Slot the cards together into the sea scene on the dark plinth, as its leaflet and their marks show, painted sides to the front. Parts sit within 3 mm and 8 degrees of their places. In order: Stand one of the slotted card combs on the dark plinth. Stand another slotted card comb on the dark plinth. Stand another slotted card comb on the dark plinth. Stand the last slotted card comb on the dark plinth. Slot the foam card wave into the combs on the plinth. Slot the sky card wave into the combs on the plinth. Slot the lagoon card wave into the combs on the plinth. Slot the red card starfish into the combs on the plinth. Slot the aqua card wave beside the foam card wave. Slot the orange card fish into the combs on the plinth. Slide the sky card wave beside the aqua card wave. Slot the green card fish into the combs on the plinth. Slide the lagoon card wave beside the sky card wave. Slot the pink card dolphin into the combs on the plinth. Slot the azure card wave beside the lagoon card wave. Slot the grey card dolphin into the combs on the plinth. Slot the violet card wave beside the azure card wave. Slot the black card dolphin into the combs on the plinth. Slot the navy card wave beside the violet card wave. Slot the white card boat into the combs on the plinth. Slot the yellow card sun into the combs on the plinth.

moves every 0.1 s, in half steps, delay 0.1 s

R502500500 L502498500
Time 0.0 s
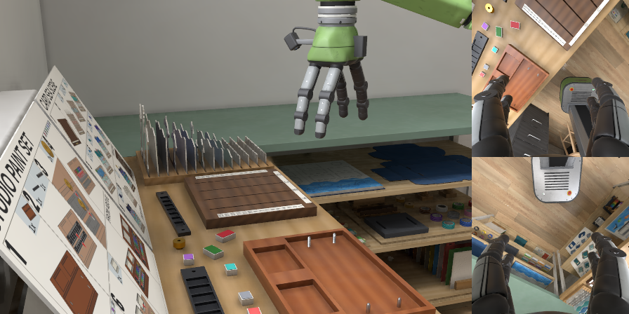C517 R646526520500600500439500421126t518426647i518574647m482574647r482426647e717491509 L537548463500600500561500579126t518574647i518426647m482426647r482574647e609503443

R491504507500490500500t500506500i500494500m500494500r500506500 L506498515
R474510516500476500500t500512500i500489500m500489500r500511500 L514498540
R465514524500466500500i500489500m500489500r500511500 L524500565
R464516528500462502500t500509499i500489499m500489499r500511499 L533500580
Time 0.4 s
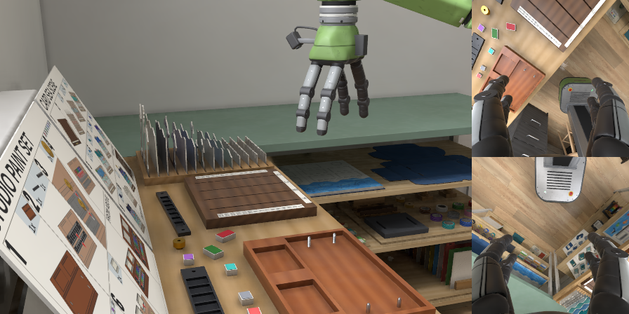C517 R641528522501600500452500412111t518437647i518564647m482564647r482436647e712491510 L539548470500600500561500579126t518574647i518426647m482426647r482574647e610503446

R466514530500462502500t500506500i500489500m500489500r500511500 L540500587
R472512529500462502500t500505500i500489500m500489500r500511500 L548500586
R478512528500462502500t500506500i500488500m500488500r500512500 L557504580
R484512527500462502500t500507500i500489500m500489500r500511500 L566508573
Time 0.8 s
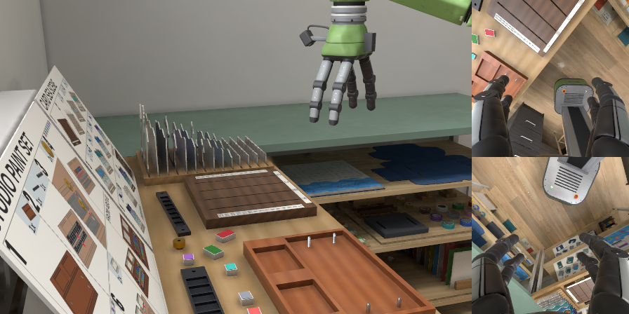C517 R634531529500600500478500402091t518444647i518551647m482551647r482449647e706492512 L549549488500600499561501579126t518574647i518426647m482426647r482574647e615502452

R488512526500462502500t500508500i500489500m500489500r500511500 L574514561e540516512
R490510528500462502500t500508500i500488500m500488500r500512500 L582522546e549524501
R492508528500462500500t500508500i500488500m500488500r500512500 L587530525e557528487
R494506525502462500500t500509500i500488500m500488500r500512500e487502506 L590536506e561528474
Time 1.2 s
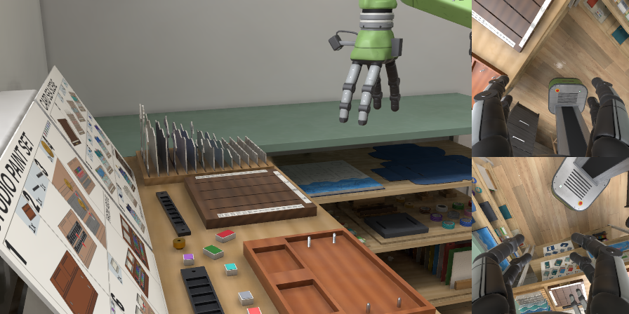C517 R631533535500600499507499400068t518454647i518537647m482537647r482463647e702491513 L565553498499600500561501579126t518574647i518426647m482426647r482574647e625507452

R498508525502462502500t500509500i500488500m500488500r500512500 L587542487e563530464
R500508524500462502500t500510500i500488500m500488500r500512500 L585544473e564528456
R502506524500462500500t500512500i500487500m500487500r500513500 L580546465e565524449
R504504526500462500500t500512500i500487500m500487500r500513500 L576548458e564524446
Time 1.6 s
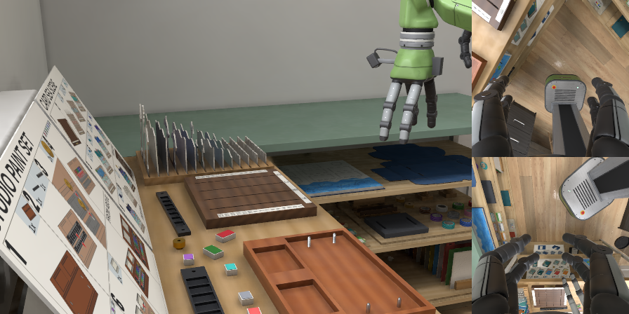C517 R631535540501600499535499406042t518466647i518524647m482524647r482476647e701491514 L583563494500600500561500579126t518574647i518426647m482426647r482574647e640513443

R504504526500462502500t500512500i500488500m500488500r500512500e497508505 L574548452e536512468
R506504523502460502500t500512500i500494500m500494500r500506500 L571548449
R508502523502460500500t500512500i500496500m500496500r500504500 L569548447
R510502523500462500500t500507500i500498499m500498499r500502499e499502504 L568548445e537502464
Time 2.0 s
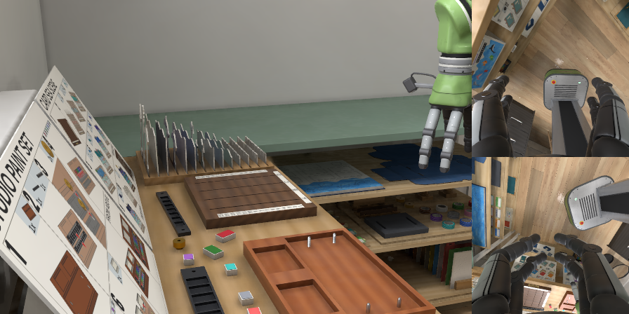C517 R632536546500600500560500420017t518481647i518514647m482514647r482486647e700492515 L598573483500600500561500579126t518574647i518426647m482426647r482574647e653516430

R510500523500462500500t500507497i500486494m500486494r500514494 L566548443
R512502522500462500500t500503500i500499500m500499500r500501500 L565548439
R508500515500472500500t500505498i500495498m500495498r500505498 L565548439
R505498505t500512495i500487493m500486493r500514493 L564548440
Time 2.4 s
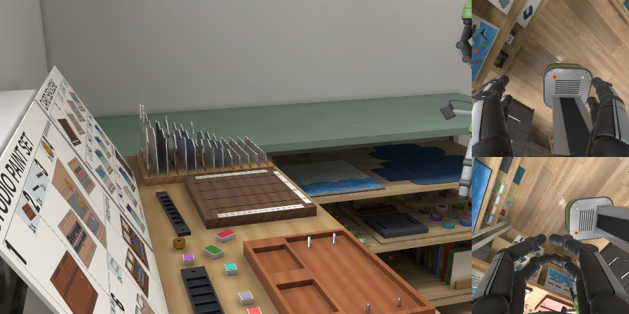C517 R634537550501600499579499438005t518487646i518508645m482508645r482492645e700491516 L612583471500600500561500579126t518574647i518426647m482426647r482574647e666515417

Rt500500501i500504501m500504501r500496501 L562546442
R502500500t500502500i500498500m500496499r500504499 L556544445
Rt500498502i500503502m500501501r500499501 L549538452
Rt500498501i500505502m500504502r500496502 L542532459
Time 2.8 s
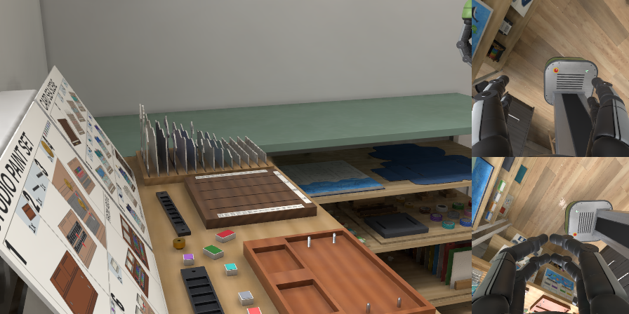C517 R634536550501600500579499439000t518490645i518506644m482507645r482493645e700491516 L624593460500600500561500579126t518574647i518426647m482426647r482574647e676511407

L528522471
Ri500505502
L502500500
hold
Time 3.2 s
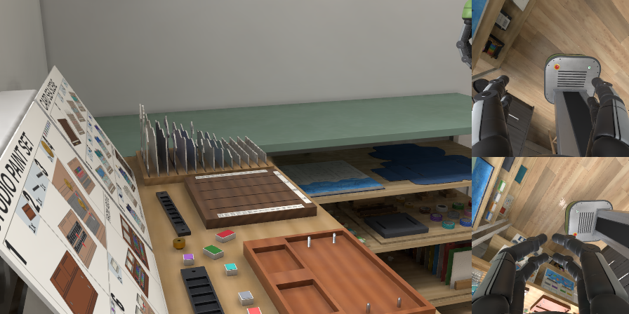C517 R634536550500600500579499439007t518488646i518511647m482511647r482489647e700491516 L627596456500600500561500579126t518574647i518426647m482426647r482574647e679510405

hold
B502499502
B507495509
B513490517
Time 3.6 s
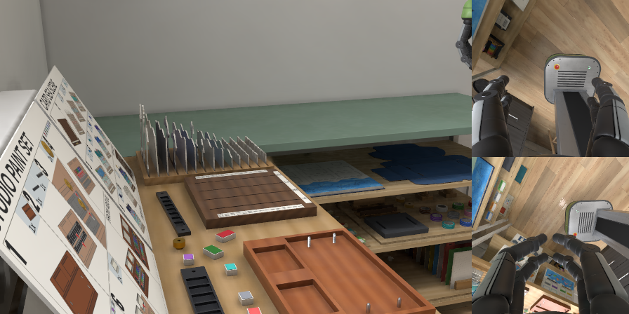C517 R633536550500600500580500440008t518488646i518511647m482511647r482489647e699491518 L627595456500600500560500580126t518574647i518426647m482426647r482574647e679510406

B520486526
B527482534
B534477543
R497502505500500500500 B540473550
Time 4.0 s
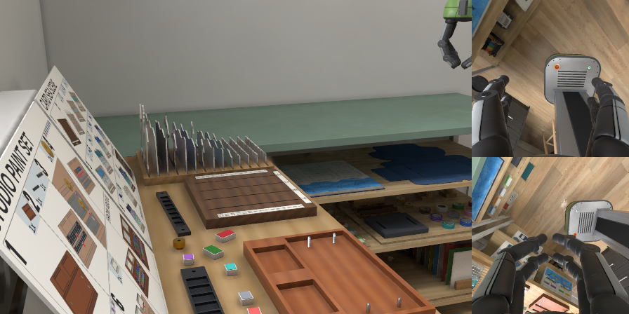C517 R620536556500600500585500448008t518488646i518511647m482511647r482489647e689491530 L623595462500600500552500585126t518574647i518426647m482426647r482574647e680510417

B545470556
B550468562
L500500500 B554466567
B557464571
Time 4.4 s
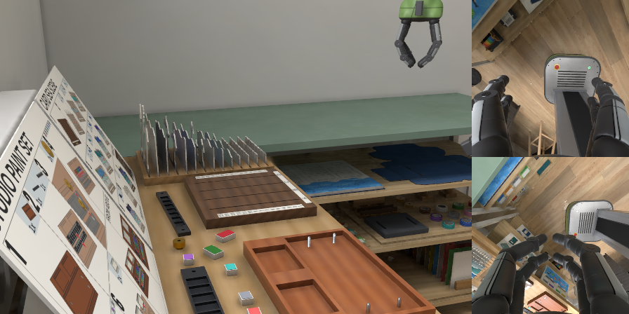C517 R595536564500600500593500464008t518488646i518511647m482511647r482489647e668491550 L615595472500600500536500593126t518574647i518426647m482426647r482574647e679509437

B559463573
B561462575
B561462576
B561462576
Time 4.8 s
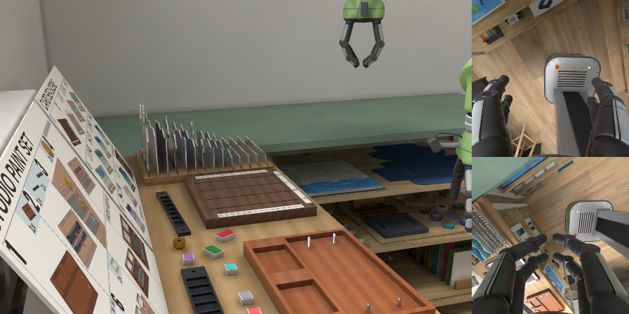C517 R562536567500600500599500485008t518488646i518511647m482511647r482489647e637491569 L602595482500600500515500599126t518574647i518426647m482426647r482574647e673509461

B560463574
B558464571
B555465568
B551467564
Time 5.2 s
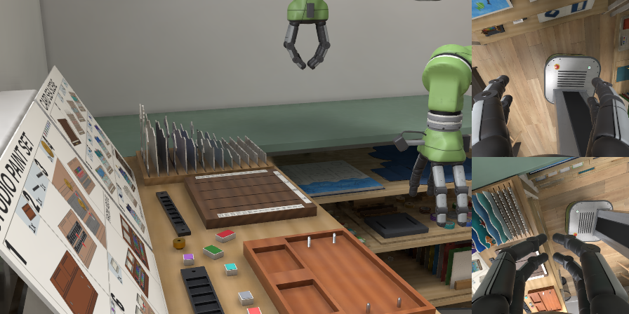C517 R531537563500600500600500506008t518488646i518511647m482511647r482489647e603491581 L588595488500600500493500600126t518574647i518426647m482426647r482574647e661509483

B546470559
B541473552
L504500497 B536476545
B530480538
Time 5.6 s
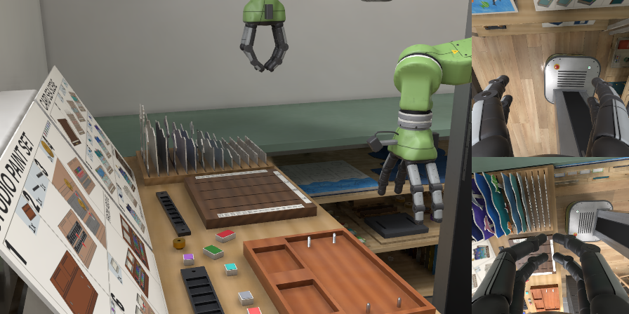C517 R509537555501600500598499522008t518488646i518511647m482511647r482489647e578491585 L577596490500600500478500597126t518574647i518426647m482426647r482574647e650509497

B523484530
B516489521
B509493512
hold
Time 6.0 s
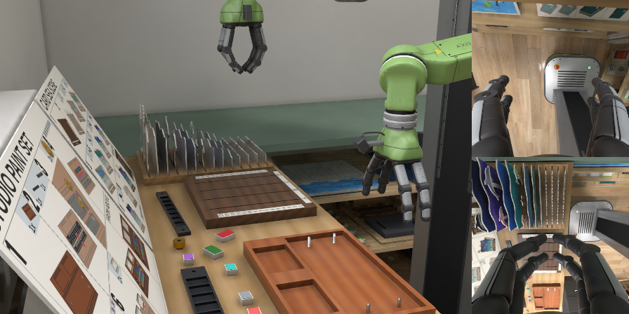C517 R499537551501600500596499529008t518488646i518511647m482511647r482489647e567491585 L572596491500600500471500596126t518574647i518426647m482426647r482574647e645509503

hold
hold
hold
hold
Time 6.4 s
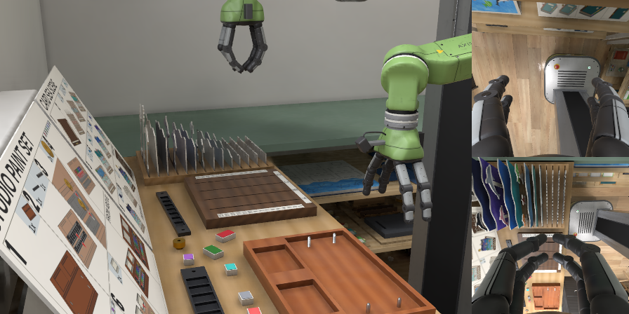C517 R501536551500600500596500529008t518488646i518511647m482511647r482489647e567491585 L573596491500600500471500596126t518574647i518426647m482426647r482574647e645509503

hold
hold
hold
hold
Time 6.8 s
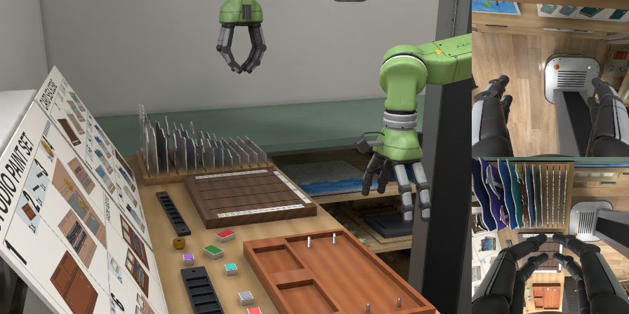C517 R500537551500600500596500529008t518488646i518511647m482511647r482489647e567491585 L573596491500600500471500596126t518574647i518426647m482426647r482574647e645509503

hold
R502504500 L500506500
R500518500e500518500 L500518500e500518500
R500532500e500534500 L500532500e502534500
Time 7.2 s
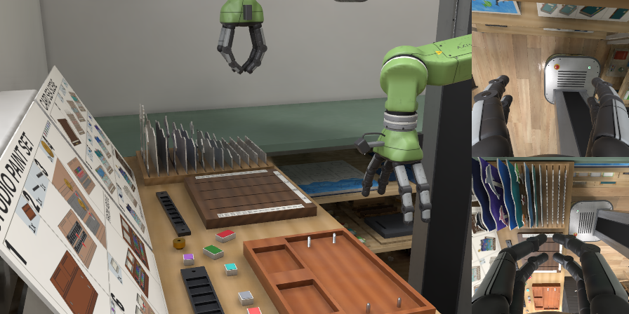C517 R500538551500600500596500529008t518488646i518511647m482511647r482489647e567493585 L573597491500600500471500596126t518574647i518426647m482426647r482574647e645511503

R500544502e500544500 L500544500e500544500
R500550502e500546500 L500550500e498544500
R502550500e500548500 L502550500e498544500
R500546500e500546500 L502546502e500544500
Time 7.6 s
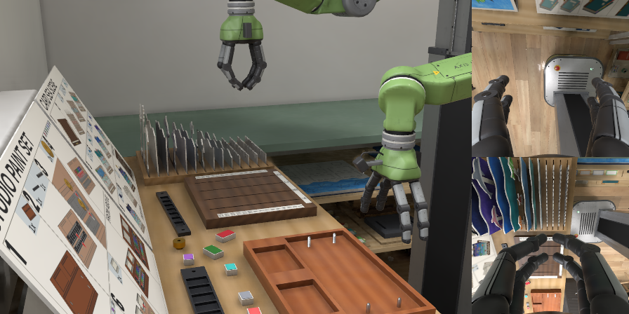C517 R500549551500600500596500529008t518488646i518511647m482511647r482489647e567502585 L573608491500600500471500596126t518574647i518426647m482426647r482574647e644520503

R500542500e500544500 L500542502e502544500
R500542502e500544500 L500542500e500544500
R500542502e500542500 L500542500e500544500
R502542500e500544500 L500542500e500544500
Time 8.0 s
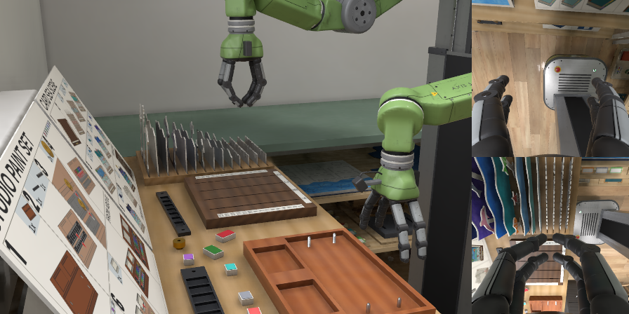C517 R500558551500600500596500529008t518488646i518511647m482511647r482489647e567512585 L573617491500600500471500596126t518574647i518426647m482426647r482574647e644530503

R502544500e500544500 L500542500e500544500
R500538500e500542500 L502540500e502542500
R500528502e498534500 L502528502e504538499
hold
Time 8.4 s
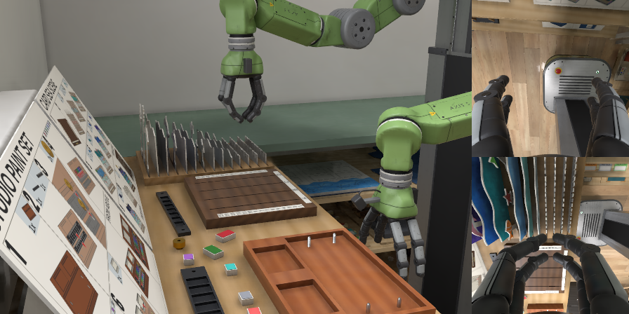C517 R500566551500600500596500529008t518488646i518511647m482511647r482489647e567521585 L573625491500600500471500596126t518574647i518426647m482426647r482574647e645539503

L500502500
L500500500
hold
hold
R506512515499500504500
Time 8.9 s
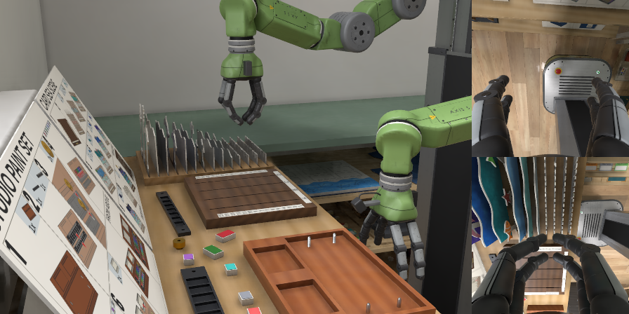C517 R500566551500600500596500529008t518488646i518511647m482511647r482489647e566521585 L573625491500600500471500596126t518574647i518426647m482426647r482574647e645539503

R515522534498500510500e540538522 Le500498500
R522532553495502517500
R526538563495502519500
R527544567495502519500
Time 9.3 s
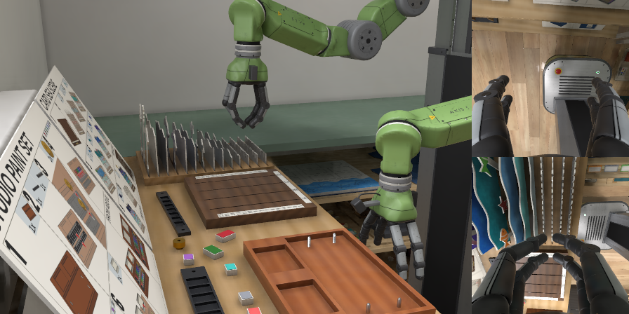C517 R503571559491600497596509528008t518488646i518511647m482511647r482489647e579529591 L573625491500600500471500596126t518574647i518426647m482426647r482574647e645539503

R526544563495502519500
R522540553495502517500e576528519 Le500498500
R517536542496502515500e560530509 Le500496500
R511532529
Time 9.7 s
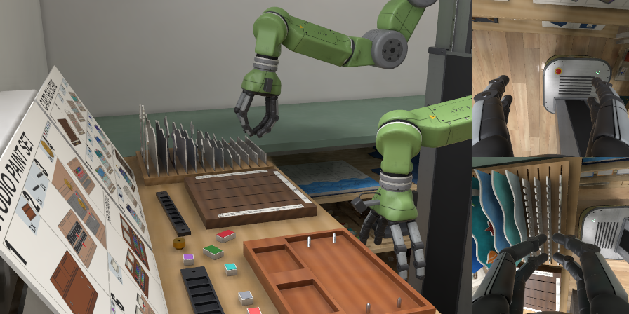C517 R508580571479597493594522526008t518488646i518511647m482511647r482489647e595535595 L573625491500600500471500596126t518574647i518426647m482426647r482574647e645539503

R507526517
R504516510
hold
hold
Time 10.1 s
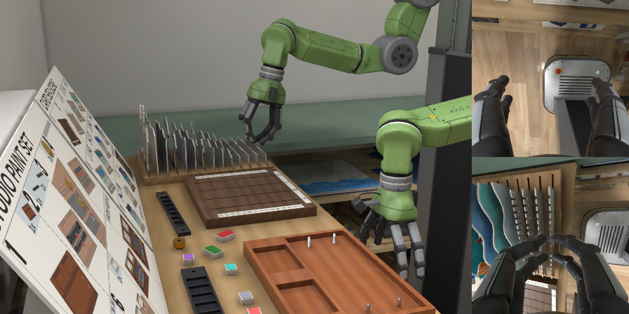C517 R509585574476597493593525526008t518488646i518511647m482511647r482489647e598536595 L573625491500600500471500596126t518574647i518426647m482426647r482574647e645539503

hold
R498514500500500502500
R496528501
R496526501
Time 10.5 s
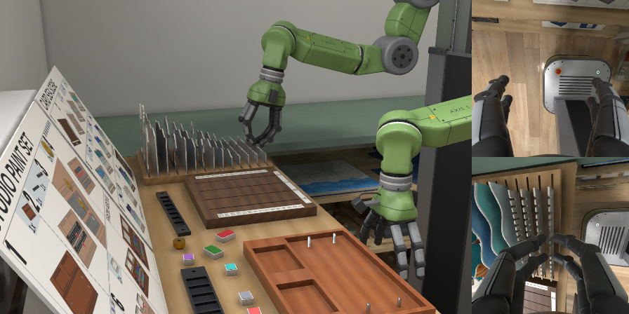C517 R508587574476597493593525526008t518488646i518511647m482511647r482489647e598537595 L573625491500600500471500596126t518574647i518426647m482426647r482574647e645539503

R498516500
R500506500
hold
Rr500498500
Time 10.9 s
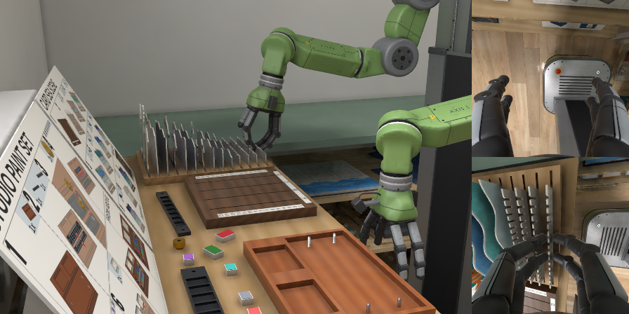C517 R508589574475597493593525526008t518488646i518511647m482511647r482489646e598537595 L573625491500600500471500596126t518574647i518426647m482426647r482574647e645539503

Rt500502500i500497500m500497500r500502500
Rt500504500i500495500m500495500r500505500
Rt500504500i500495500m500495500r500504500
Rt500504500i500494500m500494500r500505500
Ri500499500m500499500r500500499
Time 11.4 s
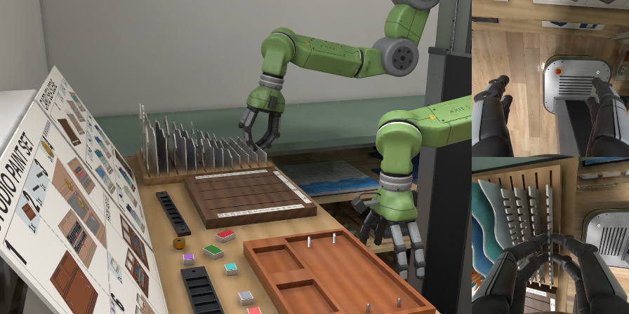C517 R508589574476597493593525526001t518491646i518508647m482508647r482491647e598537595 L573625491500600500471500596126t518574647i518426647m482426647r482574647e645539503

Rt500503498i500494497m500494497r500506497
Rt500506497i500489495m500489495r500511495
Rt500508496i500485493m500486493r500515494
Ri500487493r500514494
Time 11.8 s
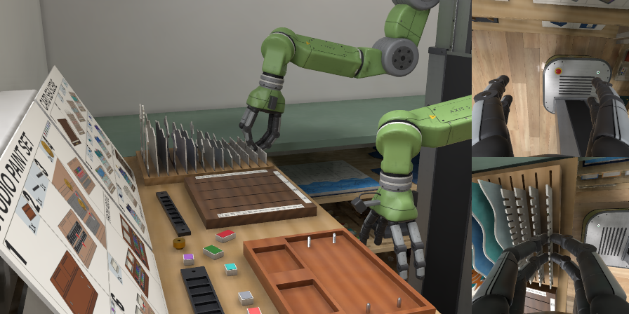C517 R508590575476597493593525526000t518492646i518507647m482507647r482492646e598537595 L573625491500600500471500596126t518574647i518426647m482426647r482574647e645539503

R500498500502500498500
R498494500506500485500
R496488499508500472500i500488494
R498482498505500479500
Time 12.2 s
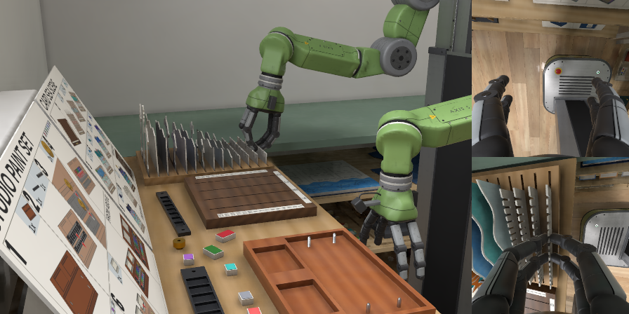C517 R508589575483598496595518526000t518492646i518506646m482506646r482493646e591537594 L573625491500600500471500596126t518574647i518426647m482426647r482574647e645539503

R500480498502500490500
R502474500504500487500
R500468500505500481500
R498476500504500485500
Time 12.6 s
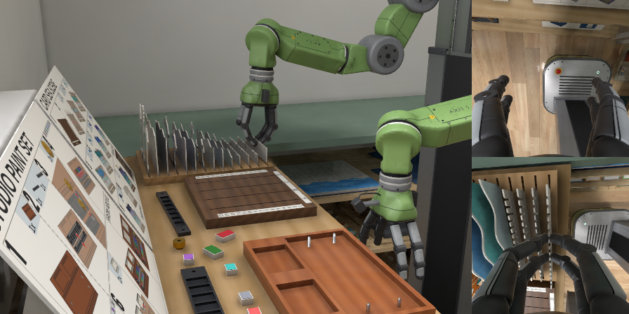C517 R509584574494600499596506526000t518492646i518506646m482506646r482493646e584534592 L573625491500600500471500596126t518574647i518426647m482426647r482574647e645539503

R498490500
hold
hold
R502486471t500510495i500485493m500484492r500516492
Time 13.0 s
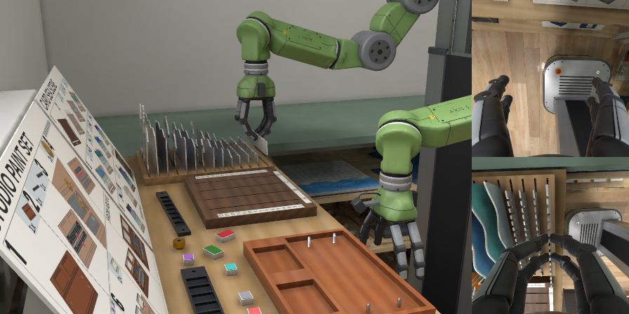C517 R508582575499600500596501526000t518492646i518506646m482506646r482493646e583533592 L573625491500600500471500596126t518574647i518426647m482426647r482574647e645539503

R499474441500504500500t500517491i500476486m500475485r500526485
R497478430500516500500t500520488i500471482m500470481r500530481
R498492432500530500500r500530481
R500500433500538500500t500519489
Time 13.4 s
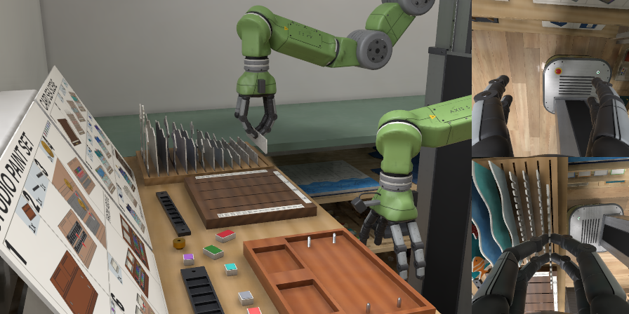C517 R508578563499600501598501519000t518494645i518506646m482506646r482494646e577533591 L573625491500600500471500596126t518574647i518426647m482426647r482574647e645539503

R498498436498540500500m500470481r500529482
R498498436498538500500
R498498436498538500500
R498498436498538498500
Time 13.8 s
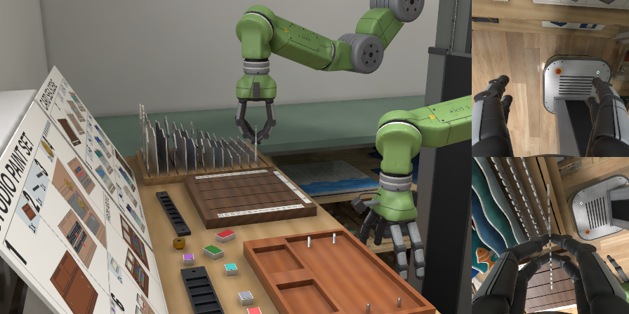C517 R508578549499600501599501490000t518494645i518506646m482506646r482494646e571535586 L573625491500600500471500596126t518574647i518426647m482426647r482574647e645539503

R498498436498538500500
R500500435498538500500
R498500436498540500500
R498498436498540500500
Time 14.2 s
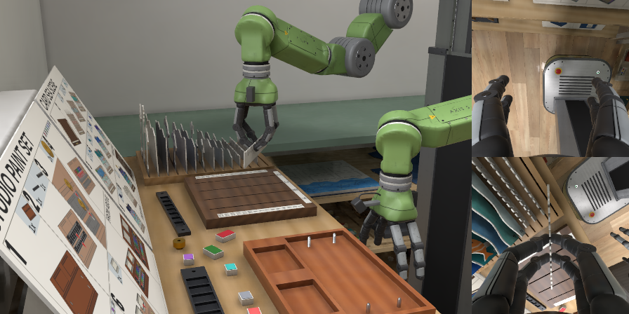C517 R507578535499600501593501462000t518494645i518506646m482506646r482494645e565536580 L573625491500600500471500596126t518574647i518426647m482426647r482574647e645539503

R498498436498538500500
R500498435498538500500
R500498437498538500500
R498498436498538500500
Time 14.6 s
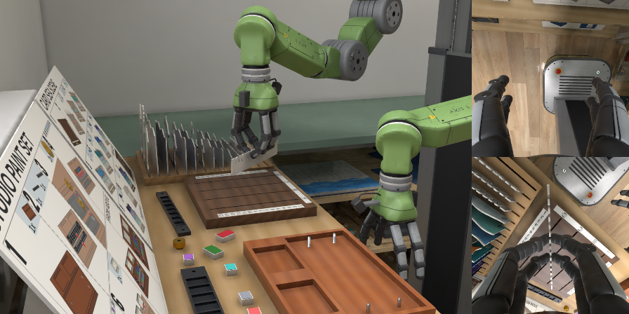C517 R507578521499600501578501437000t518494645i518506646m482506646r482494645e559537571 L573625491500600500471500596126t518574647i518426647m482426647r482574647e645539503

R498498436498538500500
R498498436498538500500
R500498437498538500500
R500498437498538500500
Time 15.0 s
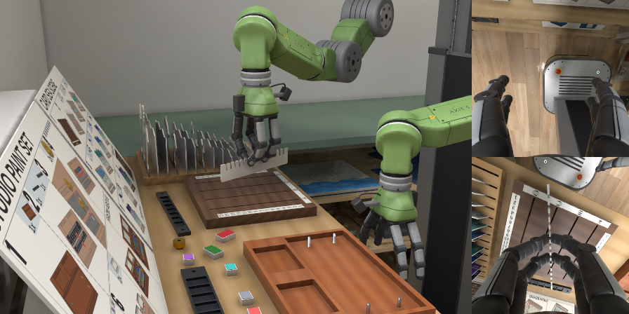C517 R506578507500600501557501418000t518494645i518506646m482506646r482494645e554536562 L573625491500600500471500596126t518574647i518426647m482426647r482574647e645539503

R498498438498538500500
R498500438498538500500m500469480
R499504441498534500500
R501510453498520500500
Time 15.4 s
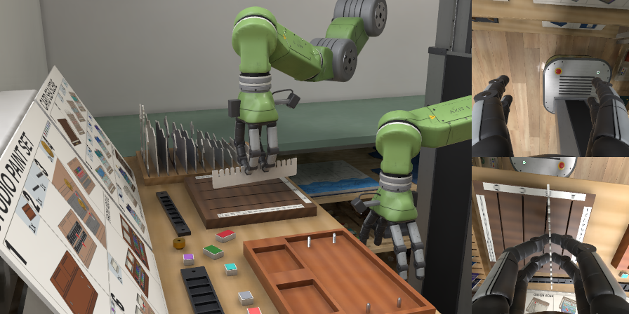C517 R506579493500600501532501405000t518494645i518506646m482506646r482494646e550533552 L573625491500600500471500596126t518574647i518426647m482426647r482574647e645539503

R501514467
R500510486
R500504498
hold
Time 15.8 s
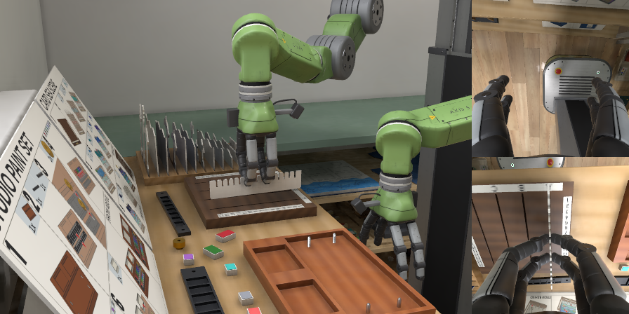C517 R506581487501600501527501404000t518494645i518506646m482506646r482494646e549532548 L573625490500600500471500596126t518574647i518426647m482426647r482574647e645539503

hold
hold
hold
R503498504
hold
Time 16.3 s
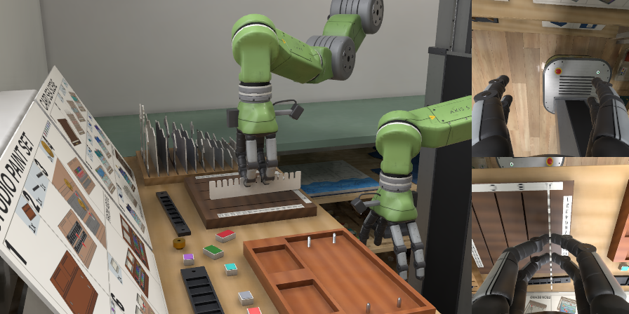C517 R506581487500600500527500404000t518494645i518506646m482506646r482494646e549533549 L573625490500600500471500596126t518574647i518426647m482426647r482574647e645539503

hold
hold
R500510502495502505500
R500520500491502507500
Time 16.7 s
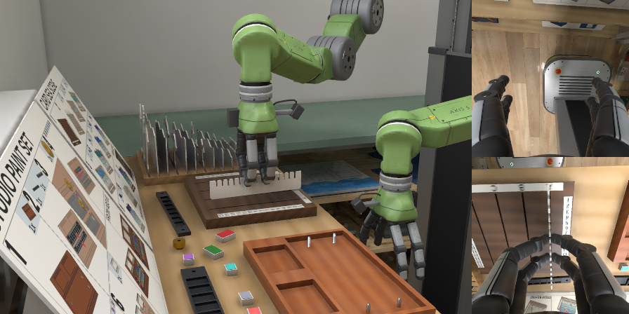C517 R506582487499600499527499404000t518494645i518506646m482506646r482494646e549533550 L573625490500600500471500596126t518574647i518426647m482426647r482574647e645539503

R500522500
R500516502
R501508504
R499502508
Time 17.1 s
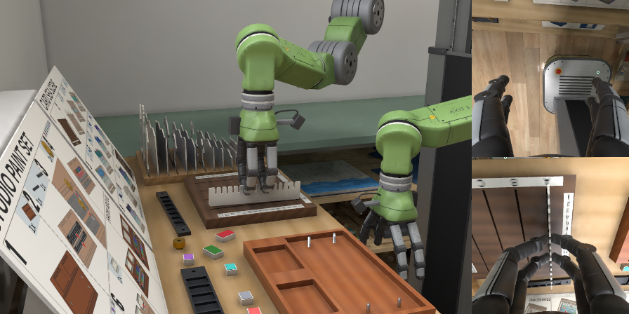C517 R506586487497600497526497404000t518494645i518506646m482506646r482494646e551536551 L573625491500600500471500596126t518574647i518426647m482426647r482574647e645539503

R499500508
hold
R502500502500500502500
R504500499
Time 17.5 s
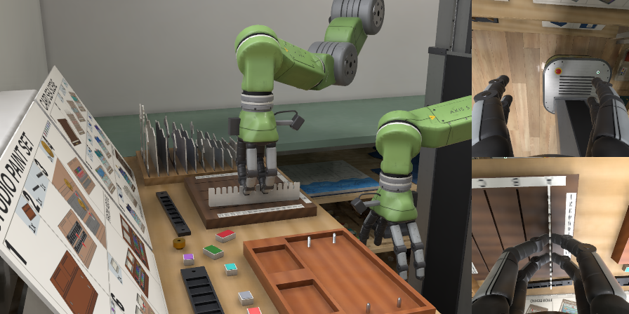C517 R505586487497600497526497403000t518494645i518506646m482506646r482494646e551536552 L573625491500600500471500596126t518574647i518426647m482426647r482574647e645539503

R506502501
R507504503
R505504503
R503504504
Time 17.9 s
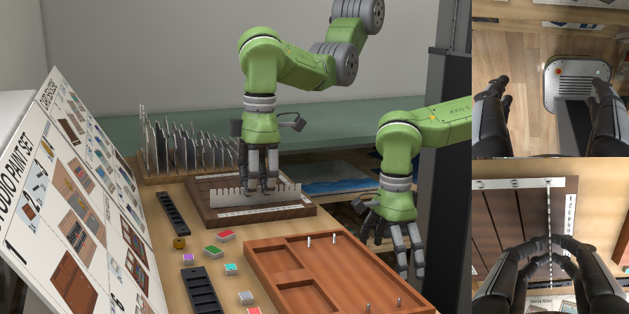C517 R506587487496600497526498403000t518494645i518506646m482506646r482494646e551536552 L573625491500600500471500596126t518574647i518426647m482426647r482574647e645539503

R503504504
hold
hold
R500502502500500498500
R500506502501500494500
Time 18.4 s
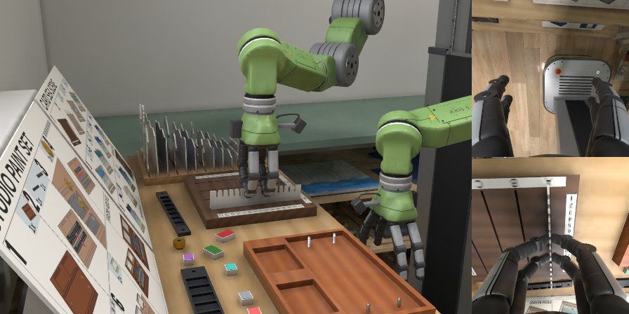C517 R506587487496600497526498404000t518494645i518506646m482506646r482494646e551537552 L573625490500600500471500596126t518574647i518426647m482426647r482574647e645539503

R498506502
R500504502501500496500t500514493i500477487m500475485r500522488
R500502502t500505498i500492497m500491496r500508497
Rt500499500i500501500m500501500r500499500
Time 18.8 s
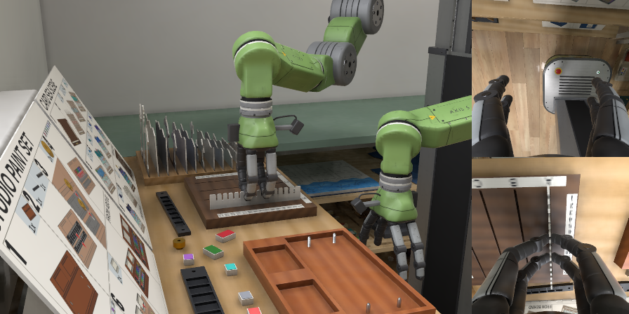C517 R506588487500600498526498404000t518494645i518506646m482506646r482494646e550536551 L573625490500600500471500596126t518574647i518426647m482426647r482574647e645539503

Rt500499500i500501500m500501500r500499500
Rt500498500i500501500m500501500r500499500
Rt500498499i500502499m500502499r500498499
Rt500498499
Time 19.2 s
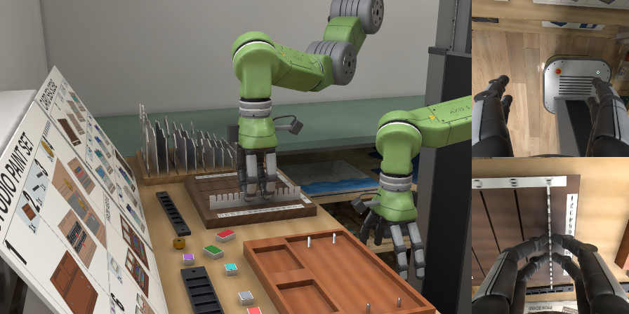C517 R506589487500600498526498404002t518491646i518508647m482509647r482492646e550536551 L573625491500600500471500596126t518574647i518426647m482426647r482574647e645539503

Rr500498499
Ri500503500m500503500r500498500
Rt500499501i500503501r500498501
Rt500498502r500498501
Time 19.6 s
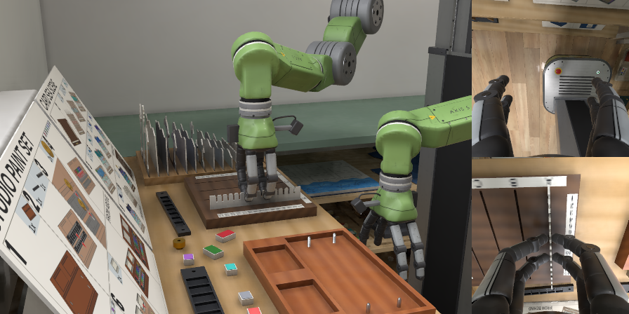C517 R506589487500600498526498404005t518489645i518511646m482511646r482489645e550536551 L573625491500600500471500596126t518574647i518426647m482426647r482574647e645539503

Rr500498501
hold
R500494502
R501474504500498502500
R501454508500494502500
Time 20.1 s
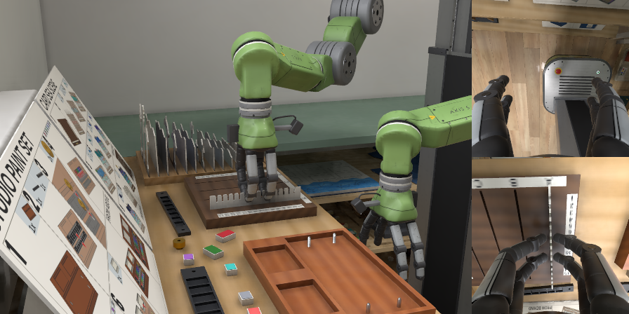C517 R506588487500600498526498404009t518487647i518512647m482512646r482488646e550535551 L573625491500600500471500596126t518574647i518426647m482426647r482574647e645539503

R502456526503482504500
R501472548505470507500m500501500
R501486561505464507500t500501500m500500501r500501500
R500494565505462507500
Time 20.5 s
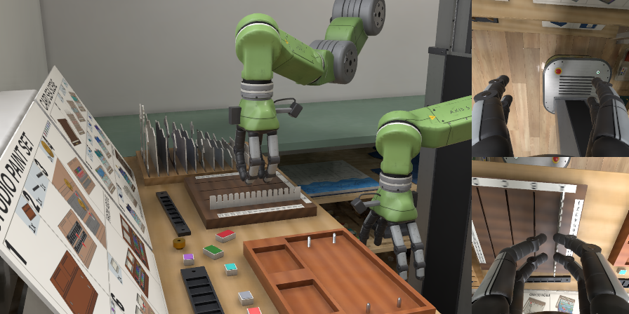C517 R506580494496600499541501409009t518488647i518512647m482513646r482488646e553536556 L573625490500600500471500596126t518574647i518426647m482426647r482574647e645539503

R500500567505462509500
R500504567507464509500m500499500
R500504567507464509500
R500502565505464507500
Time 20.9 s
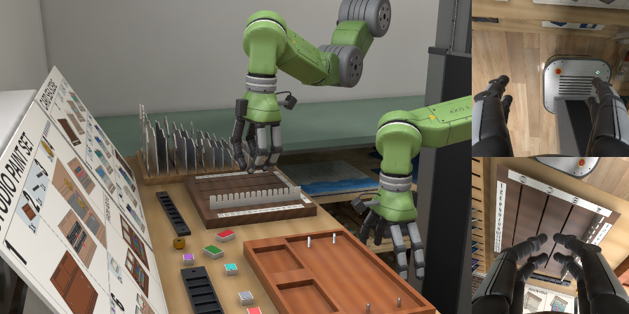C517 R505580508490599501564507424008t518488647i518512647m482512647r482488646e558540566 L573625491500600500471500596126t518574647i518426647m482426647r482574647e645539503

R500502567505462507500
R500502567507462509500
R500504565507464509500
R500504565505464509500
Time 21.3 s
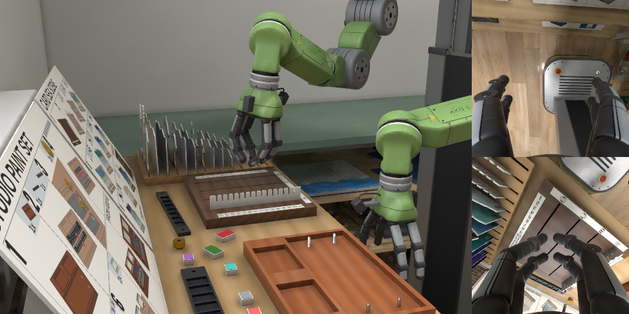C517 R505581522483599501582514444008t518489647i518512647m482512647r482488646e565542577 L573625491500600500471500596126t518574647i518426647m482426647r482574647e645539503

R500502565505464509500
R500502565507464509500
R500502565507464509500
R500502565505464509500
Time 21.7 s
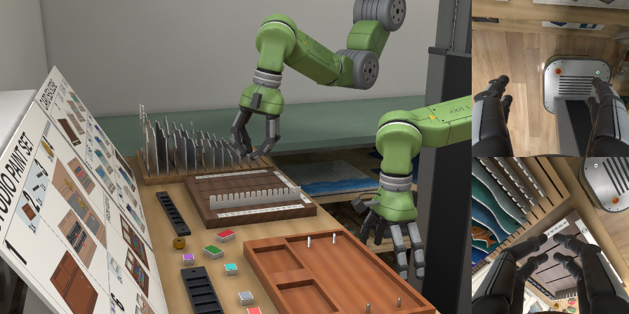C517 R505581535477597499593522469008t518489647i518512647m482512647r482488646e574544587 L573625491500600500471500596126t518574647i518426647m482426647r482574647e645539503

R500504565505464509500
R500504567505464507500
R498502567505464509500
R498502565505464509500
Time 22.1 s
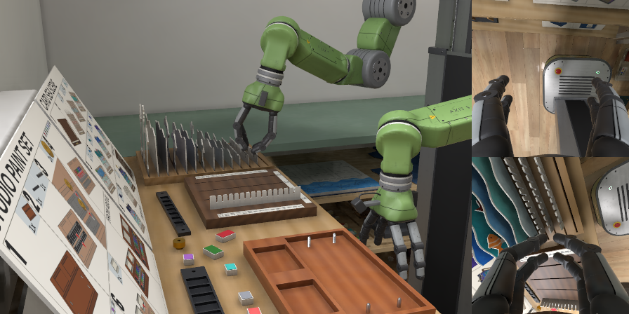C517 R504582549472596495596528496008t518489647i518512647m482512647r482488646e584544595 L573625491500600500471500596126t518574647i518426647m482426647r482574647e645539503

R500504565505464509500
R500504565505466509500
R500506567505476505500
R498508567503488504500
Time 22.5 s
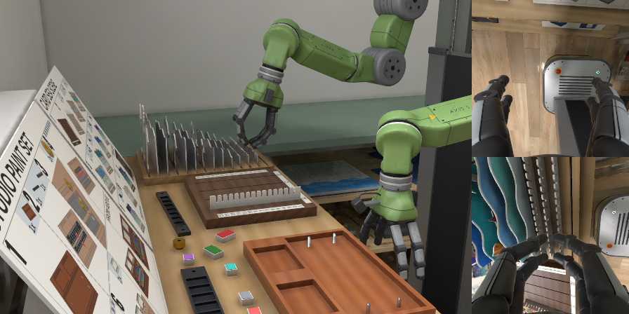C517 R504582563467594491592534521008t518489647i518512647m482512647r482488646e594543597 L573625491500600500471500596126t518574647i518426647m482426647r482574647e645539503

R498514553502496502500
R500518536
R499512518
R499504506
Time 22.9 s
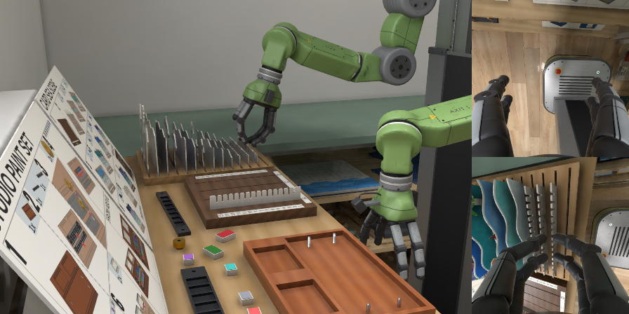C517 R504585573467594490591534525008t518489647i518512647m482512647r482488646e598543595 L573625491500600500471500596126t518574647i518426647m482426647r482574647e645539503

hold
hold
R500500500
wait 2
R500502498
hold
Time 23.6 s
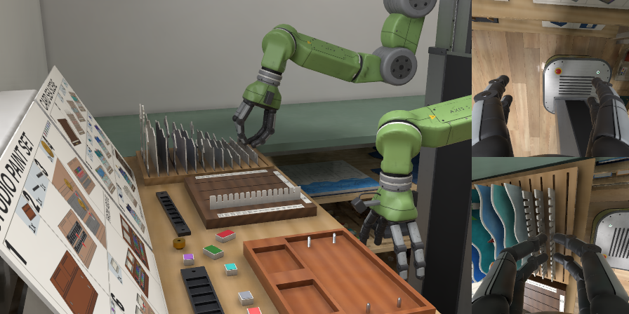C517 R503586573467594491591534524008t518489647i518512647m482512647r482488646e597543595 L573625491500600500471500596126t518574647i518426647m482426647r482574647e645539503

hold
hold
R500510500
R498520500500498502500
R498520500
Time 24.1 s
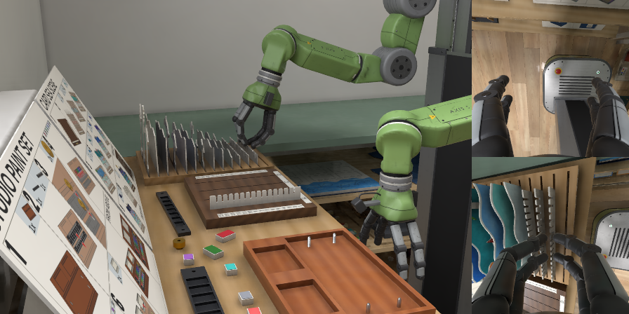C517 R503587573467594491591534525008t518489647i518512647m482512647r482488646e598543595 L573625491500600500471500596126t518574647i518426647m482426647r482574647e645539503

R500514500
hold
R502502500
hold
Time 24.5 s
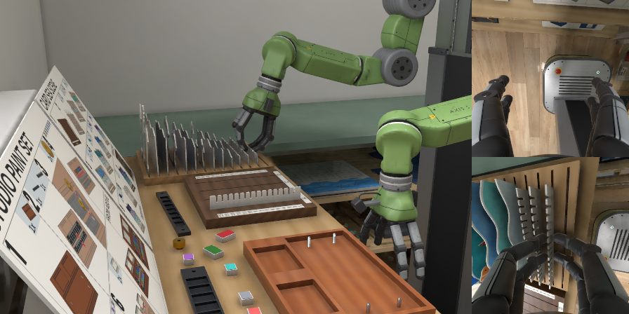C517 R503590573466594491590535525008t518489647i518512647m482512647r482488646e598544595 L573625491500600500471500596126t518574647i518426647m482426647r482574647e645539503

Rt500505500i500495500m500494500r500504500
hold
Rt500505500i500495500m500494500r500504500
Rt500500499i500495500m500498499r500505500
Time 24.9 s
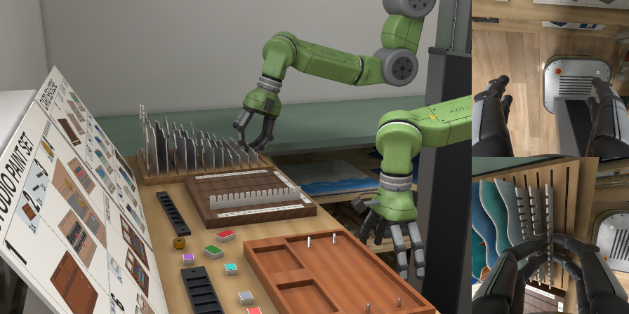C517 R503590573466594491590535525002t518492647i518509647m482509647r482491647e598544595 L573625491500600500471500596126t518574647i518426647m482426647r482574647e645539503

Rt500503498i500496498m500494497r500504498
Rt500507497i500491496m500489495r500508496
Rt500511495i500487493m500485493r500513493
Rt500510496i500488494m500486494
Rm500487494
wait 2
R498494500502502488500
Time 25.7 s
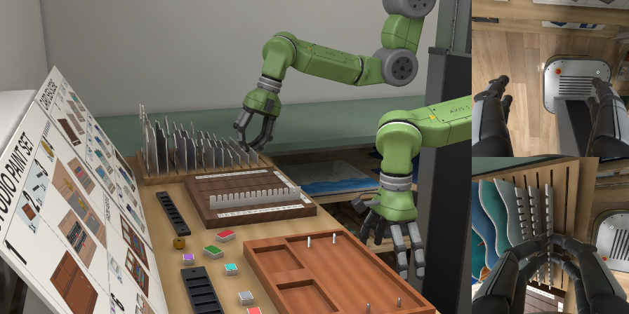C517 R503590573466594491590535525000t518493646i518507646m482507646r482492646e598544595 L573625491500600500471500596126t518574647i518426647m482426647r482574647e645539503

R496490499506502475500
R496490499509502468500
R496492499509500468500
R498490498505500481500
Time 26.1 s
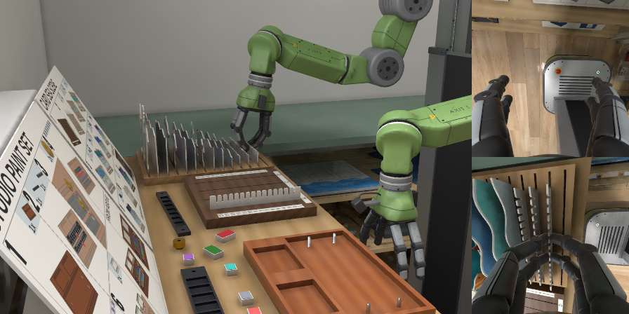C517 R503589573486599496595514526000t518493646i518507646m482507646r482493646e585543592 L573625491500600500471500596126t518574647i518426647m482426647r482574647e645539503

R500484498503500491500
R500474500504500487500
R500466500505500481500
R498474500504502485500
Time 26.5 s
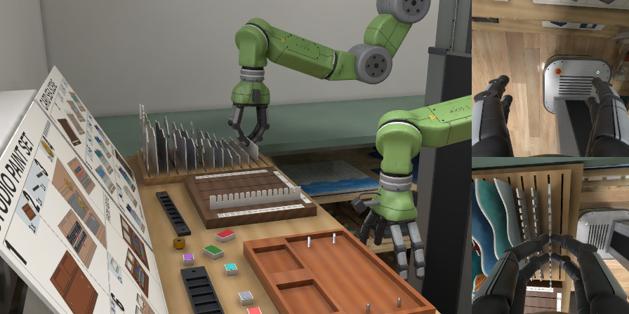C517 R503584573496600499596504526000t518493646i518507646m482506646r482493646e578540591 L573625491500600500471500596126t518574647i518426647m482426647r482574647e645539503

hold
hold
hold
hold
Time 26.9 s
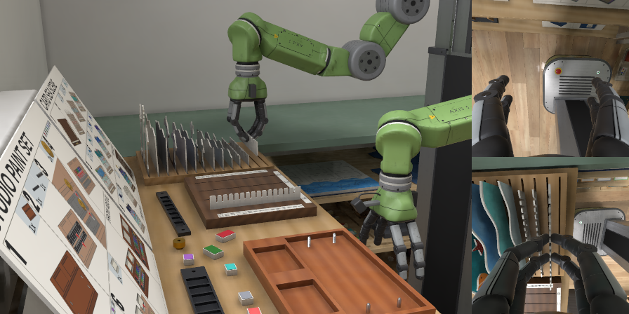C517 R503582573499600500597501526000t518493646i518507646m482506646r482493646e576539590 L573625491500600500471500596126t518574647i518426647m482426647r482574647e645539503

hold
R500486474500502500500t500514493i500481490m500479489r500519490
R500474447500506500500t500521488i500472482m500470481r500528483
R500478437500518500500i500471482
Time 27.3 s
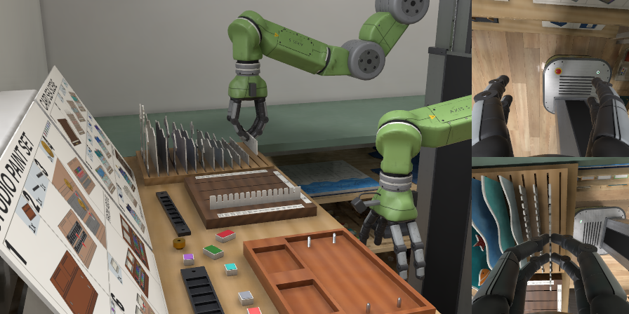C517 R503580568499600500597501524000t518494646i518507646m482506646r482493645e574538590 L573625491500600500471500596126t518574647i518426647m482426647r482574647e645539503

R501492441500530500500r500528483
R499498443498536500500i500471482
R502500445498538498500
R502498447498538498500
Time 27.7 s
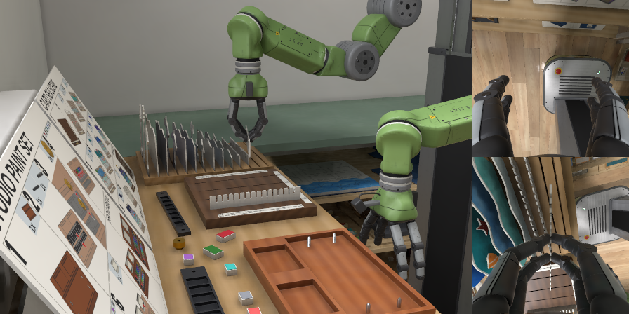C517 R503579555499600500600501499000t518495646i518507646m482506646r482494645e570539587 L573625491500600500471500596126t518574647i518426647m482426647r482574647e645539503

R500498447500538500500
R500500447500538500500
R500500445498538500500e481498481
R500498445498536500500e482494478
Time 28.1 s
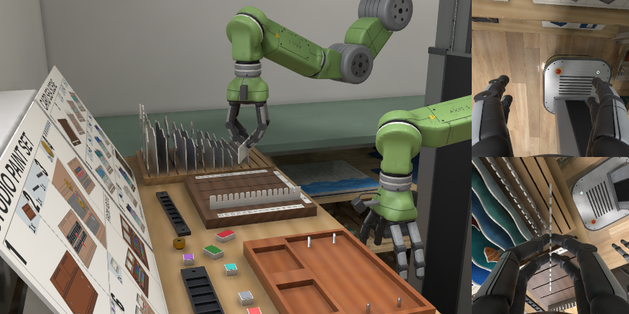C517 R503579544499600501596501471000t518495646i518507646m482506646r482494645e565540583 L573625491500600500471500596126t518574647i518426647m482426647r482574647e645538503

R500498445498536500500
R500500447498538500500
R500498447498538500500
R502498447500538500500
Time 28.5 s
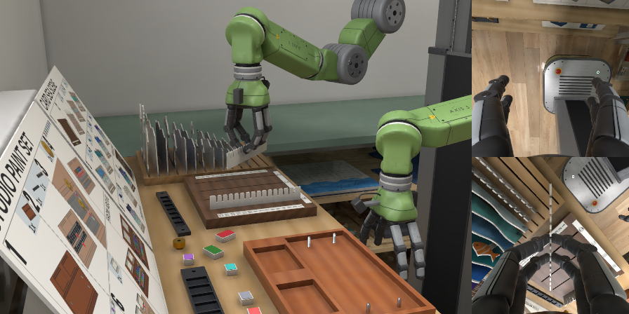C517 R503579532499600500584501446000t518495646i518507646m482506646r482494645e561540577 L573625491500600500471500596126t518574647i518426647m482426647r482574647e645538503

R502498447500538500500
R500498447498538500500
R500498447498536500500
R500498445498536500500
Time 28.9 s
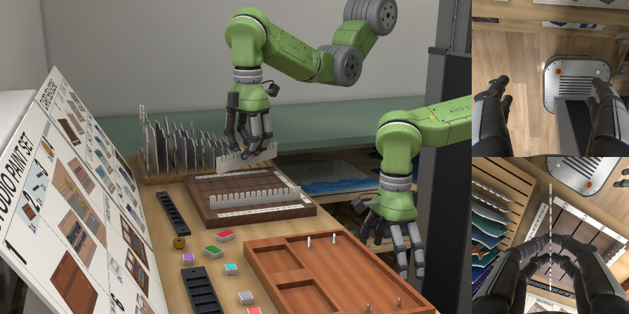C517 R503579520500600501566501425000t518495646i518507646m482506646r482494645e556540570 L573625491500600500471500596126t518574647i518426647m482426647r482574647e645538503

R500500447498538500500
R502498447498538500500
R502498447498538500500
R500502447498538500500
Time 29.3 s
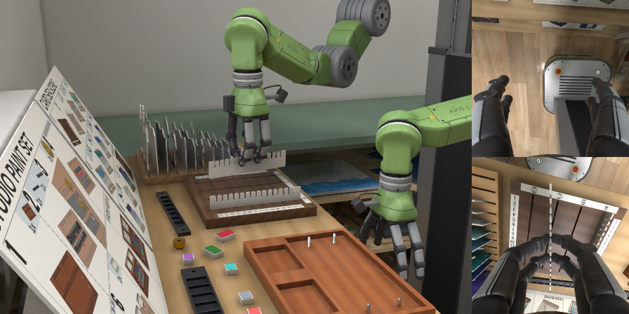C517 R503579509500600501543501410000t518495646i518507646m482506646r482494645e552539563 L573625491500600500471500596126t518574647i518426647m482426647r482574647e645538503

R500504449498534500500
R502510459498522500500
R502514471e496498490 Le502508502
R502510486
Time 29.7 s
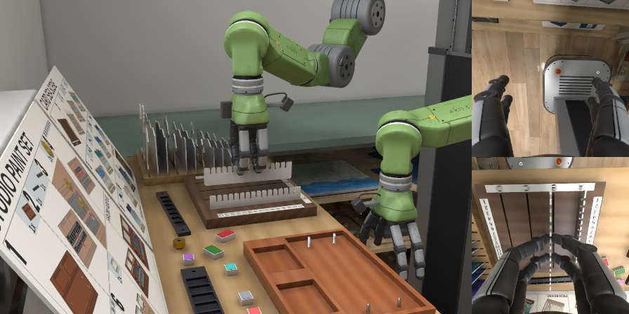C517 R502581499500600501527500404000t518495646i518507646m482506646r482494645e550538557 L573626490500600500471500596126t518574647i518426647m482426647r482574647e645539503

R501502496
hold
hold
hold
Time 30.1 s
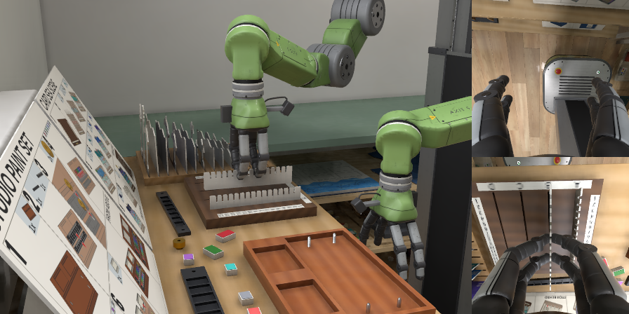C517 R502582499500600500527500404000t518495646i518507646m482506646r482494645e550538557 L573625491500600500471500596126t518574647i518426647m482426647r482574647e645539503

hold
R503498504
hold
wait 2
R500508502498498502500
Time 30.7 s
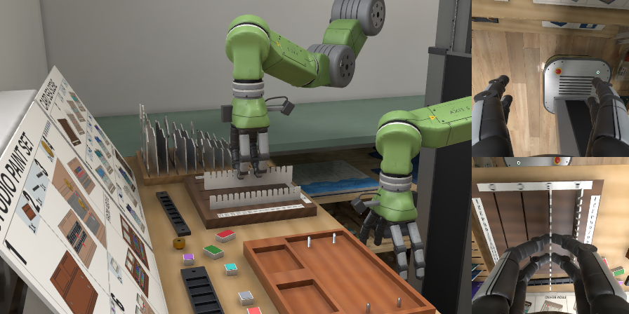C517 R503582499500600500527500404000t518495646i518507646m482506646r482494645e550538557 L573625491500600500471500596126t518574647i518426647m482426647r482574647e645539503

R498518500499496504500
R500520500i500470481m500470481
R500514500
R501508504
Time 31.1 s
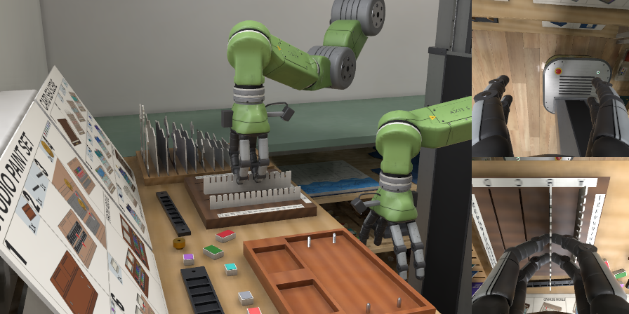C517 R502585499498600500529500404000t518495646i518507646m482506646r482494645e551539557 L573625491500600500471500596126t518574647i518426647m482426647r482574647e645539503

R501502506
R501500506
R501500506
R503500504
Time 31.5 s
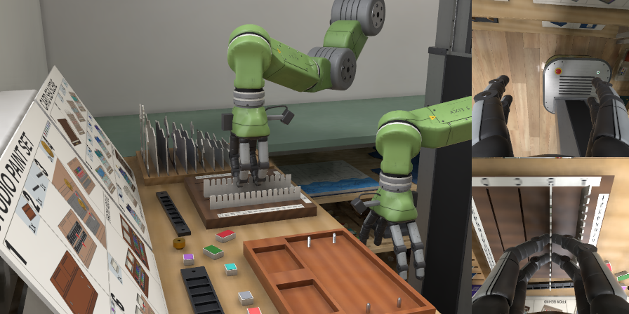C517 R502586499498600499529500404000t518495646i518507646m482506646r482493645e551540558 L573625491500600500471500596126t518574647i518426647m482426647r482574647e645539503

R504500499
R506502499
R507504503
R505504503
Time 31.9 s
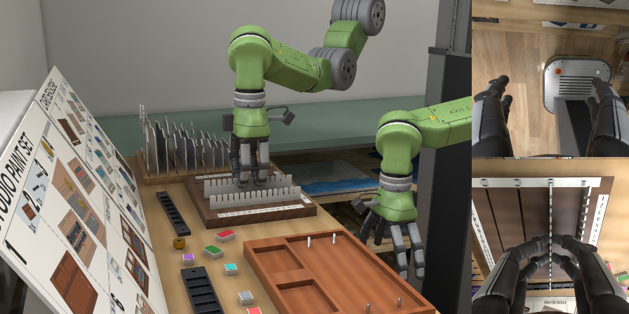C517 R503587499498600499529500404000t518495646i518507646m482506646r482493645e552540558 L573625491500600500471500596126t518574647i518426647m482426647r482574647e645539503

R503506504
hold
R505504503
hold
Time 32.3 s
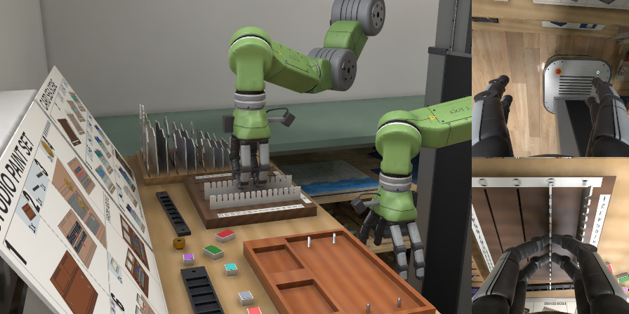C517 R503587499498600499529500404000t518495646i518507646m482506646r482494645e552540558 L573625491500600500471500596126t518574647i518426647m482426647r482574647e645539503

hold
R503506504500500498500
R500508502501500496500
R500508502501500496500
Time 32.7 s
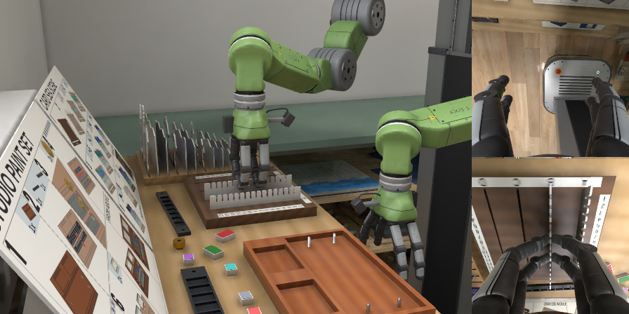C517 R502588499499600499529499404000t518495646i518507646m482506646r482494645e551540558 L573625491500600500471500596126t518574647i518426647m482426647r482574647e645539503

Rt500515492i500477487m500477487r500521489
R503504504500500498500t500505498i500492497m500492497r500508497
Rt500499500i500501500m500501500r500499500
Rt500499500m500501500r500499500
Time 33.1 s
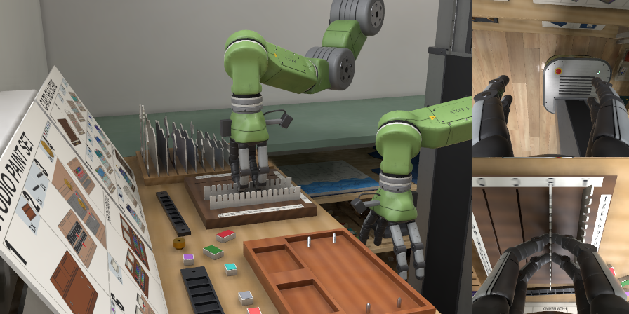C517 R502589499502600500529499404000t518494646i518507646m482507647r482493646e550539557 L573625491500600500471500596126t518574647i518426647m482426647r482574647e645539503

Rt500498499i500501499m500501499r500498499
Rt500498499i500501499m500502499r500498499
Rt500497500i500502500m500502500r500497500
Rt500498500i500502500m500502500
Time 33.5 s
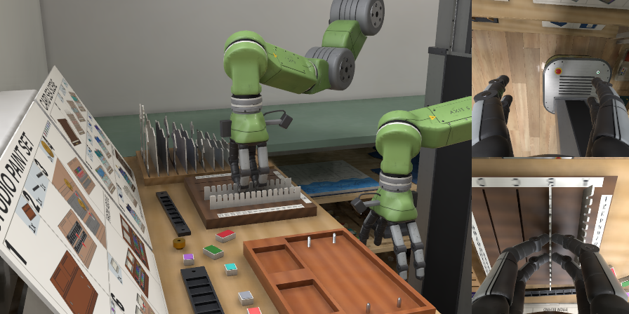C517 R503589499502600500529499404002t518491645i518509646m482509646r482490645e550539558 L573625491500600500471500596126t518574647i518426647m482426647r482574647e645539503

Rm500503500
Rt500498501r500499501
Ri500501501
Ri500501501r500499501
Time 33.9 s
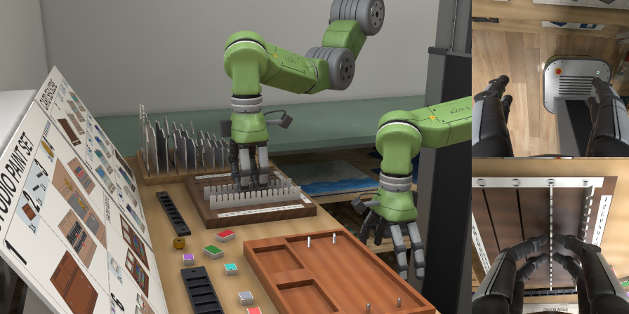C517 R503589499502600500529499404008t518488647i518512646m482512646r482488646e550539558 L573625491500600500471500596126t518574647i518426647m482426647r482574647e645539503

Rt500499500
R500496502i500501500
R500476502500498502500
R501454506500496502500
R501454520503484504500
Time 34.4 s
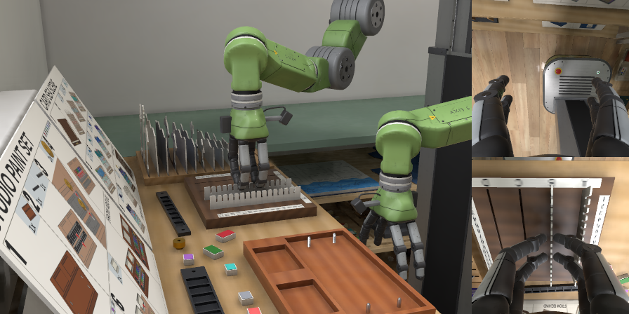C517 R502584500501600500530500405009t518488646i518513646m482512646r482488647e550539557 L573625491500600500471500596126t518574647i518426647m482426647r482574647e645539503

R500468536505472507500i500499500r500501500
R501484548505464509500
R500494553506464511500
R498500555506464511500
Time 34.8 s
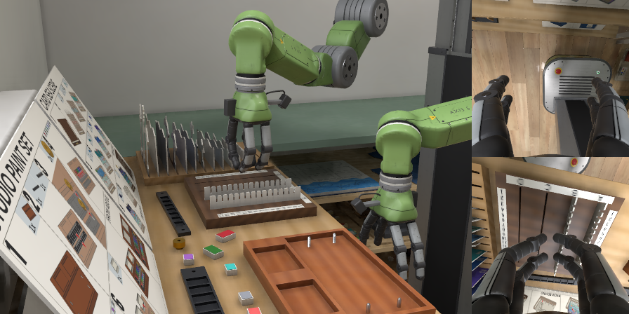C517 R502580509494600502551505414009t518488646i518512646m482512646r482488647e554540563 L573625491500600500471500596126t518574647i518426647m482426647r482574647e645539503

R498502555508464511500
R499502557508464511500r500499500
R498502555505464509500
R498504555505464509500
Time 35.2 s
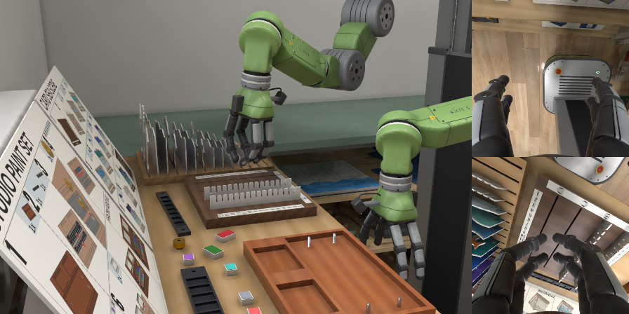C517 R501580520485599504572513431008t518488646i518512646m482512646r482488647e560543572 L573625491500600500471500596126t518574647i518426647m482426647r482574647e645539503

R500504555506466511500
R501504557506466511500
R498502555506464511500
R498502555508464511500
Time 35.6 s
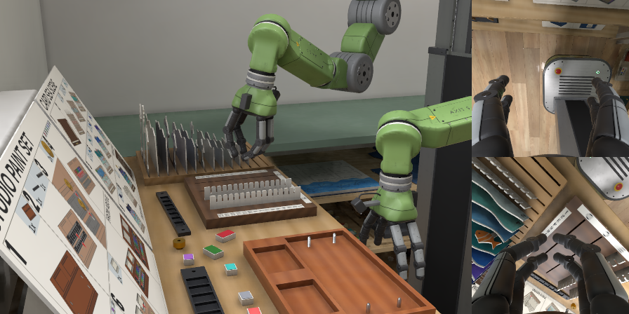C517 R501581532476597502586522453008t518488646i518512646m482512646r482487647e568545581 L573625491500600500471500596126t518574647i518426647m482426647r482574647e645539503

R498504555508466511500
R498504555506466511500
R498504555505464509500
R499502557505464509500
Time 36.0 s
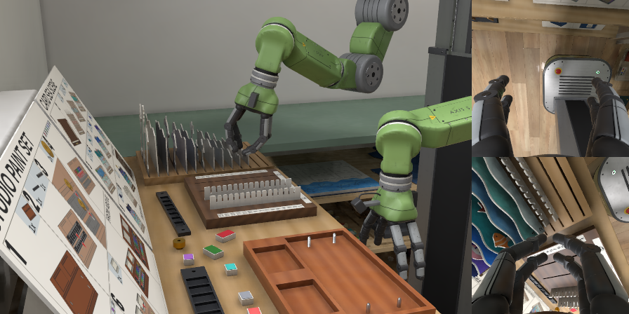C517 R500582544469595499593530478008t518488646i518512646m482512646r482487647e576547589 L573625491500600500471500596126t518574647i518426647m482426647r482574647e645539503

R499502557506464511500
R498502555506466511500
R498504555506466511500
R498504555506464511500
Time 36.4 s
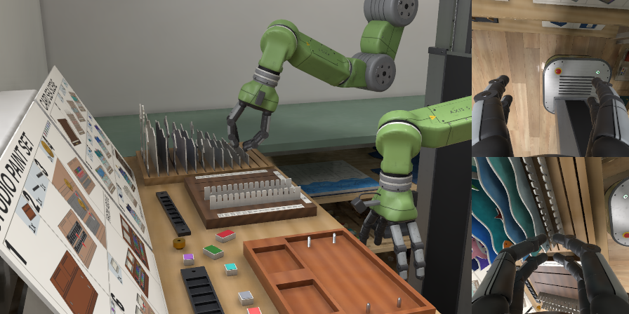C517 R499582555463593494593538504008t518488646i518512646m482512646r482487647e586547596 L573625491500600500471500596126t518574647i518426647m482426647r482574647e645539503

R498504555506466511500
R497506559503474508500
R497510559503484506500
R497514549
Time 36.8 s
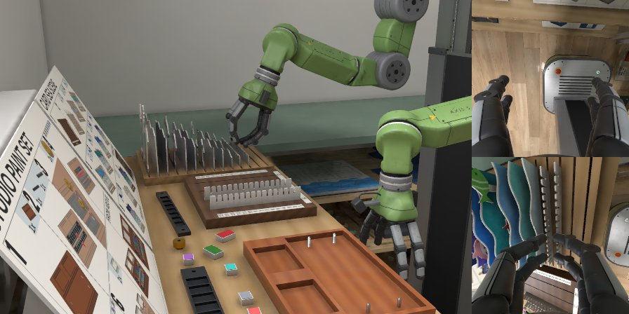C517 R499583567459591488588542523008t518488646i518512646m482512646r482487647e595546596 L573625491500600500471500596126t518574647i518426647m482426647r482574647e645539503

R499518535502498502500
R499514518
hold
hold
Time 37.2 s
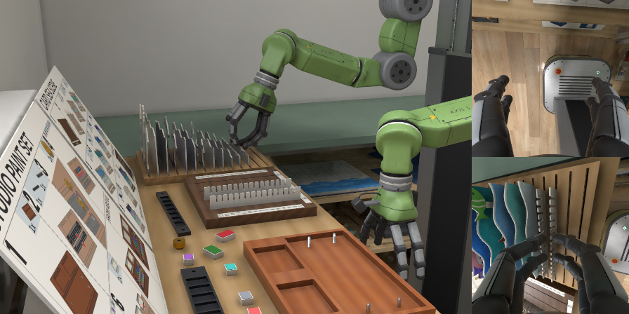C517 R498586572459590488587543524008t518488646i518512646m482512646r482487647e597546595 L573625491500600500471500596126t518574647i518426647m482426647r482574647e645539503

hold
hold
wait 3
R500512498
R499522496500502500500
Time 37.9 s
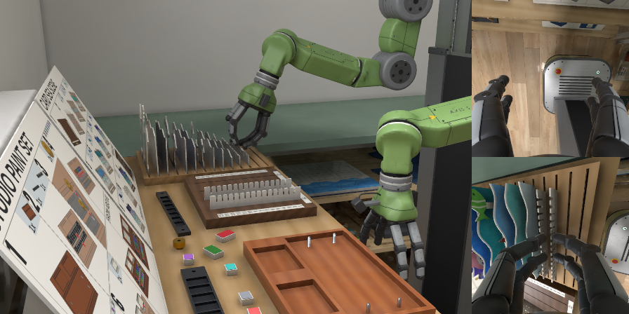C517 R498587572459590489587543524008t518488646i518512646m482512646r482487647e597546595 L573625491500600500471500596126t518574647i518426647m482426647r482574647e645539503

R500522498
R500514500
R500506500
hold
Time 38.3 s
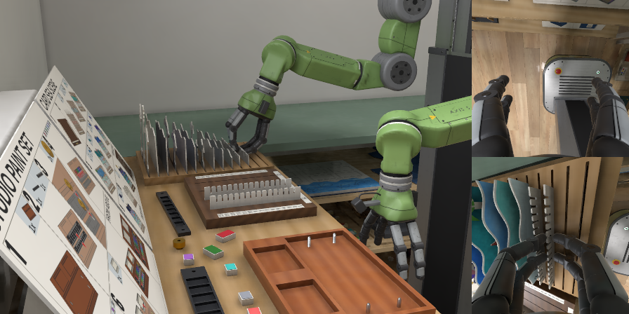C517 R498590572459590489587543523008t518488646i518512646m482512646r482487647e598546595 L573625491500600500471500596126t518574647i518426647m482426647r482574647e645539503

hold
Rt500502500i500498500m500498500r500503500
Rt500504500i500495500m500496500r500505500
Rt500504500r500505500
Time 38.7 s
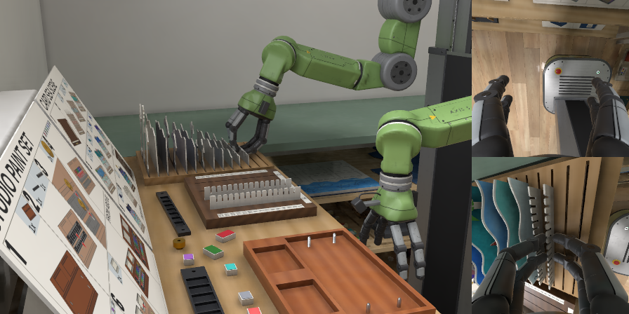C517 R498590572459590489587543524005t518489646i518510647m482511646r482489647e598546595 L573625491500600500471500596126t518574647i518426647m482426647r482574647e645539503

Rt500504500i500495500m500496500r500505500
Rt500501500i500500499m500496500r500503500
Rt500502499i500496498m500498499r500504498
Rt500505498i500491496m500493497r500509496
Rt500509496i500486494m500488494r500513493
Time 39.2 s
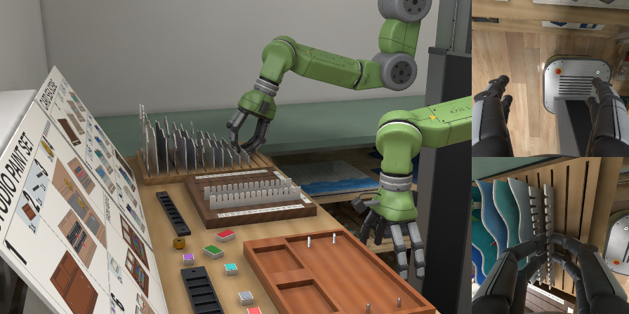C517 R498590572459590489587543524002t518491647i518509646m482509647r482492647e598546595 L573625491500600500471500596126t518574647i518426647m482426647r482574647e645539503

Ri500486494m500487494r500513494
hold
Rm500489495r500513494
Rt500508496i500488495
hold
R500498500500500498500
R498494500502498488500
R498490500507498477500
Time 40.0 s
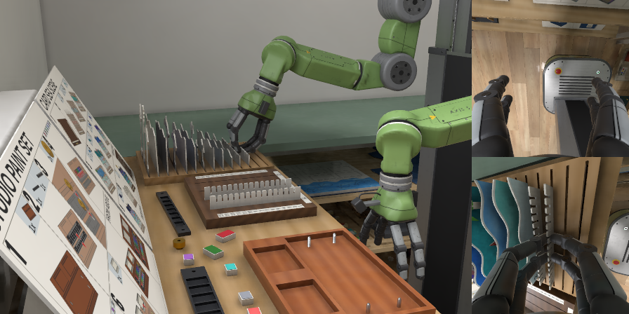C517 R498590572460591489588541524000t518492646i518507646m482507646r482493646e595547595 L573625491500600500471500596126t518574647i518426647m482426647r482574647e645539503

R496490499508500472500
R496494499508500470500
R498496498510500470500
R498496498508500470500
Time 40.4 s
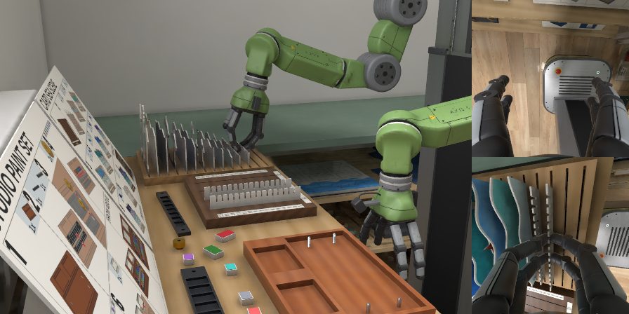C517 R498589572479598494594522526000t518493646i518507646m482507646r482493646e582546592 L573625491500600500471500596126t518574647i518426647m482426647r482574647e645539503

R498492498505500481500
R500484500503500491500
R500474500504500487500
R500466500505500481500
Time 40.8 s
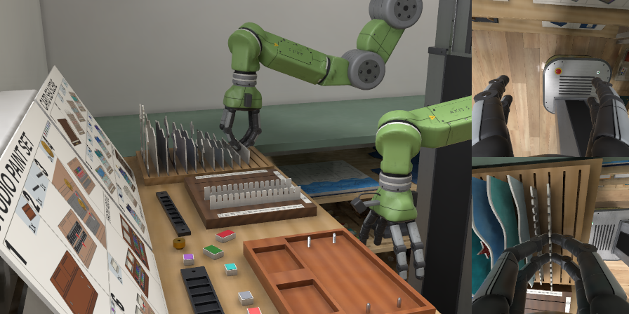C517 R498587572492600497596509526000t518493646i518507646m482507646r482494646e574543590 L573625491500600500471500596126t518574647i518426647m482426647r482574647e645539503

R498474500504500485500
hold
hold
R502500500
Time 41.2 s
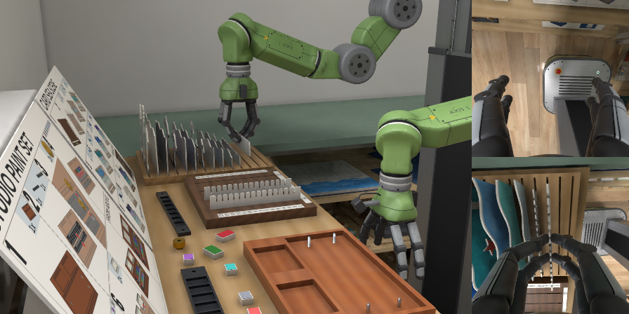C517 R498583572500600500597500526000t518493646i518507646m482507646r482494646e570541589 L573625491500600500471500596126t518574647i518426647m482426647r482574647e645539503

R501498496t500509496i500484492m500485493r500515493
R502486475500504500500t500516492i500475485m500476486r500524486
R501474453500510500500t500519489i500470481m500471482r500528482
R500478449500522500500r500528482
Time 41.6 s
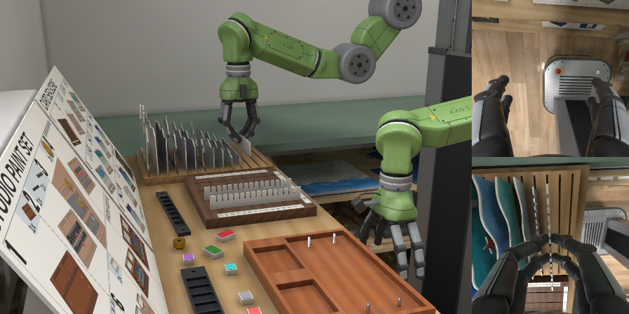C517 R498581568500600500597500524000t518494645i518506646m482507646r482494646e568540588 L573625491500600500471500596126t518574647i518426647m482426647r482574647e645539503

R503492453500532500500
R503498455500536500500m500471482e490496489
R501498457500536500500e490492489
R501498457500536500500
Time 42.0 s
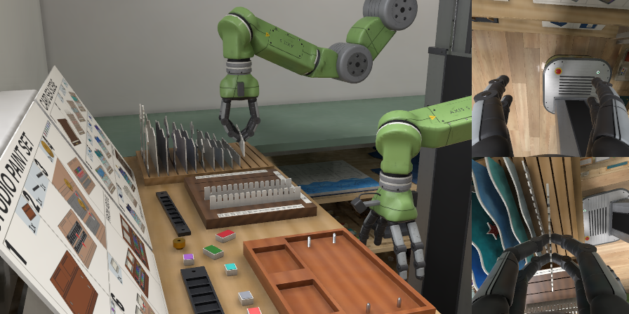C517 R498579558500600500600500501000t518494645i518506646m482507646r482495645e566539586 L573625491500600500471500596126t518574647i518426647m482426647r482574647e645538503

R503500457498538500500
R501500457498538500500
R501498457500536500500e486498486
R501498455500536500500e487494484 Le500504500
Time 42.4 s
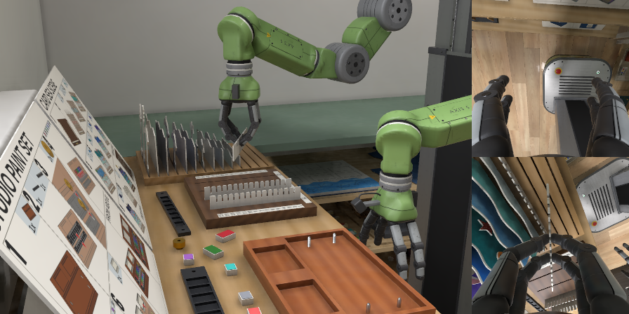C517 R498579549500600500597500474000t518494645i518506646m482507646r482495645e563539582 L573625491500600500471500596126t518574647i518426647m482426647r482574647e645538503

R503500457500536500500
R501500457498536500500
R501498457498536500500
R501498457500538500500
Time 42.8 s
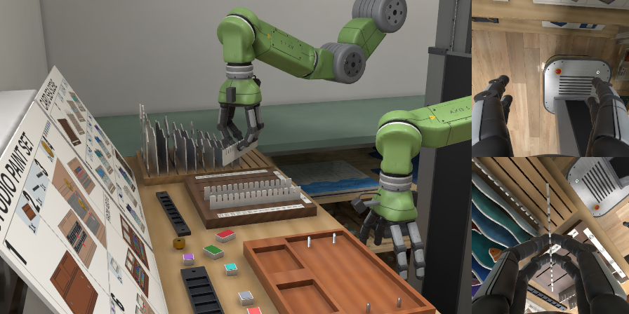C517 R499579539500600500586500449000t518494645i518506646m482507646r482495645e560540579 L573625491500600500471500596126t518574647i518426647m482426647r482574647e645539503

R501498457500538500500
R503498457498536500500
R503498457498536500500
R501498457500536500500
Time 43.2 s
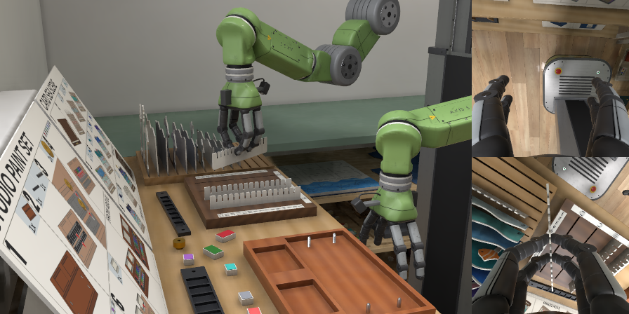C517 R499579530500600500569500428000t518494645i518506646m482507646r482495645e556540574 L573625491500600500471500596126t518574647i518426647m482426647r482574647e645539503

R501498457500536500500
R501500457500536500500
R503500457498536500500
R503502457498538502500t500518490i500470481m500471481r500527484
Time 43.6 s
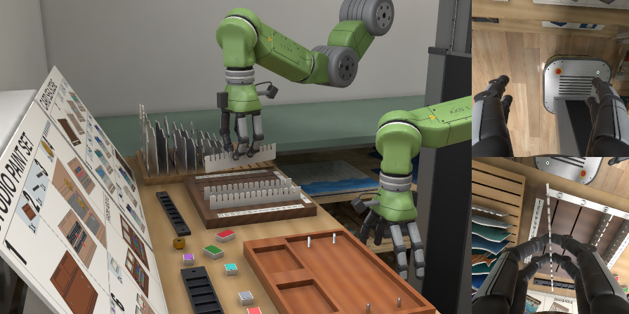C517 R499579520501600501547500412000t518494645i518506646m482507646r482495645e553540568 L573625491500600500471500596126t518574647i518426647m482426647r482574647e645539503

R502504459500534502500
R501510465500524500500
R502514475
R502510488498504500500
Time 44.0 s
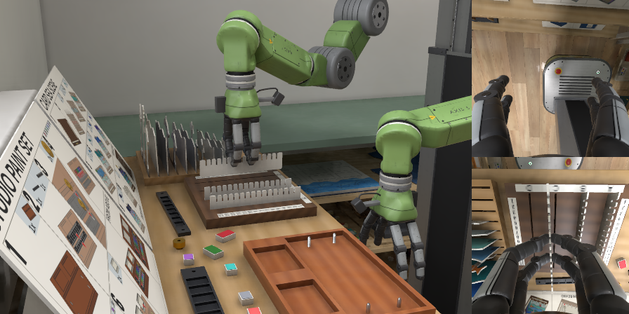C517 R499581512500600501527501404000t518494645i518506646m482507645r482495645e551540563 L573625491500600500471500596126t518574647i518426647m482426647r482574647e645539503

hold
hold
hold
hold
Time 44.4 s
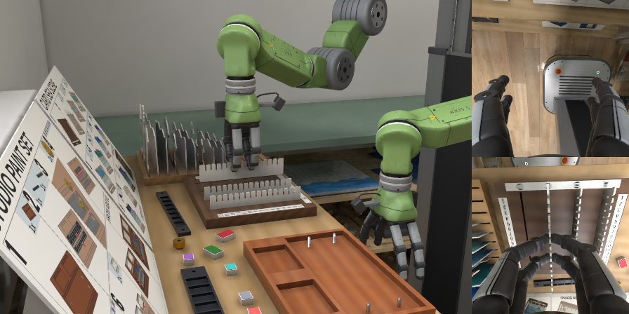C517 R499582511500600500527500404000t518494645i518506646m482507645r482495645e551540563 L573625491500600500471500596126t518574647i518426647m482426647r482574647e645539503

hold
hold
R503500504
hold
R502498502
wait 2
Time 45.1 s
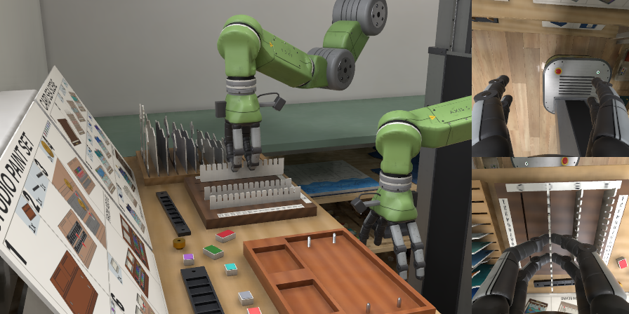C517 R500582511500600500527500404000t518494645i518506646m482507645r482495645e551540564 L573625491500600500471500596126t518574647i518426647m482426647r482574647e645539503

R498510500501500504500
R496520499499502506500
R498520498
R500514500
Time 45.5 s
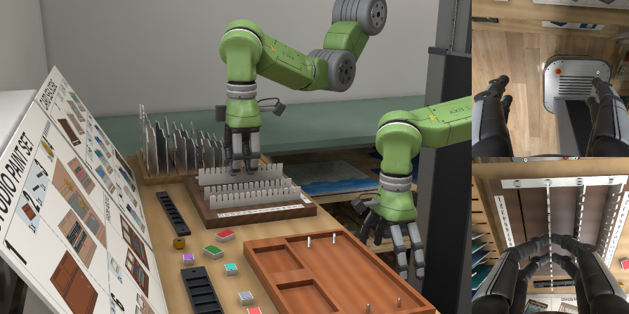C517 R499585510498600500526501403000t518494645i518506646m482507645r482495645e552542564 L573625491500600500471500596126t518574647i518426647m482426647r482574647e645539503

R501508504
R501502506
R501500506
R501500506
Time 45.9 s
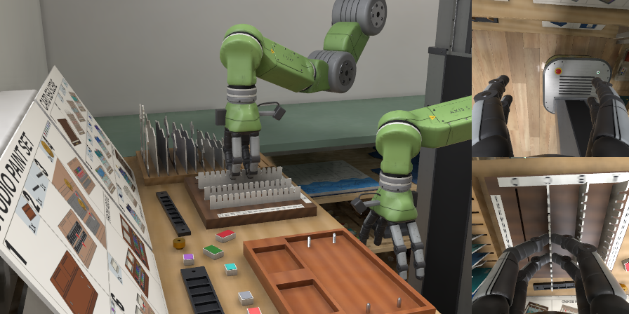C517 R499586511498600500526501403000t518494645i518506646m482507645r482494645e552542564 L573625491500600500471500596126t518574647i518426647m482426647r482574647e645539503

R502500502
R504500499
R506502499
R507504503
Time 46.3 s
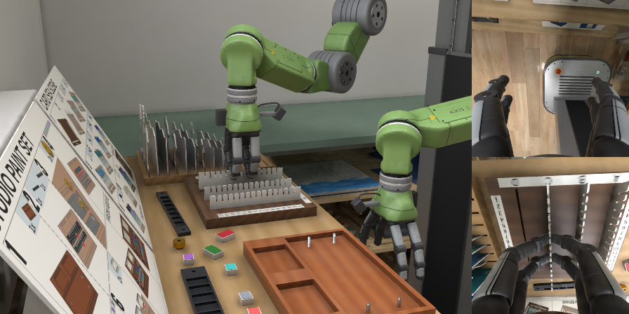C517 R499587511498600500526501403000t518494645i518506646m482507645r482494645e553542565 L573625491500600500471500596126t518574647i518426647m482426647r482574647e645539503

R505506503
R502506502
hold
hold
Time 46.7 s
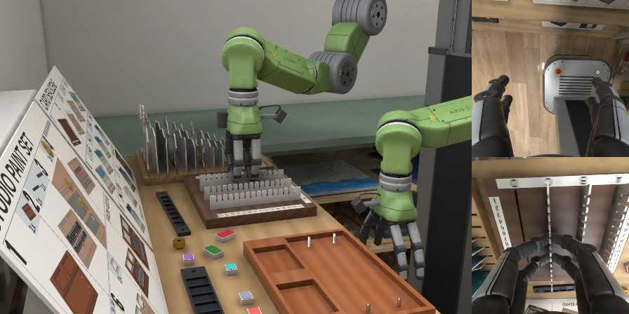C517 R499588511498600500526501403000t518494645i518506646m482507645r482494645e553543565 L573625491500600500471500596126t518574647i518426647m482426647r482574647e645539503

hold
R500502502502500498500
R498504500501500496500
R498504500501500496500
R500502500t500514493i500476486m500477487r500521489
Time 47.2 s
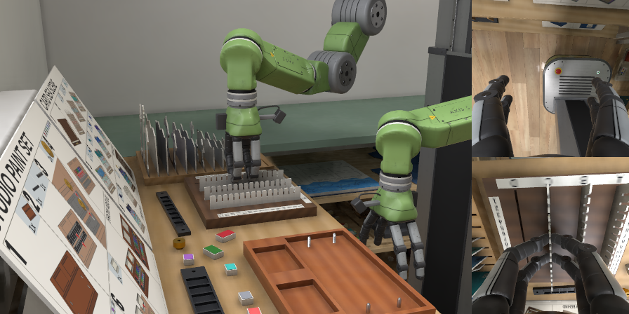C517 R499589511500600501526501403000t518494645i518506646m482507645r482494645e552542564 L573625491500600500471500596126t518574647i518426647m482426647r482574647e645539503

R500502502500500498500t500505498i500491496m500492496r500507497
Rt500499500i500501500m500501500r500499500
Rt500499500m500501500
Rt500498500i500502500m500501500r500499500
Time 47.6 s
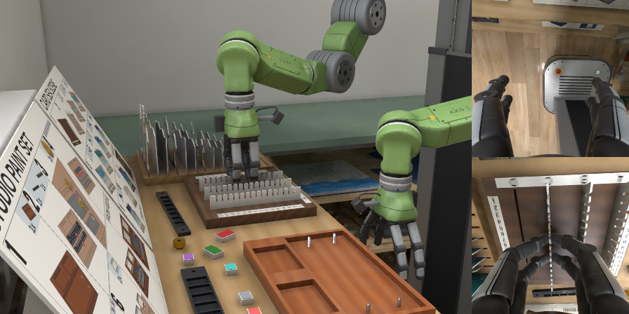C517 R499589511501600501526501403000t518492646i518508646m482508646r482493646e551542564 L573625491500600500471500596126t518574647i518426647m482426647r482574647e645539503

Rt500498500m500502500r500498500
Rt500498499i500502499
Rm500501499
Rt500499500i500502500m500501500r500498500
Rt500499501i500502501m500501500r500497500
Rt500498501i500502501m500502501
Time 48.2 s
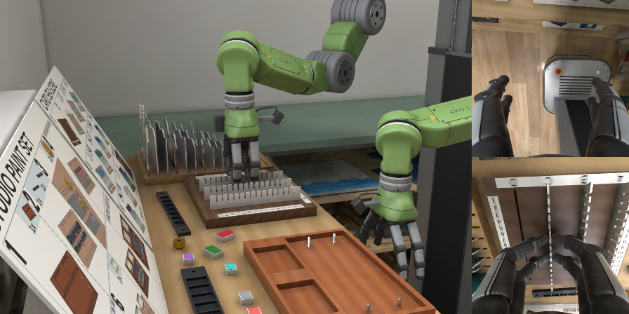C517 R499589511501600501526501403005t518490645i518511646m482510645r482490646e551542564 L573625491500600500471500596126t518574647i518426647m482426647r482574647e645539503

Rt500498501m500502501
hold
Ri500501500
Rr500499500
R502494500
R502474500
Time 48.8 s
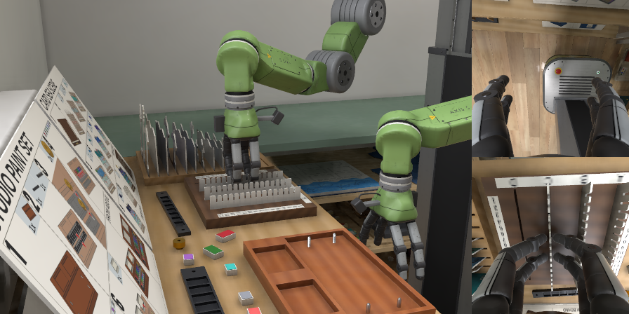C517 R499589511501600501526501403009t518488646i518513647m482512646r482487646e551542564 L573625491500600500471500596126t518574647i518426647m482426647r482574647e645539503

R501456504500496502500
R500456514503484506500
R502470524505472509500
R501484532508466511500
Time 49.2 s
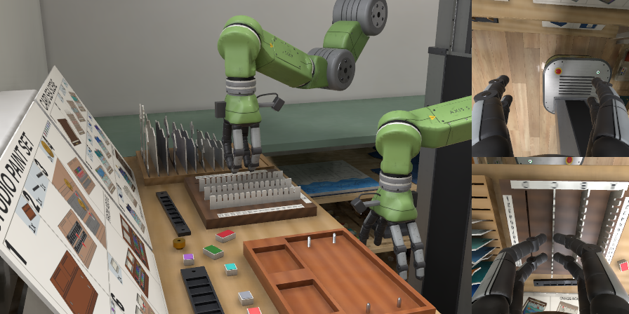C517 R499581514497600503536503407009t518488646i518513647m482512646r482487646e552541565 L573625491500600500471500596126t518574647i518426647m482426647r482574647e645539503

R500492538508464511500
R498496541506464511500
R498498541506464511500
R498502541508466513500
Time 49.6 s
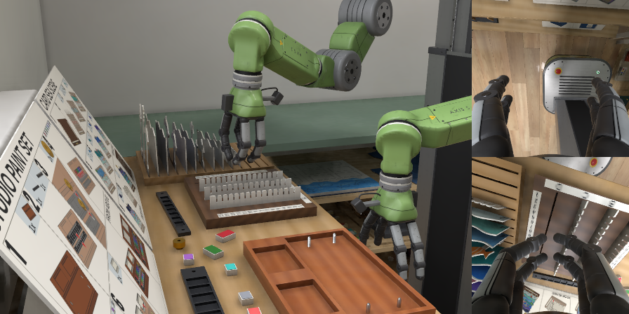C517 R498580522488599505559511420009t518488646i518513647m482512646r482487646e558543570 L573625491500600500471500596126t518574647i518426647m482426647r482574647e645539503

R500502540508466513500
R500504540506466511500
R500504540506464511500
R498502541508464511500
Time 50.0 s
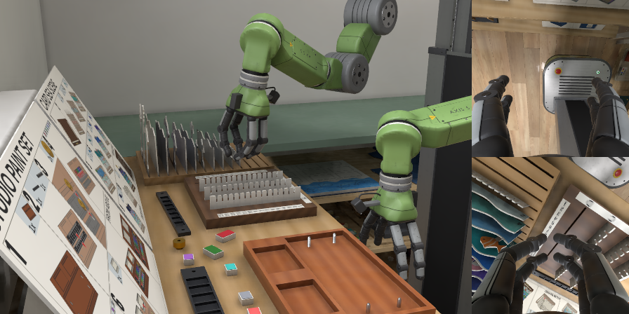C517 R498581530477597505576521438009t518488646i518513647m482512646r482487646e564545577 L573625491500600500471500596126t518574647i518426647m482426647r482574647e645539503

R498502541508466513500
R500502540506466513500
R500504540506466511500
R498502541506466511500
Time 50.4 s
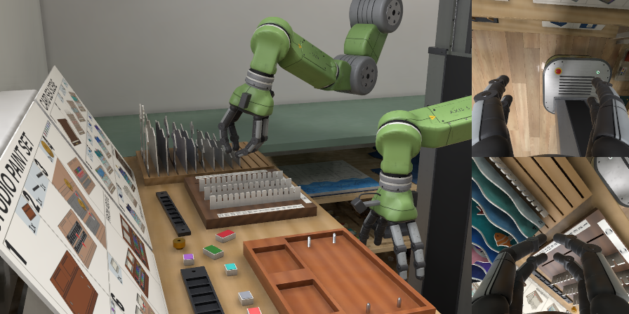C517 R497581539468595502587530461009t518488646i518513647m482512646r482487646e571547585 L573625491500600500471500596126t518574647i518426647m482426647r482574647e645539503

R499502543506464513500
R499504543508464513500
R500504540508466513500
R500502540506466511500
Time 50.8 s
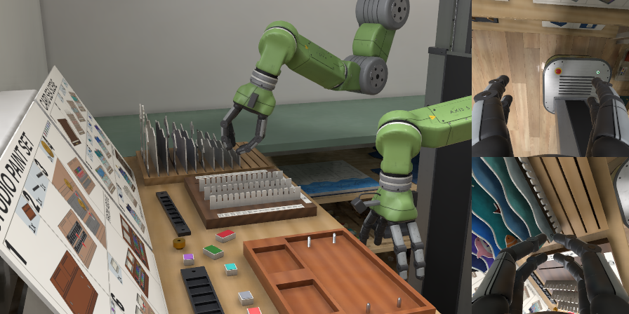C517 R496582547460591498591540486009t518488646i518513647m482512646r482487646e580548592 L573625491500600500471500596126t518574647i518426647m482426647r482574647e645539503

R498502541506466511500
R498504541506464513500
R498504541506466513500
R497506545506470511500
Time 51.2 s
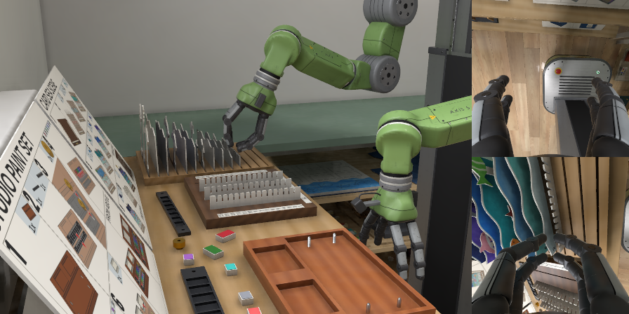C517 R496582556454588490587547511009t518488646i518513647m482512646r482487646e590548597 L573625491500600500471500596126t518574647i518426647m482426647r482574647e645539503

R497508547505476509500
R499514543503486506500
R499520533
R499514518500500500500
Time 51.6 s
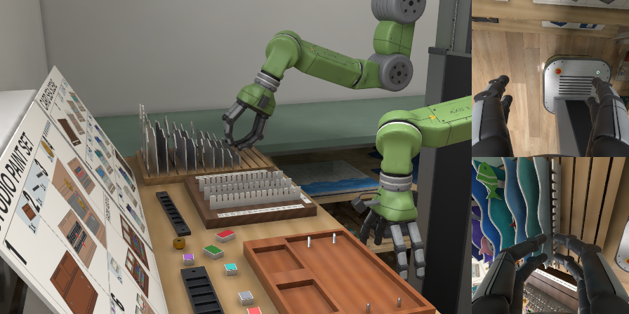C517 R495585564451586486583550523009t518488646i518513647m482512646r482487646e597547597 L573625491500600500471500596126t518574647i518426647m482426647r482574647e645539503

hold
hold
R500500500
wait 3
R500500498
hold
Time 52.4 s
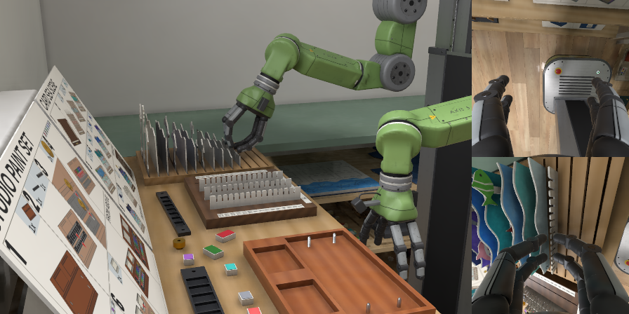C517 R495586565451586487583550522009t518488646i518513647m482512646r482487646e597547597 L573625491500600500471500596126t518574647i518426647m482426647r482574647e645539503

hold
hold
R498512500
R496524501
R498522500
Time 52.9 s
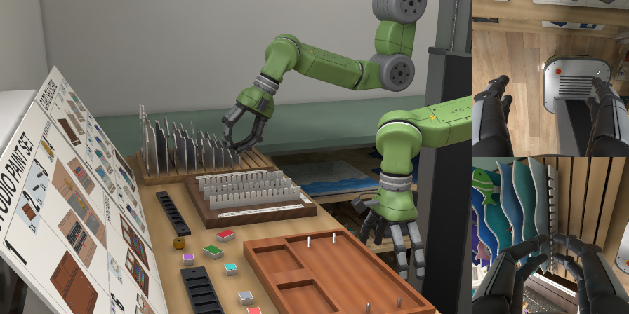C517 R495588565452586487583550522009t518488646i518513647m482512646r482487646e597547597 L573625491500600500471500596126t518574647i518426647m482426647r482574647e645539503

R500514500
hold
hold
Rt500502500i500498500m500498500r500501500
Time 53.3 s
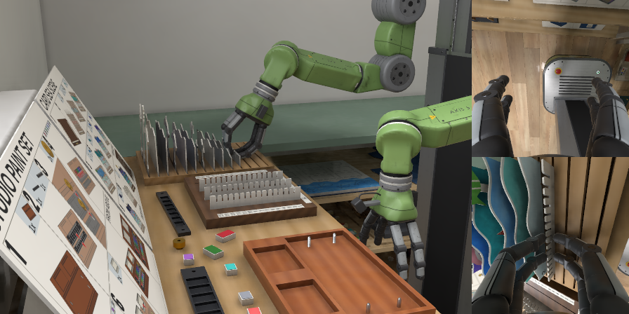C517 R494590565451586487583550522009t518488646i518512646m482512646r482487646e597548597 L573625491500600500471500596126t518574647i518426647m482426647r482574647e645539503

Rt500505500i500496500m500495500r500504500
Ri500496500
Rt500505500i500495500m500495500
Rt500499500i500495500m500500499r500504501
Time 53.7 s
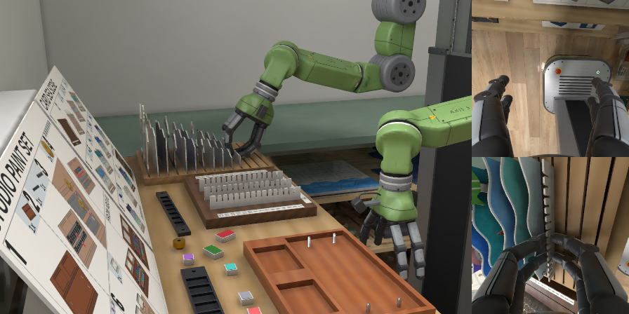C517 R494590565451586487583550522003t518491647i518509647m482509647r482490646e597548597 L573625491500600500471500596126t518574647i518426647m482426647r482574647e645539503

Rt500499500i500501500
Rt500504498i500497498m500496498r500502499
Rt500509497i500492496m500490497r500507496
Rt500511496i500486494m500486495r500511494
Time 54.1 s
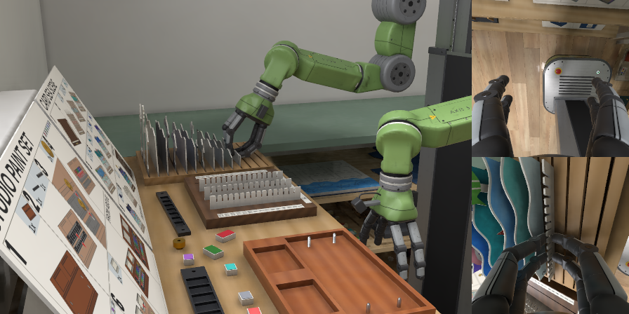C517 R494590565452586487583550522000t518492647i518508646m482508646r482492646e597548597 L573625491500600500471500596126t518574647i518426647m482426647r482574647e645539503

Rt500510496i500486494m500486494r500512494
Rm500486494
R500500500500500502500
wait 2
R496492501504500487500
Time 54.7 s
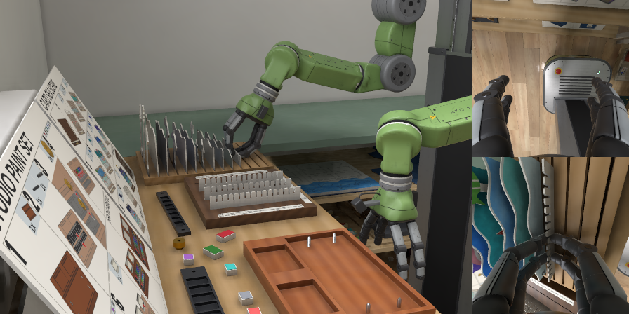C517 R495590565451586487583551523000t518492647i518507646m482507646r482492646e597548597 L573625491500600500471500596126t518574647i518426647m482426647r482574647e645539503

R496488501506500475500
R496486499507500469500
R496490499509500468500
R496492499509500468500
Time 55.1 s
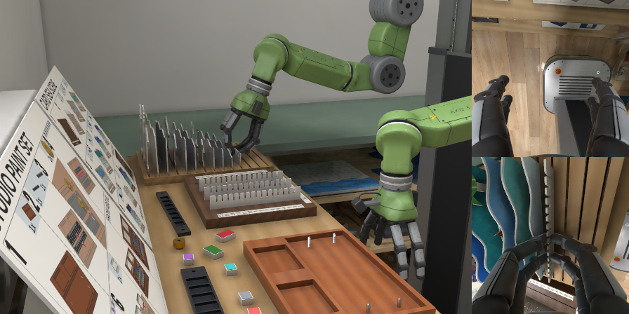C517 R494589565467594491591534525000t518493647i518507646m482507646r482492646e584548593 L573625491500600500471500596126t518574647i518426647m482426647r482574647e645539503

R496494499507500469500
R498490498505500479500
R500486500
R500482500503500491500r500510496
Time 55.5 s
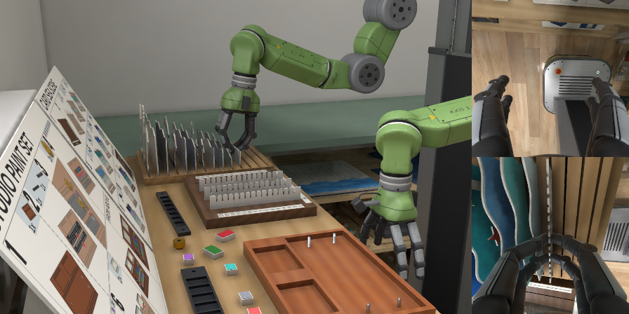C517 R494587565484599495595517527000t518493646i518507646m482507646r482493645e575546590 L573625491500600500471500596126t518574647i518426647m482426647r482574647e645539503

R500482500505502483500
R498482500507502479500
R498484498505500481500
R498488498502500488500
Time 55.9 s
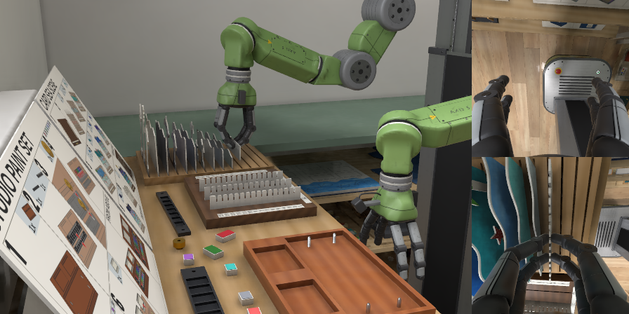C517 R494584565495600499596505526000t518493646i518507646m482506646r482492646e567543587 L573625491500600500471500596126t518574647i518426647m482426647r482574647e645539503

hold
R502498502
hold
hold
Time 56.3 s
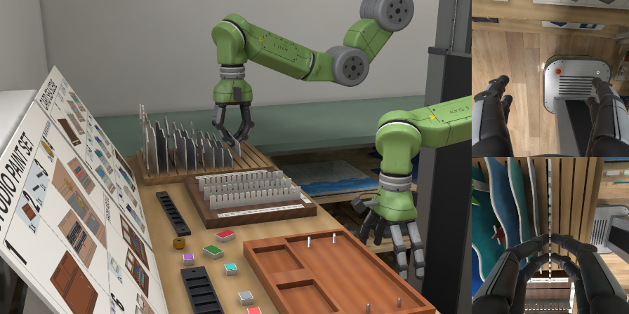C517 R494583565499600499597501526000t518493646i518507646m482506646r482492646e565542587 L573625491500600500471500596126t518574647i518426647m482426647r482574647e645539503

hold
R505486481500508500500t500514492i500480489m500479488r500517491
R511474464500518500500t500521488i500471482m500470481r500526485
R512478460502528500500i500470481m500470480r500527484
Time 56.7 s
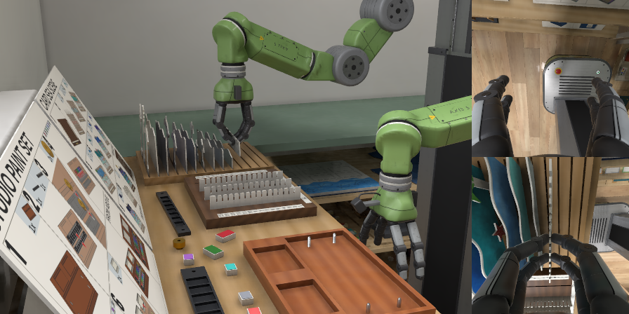C517 R495580561499600499598501520000t518494646i518507646m482506646r482493645e565541586 L573625491500600500471500596126t518574647i518426647m482426647r482574647e645539503

R511492466500534500500t500520488e495494493
R507498467500538500500e495496493
R505498467500538500500e493494491
R503498467500538500500e488498490
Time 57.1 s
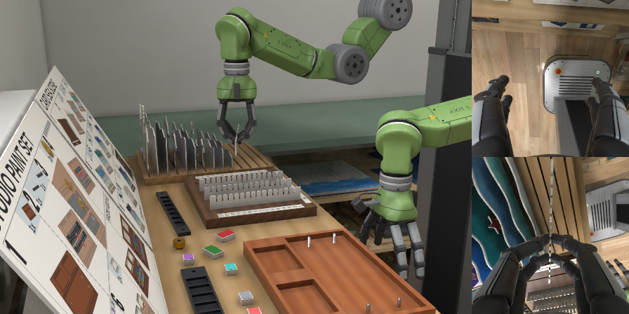C517 R497579554499600500600501493000t518495645i518507646m482505645r482493645e564540584 L573625491500600500471500596126t518574647i518426647m482426647r482574647e645539503

R501498465498538500500e488498490
R499500466498538498500
R497498466498538500500
R497500466500538500500
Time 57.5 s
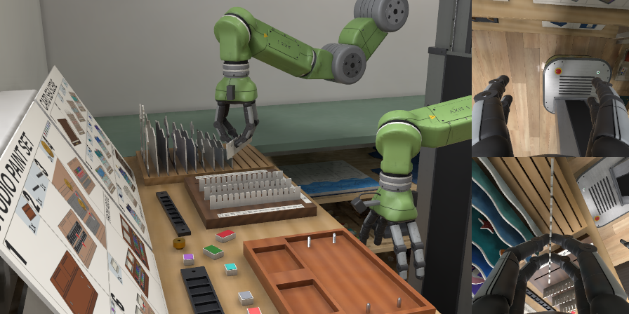C517 R496579546500600500594500466000t518495645i518507646m482505645r482493645e561540581 L573625491500600500471500596126t518574647i518426647m482426647r482574647e645539503

R495500466500538500500e483498484
R495498466500538500500e481496485
R495498468500538500500e483498484
R493500469498538500500r500526485
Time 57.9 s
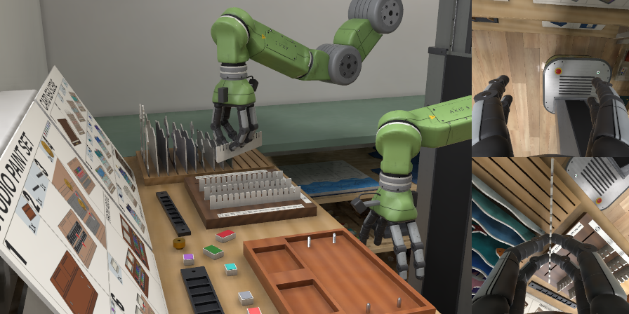C517 R495579539500600501581501441000t518495645i518507646m482505645r482493645e557540578 L573625491500600500471500596126t518574647i518426647m482426647r482574647e645539503

R491498467498540500500
R493498467500538500500
R493498469500538500500
R493498469498538500500
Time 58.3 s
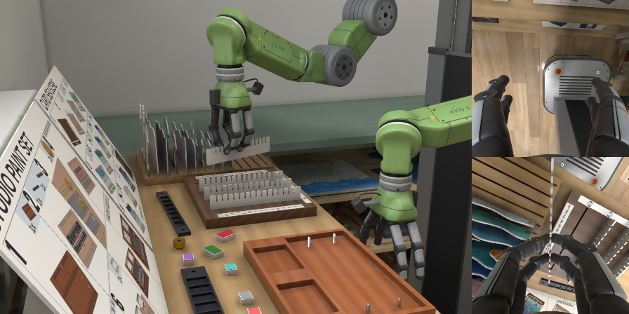C517 R493579532500600501560500420000t518495645i518507646m482505645r482493645e553540574 L573625491500600500471500596126t518574647i518426647m482426647r482574647e645539503

R493500467498538500500
R493502469500538500500
R493504469500536500500
R493510471498530500500
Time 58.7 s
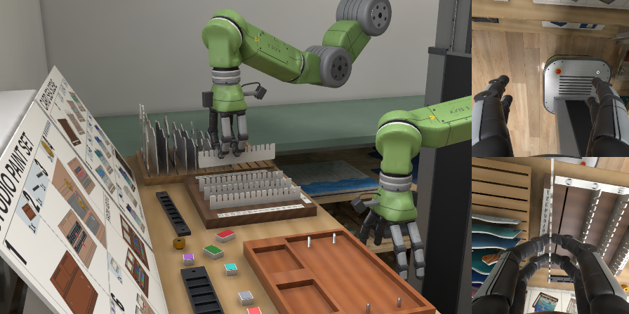C517 R491580525501600501536500407000t518495645i518507646m482505645r482493645e550540569 L573625491500600500471500596126t518574647i518426647m482426647r482574647e645539503

R494514477498520500500
R498510486500510500500m500470479r500526486
hold
hold
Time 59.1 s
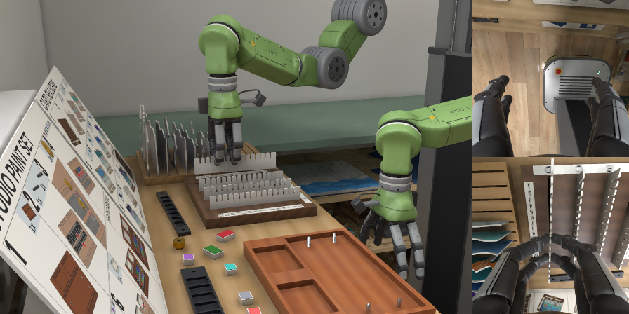C517 R490582521501600501527500404000t518495645i518507646m482505645r482493645e548540567 L573625491500600500471500596126t518574647i518426647m482426647r482574647e645539503

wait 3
R502498502
hold
hold
R502498502
hold
R502500502
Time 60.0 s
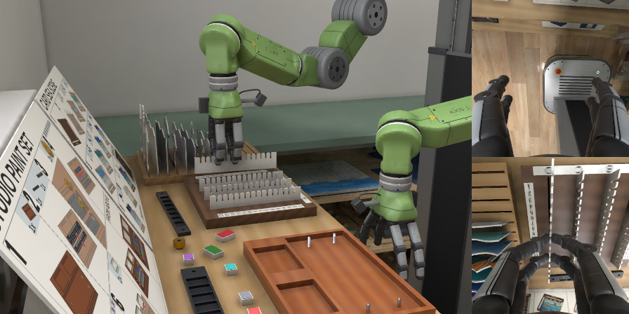C517 R491582521501600500527500404000t518495645i518507646m482505645r482493645e548540567 L573625491500600500471500596126t518574647i518426647m482426647r482574647e645539503

R500510500503494504500
R500520498505490505500
R500520498503492506500i500469480r500525486
R500514500
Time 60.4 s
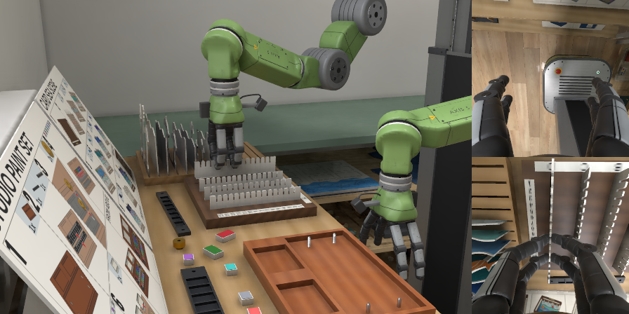C517 R490585521498600503531503405000t518495645i518507646m482505645r482492645e549541567 L573625491500600500471500596126t518574647i518426647m482426647r482574647e645539503

R501508504
R501502506
R501500506
R499500506
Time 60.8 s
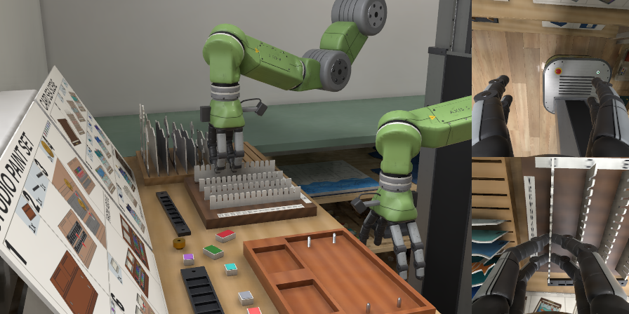C517 R490586522498600502532503405000t518495645i518507646m482505645r482492645e550542568 L573625491500600500471500596126t518574647i518426647m482426647r482574647e645539503

R502500502
R504500499
R506502499
R506504501
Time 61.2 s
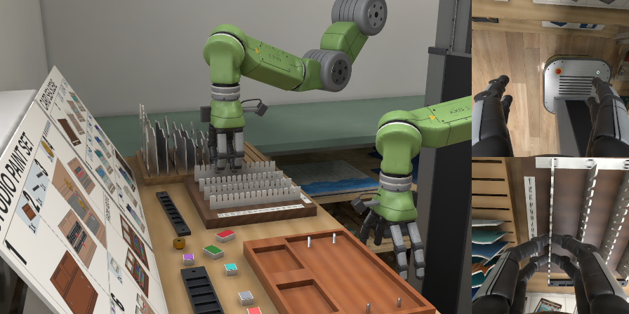C517 R491587522497600502532503405000t518495645i518507646m482505645r482492645e550542568 L573625491500600500471500596126t518574647i518426647m482426647r482574647e645539503

R505504503
R504504501
R504504501
Rr500525487
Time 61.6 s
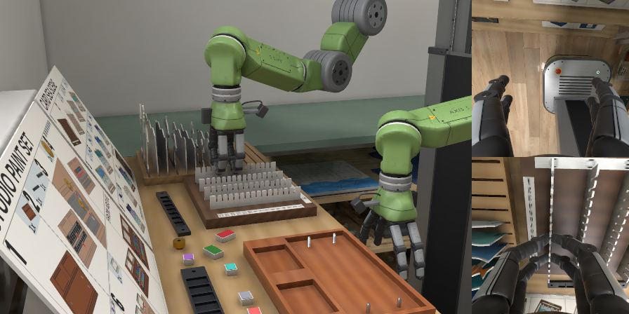C517 R491588522497600502532503405000t518495645i518507646m482505645r482492645e550542568 L573625491500600500471500596126t518574647i518426647m482426647r482574647e645539503

hold
hold
R502504502502500498500
R500508502501500496500
R500508502501500496500
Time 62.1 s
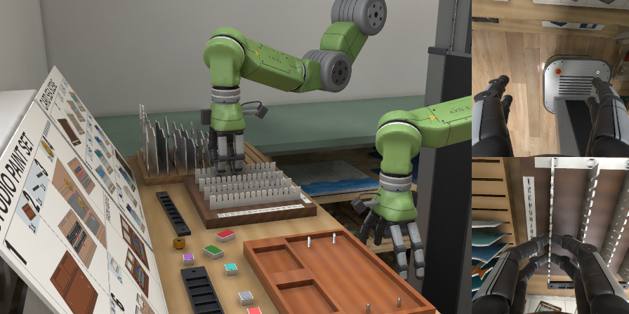C517 R491589522499600503532503405000t518495645i518507646m482505645r482492646e549542567 L573625491500600500471500596126t518574647i518426647m482426647r482574647e645539503

R500506502501500496500t500515492i500476486m500477486r500519491
Rt500505497i500491496m500491496r500507497
Rt500499500i500501500m500501500r500499500
Rt500499500m500501500r500499500
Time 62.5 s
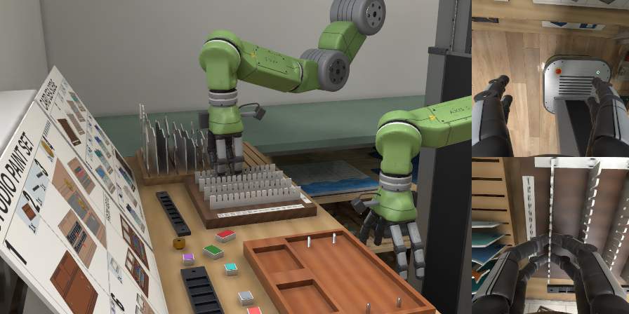C517 R491589522501600504532503405000t518493646i518508646m482506646r482491646e549542567 L573625491500600500471500596126t518574647i518426647m482426647r482574647e645539503

Rt500499500i500502500m500502500r500499500
Rt500498500i500502500m500502500r500498500
Rt500498500r500498500
hold
Rt500498500i500501500m500502500
Rt500498500i500502500m500503500
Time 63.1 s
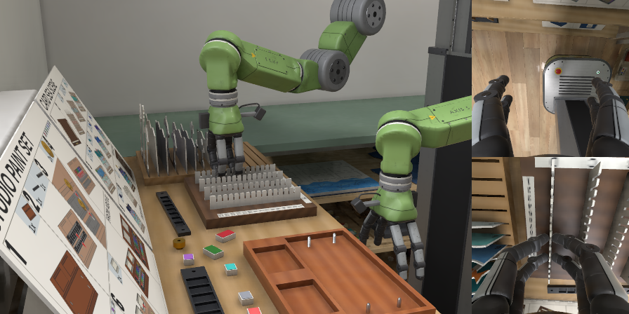C517 R491590522501600504532503405004t518490646i518510646m482508646r482488646e549542567 L573625491500600500471500596126t518574647i518426647m482426647r482574647e645539503

Rt500498500
Rm500503501r500499500
hold
Rt500499501
hold
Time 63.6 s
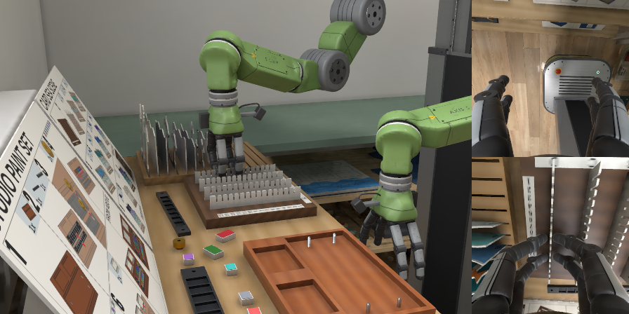C517 R491589522501600504532503405009t518488646i518512646m482512646r482487646e549542567 L573625491500600500471500596126t518574647i518426647m482426647r482574647e645539503

R502494500
R502474500
R500454502500496502500
R501450508503484508500
R502458516506472511500t500499499i500502500m500502500r500499500
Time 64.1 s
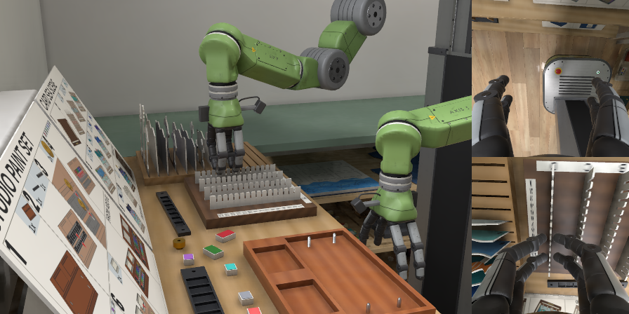C517 R490583522499600504534504406009t518487647i518512646m482512646r482487646e549540567 L573625491500600500471500596126t518574647i518426647m482426647r482574647e645539503

R502468524508468513500
R501476532508466515500t500499500
R502486538508466515500
R500492542508466515500
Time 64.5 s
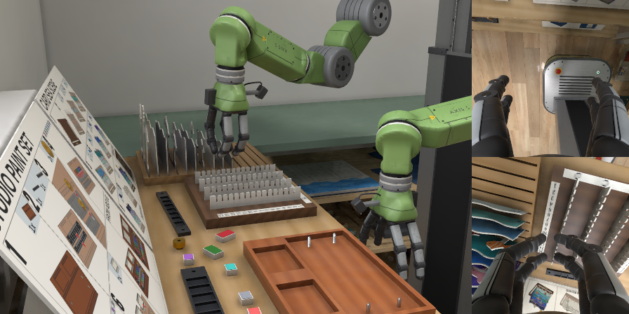C517 R490577527488599507555513417012t518486646i518514646m482514646r482486646e554541571 L573625491500600500471500596126t518574647i518426647m482426647r482574647e645539503

R499498543508466513500
R499500543506466513500
R500502542506468515500
R501504544508468515500
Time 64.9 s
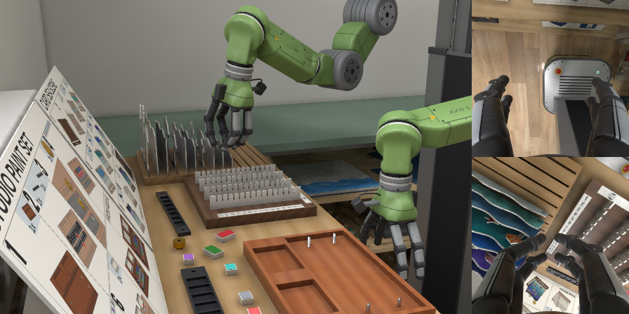C517 R489576536476597508572523434012t518486647i518514646m482514646r482486646e562544578 L573625491500600500471500596126t518574647i518426647m482426647r482574647e645539503

R501504544508466515500
R499504543508466515500
R499502543506466515500
R499502545506466515500
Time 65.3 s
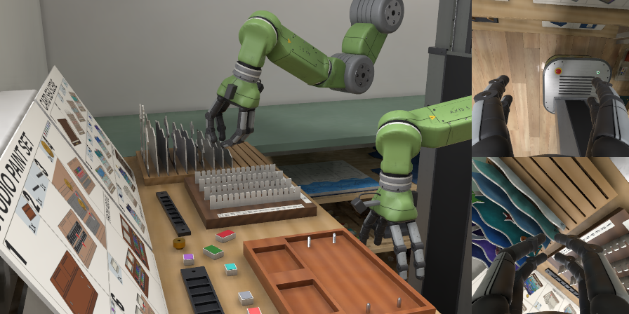C517 R489577545464593505582535455012t518486647i518514646m482514646r482486646e571547585 L573625491500600500471500596126t518574647i518426647m482426647r482574647e645539503

R499502545506468515500
R500502542508468515500
R501504544508466515500
R499504545506466515500
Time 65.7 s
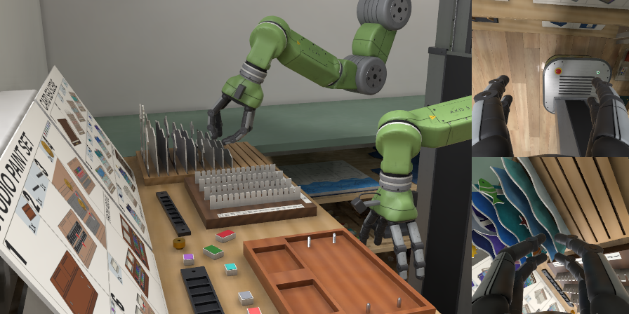C517 R488578554453589500587545479012t518486647i518514646m482514646r482486646e581548593 L573625491500600500471500596126t518574647i518426647m482426647r482574647e645539503

R499502545506466515500
R499502543506466515500
R499506543506468515500
R499508545506468515500
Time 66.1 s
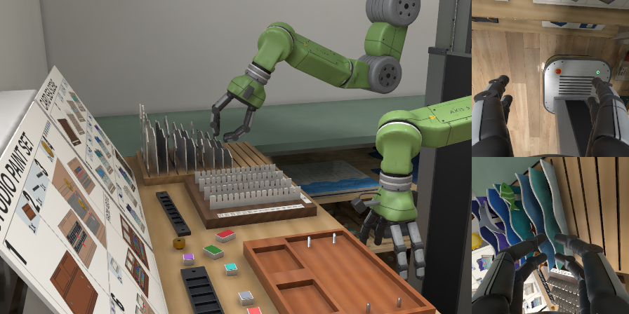C517 R488578563446583491584555503012t518486647i518514646m482514646r482486646e592548596 L573625491500600500471500596126t518574647i518426647m482426647r482574647e645539503

R499514545506472513500
R499520543506480511500
R499528531503490506500
R499532518
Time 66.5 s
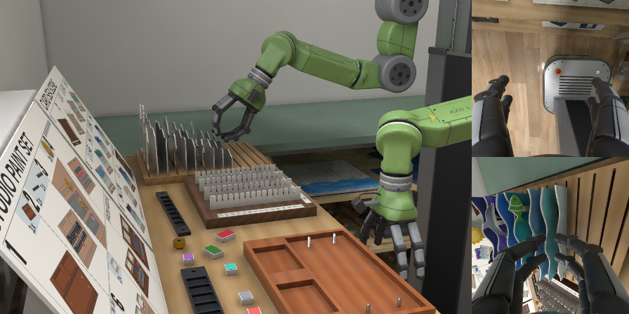C517 R487581572441579484576561520012t518486647i518514646m482514646r482486646e599547594 L573625491500600500471500596126t518574647i518426647m482426647r482574647e645539503

R499522508
hold
hold
hold
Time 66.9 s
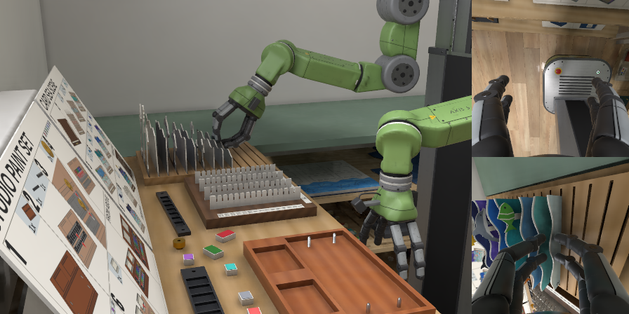C517 R487585574441579484576561520012t518486647i518514646m482514647r482486646e599547593 L573625491500600500471500596126t518574647i518426647m482426647r482574647e645539503

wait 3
R500502498
hold
R500500500
hold
R500500500
R500510500500498502500
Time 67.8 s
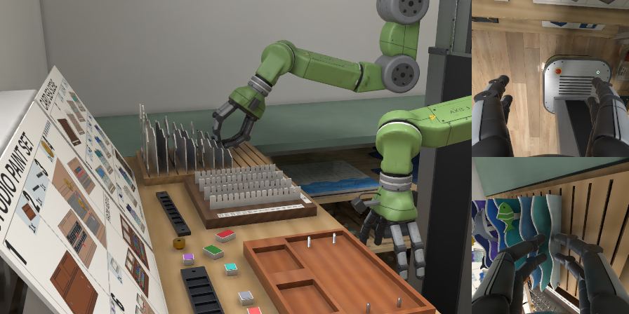C517 R487585574441579484576561520012t518486647i518514646m482514646r482486646e599547594 L573625491500600500471500596126t518574647i518426647m482426647r482574647e645539503

R498520500
R498520502502500502500
R500512502
R500506500500500500500
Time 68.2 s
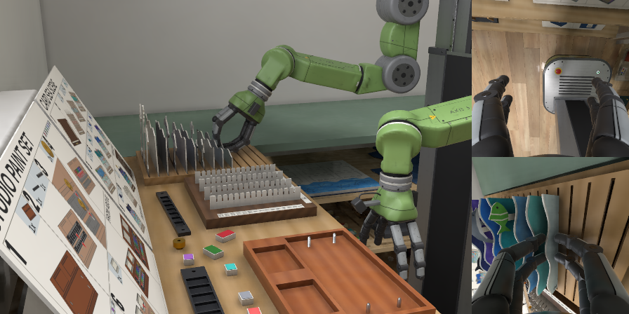C517 R487589574440578484576562521012t518486647i518514646m482514647r482486646e600548594 L573625491500600500471500596126t518574647i518426647m482426647r482574647e645539503

hold
hold
Rt500503500i500498500m500497500r500502500
Rt500505500i500496500m500495500r500504500
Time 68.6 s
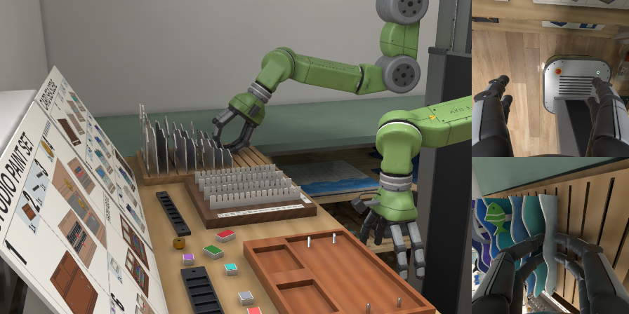C517 R487589574440579484576562521012t518486647i518514646m482514647r482486646e600548594 L573625491500600500471500596126t518574647i518426647m482426647r482574647e645539503

Rt500505500i500496500r500504500
Rt500505500i500496500m500495500r500504500
Rt500501500i500495500m500500499r500504500
Ri500501500m500500499r500505500
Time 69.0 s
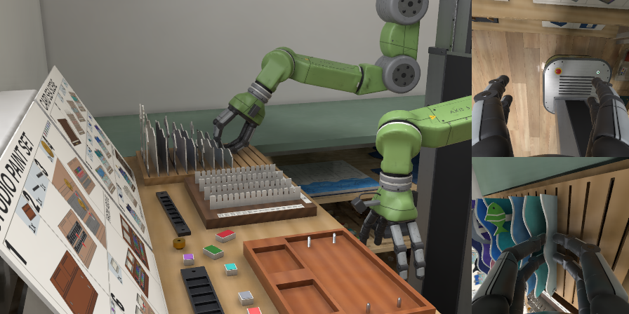C517 R487589574440579484576562521005t518491647i518511647m482511647r482490647e600548594 L573625491500600500471500596126t518574647i518426647m482426647r482574647e645539503

Rt500504499i500497499m500496499r500502499
Rt500508497i500493497m500491497r500506497
Rt500511495i500487494m500486495r500511494
Ri500486494m500485494r500512494
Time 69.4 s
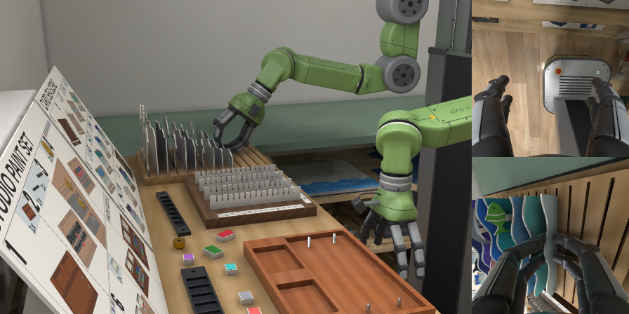C517 R487589574440579484576562521003t518492647i518510647m482510647r482492646e600548594 L573625491500600500471500596126t518574647i518426647m482426647r482574647e645539503

Rt500510495
Rr500512494
hold
hold
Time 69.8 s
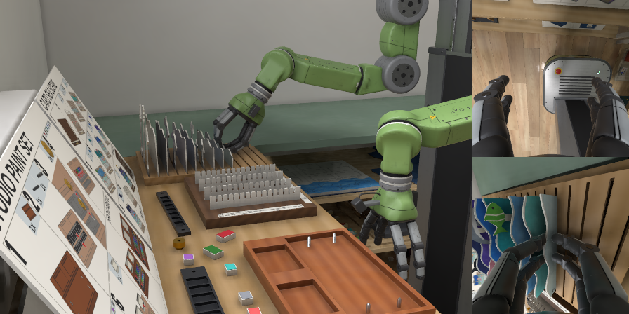C517 R487589574441579484576561522002t518492647i518509646m482509646r482492646e600548594 L573625491500600500471500596126t518574647i518426647m482426647r482574647e645539503

R500492498501502494500
R498486498504502485500
R498484498505502481500
R500484498505500483500
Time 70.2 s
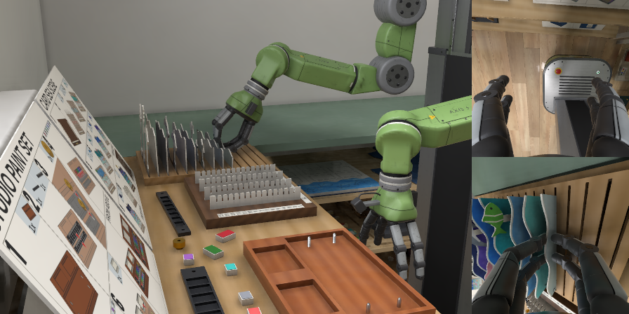C517 R487588574449585486582553522000t518493646i518508646m482509646r482493646e594548593 L573625491500600500471500596126t518574647i518426647m482426647r482574647e645539503

R500492500505500483500
R500494502505500481500i500490496
R498496500505500479500
R500496500505500479500
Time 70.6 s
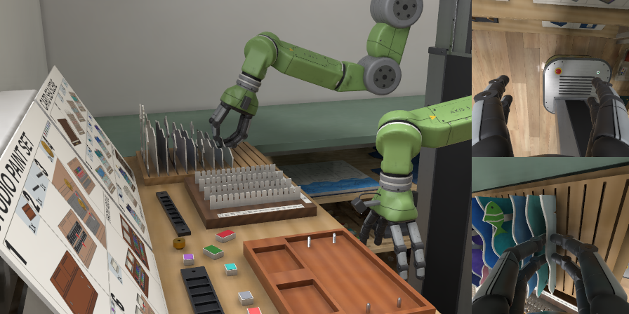C517 R487587574461591490588540524000t518493646i518507645m482507646r482493646e585548592 L573625491500600500471500596126t518574647i518426647m482426647r482574647e645539503

R500496502505500479500
R500496502505500479500
R500494502508500472500
R498488502511500464500i500492496m500490495
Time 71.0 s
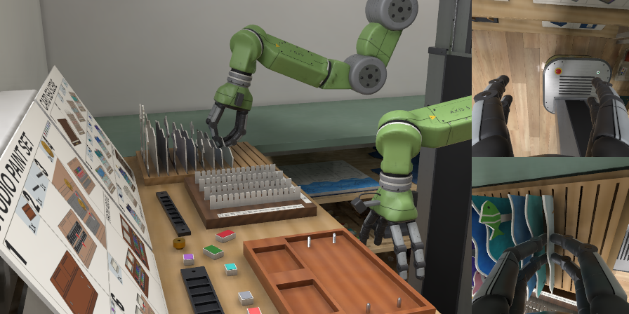C517 R487586574476597494593525526000t518492646i518506645m482506646r482493646e574547590 L573625491500600500471500596126t518574647i518426647m482426647r482574647e645539503

R498478502510502462500
R496470501509502464500i500494497m500492496r500513493
R498476502507500477500
R502488502503500491500
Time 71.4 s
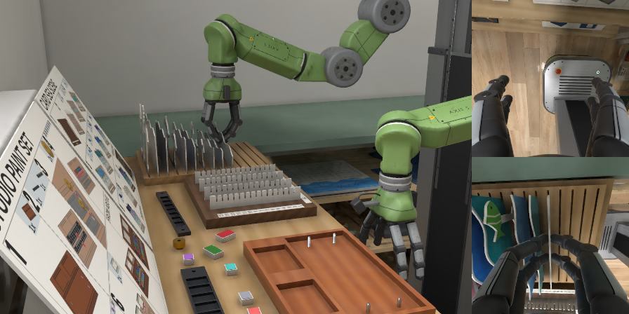C517 R486582574499600500596501526000t518493646i518507645m482506646r482492646e560541587 L573625491500600500471500596126t518574647i518426647m482426647r482574647e645539503

Ri500491497
R502498500
Rt500511495i500487494m500488494r500516491
R496498499t500517491i500478488m500478488r500525485
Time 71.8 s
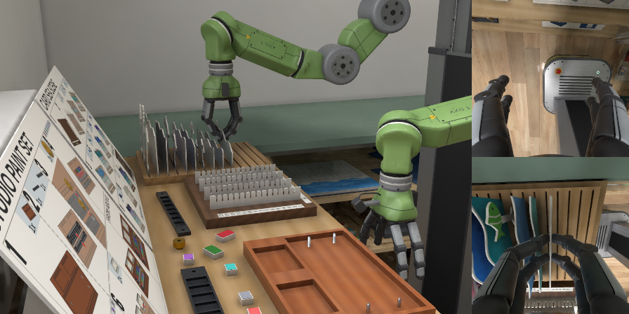C517 R487582574499600500597501526000t518493646i518507645m482506646r482493646e560541587 L573625491500600500471500596126t518574647i518426647m482426647r482574647e645539503

R494496499t500521488i500473484m500473484r500529481
R494492501496500499500r500529481
R499492504490500498500
R499492506487500496500
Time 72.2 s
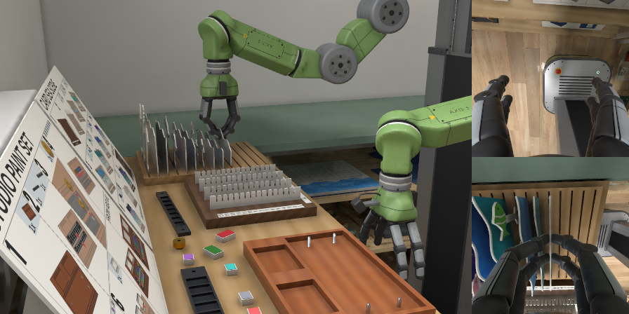C517 R486580574500600497597501526000t518494646i518507645m482506645r482494645e558540588 L573625491500600500471500596126t518574647i518426647m482426647r482574647e645539503

R501494508487500496500
R501494508489500496500
R501494506490500498500
hold
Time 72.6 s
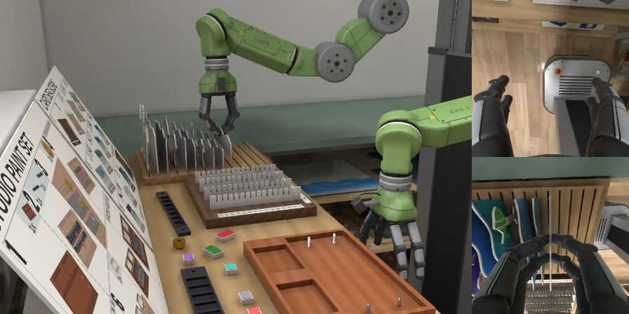C517 R486579575503599489596500526000t518494646i518507645m482506645r482494645e557539589 L573625491500600500471500596126t518574647i518426647m482426647r482574647e645539503

hold
hold
hold
R513486478
R523474454e515476492 Le500502500
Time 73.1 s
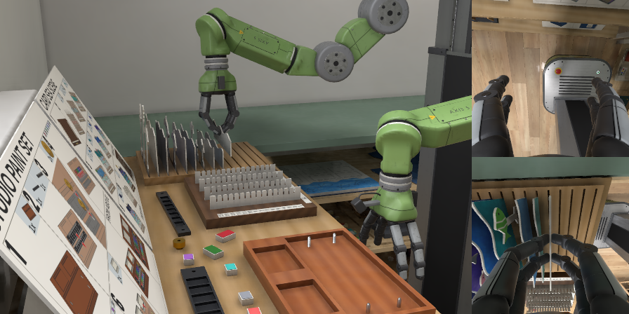C517 R486578573503599488596500526000t518494646i518507645m482506645r482494645e558539589 L573625491500600500471500596126t518574647i518426647m482426647r482574647e645539503

R536476432500498500500e524472488 Le500504500
R542488419e524484488
R545496412
R545498410
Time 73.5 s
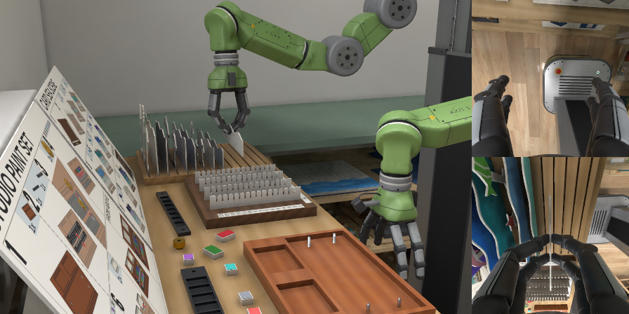C517 R494575557503599488596500527000t518494646i518507645m482506645r482494645e563536586 L573625491500600500471500596126t518574647i518426647m482426647r482574647e645539503

R545498410500498498500
R545496410
R545496410
R545498412
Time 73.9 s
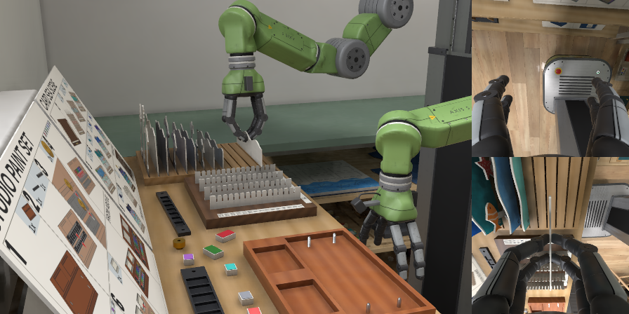C517 R504575538504599489596500528000t518494646i518507645m482506645r482494645e564537582 L573625491500600500471500596126t518574647i518426647m482426647r482574647e645539503

R544498416
R540498421498498500500
R534500432
R528504445
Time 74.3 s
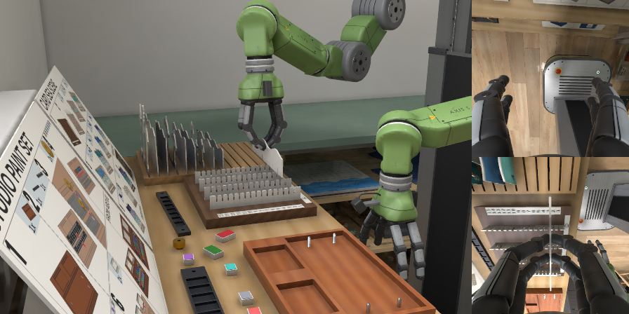C517 R512575521503599489596500529000t518494646i518507645m482506645r482494645e563538577 L573625491500600500471500596126t518574647i518426647m482426647r482574647e645539503

R520510462
R512514476
R506510489
R502504498500500500500t501521488i499474485m499474485r499529481
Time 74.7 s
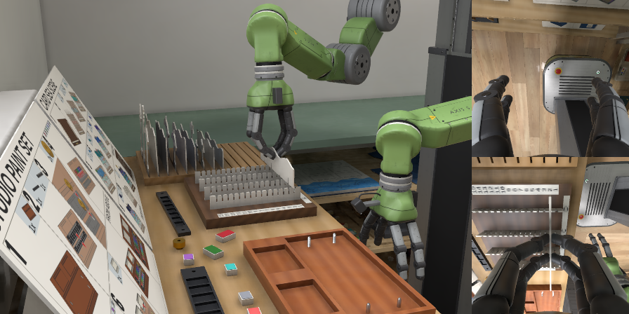C517 R515577515504599489596500529000t518494646i518507645m482506645r482494645e563539575 L573625491500600500471500596126t518574647i518426647m482426647r482574647e645539503

R500498502
hold
R500500502
R500504502
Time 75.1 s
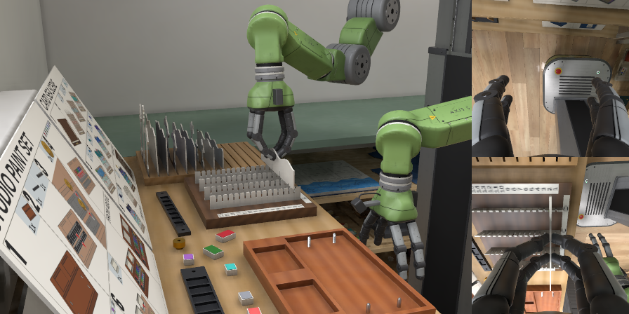C517 R515577515504599489596500529000t519495646i518507645m482506645r482494645e563539575 L573625491500600500471500596126t518574647i518426647m482426647r482574647e645539503

R500508502500500502500
R500516502
R500522502
R500522500
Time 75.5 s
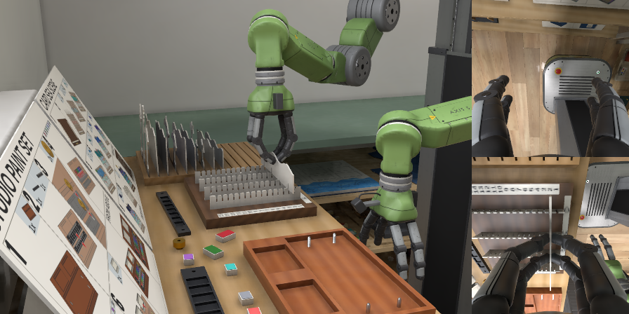C517 R515581515503599489596500529000t519495646i518507645m482506645r482494645e564541576 L573625491500600500471500596126t518574647i518426647m482426647r482574647e645539503

R500518500
hold
hold
hold
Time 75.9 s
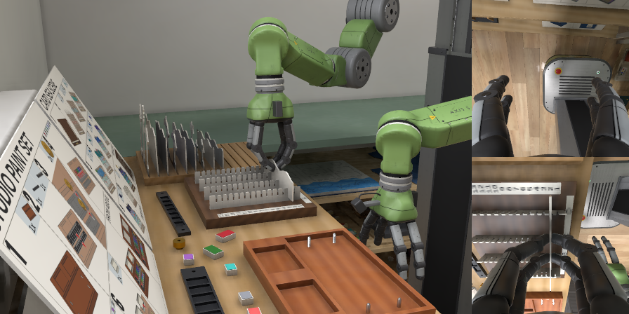C517 R515583515503599489596500529000t519495646i518507645m482506645r482494645e564541576 L573625491500600500471500596126t518574647i518426647m482426647r482574647e645539503

hold
hold
R502508502
R502514502t500516491i500480489m500480490r500523486
R500510502t500505497i500493497m500493497r500508496
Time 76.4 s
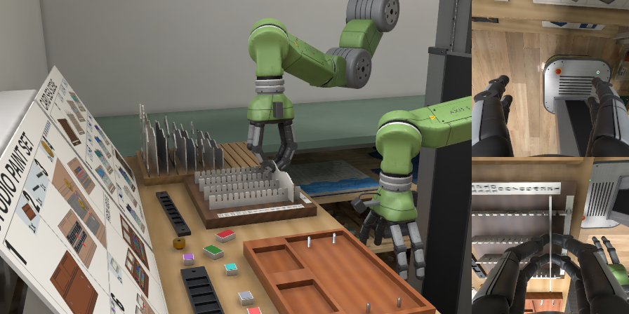C517 R515585515503599489596500529000t519494646i518507645m482506645r482494645e564542576 L573625491500600500471500596126t518574647i518426647m482426647r482574647e645539503

Rt500499500i500501500m500501500r500499500
Rt500499500i500501500m500501500r500499500
Rt500499500i500502500m500502500r500499500
Rt500498500i500502500m500502500r500498500
Ri500502500m500502500
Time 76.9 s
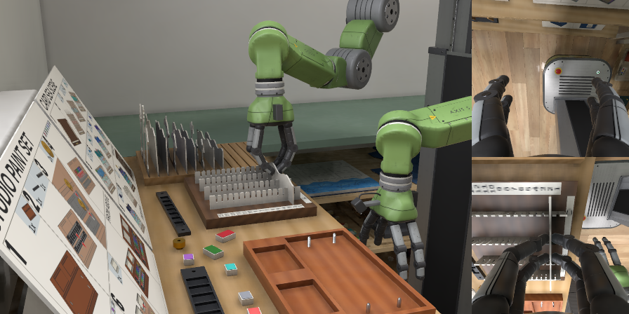C517 R515585515503599489596501529002t518492646i518509646m482508646r482491646e564542576 L573625491500600500471500596126t518574647i518426647m482426647r482574647e645539503

hold
Rt500498500m500502500r500499500
Rt500497500i500501501r500499501
Ri500501501m500502501r500498501
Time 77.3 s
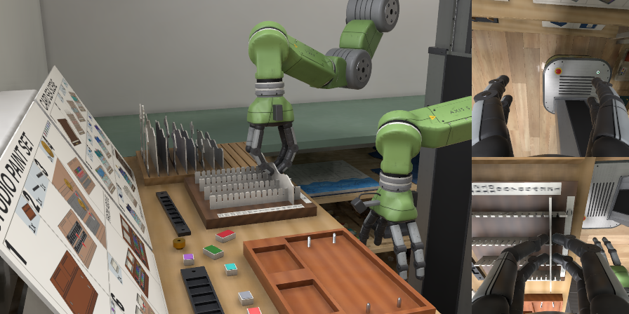C517 R515585515503599489596500529005t518490646i518511646m482510646r482490646e564542576 L573625491500600500471500596126t518574647i518426647m482426647r482574647e645539503

Ri500501501
Ri500501500
Rm500501500
hold
R500496500
R500476500
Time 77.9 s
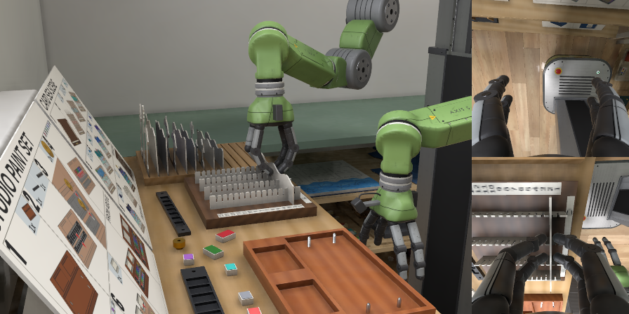C517 R515585515503599489596501529009t518488646i518512646m482513646r482488647e564542576 L573625491500600500471500596126t518574647i518426647m482426647r482574647e645539503

R497454507
R481452531
R460464557498502498500r500501500
R445480575i500499500m500499500r500501500
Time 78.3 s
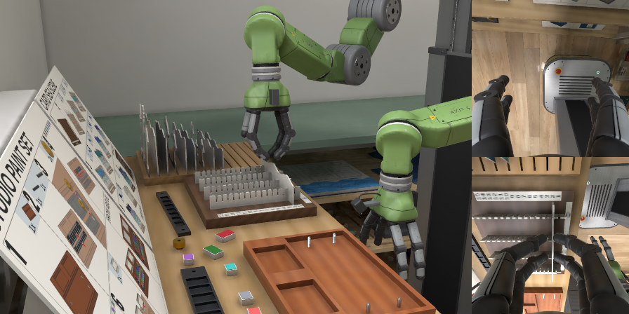C517 R511576521503599488596501528009t518488646i518512646m482513646r482488647e563539577 L573625491500600500471500596126t518574647i518426647m482426647r482574647e645539503

R438492582r500501500
R436500585r500499500
R436500585500502500500r500499500
R436500585
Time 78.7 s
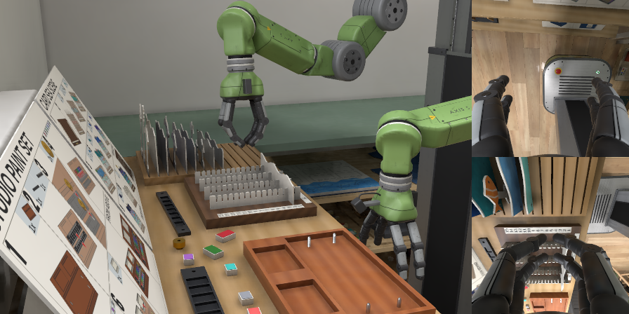C517 R497575538504599487596500527008t518488646i518512646m482512646r482488647e560537581 L573625491500600500471500596126t518574647i518426647m482426647r482574647e645539503

R436498585500502500500
R438500582
R442500580
R450502568500502502500
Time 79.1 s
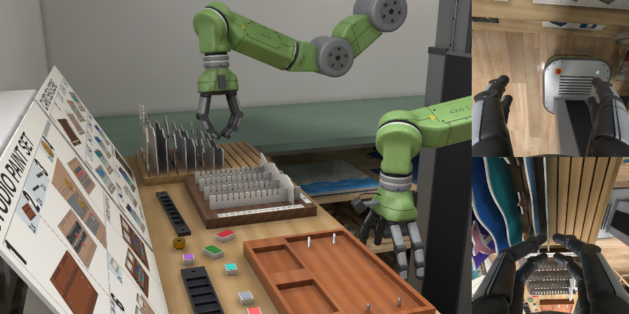C517 R484575556504599486596499527008t518488646i518512646m482512646r482488647e553535584 L573625491500600500471500596126t518574647i518426647m482426647r482574647e645539503

R458504557
R470512541
R482516527
R492510513
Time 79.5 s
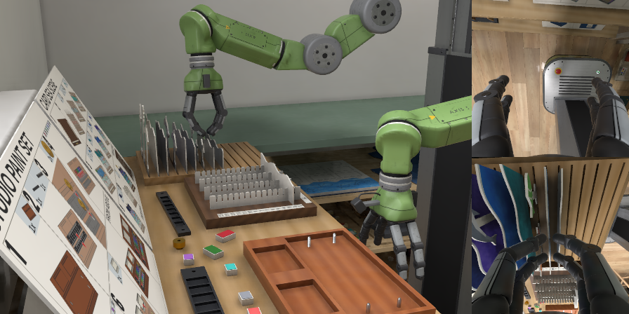C517 R477578565504599486597500526008t518488646i518512646m482512646r482488647e548534586 L573625491500600500471500596126t518574647i518426647m482426647r482574647e645539503

R499502504
hold
hold
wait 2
R502512502500498500500
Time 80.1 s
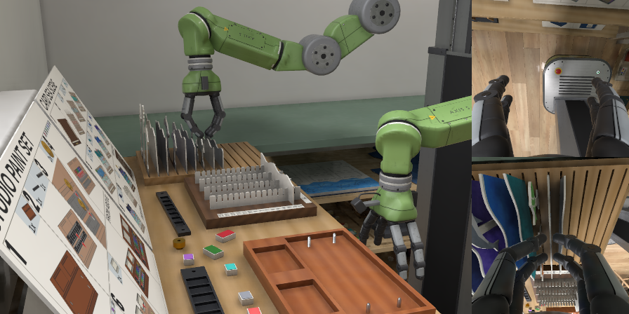C517 R476578566503599486597500526008t518488646i518512646m482512646r482488647e548534586 L573625491500600500471500596126t518574647i518426647m482426647r482574647e645539503

R504522501
R504520499
R502512500
hold
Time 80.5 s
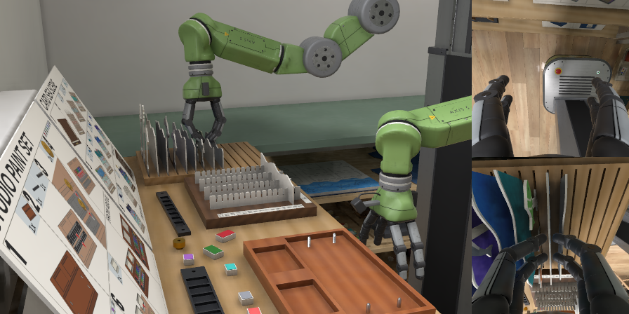C517 R477582566504599486596500527008t518488646i518512646m482512646r482488647e549536586 L573625491500600500471500596126t518574647i518426647m482426647r482574647e645539503

hold
hold
Rt500504500i500496500m500496500r500505500
hold
Rt500504500i500496500m500495500r500505500
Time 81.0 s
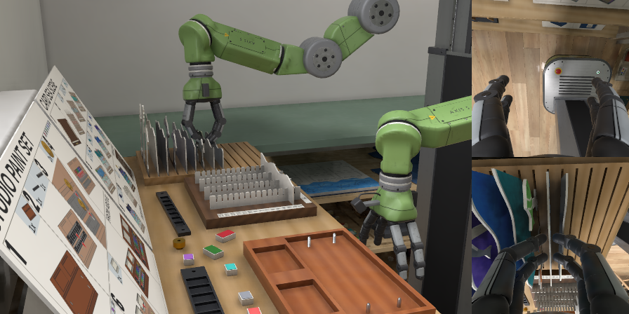C517 R477582566504599486596500527005t518489646i518510646m482510646r482489647e549536586 L573625491500600500471500596126t518574647i518426647m482426647r482574647e645539503

Rt500504500i500496500m500495500r500505500
Rt500505500i500498500m500498500r500501500
Rt500504498i500494497m500493497r500507497
Rt500511493i500482490m500481489r500519489
Rt500519488i500471482m500471481r500529481
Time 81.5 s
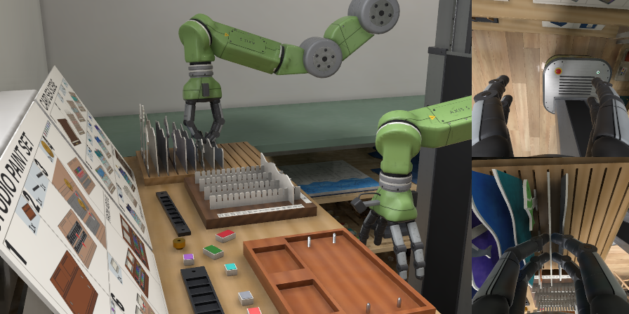C517 R477582566504599486596500527000t518493647i518508646m482508647r482493647e549536586 L573625491500600500471500596126t518574647i518426647m482426647r482574647e645539503

Rt500520488i500470481m500470480r500531480
R500494502i500471482m500471481r500530481
R500488502500500502500m500471482
R502478500
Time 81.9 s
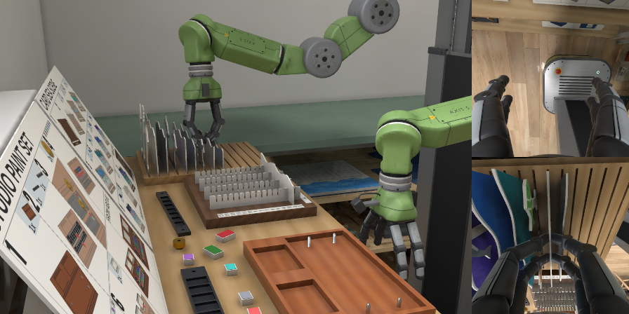C517 R476582566504599486596500526000t518494645i518506645m482506645r482494646e549536586 L573625491500600500471500596126t518574647i518426647m482426647r482574647e645539503

R502468500
R503456493
R509448478
R515452453
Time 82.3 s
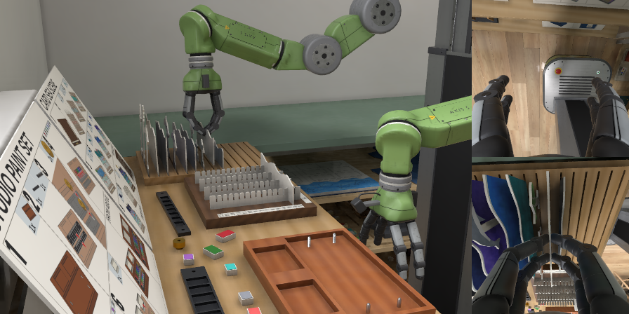C517 R477574565503599486596501526000t518494645i518506645m482506646r482494646e548532586 L573625491500600500471500596126t518574647i518426647m482426647r482574647e645539503

R523468426
R530486408
R530494404
R530496404
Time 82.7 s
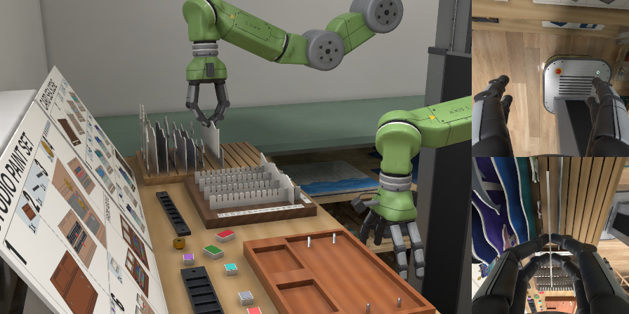C517 R482569549503599487596501526000t518494645i518506645m482506646r482494646e549532580 L573625491500600500471500596126t518574647i518426647m482426647r482574647e645539503

R530496404
R532498404
R532498404
R530498408
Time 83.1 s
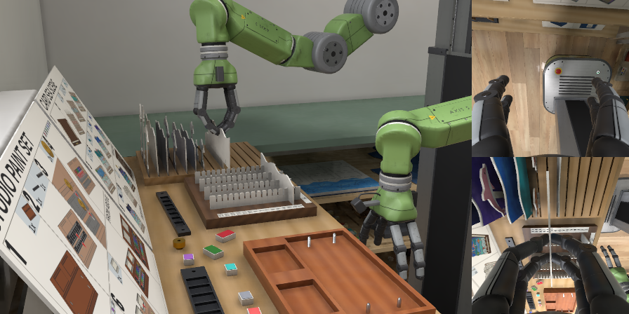C517 R488568528503599487596501527000t518494645i518506645m482506646r482494646e548532572 L573625491500600500471500596126t518574647i518426647m482426647r482574647e645539503

R527498413
R524498421
R522502434
R517508451
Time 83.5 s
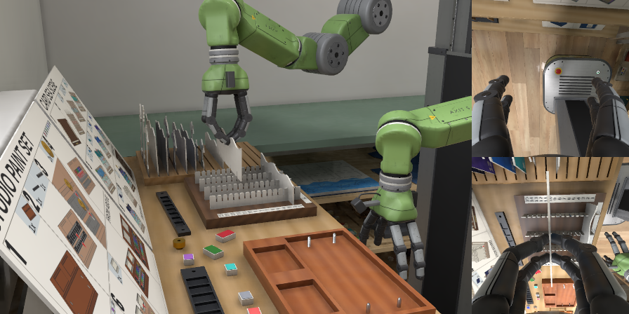C517 R493568510503599487596500527000t518494645i518506645m482506646r482494646e547532564 L573625491500600500471500596126t518574647i518426647m482426647r482574647e645539503

R513512468
R507510483
R503506495
hold
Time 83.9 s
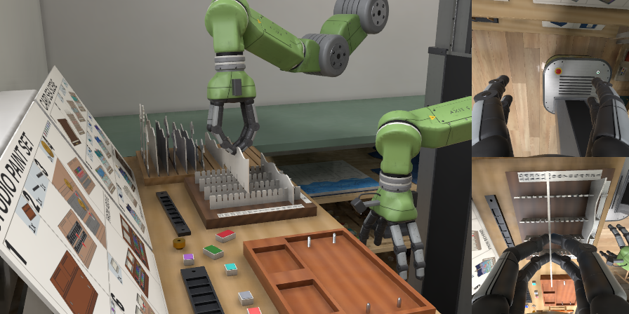C517 R495571504503599487596500527000t518494645i518506645m482506646r482494646e547532562 L573625491500600500471500596126t518574647i518426647m482426647r482574647e645539503

hold
hold
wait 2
R503498504
hold
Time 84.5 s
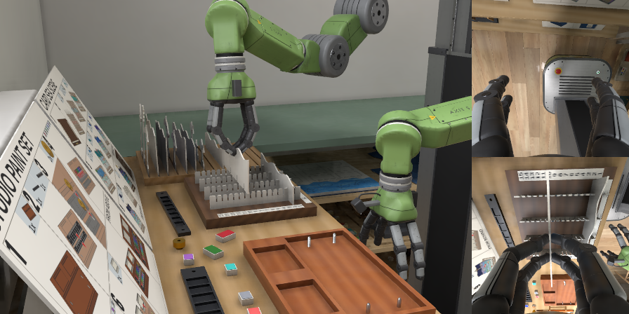C517 R495571504503599486596501527000t518494645i518506645m482506646r482494646e547533562 L573625491500600500471500596126t518574647i518426647m482426647r482574647e645539503

hold
hold
R502502500500500498500
R502508500
R500518502
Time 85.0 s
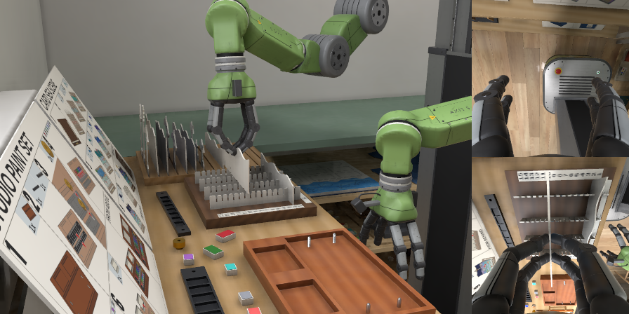C517 R496572504504599486596500527000t518494645i518506645m482506646r482494646e547533562 L573625491500600500471500596126t518574647i518426647m482426647r482574647e645539503

R500524502
R500522502
R502516502
R502508502
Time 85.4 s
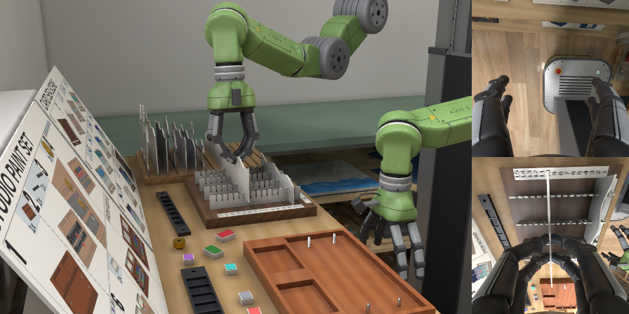C517 R495576504504599486596500526000t518494645i518506645m482506646r482494646e548534563 L573625491500600500471500596126t518574647i518426647m482426647r482574647e645539503

hold
hold
hold
hold
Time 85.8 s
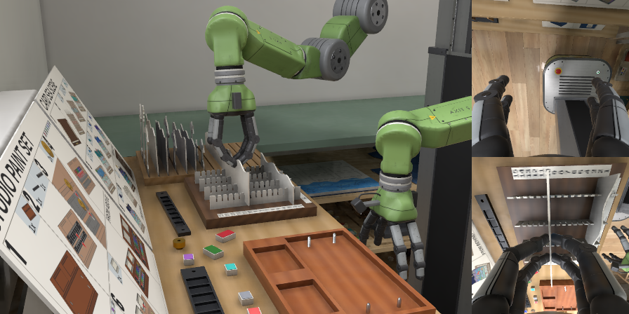C517 R496577504504599486596500527000t518494645i518506645m482506646r482494646e548535563 L573625491500600500471500596126t518574647i518426647m482426647r482574647e645539503

R500506502
R500512502t500515492i500478488m500477487r500523487
Rt500505498i500492497m500492497r500508497
R502502502t500499500i500501500m500501500r500499500
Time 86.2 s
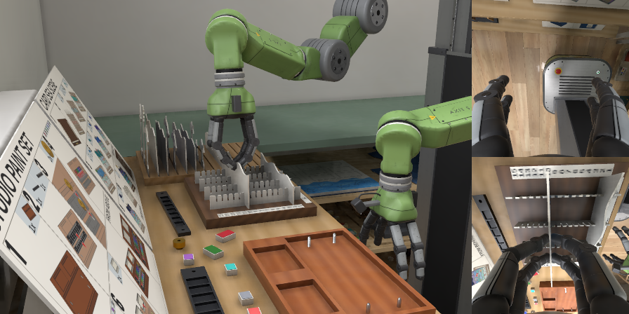C517 R495579504504599486596500526000t518493646i518506646m482506646r482494646e548535563 L573625491500600500471500596126t518574647i518426647m482426647r482574647e645539503

Rt500499500i500501500m500501500r500499500
Rt500498499i500502499m500501499r500499499
Rt500498499i500502499m500502499r500498499
hold
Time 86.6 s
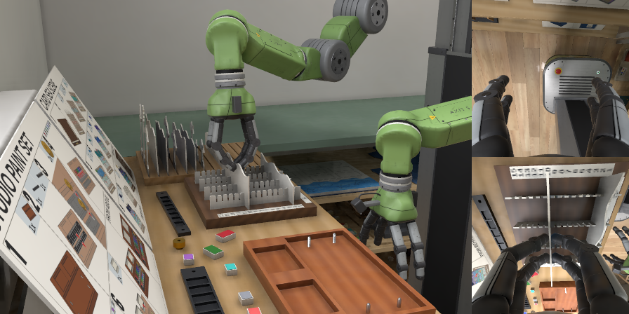C517 R495579504504599486596500526002t518491645i518509645m482509646r482491646e548535563 L573625491500600500471500596126t518574647i518426647m482426647r482574647e645539503

Rm500502500r500498500
Rt500499501i500502501m500502501r500498501
Rt500498501i500502501m500502501r500498501
Ri500503501m500502501r500498501
Ri500502501
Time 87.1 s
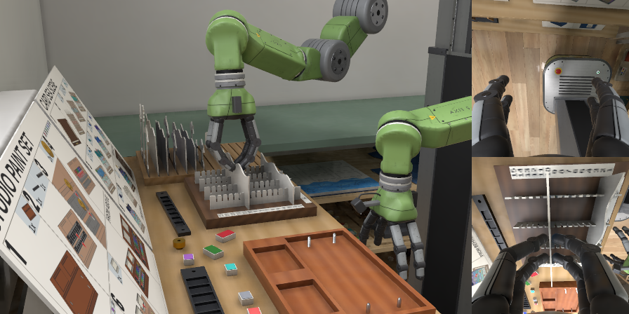C517 R495579504504599486596500527006t518489646i518511646m482511646r482489646e548535563 L573625491500600500471500596126t518574647i518426647m482426647r482574647e645539503

hold
R502494502m500501500r500499500
R500474502t500499501
R497454509501500504500
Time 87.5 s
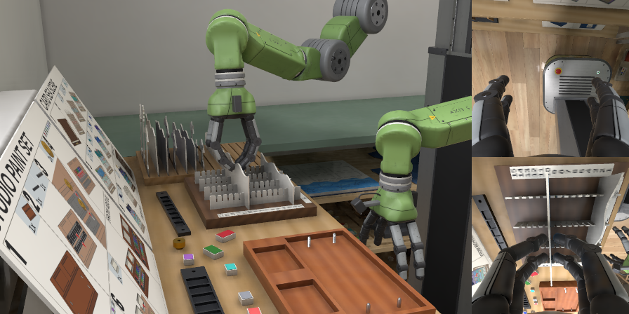C517 R496577504504599486596500527009t518488646i518513647m482512646r482488647e548535563 L573625491500600500471500596126t518574647i518426647m482426647r482574647e645539503

R485452537502502516500
R474464567504502528500t500499500i500501500m500501500r500499500
R465482588505500534500
R460496597506500536500m500501500r500499500
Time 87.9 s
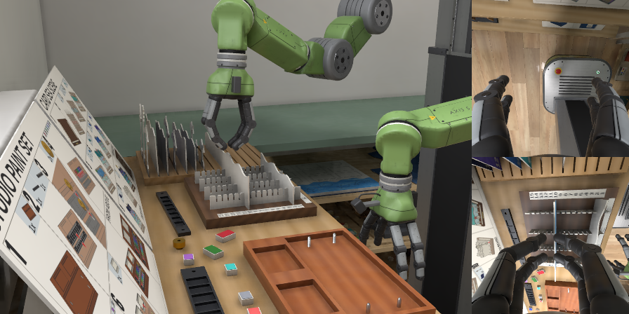C517 R490569516487598488595516526011t518487647i518513647m482513646r482487647e553536569 L573625491500600500471500596126t518574647i518426647m482426647r482574647e645539503

R457504600506500538500
R456506598506500538500
R456506598506500538500
R458504598506500538500
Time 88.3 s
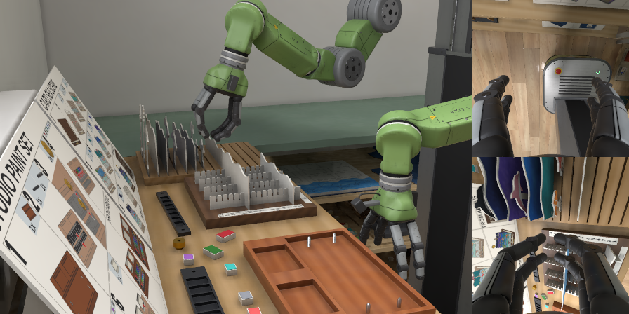C517 R480570537461592491588539527012t518486647i518514647m482514646r482486647e563543581 L573625491500600500471500596126t518574647i518426647m482426647r482574647e645539503

R458504598504500538500
R460508593504500536500
R466516578504502528500
R473524561503502518500
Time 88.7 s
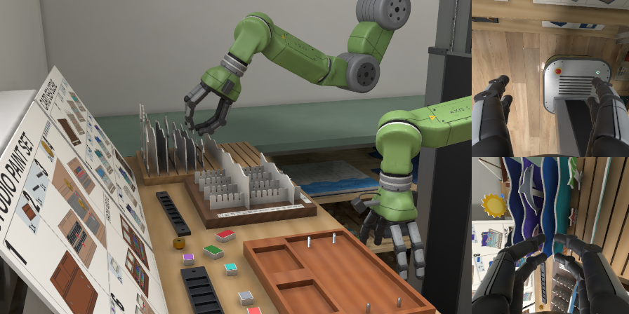C517 R471572556441581494576558528012t518486647i518514647m482514646r482486647e574547589 L573625491500600500471500596126t518574647i518426647m482426647r482574647e645539503

R482532539502500510500
R491532522
R497520509
R500508502
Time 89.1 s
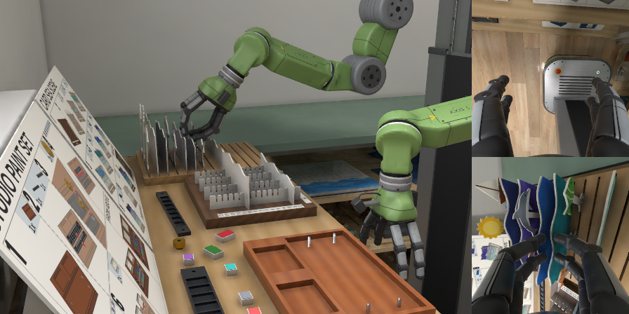C517 R468577561438578494574561529012t518486647i518514647m482514646r482486647e577548590 L573625491500600500471500596126t518574647i518426647m482426647r482574647e645539503

hold
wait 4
R500500498
hold
hold
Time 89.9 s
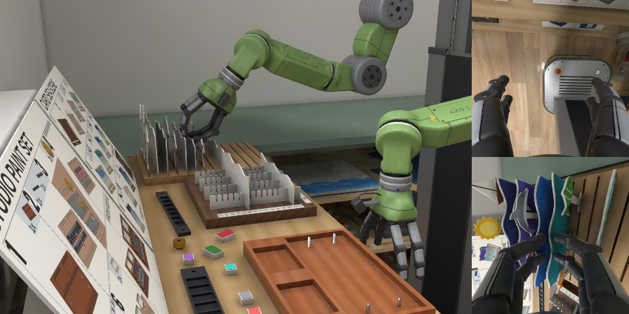C517 R468578561438578494574561529012t518486647i518514647m482514646r482486647e577548590 L573625491500600500471500596126t518574647i518426647m482426647r482574647e645539503

hold
R500510502
R500520500
R500520500
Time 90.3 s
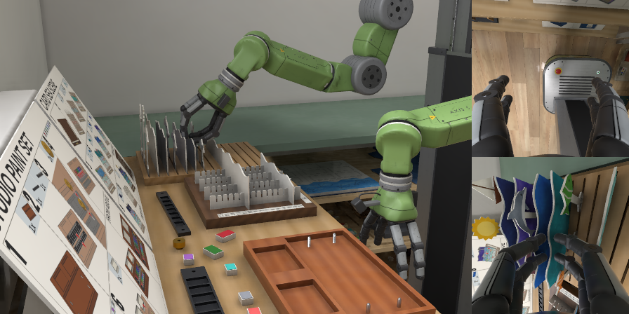C517 R468580561438578494574561529012t518486647i518514647m482514646r482486647e577548591 L573625491500600500471500596126t518574647i518426647m482426647r482574647e645539503

R500512500
R500506500
hold
hold
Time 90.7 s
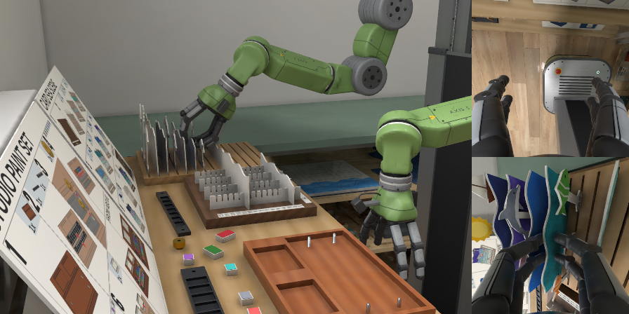C517 R468582561438578494574561529011t518486647i518513646m482514646r482486647e577548591 L573625491500600500471500596126t518574647i518426647m482426647r482574647e645539503

Rt500503500i500498500m500498500r500503500
Rt500505500i500496500m500495500r500505500
Rt500505500r500505500
Rt500505500i500496500m500495500r500505500
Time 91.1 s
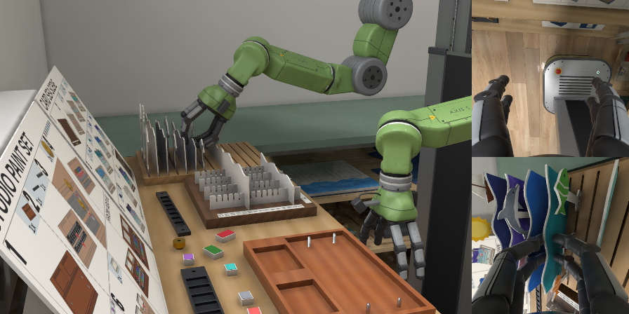C517 R468582561438578494574561529005t518489647i518511647m482511647r482490647e577548591 L573625491500600500471500596126t518574647i518426647m482426647r482574647e645539503

Rt500500499i500501500m500501500r500505500
Rt500504498i500496498m500496498r500504498
Rt500507497i500491496m500490496r500508496
Rt500510496i500485494m500485494r500512494
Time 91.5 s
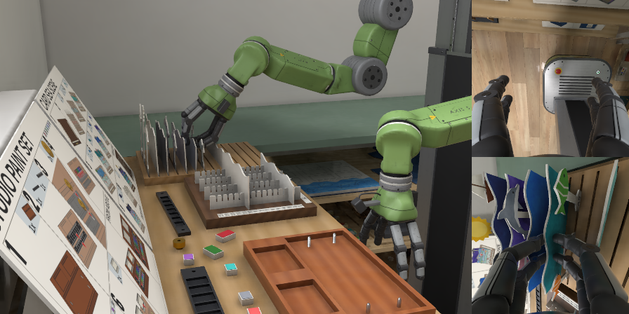C517 R468582561438578494574561529004t518491646i518511646m482511646r482492647e577548591 L573625491500600500471500596126t518574647i518426647m482426647r482574647e645539503

Rm500485494r500512494
Ri500486494
R498498500m500486494
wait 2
R496492499501500496500
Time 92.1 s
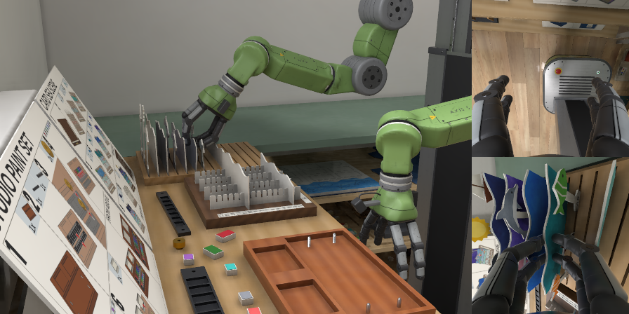C517 R468582561438579495574560529002t518492646i518510646m482510646r482492646e577548591 L573625491500600500471500596126t518574647i518426647m482426647r482574647e645539503

R494484499504502489500
R494482499506502485500
R498490498505502481500
R500494500505502481500
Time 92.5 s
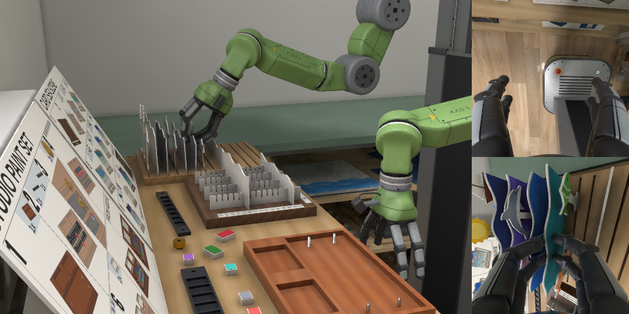C517 R468580561448585498581550530000t518493646i518509646m482509646r482493646e570547588 L573625491500600500471500596126t518574647i518426647m482426647r482574647e645539503

R500494500505504481500
R502496500505504481500
R500494500505502481500
R500496500505502481500
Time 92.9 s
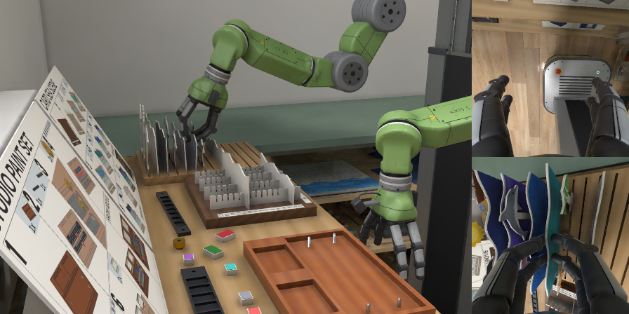C517 R468579561460592503588537530000t518493646i518508646m482508646r482493646e562545585 L573625491500600500471500596126t518574647i518426647m482426647r482574647e645539503

R500496500507504479500
R502492502508504472500
R500484500509504466500
R498476500511506464500
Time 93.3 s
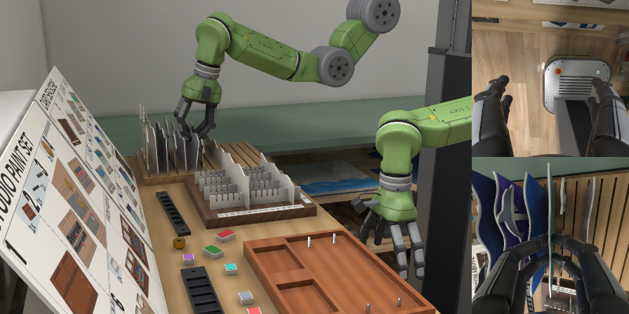C517 R469578562479597509594518529000t518494645i518508646m482508646r482494645e551539581 L573625491500600500471500596126t518574647i518426647m482426647r482574647e645539503

R498470500509506466500
R500476500505502479500
hold
hold
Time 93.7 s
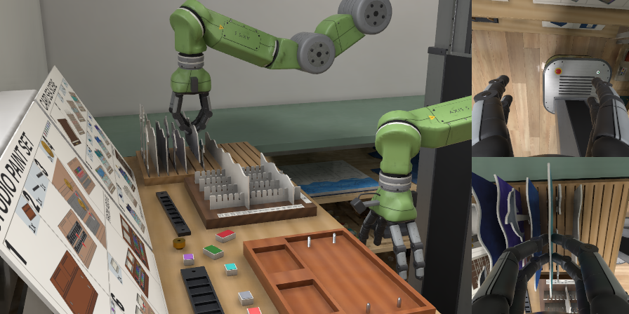C517 R469574561495599513596502527000t518494645i518508646m482508646r482494645e542532578 L573625491500600500471500596126t518574647i518426647m482426647r482574647e645539503

hold
hold
hold
R510484472t500511495i500480490m500481490r500518491
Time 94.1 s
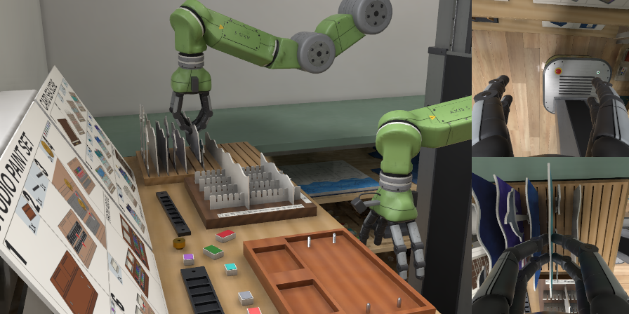C517 R469574562495599513596502527000t518494645i518508646m482508646r482494645e542532578 L573625491500600500471500596126t518574647i518426647m482426647r482574647e645539503

R517470441500502500500t500517490i500471482m500472482r500527484
R523474415t500518490m500471481r500527483
R529486400
R530492392500500498500
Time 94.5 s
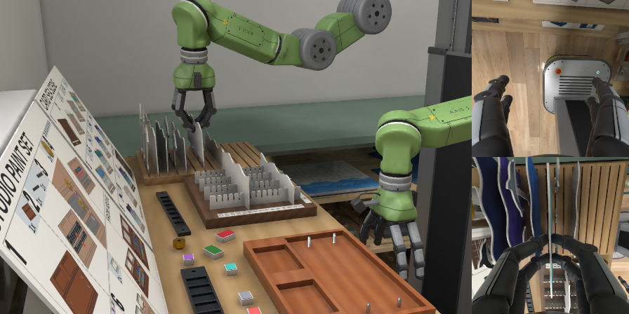C517 R473570545495599514597502526000t518494645i518507645m482507645r482495645e542529571 L573625491500600500471500596126t518574647i518426647m482426647r482574647e645539503

R530496392r500526484
R530496392
R530494394
R530494396
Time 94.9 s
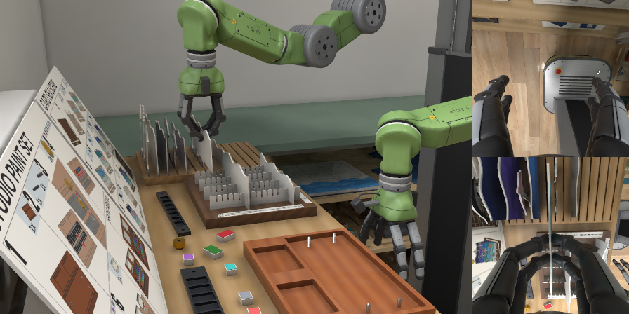C517 R479569522496599514597500526000t518494645i518507645m482507645r482495645e540526560 L573625491500600500471500596126t518574647i518426647m482426647r482574647e645539503

R529494400
R523498413500500498500e494472450 Le500502500
R520502430
R515508451498500500500
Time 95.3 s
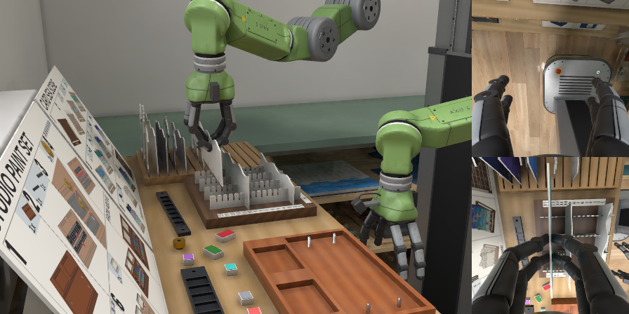C517 R484569503497599515597499526000t518494645i518507645m482507645r482495645e538521549 L573625490500600500471500596126t518574647i518426647m482426647r482574647e645539503

R510514470
R506510487
hold
R500498502
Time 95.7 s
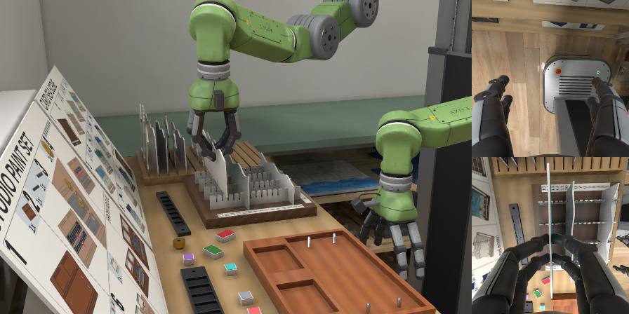C517 R486571498497599514597500526000t518494645i518507645m482507645r482495645e539521546 L573625491500600500471500596126t518574647i518426647m482426647r482574647e645539503

hold
Rt500517491i500471482
R501502504499500504500
R499506504497500509500
R501514504
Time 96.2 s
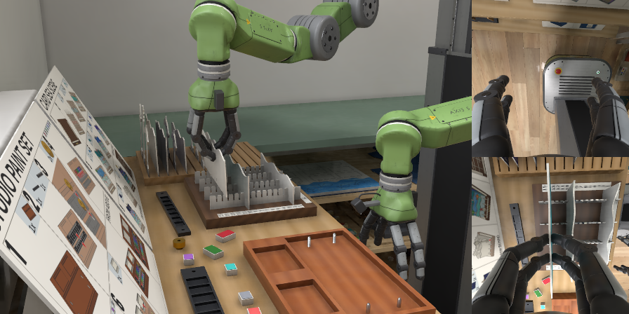C517 R485571498494599513597502526000t518494645i518507645m482507645r482495645e540523547 L573625490500600500471500596126t518574647i518426647m482426647r482574647e645539503

R503522504
R500522502
R500516500
R500508502
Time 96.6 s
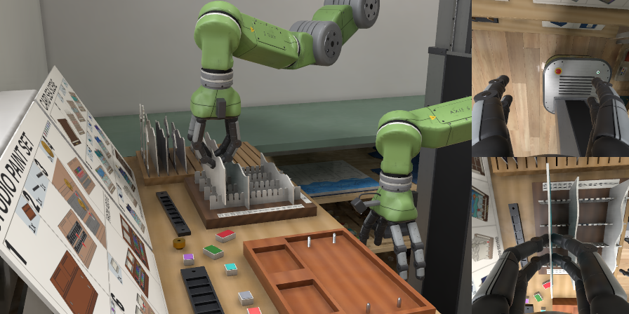C517 R485576499493599513596503526000t518494645i518507645m482507645r482495645e540524548 L573625491500600500471500596126t518574647i518426647m482426647r482574647e645539503

hold
hold
hold
hold
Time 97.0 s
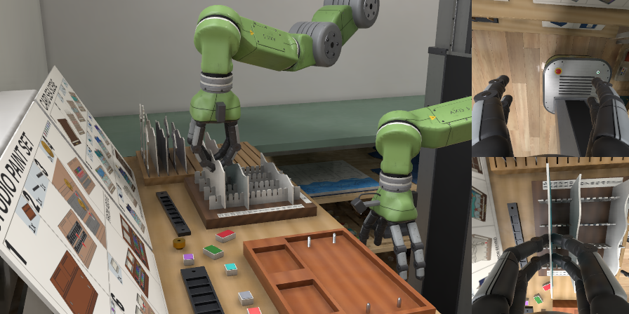C517 R485577499493599513596504526000t518494645i518507645m482507645r482495645e540525548 L573625491500600500471500596126t518574647i518426647m482426647r482574647e645539503

hold
hold
R503498504
hold
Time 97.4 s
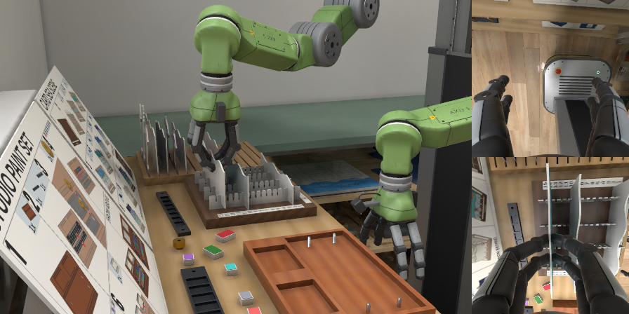C517 R485577499493599513596504526000t518494645i518507645m482507645r482495645e540525548 L573625491500600500471500596126t518574647i518426647m482426647r482574647e645539503

Ri500471481r500525485
hold
R500500502
R500506502
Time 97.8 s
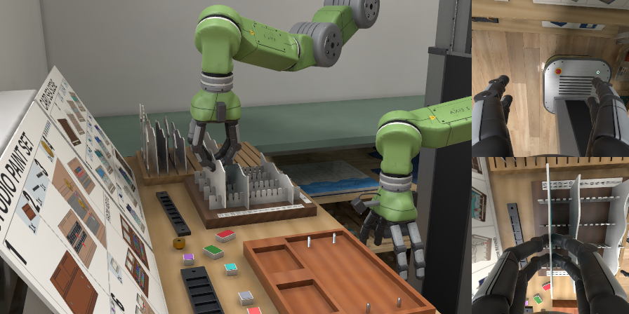C517 R485577499493599513596504526000t518494645i518507645m482507645r482495645e540525548 L573625491500600500471500596126t518574647i518426647m482426647r482574647e645539503

R502512502t500513494i500477487m500478488r500520490
Rt500504498i500492496m500492496r500507497
R500502502t500499500i500501500m500501500r500499500
Rt500499500i500501500m500501500
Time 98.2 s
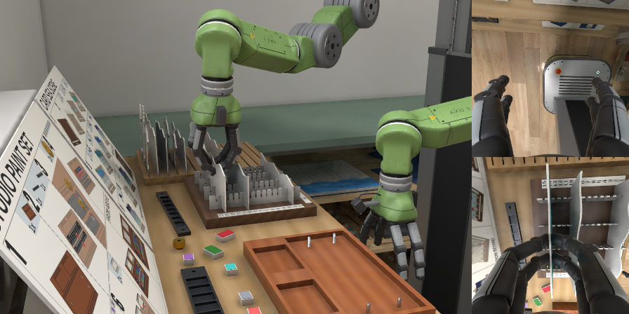C517 R485578499493599513596504526000t518493646i518508646m482508646r482494645e540525548 L573625491500600500471500596126t518574647i518426647m482426647r482574647e645539503

Rt500498500i500501500m500501500r500498500
Rt500498500i500502500m500501500r500498500
Rt500498500m500502500
hold
Rt500498500i500501500r500498500
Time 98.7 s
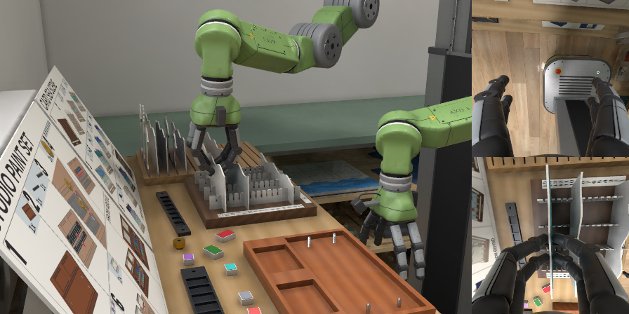C517 R485579499493599513596504526004t518490646i518510646m482511646r482491645e540525548 L573625491500600500471500596126t518574647i518426647m482426647r482574647e645539503

Rt500498500i500502500m500502500r500497500
Rt500497501r500497501
Ri500502501m500502501r500497501
hold
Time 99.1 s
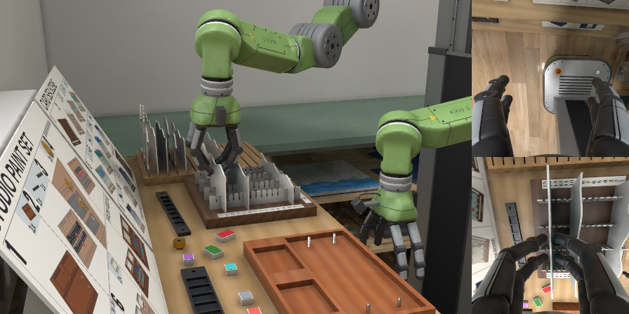C517 R485578499493599513596504526009t518487647i518512646m482513646r482488646e540525548 L573625491500600500471500596126t518574647i518426647m482426647r482574647e645539503

hold
R502474502
R499452508498498500500
R492450538490498500500
R483464573484500498500t500501500i500499500m500498500r500501501
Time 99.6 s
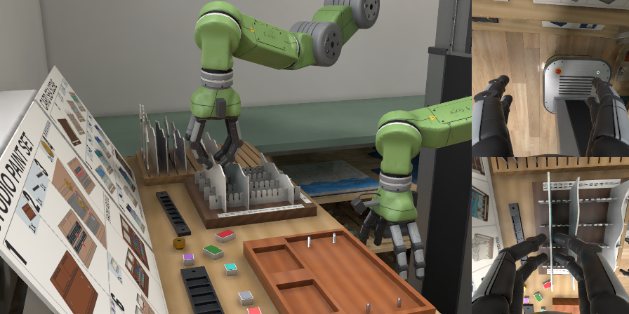C517 R485572500492599511596504527010t518487647i518513647m482513647r482487646e541525551 L573625490500600500471500596126t518574647i518426647m482426647r482574647e645539503

R477478597480500499500
R474492605478500499500m500499500r500501500
R472502608478500499500
R474506607480500499500
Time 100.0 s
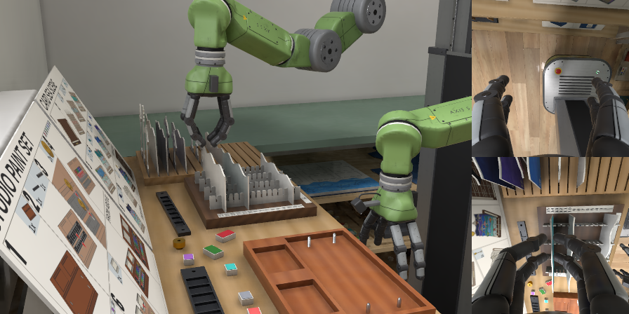C517 R480569520493600495596508526008t518488647i518512647m482512647r482488647e543532567 L573625491500600500471500596126t518574647i518426647m482426647r482574647e645539503

R480510606480500499500
R484514606478500499500
R486520603480500499500
R489524599482500499500
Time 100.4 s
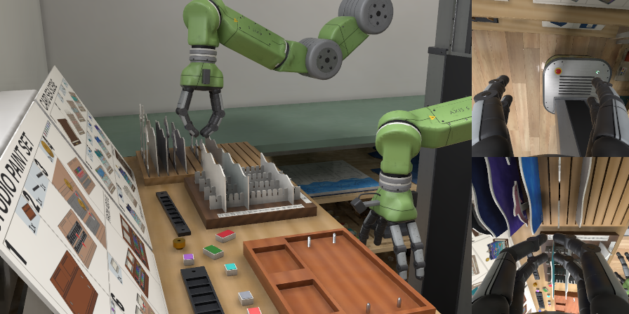C517 R475571542493597479596512524008t518488647i518512647m482512647r482488646e548538581 L573625491500600500471500596126t518574647i518426647m482426647r482574647e645539503

R493526584486502498500
R494526568492502499500
R495524547496500501500
R499524531
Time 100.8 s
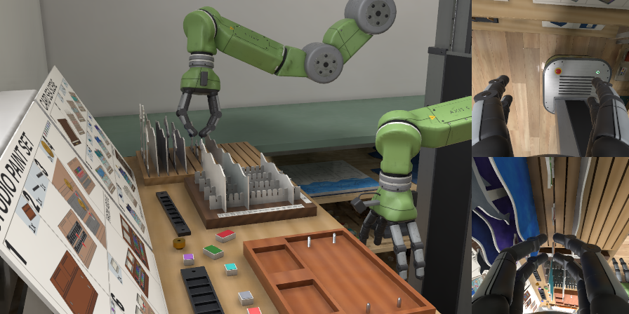C517 R473576558494595470597514522008t518488647i518512647m482512647r482488646e550540587 L573625491500600500471500596126t518574647i518426647m482426647r482574647e645539503

R500516516
hold
hold
hold
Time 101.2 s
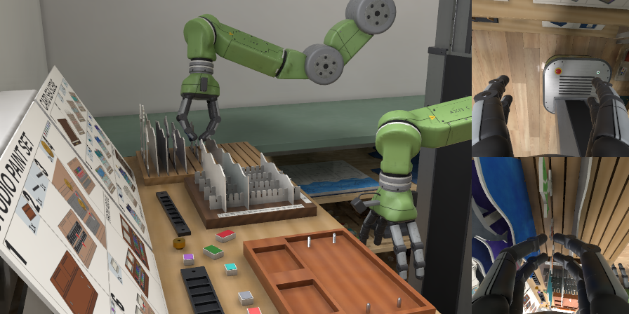C517 R473579561494595469596514523008t518488647i518512647m482512647r482488646e551541588 L573625491500600500471500596126t518574647i518426647m482426647r482574647e645539503

hold
hold
R502498498
hold
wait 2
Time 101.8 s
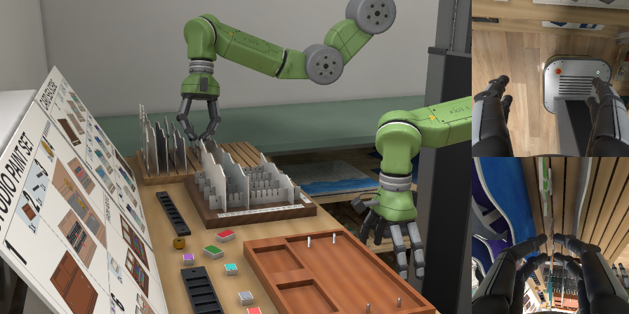C517 R473579561494595470596514523008t518488647i518512647m482512647r482488646e551541588 L573625491500600500471500596126t518574647i518426647m482426647r482574647e645539503

R502510500
R502522500
R502520500
R502512500
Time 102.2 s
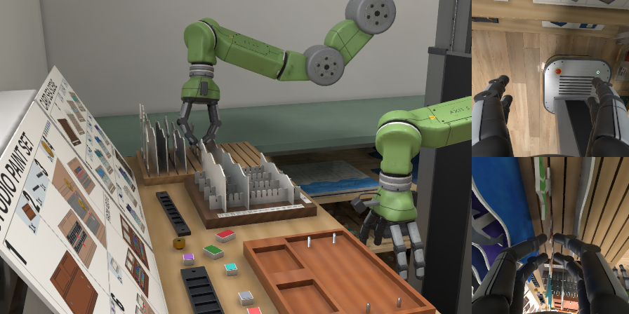C517 R473583560494595470596514523008t518488647i518512647m482512647r482488646e551541588 L573625491500600500471500596126t518574647i518426647m482426647r482574647e645539503

hold
hold
hold
Rt500505500i500495500m500494500r500505500
hold
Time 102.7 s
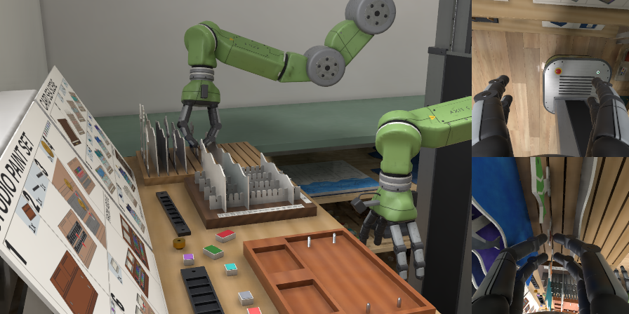C517 R473583560494595470596514523007t518489647i518512647m482511647r482489646e551542588 L573625491500600500471500596126t518574647i518426647m482426647r482574647e645539503

Rt500505500i500494500
Rt500505500i500495500m500495500r500505500
Rt500508496i500488494m500489494r500510495
Rt500516491i500477486m500478487r500521488
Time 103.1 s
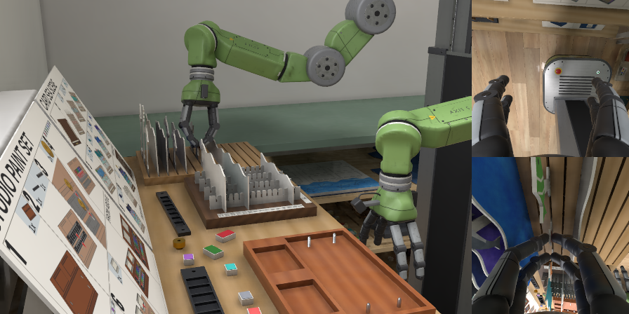C517 R473583560494595470596514523000t518493647i518508648m482506647r482493647e551542588 L573625491500600500471500596126t518574647i518426647m482426647r482574647e645539503

Rt500522486i500468478m500469479r500530480
R500500500t500521487i500470480r500528481
Rt500521488i500470481r500529482
R500496500502500500500m500471481
R498490500503500495500
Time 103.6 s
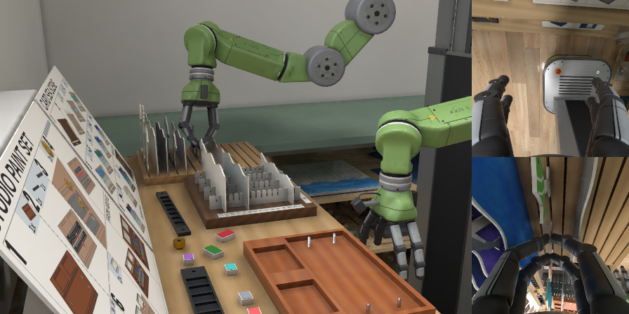C517 R473584560494595470596513523000t518494646i518507646m482505646r482495645e551542588 L573625491500600500471500596126t518574647i518426647m482426647r482574647e645539503

R498484500505498491500
R500480500504496487500
R502474500504496487500
R502468500504496487500
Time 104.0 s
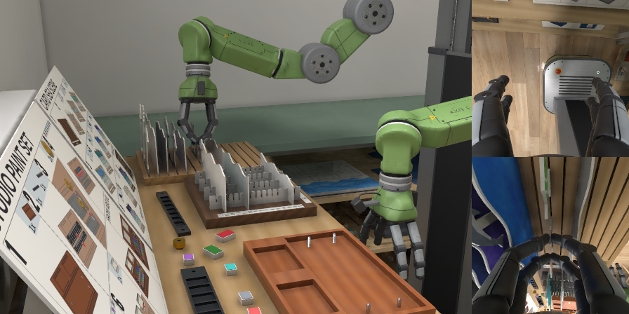C517 R473580561501596472597506525000t518494646i518507646m482505646r482495645e546538587 L573625491500600500471500596126t518574647i518426647m482426647r482574647e645539503

R509458493503498491500
R517446481
R535448462500500498500
R551462439
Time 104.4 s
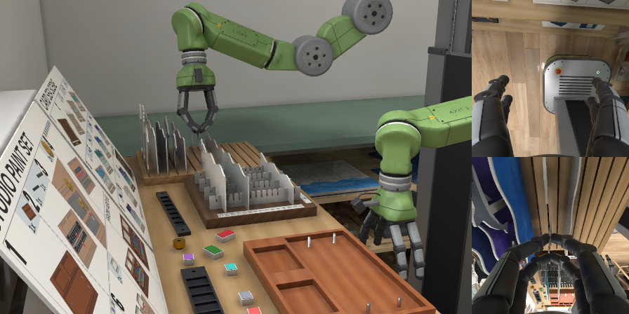C517 R475571558506596474597501526000t518494646i518507646m482505646r482495645e545534585 L573625491500600500471500596126t518574647i518426647m482426647r482574647e645539503

R563476423
R568484419
R568490419
R566490419
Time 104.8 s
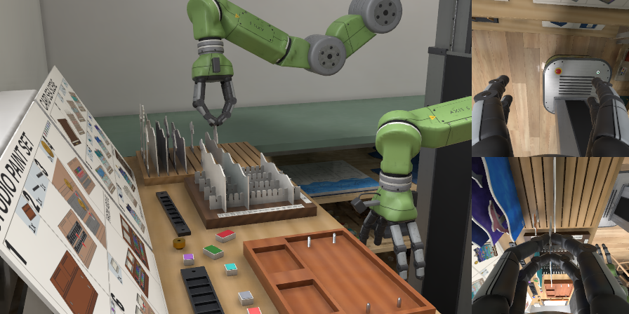C517 R488566542506596474597501526000t518494646i518507646m482505646r482495645e553535581 L573625491500600500471500596126t518574647i518426647m482426647r482574647e645539503

R566490419
R566490419
R568490419
R566488419
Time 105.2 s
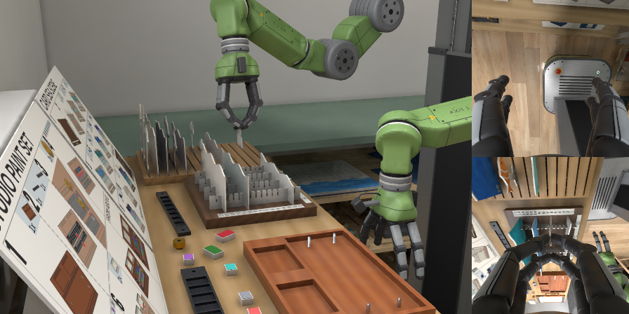C517 R502564524506596474597501526000t518494646i518507646m482505646r482495645e558537577 L573625491500600500471500596126t518574647i518426647m482426647r482574647e645539503

R565490421
R563490423
R556498433
R546510444
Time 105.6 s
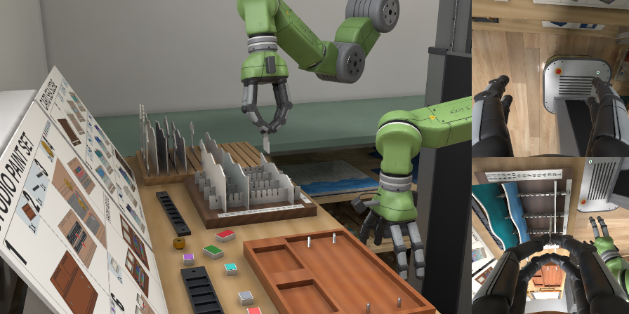C517 R516562507506596474597501526000t518494646i518507646m482505646r482495645e560539571 L573625491500600500471500596126t518574647i518426647m482426647r482574647e645539503

R533520463
R519526481
R507522493
R502510500
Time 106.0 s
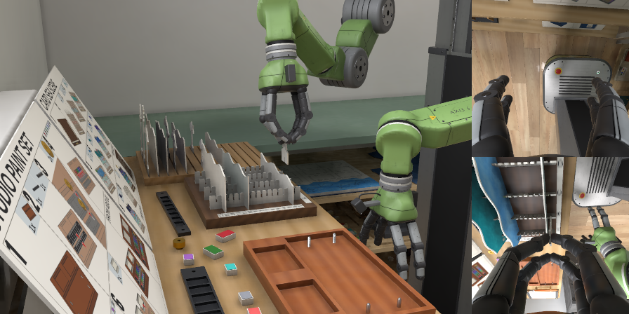C517 R522567500507596474597500526000t518494646i518507646m482505646r482495645e561541570 L573625491500600500471500596126t518574647i518426647m482426647r482574647e645539503

hold
hold
hold
R500500502
hold
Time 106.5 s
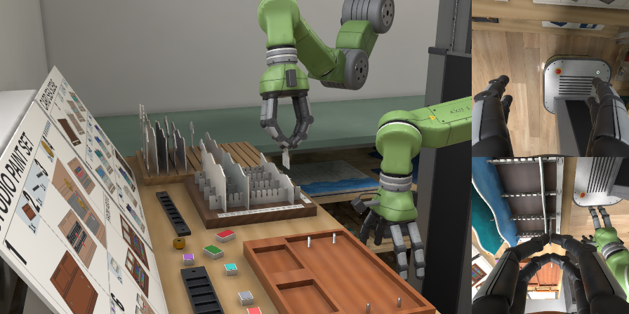C517 R522568500507596474597500526000t518494646i518507646m482505646r482495645e561542570 L573625491500600500471500596126t518574647i518426647m482426647r482574647e645539503

R501500504
hold
hold
hold
R502510500498498502500
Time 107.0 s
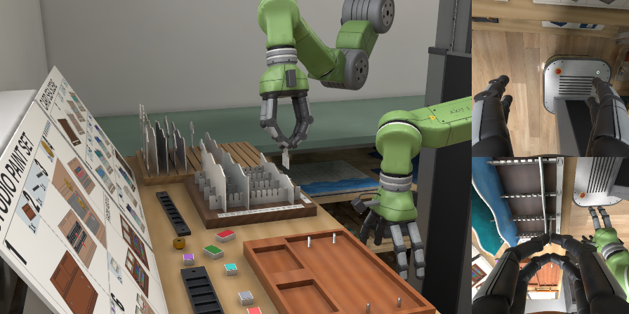C517 R522568500507596474597500526000t518494646i518507646m482505646r482495645e561542570 L573625491500600500471500596126t518574647i518426647m482426647r482574647e645539503

R502522500497498507500
R502532500
R502538502498500502500
R502538502
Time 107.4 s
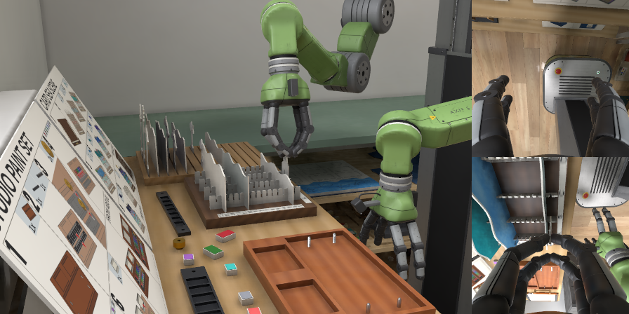C517 R522574500504596473596503527000t518494646i518507646m482505646r482495645e563544573 L573625491500600500471500596126t518574647i518426647m482426647r482574647e645539503

R500530502
R500516500
hold
R502498502
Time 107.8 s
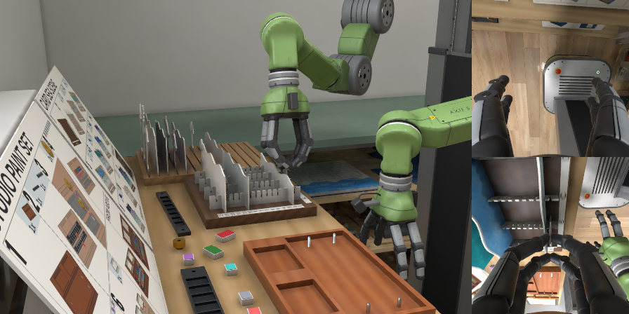C517 R522578500504596472596504527000t518494646i518507646m482505646r482495645e564546574 L573625491500600500471500596126t518574647i518426647m482426647r482574647e645539503

hold
R500500502
R500506502
R500510502t500516491i500477488m500477487r500522488
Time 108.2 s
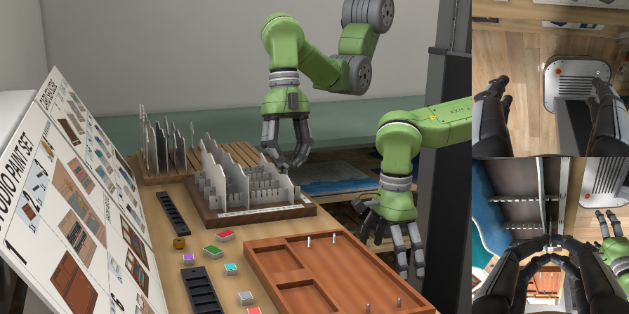C517 R522579500504596472596504527000t518494646i518507646m482505646r482495645e564546574 L573625491500600500471500596126t518574647i518426647m482426647r482574647e645539503

R500508500t500506497i500492496m500492496r500508496
R500502500t500499500i500501500m500501500r500499500
Rt500499500m500501500r500499500
Rt500498500i500501500m500501500r500499500
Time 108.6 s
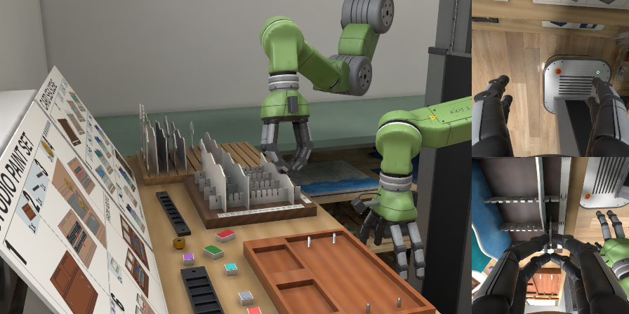C517 R522580500504596472596504527001t518492646i518509647m482507646r482493646e565546574 L573625491500600500471500596126t518574647i518426647m482426647r482574647e645539503

Rt500498500i500501500m500502500r500498500
Rt500497499i500503499m500503499
hold
Rt500498500i500502500m500503500r500498500
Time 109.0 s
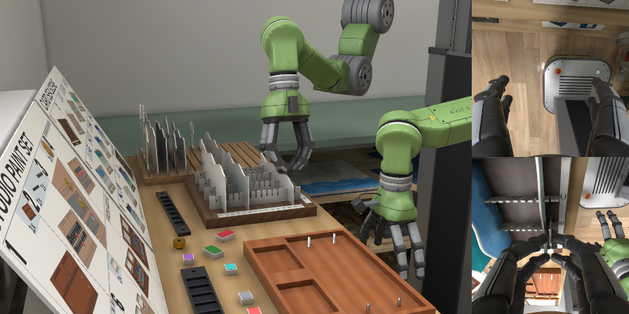C517 R522580500504596472596504527006t518490646i518511646m482509645r482491646e565546574 L573625491500600500471500596126t518574647i518426647m482426647r482574647e645539503

Rt500498501m500503501r500497501
Ri500501501
Rm500502501
Rr500498500
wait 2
R499478504
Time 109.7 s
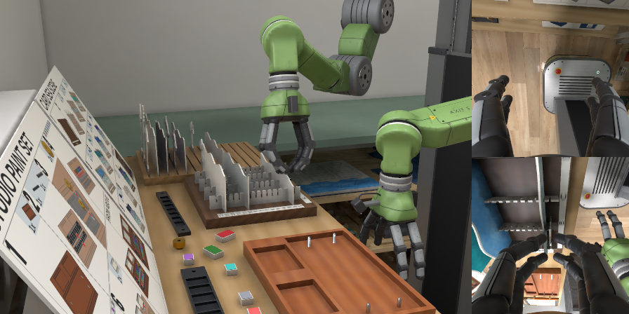C517 R522580500504596472596504527009t518488647i518513647m482512647r482487646e565546574 L573625491500600500471500596126t518574647i518426647m482426647r482574647e645539503

R494460513
R476470544504500501500
R459492575510500500500t500501500i500499500m500499500r500501500
R448504593512500500500m500499500
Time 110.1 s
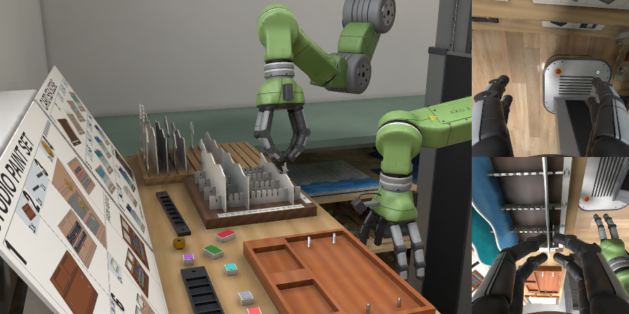C517 R517575509503597475596503527009t518488647i518513647m482512647r482487646e564544576 L573625491500600500471500596126t518574647i518426647m482426647r482574647e645539503

R444506598512500502500m500499500
R444506598514500502500m500501500
R444508596514500502500m500501500
R444508596514500502500
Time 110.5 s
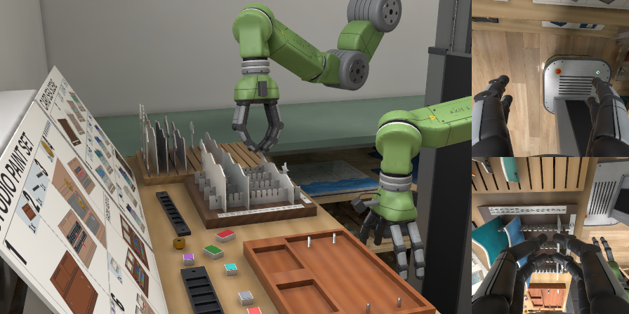C517 R505576529502599484596502527007t518489647i518512647m482512647r482488646e562543580 L573625491500600500471500596126t518574647i518426647m482426647r482574647e645539503

R444506598515500504500
R444506598515500504500
R444506598514502502500
R446506597514502502500
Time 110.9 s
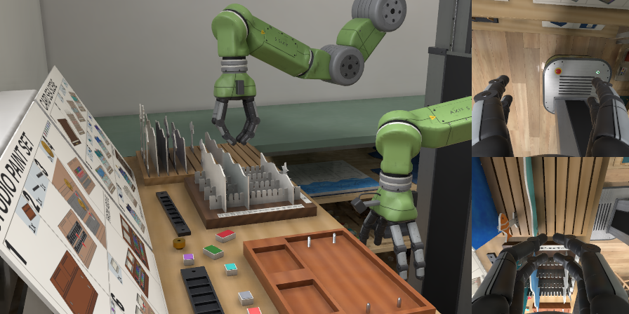C517 R493577550501600493596501526007t518489647i518512647m482512647r482488646e559540583 L573625491500600500471500596126t518574647i518426647m482426647r482574647e645539503

R448506593513500504500
R454508582509500503500
R462510569506500501500
R471516551
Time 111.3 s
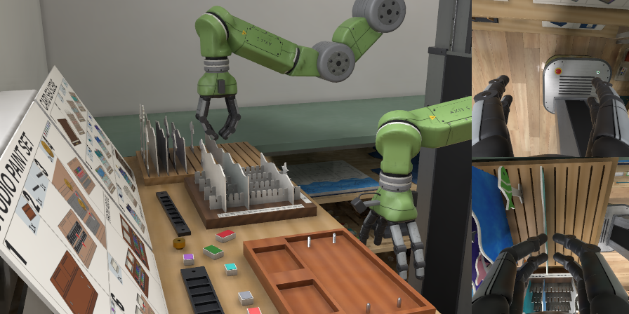C517 R483579567500600499597500526007t518489647i518512647m482512647r482488646e555539585 L573625491500600500471500596126t518574647i518426647m482426647r482574647e645539503

R481518533
R491512518
hold
hold
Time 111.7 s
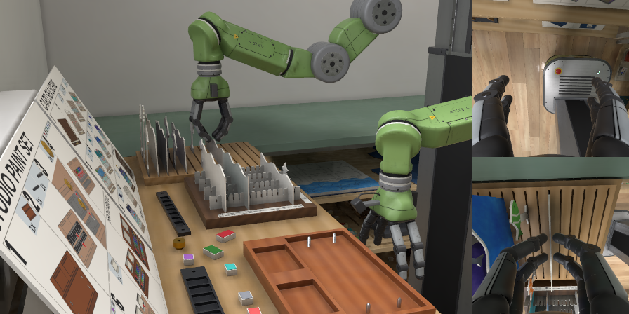C517 R480582572500600499596500526007t518489647i518512647m482512647r482488646e553539586 L573625491500600500471500596126t518574647i518426647m482426647r482574647e645539503

hold
hold
hold
R502512500
R502522500500500502500
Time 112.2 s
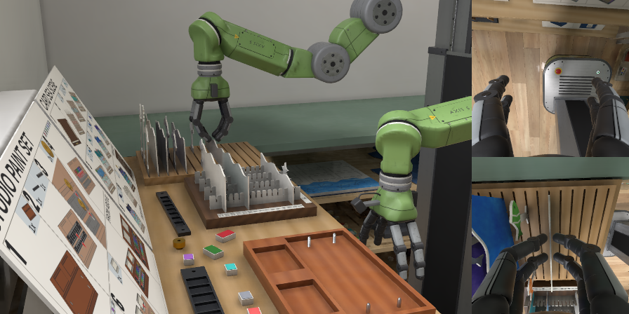C517 R480582572500600500596500526007t518489647i518512647m482512647r482488646e554540586 L573625491500600500471500596126t518574647i518426647m482426647r482574647e645539503

R502520500
R502512500
hold
hold
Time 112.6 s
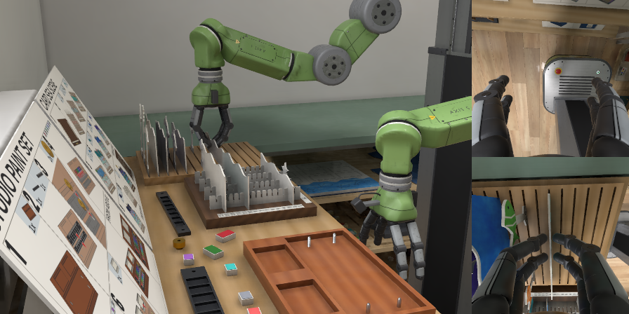C517 R481586572499600500596501526007t518489647i518512647m482512647r482488646e555541586 L573625491500600500471500596126t518574647i518426647m482426647r482574647e645539503

hold
R502500500t500505500i500495500m500495500r500505500
hold
Rt500505500i500495500m500495500r500505500
Rt500502500m500494500r500505500
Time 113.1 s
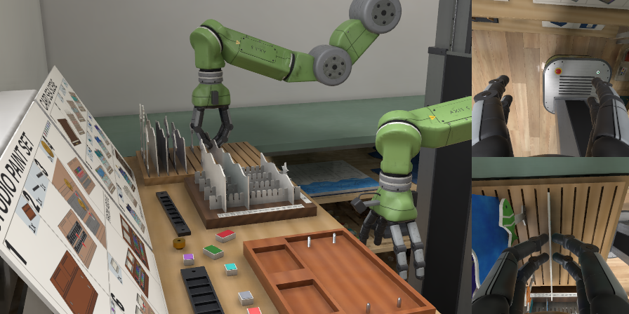C517 R481586572499600500596501526001t518492647i518509647m482509647r482492647e555541586 L573625491500600500471500596126t518574647i518426647m482426647r482574647e645539503

Rt500508496i500488494m500488494r500511495
Rt500516491i500476486m500477487r500522487
Rt500522486i500469479m500470479r500530479
Rt500521487i500470481m500471481r500529481
Rt500520488r500528482
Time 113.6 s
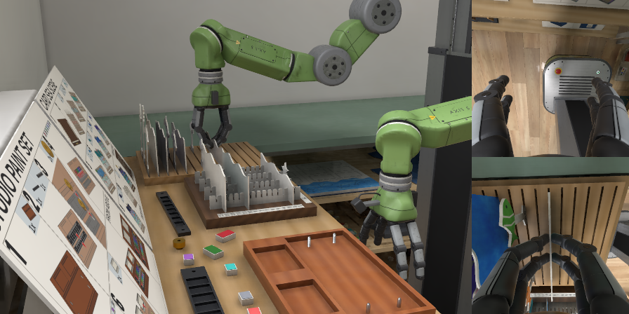C517 R481586572499600500596501526000t518494646i518506646m482506646r482494646e555541586 L573625491500600500471500596126t518574647i518426647m482426647r482574647e645539503

hold
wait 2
R502490502
R502480502502500500500
R502470502
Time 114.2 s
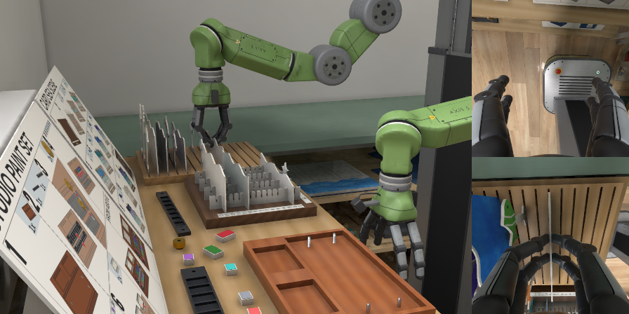C517 R481584572499600500596501526000t518494646i518506646m482506646r482494645e554540586 L573625491500600500471500596126t518574647i518426647m482426647r482574647e645539503

R504464497
R511462480
R522462456e507476491 Le500502500
R532468434e514474486 Le500504500
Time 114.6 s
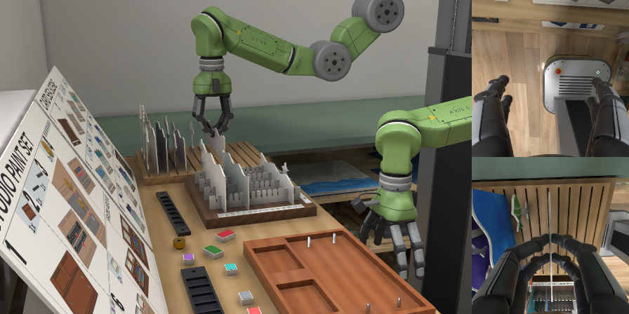C517 R483576568499600501596501526000t518494646i518506646m482506646r482494645e555537585 L573625491500600500471500596126t518574647i518426647m482426647r482574647e645540503

R542478419e518476483 Le500504500
R545484412e518482483 Le500504500
R545484412e513484482 Le500504500
R545486412498500498500e509486480
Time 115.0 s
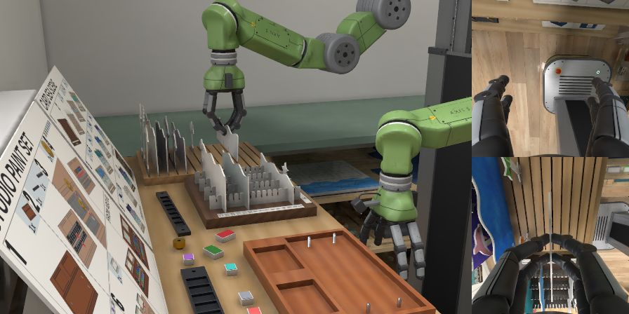C517 R492572549499600501596501526000t518494646i518506646m482506646r482494645e558533581 L573625491500600500471500596126t518574647i518426647m482426647r482574647e645540503

R545486412e507484479 Le500500500
R545486412e502482475 Le500502500
R545486412
R544484416
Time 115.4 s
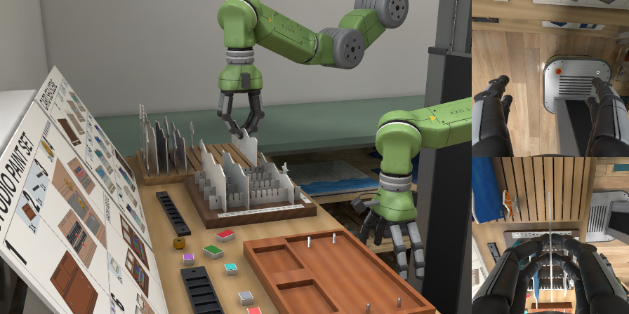C517 R501570530499600501596500526000t518494646i518506646m482506646r482494645e559529576 L573625491500600500471500596126t518574647i518426647m482426647r482574647e645541503

R541488423
R534492434
R528496445
R520504460
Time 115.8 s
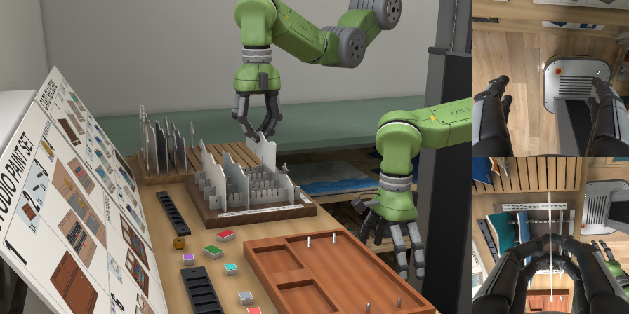C517 R509568516499600501596500526000t518494646i518506646m482506646r482494645e558529569 L573625491500600500471500596126t518574647i518426647m482426647r482574647e645540503

R514512476
R506508489
hold
hold
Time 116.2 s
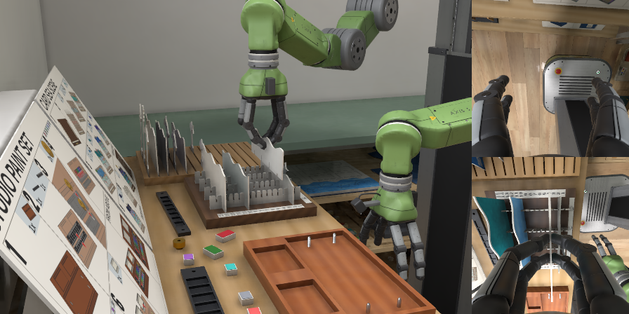C517 R510570512500600500596500526000t518494646i518506646m482506646r482494645e558530568 L573625491500600500471500596126t518574647i518426647m482426647r482574647e645540503

hold
R500508502499498496500 Le502512502
R500520502499498494500
R500534502
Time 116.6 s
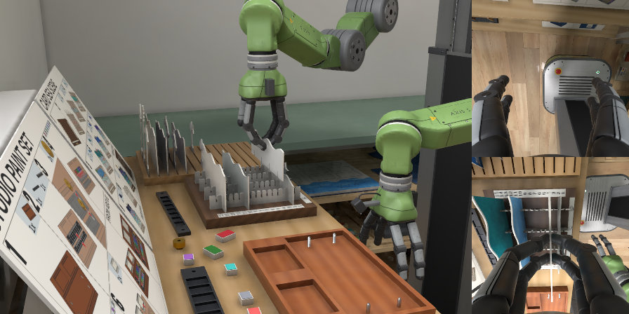C517 R510572512502600500596498527000t518494646i518506646m482506646r482494645e558531568 L573626491500600500471500596126t518574647i518426647m482426647r482574647e646542503

R498542502
R500542502
R500530500
R502516502
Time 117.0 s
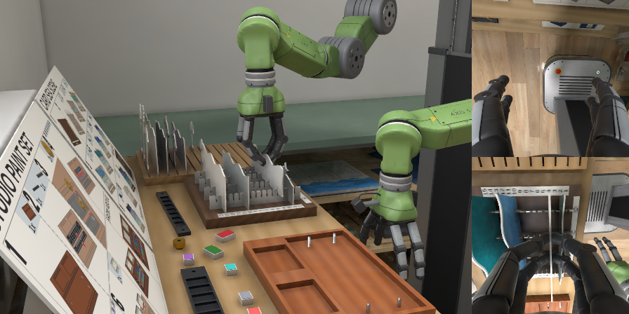C517 R510580512503600500596497527000t518494646i518506646m482506646r482494645e558535568 L573625491500600500471500596126t518574647i518426647m482426647r482574647e646542503

hold
hold
hold
R500506502
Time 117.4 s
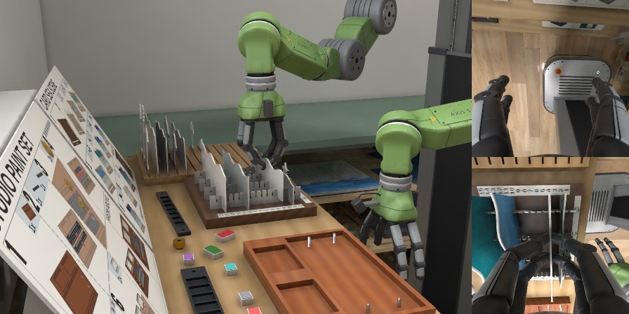C517 R510581512502600500596498527000t518494646i518506646m482506646r482494645e558536568 L573625491500600500471500596126t518574647i518426647m482426647r482574647e646542503

R500512500t500515492i500477487m500477487r500521488
Rt500505498i500492497m500492497r500508497
R502502502t500499500i500501500m500501500r500499500
Rt500499500i500501500m500501500r500499500
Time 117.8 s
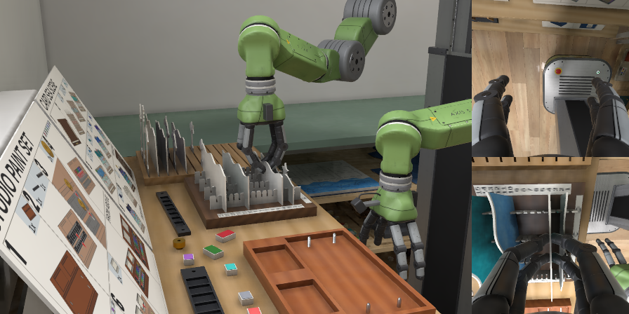C517 R510582512502600500596498527000t518493646i518508646m482507647r482493646e558536569 L573625491500600500471500596126t518574647i518426647m482426647r482574647e646542503

Rt500499499i500502499m500501499r500499499
Rt500498499m500502499r500499499
Rt500497500i500503500m500503500r500498500
Rr500498500
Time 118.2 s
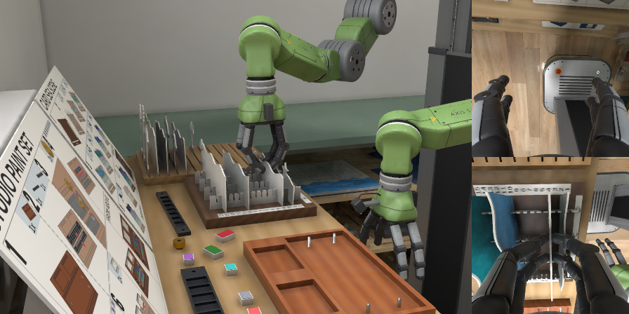C517 R510583512502600500596498527003t518491646i518509646m482510646r482491646e558536569 L573625491500600500471500596126t518574647i518426647m482426647r482574647e646542503

Rt500499500m500501500
Ri500503500
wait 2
Ri500502501
R500494502i500502501
R500474502
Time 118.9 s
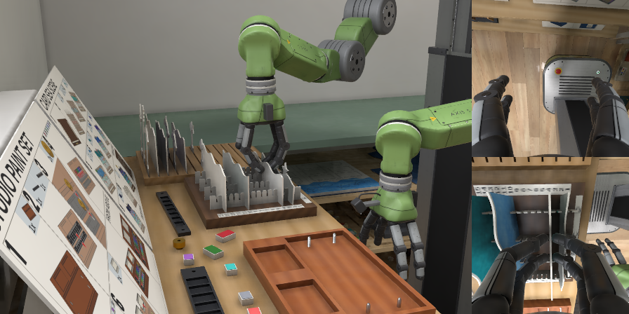C517 R510582512502600500596498527006t518490646i518512646m482511646r482490646e558536569 L573625491500600500471500596126t518574647i518426647m482426647r482574647e646542503

R495452507i500501501m500501500
R472452529t500499501r500499501
R445464553502500502500t500498501
R428480570i500499500m500501501
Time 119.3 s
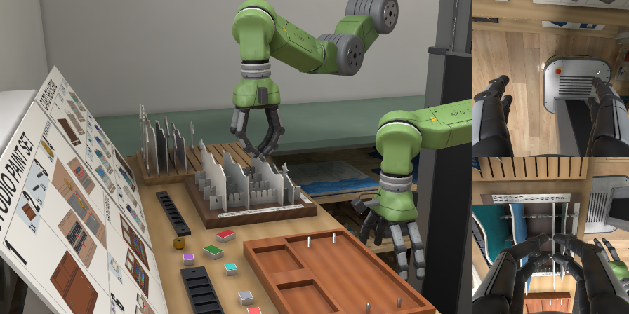C517 R504573518502600500596498527008t518489646i518513647m482512646r482489646e556532569 L573625491500600500471500596126t518574647i518426647m482426647r482574647e646542503

R421492575500502502500r500499500
R421500577
R424500574
R433500565501500504500
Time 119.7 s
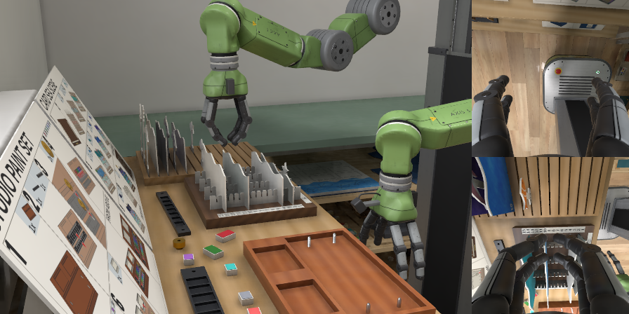C517 R487573534502600500596498526008t518488646i518512646m482512647r482488646e549530573 L573625491500600500471500596126t518574647i518426647m482426647r482574647e646542503

R443504553
R459512539
R474516526
R488512514
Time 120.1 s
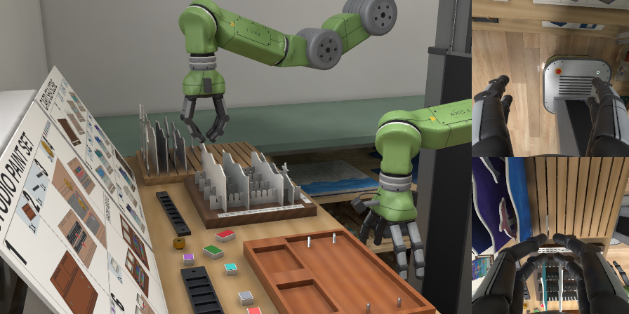C517 R478575543501600500596499526008t518488646i518512646m482512647r482488646e545530575 L573625491500600500471500596126t518574647i518426647m482426647r482574647e646542503

hold
hold
hold
hold
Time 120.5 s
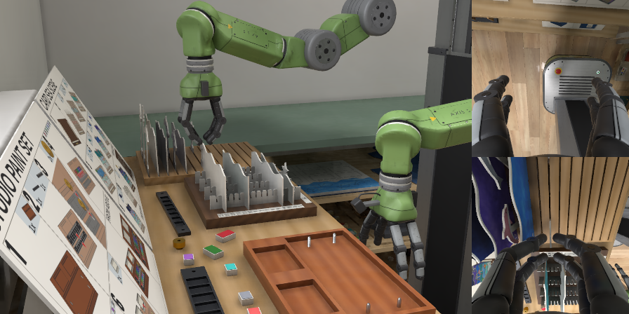C517 R477576543500600500596500526008t518488646i518512646m482512647r482488646e545530575 L573625491500600500471500596126t518574647i518426647m482426647r482574647e646542503

hold
R504498499
hold
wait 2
R500510502
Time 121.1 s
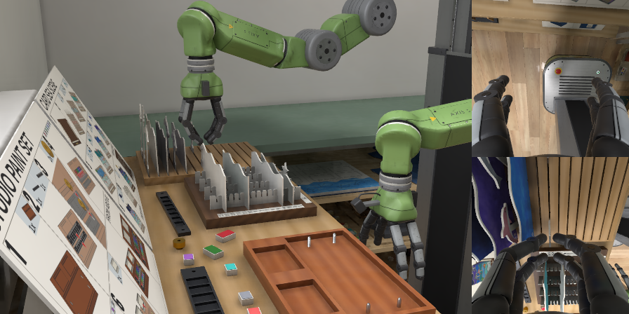C517 R477575543500600500596500526008t518488646i518512646m482512647r482488646e545530575 L573625491500600500471500596126t518574647i518426647m482426647r482574647e646542503

R500522502
R502520502
R502512502
hold
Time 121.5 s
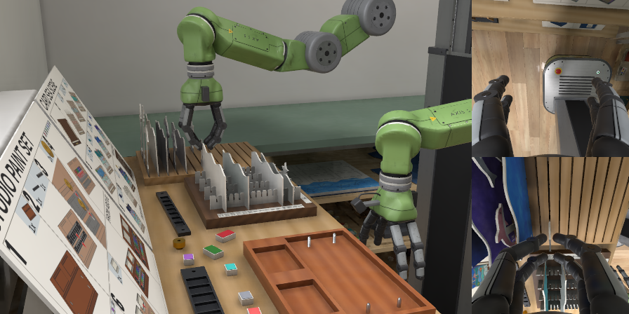C517 R477579543500600500596500526008t518488646i518512646m482512647r482488646e545532575 L573625491500600500471500596126t518574647i518426647m482426647r482574647e646542503

hold
hold
R502500502t500505500i500495500m500494500r500505500
hold
Rt500505500i500495500
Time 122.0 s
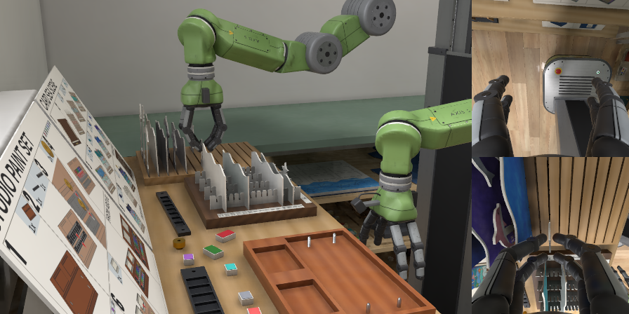C517 R477580543500600500596500526004t518490647i518510647m482510647r482490647e546532575 L573625491500600500471500596126t518574647i518426647m482426647r482574647e646542503

Rt500505500i500495500m500495500r500505500
Rt500505498i500493497m500493497r500506497
Rt500512493i500481489m500481489r500518490
Rt500519488i500470481m500472481r500528482
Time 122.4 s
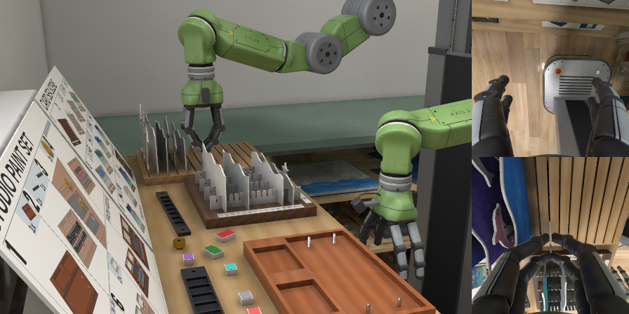C517 R477580543500600500596500526000t518493647i518507647m482505646r482494646e546532575 L573625491500600500471500596126t518574647i518426647m482426647r482574647e646542503

Rt500521487i500470480m500471480r500529481
Ri500470481m500471481
R500494500
R500486500
R500478502500502500500
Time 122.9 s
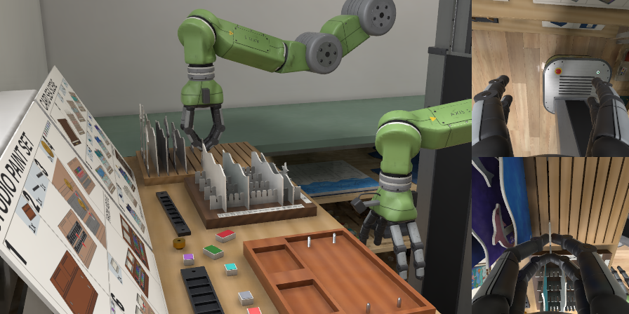C517 R477579543500600500596500526000t518494646i518506646m482504645r482495645e545532575 L573625491500600500471500596126t518574647i518426647m482426647r482574647e646542503

R502468502
R508458497
R517446489
R535446480
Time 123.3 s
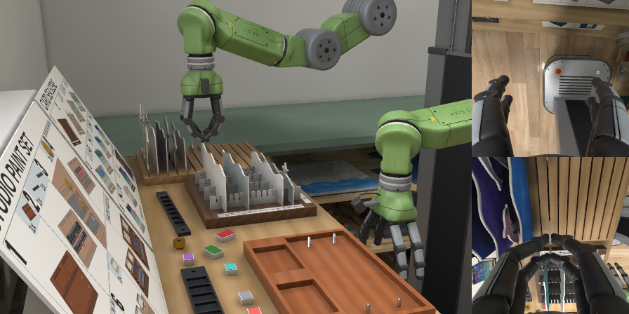C517 R478572543500600500597500525000t518494646i518506646m482504645r482495645e545528575 L573625491500600500471500596126t518574647i518426647m482426647r482574647e646542503

R558454467e532470497 Le500502500
R572466456e544466499 Le500504500
R579474451e547468501 Le500504500
R578480452e540480500
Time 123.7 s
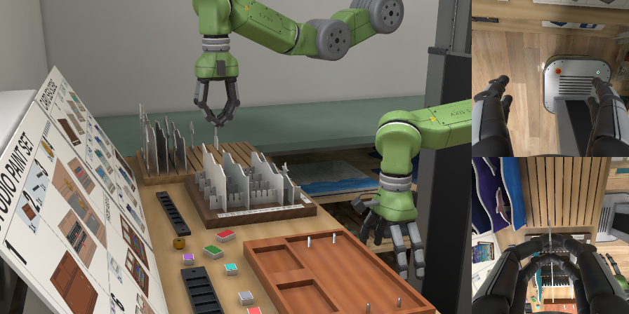C517 R490563535499600500597501525000t518494646i518506646m482504645r482495645e554522575 L573625491500600500471500596126t518574647i518426647m482426647r482574647e646543503

R572482454e534490499
R565486460e526494498 Le498498500
R554492467
R543500475
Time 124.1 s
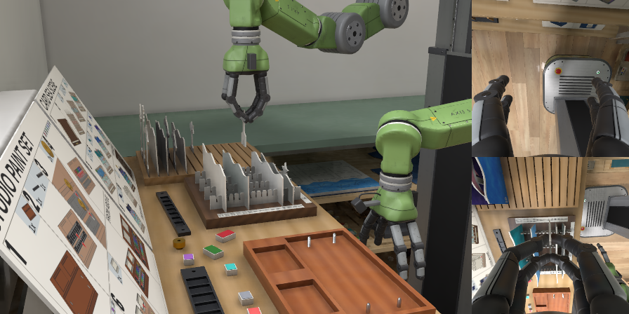C517 R505559526499600500597501525000t518494646i518506646m482504645r482495645e560521574 L573625491500600500471500596126t518574647i518426647m482426647r482574647e646542503

R530508483
R519510491
R508506497
hold
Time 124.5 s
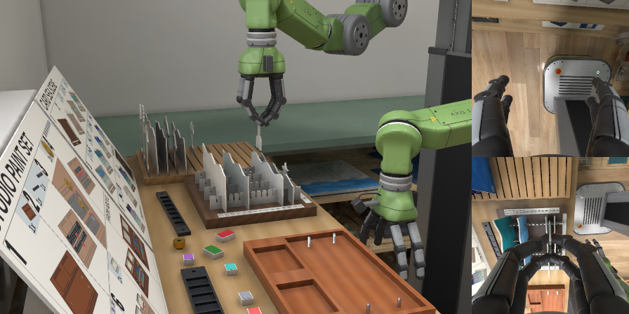C517 R510561522500600500597500525000t518494646i518506646m482504645r482495645e562522574 L573625491500600500471500596126t518574647i518426647m482426647r482574647e646542503

hold
hold
hold
R502508502500498498500
R502520500
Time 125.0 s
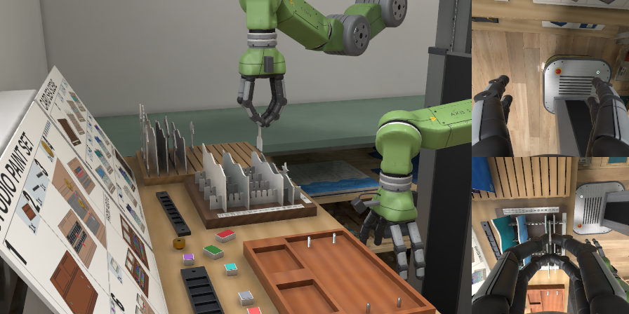C517 R510561522501600500597499526000t518494646i518506646m482504645r482495645e562522574 L573625491500600500471500596126t518574647i518426647m482426647r482574647e646542503

R500530500e502506502 Le500502500
R500536500
R500542502500500500500
R502540502
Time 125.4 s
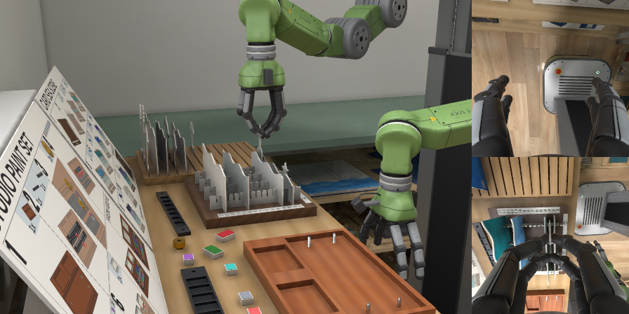C517 R510569522501600501596499526000t518494646i518506646m482504645r482495645e562525575 L573625491500600500471500596126t518574647i518426647m482426647r482574647e646542503

R502532502
R500522500
R500512500
hold
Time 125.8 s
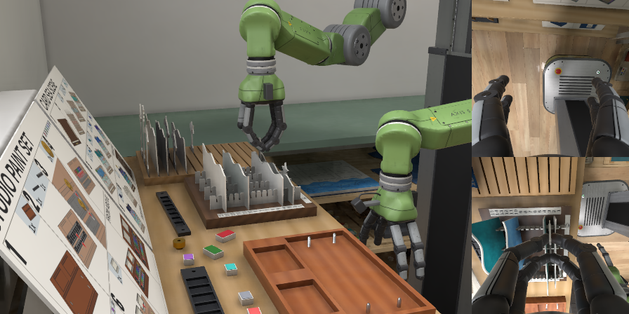C517 R510575522501600501596499526000t518494646i518506646m482504645r482495645e562528575 L573625491500600500471500596126t518574647i518426647m482426647r482574647e646542503

hold
hold
R500504502
R500510502t500515492i500477487m500478487r500522488
R500508502t500505498i500492497m500492497r500508497
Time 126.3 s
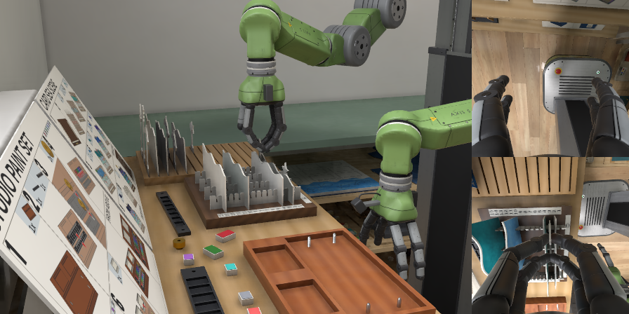C517 R510575522501600500596499526000t518494646i518506646m482504645r482495645e563529575 L573625491500600500471500596126t518574647i518426647m482426647r482574647e646542503

Rt500499500i500501500m500501500r500499500
Rt500499500i500501500m500501500r500499500
Rt500499499i500502499m500501499r500498499
Rt500498499i500502499m500502499r500498499
Rt500498500i500502500
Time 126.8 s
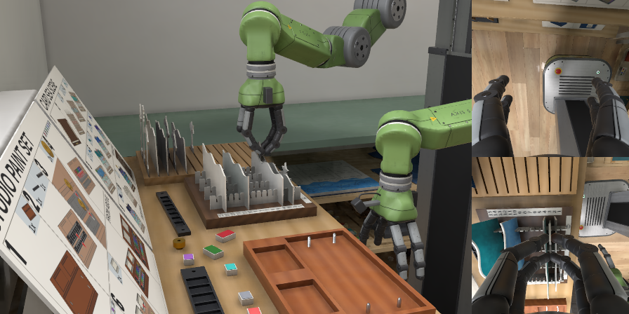C517 R510576522501600500596499526002t518491646i518509646m482507646r482492646e563529575 L573625491500600500471500596126t518574647i518426647m482426647r482574647e646542503

R502500500t500498500i500502500
Rm500504501r500498501
Rt500498500i500502500r500497501
Rt500498501i500502501m500504501
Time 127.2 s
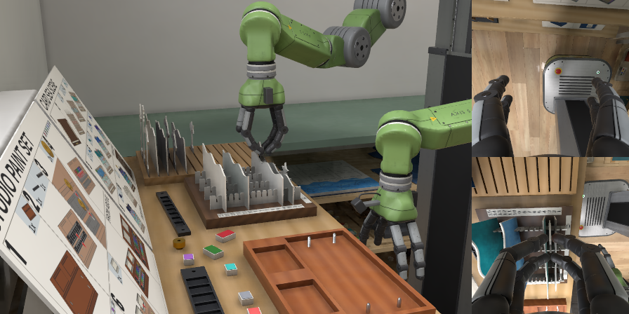C517 R510576522501600500596499526006t518489646i518511646m482509646r482490645e563529575 L573625491500600500471500596126t518574647i518426647m482426647r482574647e646542503

Rr500498501
hold
R500496502
R500476502
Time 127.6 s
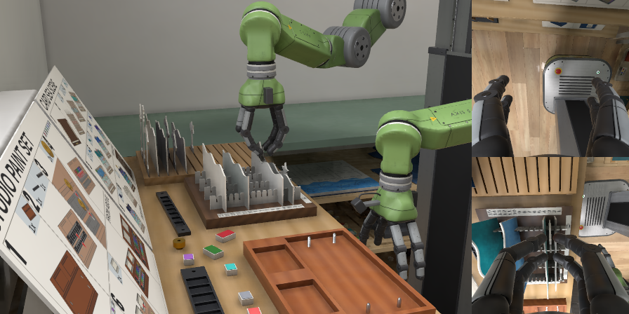C517 R510576522501600500596499526010t518487647i518513647m482512646r482488646e563529575 L573625491500600500471500596126t518574647i518426647m482426647r482574647e646542503

R497458494
R482464462
R469480428t500501500i500499500r500501500
R460490411
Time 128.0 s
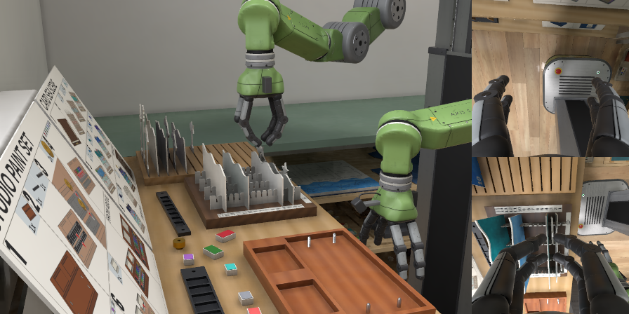C517 R508570517501600500596499526010t518487647i518513647m482512646r482488647e557525569 L573625491500600500471500596126t518574647i518426647m482426647r482574647e646542503

R458494411498500502500
R464502423
R472512440
R484524462
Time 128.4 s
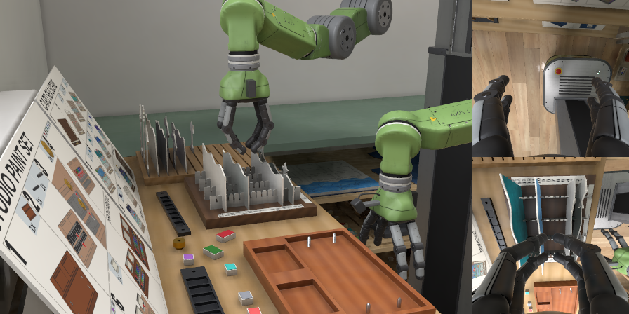C517 R500570499501600501596499526008t518488647i518512647m482512646r482488647e548521555 L573625490500600500471500596126t518574647i518426647m482426647r482574647e646542503

R493528481
R497520494
hold
hold
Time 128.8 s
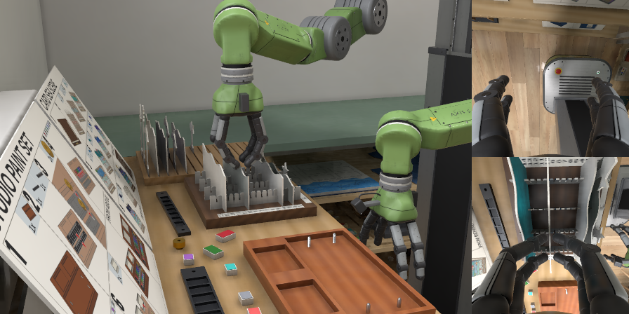C517 R498574495501600500596499526008t518488647i518512647m482512646r482489647e546522553 L573625491500600500471500596126t518574647i518426647m482426647r482574647e646542503

hold
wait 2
R501500504
hold
hold
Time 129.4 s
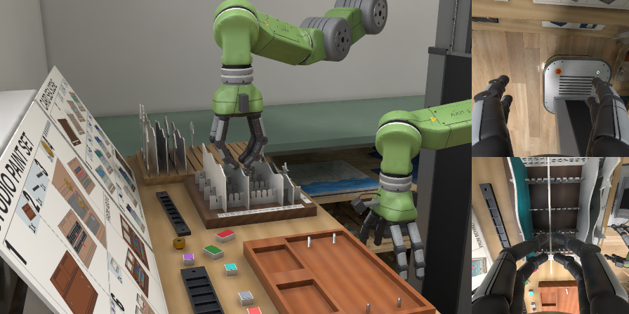C517 R498575495500600500596500526008t518488647i518512647m482512646r482489647e547523554 L573625491500600500471500596126t518574647i518426647m482426647r482574647e646542503

hold
R502508502
R504520501500500502500
R504520501
R502512502
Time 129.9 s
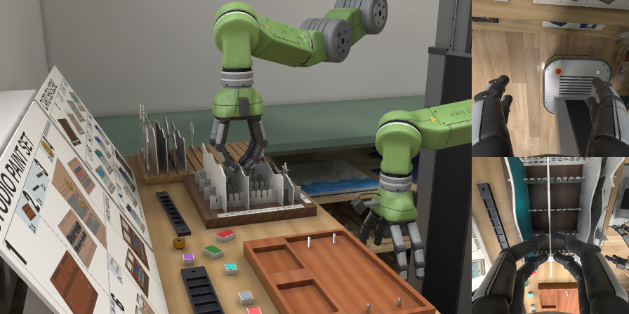C517 R498578495500600500596500526008t518488647i518512647m482512646r482489647e547524554 L573625491500600500471500596126t518574647i518426647m482426647r482574647e646542503

hold
hold
hold
Rt500505500i500495500m500496500r500505500
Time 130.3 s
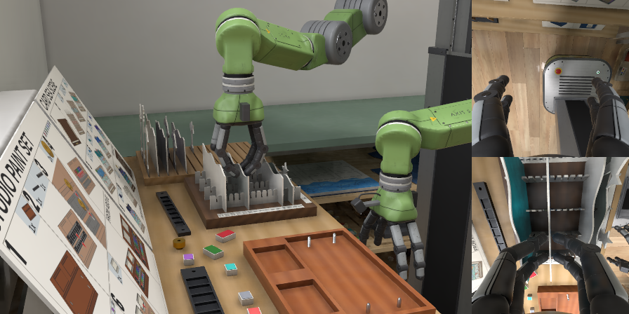C517 R498579495500600500596500526008t518488647i518512647m482512646r482489647e547524554 L573625491500600500471500596126t518574647i518426647m482426647r482574647e646542503

hold
Rt500505500i500495500m500496500r500505500
Rt500504500i500495500m500495500r500505500
Rt500500499i500499499m500495500r500501500
Rt500505497i500491496m500493497r500508496
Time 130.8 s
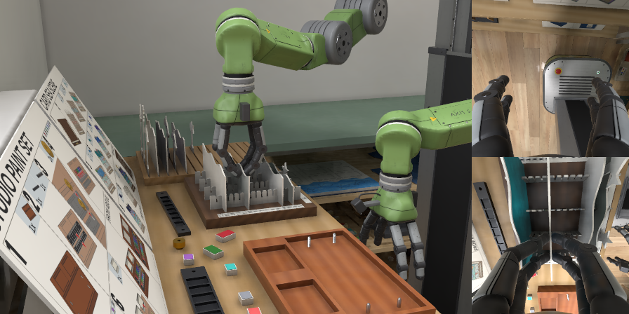C517 R498578495500600500596500526000t518493647i518508648m482509647r482493647e547524554 L573625491500600500471500596126t518574647i518426647m482426647r482574647e646542503

Rt500514493i500480489m500482490r500519489
Rt500522488i500470482m500473482r500530481
Rt500522487i500469480m500471481r500531480
Rt500521488r500530481
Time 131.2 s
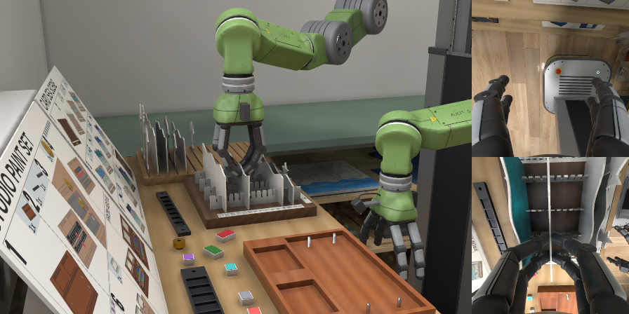C517 R498579495500600500596500526000t518494646i518507646m482507646r482494646e547524554 L573625491500600500471500596126t518574647i518426647m482426647r482574647e646542503

Rm500472482
R502496500
R502488500
R500470500
R500446502
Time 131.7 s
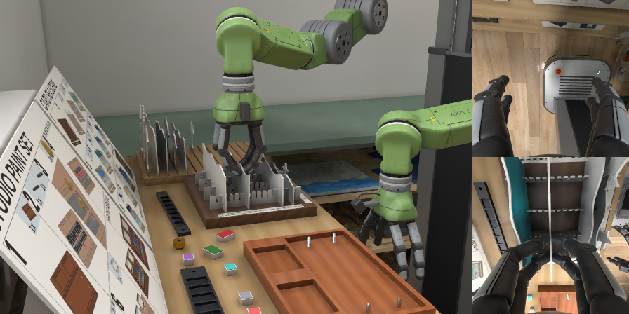C517 R498577495500600500596500526000t518494646i518507646m482507646r482494646e547523554 L573625491500600500471500596126t518574647i518426647m482426647r482574647e646542503

R511438504500502500500
R528448510
R538464512
R540474512
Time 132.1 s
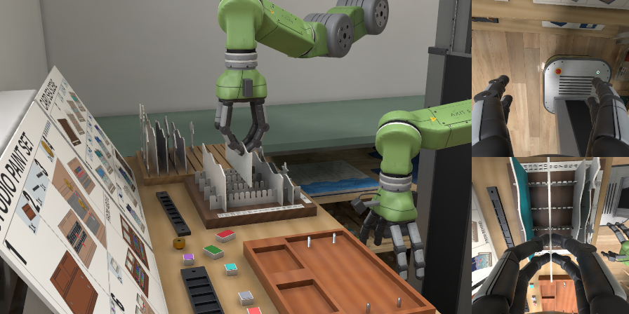C517 R501566496499600500597501526000t518494646i518507646m482507646r482494646e550520555 L573625491500600500471500596126t518574647i518426647m482426647r482574647e646542503

R534484511
R528494510
R519500505
hold
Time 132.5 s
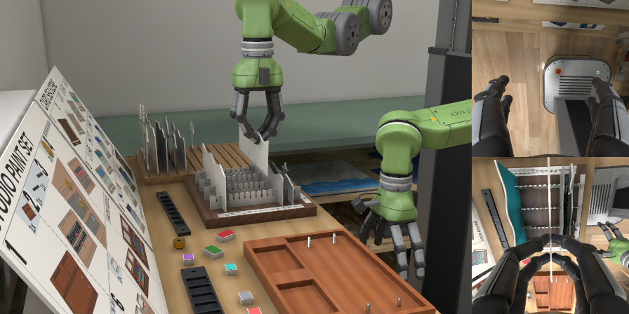C517 R508563498499600500597501526000t518494646i518507646m482507646r482494646e553520558 L573625491500600500471500596126t518574647i518426647m482426647r482574647e646542503

R502500502
hold
hold
R501508504502498498500
R501518504503498495500
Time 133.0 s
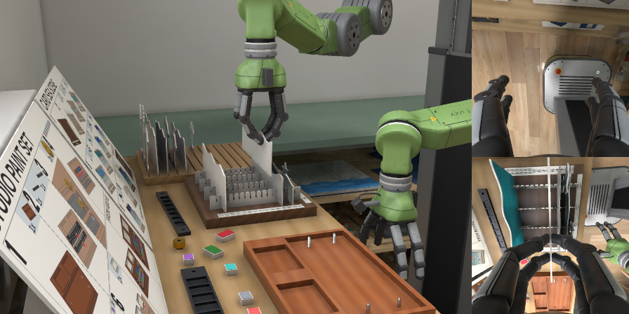C517 R508564498500600500597500526000t518494646i518507646m482507646r482494646e553520558 L573625491500600500471500596126t518574647i518426647m482426647r482574647e646542503

R500530502
R500538502
R500540502
R502538502
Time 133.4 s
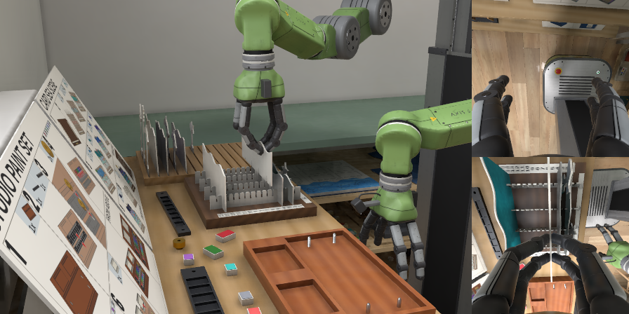C517 R508571498502600502596498527000t518494646i518507646m482507646r482494646e553524557 L573625491500600500471500596126t518574647i518426647m482426647r482574647e646542503

R502532502
R502524502
hold
R500502502
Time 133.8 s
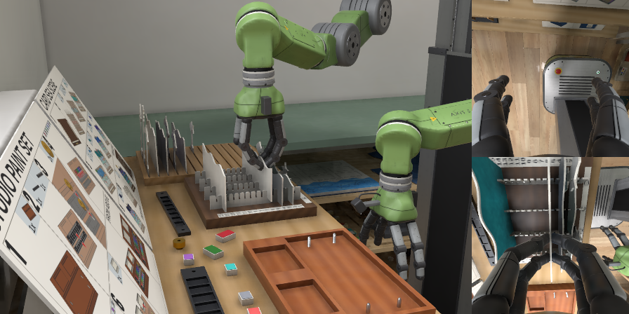C517 R508577498502600502596498527000t518494646i518507646m482507646r482494646e553526558 L573625491500600500471500596126t518574647i518426647m482426647r482574647e646542503

hold
hold
R502506502
R502512502t500516492i500476487m500478488r500523487
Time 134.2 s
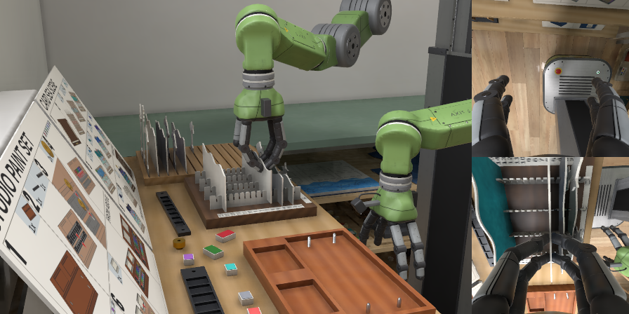C517 R508577498502600502596498527000t518494646i518507646m482507646r482494646e553527558 L573625491500600500471500596126t518574647i518426647m482426647r482574647e646542503

Rt500505497i500491496m500492496r500508496
R500502502t500499500i500501500m500501500r500499500
Rt500499500i500501500m500501500r500499500
Rt500499500i500502500m500501500r500499500
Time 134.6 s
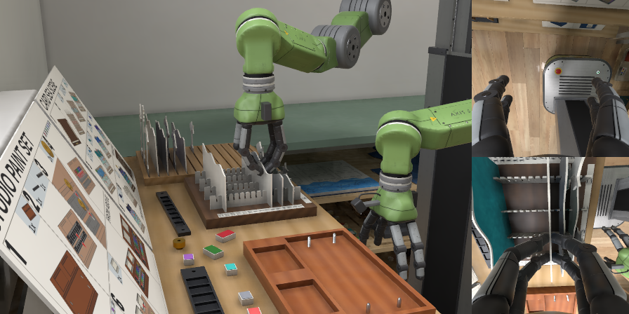C517 R508579498502600502596498527000t518493646i518508647m482508646r482493646e553527558 L573625491500600500471500596126t518574647i518426647m482426647r482574647e646542503

Rt500498500i500502500m500502500r500498500
Rt500497500i500503500m500503500r500497500
hold
Rt500498500r500497500
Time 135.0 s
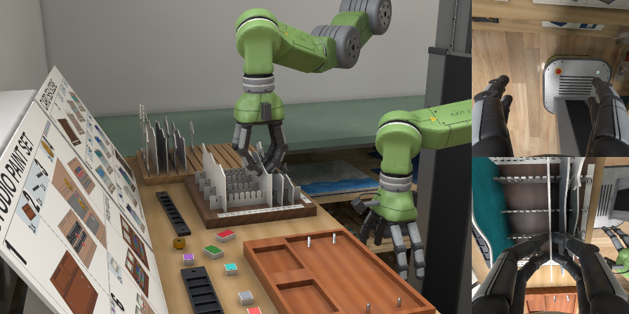C517 R508579498502600502596498527005t518490646i518511647m482511646r482490646e553527558 L573625491500600500471500596126t518574647i518426647m482426647r482574647e646542503

Rm500500499
Ri500501500m500499500r500499500
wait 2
R500474502
R499452508
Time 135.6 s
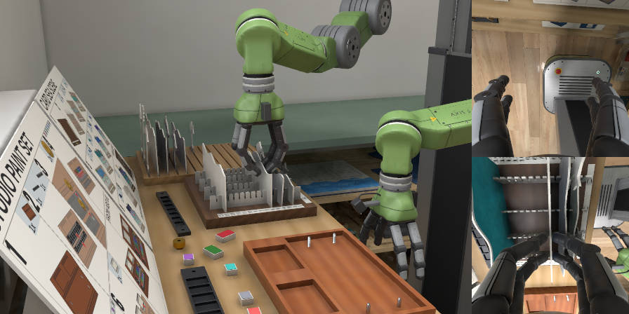C517 R508577498502600502596498527007t518489646i518512647m482511646r482488646e553527558 L573625491500600500471500596126t518574647i518426647m482426647r482574647e646542503

R485450535m500501500
R470464565500500502500
R457480588
R454494596
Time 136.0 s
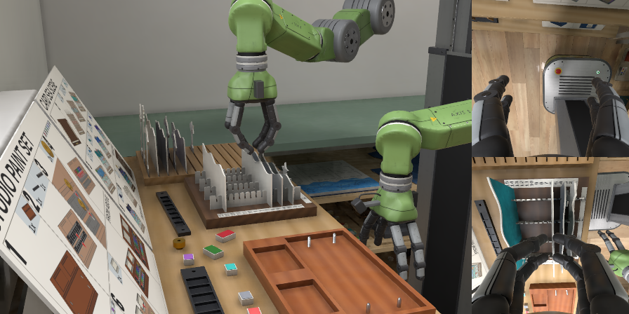C517 R502569510501600501596499527007t518489646i518512647m482511646r482488646e553524564 L573625491500600500471500596126t518574647i518426647m482426647r482574647e646542503

R452500598500500502500t500499500
R452502598498500502500
R452500598e502494540 Le500502500
R452500596500500502500
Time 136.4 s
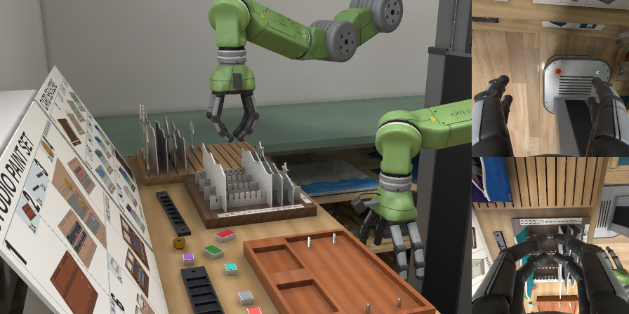C517 R492569531500600499596500527008t518488646i518512647m482512646r482488646e554524574 L573625491500600500471500596126t518574647i518426647m482426647r482574647e646542503

R452500596
R452500596
R452500598500500502500
R452500596501500504500
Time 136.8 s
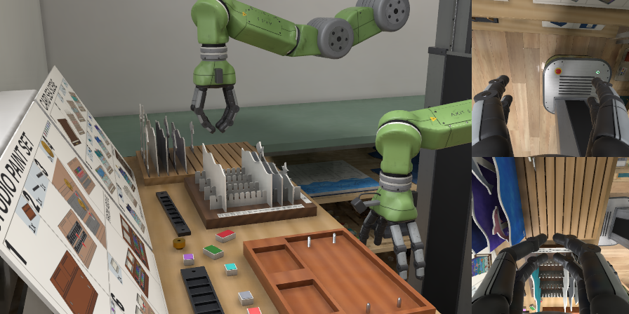C517 R482569551499600499596501527008t518488646i518512647m482512646r482488646e552524580 L573625491500600500471500596126t518574647i518426647m482426647r482574647e646543503

R454500594
R457500590
R464502578500500502500
R470506565
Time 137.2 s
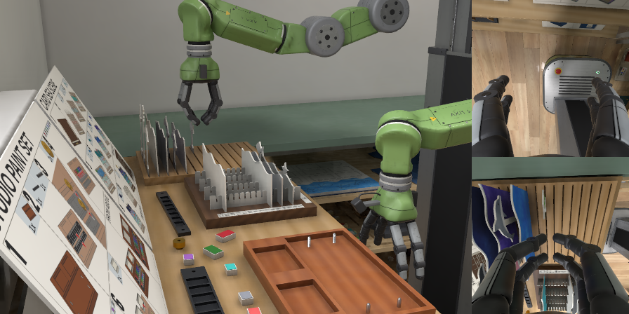C517 R472570570498600499596502527008t518488646i518512647m482512646r482488646e548523585 L573625491500600500471500596126t518574647i518426647m482426647r482574647e646543503

R477512548
R485514531
R494510515
hold
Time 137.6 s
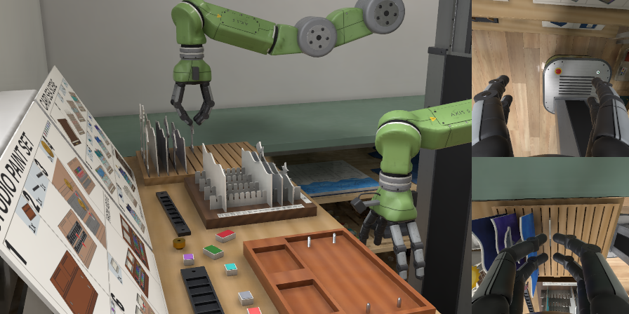C517 R468573577498600499596503527008t518488646i518512647m482512646r482488646e545523587 L573625491500600500471500596126t518574647i518426647m482426647r482574647e646543503

R502500500
hold
R502502500
R502510500
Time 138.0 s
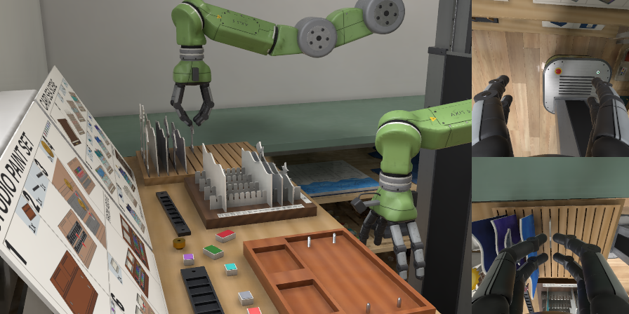C517 R468573577497600499596503527008t518488646i518512647m482512646r482488646e545524587 L573625491500600500471500596126t518574647i518426647m482426647r482574647e646543503

R504520499
R502520500
R502514500502502502500
hold
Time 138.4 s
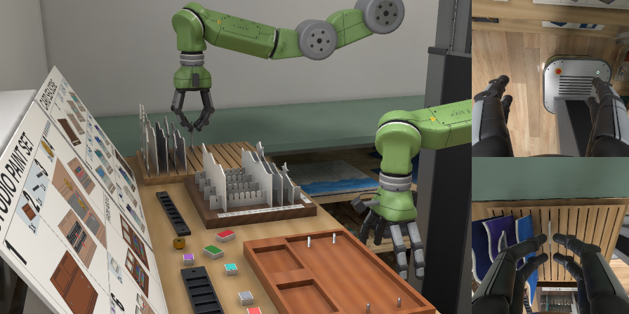C517 R469577577497600500596503526008t518488646i518512647m482512646r482488646e546526587 L573625491500600500471500596126t518574647i518426647m482426647r482574647e646543503

hold
hold
Rt500504500i500495500m500496500r500504500
hold
Rt500504500i500495500m500496500r500504500
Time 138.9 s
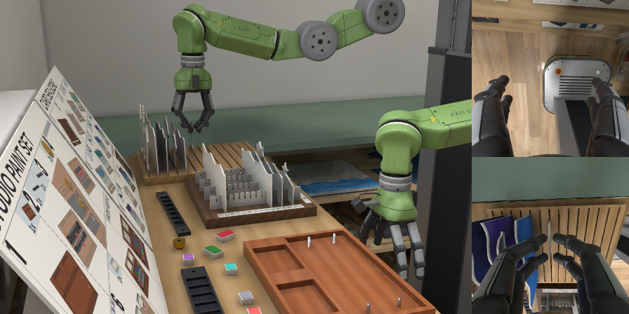C517 R469577577497600500597503526005t518490646i518510647m482510646r482490646e546526587 L573625491500600500471500596126t518574647i518426647m482426647r482574647e646543503

Rt500504500i500495500m500496500r500504500
Rt500499500i500499500m500496500r500504500
Rt500507496i500488494m500490495r500510495
Rt500516491i500476486m500479487r500521487
Rt500522488i500469480m500471481r500529481
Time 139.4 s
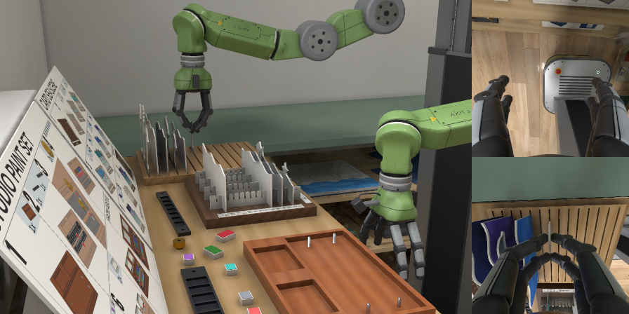C517 R469577577497600500597503526000t518492646i518506646m482506646r482494646e546526587 L573625491500600500471500596126t518574647i518426647m482426647r482574647e646543503

Ri500471481
hold
Rm500473483
R502498500
R502498498
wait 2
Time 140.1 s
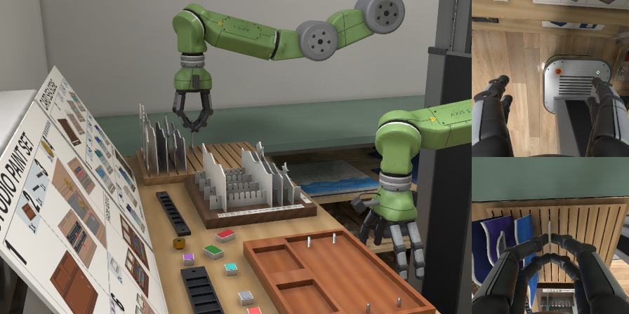C517 R469577577497600500597503526000t518493646i518506646m482505645r482495645e546526587 L573625491500600500471500596126t518574647i518426647m482426647r482574647e646543503

hold
R500490502498498500500
R501482504
R503472504
R506468497
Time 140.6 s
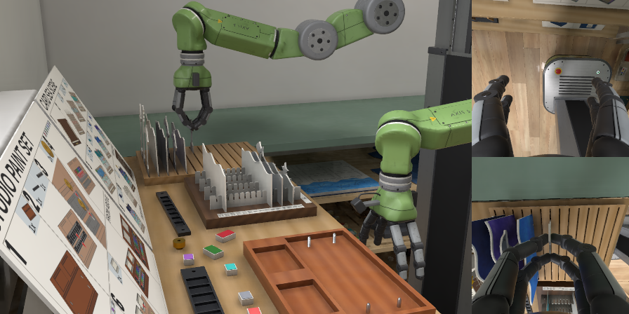C517 R468575577497600499596503527000t518493646i518506646m482505645r482495645e546524587 L573625491500600500471500596126t518574647i518426647m482426647r482574647e646543503

R516470471500500498500
R530478445
R541480423
R545478412
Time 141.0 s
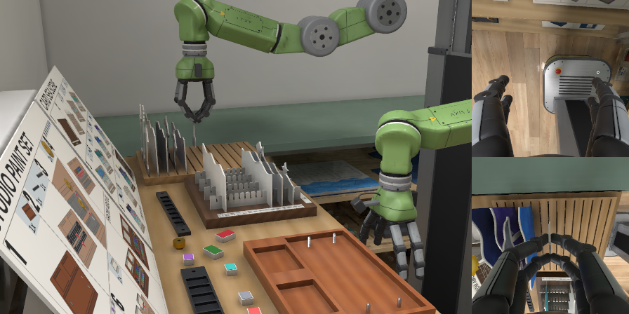C517 R473569569497600499596503527000t518493646i518506646m482505645r482495645e549523584 L573625491500600500471500596126t518574647i518426647m482426647r482574647e646543503

R548476408
R548476406500500498500
R548478408
R546476408
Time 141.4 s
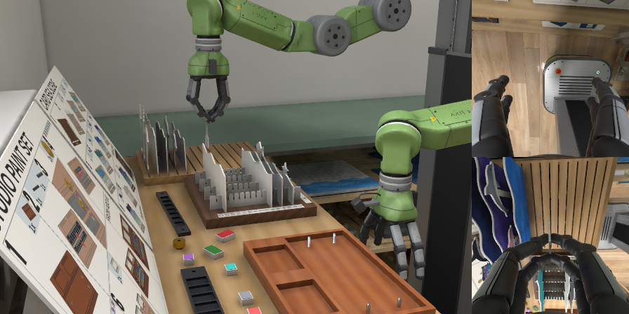C517 R483564550497600500596502527000t518493646i518506646m482505645r482495645e552522579 L573625491500600500471500596126t518574647i518426647m482426647r482574647e646543503

R546476408
R546476408
R548478408500500498500
R549478409e498476464 Le502500500
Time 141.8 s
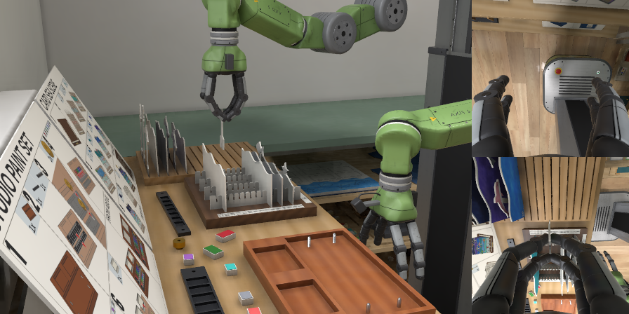C517 R492559530498600500596502527000t518493646i518506646m482505645r482495645e553519572 L573625491500600500471500596126t518574647i518426647m482426647r482574647e646543503

R547476410e500472460
R546474408498500498500e497478456
R546476408e497474454 Le500502500
R547478410e499474452
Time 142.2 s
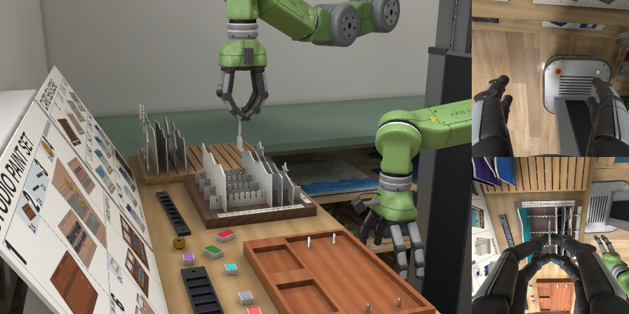C517 R502555510499600500596501526000t518493646i518506646m482505645r482495645e553514562 L573625491500600500471500596126t518574647i518426647m482426647r482574647e646543503

R545478414498500498500e498476450
R544480418
R538494429
R530508445
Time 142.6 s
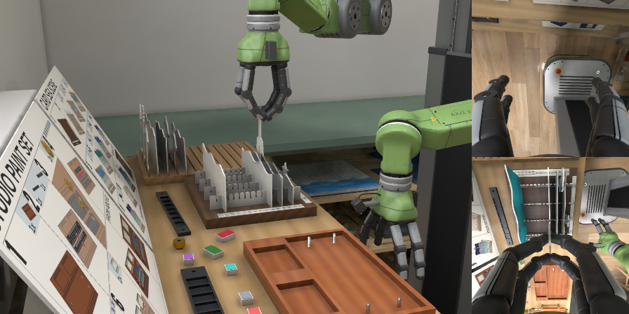C517 R512551491500600500596500526000t518493646i518506646m482505645r482495645e553510552 L573625491500600500471500596126t518574647i518426647m482426647r482574647e646542503

R519520467
R508524485
R502516498
hold
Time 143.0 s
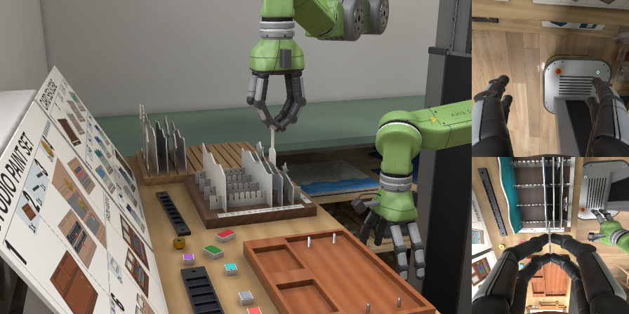C517 R515555484500600500596500526000t518493646i518506646m482505645r482495645e553512549 L573625490500600500471500596126t518574647i518426647m482426647r482574647e646543503

hold
hold
R502500502
hold
R503504504
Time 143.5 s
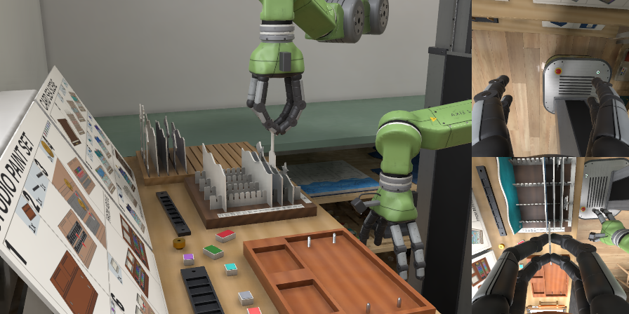C517 R515555484500600500596500526000t518493646i518506646m482505645r482495645e553513549 L573625491500600500471500596126t518574647i518426647m482426647r482574647e646543503

R501512504
R501526504
R501540504500500500500
R503548504
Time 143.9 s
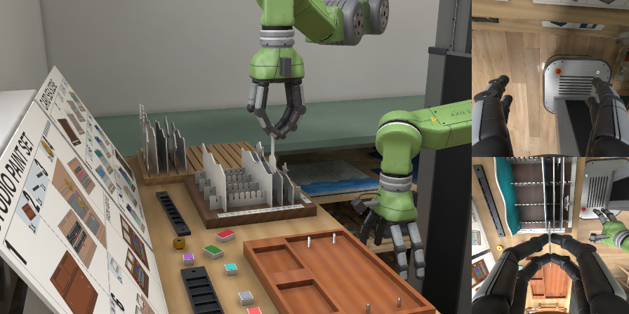C517 R515559485500600500596500526000t518493646i518506646m482505645r482495645e553516549 L573625491500600500471500596126t518574647i518426647m482426647r482574647e646543503

R502552502
R502546502500500500500
R500536502
R500520502
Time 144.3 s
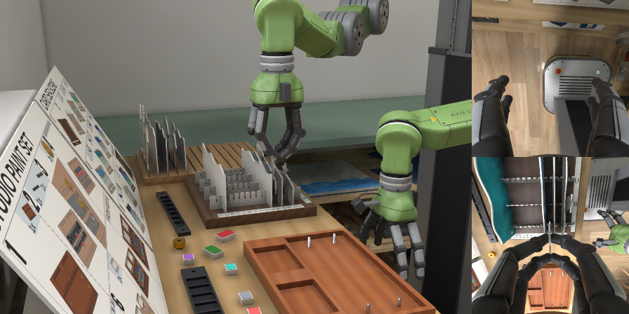C517 R515570485500600500596500526000t518493646i518506646m482505645r482495645e554521550 L573625491500600500471500596126t518574647i518426647m482426647r482574647e646543503

R500508502
hold
hold
hold
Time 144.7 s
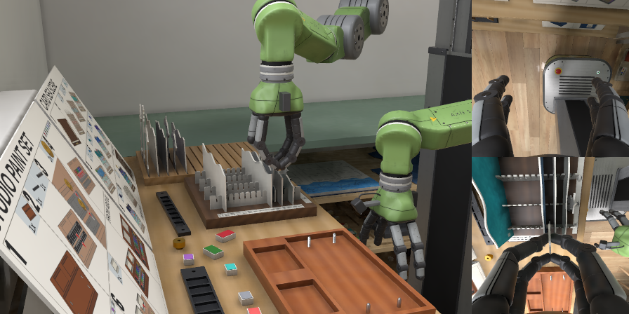C517 R515572485500600500596500526000t518493646i518506646m482505645r482495645e554521550 L573625491500600500471500596126t518574647i518426647m482426647r482574647e646543503

hold
hold
R501498504
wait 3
R500506502
R500510502t500516492i500478488m500479488r500521488
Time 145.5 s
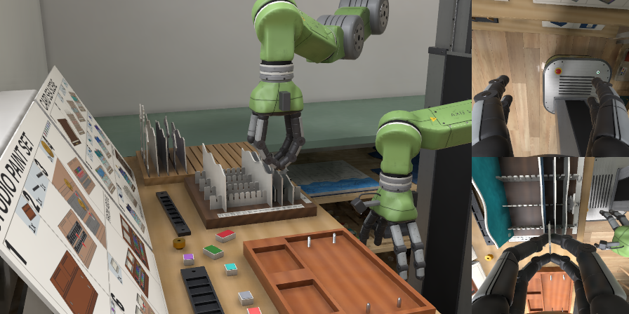C517 R515572485500600500596500526000t518493646i518506646m482505645r482495645e554522550 L573625491500600500471500596126t518574647i518426647m482426647r482574647e646543503

R500508502t500505498i500492497m500492497r500508497
Rt500499500i500501500m500501500r500499500
Rt500499500i500501500m500501500r500499500
Rt500498499i500501499m500502499r500499499
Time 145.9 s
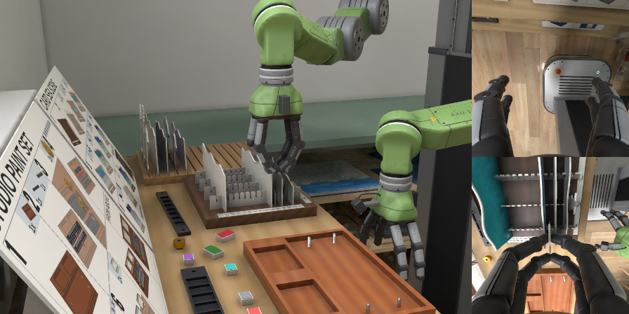C517 R515574485500600500596500526001t518491646i518508646m482507646r482493646e554522550 L573625491500600500471500596126t518574647i518426647m482426647r482574647e646543503

Rt500498499i500502499m500502499r500498499
hold
Rt500499500m500501500
R502498502t500499501i500503501m500502501r500497501
Rt500499501m500503501r500497501
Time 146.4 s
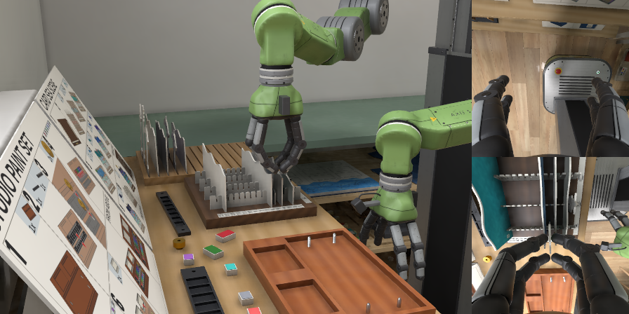C517 R515574485500600500596500526004t518489645i518510646m482509645r482491645e554522550 L573625491500600500471500596126t518574647i518426647m482426647r482574647e646543503

Rt500499501m500503501r500497501
Rr500498501
Rt500499500i500501500m500502501r500498501
Rt500499500
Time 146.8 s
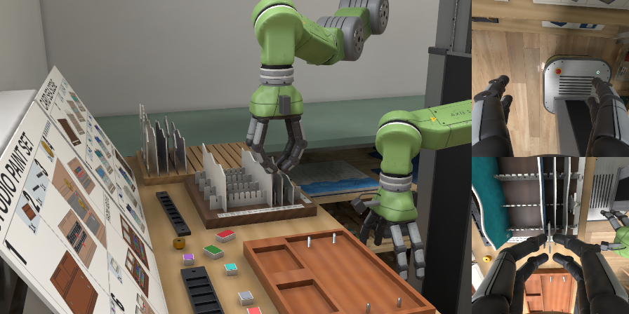C517 R515574485500600500596500526008t518488646i518512646m482511646r482488646e554522550 L573625491500600500471500596126t518574647i518426647m482426647r482574647e646543503

hold
hold
R500478502
R497458505
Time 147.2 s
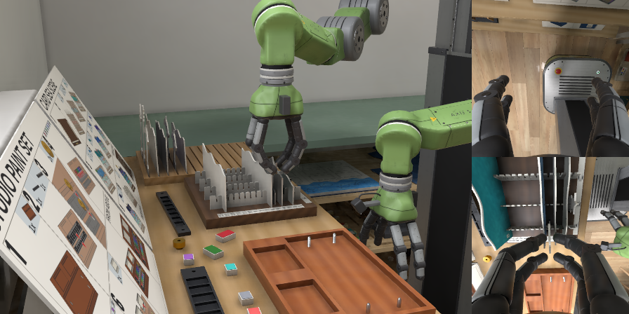C517 R515573485500600500596500526009t518487646i518512646m482512646r482488646e554522550 L573625491500600500471500596126t518574647i518426647m482426647r482574647e646543503

R476456516
R452470532
R431490541t500503499i500495498m500495498r500505498
R420504547t500501500i500499500m500499500r500501500
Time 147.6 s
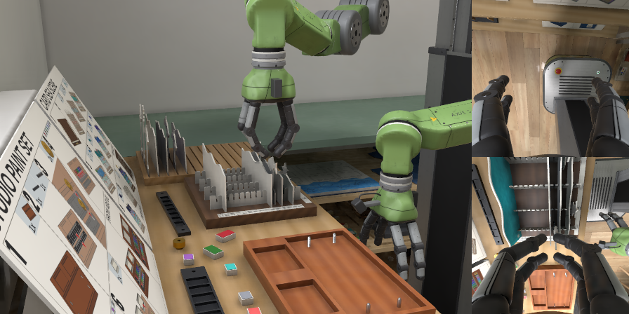C517 R508566489500600500596500526009t518487646i518512646m482512647r482488646e550518552 L573625491500600500471500596126t518574647i518426647m482426647r482574647e646543503

R422514546t500503499i500496498m500495498r500505498
R428514544t500499501i500502501m500502501r500498501
R439514538
R450514530
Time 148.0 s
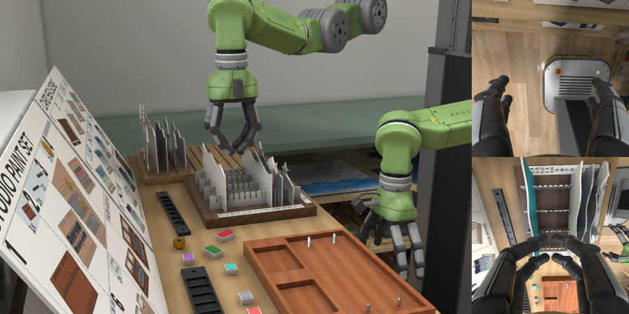C517 R491569498501600500596499526005t518489646i518510645m482510646r482490646e543518554 L573625491500600500471500596126t518574647i518426647m482426647r482574647e646542503

R465518522
R478520516
R489512508
R498502502
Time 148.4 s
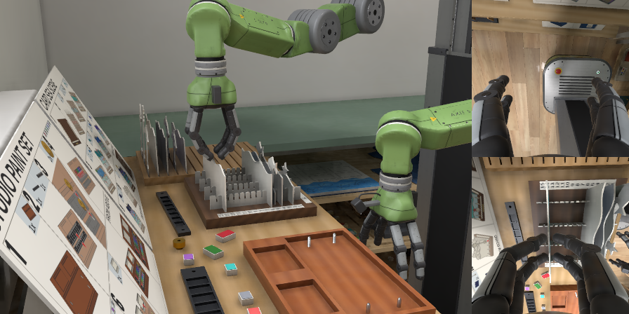C517 R484573502501600500596499526008t518488647i518512646m482512646r482488646e540519555 L573625491500600500471500596126t518574647i518426647m482426647r482574647e646542503

hold
hold
R502510502
R505522503498500502500
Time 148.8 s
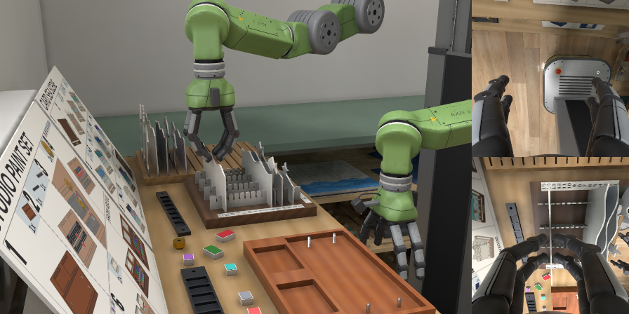C517 R484573502500600500596500526008t518488647i518512646m482512646r482488646e540519555 L573625491500600500471500596126t518574647i518426647m482426647r482574647e646542503

R505522503
R502512502
hold
hold
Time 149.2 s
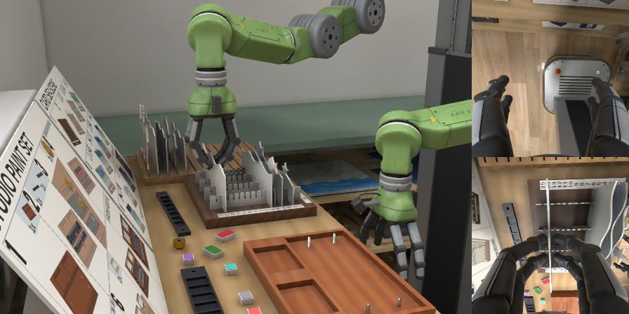C517 R485577502499600500596501526008t518488647i518512646m482512647r482488646e541521555 L573625491500600500471500596126t518574647i518426647m482426647r482574647e646542503

R502500502t500503500i500498500m500497500r500503500
Rt500506500i500496500m500495500r500505500
hold
Rt500505500i500495500m500495500r500505500
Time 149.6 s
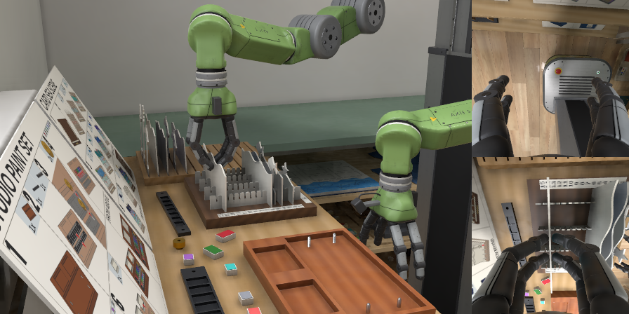C517 R485577502499600500596501526001t518492647i518509647m482509647r482492647e541521556 L573625491500600500471500596126t518574647i518426647m482426647r482574647e646542503

Rt500500499i500495500m500499500r500504500
Rt500509496i500489495m500488495r500511495
Rt500517491i500478487m500477487r500522487
Rt500523486i500470480m500468479r500531479
Rt500522487m500469480r500530481
Rm500470481
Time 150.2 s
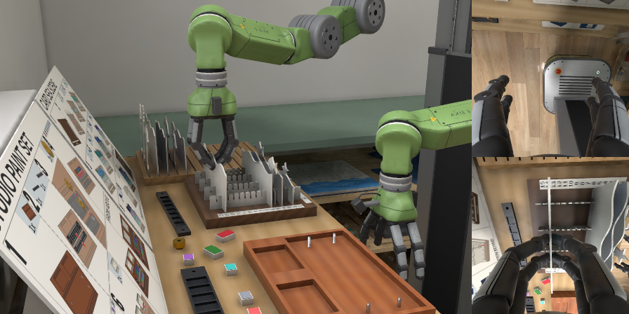C517 R485577502499600500596501526000t518495646i518507646m482507646r482494646e541521556 L573625491500600500471500596126t518574647i518426647m482426647r482574647e646542503

Rr500528482
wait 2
R500490502
R500478500
R500456500500502498500
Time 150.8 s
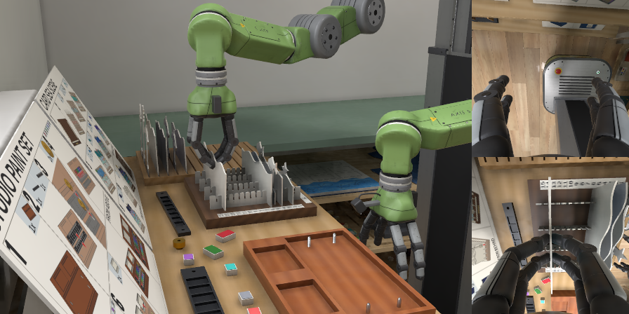C517 R485575502499600499596501526000t518495646i518507646m482507646r482494646e541520555 L573625491500600500471500596126t518574647i518426647m482426647r482574647e646542503

R505436503
R526438510
R551450514
R561458517
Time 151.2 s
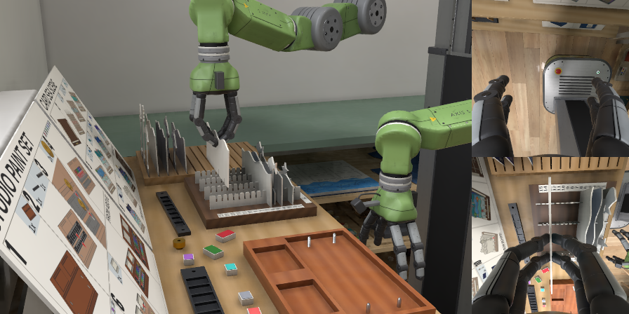C517 R490563503500600499597501526000t518495646i518507646m482507646r482494646e544517557 L573626491500600500471500596126t518574647i518426647m482426647r482574647e646542503

R557464517
R547482513
R534496509
R519502507
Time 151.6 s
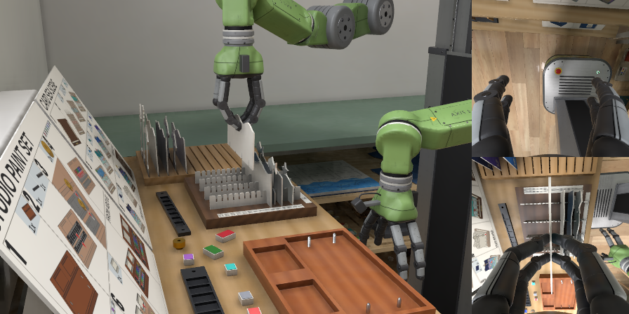C517 R500559506499600499597501526000t518495646i518507646m482507646r482494646e550517561 L573625491500600500471500596126t518574647i518426647m482426647r482574647e646543503

hold
hold
hold
R502508500503498495500
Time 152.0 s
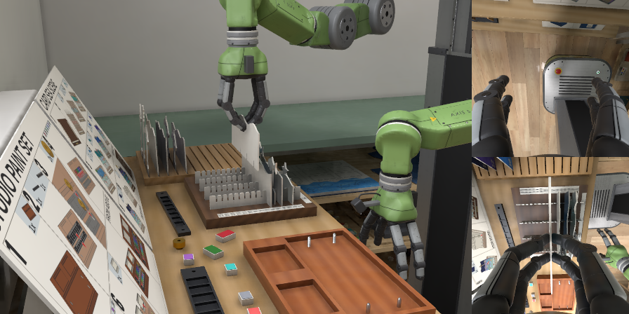C517 R500559506500600499597500526000t518495646i518507646m482507646r482494646e551517561 L573625491500600500471500596126t518574647i518426647m482426647r482574647e646543503

R502520500503496493500
R502534502
R500546502
R500552502e505524503
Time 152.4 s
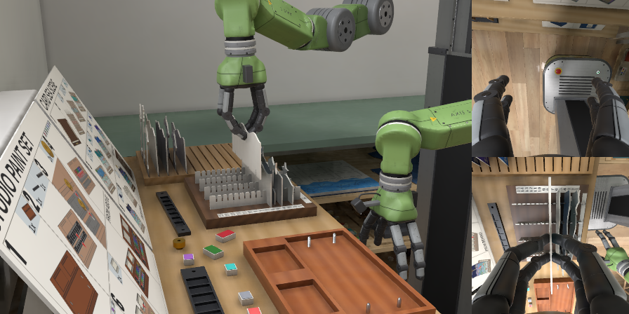C517 R500566506503600501596497527000t518495646i518507646m482507646r482494646e550520561 L573625491500600500471500596126t518574647i518426647m482426647r482574647e646543503

R502550502t500520489e505518505
R502540502e505516503
R502528502e505516503
R502514502
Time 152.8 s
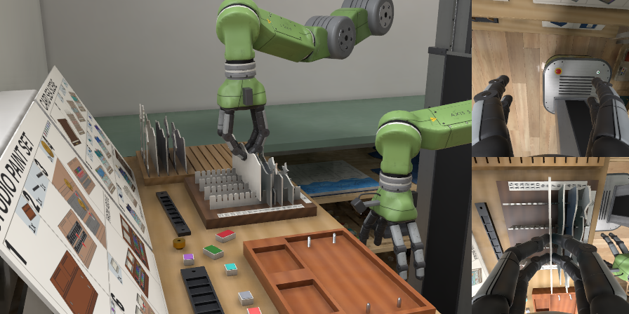C517 R500575506503600501596497527000t518495646i518507646m482507646r482494646e550523561 L573625491500600500471500596126t518574647i518426647m482426647r482574647e646543503

hold
hold
hold
hold
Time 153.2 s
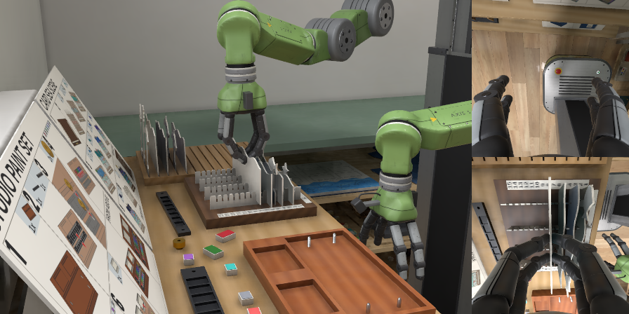C517 R500575506503600501596497527000t518495646i518507646m482507646r482494646e551523561 L573625491500600500471500596126t518574647i518426647m482426647r482574647e646543503

R500506502
R500512502t500515492i500477486m500477487r500522487
R502510502t500505497i500492496m500491496r500508496
Rt500499500i500501500m500501500r500499500
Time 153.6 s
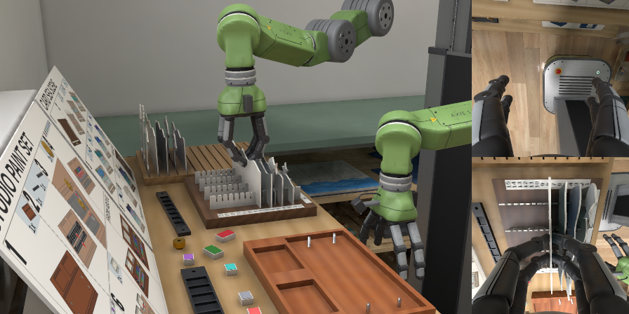C517 R500577506503600501596497527000t518494646i518507646m482507646r482494646e551524562 L573625491500600500471500596126t518574647i518426647m482426647r482574647e646543503

Rt500499500i500501500r500499500
Rt500499500i500502500m500502500r500499500
Rt500498500i500502500m500502500r500498500
Rt500496500i500503500m500503500r500497500
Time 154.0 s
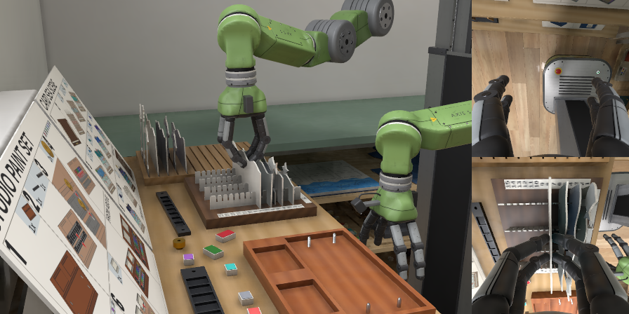C517 R500577506503600501596497527002t518492646i518510646m482509646r482492646e551524562 L573625491500600500471500596126t518574647i518426647m482426647r482574647e646543503

Rm500503500
Rt500498500i500501500
Rm500503500
Rm500503500
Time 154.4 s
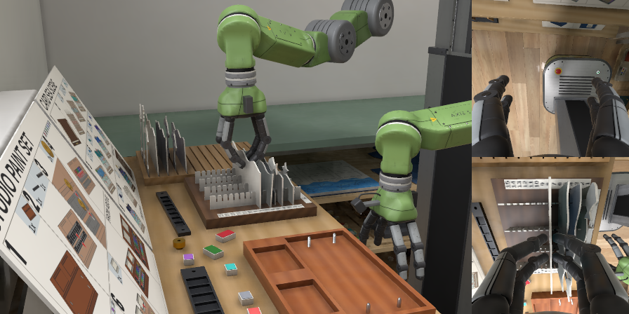C517 R500577506503600501596497527007t518489646i518512646m482511646r482489646e551524562 L573625491500600500471500596126t518574647i518426647m482426647r482574647e646543503

hold
hold
Rm500503501
R500486502
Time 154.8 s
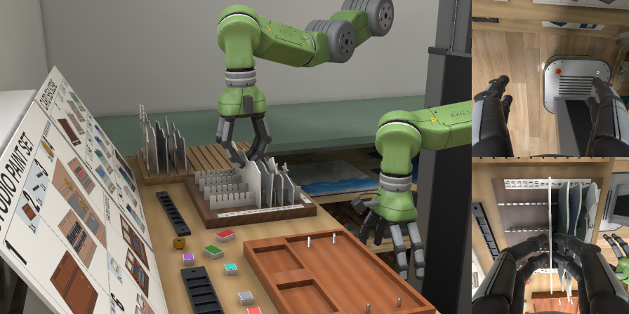C517 R500577506503600501596497527007t518489646i518512646m482511645r482489646e551524562 L573625491500600500471500596126t518574647i518426647m482426647r482574647e646543503

R500462502
R486450516500500502500m500501501r500499500
R463454538t500499500i500501500m500499500
R440468560500500502500i500500501m500498500
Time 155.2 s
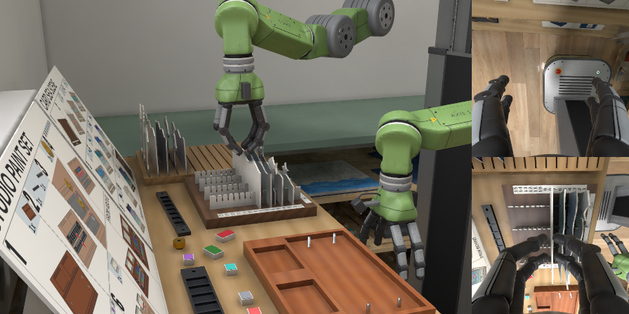C517 R497569510502600501596498527007t518489646i518512646m482514647r482489646e549520563 L573625491500600500471500596126t518574647i518426647m482426647r482574647e646543503

R428482570501500504500i500500501
R424492572501502504500i500499500
R422494573499502504500i500500499
R424494572499500504500
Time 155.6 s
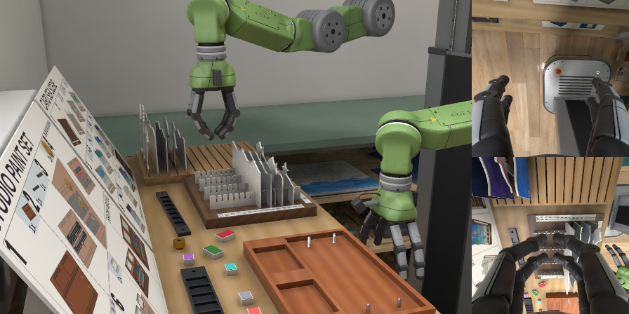C517 R480566525500600500596500527008t518488646i518511647m482512646r482488646e543518567 L573625491500600500471500596126t518574647i518426647m482426647r482574647e646543503

R428494572501500504500
R433496565501500504500
R442500558
R456506545501500504500
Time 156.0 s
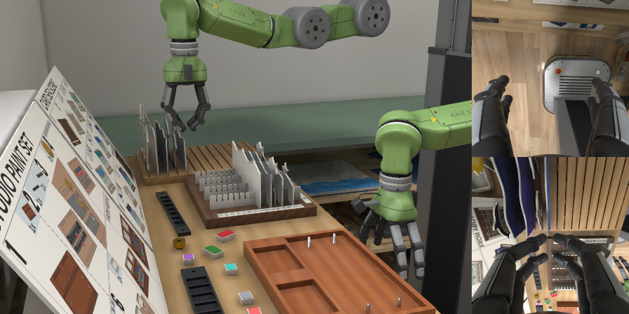C517 R466566538498600500596502527008t518488646i518512646m482512646r482488646e536517571 L573625491500600500471500596126t518574647i518426647m482426647r482574647e646543503

R470512531
R483512519
hold
hold
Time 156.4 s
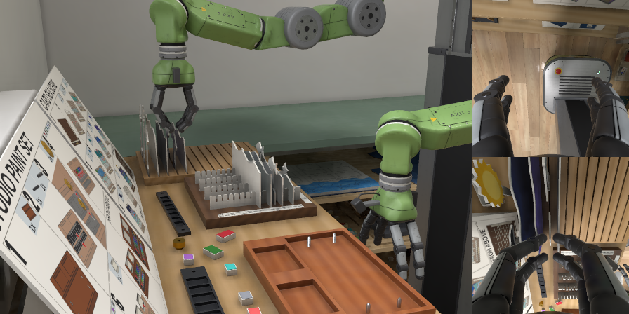C517 R461568543497600500596503527008t518488646i518512646m482512646r482488646e533517572 L573625491500600500471500596126t518574647i518426647m482426647r482574647e646543503

hold
hold
hold
R502500500
hold
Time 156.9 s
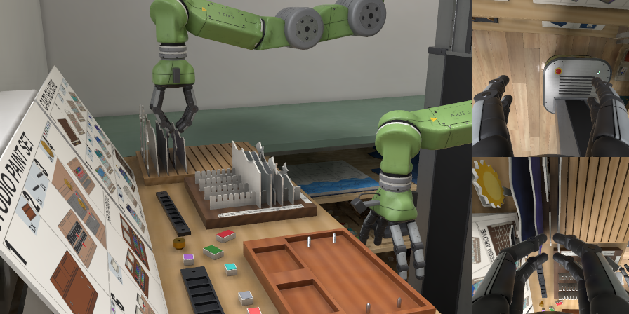C517 R461568543497600500596503527008t518488646i518512646m482512646r482488646e533517572 L573625491500600500471500596126t518574647i518426647m482426647r482574647e646543503

R502498500
hold
R502498500
R502500500
R502510500498502500500
R502518502
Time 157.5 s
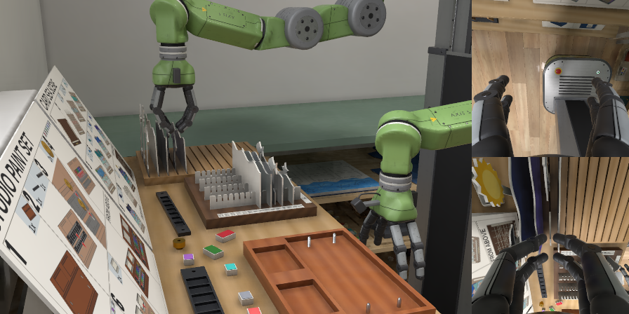C517 R461569542497600500596503527008t518488646i518512646m482512646r482488646e534518572 L573625491500600500471500596126t518574647i518426647m482426647r482574647e646543503

R500518502
R500512502
R502506500
hold
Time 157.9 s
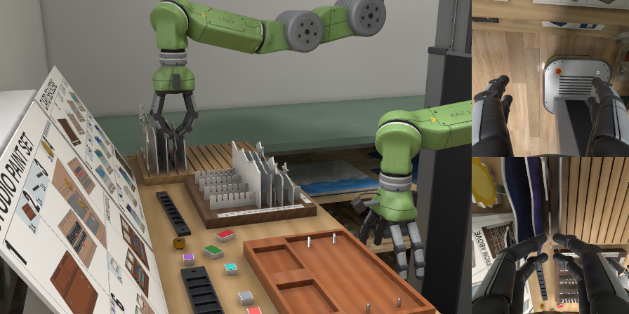C517 R461572543497600499597503526008t518488646i518512646m482512646r482488646e534519572 L573625491500600500471500596126t518574647i518426647m482426647r482574647e646543503

hold
Rt500502500i500498500m500498500r500502500
Rt500505500i500496500m500496500r500505500
Rm500495500
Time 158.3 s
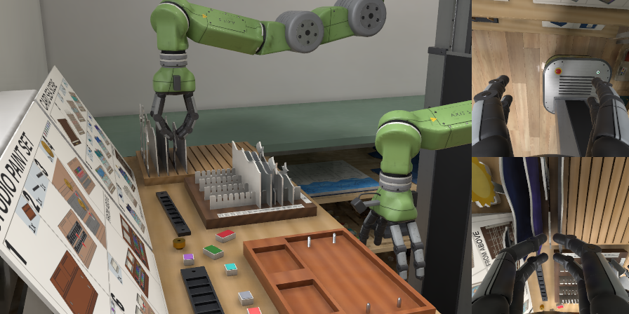C517 R461572542497600499597503526007t518489646i518511646m482511646r482489646e534519572 L573625491500600500471500596126t518574647i518426647m482426647r482574647e646543503

Rt500505500i500496500m500495500r500505500
Rt500504500i500496500m500495500r500504500
Rt500504498i500493497m500494497r500506497
R502498502500500498500t500512493i500481490m500483490r500518490
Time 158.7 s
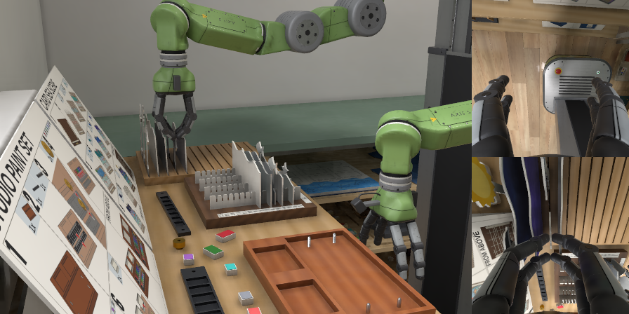C517 R461572542497600499597503526000t518493647i518509647m482507647r482493647e534519572 L573625491500600500471500596126t518574647i518426647m482426647r482574647e646543503

Rt500519488i500471482m500473482r500528482
Rt500521487i500471481m500472481r500529481
Rt500520489i500471482m500472482
R500492502500500502500
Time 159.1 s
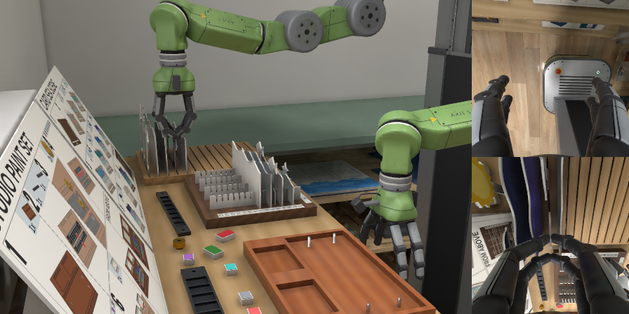C517 R461572543498600499597502526000t518495645i518507645m482505645r482495645e533519572 L573625491500600500471500596126t518574647i518426647m482426647r482574647e646543503

R500482502
R502472500
R503468495
R512476470
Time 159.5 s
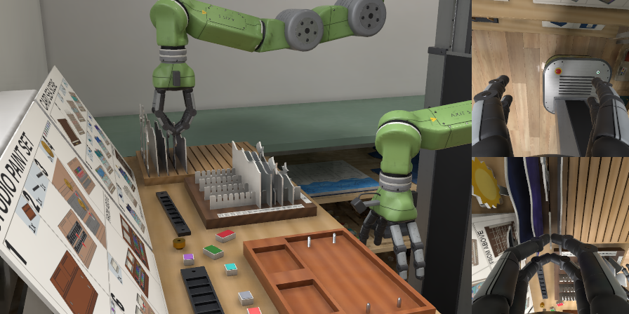C517 R461568543497600499597503526000t518494645i518507645m482505645r482495645e534517572 L573625491500600500471500596126t518574647i518426647m482426647r482574647e646543503

R523486440
R540484421
R554474419500500498500
R568460431
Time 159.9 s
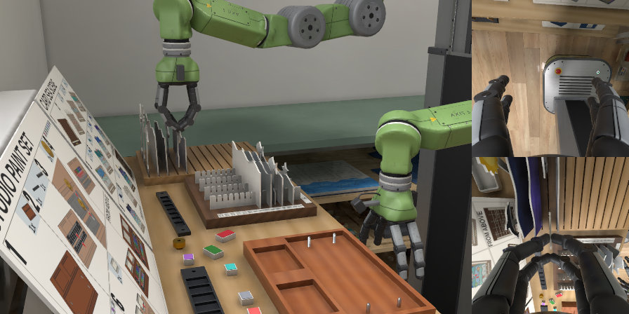C517 R467564530497600500597503526000t518494645i518507645m482505645r482495645e536516566 L573625491500600500471500596126t518574647i518426647m482426647r482574647e646543503

R579452447500498498500
R584446455
R584446457499500496500
R581446459
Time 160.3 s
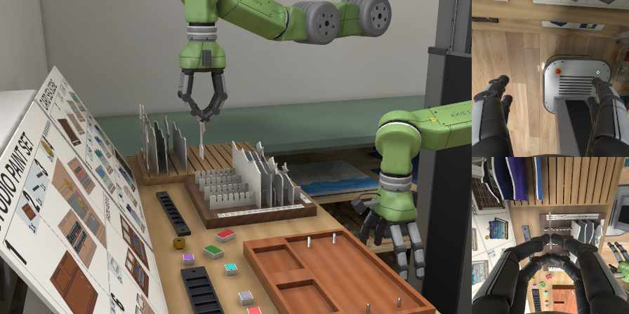C517 R484554518497600499596503527000t518494645i518507645m482505645r482495645e544512564 L573625491500600500471500596126t518574647i518426647m482426647r482574647e646543503

R575452460501500496500
R567466465
R558482471
R540502482
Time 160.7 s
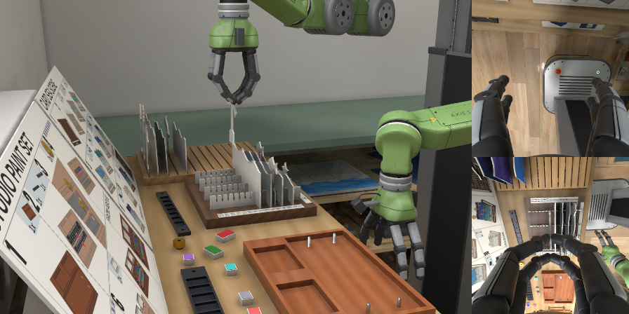C517 R499546509499600500597501526000t518494645i518507645m482505645r482495645e551508562 L573625491500600500471500596126t518574647i518426647m482426647r482574647e646543503

R521518493
R510516498
hold
R500500502
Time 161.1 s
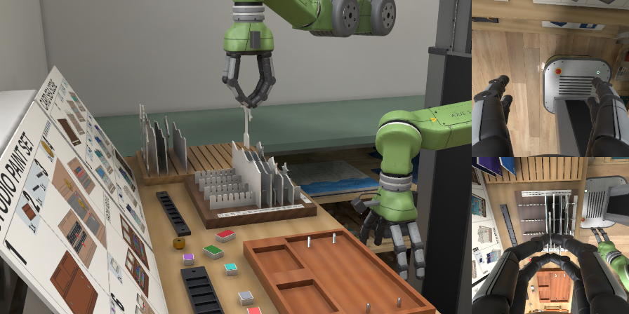C517 R503548507500600500596501526000t518494645i518507645m482505645r482495645e552510562 L573625491500600500471500596126t518574647i518426647m482426647r482574647e646543503

R500500502
R500500502
R500508502
R500520502
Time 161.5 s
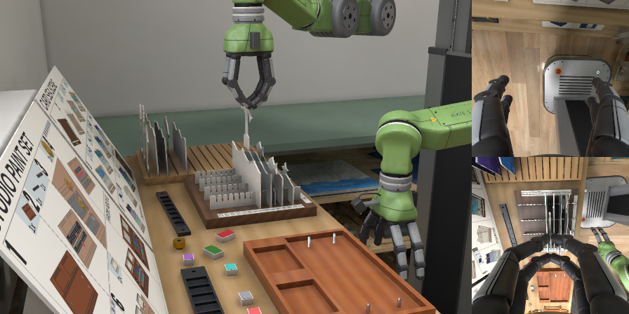C517 R503549507500600500596500526000t518494645i518507645m482505645r482495645e552511562 L573625491500600500471500596126t518574647i518426647m482426647r482574647e646543503

R502538502e505512503
R502552502e505514507
R502560502500500500500e505530505 Le500498500
R500560502
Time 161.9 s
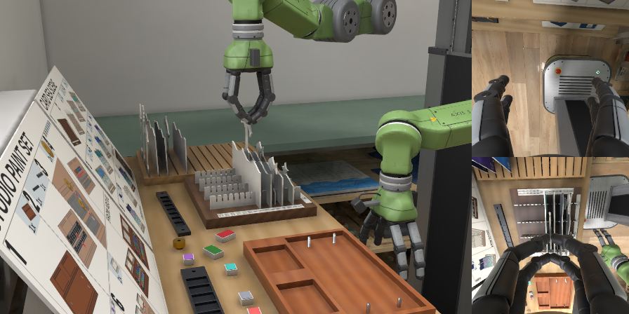C517 R503559507500600500596500526000t518494645i518507645m482505645r482495645e553515563 L573625491500600500471500596126t518574647i518426647m482426647r482574647e646543503

R500548500
R500536502
R502518502
hold
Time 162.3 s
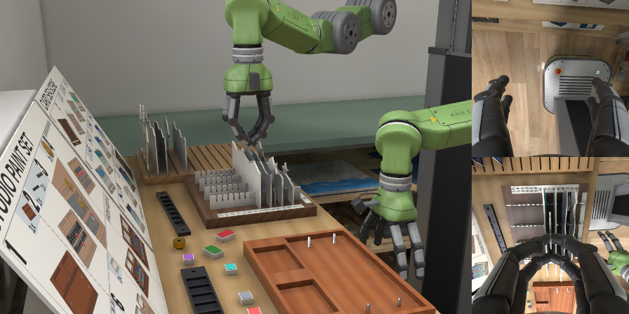C517 R503567507500600500596500526000t518494645i518507645m482505645r482495645e553520563 L573625491500600500471500596126t518574647i518426647m482426647r482574647e646543503

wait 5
R500500502
hold
R500498502
hold
hold
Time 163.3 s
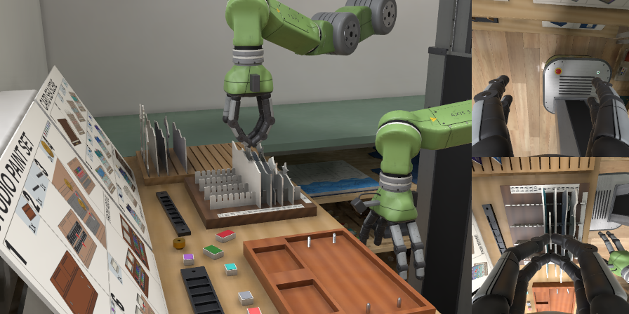C517 R503567507500600500596500526000t518494645i518507645m482505645r482495645e553520563 L573625491500600500471500596126t518574647i518426647m482426647r482574647e646543503

R500506502
R500510502t500515492i500477487m500479488r500522487
R502508502t500505498i500492497m500492497r500508497
Rt500499500i500501500m500501500r500499500
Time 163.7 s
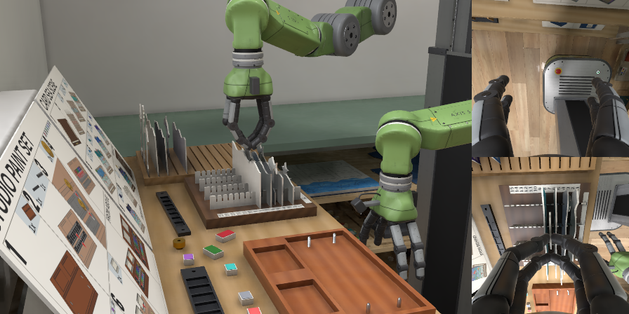C517 R503569507500600500596500526000t518494646i518507646m482505645r482495645e553521563 L573625491500600500471500596126t518574647i518426647m482426647r482574647e646543503

Rt500499500i500501500m500501500r500499500
Rt500498499i500502499m500501499r500498499
R500500502t500498499m500502499r500498499
Rt500498500i500502500
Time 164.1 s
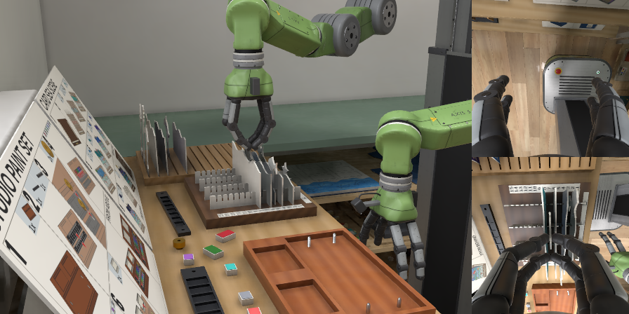C517 R503569507500600500596500526003t518491645i518510645m482507645r482492645e553521563 L573625491500600500471500596126t518574647i518426647m482426647r482574647e646543503

hold
Rt500498501m500502501r500498501
Rm500503501r500497501
Rt500498501i500501501
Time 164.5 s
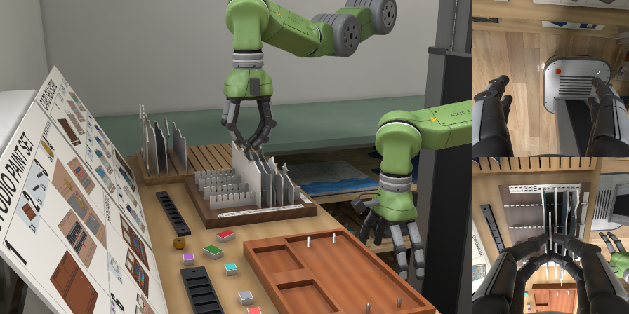C517 R503569507500600500596500526006t518489646i518511646m482510645r482490646e553521564 L573625491500600500471500596126t518574647i518426647m482426647r482574647e646543503

Rm500503501r500497501
Ri500501501
Rt500499500i500501500
R500494502
R500474502
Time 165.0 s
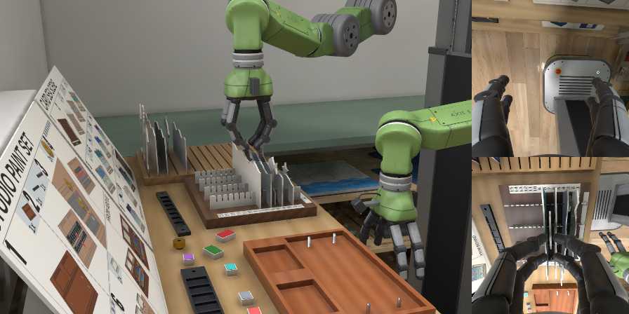C517 R503569507500600500596500526009t518488647i518512647m482512646r482488646e553521563 L573625491500600500471500596126t518574647i518426647m482426647r482574647e646543503

R495456509
R477462532504500501500
R455480560506500501500t500501500i500499500r500501500
R441498576506500501500
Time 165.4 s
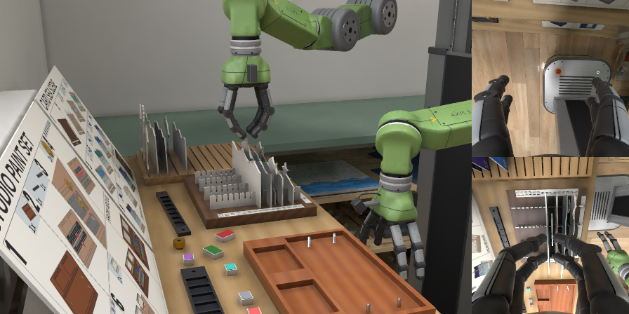C517 R499562512499600502596500526009t518487647i518513646m482512646r482488646e552517565 L573625491500600500471500596126t518574647i518426647m482426647r482574647e646543503

R436510581506500501500
R436514581509500503500
R436516581509500503500
R436516583509500503500
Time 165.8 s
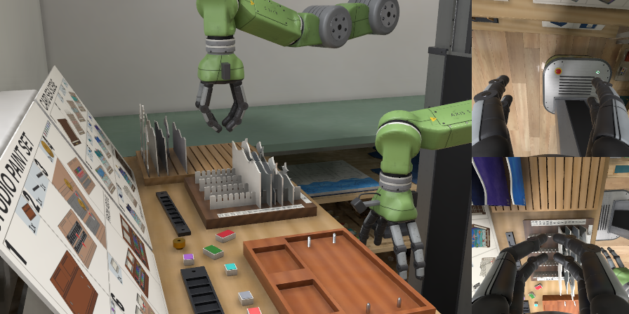C517 R485564529499600506596500526008t518488647i518512646m482512646r482488646e547517569 L573625491500600500471500596126t518574647i518426647m482426647r482574647e646543503

R436514583507500503500
R437512579507500503500
R441514574507500503500
R449516565507500503500
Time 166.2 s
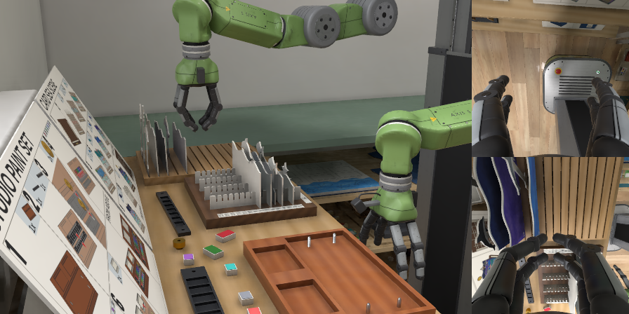C517 R471568546498599511596499526008t518488647i518512646m482512646r482488646e540516573 L573625491500600500471500596126t518574647i518426647m482426647r482574647e646543503

R458516553
R470518539
R482518527
R494512513
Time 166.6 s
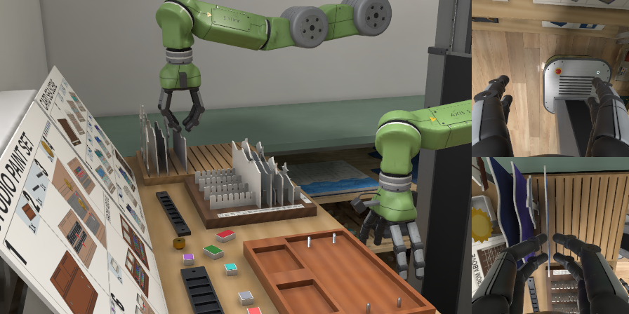C517 R463572556498599513597499526007t518488647i518512646m482512646r482488646e536518575 L573625491500600500471500596126t518574647i518426647m482426647r482574647e646543503

hold
R502500500500500502500
hold
R502500500
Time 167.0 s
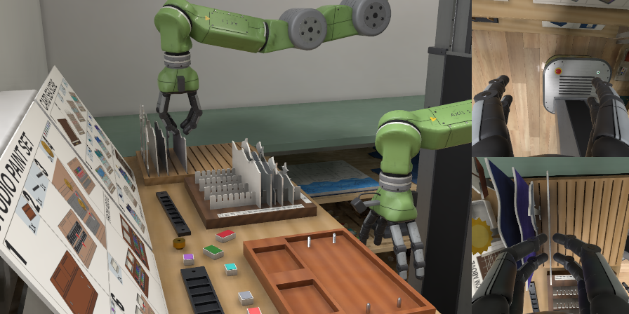C517 R462573557497599513597500526007t518488647i518512646m482512646r482488646e536518576 L573625491500600500471500596126t518574647i518426647m482426647r482574647e646543503

R502510500500500502500
R502520500
R500520500e504504501
R500512500
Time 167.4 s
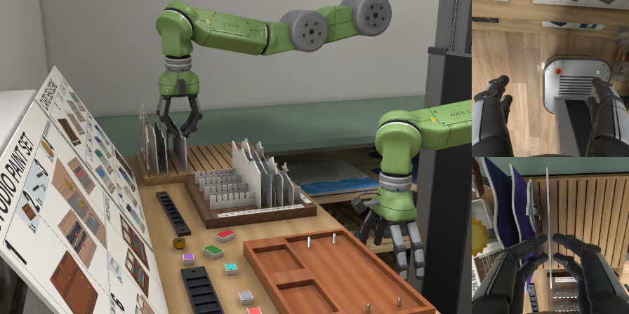C517 R462576557496599514597500526007t518488647i518512646m482512646r482488646e537519575 L573625491500600500471500596126t518574647i518426647m482426647r482574647e646543503

hold
R502502500
Rt500503500i500498500m500498500r500502500
Rt500505500i500496500m500496500r500505500
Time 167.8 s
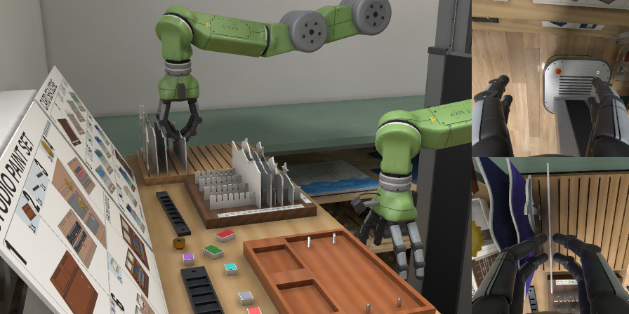C517 R462577557496599514597500526007t518488647i518512646m482512646r482488646e537519575 L573625491500600500471500596126t518574647i518426647m482426647r482574647e646542503

Rt500505500i500495500
Rt500505500i500495500m500496500r500505500
Rt500501500i500499500m500496500r500504500
Rt500505497i500494497m500494497r500506497
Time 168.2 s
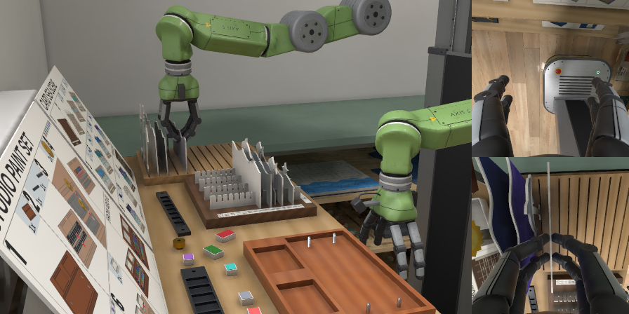C517 R462577557496599514597501526000t518493647i518508647m482508646r482493647e537519575 L573625491500600500471500596126t518574647i518426647m482426647r482574647e646542503

Rt500513493i500481490m500482491r500517491
Rt500521488i500471482m500472483r500528482
Rt500522488i500469481m500471482r500529481
R502496502
R502488502t500520488
R502480502498498500500
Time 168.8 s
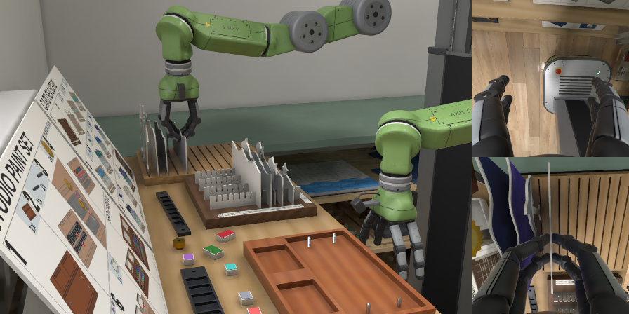C517 R462576557496599513597501526000t518495646i518507646m482507646r482495645e537519576 L573625491500600500471500596126t518574647i518426647m482426647r482574647e646542503

R502472502
R506466497
R516468475
R533472450
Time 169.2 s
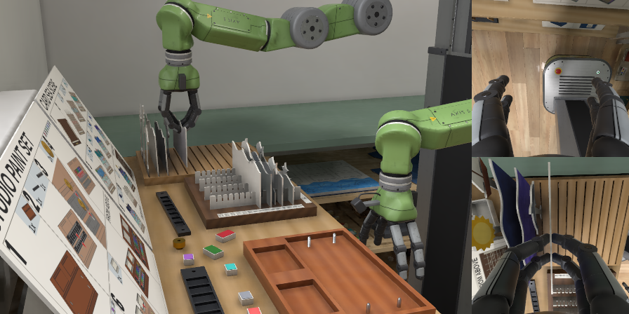C517 R464570555495599512596501527000t518495646i518507646m482507645r482495645e538517575 L573625491500600500471500596126t518574647i518426647m482426647r482574647e646542503

R544472430
R548470420
R550468417
R550468417
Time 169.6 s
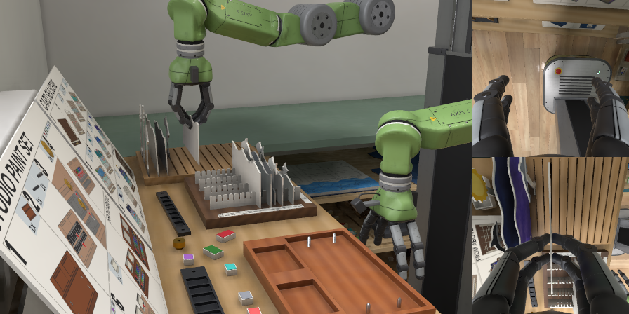C517 R473564539495599513596501527000t518495646i518507646m482507645r482495645e542515570 L573625491500600500471500596126t518574647i518426647m482426647r482574647e646542503

R550468417
R552468417
R552468417
R550468417
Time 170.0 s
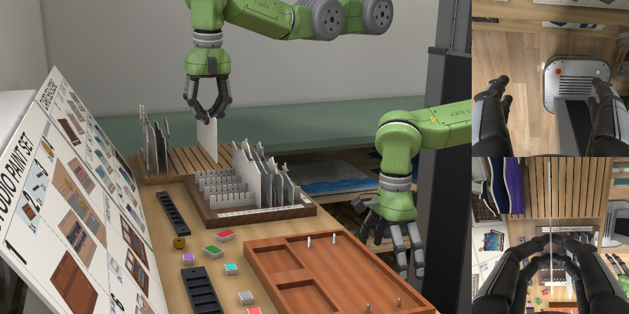C517 R484557521495599513596501527000t518495646i518507646m482507645r482495645e544511562 L573625491500600500471500596126t518574647i518426647m482426647r482574647e646542503

R549470422
R546472428
R541478437500500500500
R532484448
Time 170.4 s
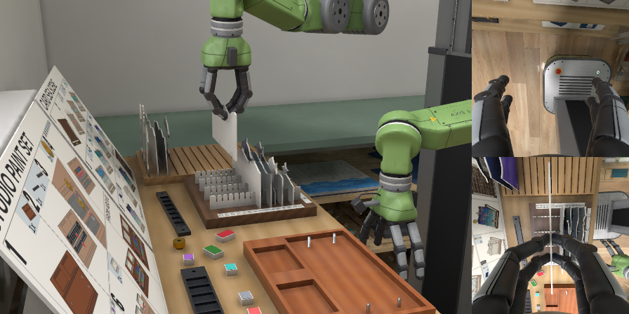C517 R493552505495599513596501527000t518495646i518507646m482507645r482495645e546507554 L573625491500600500471500596126t518574647i518426647m482426647r482574647e646542503

R525496464
R517504477
R510506488
hold
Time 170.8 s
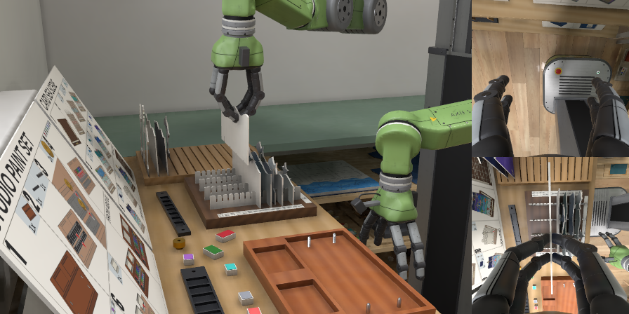C517 R497552499495599514596501527000t518495646i518507646m482507645r482495645e546506550 L573625490500600500471500596126t518574647i518426647m482426647r482574647e646542503

hold
hold
R501508504502500498500
R499520504501502496500
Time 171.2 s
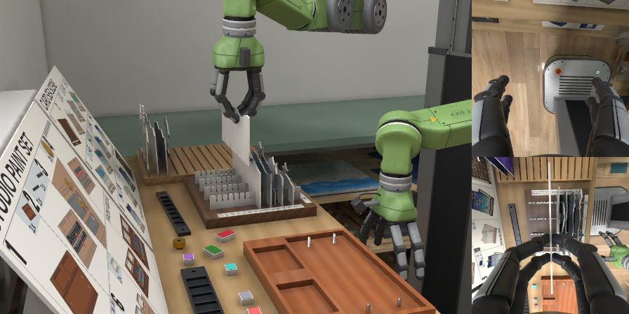C517 R497553499496599514596500527000t518495646i518507646m482507645r482495645e546507550 L573625491500600500471500596126t518574647i518426647m482426647r482574647e646542503

R498538502
R498552502500500500500
R501560504
R503560504e505530505
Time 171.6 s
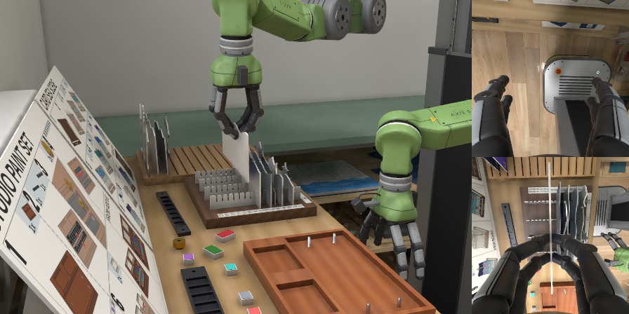C517 R496564499498599515596498526000t518495646i518507646m482507645r482495645e545513550 L573625491500600500471500596126t518574647i518426647m482426647r482574647e646542503

R502550502
R502538502
R502518502
hold
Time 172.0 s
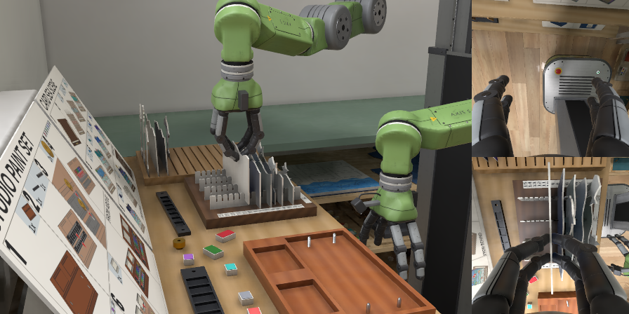C517 R497572499497599515596499527000t518495646i518507646m482507645r482495645e546516550 L573625491500600500471500596126t518574647i518426647m482426647r482574647e646542503

hold
hold
R500506502
R500514502t500515492i500476487m500478488r500522488
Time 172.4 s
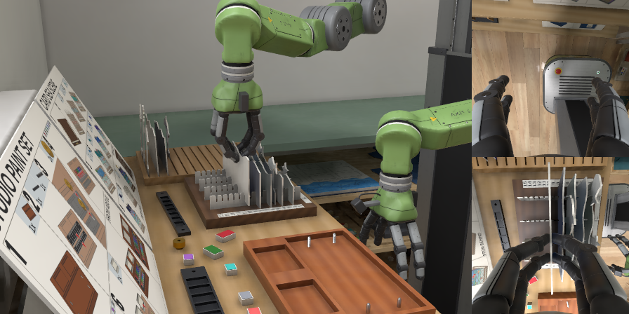C517 R497573499497599514596499527000t518495646i518507646m482507645r482495645e546517550 L573625491500600500471500596126t518574647i518426647m482426647r482574647e646542503

Rt500505498i500491497m500492497r500508497
Rt500499500i500501500m500501500r500499500
Rt500499500i500501500m500501500
Rt500499499i500502499m500502499r500499499
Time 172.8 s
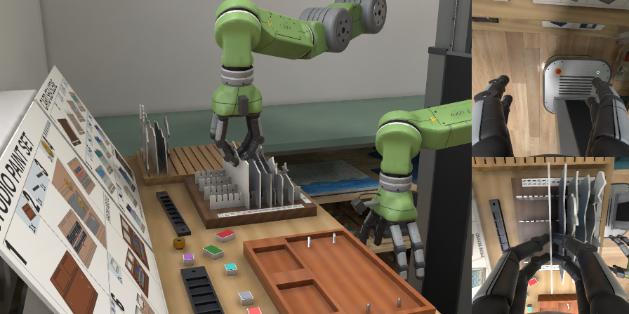C517 R497574499497599514596499526000t518493646i518509646m482509646r482493646e546517550 L573625491500600500471500596126t518574647i518426647m482426647r482574647e646542503

Rt500498499i500502499r500498499
Rt500497500i500503500m500503500r500497500
Rt500497500r500497500
Ri500501500
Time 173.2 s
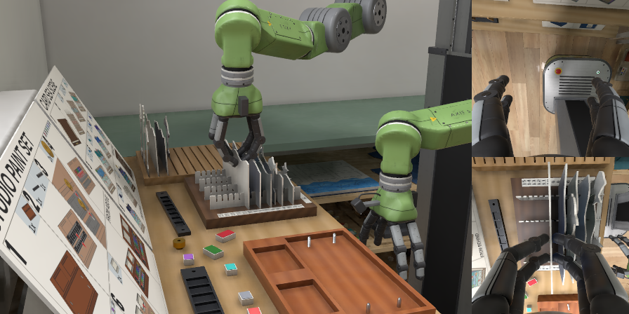C517 R496574499497599514596499526005t518490646i518512646m482511646r482490646e546517550 L573625491500600500471500596126t518574647i518426647m482426647r482574647e646542503

Rt500498500m500501500
hold
Ri500501501m500500501r500499501
Rr500498501
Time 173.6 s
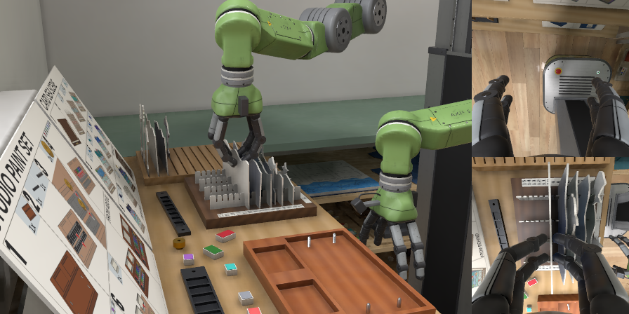C517 R496574499497599514596499526007t518488646i518512646m482512646r482489646e546517550 L573625491500600500471500596126t518574647i518426647m482426647r482574647e646542503

R502496502t500499501m500500501
R500474502
R497452509
R481450535498500498500
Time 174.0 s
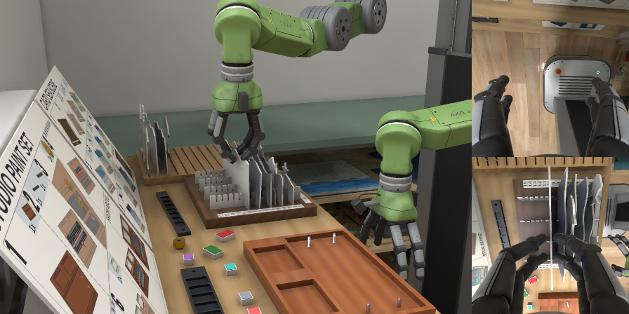C517 R496569499497599514596499527010t518487647i518513647m482512647r482488646e546515551 L573625490500600500471500596126t518574647i518426647m482426647r482574647e646542503

R462464567495500497500t500501500i500499500
R446478585493500497500
R442490594
R442496596496500499500
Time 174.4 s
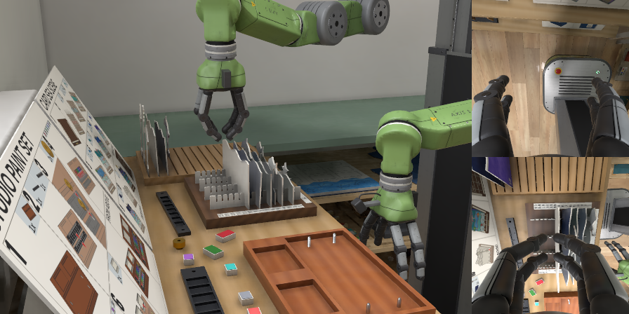C517 R486564516499599510596499527008t518488647i518512647m482512647r482488646e543514560 L573625491500600500471500596126t518574647i518426647m482426647r482574647e646542503

R442496594496500499500
R442496594494500499500
R442496594496500499500
R442496596495502497500
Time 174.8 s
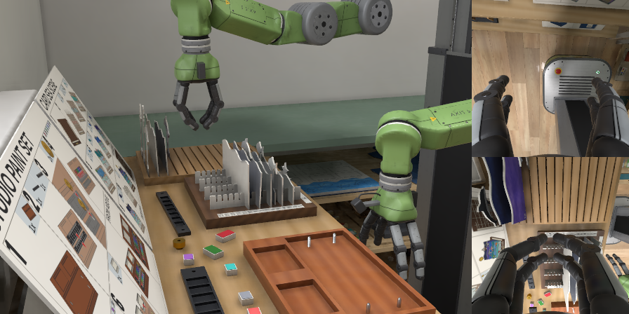C517 R473563535500600506596498527008t518488647i518512647m482512647r482488646e539514569 L573625491500600500471500596126t518574647i518426647m482426647r482574647e646542503

R442496594496502499500
R443496592494500499500
R447496589
R453498578498500500500
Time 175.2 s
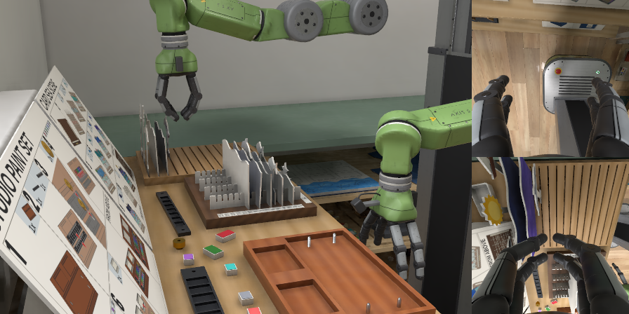C517 R461563555502600501596497526008t518488647i518512647m482512647r482488646e532513577 L573625491500600500471500596126t518574647i518426647m482426647r482574647e646542503

R461504565498500500500
R471510547
R483514531
R492510515
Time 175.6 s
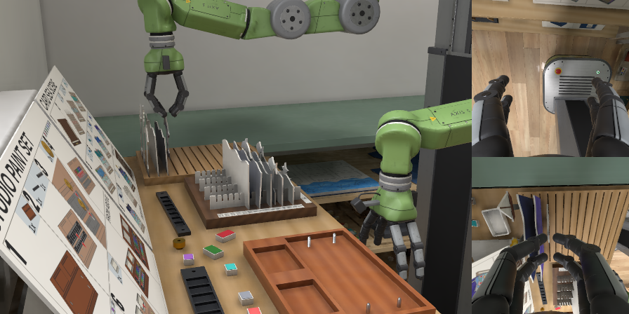C517 R454565566503600500596497526008t518488647i518512647m482512647r482488646e527512581 L573625491500600500471500596126t518574647i518426647m482426647r482574647e646542503

hold
hold
hold
hold
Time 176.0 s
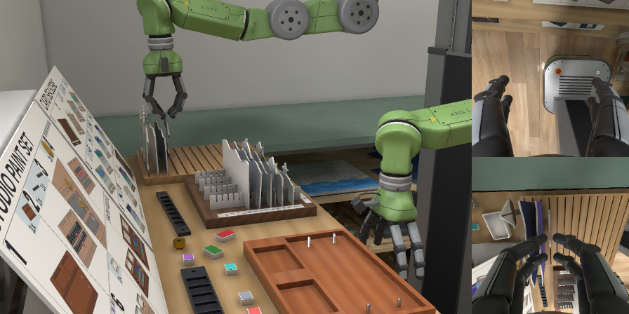C517 R454565566502600501596498526008t518488647i518512647m482512647r482488646e527512581 L573625491500600500471500596126t518574647i518426647m482426647r482574647e646542503

hold
hold
R502498500
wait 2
R502508500
R502518500500502502500
R504518499
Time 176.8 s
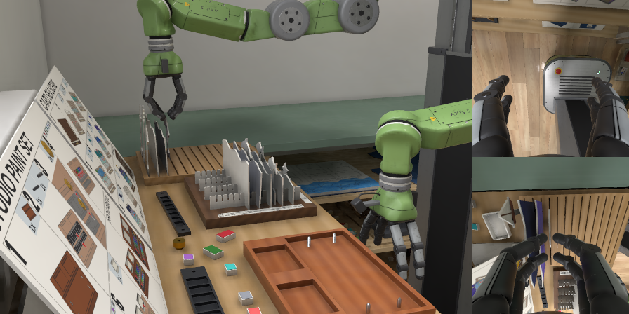C517 R454567566502600501597498526008t518488647i518512647m482512647r482488646e528514581 L573625491500600500471500596126t518574647i518426647m482426647r482574647e646542503

R502512500
R502504500
R502500500
hold
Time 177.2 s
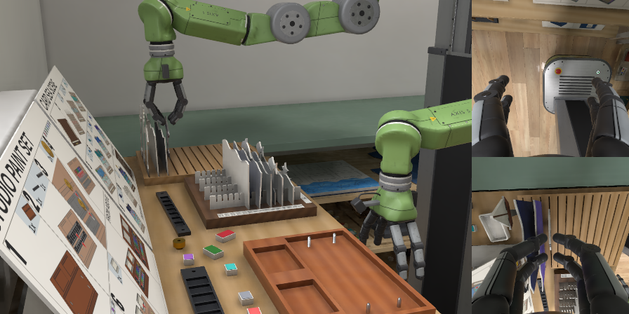C517 R454569566502600501597498526008t518488647i518512647m482512647r482488646e528515581 L573625491500600500471500596126t518574647i518426647m482426647r482574647e646542503

Rt500503500i500497500m500497500r500502500
Rt500505500i500495500m500495500r500505500
Rt500506500i500494500m500495500
Rt500505500i500494500m500494500r500505500
Rt500500499i500499500r500505500
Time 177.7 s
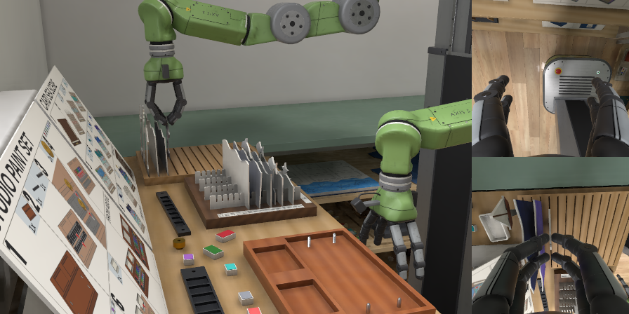C517 R454569566501600501597498526000t518493647i518509648m482507647r482492647e528515581 L573625491500600500471500596126t518574647i518426647m482426647r482574647e646542503

Rt500509495i500487493m500489494r500510495
Rt500517491i500476486m500478487r500521488
Rt500524486i500468479m500470479r500530480
Rt500523487i500469480m500471481r500528481
Rr500528482
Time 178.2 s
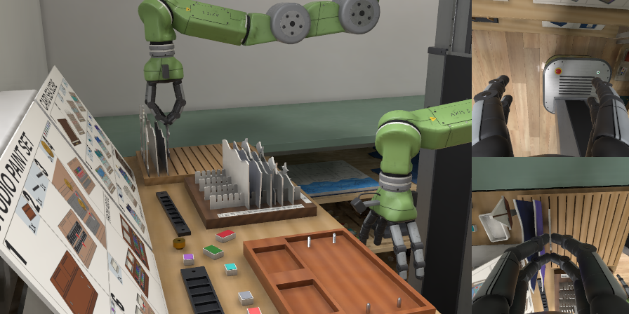C517 R454569566502600501597498526000t518494646i518507646m482505645r482495645e528515581 L573625491500600500471500596126t518574647i518426647m482426647r482574647e646542503

Rt500521488m500472482
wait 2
R500492500
R500484500498498500500
R500472500
R504466497
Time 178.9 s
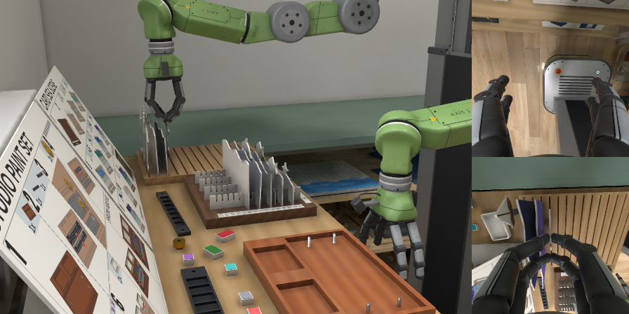C517 R453566566501600500596499526000t518494646i518507646m482505645r482495645e528513581 L573625491500600500471500596126t518574647i518426647m482426647r482574647e646542503

R520466473
R538468446
R553468423e532488473 Le500502500
R560466414
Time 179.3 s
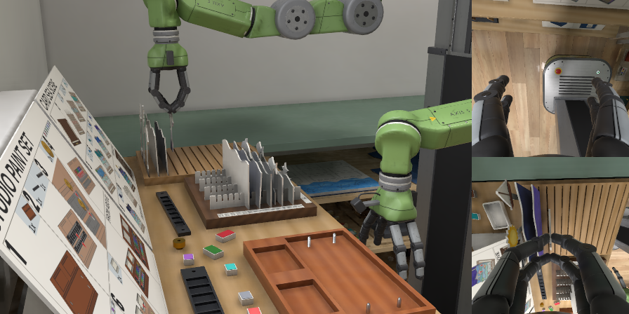C517 R460559556501600500596499526000t518494646i518507646m482505645r482495645e532511577 L573625491500600500471500596126t518574647i518426647m482426647r482574647e646542503

R561466410
R561464410
R561466410500500500500
R561466410
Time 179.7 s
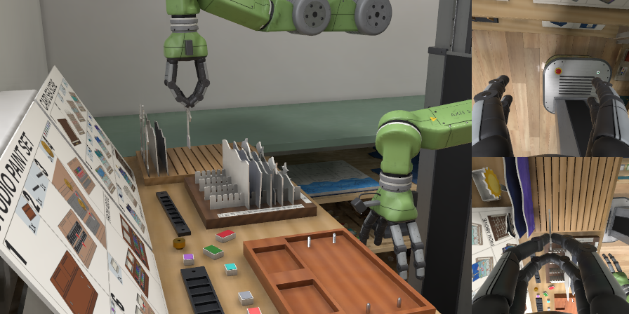C517 R473552536500600500596500526000t518494646i518507646m482505645r482495645e539509571 L573625491500600500471500596126t518574647i518426647m482426647r482574647e646543503

R561464412
R561464412
R561464410
R561466410498500500500e516472461 Le502500500
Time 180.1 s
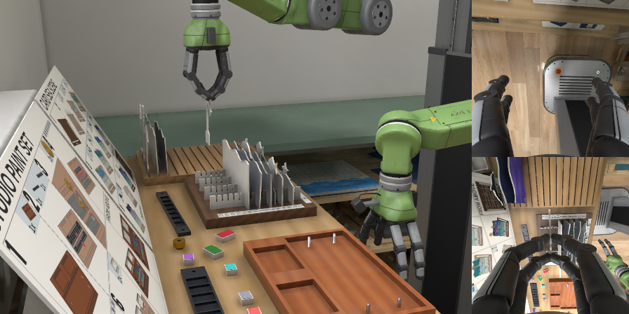C517 R486545517500600501596500526000t518494646i518507646m482505645r482495645e543505563 L573625491500600500471500596126t518574647i518426647m482426647r482574647e646543503

R560464414e516470461
R558468418e514472461 Le498500500
R550480430e513478464
R541498441e510490470
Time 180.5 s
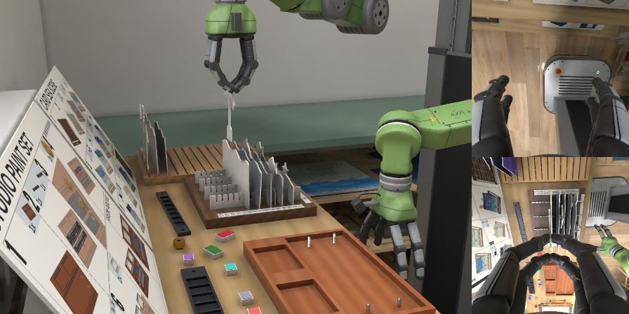C517 R497539499500600500596500526000t518494646i518507646m482505645r482495645e546499554 L573625491500600500471500596126t518574647i518426647m482426647r482574647e646542503

R527514463e507506483
R515524481
R505518495
R502504502
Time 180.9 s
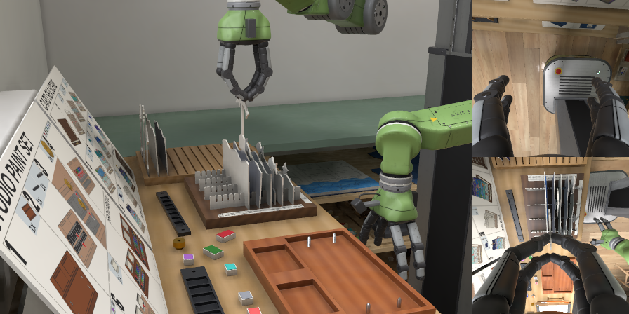C517 R501542493500600500596500526000t518494646i518507646m482505645r482495645e547501552 L573625490500600500471500596126t518574647i518426647m482426647r482574647e646543503

hold
hold
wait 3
R501498504
hold
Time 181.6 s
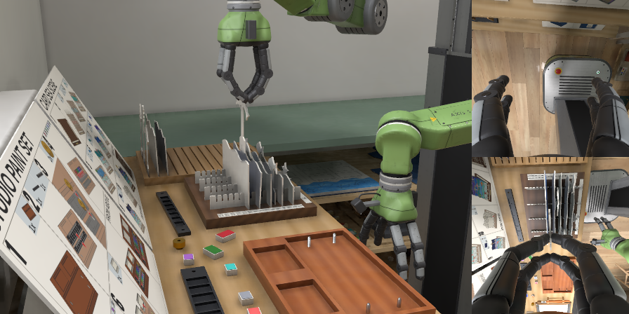C517 R501543494500600500596500526000t518494646i518507646m482505645r482495645e547501552 L573625491500600500471500596126t518574647i518426647m482426647r482574647e646543503

hold
hold
R502508502502500500500
R502520502
R502532502502500500500
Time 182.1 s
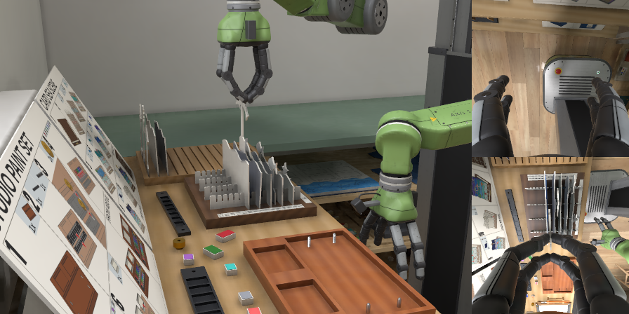C517 R501544494500600501596500526000t518494646i518507646m482505645r482495645e547502552 L573625491500600500471500596126t518574647i518426647m482426647r482574647e646543503

R502542502
R502552502
R500558502
R500554502
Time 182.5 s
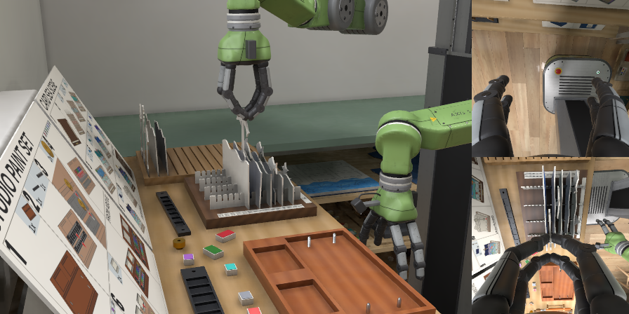C517 R501554494501600502596499526000t518494646i518507646m482505645r482495645e547509552 L573625491500600500471500596126t518574647i518426647m482426647r482574647e646543503

R502546502
R502534502
R502524502
R503514504
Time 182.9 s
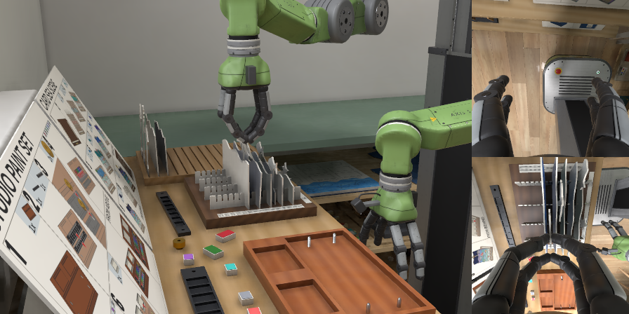C517 R501563494501600502596499526000t518494646i518507646m482505645r482495645e548514552 L573625491500600500471500596126t518574647i518426647m482426647r482574647e646543503

hold
R500498502
hold
R500500502
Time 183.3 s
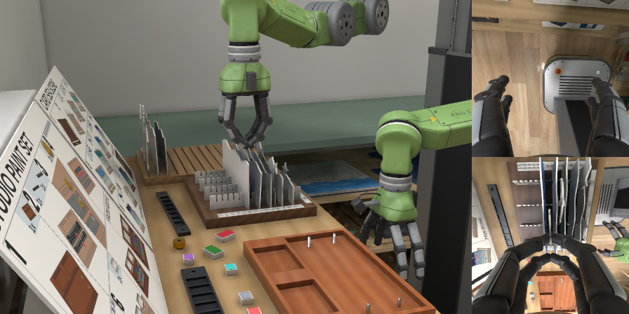C517 R501564494500600501596499526000t518494646i518507646m482505645r482495645e548514553 L573625491500600500471500596126t518574647i518426647m482426647r482574647e646543503

R502506502
R502510502t500516492i500475486m500478487r500522488
Rt500506497i500491496m500492496r500508496
Rt500499500i500501500m500501500r500499500
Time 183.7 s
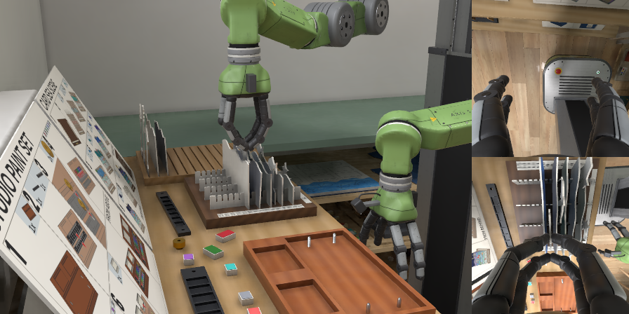C517 R501566494501600501596499526000t518494646i518507646m482505645r482495645e548515553 L573625491500600500471500596126t518574647i518426647m482426647r482574647e646543503

Rt500499500i500501500m500501500r500499500
Rt500498500i500502500m500501500r500499500
Rt500498500i500502500m500502500r500498500
Rt500496499i500503499m500503499r500498499
hold
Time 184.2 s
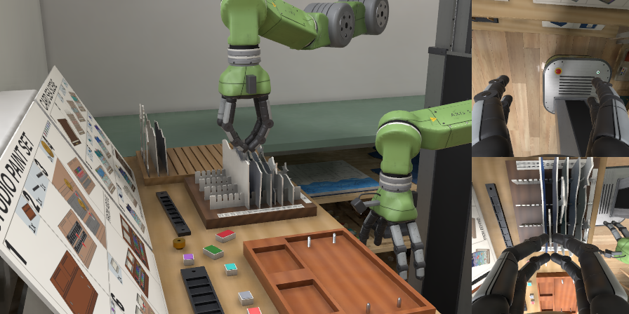C517 R501566494500600501596499526004t518490646i518510647m482508646r482492646e548515553 L573625491500600500471500596126t518574647i518426647m482426647r482574647e646543503

Rt500498500i500502500m500503500r500497500
Rm500503501r500497501
Rt500499500
Rt500499500m500502501r500498501
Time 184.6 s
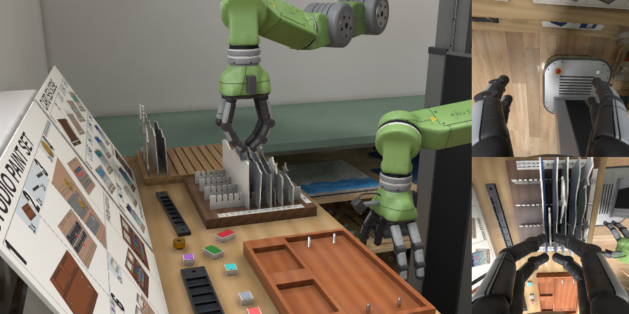C517 R501566494500600501596499526008t518488646i518512647m482511646r482489646e548515553 L573625491500600500471500596126t518574647i518426647m482426647r482574647e646543503

hold
hold
R501474504
R496452511501500504500
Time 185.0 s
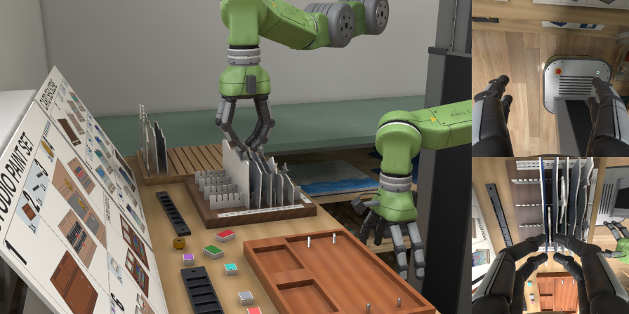C517 R501564494500600501596499527009t518487646i518513647m482512646r482488646e548514553 L573625491500600500471500596126t518574647i518426647m482426647r482574647e646543503

R478458538500500512500
R460480569499498520500t500499500i500501500m500502500r500498500
R447498587498498525500
R441508592498498525500
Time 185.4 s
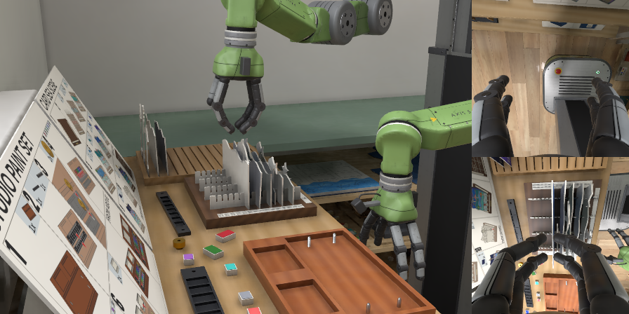C517 R493558506487599500595512527010t518487646i518513647m482513646r482487646e551516561 L573625491500600500471500596126t518574647i518426647m482426647r482574647e646543503

R442514594498498525500i500501500
R441516592500498526500
R441516592500500526500e528530552
R441516590498500527500e530526550
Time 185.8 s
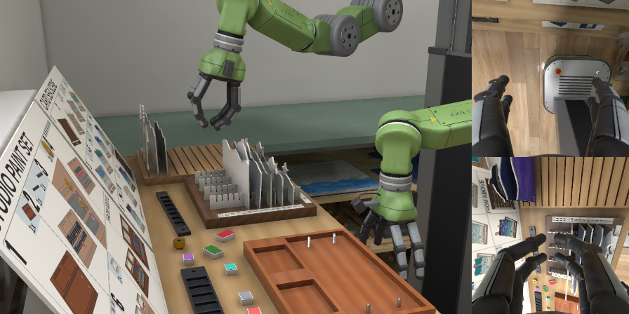C517 R479562525470595498591530528011t518487646i518514647m482514646r482486646e556523573 L573625491500600500471500596126t518574647i518426647m482426647r482574647e646543503

R441516592498498529500
R441516592498498529500
R443516592498498527500
R441516590498498527500
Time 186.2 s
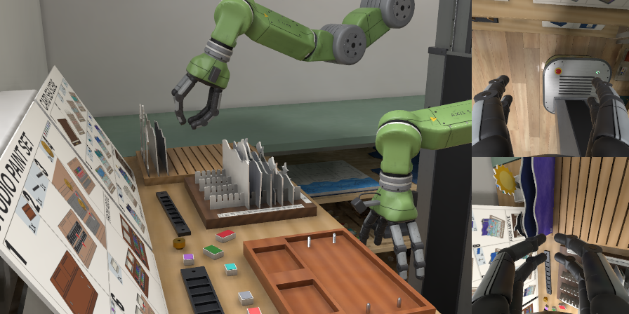C517 R466565545452588496584547529012t518486646i518514647m482514646r482486646e562529582 L573625491500600500471500596126t518574647i518426647m482426647r482574647e646543503

R443516590500498526500
R444516586500500526500
R451516574499500518500
R459516563
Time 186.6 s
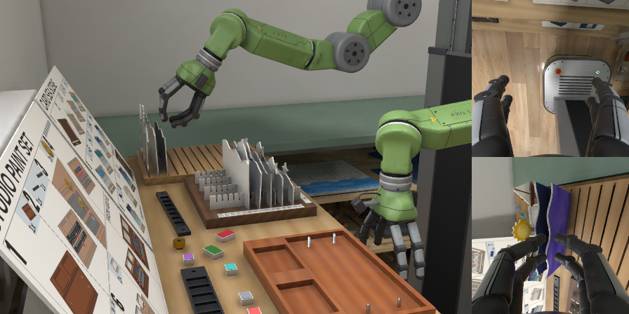C517 R454568562439579494575560529012t518486646i518514647m482514646r482486646e565534587 L573625491500600500471500596126t518574647i518426647m482426647r482574647e646543503

R469520545
R480522529
R492514513
R499504504
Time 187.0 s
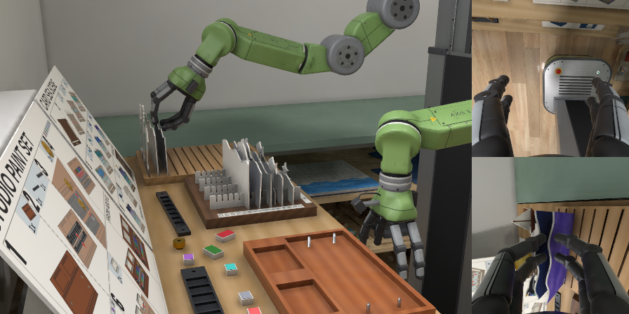C517 R449572569438578494574561529012t518486646i518514647m482514646r482486646e562535588 L573625491500600500471500596126t518574647i518426647m482426647r482574647e646543503

hold
hold
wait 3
R502500498
hold
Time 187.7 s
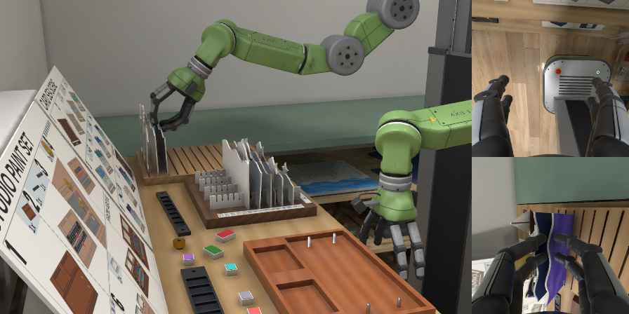C517 R449572569438578494574561529012t518486646i518514647m482514646r482486646e562535588 L573625491500600500471500596126t518574647i518426647m482426647r482574647e646543503

hold
hold
R498508498502500498500
R498518498
R500518500500500500500
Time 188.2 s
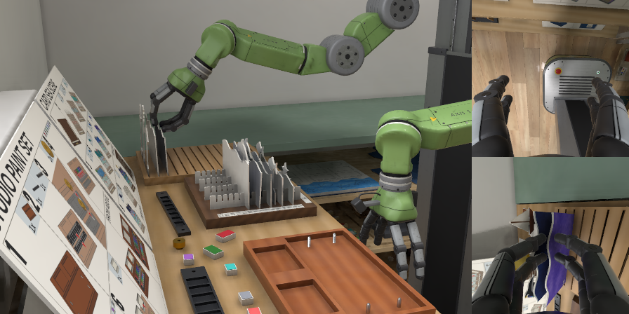C517 R449573569439579495575560529012t518486646i518514647m482514646r482486646e562535587 L573625491500600500471500596126t518574647i518426647m482426647r482574647e646543503

R504512501499500504500
R504506501
hold
hold
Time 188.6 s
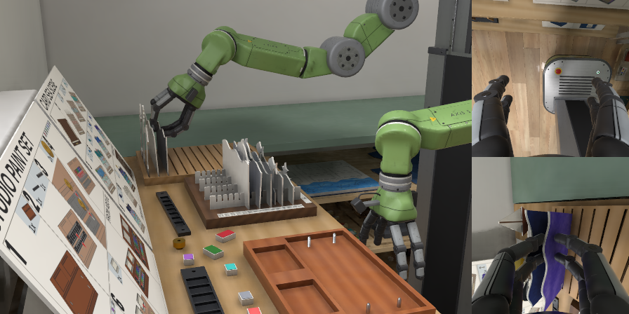C517 R449576569437578495574561529012t518486646i518514647m482514646r482486646e563536588 L573625491500600500471500596126t518574647i518426647m482426647r482574647e646543503

Rt500502500i500497500m500498500r500502500
Rt500504500i500495500m500495500r500504500
Ri500495500r500504500
Rt500504500i500494500m500495500r500504500
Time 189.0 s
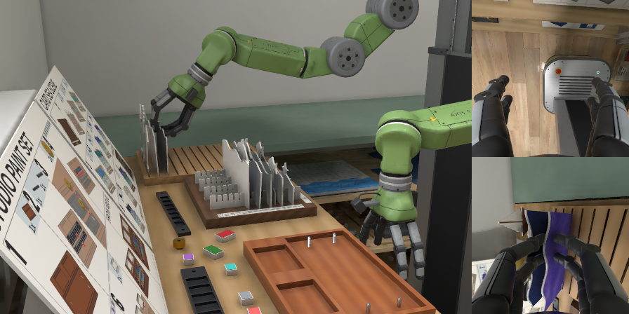C517 R449576569437578495574561529007t518489646i518511647m482511647r482489646e563536588 L573625491500600500471500596126t518574647i518426647m482426647r482574647e646543503

Rt500499500i500500499m500499500r500505500
Ri500500499r500502500
Rt500504498i500493497m500494497r500504498
Rt500508497i500488495m500489495r500509495
Rt500510496i500484494m500485494r500513494
Rr500513494
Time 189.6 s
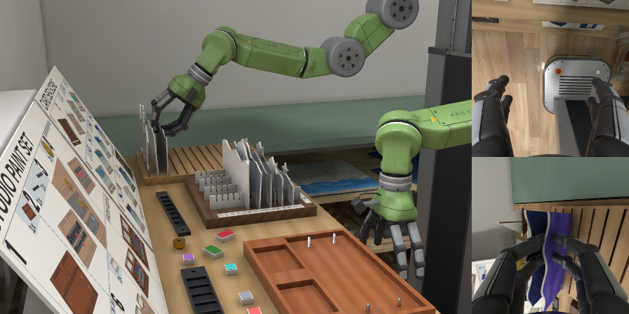C517 R449576569438578495574561529004t518490646i518509646m482510646r482491646e563536588 L573625491500600500471500596126t518574647i518426647m482426647r482574647e646543503

hold
Rm500487494
hold
hold
R496490499501500494500
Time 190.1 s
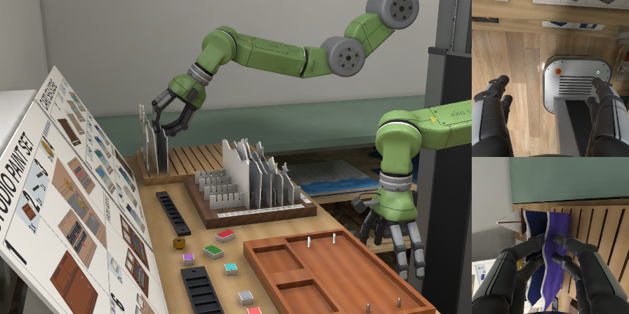C517 R449576569438578495574560529001t518491646i518508646m482508646r482490646e563536588 L573625491500600500471500596126t518574647i518426647m482426647r482574647e646543503

R493484497504500487500
R495486497505502483500
R500492500505502481500
R502492500505502481500
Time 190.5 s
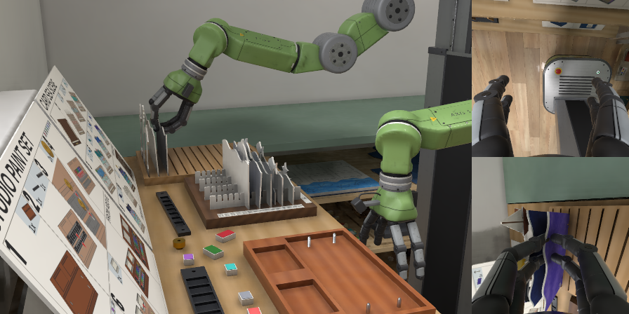C517 R449574569448586498581550530000t518492645i518508646m482507645r482491646e556532586 L573625491500600500471500596126t518574647i518426647m482426647r482574647e646543503

R502492502505502481500
R504492501505502481500m500490496
R504494501505504481500
R504496499505504481500
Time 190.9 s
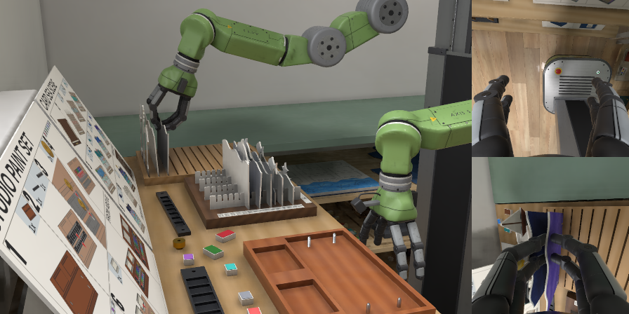C517 R450574569461592503588537529000t518492645i518507646m482507645r482492646e549528584 L573625491500600500471500596126t518574647i518426647m482426647r482574647e646543503

R502496500505502479500
R502492500508502472500
R502484500509504466500
R500474500511506464500
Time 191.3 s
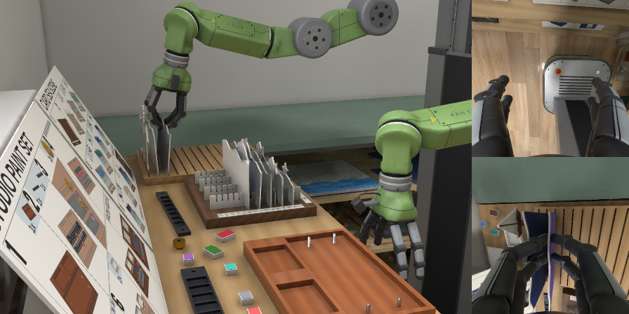C517 R451572569480598508594517529000t518493645i518507646m482507646r482493645e538521581 L573625491500600500471500596126t518574647i518426647m482426647r482574647e646543503

R500468500509506468500
R502476500505502481500
hold
R504496501500500498500t500505498i500487493r500510496
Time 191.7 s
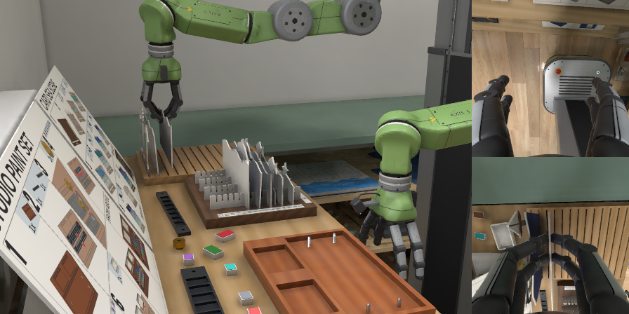C517 R451568569495599513596501527000t518493645i518507646m482507646r482493645e529513579 L573625491500600500471500596126t518574647i518426647m482426647r482574647e646543503

hold
hold
R516490475t500507497i500484491m500486493r500513494
R534480448t500514494i500475485m500477487r500522488
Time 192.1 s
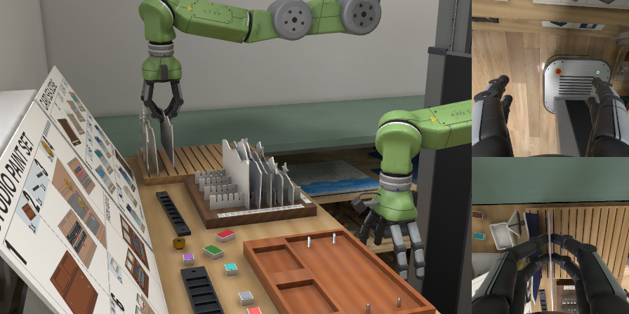C517 R452567567496599513596501527000t518493645i518506646m482507646r482493645e529512578 L573625491500600500471500596126t518574647i518426647m482426647r482574647e646543503

R546470430t500517491i500471481m500472483r500527484
R553466421500502498500t500517491i500471481
R554466419498502498500i500470480m500472482
R554466419e524480472 Le500498500
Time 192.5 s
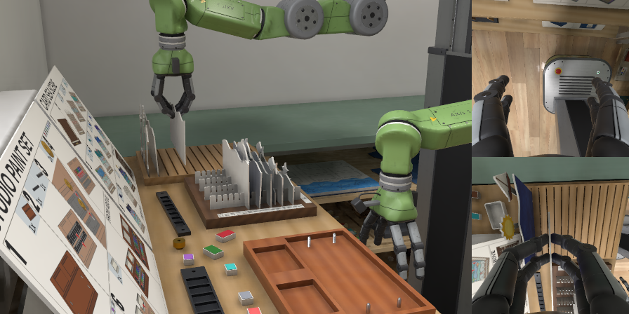C517 R462561551495599512597501526000t518494645i518506646m482506646r482494645e535511573 L573625491500600500471500596126t518574647i518426647m482426647r482574647e646543503

R554466419498500498500
R554466419
R554468419497500496500
R552466419
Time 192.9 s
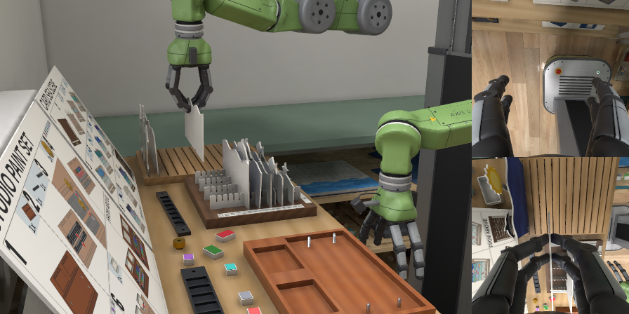C517 R474554534496599511597501526000t518494645i518506646m482506645r482494645e540507567 L573625491500600500471500596126t518574647i518426647m482426647r482574647e646543503

R551468423498502498500
R550470428
R543476437
R534482448
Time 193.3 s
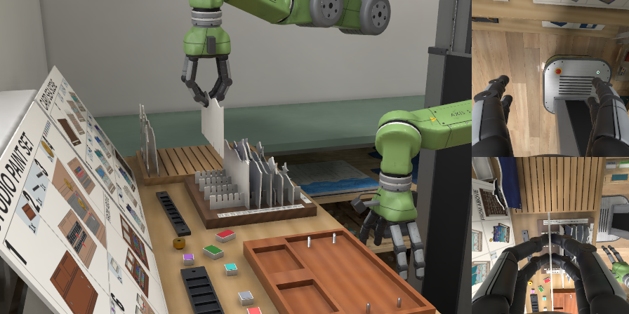C517 R484548518497599511597501525000t518494645i518506646m482506645r482494645e543504560 L573625491500600500471500596126t518574647i518426647m482426647r482574647e646543503

R527496463
R519506477
R510506488
hold
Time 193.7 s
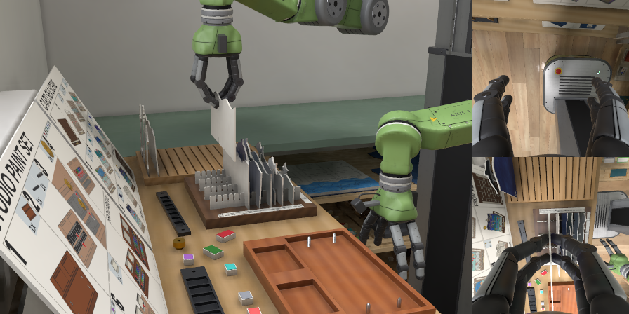C517 R488548512497599511597500525000t518494645i518506646m482506645r482494645e543504557 L573625491500600500471500596126t518574647i518426647m482426647r482574647e646543503

hold
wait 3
R503498504
hold
Rr500525485
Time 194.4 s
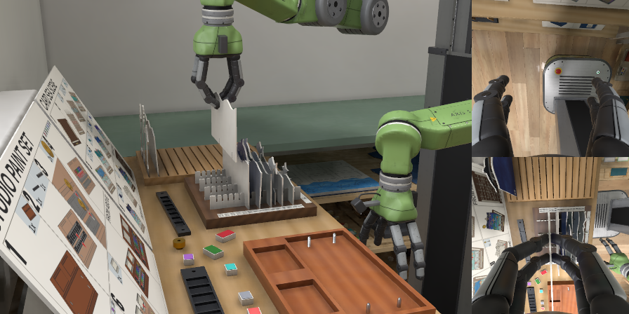C517 R488548512497599510597500525000t518494645i518506646m482506645r482494645e544504558 L573625491500600500471500596126t518574647i518426647m482426647r482574647e646543503

hold
hold
R500508502500500498500
R500520502
R500532502498500498500
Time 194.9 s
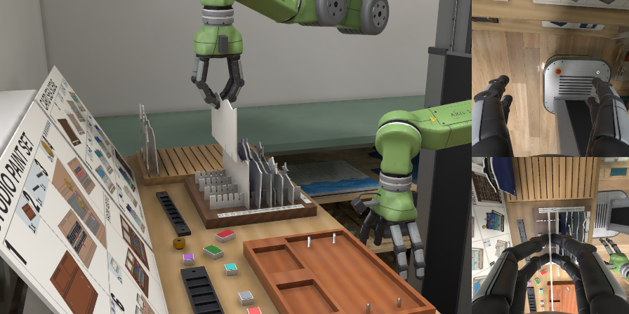C517 R488550512498599510597499525000t518494645i518506646m482506645r482494645e543505558 L573625491500600500471500596126t518574647i518426647m482426647r482574647e646543503

R500542502
R502552502
R502558502
R502556502
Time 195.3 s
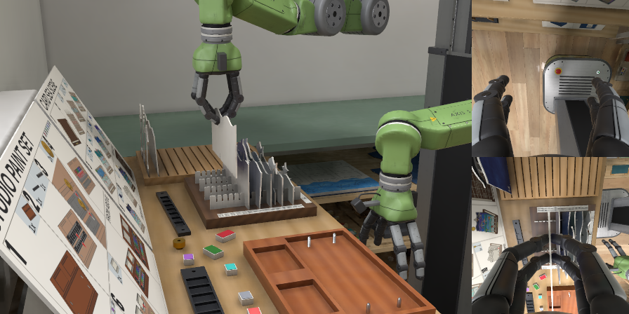C517 R487560512499600510597499525000t518494645i518506646m482506645r482494645e544512558 L573625491500600500471500596126t518574647i518426647m482426647r482574647e646543503

R502548502
R502536502
R500526502i500470479
R500514502
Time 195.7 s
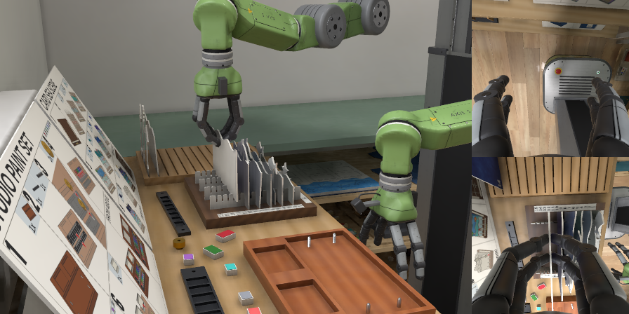C517 R488569512499600510597499525000t518494645i518506645m482506645r482494645e544517559 L573625491500600500471500596126t518574647i518426647m482426647r482574647e646543503

hold
R502498502
hold
hold
R502502502
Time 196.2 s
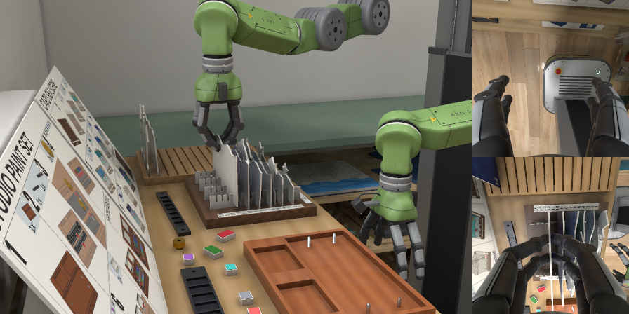C517 R487570512498600509597499525000t518494645i518506645m482506645r482494645e544517559 L573625491500600500471500596126t518574647i518426647m482426647r482574647e646543503

R502506502t500513493i500476485m500478487r500519490
Rt500504498i500491496m500492496r500507497
R500502502t500499500i500501500m500501500r500499500
Rt500499500i500501500m500501500r500499500
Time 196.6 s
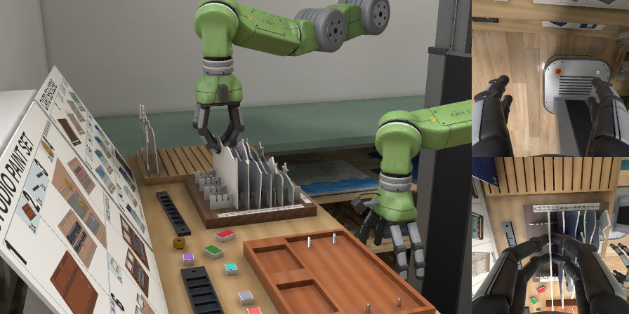C517 R488572512498600509597499525000t518493645i518506646m482507646r482493645e544518559 L573625491500600500471500596126t518574647i518426647m482426647r482574647e646543503

Rt500498500i500502500m500501500r500499500
Rt500498500m500501500r500498500
Rt500498499i500502499m500502499
Rt500499500
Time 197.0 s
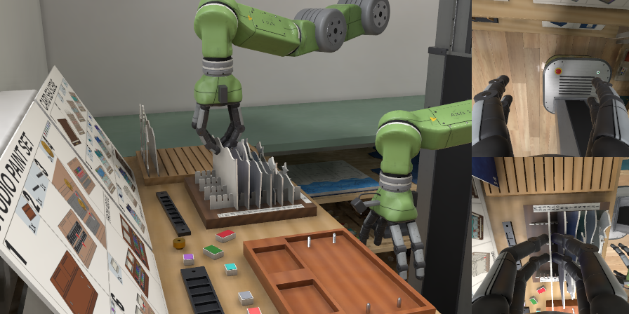C517 R487572512498600509597499525003t518490645i518509646m482509646r482491646e544518559 L573625491500600500471500596126t518574647i518426647m482426647r482574647e646543503

Ri500503500m500503500r500498500
Rt500498502i500503501m500503501r500497501
Rt500498501i500503501m500503501r500497501
Rt500498501
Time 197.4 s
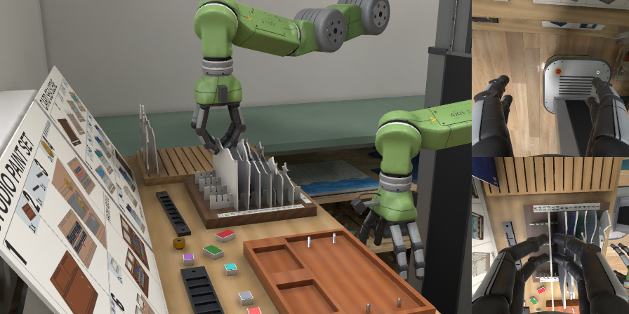C517 R487572512498600509597499525007t518488646i518511646m482512646r482489646e544518559 L573625491500600500471500596126t518574647i518426647m482426647r482574647e646543503

hold
R502498502i500502501r500499500
hold
R502494502i500502501
R500472502i500502500
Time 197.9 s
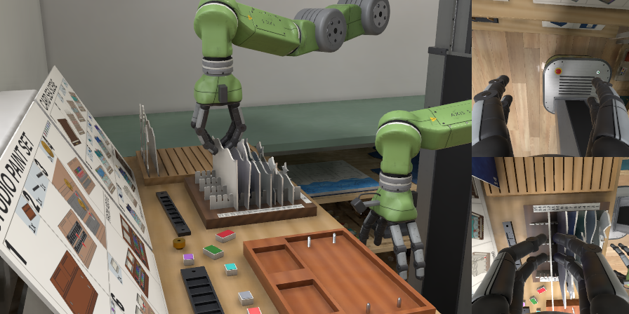C517 R487571512498600509597499525009t518487646i518512646m482513646r482487646e544518559 L573625491500600500471500596126t518574647i518426647m482426647r482574647e646543503

R493452505
R465450522498500500500t500499500
R433460541494498501500t500501500i500498500m500499500r500501500
R411476552492498501500t500504499i500494498m500494498r500506498
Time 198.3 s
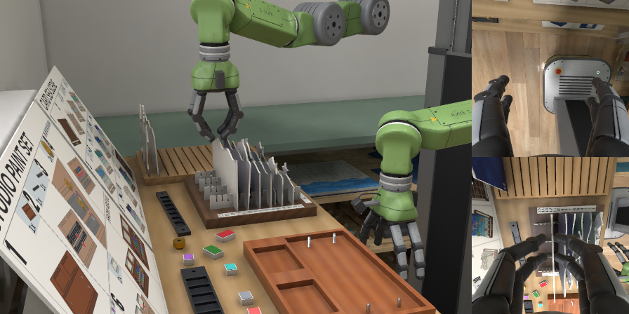C517 R482563515498600508597500526011t518487646i518514646m482513646r482487646e540513560 L573625491500600500471500596126t518574647i518426647m482426647r482574647e646543503

R403488555492500501500t500501500i500499500m500499500r500501500
R404492557492500501500t500504499i500493498m500493498r500507498
R409492555492500501500t500499501i500501501m500502501r500498501e442478519
R421496549494500503500e450476516
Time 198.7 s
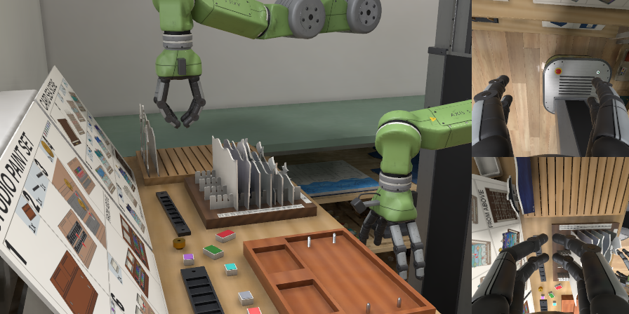C517 R462560526498600503597501526004t518490646i518509645m482509645r482491645e528509563 L573625491500600500471500596126t518574647i518426647m482426647r482574647e646543503

R431500541494500503500
R450508530
R467514519t500499500
R485510508
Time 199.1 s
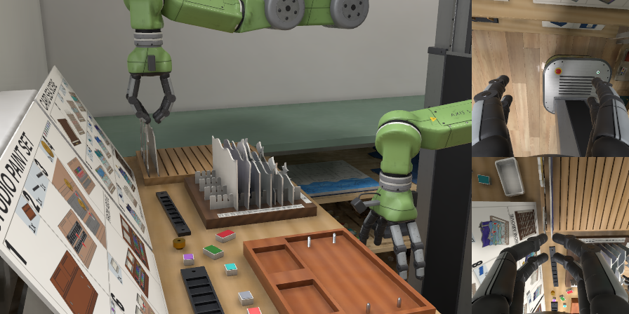C517 R449562534498600500597502526007t518489647i518511646m482512646r482488646e520505565 L573625491500600500471500596126t518574647i518426647m482426647r482574647e646543503

R496502503
hold
hold
hold
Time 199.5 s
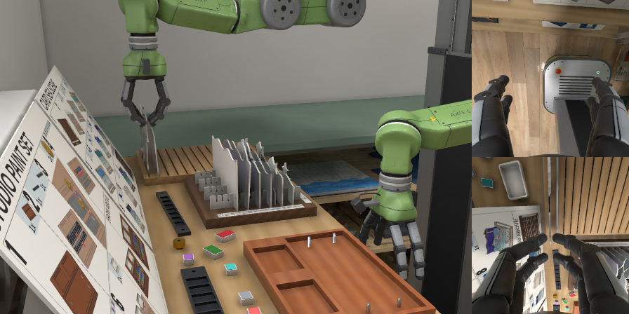C517 R447562535497600500596503526008t518488647i518511646m482512646r482488646e519506565 L573625491500600500471500596126t518574647i518426647m482426647r482574647e646543503

R502512500
R502522500500498502500
R502520500
R502512502
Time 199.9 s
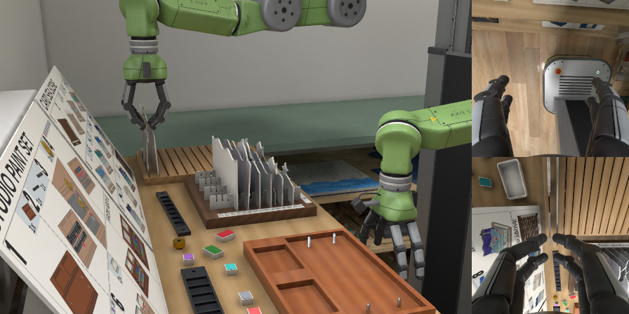C517 R447566534497600500596503527008t518488647i518511646m482512646r482488646e520508565 L573625491500600500471500596126t518574647i518426647m482426647r482574647e646543503

R502506502
hold
hold
Rt500503500i500498500m500498500r500502500
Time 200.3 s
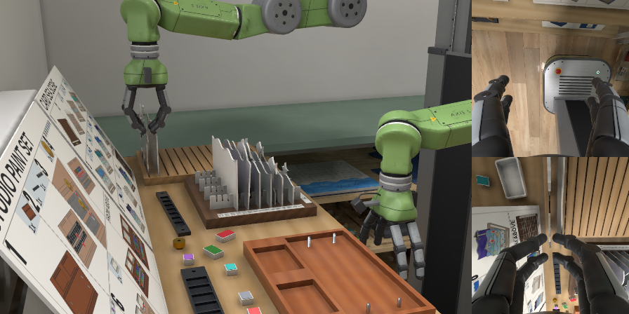C517 R447567534497600500596503527008t518488647i518511646m482512646r482488646e520508566 L573625491500600500471500596126t518574647i518426647m482426647r482574647e646543503

Rt500505500i500496500m500496500r500504500
Rt500505500
Rt500505500i500495500m500496500r500505500
Rt500501500i500501500m500496500r500505500
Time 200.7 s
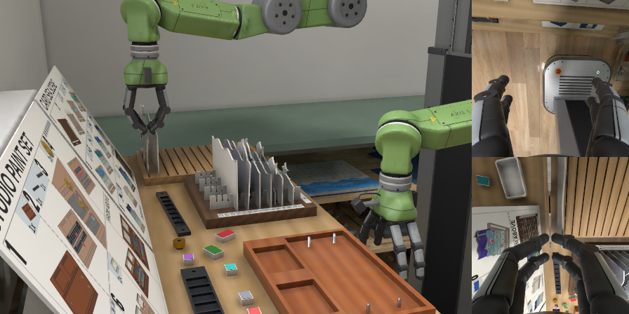C517 R447567534496600500596503527001t518492647i518509647m482509646r482491646e520508566 L573625491500600500471500596126t518574647i518426647m482426647r482574647e646543503

Rt500502499i500498499m500499500r500501500
Rt500509495i500486493m500488494r500511494
Rt500517490i500474486m500477486r500522486
Rt500522487i500468480m500471481r500529481
R502496500t500521488i500470481
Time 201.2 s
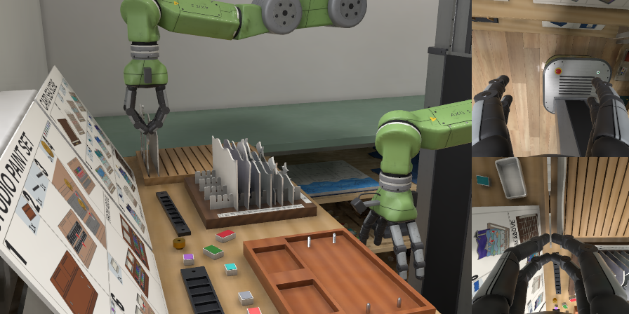C517 R447567534497600500596503527000t518494646i518507646m482505645r482495645e520508566 L573625491500600500471500596126t518574647i518426647m482426647r482574647e646543503

R502490502r500527483
R502480502498502500500m500473483
R502472502
R504462501
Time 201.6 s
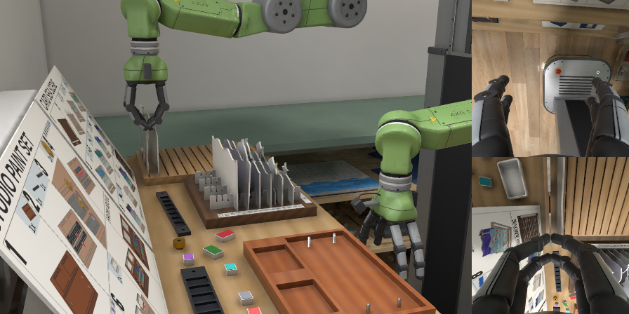C517 R447563535496600499596504526000t518494646i518507646m482505645r482495645e520507566 L573625491500600500471500596126t518574647i518426647m482426647r482574647e646543503

R502446500
R502430500502500498500
R502414500
R506406499
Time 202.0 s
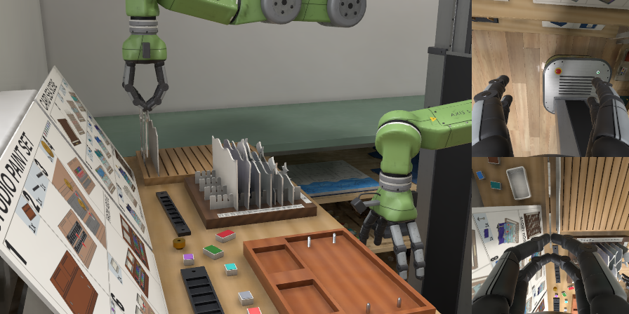C517 R447549534497600499597503526000t518494646i518507646m482505645r482495645e519500565 L573625491500600500471500596126t518574647i518426647m482426647r482574647e646543503

R525410492500500498500
R546422481
R570450471501500496500
R588478464
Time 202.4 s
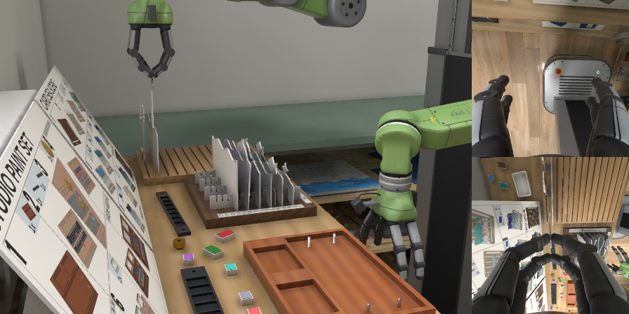C517 R456534531498600499597503526000t518494646i518507646m482505645r482495645e524492564 L573625491500600500471500596126t518574647i518426647m482426647r482574647e646543503

R595496459
R593500459
R589502462
R584504465501500496500
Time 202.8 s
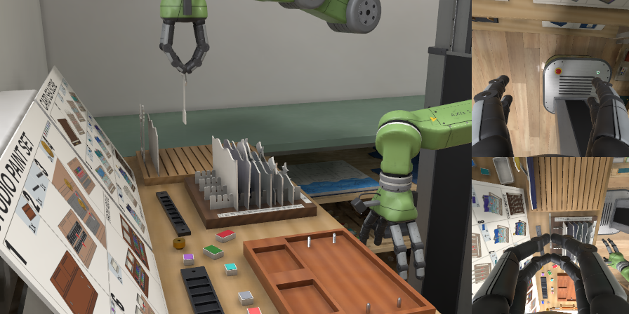C517 R475533522498600499597502526000t518494646i518507646m482505645r482495645e537495563 L573625491500600500471500596126t518574647i518426647m482426647r482574647e646543503

R572506471
R559508477
R544514483
R529518489
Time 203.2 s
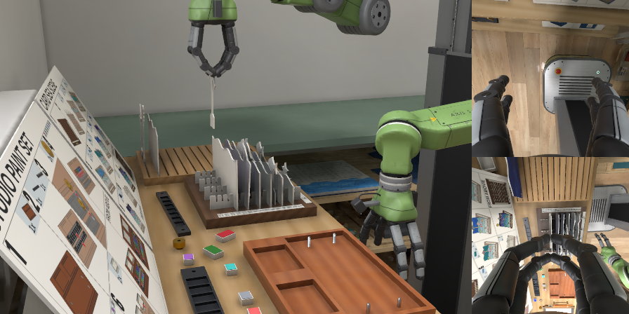C517 R488535517499600500597501526000t518494646i518507646m482505645r482495645e544497563 L573625491500600500471500596126t518574647i518426647m482426647r482574647e646543503

R514512496
R506504499
hold
hold
R502508502500498498500
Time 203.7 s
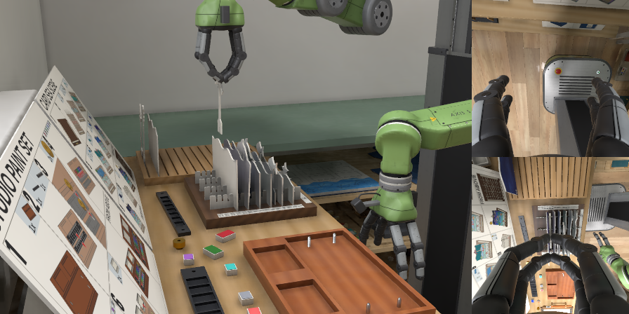C517 R489537516500600500597500526000t518494646i518507646m482505645r482495645e545499563 L573625491500600500471500596126t518574647i518426647m482426647r482574647e646543503

R502520502
R500536502
R500548502
R503560504
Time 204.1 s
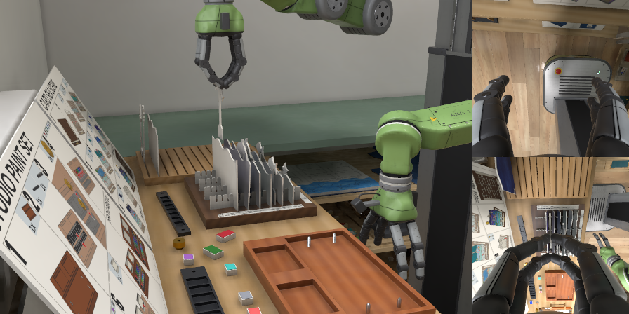C517 R489542516501600500596499527000t518494646i518507646m482505645r482495645e545504563 L573625491500600500471500596126t518574647i518426647m482426647r482574647e646543503

R502566502500500500500
R502564502
R502556502
R502542502
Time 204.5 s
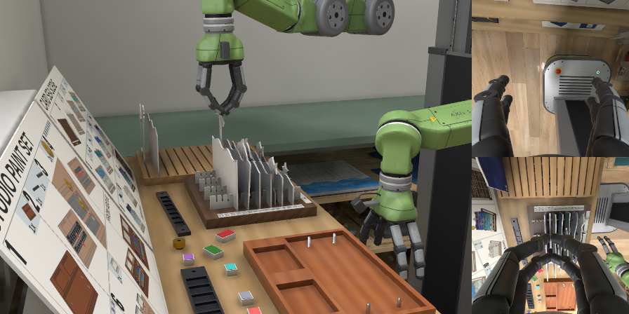C517 R489556516501600500596499527000t518494646i518507646m482505645r482495645e546513564 L573625491500600500471500596126t518574647i518426647m482426647r482574647e646543503

R502530502
R500516502
hold
hold
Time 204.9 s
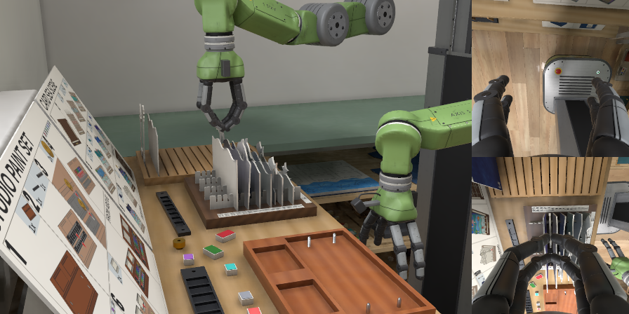C517 R489562516501600500596499527000t518494646i518507646m482505645r482495645e546515564 L573625491500600500471500596126t518574647i518426647m482426647r482574647e646543503

R502498502
R502500502
R502506502
R502510502t500515492i500476487m500479488r500521488
R502508500t500505498i500491497m500492497r500508497
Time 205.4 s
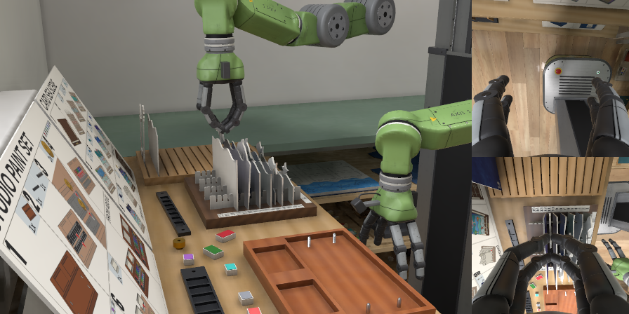C517 R489563516501600500596499527000t518494646i518507646m482505645r482495645e547516564 L573625491500600500471500596126t518574647i518426647m482426647r482574647e646543503

Rt500499500i500501500m500501500r500499500
Rt500499500i500501500m500501500r500499500
Rt500499499i500502499m500502499r500498499
Rt500498499i500502499m500502499r500498499
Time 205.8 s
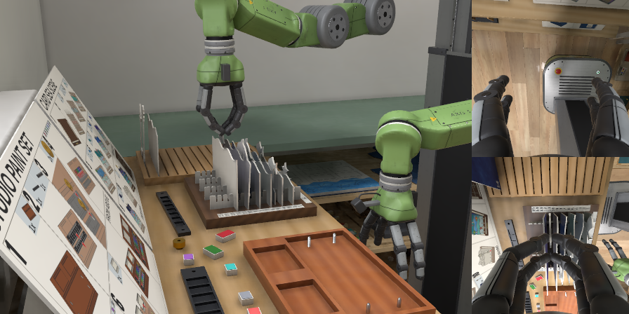C517 R489564516501600500596499527001t518492646i518509646m482508645r482493645e547516564 L573625491500600500471500596126t518574647i518426647m482426647r482574647e646543503

Rt500497500i500502500
Ri500502500m500501500
Rm500502501r500498501
Rt500498500m500503501r500497501
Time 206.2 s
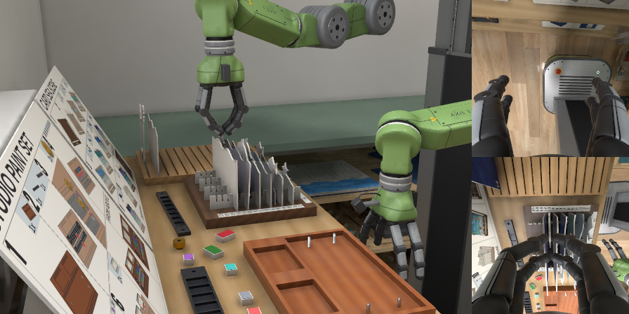C517 R489564516501600500596499527006t518490646i518511646m482509645r482491645e547516564 L573625491500600500471500596126t518574647i518426647m482426647r482574647e646543503

Ri500501501r500497502
Rt500498501m500502501r500497501
hold
Rm500501501
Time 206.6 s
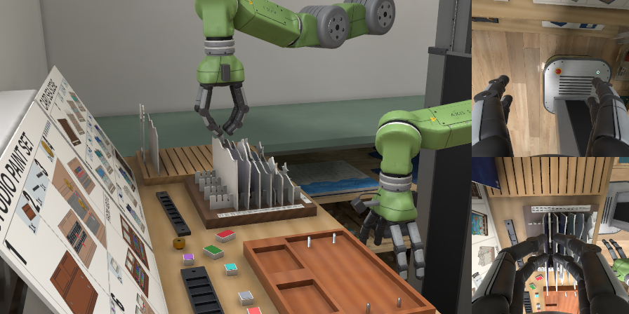C517 R489564516501600500596499527009t518487647i518512647m482512646r482488646e547516564 L573625491500600500471500596126t518574647i518426647m482426647r482574647e646543503

R500494502
R499474504
R491456509
R466464532496500499500
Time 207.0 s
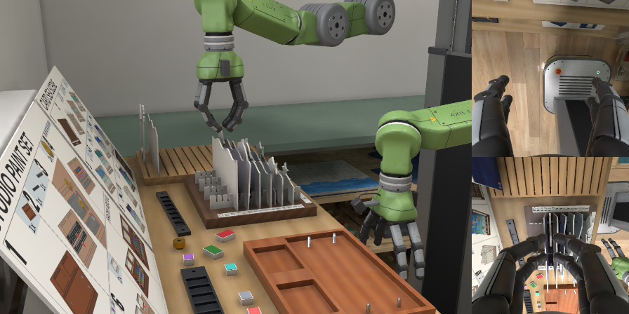C517 R488559517501600500596499527010t518487647i518512647m482513647r482488646e546514564 L573625491500600500471500596126t518574647i518426647m482426647r482574647e646543503

R440486554493500497500t500501500
R423504567493500497500
R418514569493500497500
R418518569491500497500
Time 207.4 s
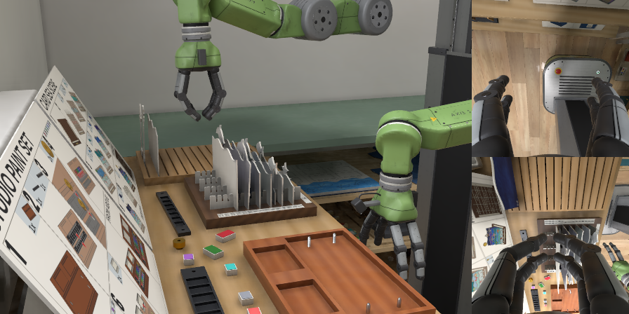C517 R473559529504600495596498527009t518488647i518512647m482513647r482488646e537512568 L573625491500600500471500596126t518574647i518426647m482426647r482574647e646543503

R418518571492502499500
R422516569492502499500
R425514566492500499500
R432516557494500501500
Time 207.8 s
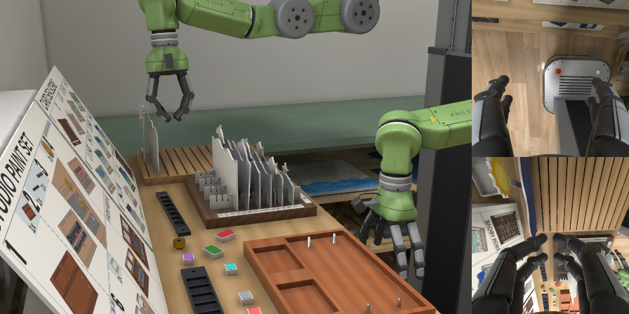C517 R456562543506599489596497526008t518488647i518512647m482512647r482488646e525510574 L573625491500600500471500596126t518574647i518426647m482426647r482574647e646543503

R445518547496500501500
R461520534
R475520522
R489514510
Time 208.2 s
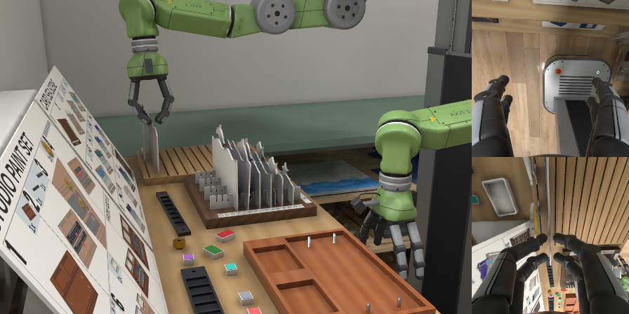C517 R447567551507599487596497527008t518488647i518512647m482512647r482488646e518509577 L573625491500600500471500596126t518574647i518426647m482426647r482574647e646543503

hold
hold
hold
hold
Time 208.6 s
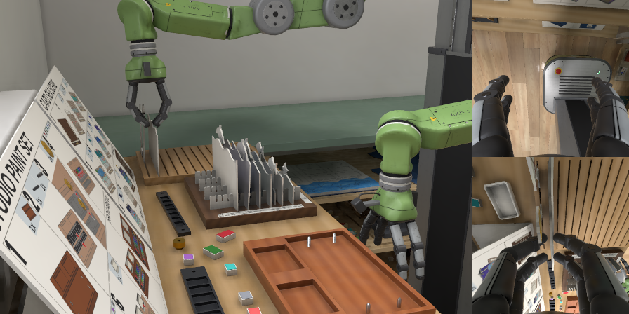C517 R446568551506599487596497527008t518488647i518512647m482512647r482488646e518509577 L573625491500600500471500596126t518574647i518426647m482426647r482574647e646543503

hold
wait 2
R508510501497502507500
R512520502496502511500
R512520502497500509500
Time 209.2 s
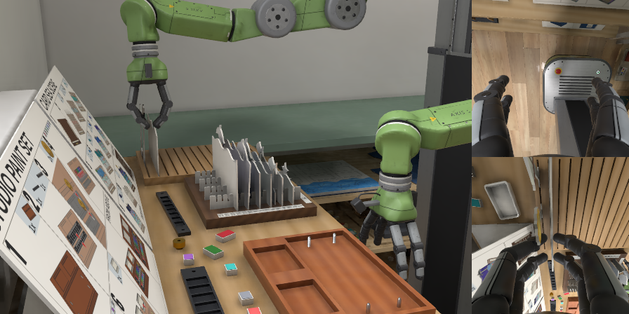C517 R447570551502599486597502526008t518488647i518512647m482512647r482488646e521513578 L573625491500600500471500596126t518574647i518426647m482426647r482574647e646543503

R504512501
hold
hold
hold
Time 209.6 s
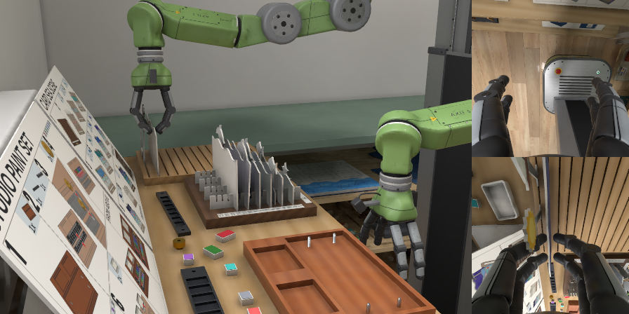C517 R448572551501599486597503526008t518488647i518512647m482512647r482488646e522515578 L573625491500600500471500596126t518574647i518426647m482426647r482574647e646543503

Rt500506500i500495500m500495500r500504500
hold
Rt500506500i500494500m500495500r500504500
Rt500502500i500494500m500494500r500505500
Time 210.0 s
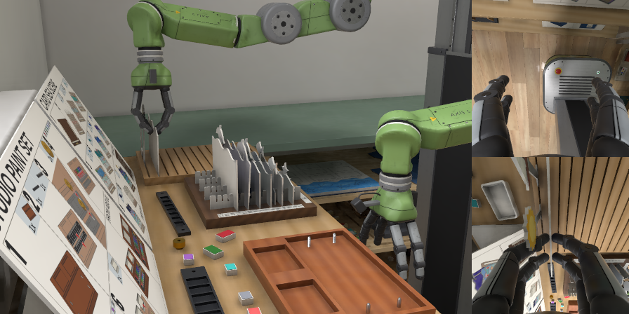C517 R448572551501599486597503526000t518493647i518509647m482509647r482491646e522515578 L573625491500600500471500596126t518574647i518426647m482426647r482574647e646543503

Rt500501499i500499499m500499499r500505500
Rt500506497i500493497m500493497r500505498
Rt500515492i500481490m500482490r500516491
Rt500522488i500470482m500471483r500526483
Rt500523486i500468479m500468480r500529481
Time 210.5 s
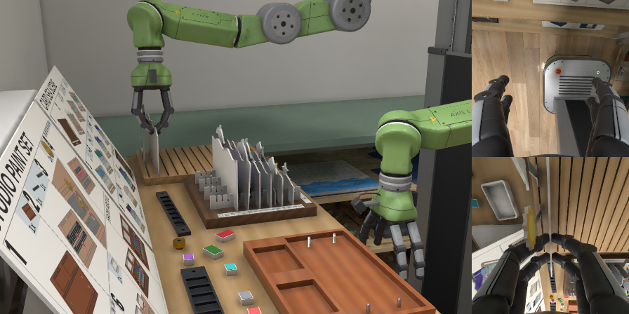C517 R448572551501599486597503526000t518494646i518507647m482507646r482494646e522515578 L573625491500600500471500596126t518574647i518426647m482426647r482574647e646543503

R502494502t500523487m500469481r500528482
R502486502i500469480r500527483
R502476502m500470481
R502466502
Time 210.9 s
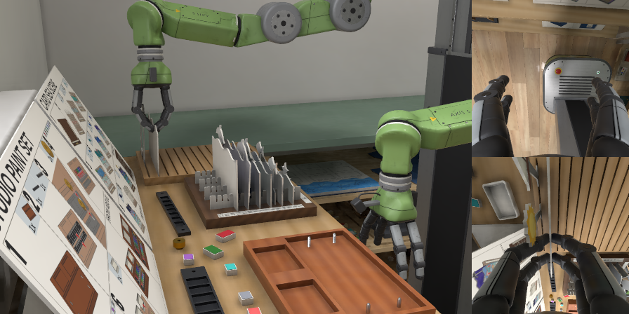C517 R448569552501599485596503526000t518495646i518507646m482507646r482494645e522514578 L573625491500600500471500596126t518574647i518426647m482426647r482574647e646543503

R512464488
R529466463500500498500
R543468441
R551464425
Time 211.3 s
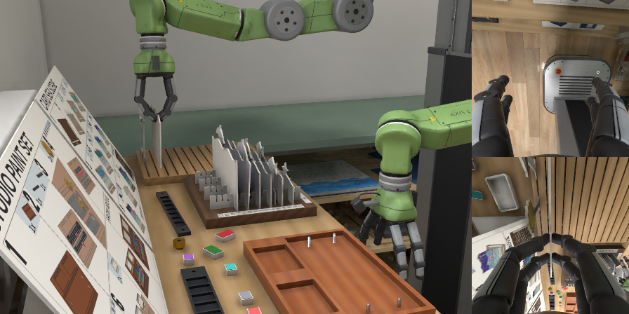C517 R453562545501599485597503526000t518495646i518507646m482507646r482494645e525512575 L573625491500600500471500596126t518574647i518426647m482426647r482574647e646543503

R556462420
R556460418502500498500
R556460418
R556460418
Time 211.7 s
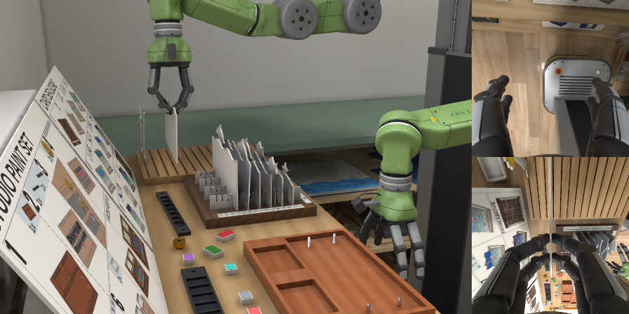C517 R464554527501599486597502526000t518495646i518507646m482506646r482494645e531511568 L573625491500600500471500596126t518574647i518426647m482426647r482574647e646543503

R558462420499500496500
R558460420
R555460421
R553462425500498498500
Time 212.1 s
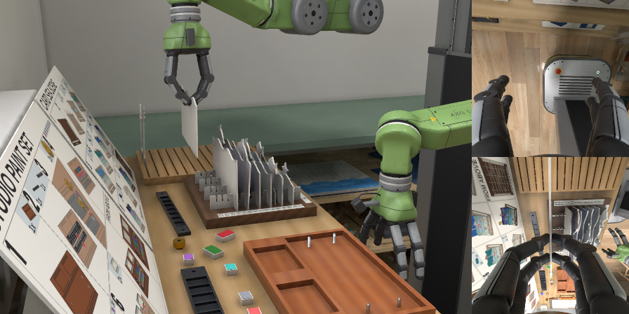C517 R476546510503599486597501526000t518495646i518507646m482506646r482494645e535508561 L573625491500600500471500596126t518574647i518426647m482426647r482574647e646543503

R548466432
R541474441
R533486454
R525498468
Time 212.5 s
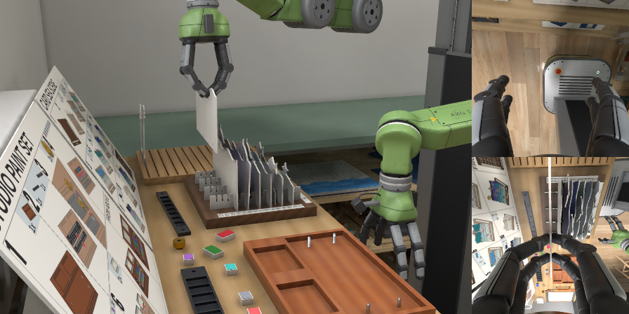C517 R485541497503599487596500527000t518495646i518507646m482506646r482494645e537505554 L573625491500600500471500596126t518574647i518426647m482426647r482574647e646543503

R515504481
hold
hold
hold
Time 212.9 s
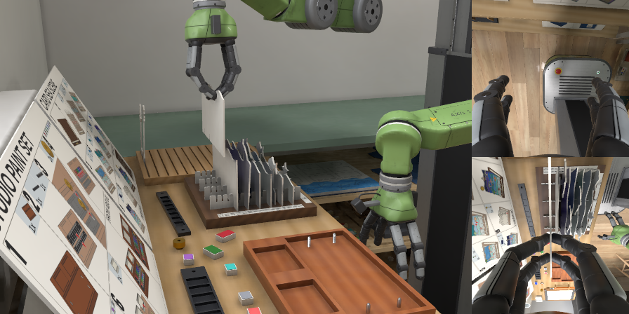C517 R487542494504599486596500527000t518495646i518507646m482506646r482494645e538505553 L573625491500600500471500596126t518574647i518426647m482426647r482574647e646543503

hold
hold
R503498504
hold
R501498504
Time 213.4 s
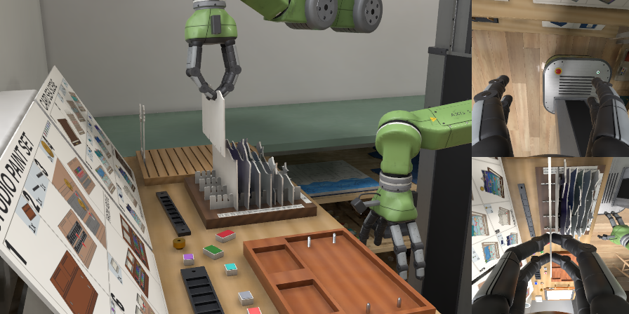C517 R487542495504599486596500527000t518495646i518507646m482506646r482494645e538505553 L573625491500600500471500596126t518574647i518426647m482426647r482574647e646543503

hold
hold
R500508502502500498500
R498520502
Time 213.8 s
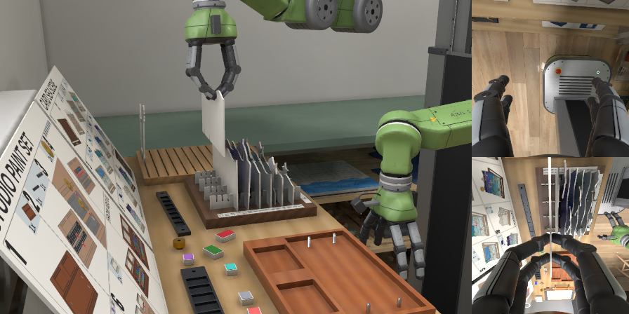C517 R487542495504599487596499527000t518495646i518507646m482506646r482494645e537505553 L573625491500600500471500596126t518574647i518426647m482426647r482574647e646543503

R498536502502498500500
R500546502
R502558502500500500500
R502566502
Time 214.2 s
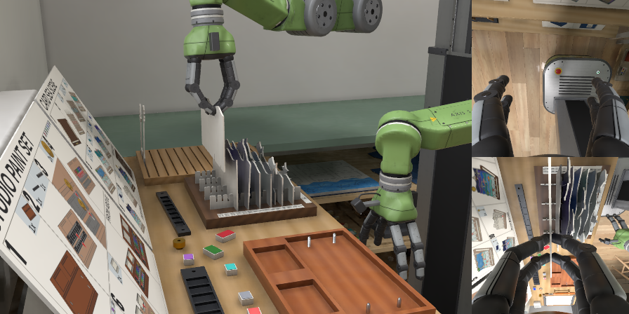C517 R486552495505599488596499527000t518495646i518507646m482506646r482494645e538511553 L573625491500600500471500596126t518574647i518426647m482426647r482574647e646543503

R500564502
R500554502
R502542502
R502530502
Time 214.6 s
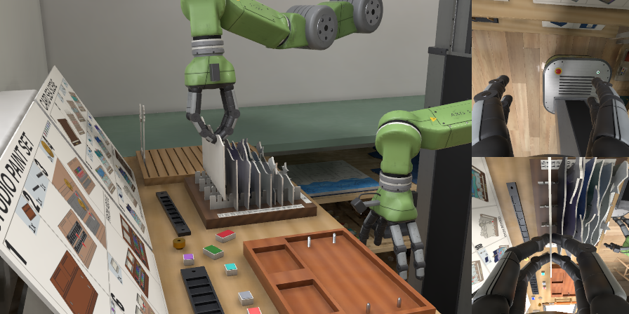C517 R486564495505599488596498527000t518495646i518507646m482506646r482494645e538517554 L573625491500600500471500596126t518574647i518426647m482426647r482574647e646543503

R502514502
hold
R500498502
hold
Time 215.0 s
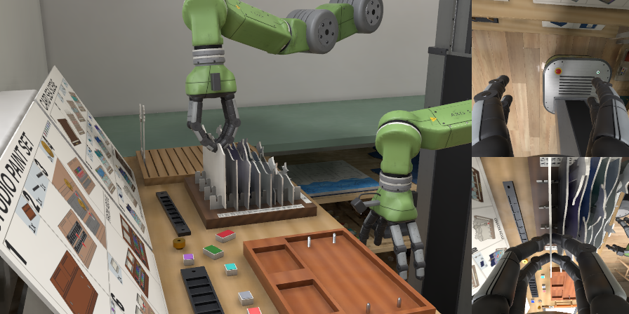C517 R486566495505599488596499527000t518495646i518507646m482506646r482494645e539518554 L573625491500600500471500596126t518574647i518426647m482426647r482574647e646543503

hold
hold
R502506502
R502512502t500516492i500475486m500477487r500522488
Rt500506497i500491496m500492496r500508496
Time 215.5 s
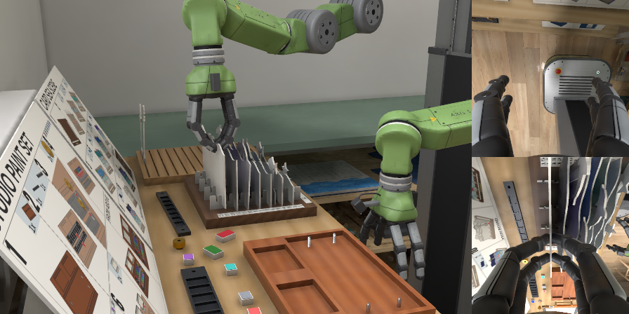C517 R486567495505599488596499527000t518495646i518507646m482506646r482494645e539519554 L573625491500600500471500596126t518574647i518426647m482426647r482574647e646543503

R500502502t500499500i500501500m500501500r500499500
Rt500499500i500501500m500501500r500499500
Rt500498500i500501500m500501500r500499500
Ri500502500m500502500r500498500
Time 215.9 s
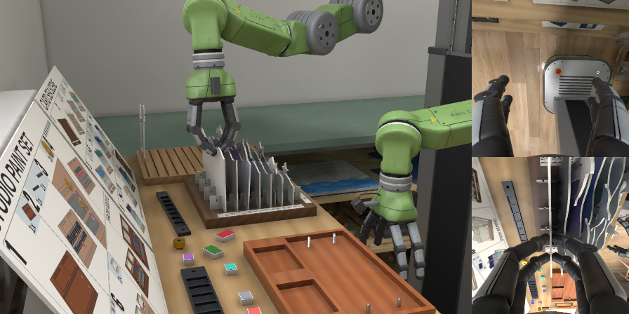C517 R486568495505599488596499527002t518492647i518509647m482509647r482492646e539519554 L573625491500600500471500596126t518574647i518426647m482426647r482574647e646543503

Rt500496499i500504499m500504499r500496499
hold
Rt500497500m500502500r500498500
Ri500501500r500499501
hold
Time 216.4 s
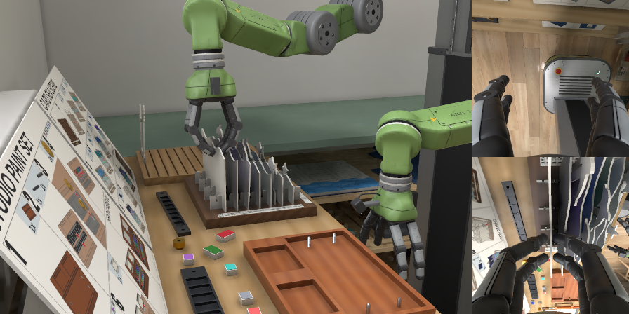C517 R486568495505599488596499527009t518488646i518513646m482512646r482489645e539519554 L573625491500600500471500596126t518574647i518426647m482426647r482574647e646543503

Rt500499500r500499501
hold
hold
R501472504
R497448509e496470501 Le502500500
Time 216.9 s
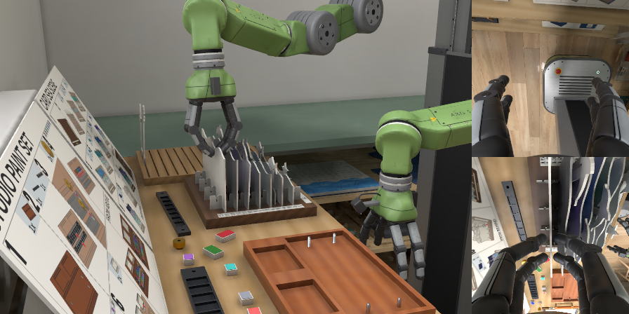C517 R486568495505599488596499527010t518487646i518513646m482512646r482488646e539518554 L573625491500600500471500596126t518574647i518426647m482426647r482574647e646543503

R479446536502500502500
R460460567504500501500
R447476587504500501500t500503499i500495498m500495498r500506498
R442488594504500501500t500501500i500499500m500500501r500501500
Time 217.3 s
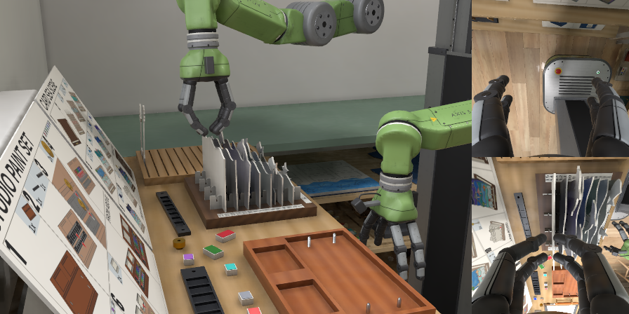C517 R480558504503599489596500527010t518487646i518513646m482512646r482488647e536513559 L573625491500600500471500596126t518574647i518426647m482426647r482574647e646543503

R442492596505500503500t500504499i500495498m500495498r500506498
R442490596505500503500t500499501i500502501m500502501r500498501
R442492596507500503500
R442492596507502503500
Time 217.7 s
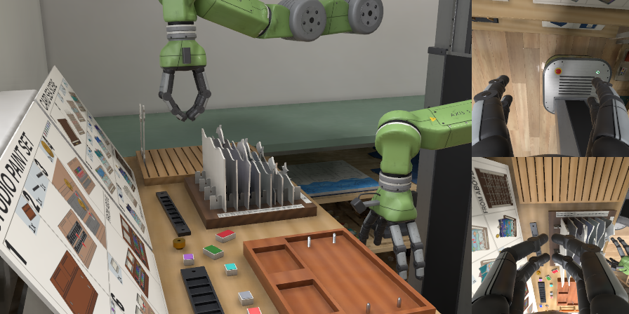C517 R467556524502600492596500527005t518489646i518510645m482510646r482491646e531511566 L573625491500600500471500596126t518574647i518426647m482426647r482574647e646543503

R442492594507502503500i500501501
R440492596505500503500r500499500
R440492596505500505500
R442492594505500505500
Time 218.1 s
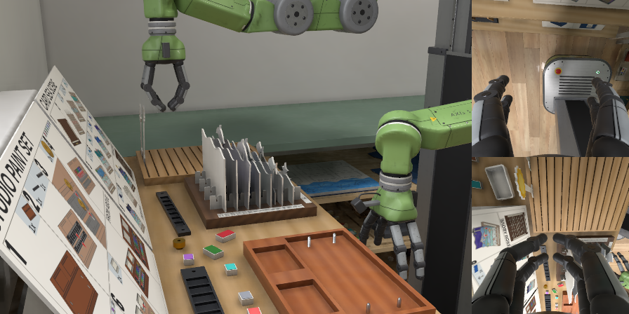C517 R454555545500600495596501527008t518488647i518512647m482512646r482489646e525508573 L573625491500600500471500596126t518574647i518426647m482426647r482574647e646543503

R443492592507500503500
R445492589505500503500
R451502578
R463514564
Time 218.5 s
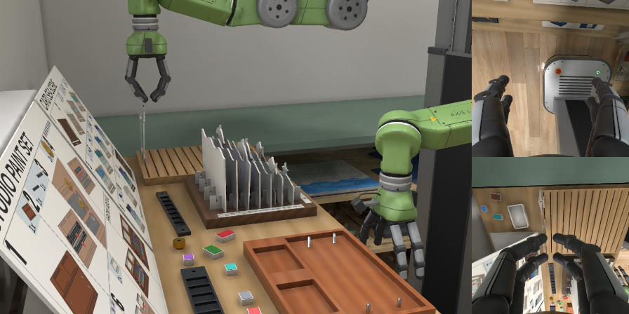C517 R442554564498600498596502527008t518488647i518512647m482512646r482488646e517504580 L573625491500600500471500596126t518574647i518426647m482426647r482574647e646543503

R476524542
R489530520
R497520507
hold
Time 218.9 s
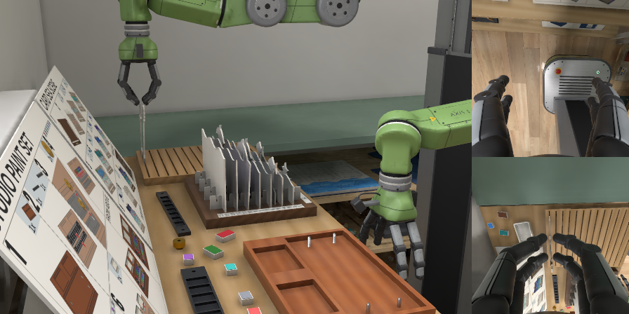C517 R437560572498600499596502527008t518488647i518512647m482512646r482488646e514505583 L573625491500600500471500596126t518574647i518426647m482426647r482574647e646543503

hold
hold
hold
hold
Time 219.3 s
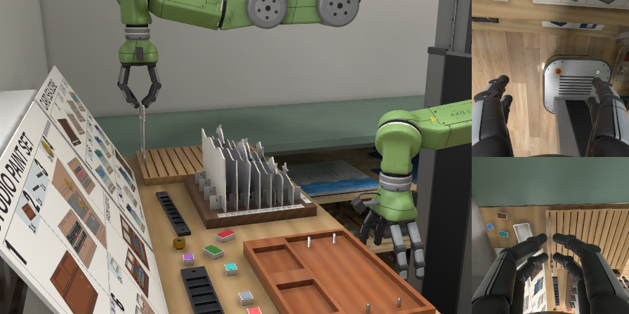C517 R437560572498600499596503527008t518488647i518512647m482512646r482488646e515506583 L573625491500600500471500596126t518574647i518426647m482426647r482574647e646543503

R502498498
hold
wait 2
R504508499502502502500
R504518497
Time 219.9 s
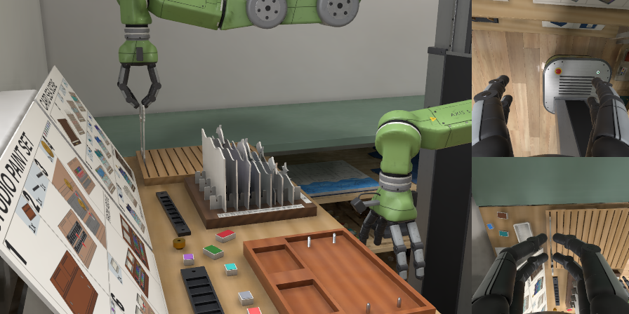C517 R437560572497600499596503526008t518488647i518512647m482512646r482488646e515506582 L573625491500600500471500596126t518574647i518426647m482426647r482574647e646543503

R504518497
R502512500
hold
hold
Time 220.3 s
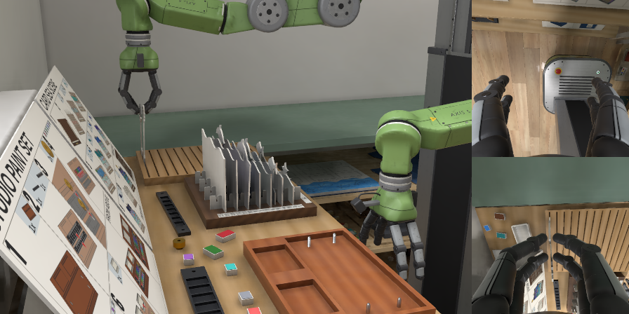C517 R437564571497600500597503526008t518488647i518512647m482512646r482488646e515508582 L573625491500600500471500596126t518574647i518426647m482426647r482574647e646543503

hold
Rt500506500i500495500m500495500r500505500
hold
Rt500506500i500495500
Rt500501500i500499500m500495500r500505500
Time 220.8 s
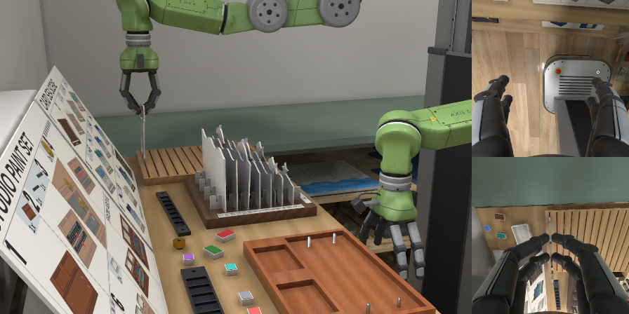C517 R437564572497600500597503526000t518493647i518509647m482508647r482492647e515508582 L573625491500600500471500596126t518574647i518426647m482426647r482574647e646543503

Rt500508496i500487494m500489495r500511495
Rt500516490i500476486m500478487r500522487
Rt500522486i500468479m500471480r500529480
Rt500521487i500469480
Rt500521488i500469481m500472482r500528482
hold
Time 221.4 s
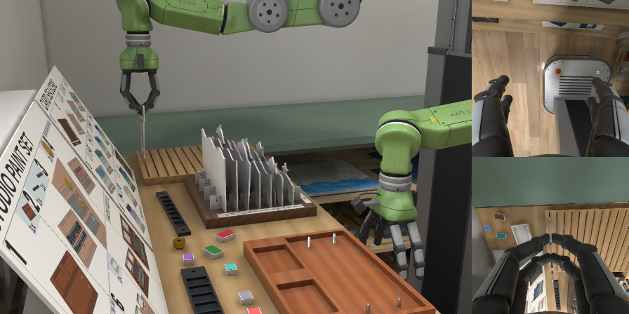C517 R437564572497600500597503526000t518495646i518507646m482505645r482495645e515508582 L573625491500600500471500596126t518574647i518426647m482426647r482574647e646543503

hold
R502492500
R500482502498500502500
R502472502
R506464497
R515456481
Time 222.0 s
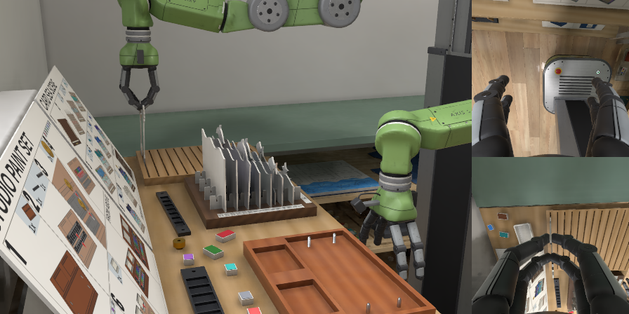C517 R437560572496600499597504526000t518495646i518507646m482505645r482495645e516506582 L573625491500600500471500596126t518574647i518426647m482426647r482574647e646543503

R529452463500500498500e514476484 Le498502500
R544454443
R554460429
R559464422502500498500
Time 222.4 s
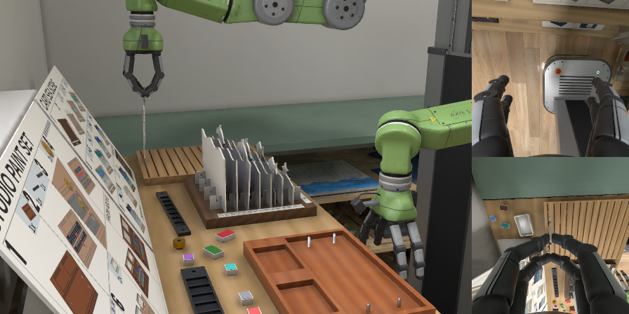C517 R444550563496600499597504526000t518495646i518507646m482505645r482495645e521504578 L573625491500600500471500596126t518574647i518426647m482426647r482574647e646543503

R558464420
R558464420
R561466422499498496500
R561466422
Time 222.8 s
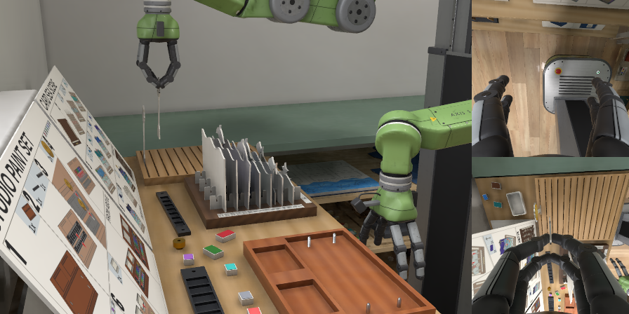C517 R456543546496600499597504526000t518495646i518507646m482505645r482495645e528501571 L573625491500600500471500596126t518574647i518426647m482426647r482574647e646543503

R558466420e525470468 Le500500502
R558464420502500498500e525464468 Le502500500
R561466422e521470468
R561466422e521474466 Le498500500
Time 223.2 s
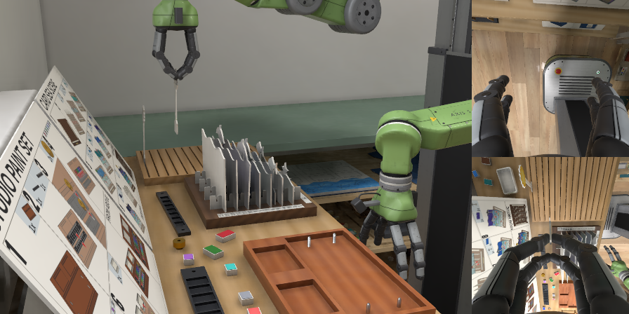C517 R468535529498600500596502527000t518495646i518507646m482505645r482495645e534496564 L573625491500600500471500596126t518574647i518426647m482426647r482574647e646543503

R559466422500500498500
R555468427
R552470431
R545484440500500498500
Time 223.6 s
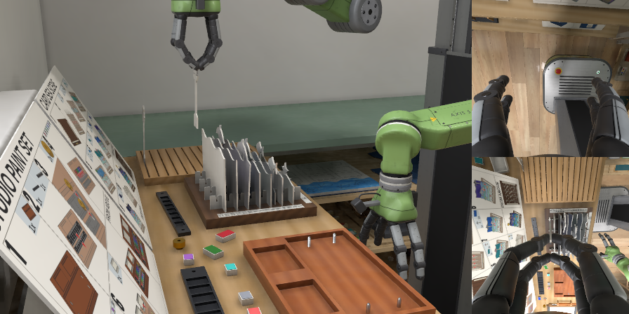C517 R480529512498600500596502526000t518495646i518507646m482505645r482495645e538491557 L573625491500600500471500596126t518574647i518426647m482426647r482574647e646543503

R539500451
R526516470
R512522486
R506516497
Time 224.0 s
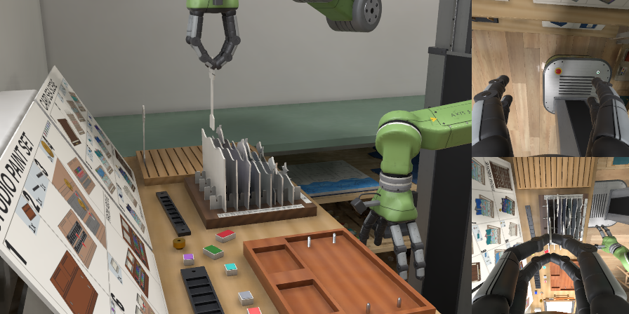C517 R487530503499600501596501527000t518495646i518507646m482505645r482495645e540493554 L573625490500600500471500596126t518574647i518426647m482426647r482574647e646543503

hold
R501500504498500500500
hold
hold
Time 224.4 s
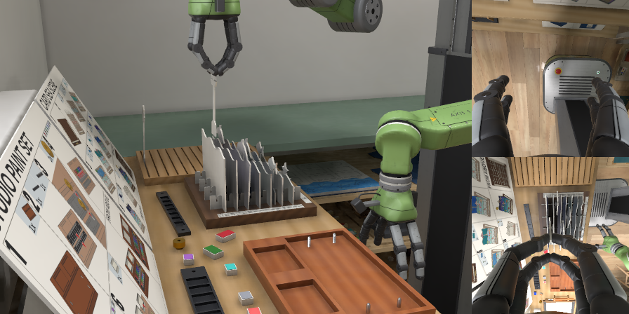C517 R487531503499600500596501526000t518495646i518507646m482505645r482495645e540494554 L573625491500600500471500596126t518574647i518426647m482426647r482574647e646543503

R502498502
hold
R500504502500500498500
R500514502501502496500
R500528502501502496500
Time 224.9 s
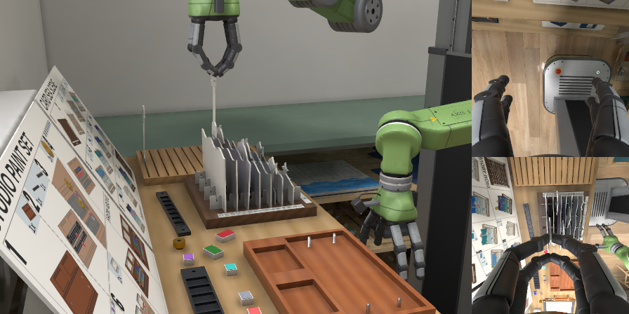C517 R487533503501600500597499526000t518495646i518507646m482505645r482495645e539494554 L573625491500600500471500596126t518574647i518426647m482426647r482574647e646543503

R500542502
R500558502e503534504
R502570502
R502572502
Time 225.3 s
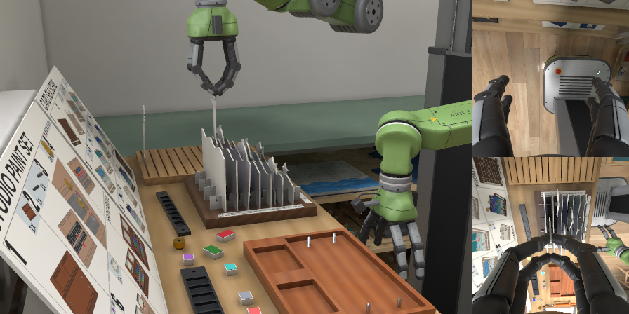C517 R487545503502600501597498525000t518495646i518507646m482505645r482495645e540501554 L573625491500600500471500596126t518574647i518426647m482426647r482574647e646543503

R502566502
R502554502
R502542502
R502526502
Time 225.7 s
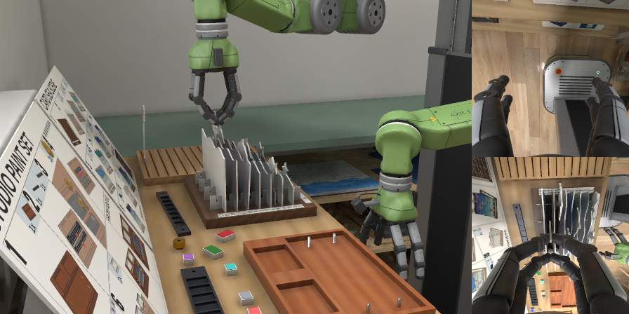C517 R487557503502600501597498525000t518495646i518507646m482505645r482495645e540509555 L573625491500600500471500596126t518574647i518426647m482426647r482574647e646543503

hold
R500500502
hold
hold
hold
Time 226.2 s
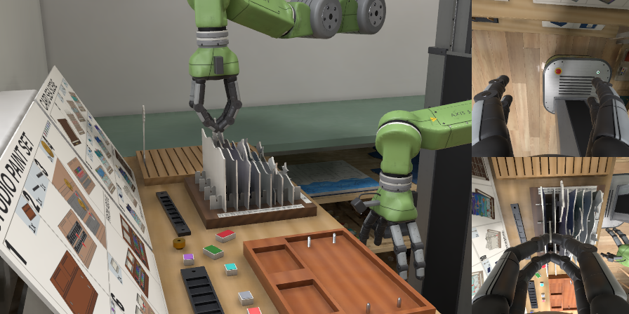C517 R487558503502600500597498526000t518495646i518507646m482505645r482495645e541510555 L573625491500600500471500596126t518574647i518426647m482426647r482574647e646543503

hold
R501498504
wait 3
R502506502
R502512502t500515492i500476486m500478487r500522487
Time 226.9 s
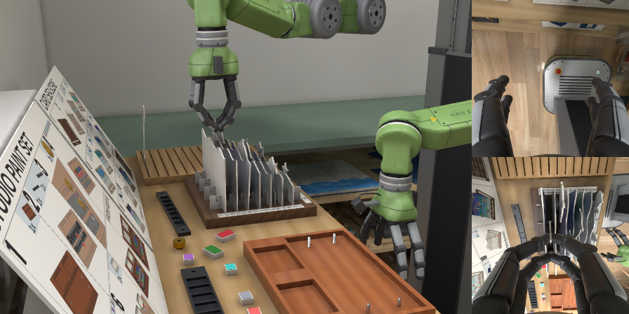C517 R487558503502600500597498526000t518495646i518507646m482505645r482495645e541510555 L573625491500600500471500596126t518574647i518426647m482426647r482574647e646543503

R502510502t500505498i500491497m500492497r500508497
Rt500499500i500501500m500501500r500499500
Rt500499500m500501500r500499500
Rt500499499i500502499m500501499r500499499
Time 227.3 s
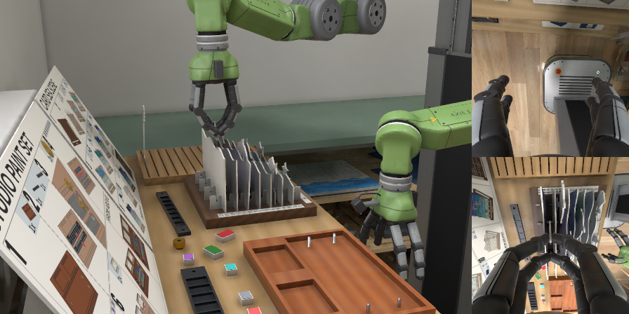C517 R487560503502600500597498526000t518493646i518509647m482507646r482493646e541511555 L573625491500600500471500596126t518574647i518426647m482426647r482574647e646543503

Rt500498499i500502499m500502499r500498499
Rt500497500i500503500m500502500r500498500
Rm500502500r500498500
Rm500503501r500497501
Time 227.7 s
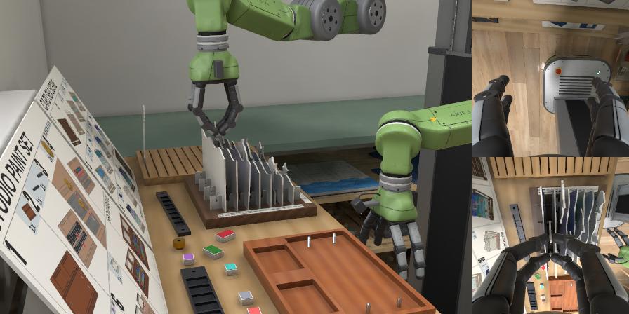C517 R487560503502600500597498526005t518490646i518511646m482508645r482492645e541511555 L573625491500600500471500596126t518574647i518426647m482426647r482574647e646543503

Rt500498501m500503501r500497501
Rm500503501r500497501
hold
Rt500499500
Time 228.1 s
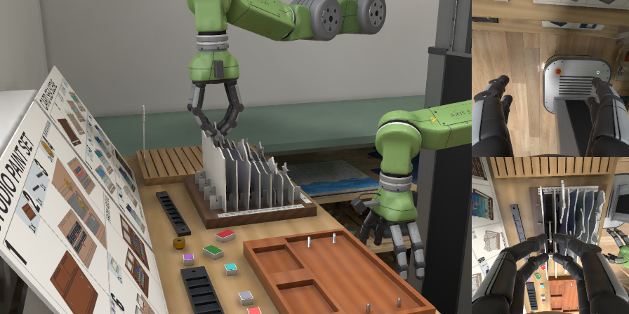C517 R487560503502600500597498526008t518488647i518512646m482511646r482489646e541511555 L573625491500600500471500596126t518574647i518426647m482426647r482574647e646543503

R500494502
R500474502
R495452509
R475452534500500502500
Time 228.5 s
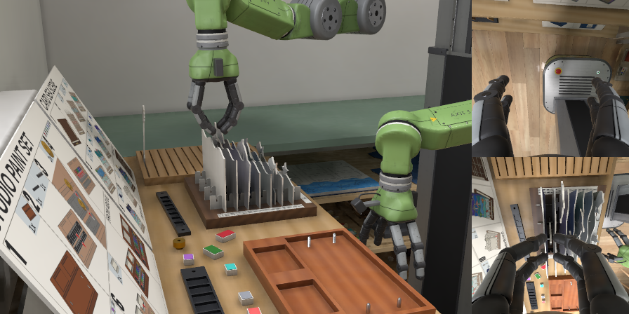C517 R487557503502600500597498526009t518488647i518512646m482512646r482488647e540509555 L573625491500600500471500596126t518574647i518426647m482426647r482574647e646543503

R451468562t500501500m500499500r500501500
R435488579500500502500m500500501r500501500
R428500586m500500501r500501500
R429504588500500502500m500501500r500499500
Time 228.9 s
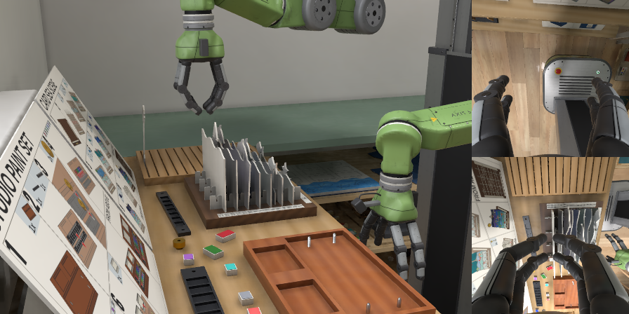C517 R476551516500600500597500526008t518488647i518512646m482512647r482489647e535506561 L573625491500600500471500596126t518574647i518426647m482426647r482574647e646543503

R428504586501500504500m500500499r500499500
R428504586
R430504586499500504500
R430504584e462490532
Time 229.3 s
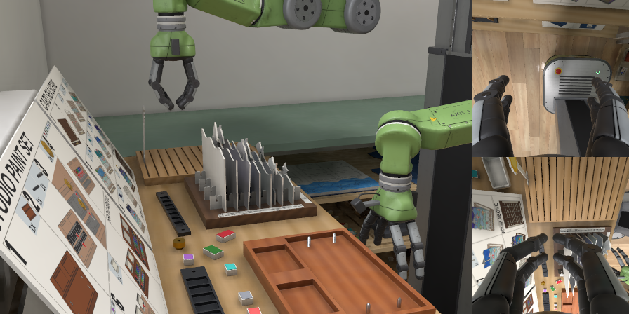C517 R460553534499600500597501526008t518488647i518512646m482512646r482488647e528505568 L573625491500600500471500596126t518574647i518426647m482426647r482574647e646543503

R434504581501500504500e462488530
R440506572501500504500e466488528
R453508560
R466512544
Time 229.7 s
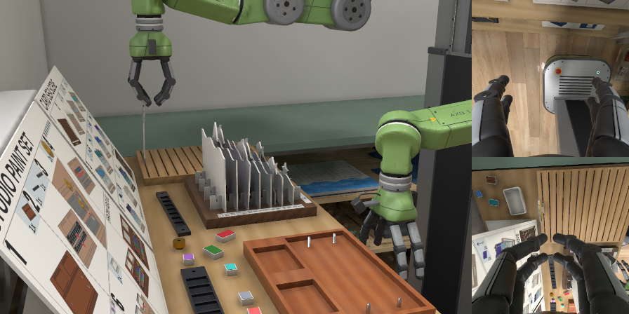C517 R446554550498600499597502526008t518488647i518512646m482512646r482488647e520502574 L573625491500600500471500596126t518574647i518426647m482426647r482574647e646543503

R478516528
R490512514
hold
hold
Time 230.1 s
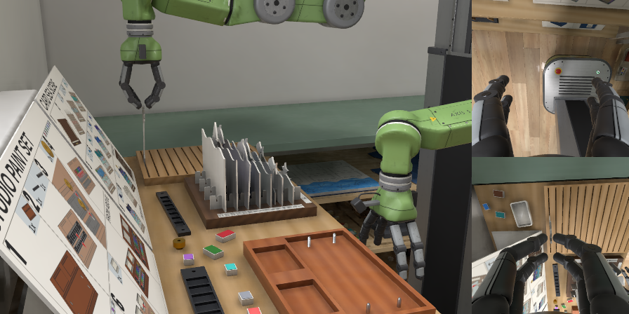C517 R442557556497600500597503526008t518488647i518512646m482512646r482488647e518503575 L573625491500600500471500596126t518574647i518426647m482426647r482574647e646543503

hold
hold
hold
R502498498
hold
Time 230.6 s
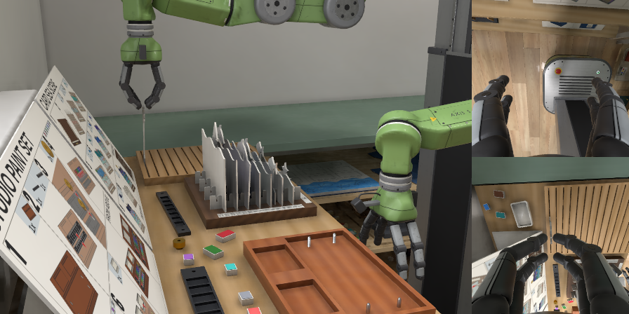C517 R442557556497600500597503526008t518488647i518512646m482512646r482488647e518503575 L573625491500600500471500596126t518574647i518426647m482426647r482574647e646543503

hold
hold
R504510501498498502500
R507520503499498504500
R507520503499498504500
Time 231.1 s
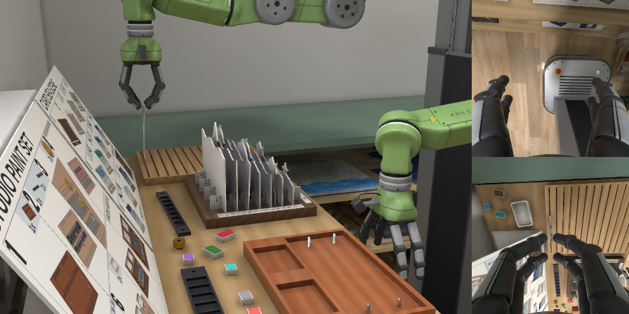C517 R442559555496600499596504526008t518488647i518512646m482512646r482488647e519505576 L573625491500600500471500596126t518574647i518426647m482426647r482574647e646543503

R502512502
hold
hold
hold
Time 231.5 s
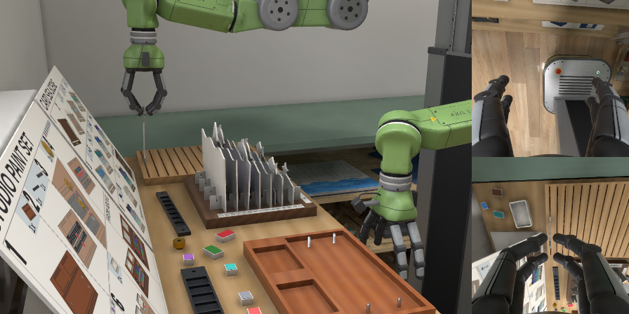C517 R442561556495600499596506527008t518488647i518512646m482512646r482488647e520507576 L573625491500600500471500596126t518574647i518426647m482426647r482574647e646543503

Rt500505500i500496500m500496500r500505500
hold
Rt500505500m500496500r500505500
Rt500504500i500496500m500496500r500505500
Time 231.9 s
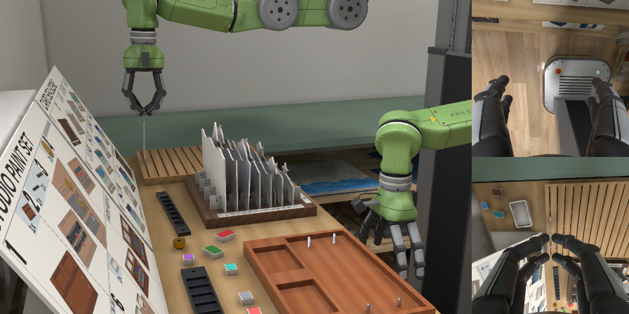C517 R442561556495600499596506527001t518492647i518509646m482509646r482492647e520507576 L573625491500600500471500596126t518574647i518426647m482426647r482574647e646543503

Rt500500499i500501500m500496500r500504500
Rt500505497i500494497m500494497r500506497
Rt500513493i500482491m500483491r500517490
Rt500521489i500471483m500473483r500528482
Rt500522488i500470482m500472482r500529481
R502494500
R504486499500502500500
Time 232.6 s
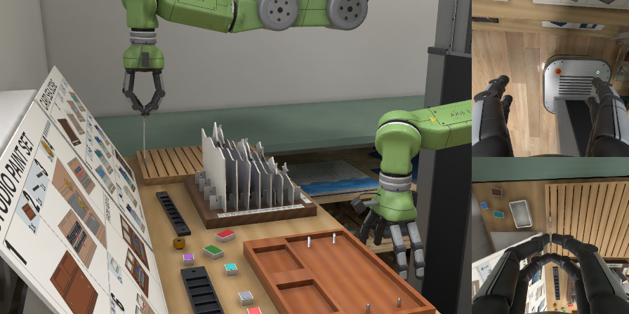C517 R442561556495600499596506527000t518495646i518508646m482505645r482496645e520507576 L573625491500600500471500596126t518574647i518426647m482426647r482574647e646543503

R504474499t500520488
R502460500
R512456486
R528470461502500498500
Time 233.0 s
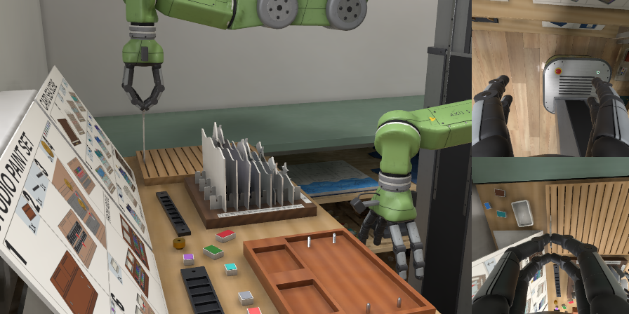C517 R442556555494600498596506526000t518495646i518507645m482505645r482496645e520504575 L573625491500600500471500596126t518574647i518426647m482426647r482574647e646543503

R539474437
R547472422
R550468417500500498500
R554466415499500496500
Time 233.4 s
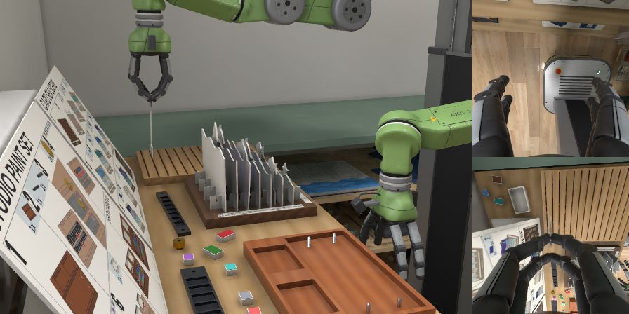C517 R451550541495600499596505526000t518495646i518507645m482505645r482496645e525502569 L573625491500600500471500596126t518574647i518426647m482426647r482574647e646543503

R554466415
R552466415
R552468415502500498500
R552468415501500496500
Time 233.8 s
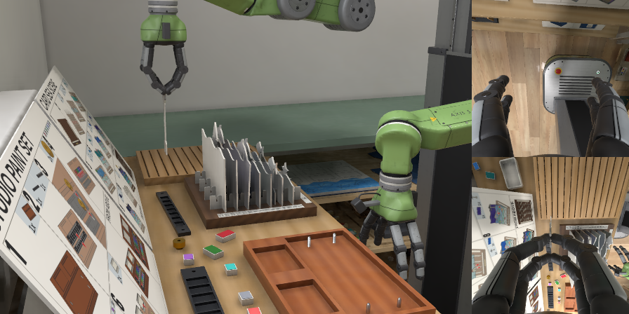C517 R462543523497600499596504526000t518495646i518507645m482505645r482496645e528499560 L573625491500600500471500596126t518574647i518426647m482426647r482574647e646543503

R552466415
R552466417
R552466417500500498500
R552466417
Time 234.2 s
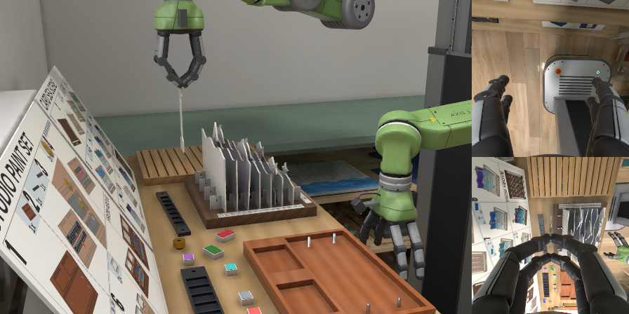C517 R472536505498600500596502526000t518495646i518507645m482505645r482496645e531493551 L573625491500600500471500596126t518574647i518426647m482426647r482574647e646543503

R550468417500500498500
R549468422
R544472430498500498500
R539478441
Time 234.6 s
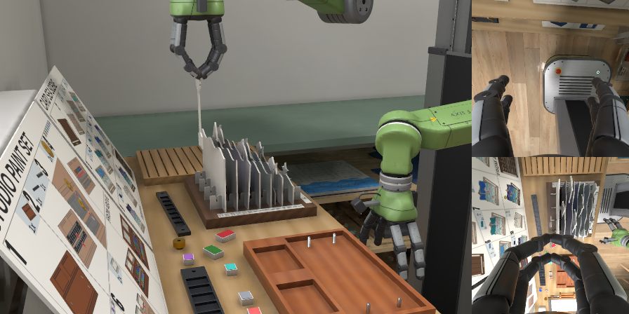C517 R483529487499600501597500526000t518495646i518507645m482505645r482496645e533487541 L573625490500600500471500596126t518574647i518426647m482426647r482574647e646543503

R531488455
R521500468e507494479
R513506482e504498487
hold
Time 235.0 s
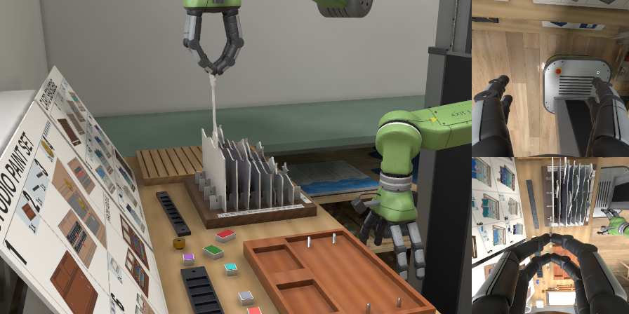C517 R488528478500600500597500526000t518495646i518507645m482505645r482496645e535486536 L573625490500600500471500596126t518574647i518426647m482426647r482574647e646543503

hold
hold
hold
hold
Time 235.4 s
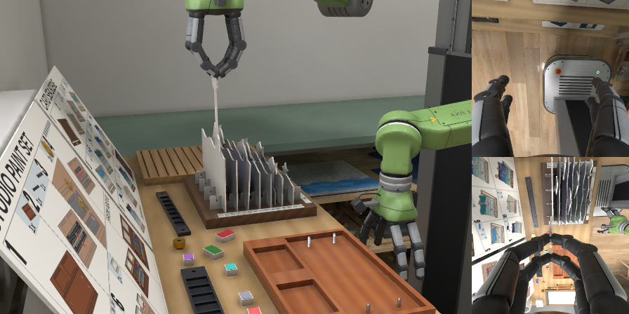C517 R489528477500600500597500526000t518495646i518507645m482505645r482496645e535486536 L573625491500600500471500596126t518574647i518426647m482426647r482574647e646543503

R501500506
hold
hold
hold
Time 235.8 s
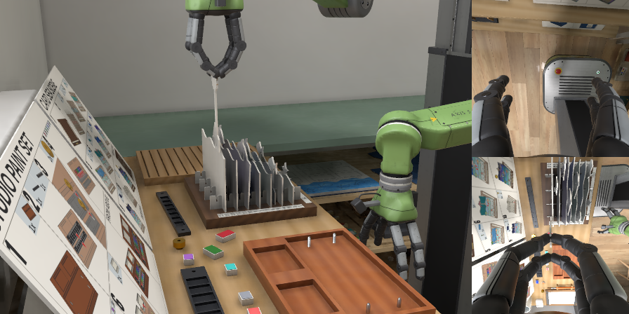C517 R489529478500600500597500526000t518495646i518507645m482505645r482496645e535486536 L573625491500600500471500596126t518574647i518426647m482426647r482574647e646543503

R499508504500500502500
R499520504499498504500
R501536504
R500548502
R500564502
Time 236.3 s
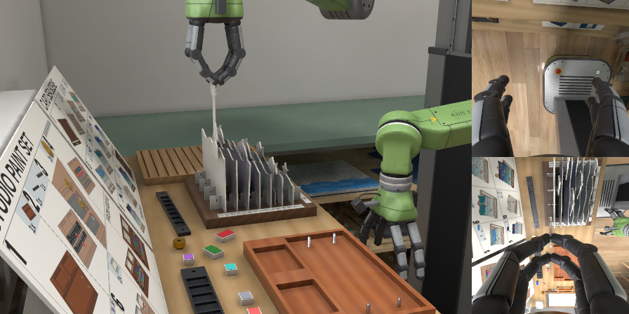C517 R488534478498600499596502527000t518495646i518507645m482505645r482496645e536492537 L573625491500600500471500596126t518574647i518426647m482426647r482574647e646543503

R500572502
R502568502
R503560504
R503546504
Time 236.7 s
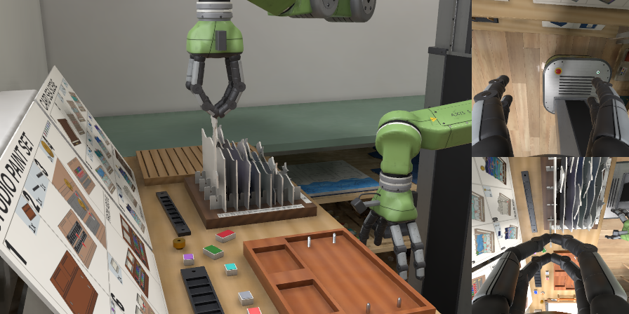C517 R488549478498600500596502527000t518495646i518507645m482505645r482496645e536502538 L573625490500600500471500596126t518574647i518426647m482426647r482574647e646543503

R501534504
R500516502
hold
R503508504
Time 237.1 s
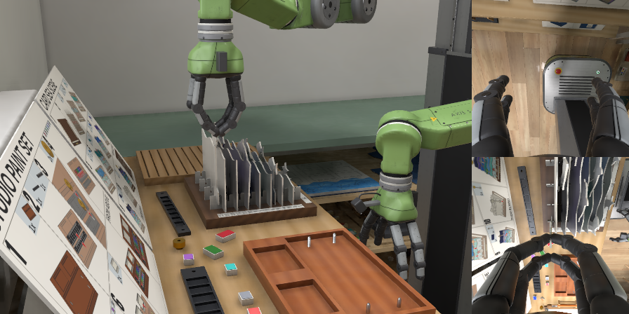C517 R488554478498600499596502527000t518495646i518507645m482505645r482496645e536504538 L573625491500600500471500596126t518574647i518426647m482426647r482574647e646543503

hold
R503502504
R503480504
R503450504
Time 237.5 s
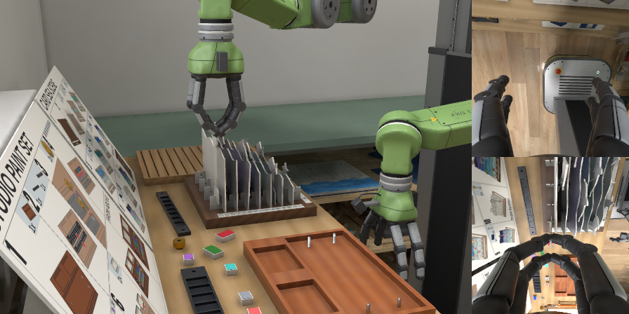C517 R488554478498600499596502527000t518495646i518507645m482505645r482496645e536503538 L573626491500600500471500596126t518574647i518426647m482426647r482574647e646543503

R500422502
R500412502
R503418504
R502430502
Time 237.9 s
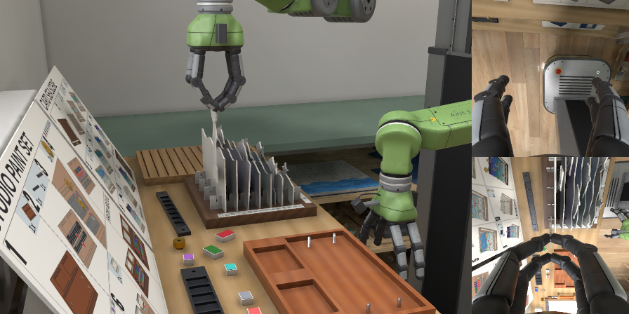C517 R488538478498600499596502527000t518495646i518507645m482505645r482496645e536494537 L573625491500600500471500596126t518574647i518426647m482426647r482574647e646543503

R500448502
R500460502
R501478504
hold
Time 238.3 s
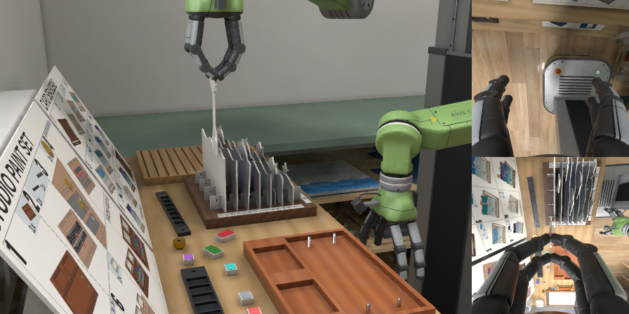C517 R488528478498600499596502527000t518495646i518507645m482505645r482496645e535487536 L573625490500600500471500596126t518574647i518426647m482426647r482574647e646543503

hold
hold
R502508502
R504520501
R504536501
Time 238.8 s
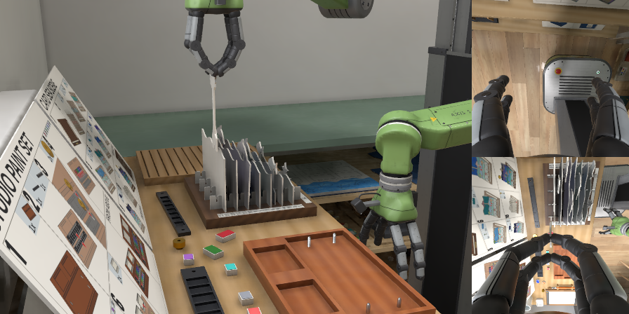C517 R488529478498600499596502527000t518495646i518507645m482505645r482496645e535489537 L573625491500600500471500596126t518574647i518426647m482426647r482574647e646543503

R502552502498498500500
R500564502
R501572504
R501570504
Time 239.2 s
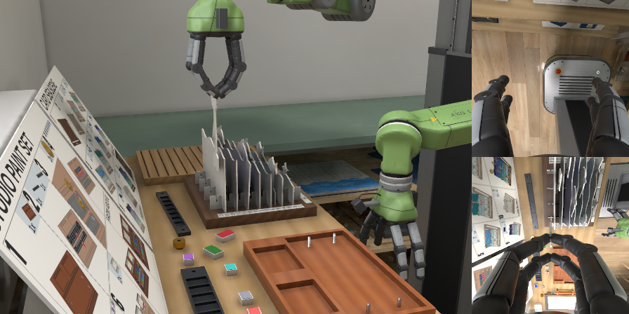C517 R488541477498600499596502528000t518495646i518507645m482505645r482496645e536498537 L573625491500600500471500596126t518574647i518426647m482426647r482574647e646543503

R503562504
R502548502
R502534502
R500516502
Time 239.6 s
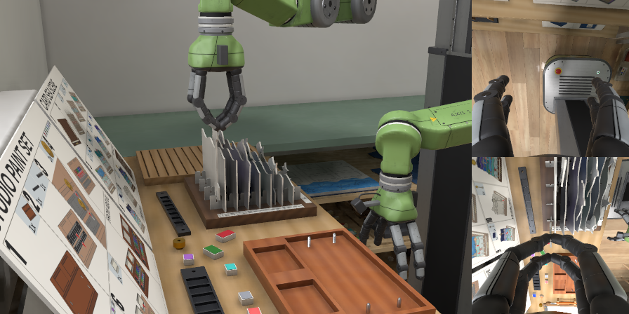C517 R488554478498600499596502528000t518495646i518507645m482505645r482496645e537505538 L573625491500600500471500596126t518574647i518426647m482426647r482574647e646543503

hold
hold
hold
R503506504
R503512504t500516492i500478488m500479488r500522488
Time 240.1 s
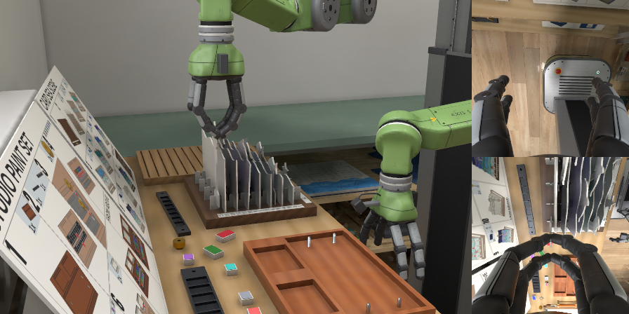C517 R488555478498600498596502528000t518495646i518507645m482505645r482496645e537506538 L573625491500600500471500596126t518574647i518426647m482426647r482574647e646543503

R500510502t500505498i500492497m500492497r500508497
R500502502t500499500i500501500m500501500r500499500
Rt500499500i500501500m500501500
Rt500499499i500501499m500502499r500499499
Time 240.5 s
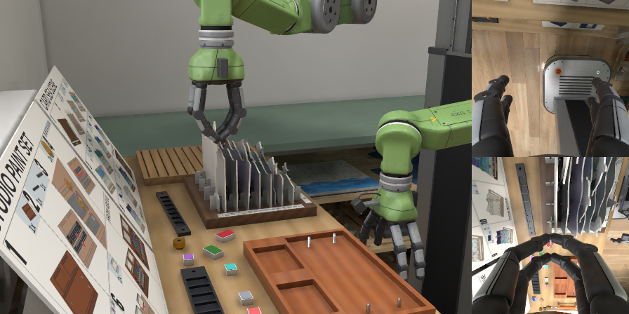C517 R488557478498600499596502528000t518493647i518509646m482507646r482494646e537506538 L573625491500600500471500596126t518574647i518426647m482426647r482574647e646543503

Rt500498499i500502499m500502499r500498499
Rt500497500i500503500r500497500
Rt500497500i500503500m500501500
Ri500501501m500502501r500497501
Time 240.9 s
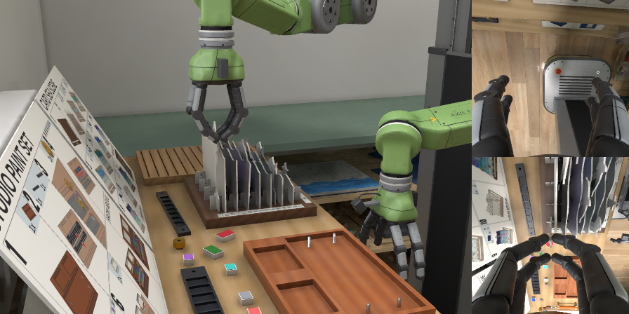C517 R488557478498600499596502528005t518490646i518511645m482509645r482492645e537506539 L573625491500600500471500596126t518574647i518426647m482426647r482574647e646543503

Rt500498500m500502501r500497500
Ri500500501m500503502r500497501
Rm500502501
Ri500501500
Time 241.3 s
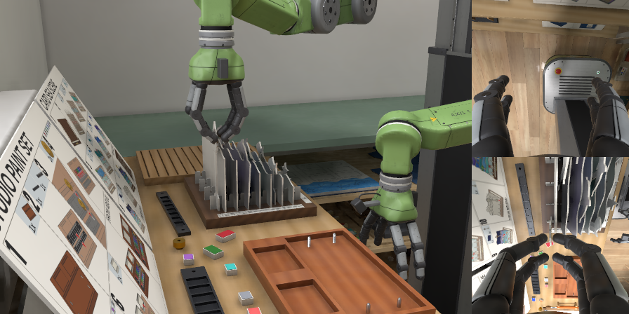C517 R488557478498600498596502528008t518488646i518512647m482512647r482488646e537506539 L573625491500600500471500596126t518574647i518426647m482426647r482574647e646543503

R502494502t500497500i500503500m500504500r500496500
R502472502t500491500i500509500m500509500r500491500
R503448506500500502500t500486500i500514500m500514500r500486500e500468500 Le500502500
R509426521499502506500t500483500i500518500m500518500r500483500
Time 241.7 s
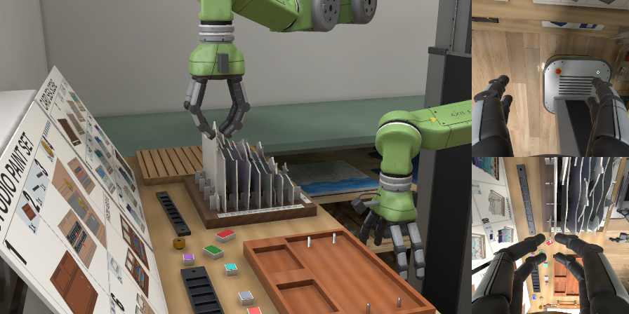C517 R488551478497600498596503528023t518480646i518519647m482519647r482481647e537503539 L573625490500600500471500596126t518574647i518426647m482426647r482574647e646543503

R518422540498502510500t500482500i500519500m500519500r500481500
R531440568496500515500t500482500i500519500m500519500r500481500
R542468591498500514500t500482500i500519500m500519500r500481500
R548482602498502514500t500482500i500519500m500519500r500481500
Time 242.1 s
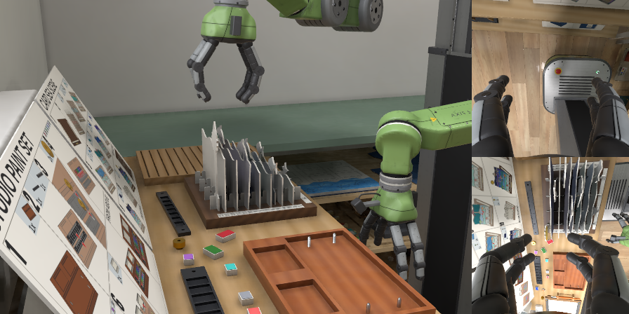C517 R494539490487599495595514527067t518458646i518541647m482541647r482459647e546505550 L573625490500600500471500596126t518574647i518426647m482426647r482574647e646543503

R546486602500502512500t500482500i500519500m500519500r500481500
R541490595500500510500t500482500i500519500m500519500r500481500
R535492584502500510500t500481500i500519500m500519500r500481500e549530565 Le502500498
R531492568501502508500t500486500i500516499m500516499r500484499e538526551
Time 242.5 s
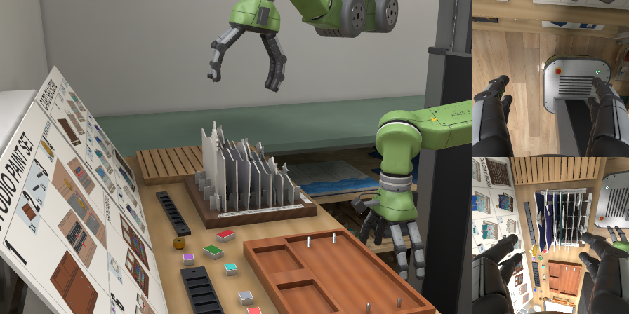C517 R502536510478597493594524526114t518435647i518564647m482564647r482436647e559512567 L573625491500600500471500596126t518574647i518426647m482426647r482574647e646543503

R524494551501502506500t500492500e528520536 Le502500500
R512498528t500497500e515510518
Ri500501500m500501500r500499500
R502502502
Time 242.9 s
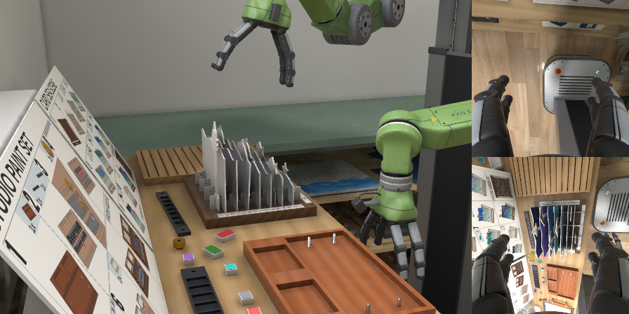C517 R505536517475596493593526525126t518426647i518574646m482574646r482426646e563516572 L573625491500600500471500596126t518574647i518426647m482426647r482574647e646543503

hold
hold
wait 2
R500500500
hold
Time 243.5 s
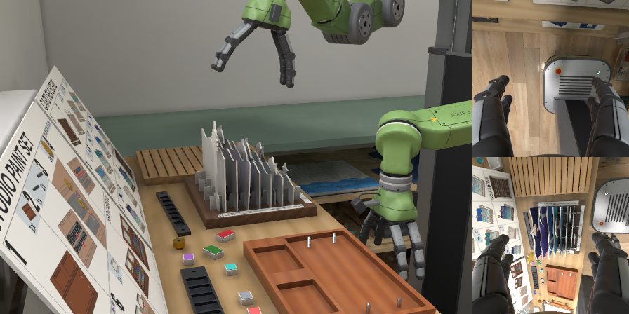C517 R506536517475597493593526525126t518426647i518574646m482574646r482426646e563515572 L573625491500600500471500596126t518574647i518426647m482426647r482574647e646543503

hold
hold
hold
hold
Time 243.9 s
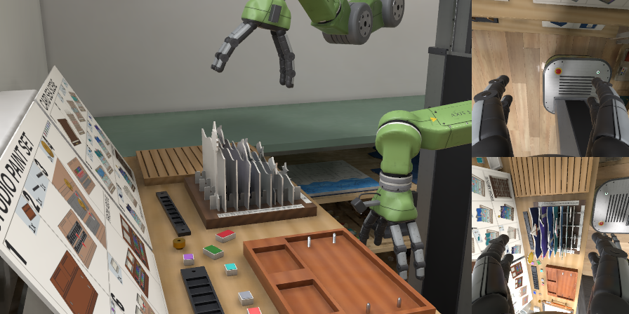C517 R505536517475597493593526525126t518426647i518574646m482574646r482426646e563515572 L573625491500600500471500596126t518574647i518426647m482426647r482574647e646543503

hold
hold
hold
hold
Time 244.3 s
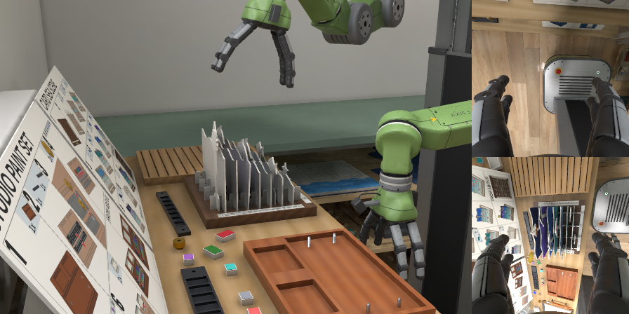C517 R505536517475597493593526525126t518426647i518574646m482574646r482426646e563515572 L573625491500600500471500596126t518574647i518426647m482426647r482574647e646543503

done
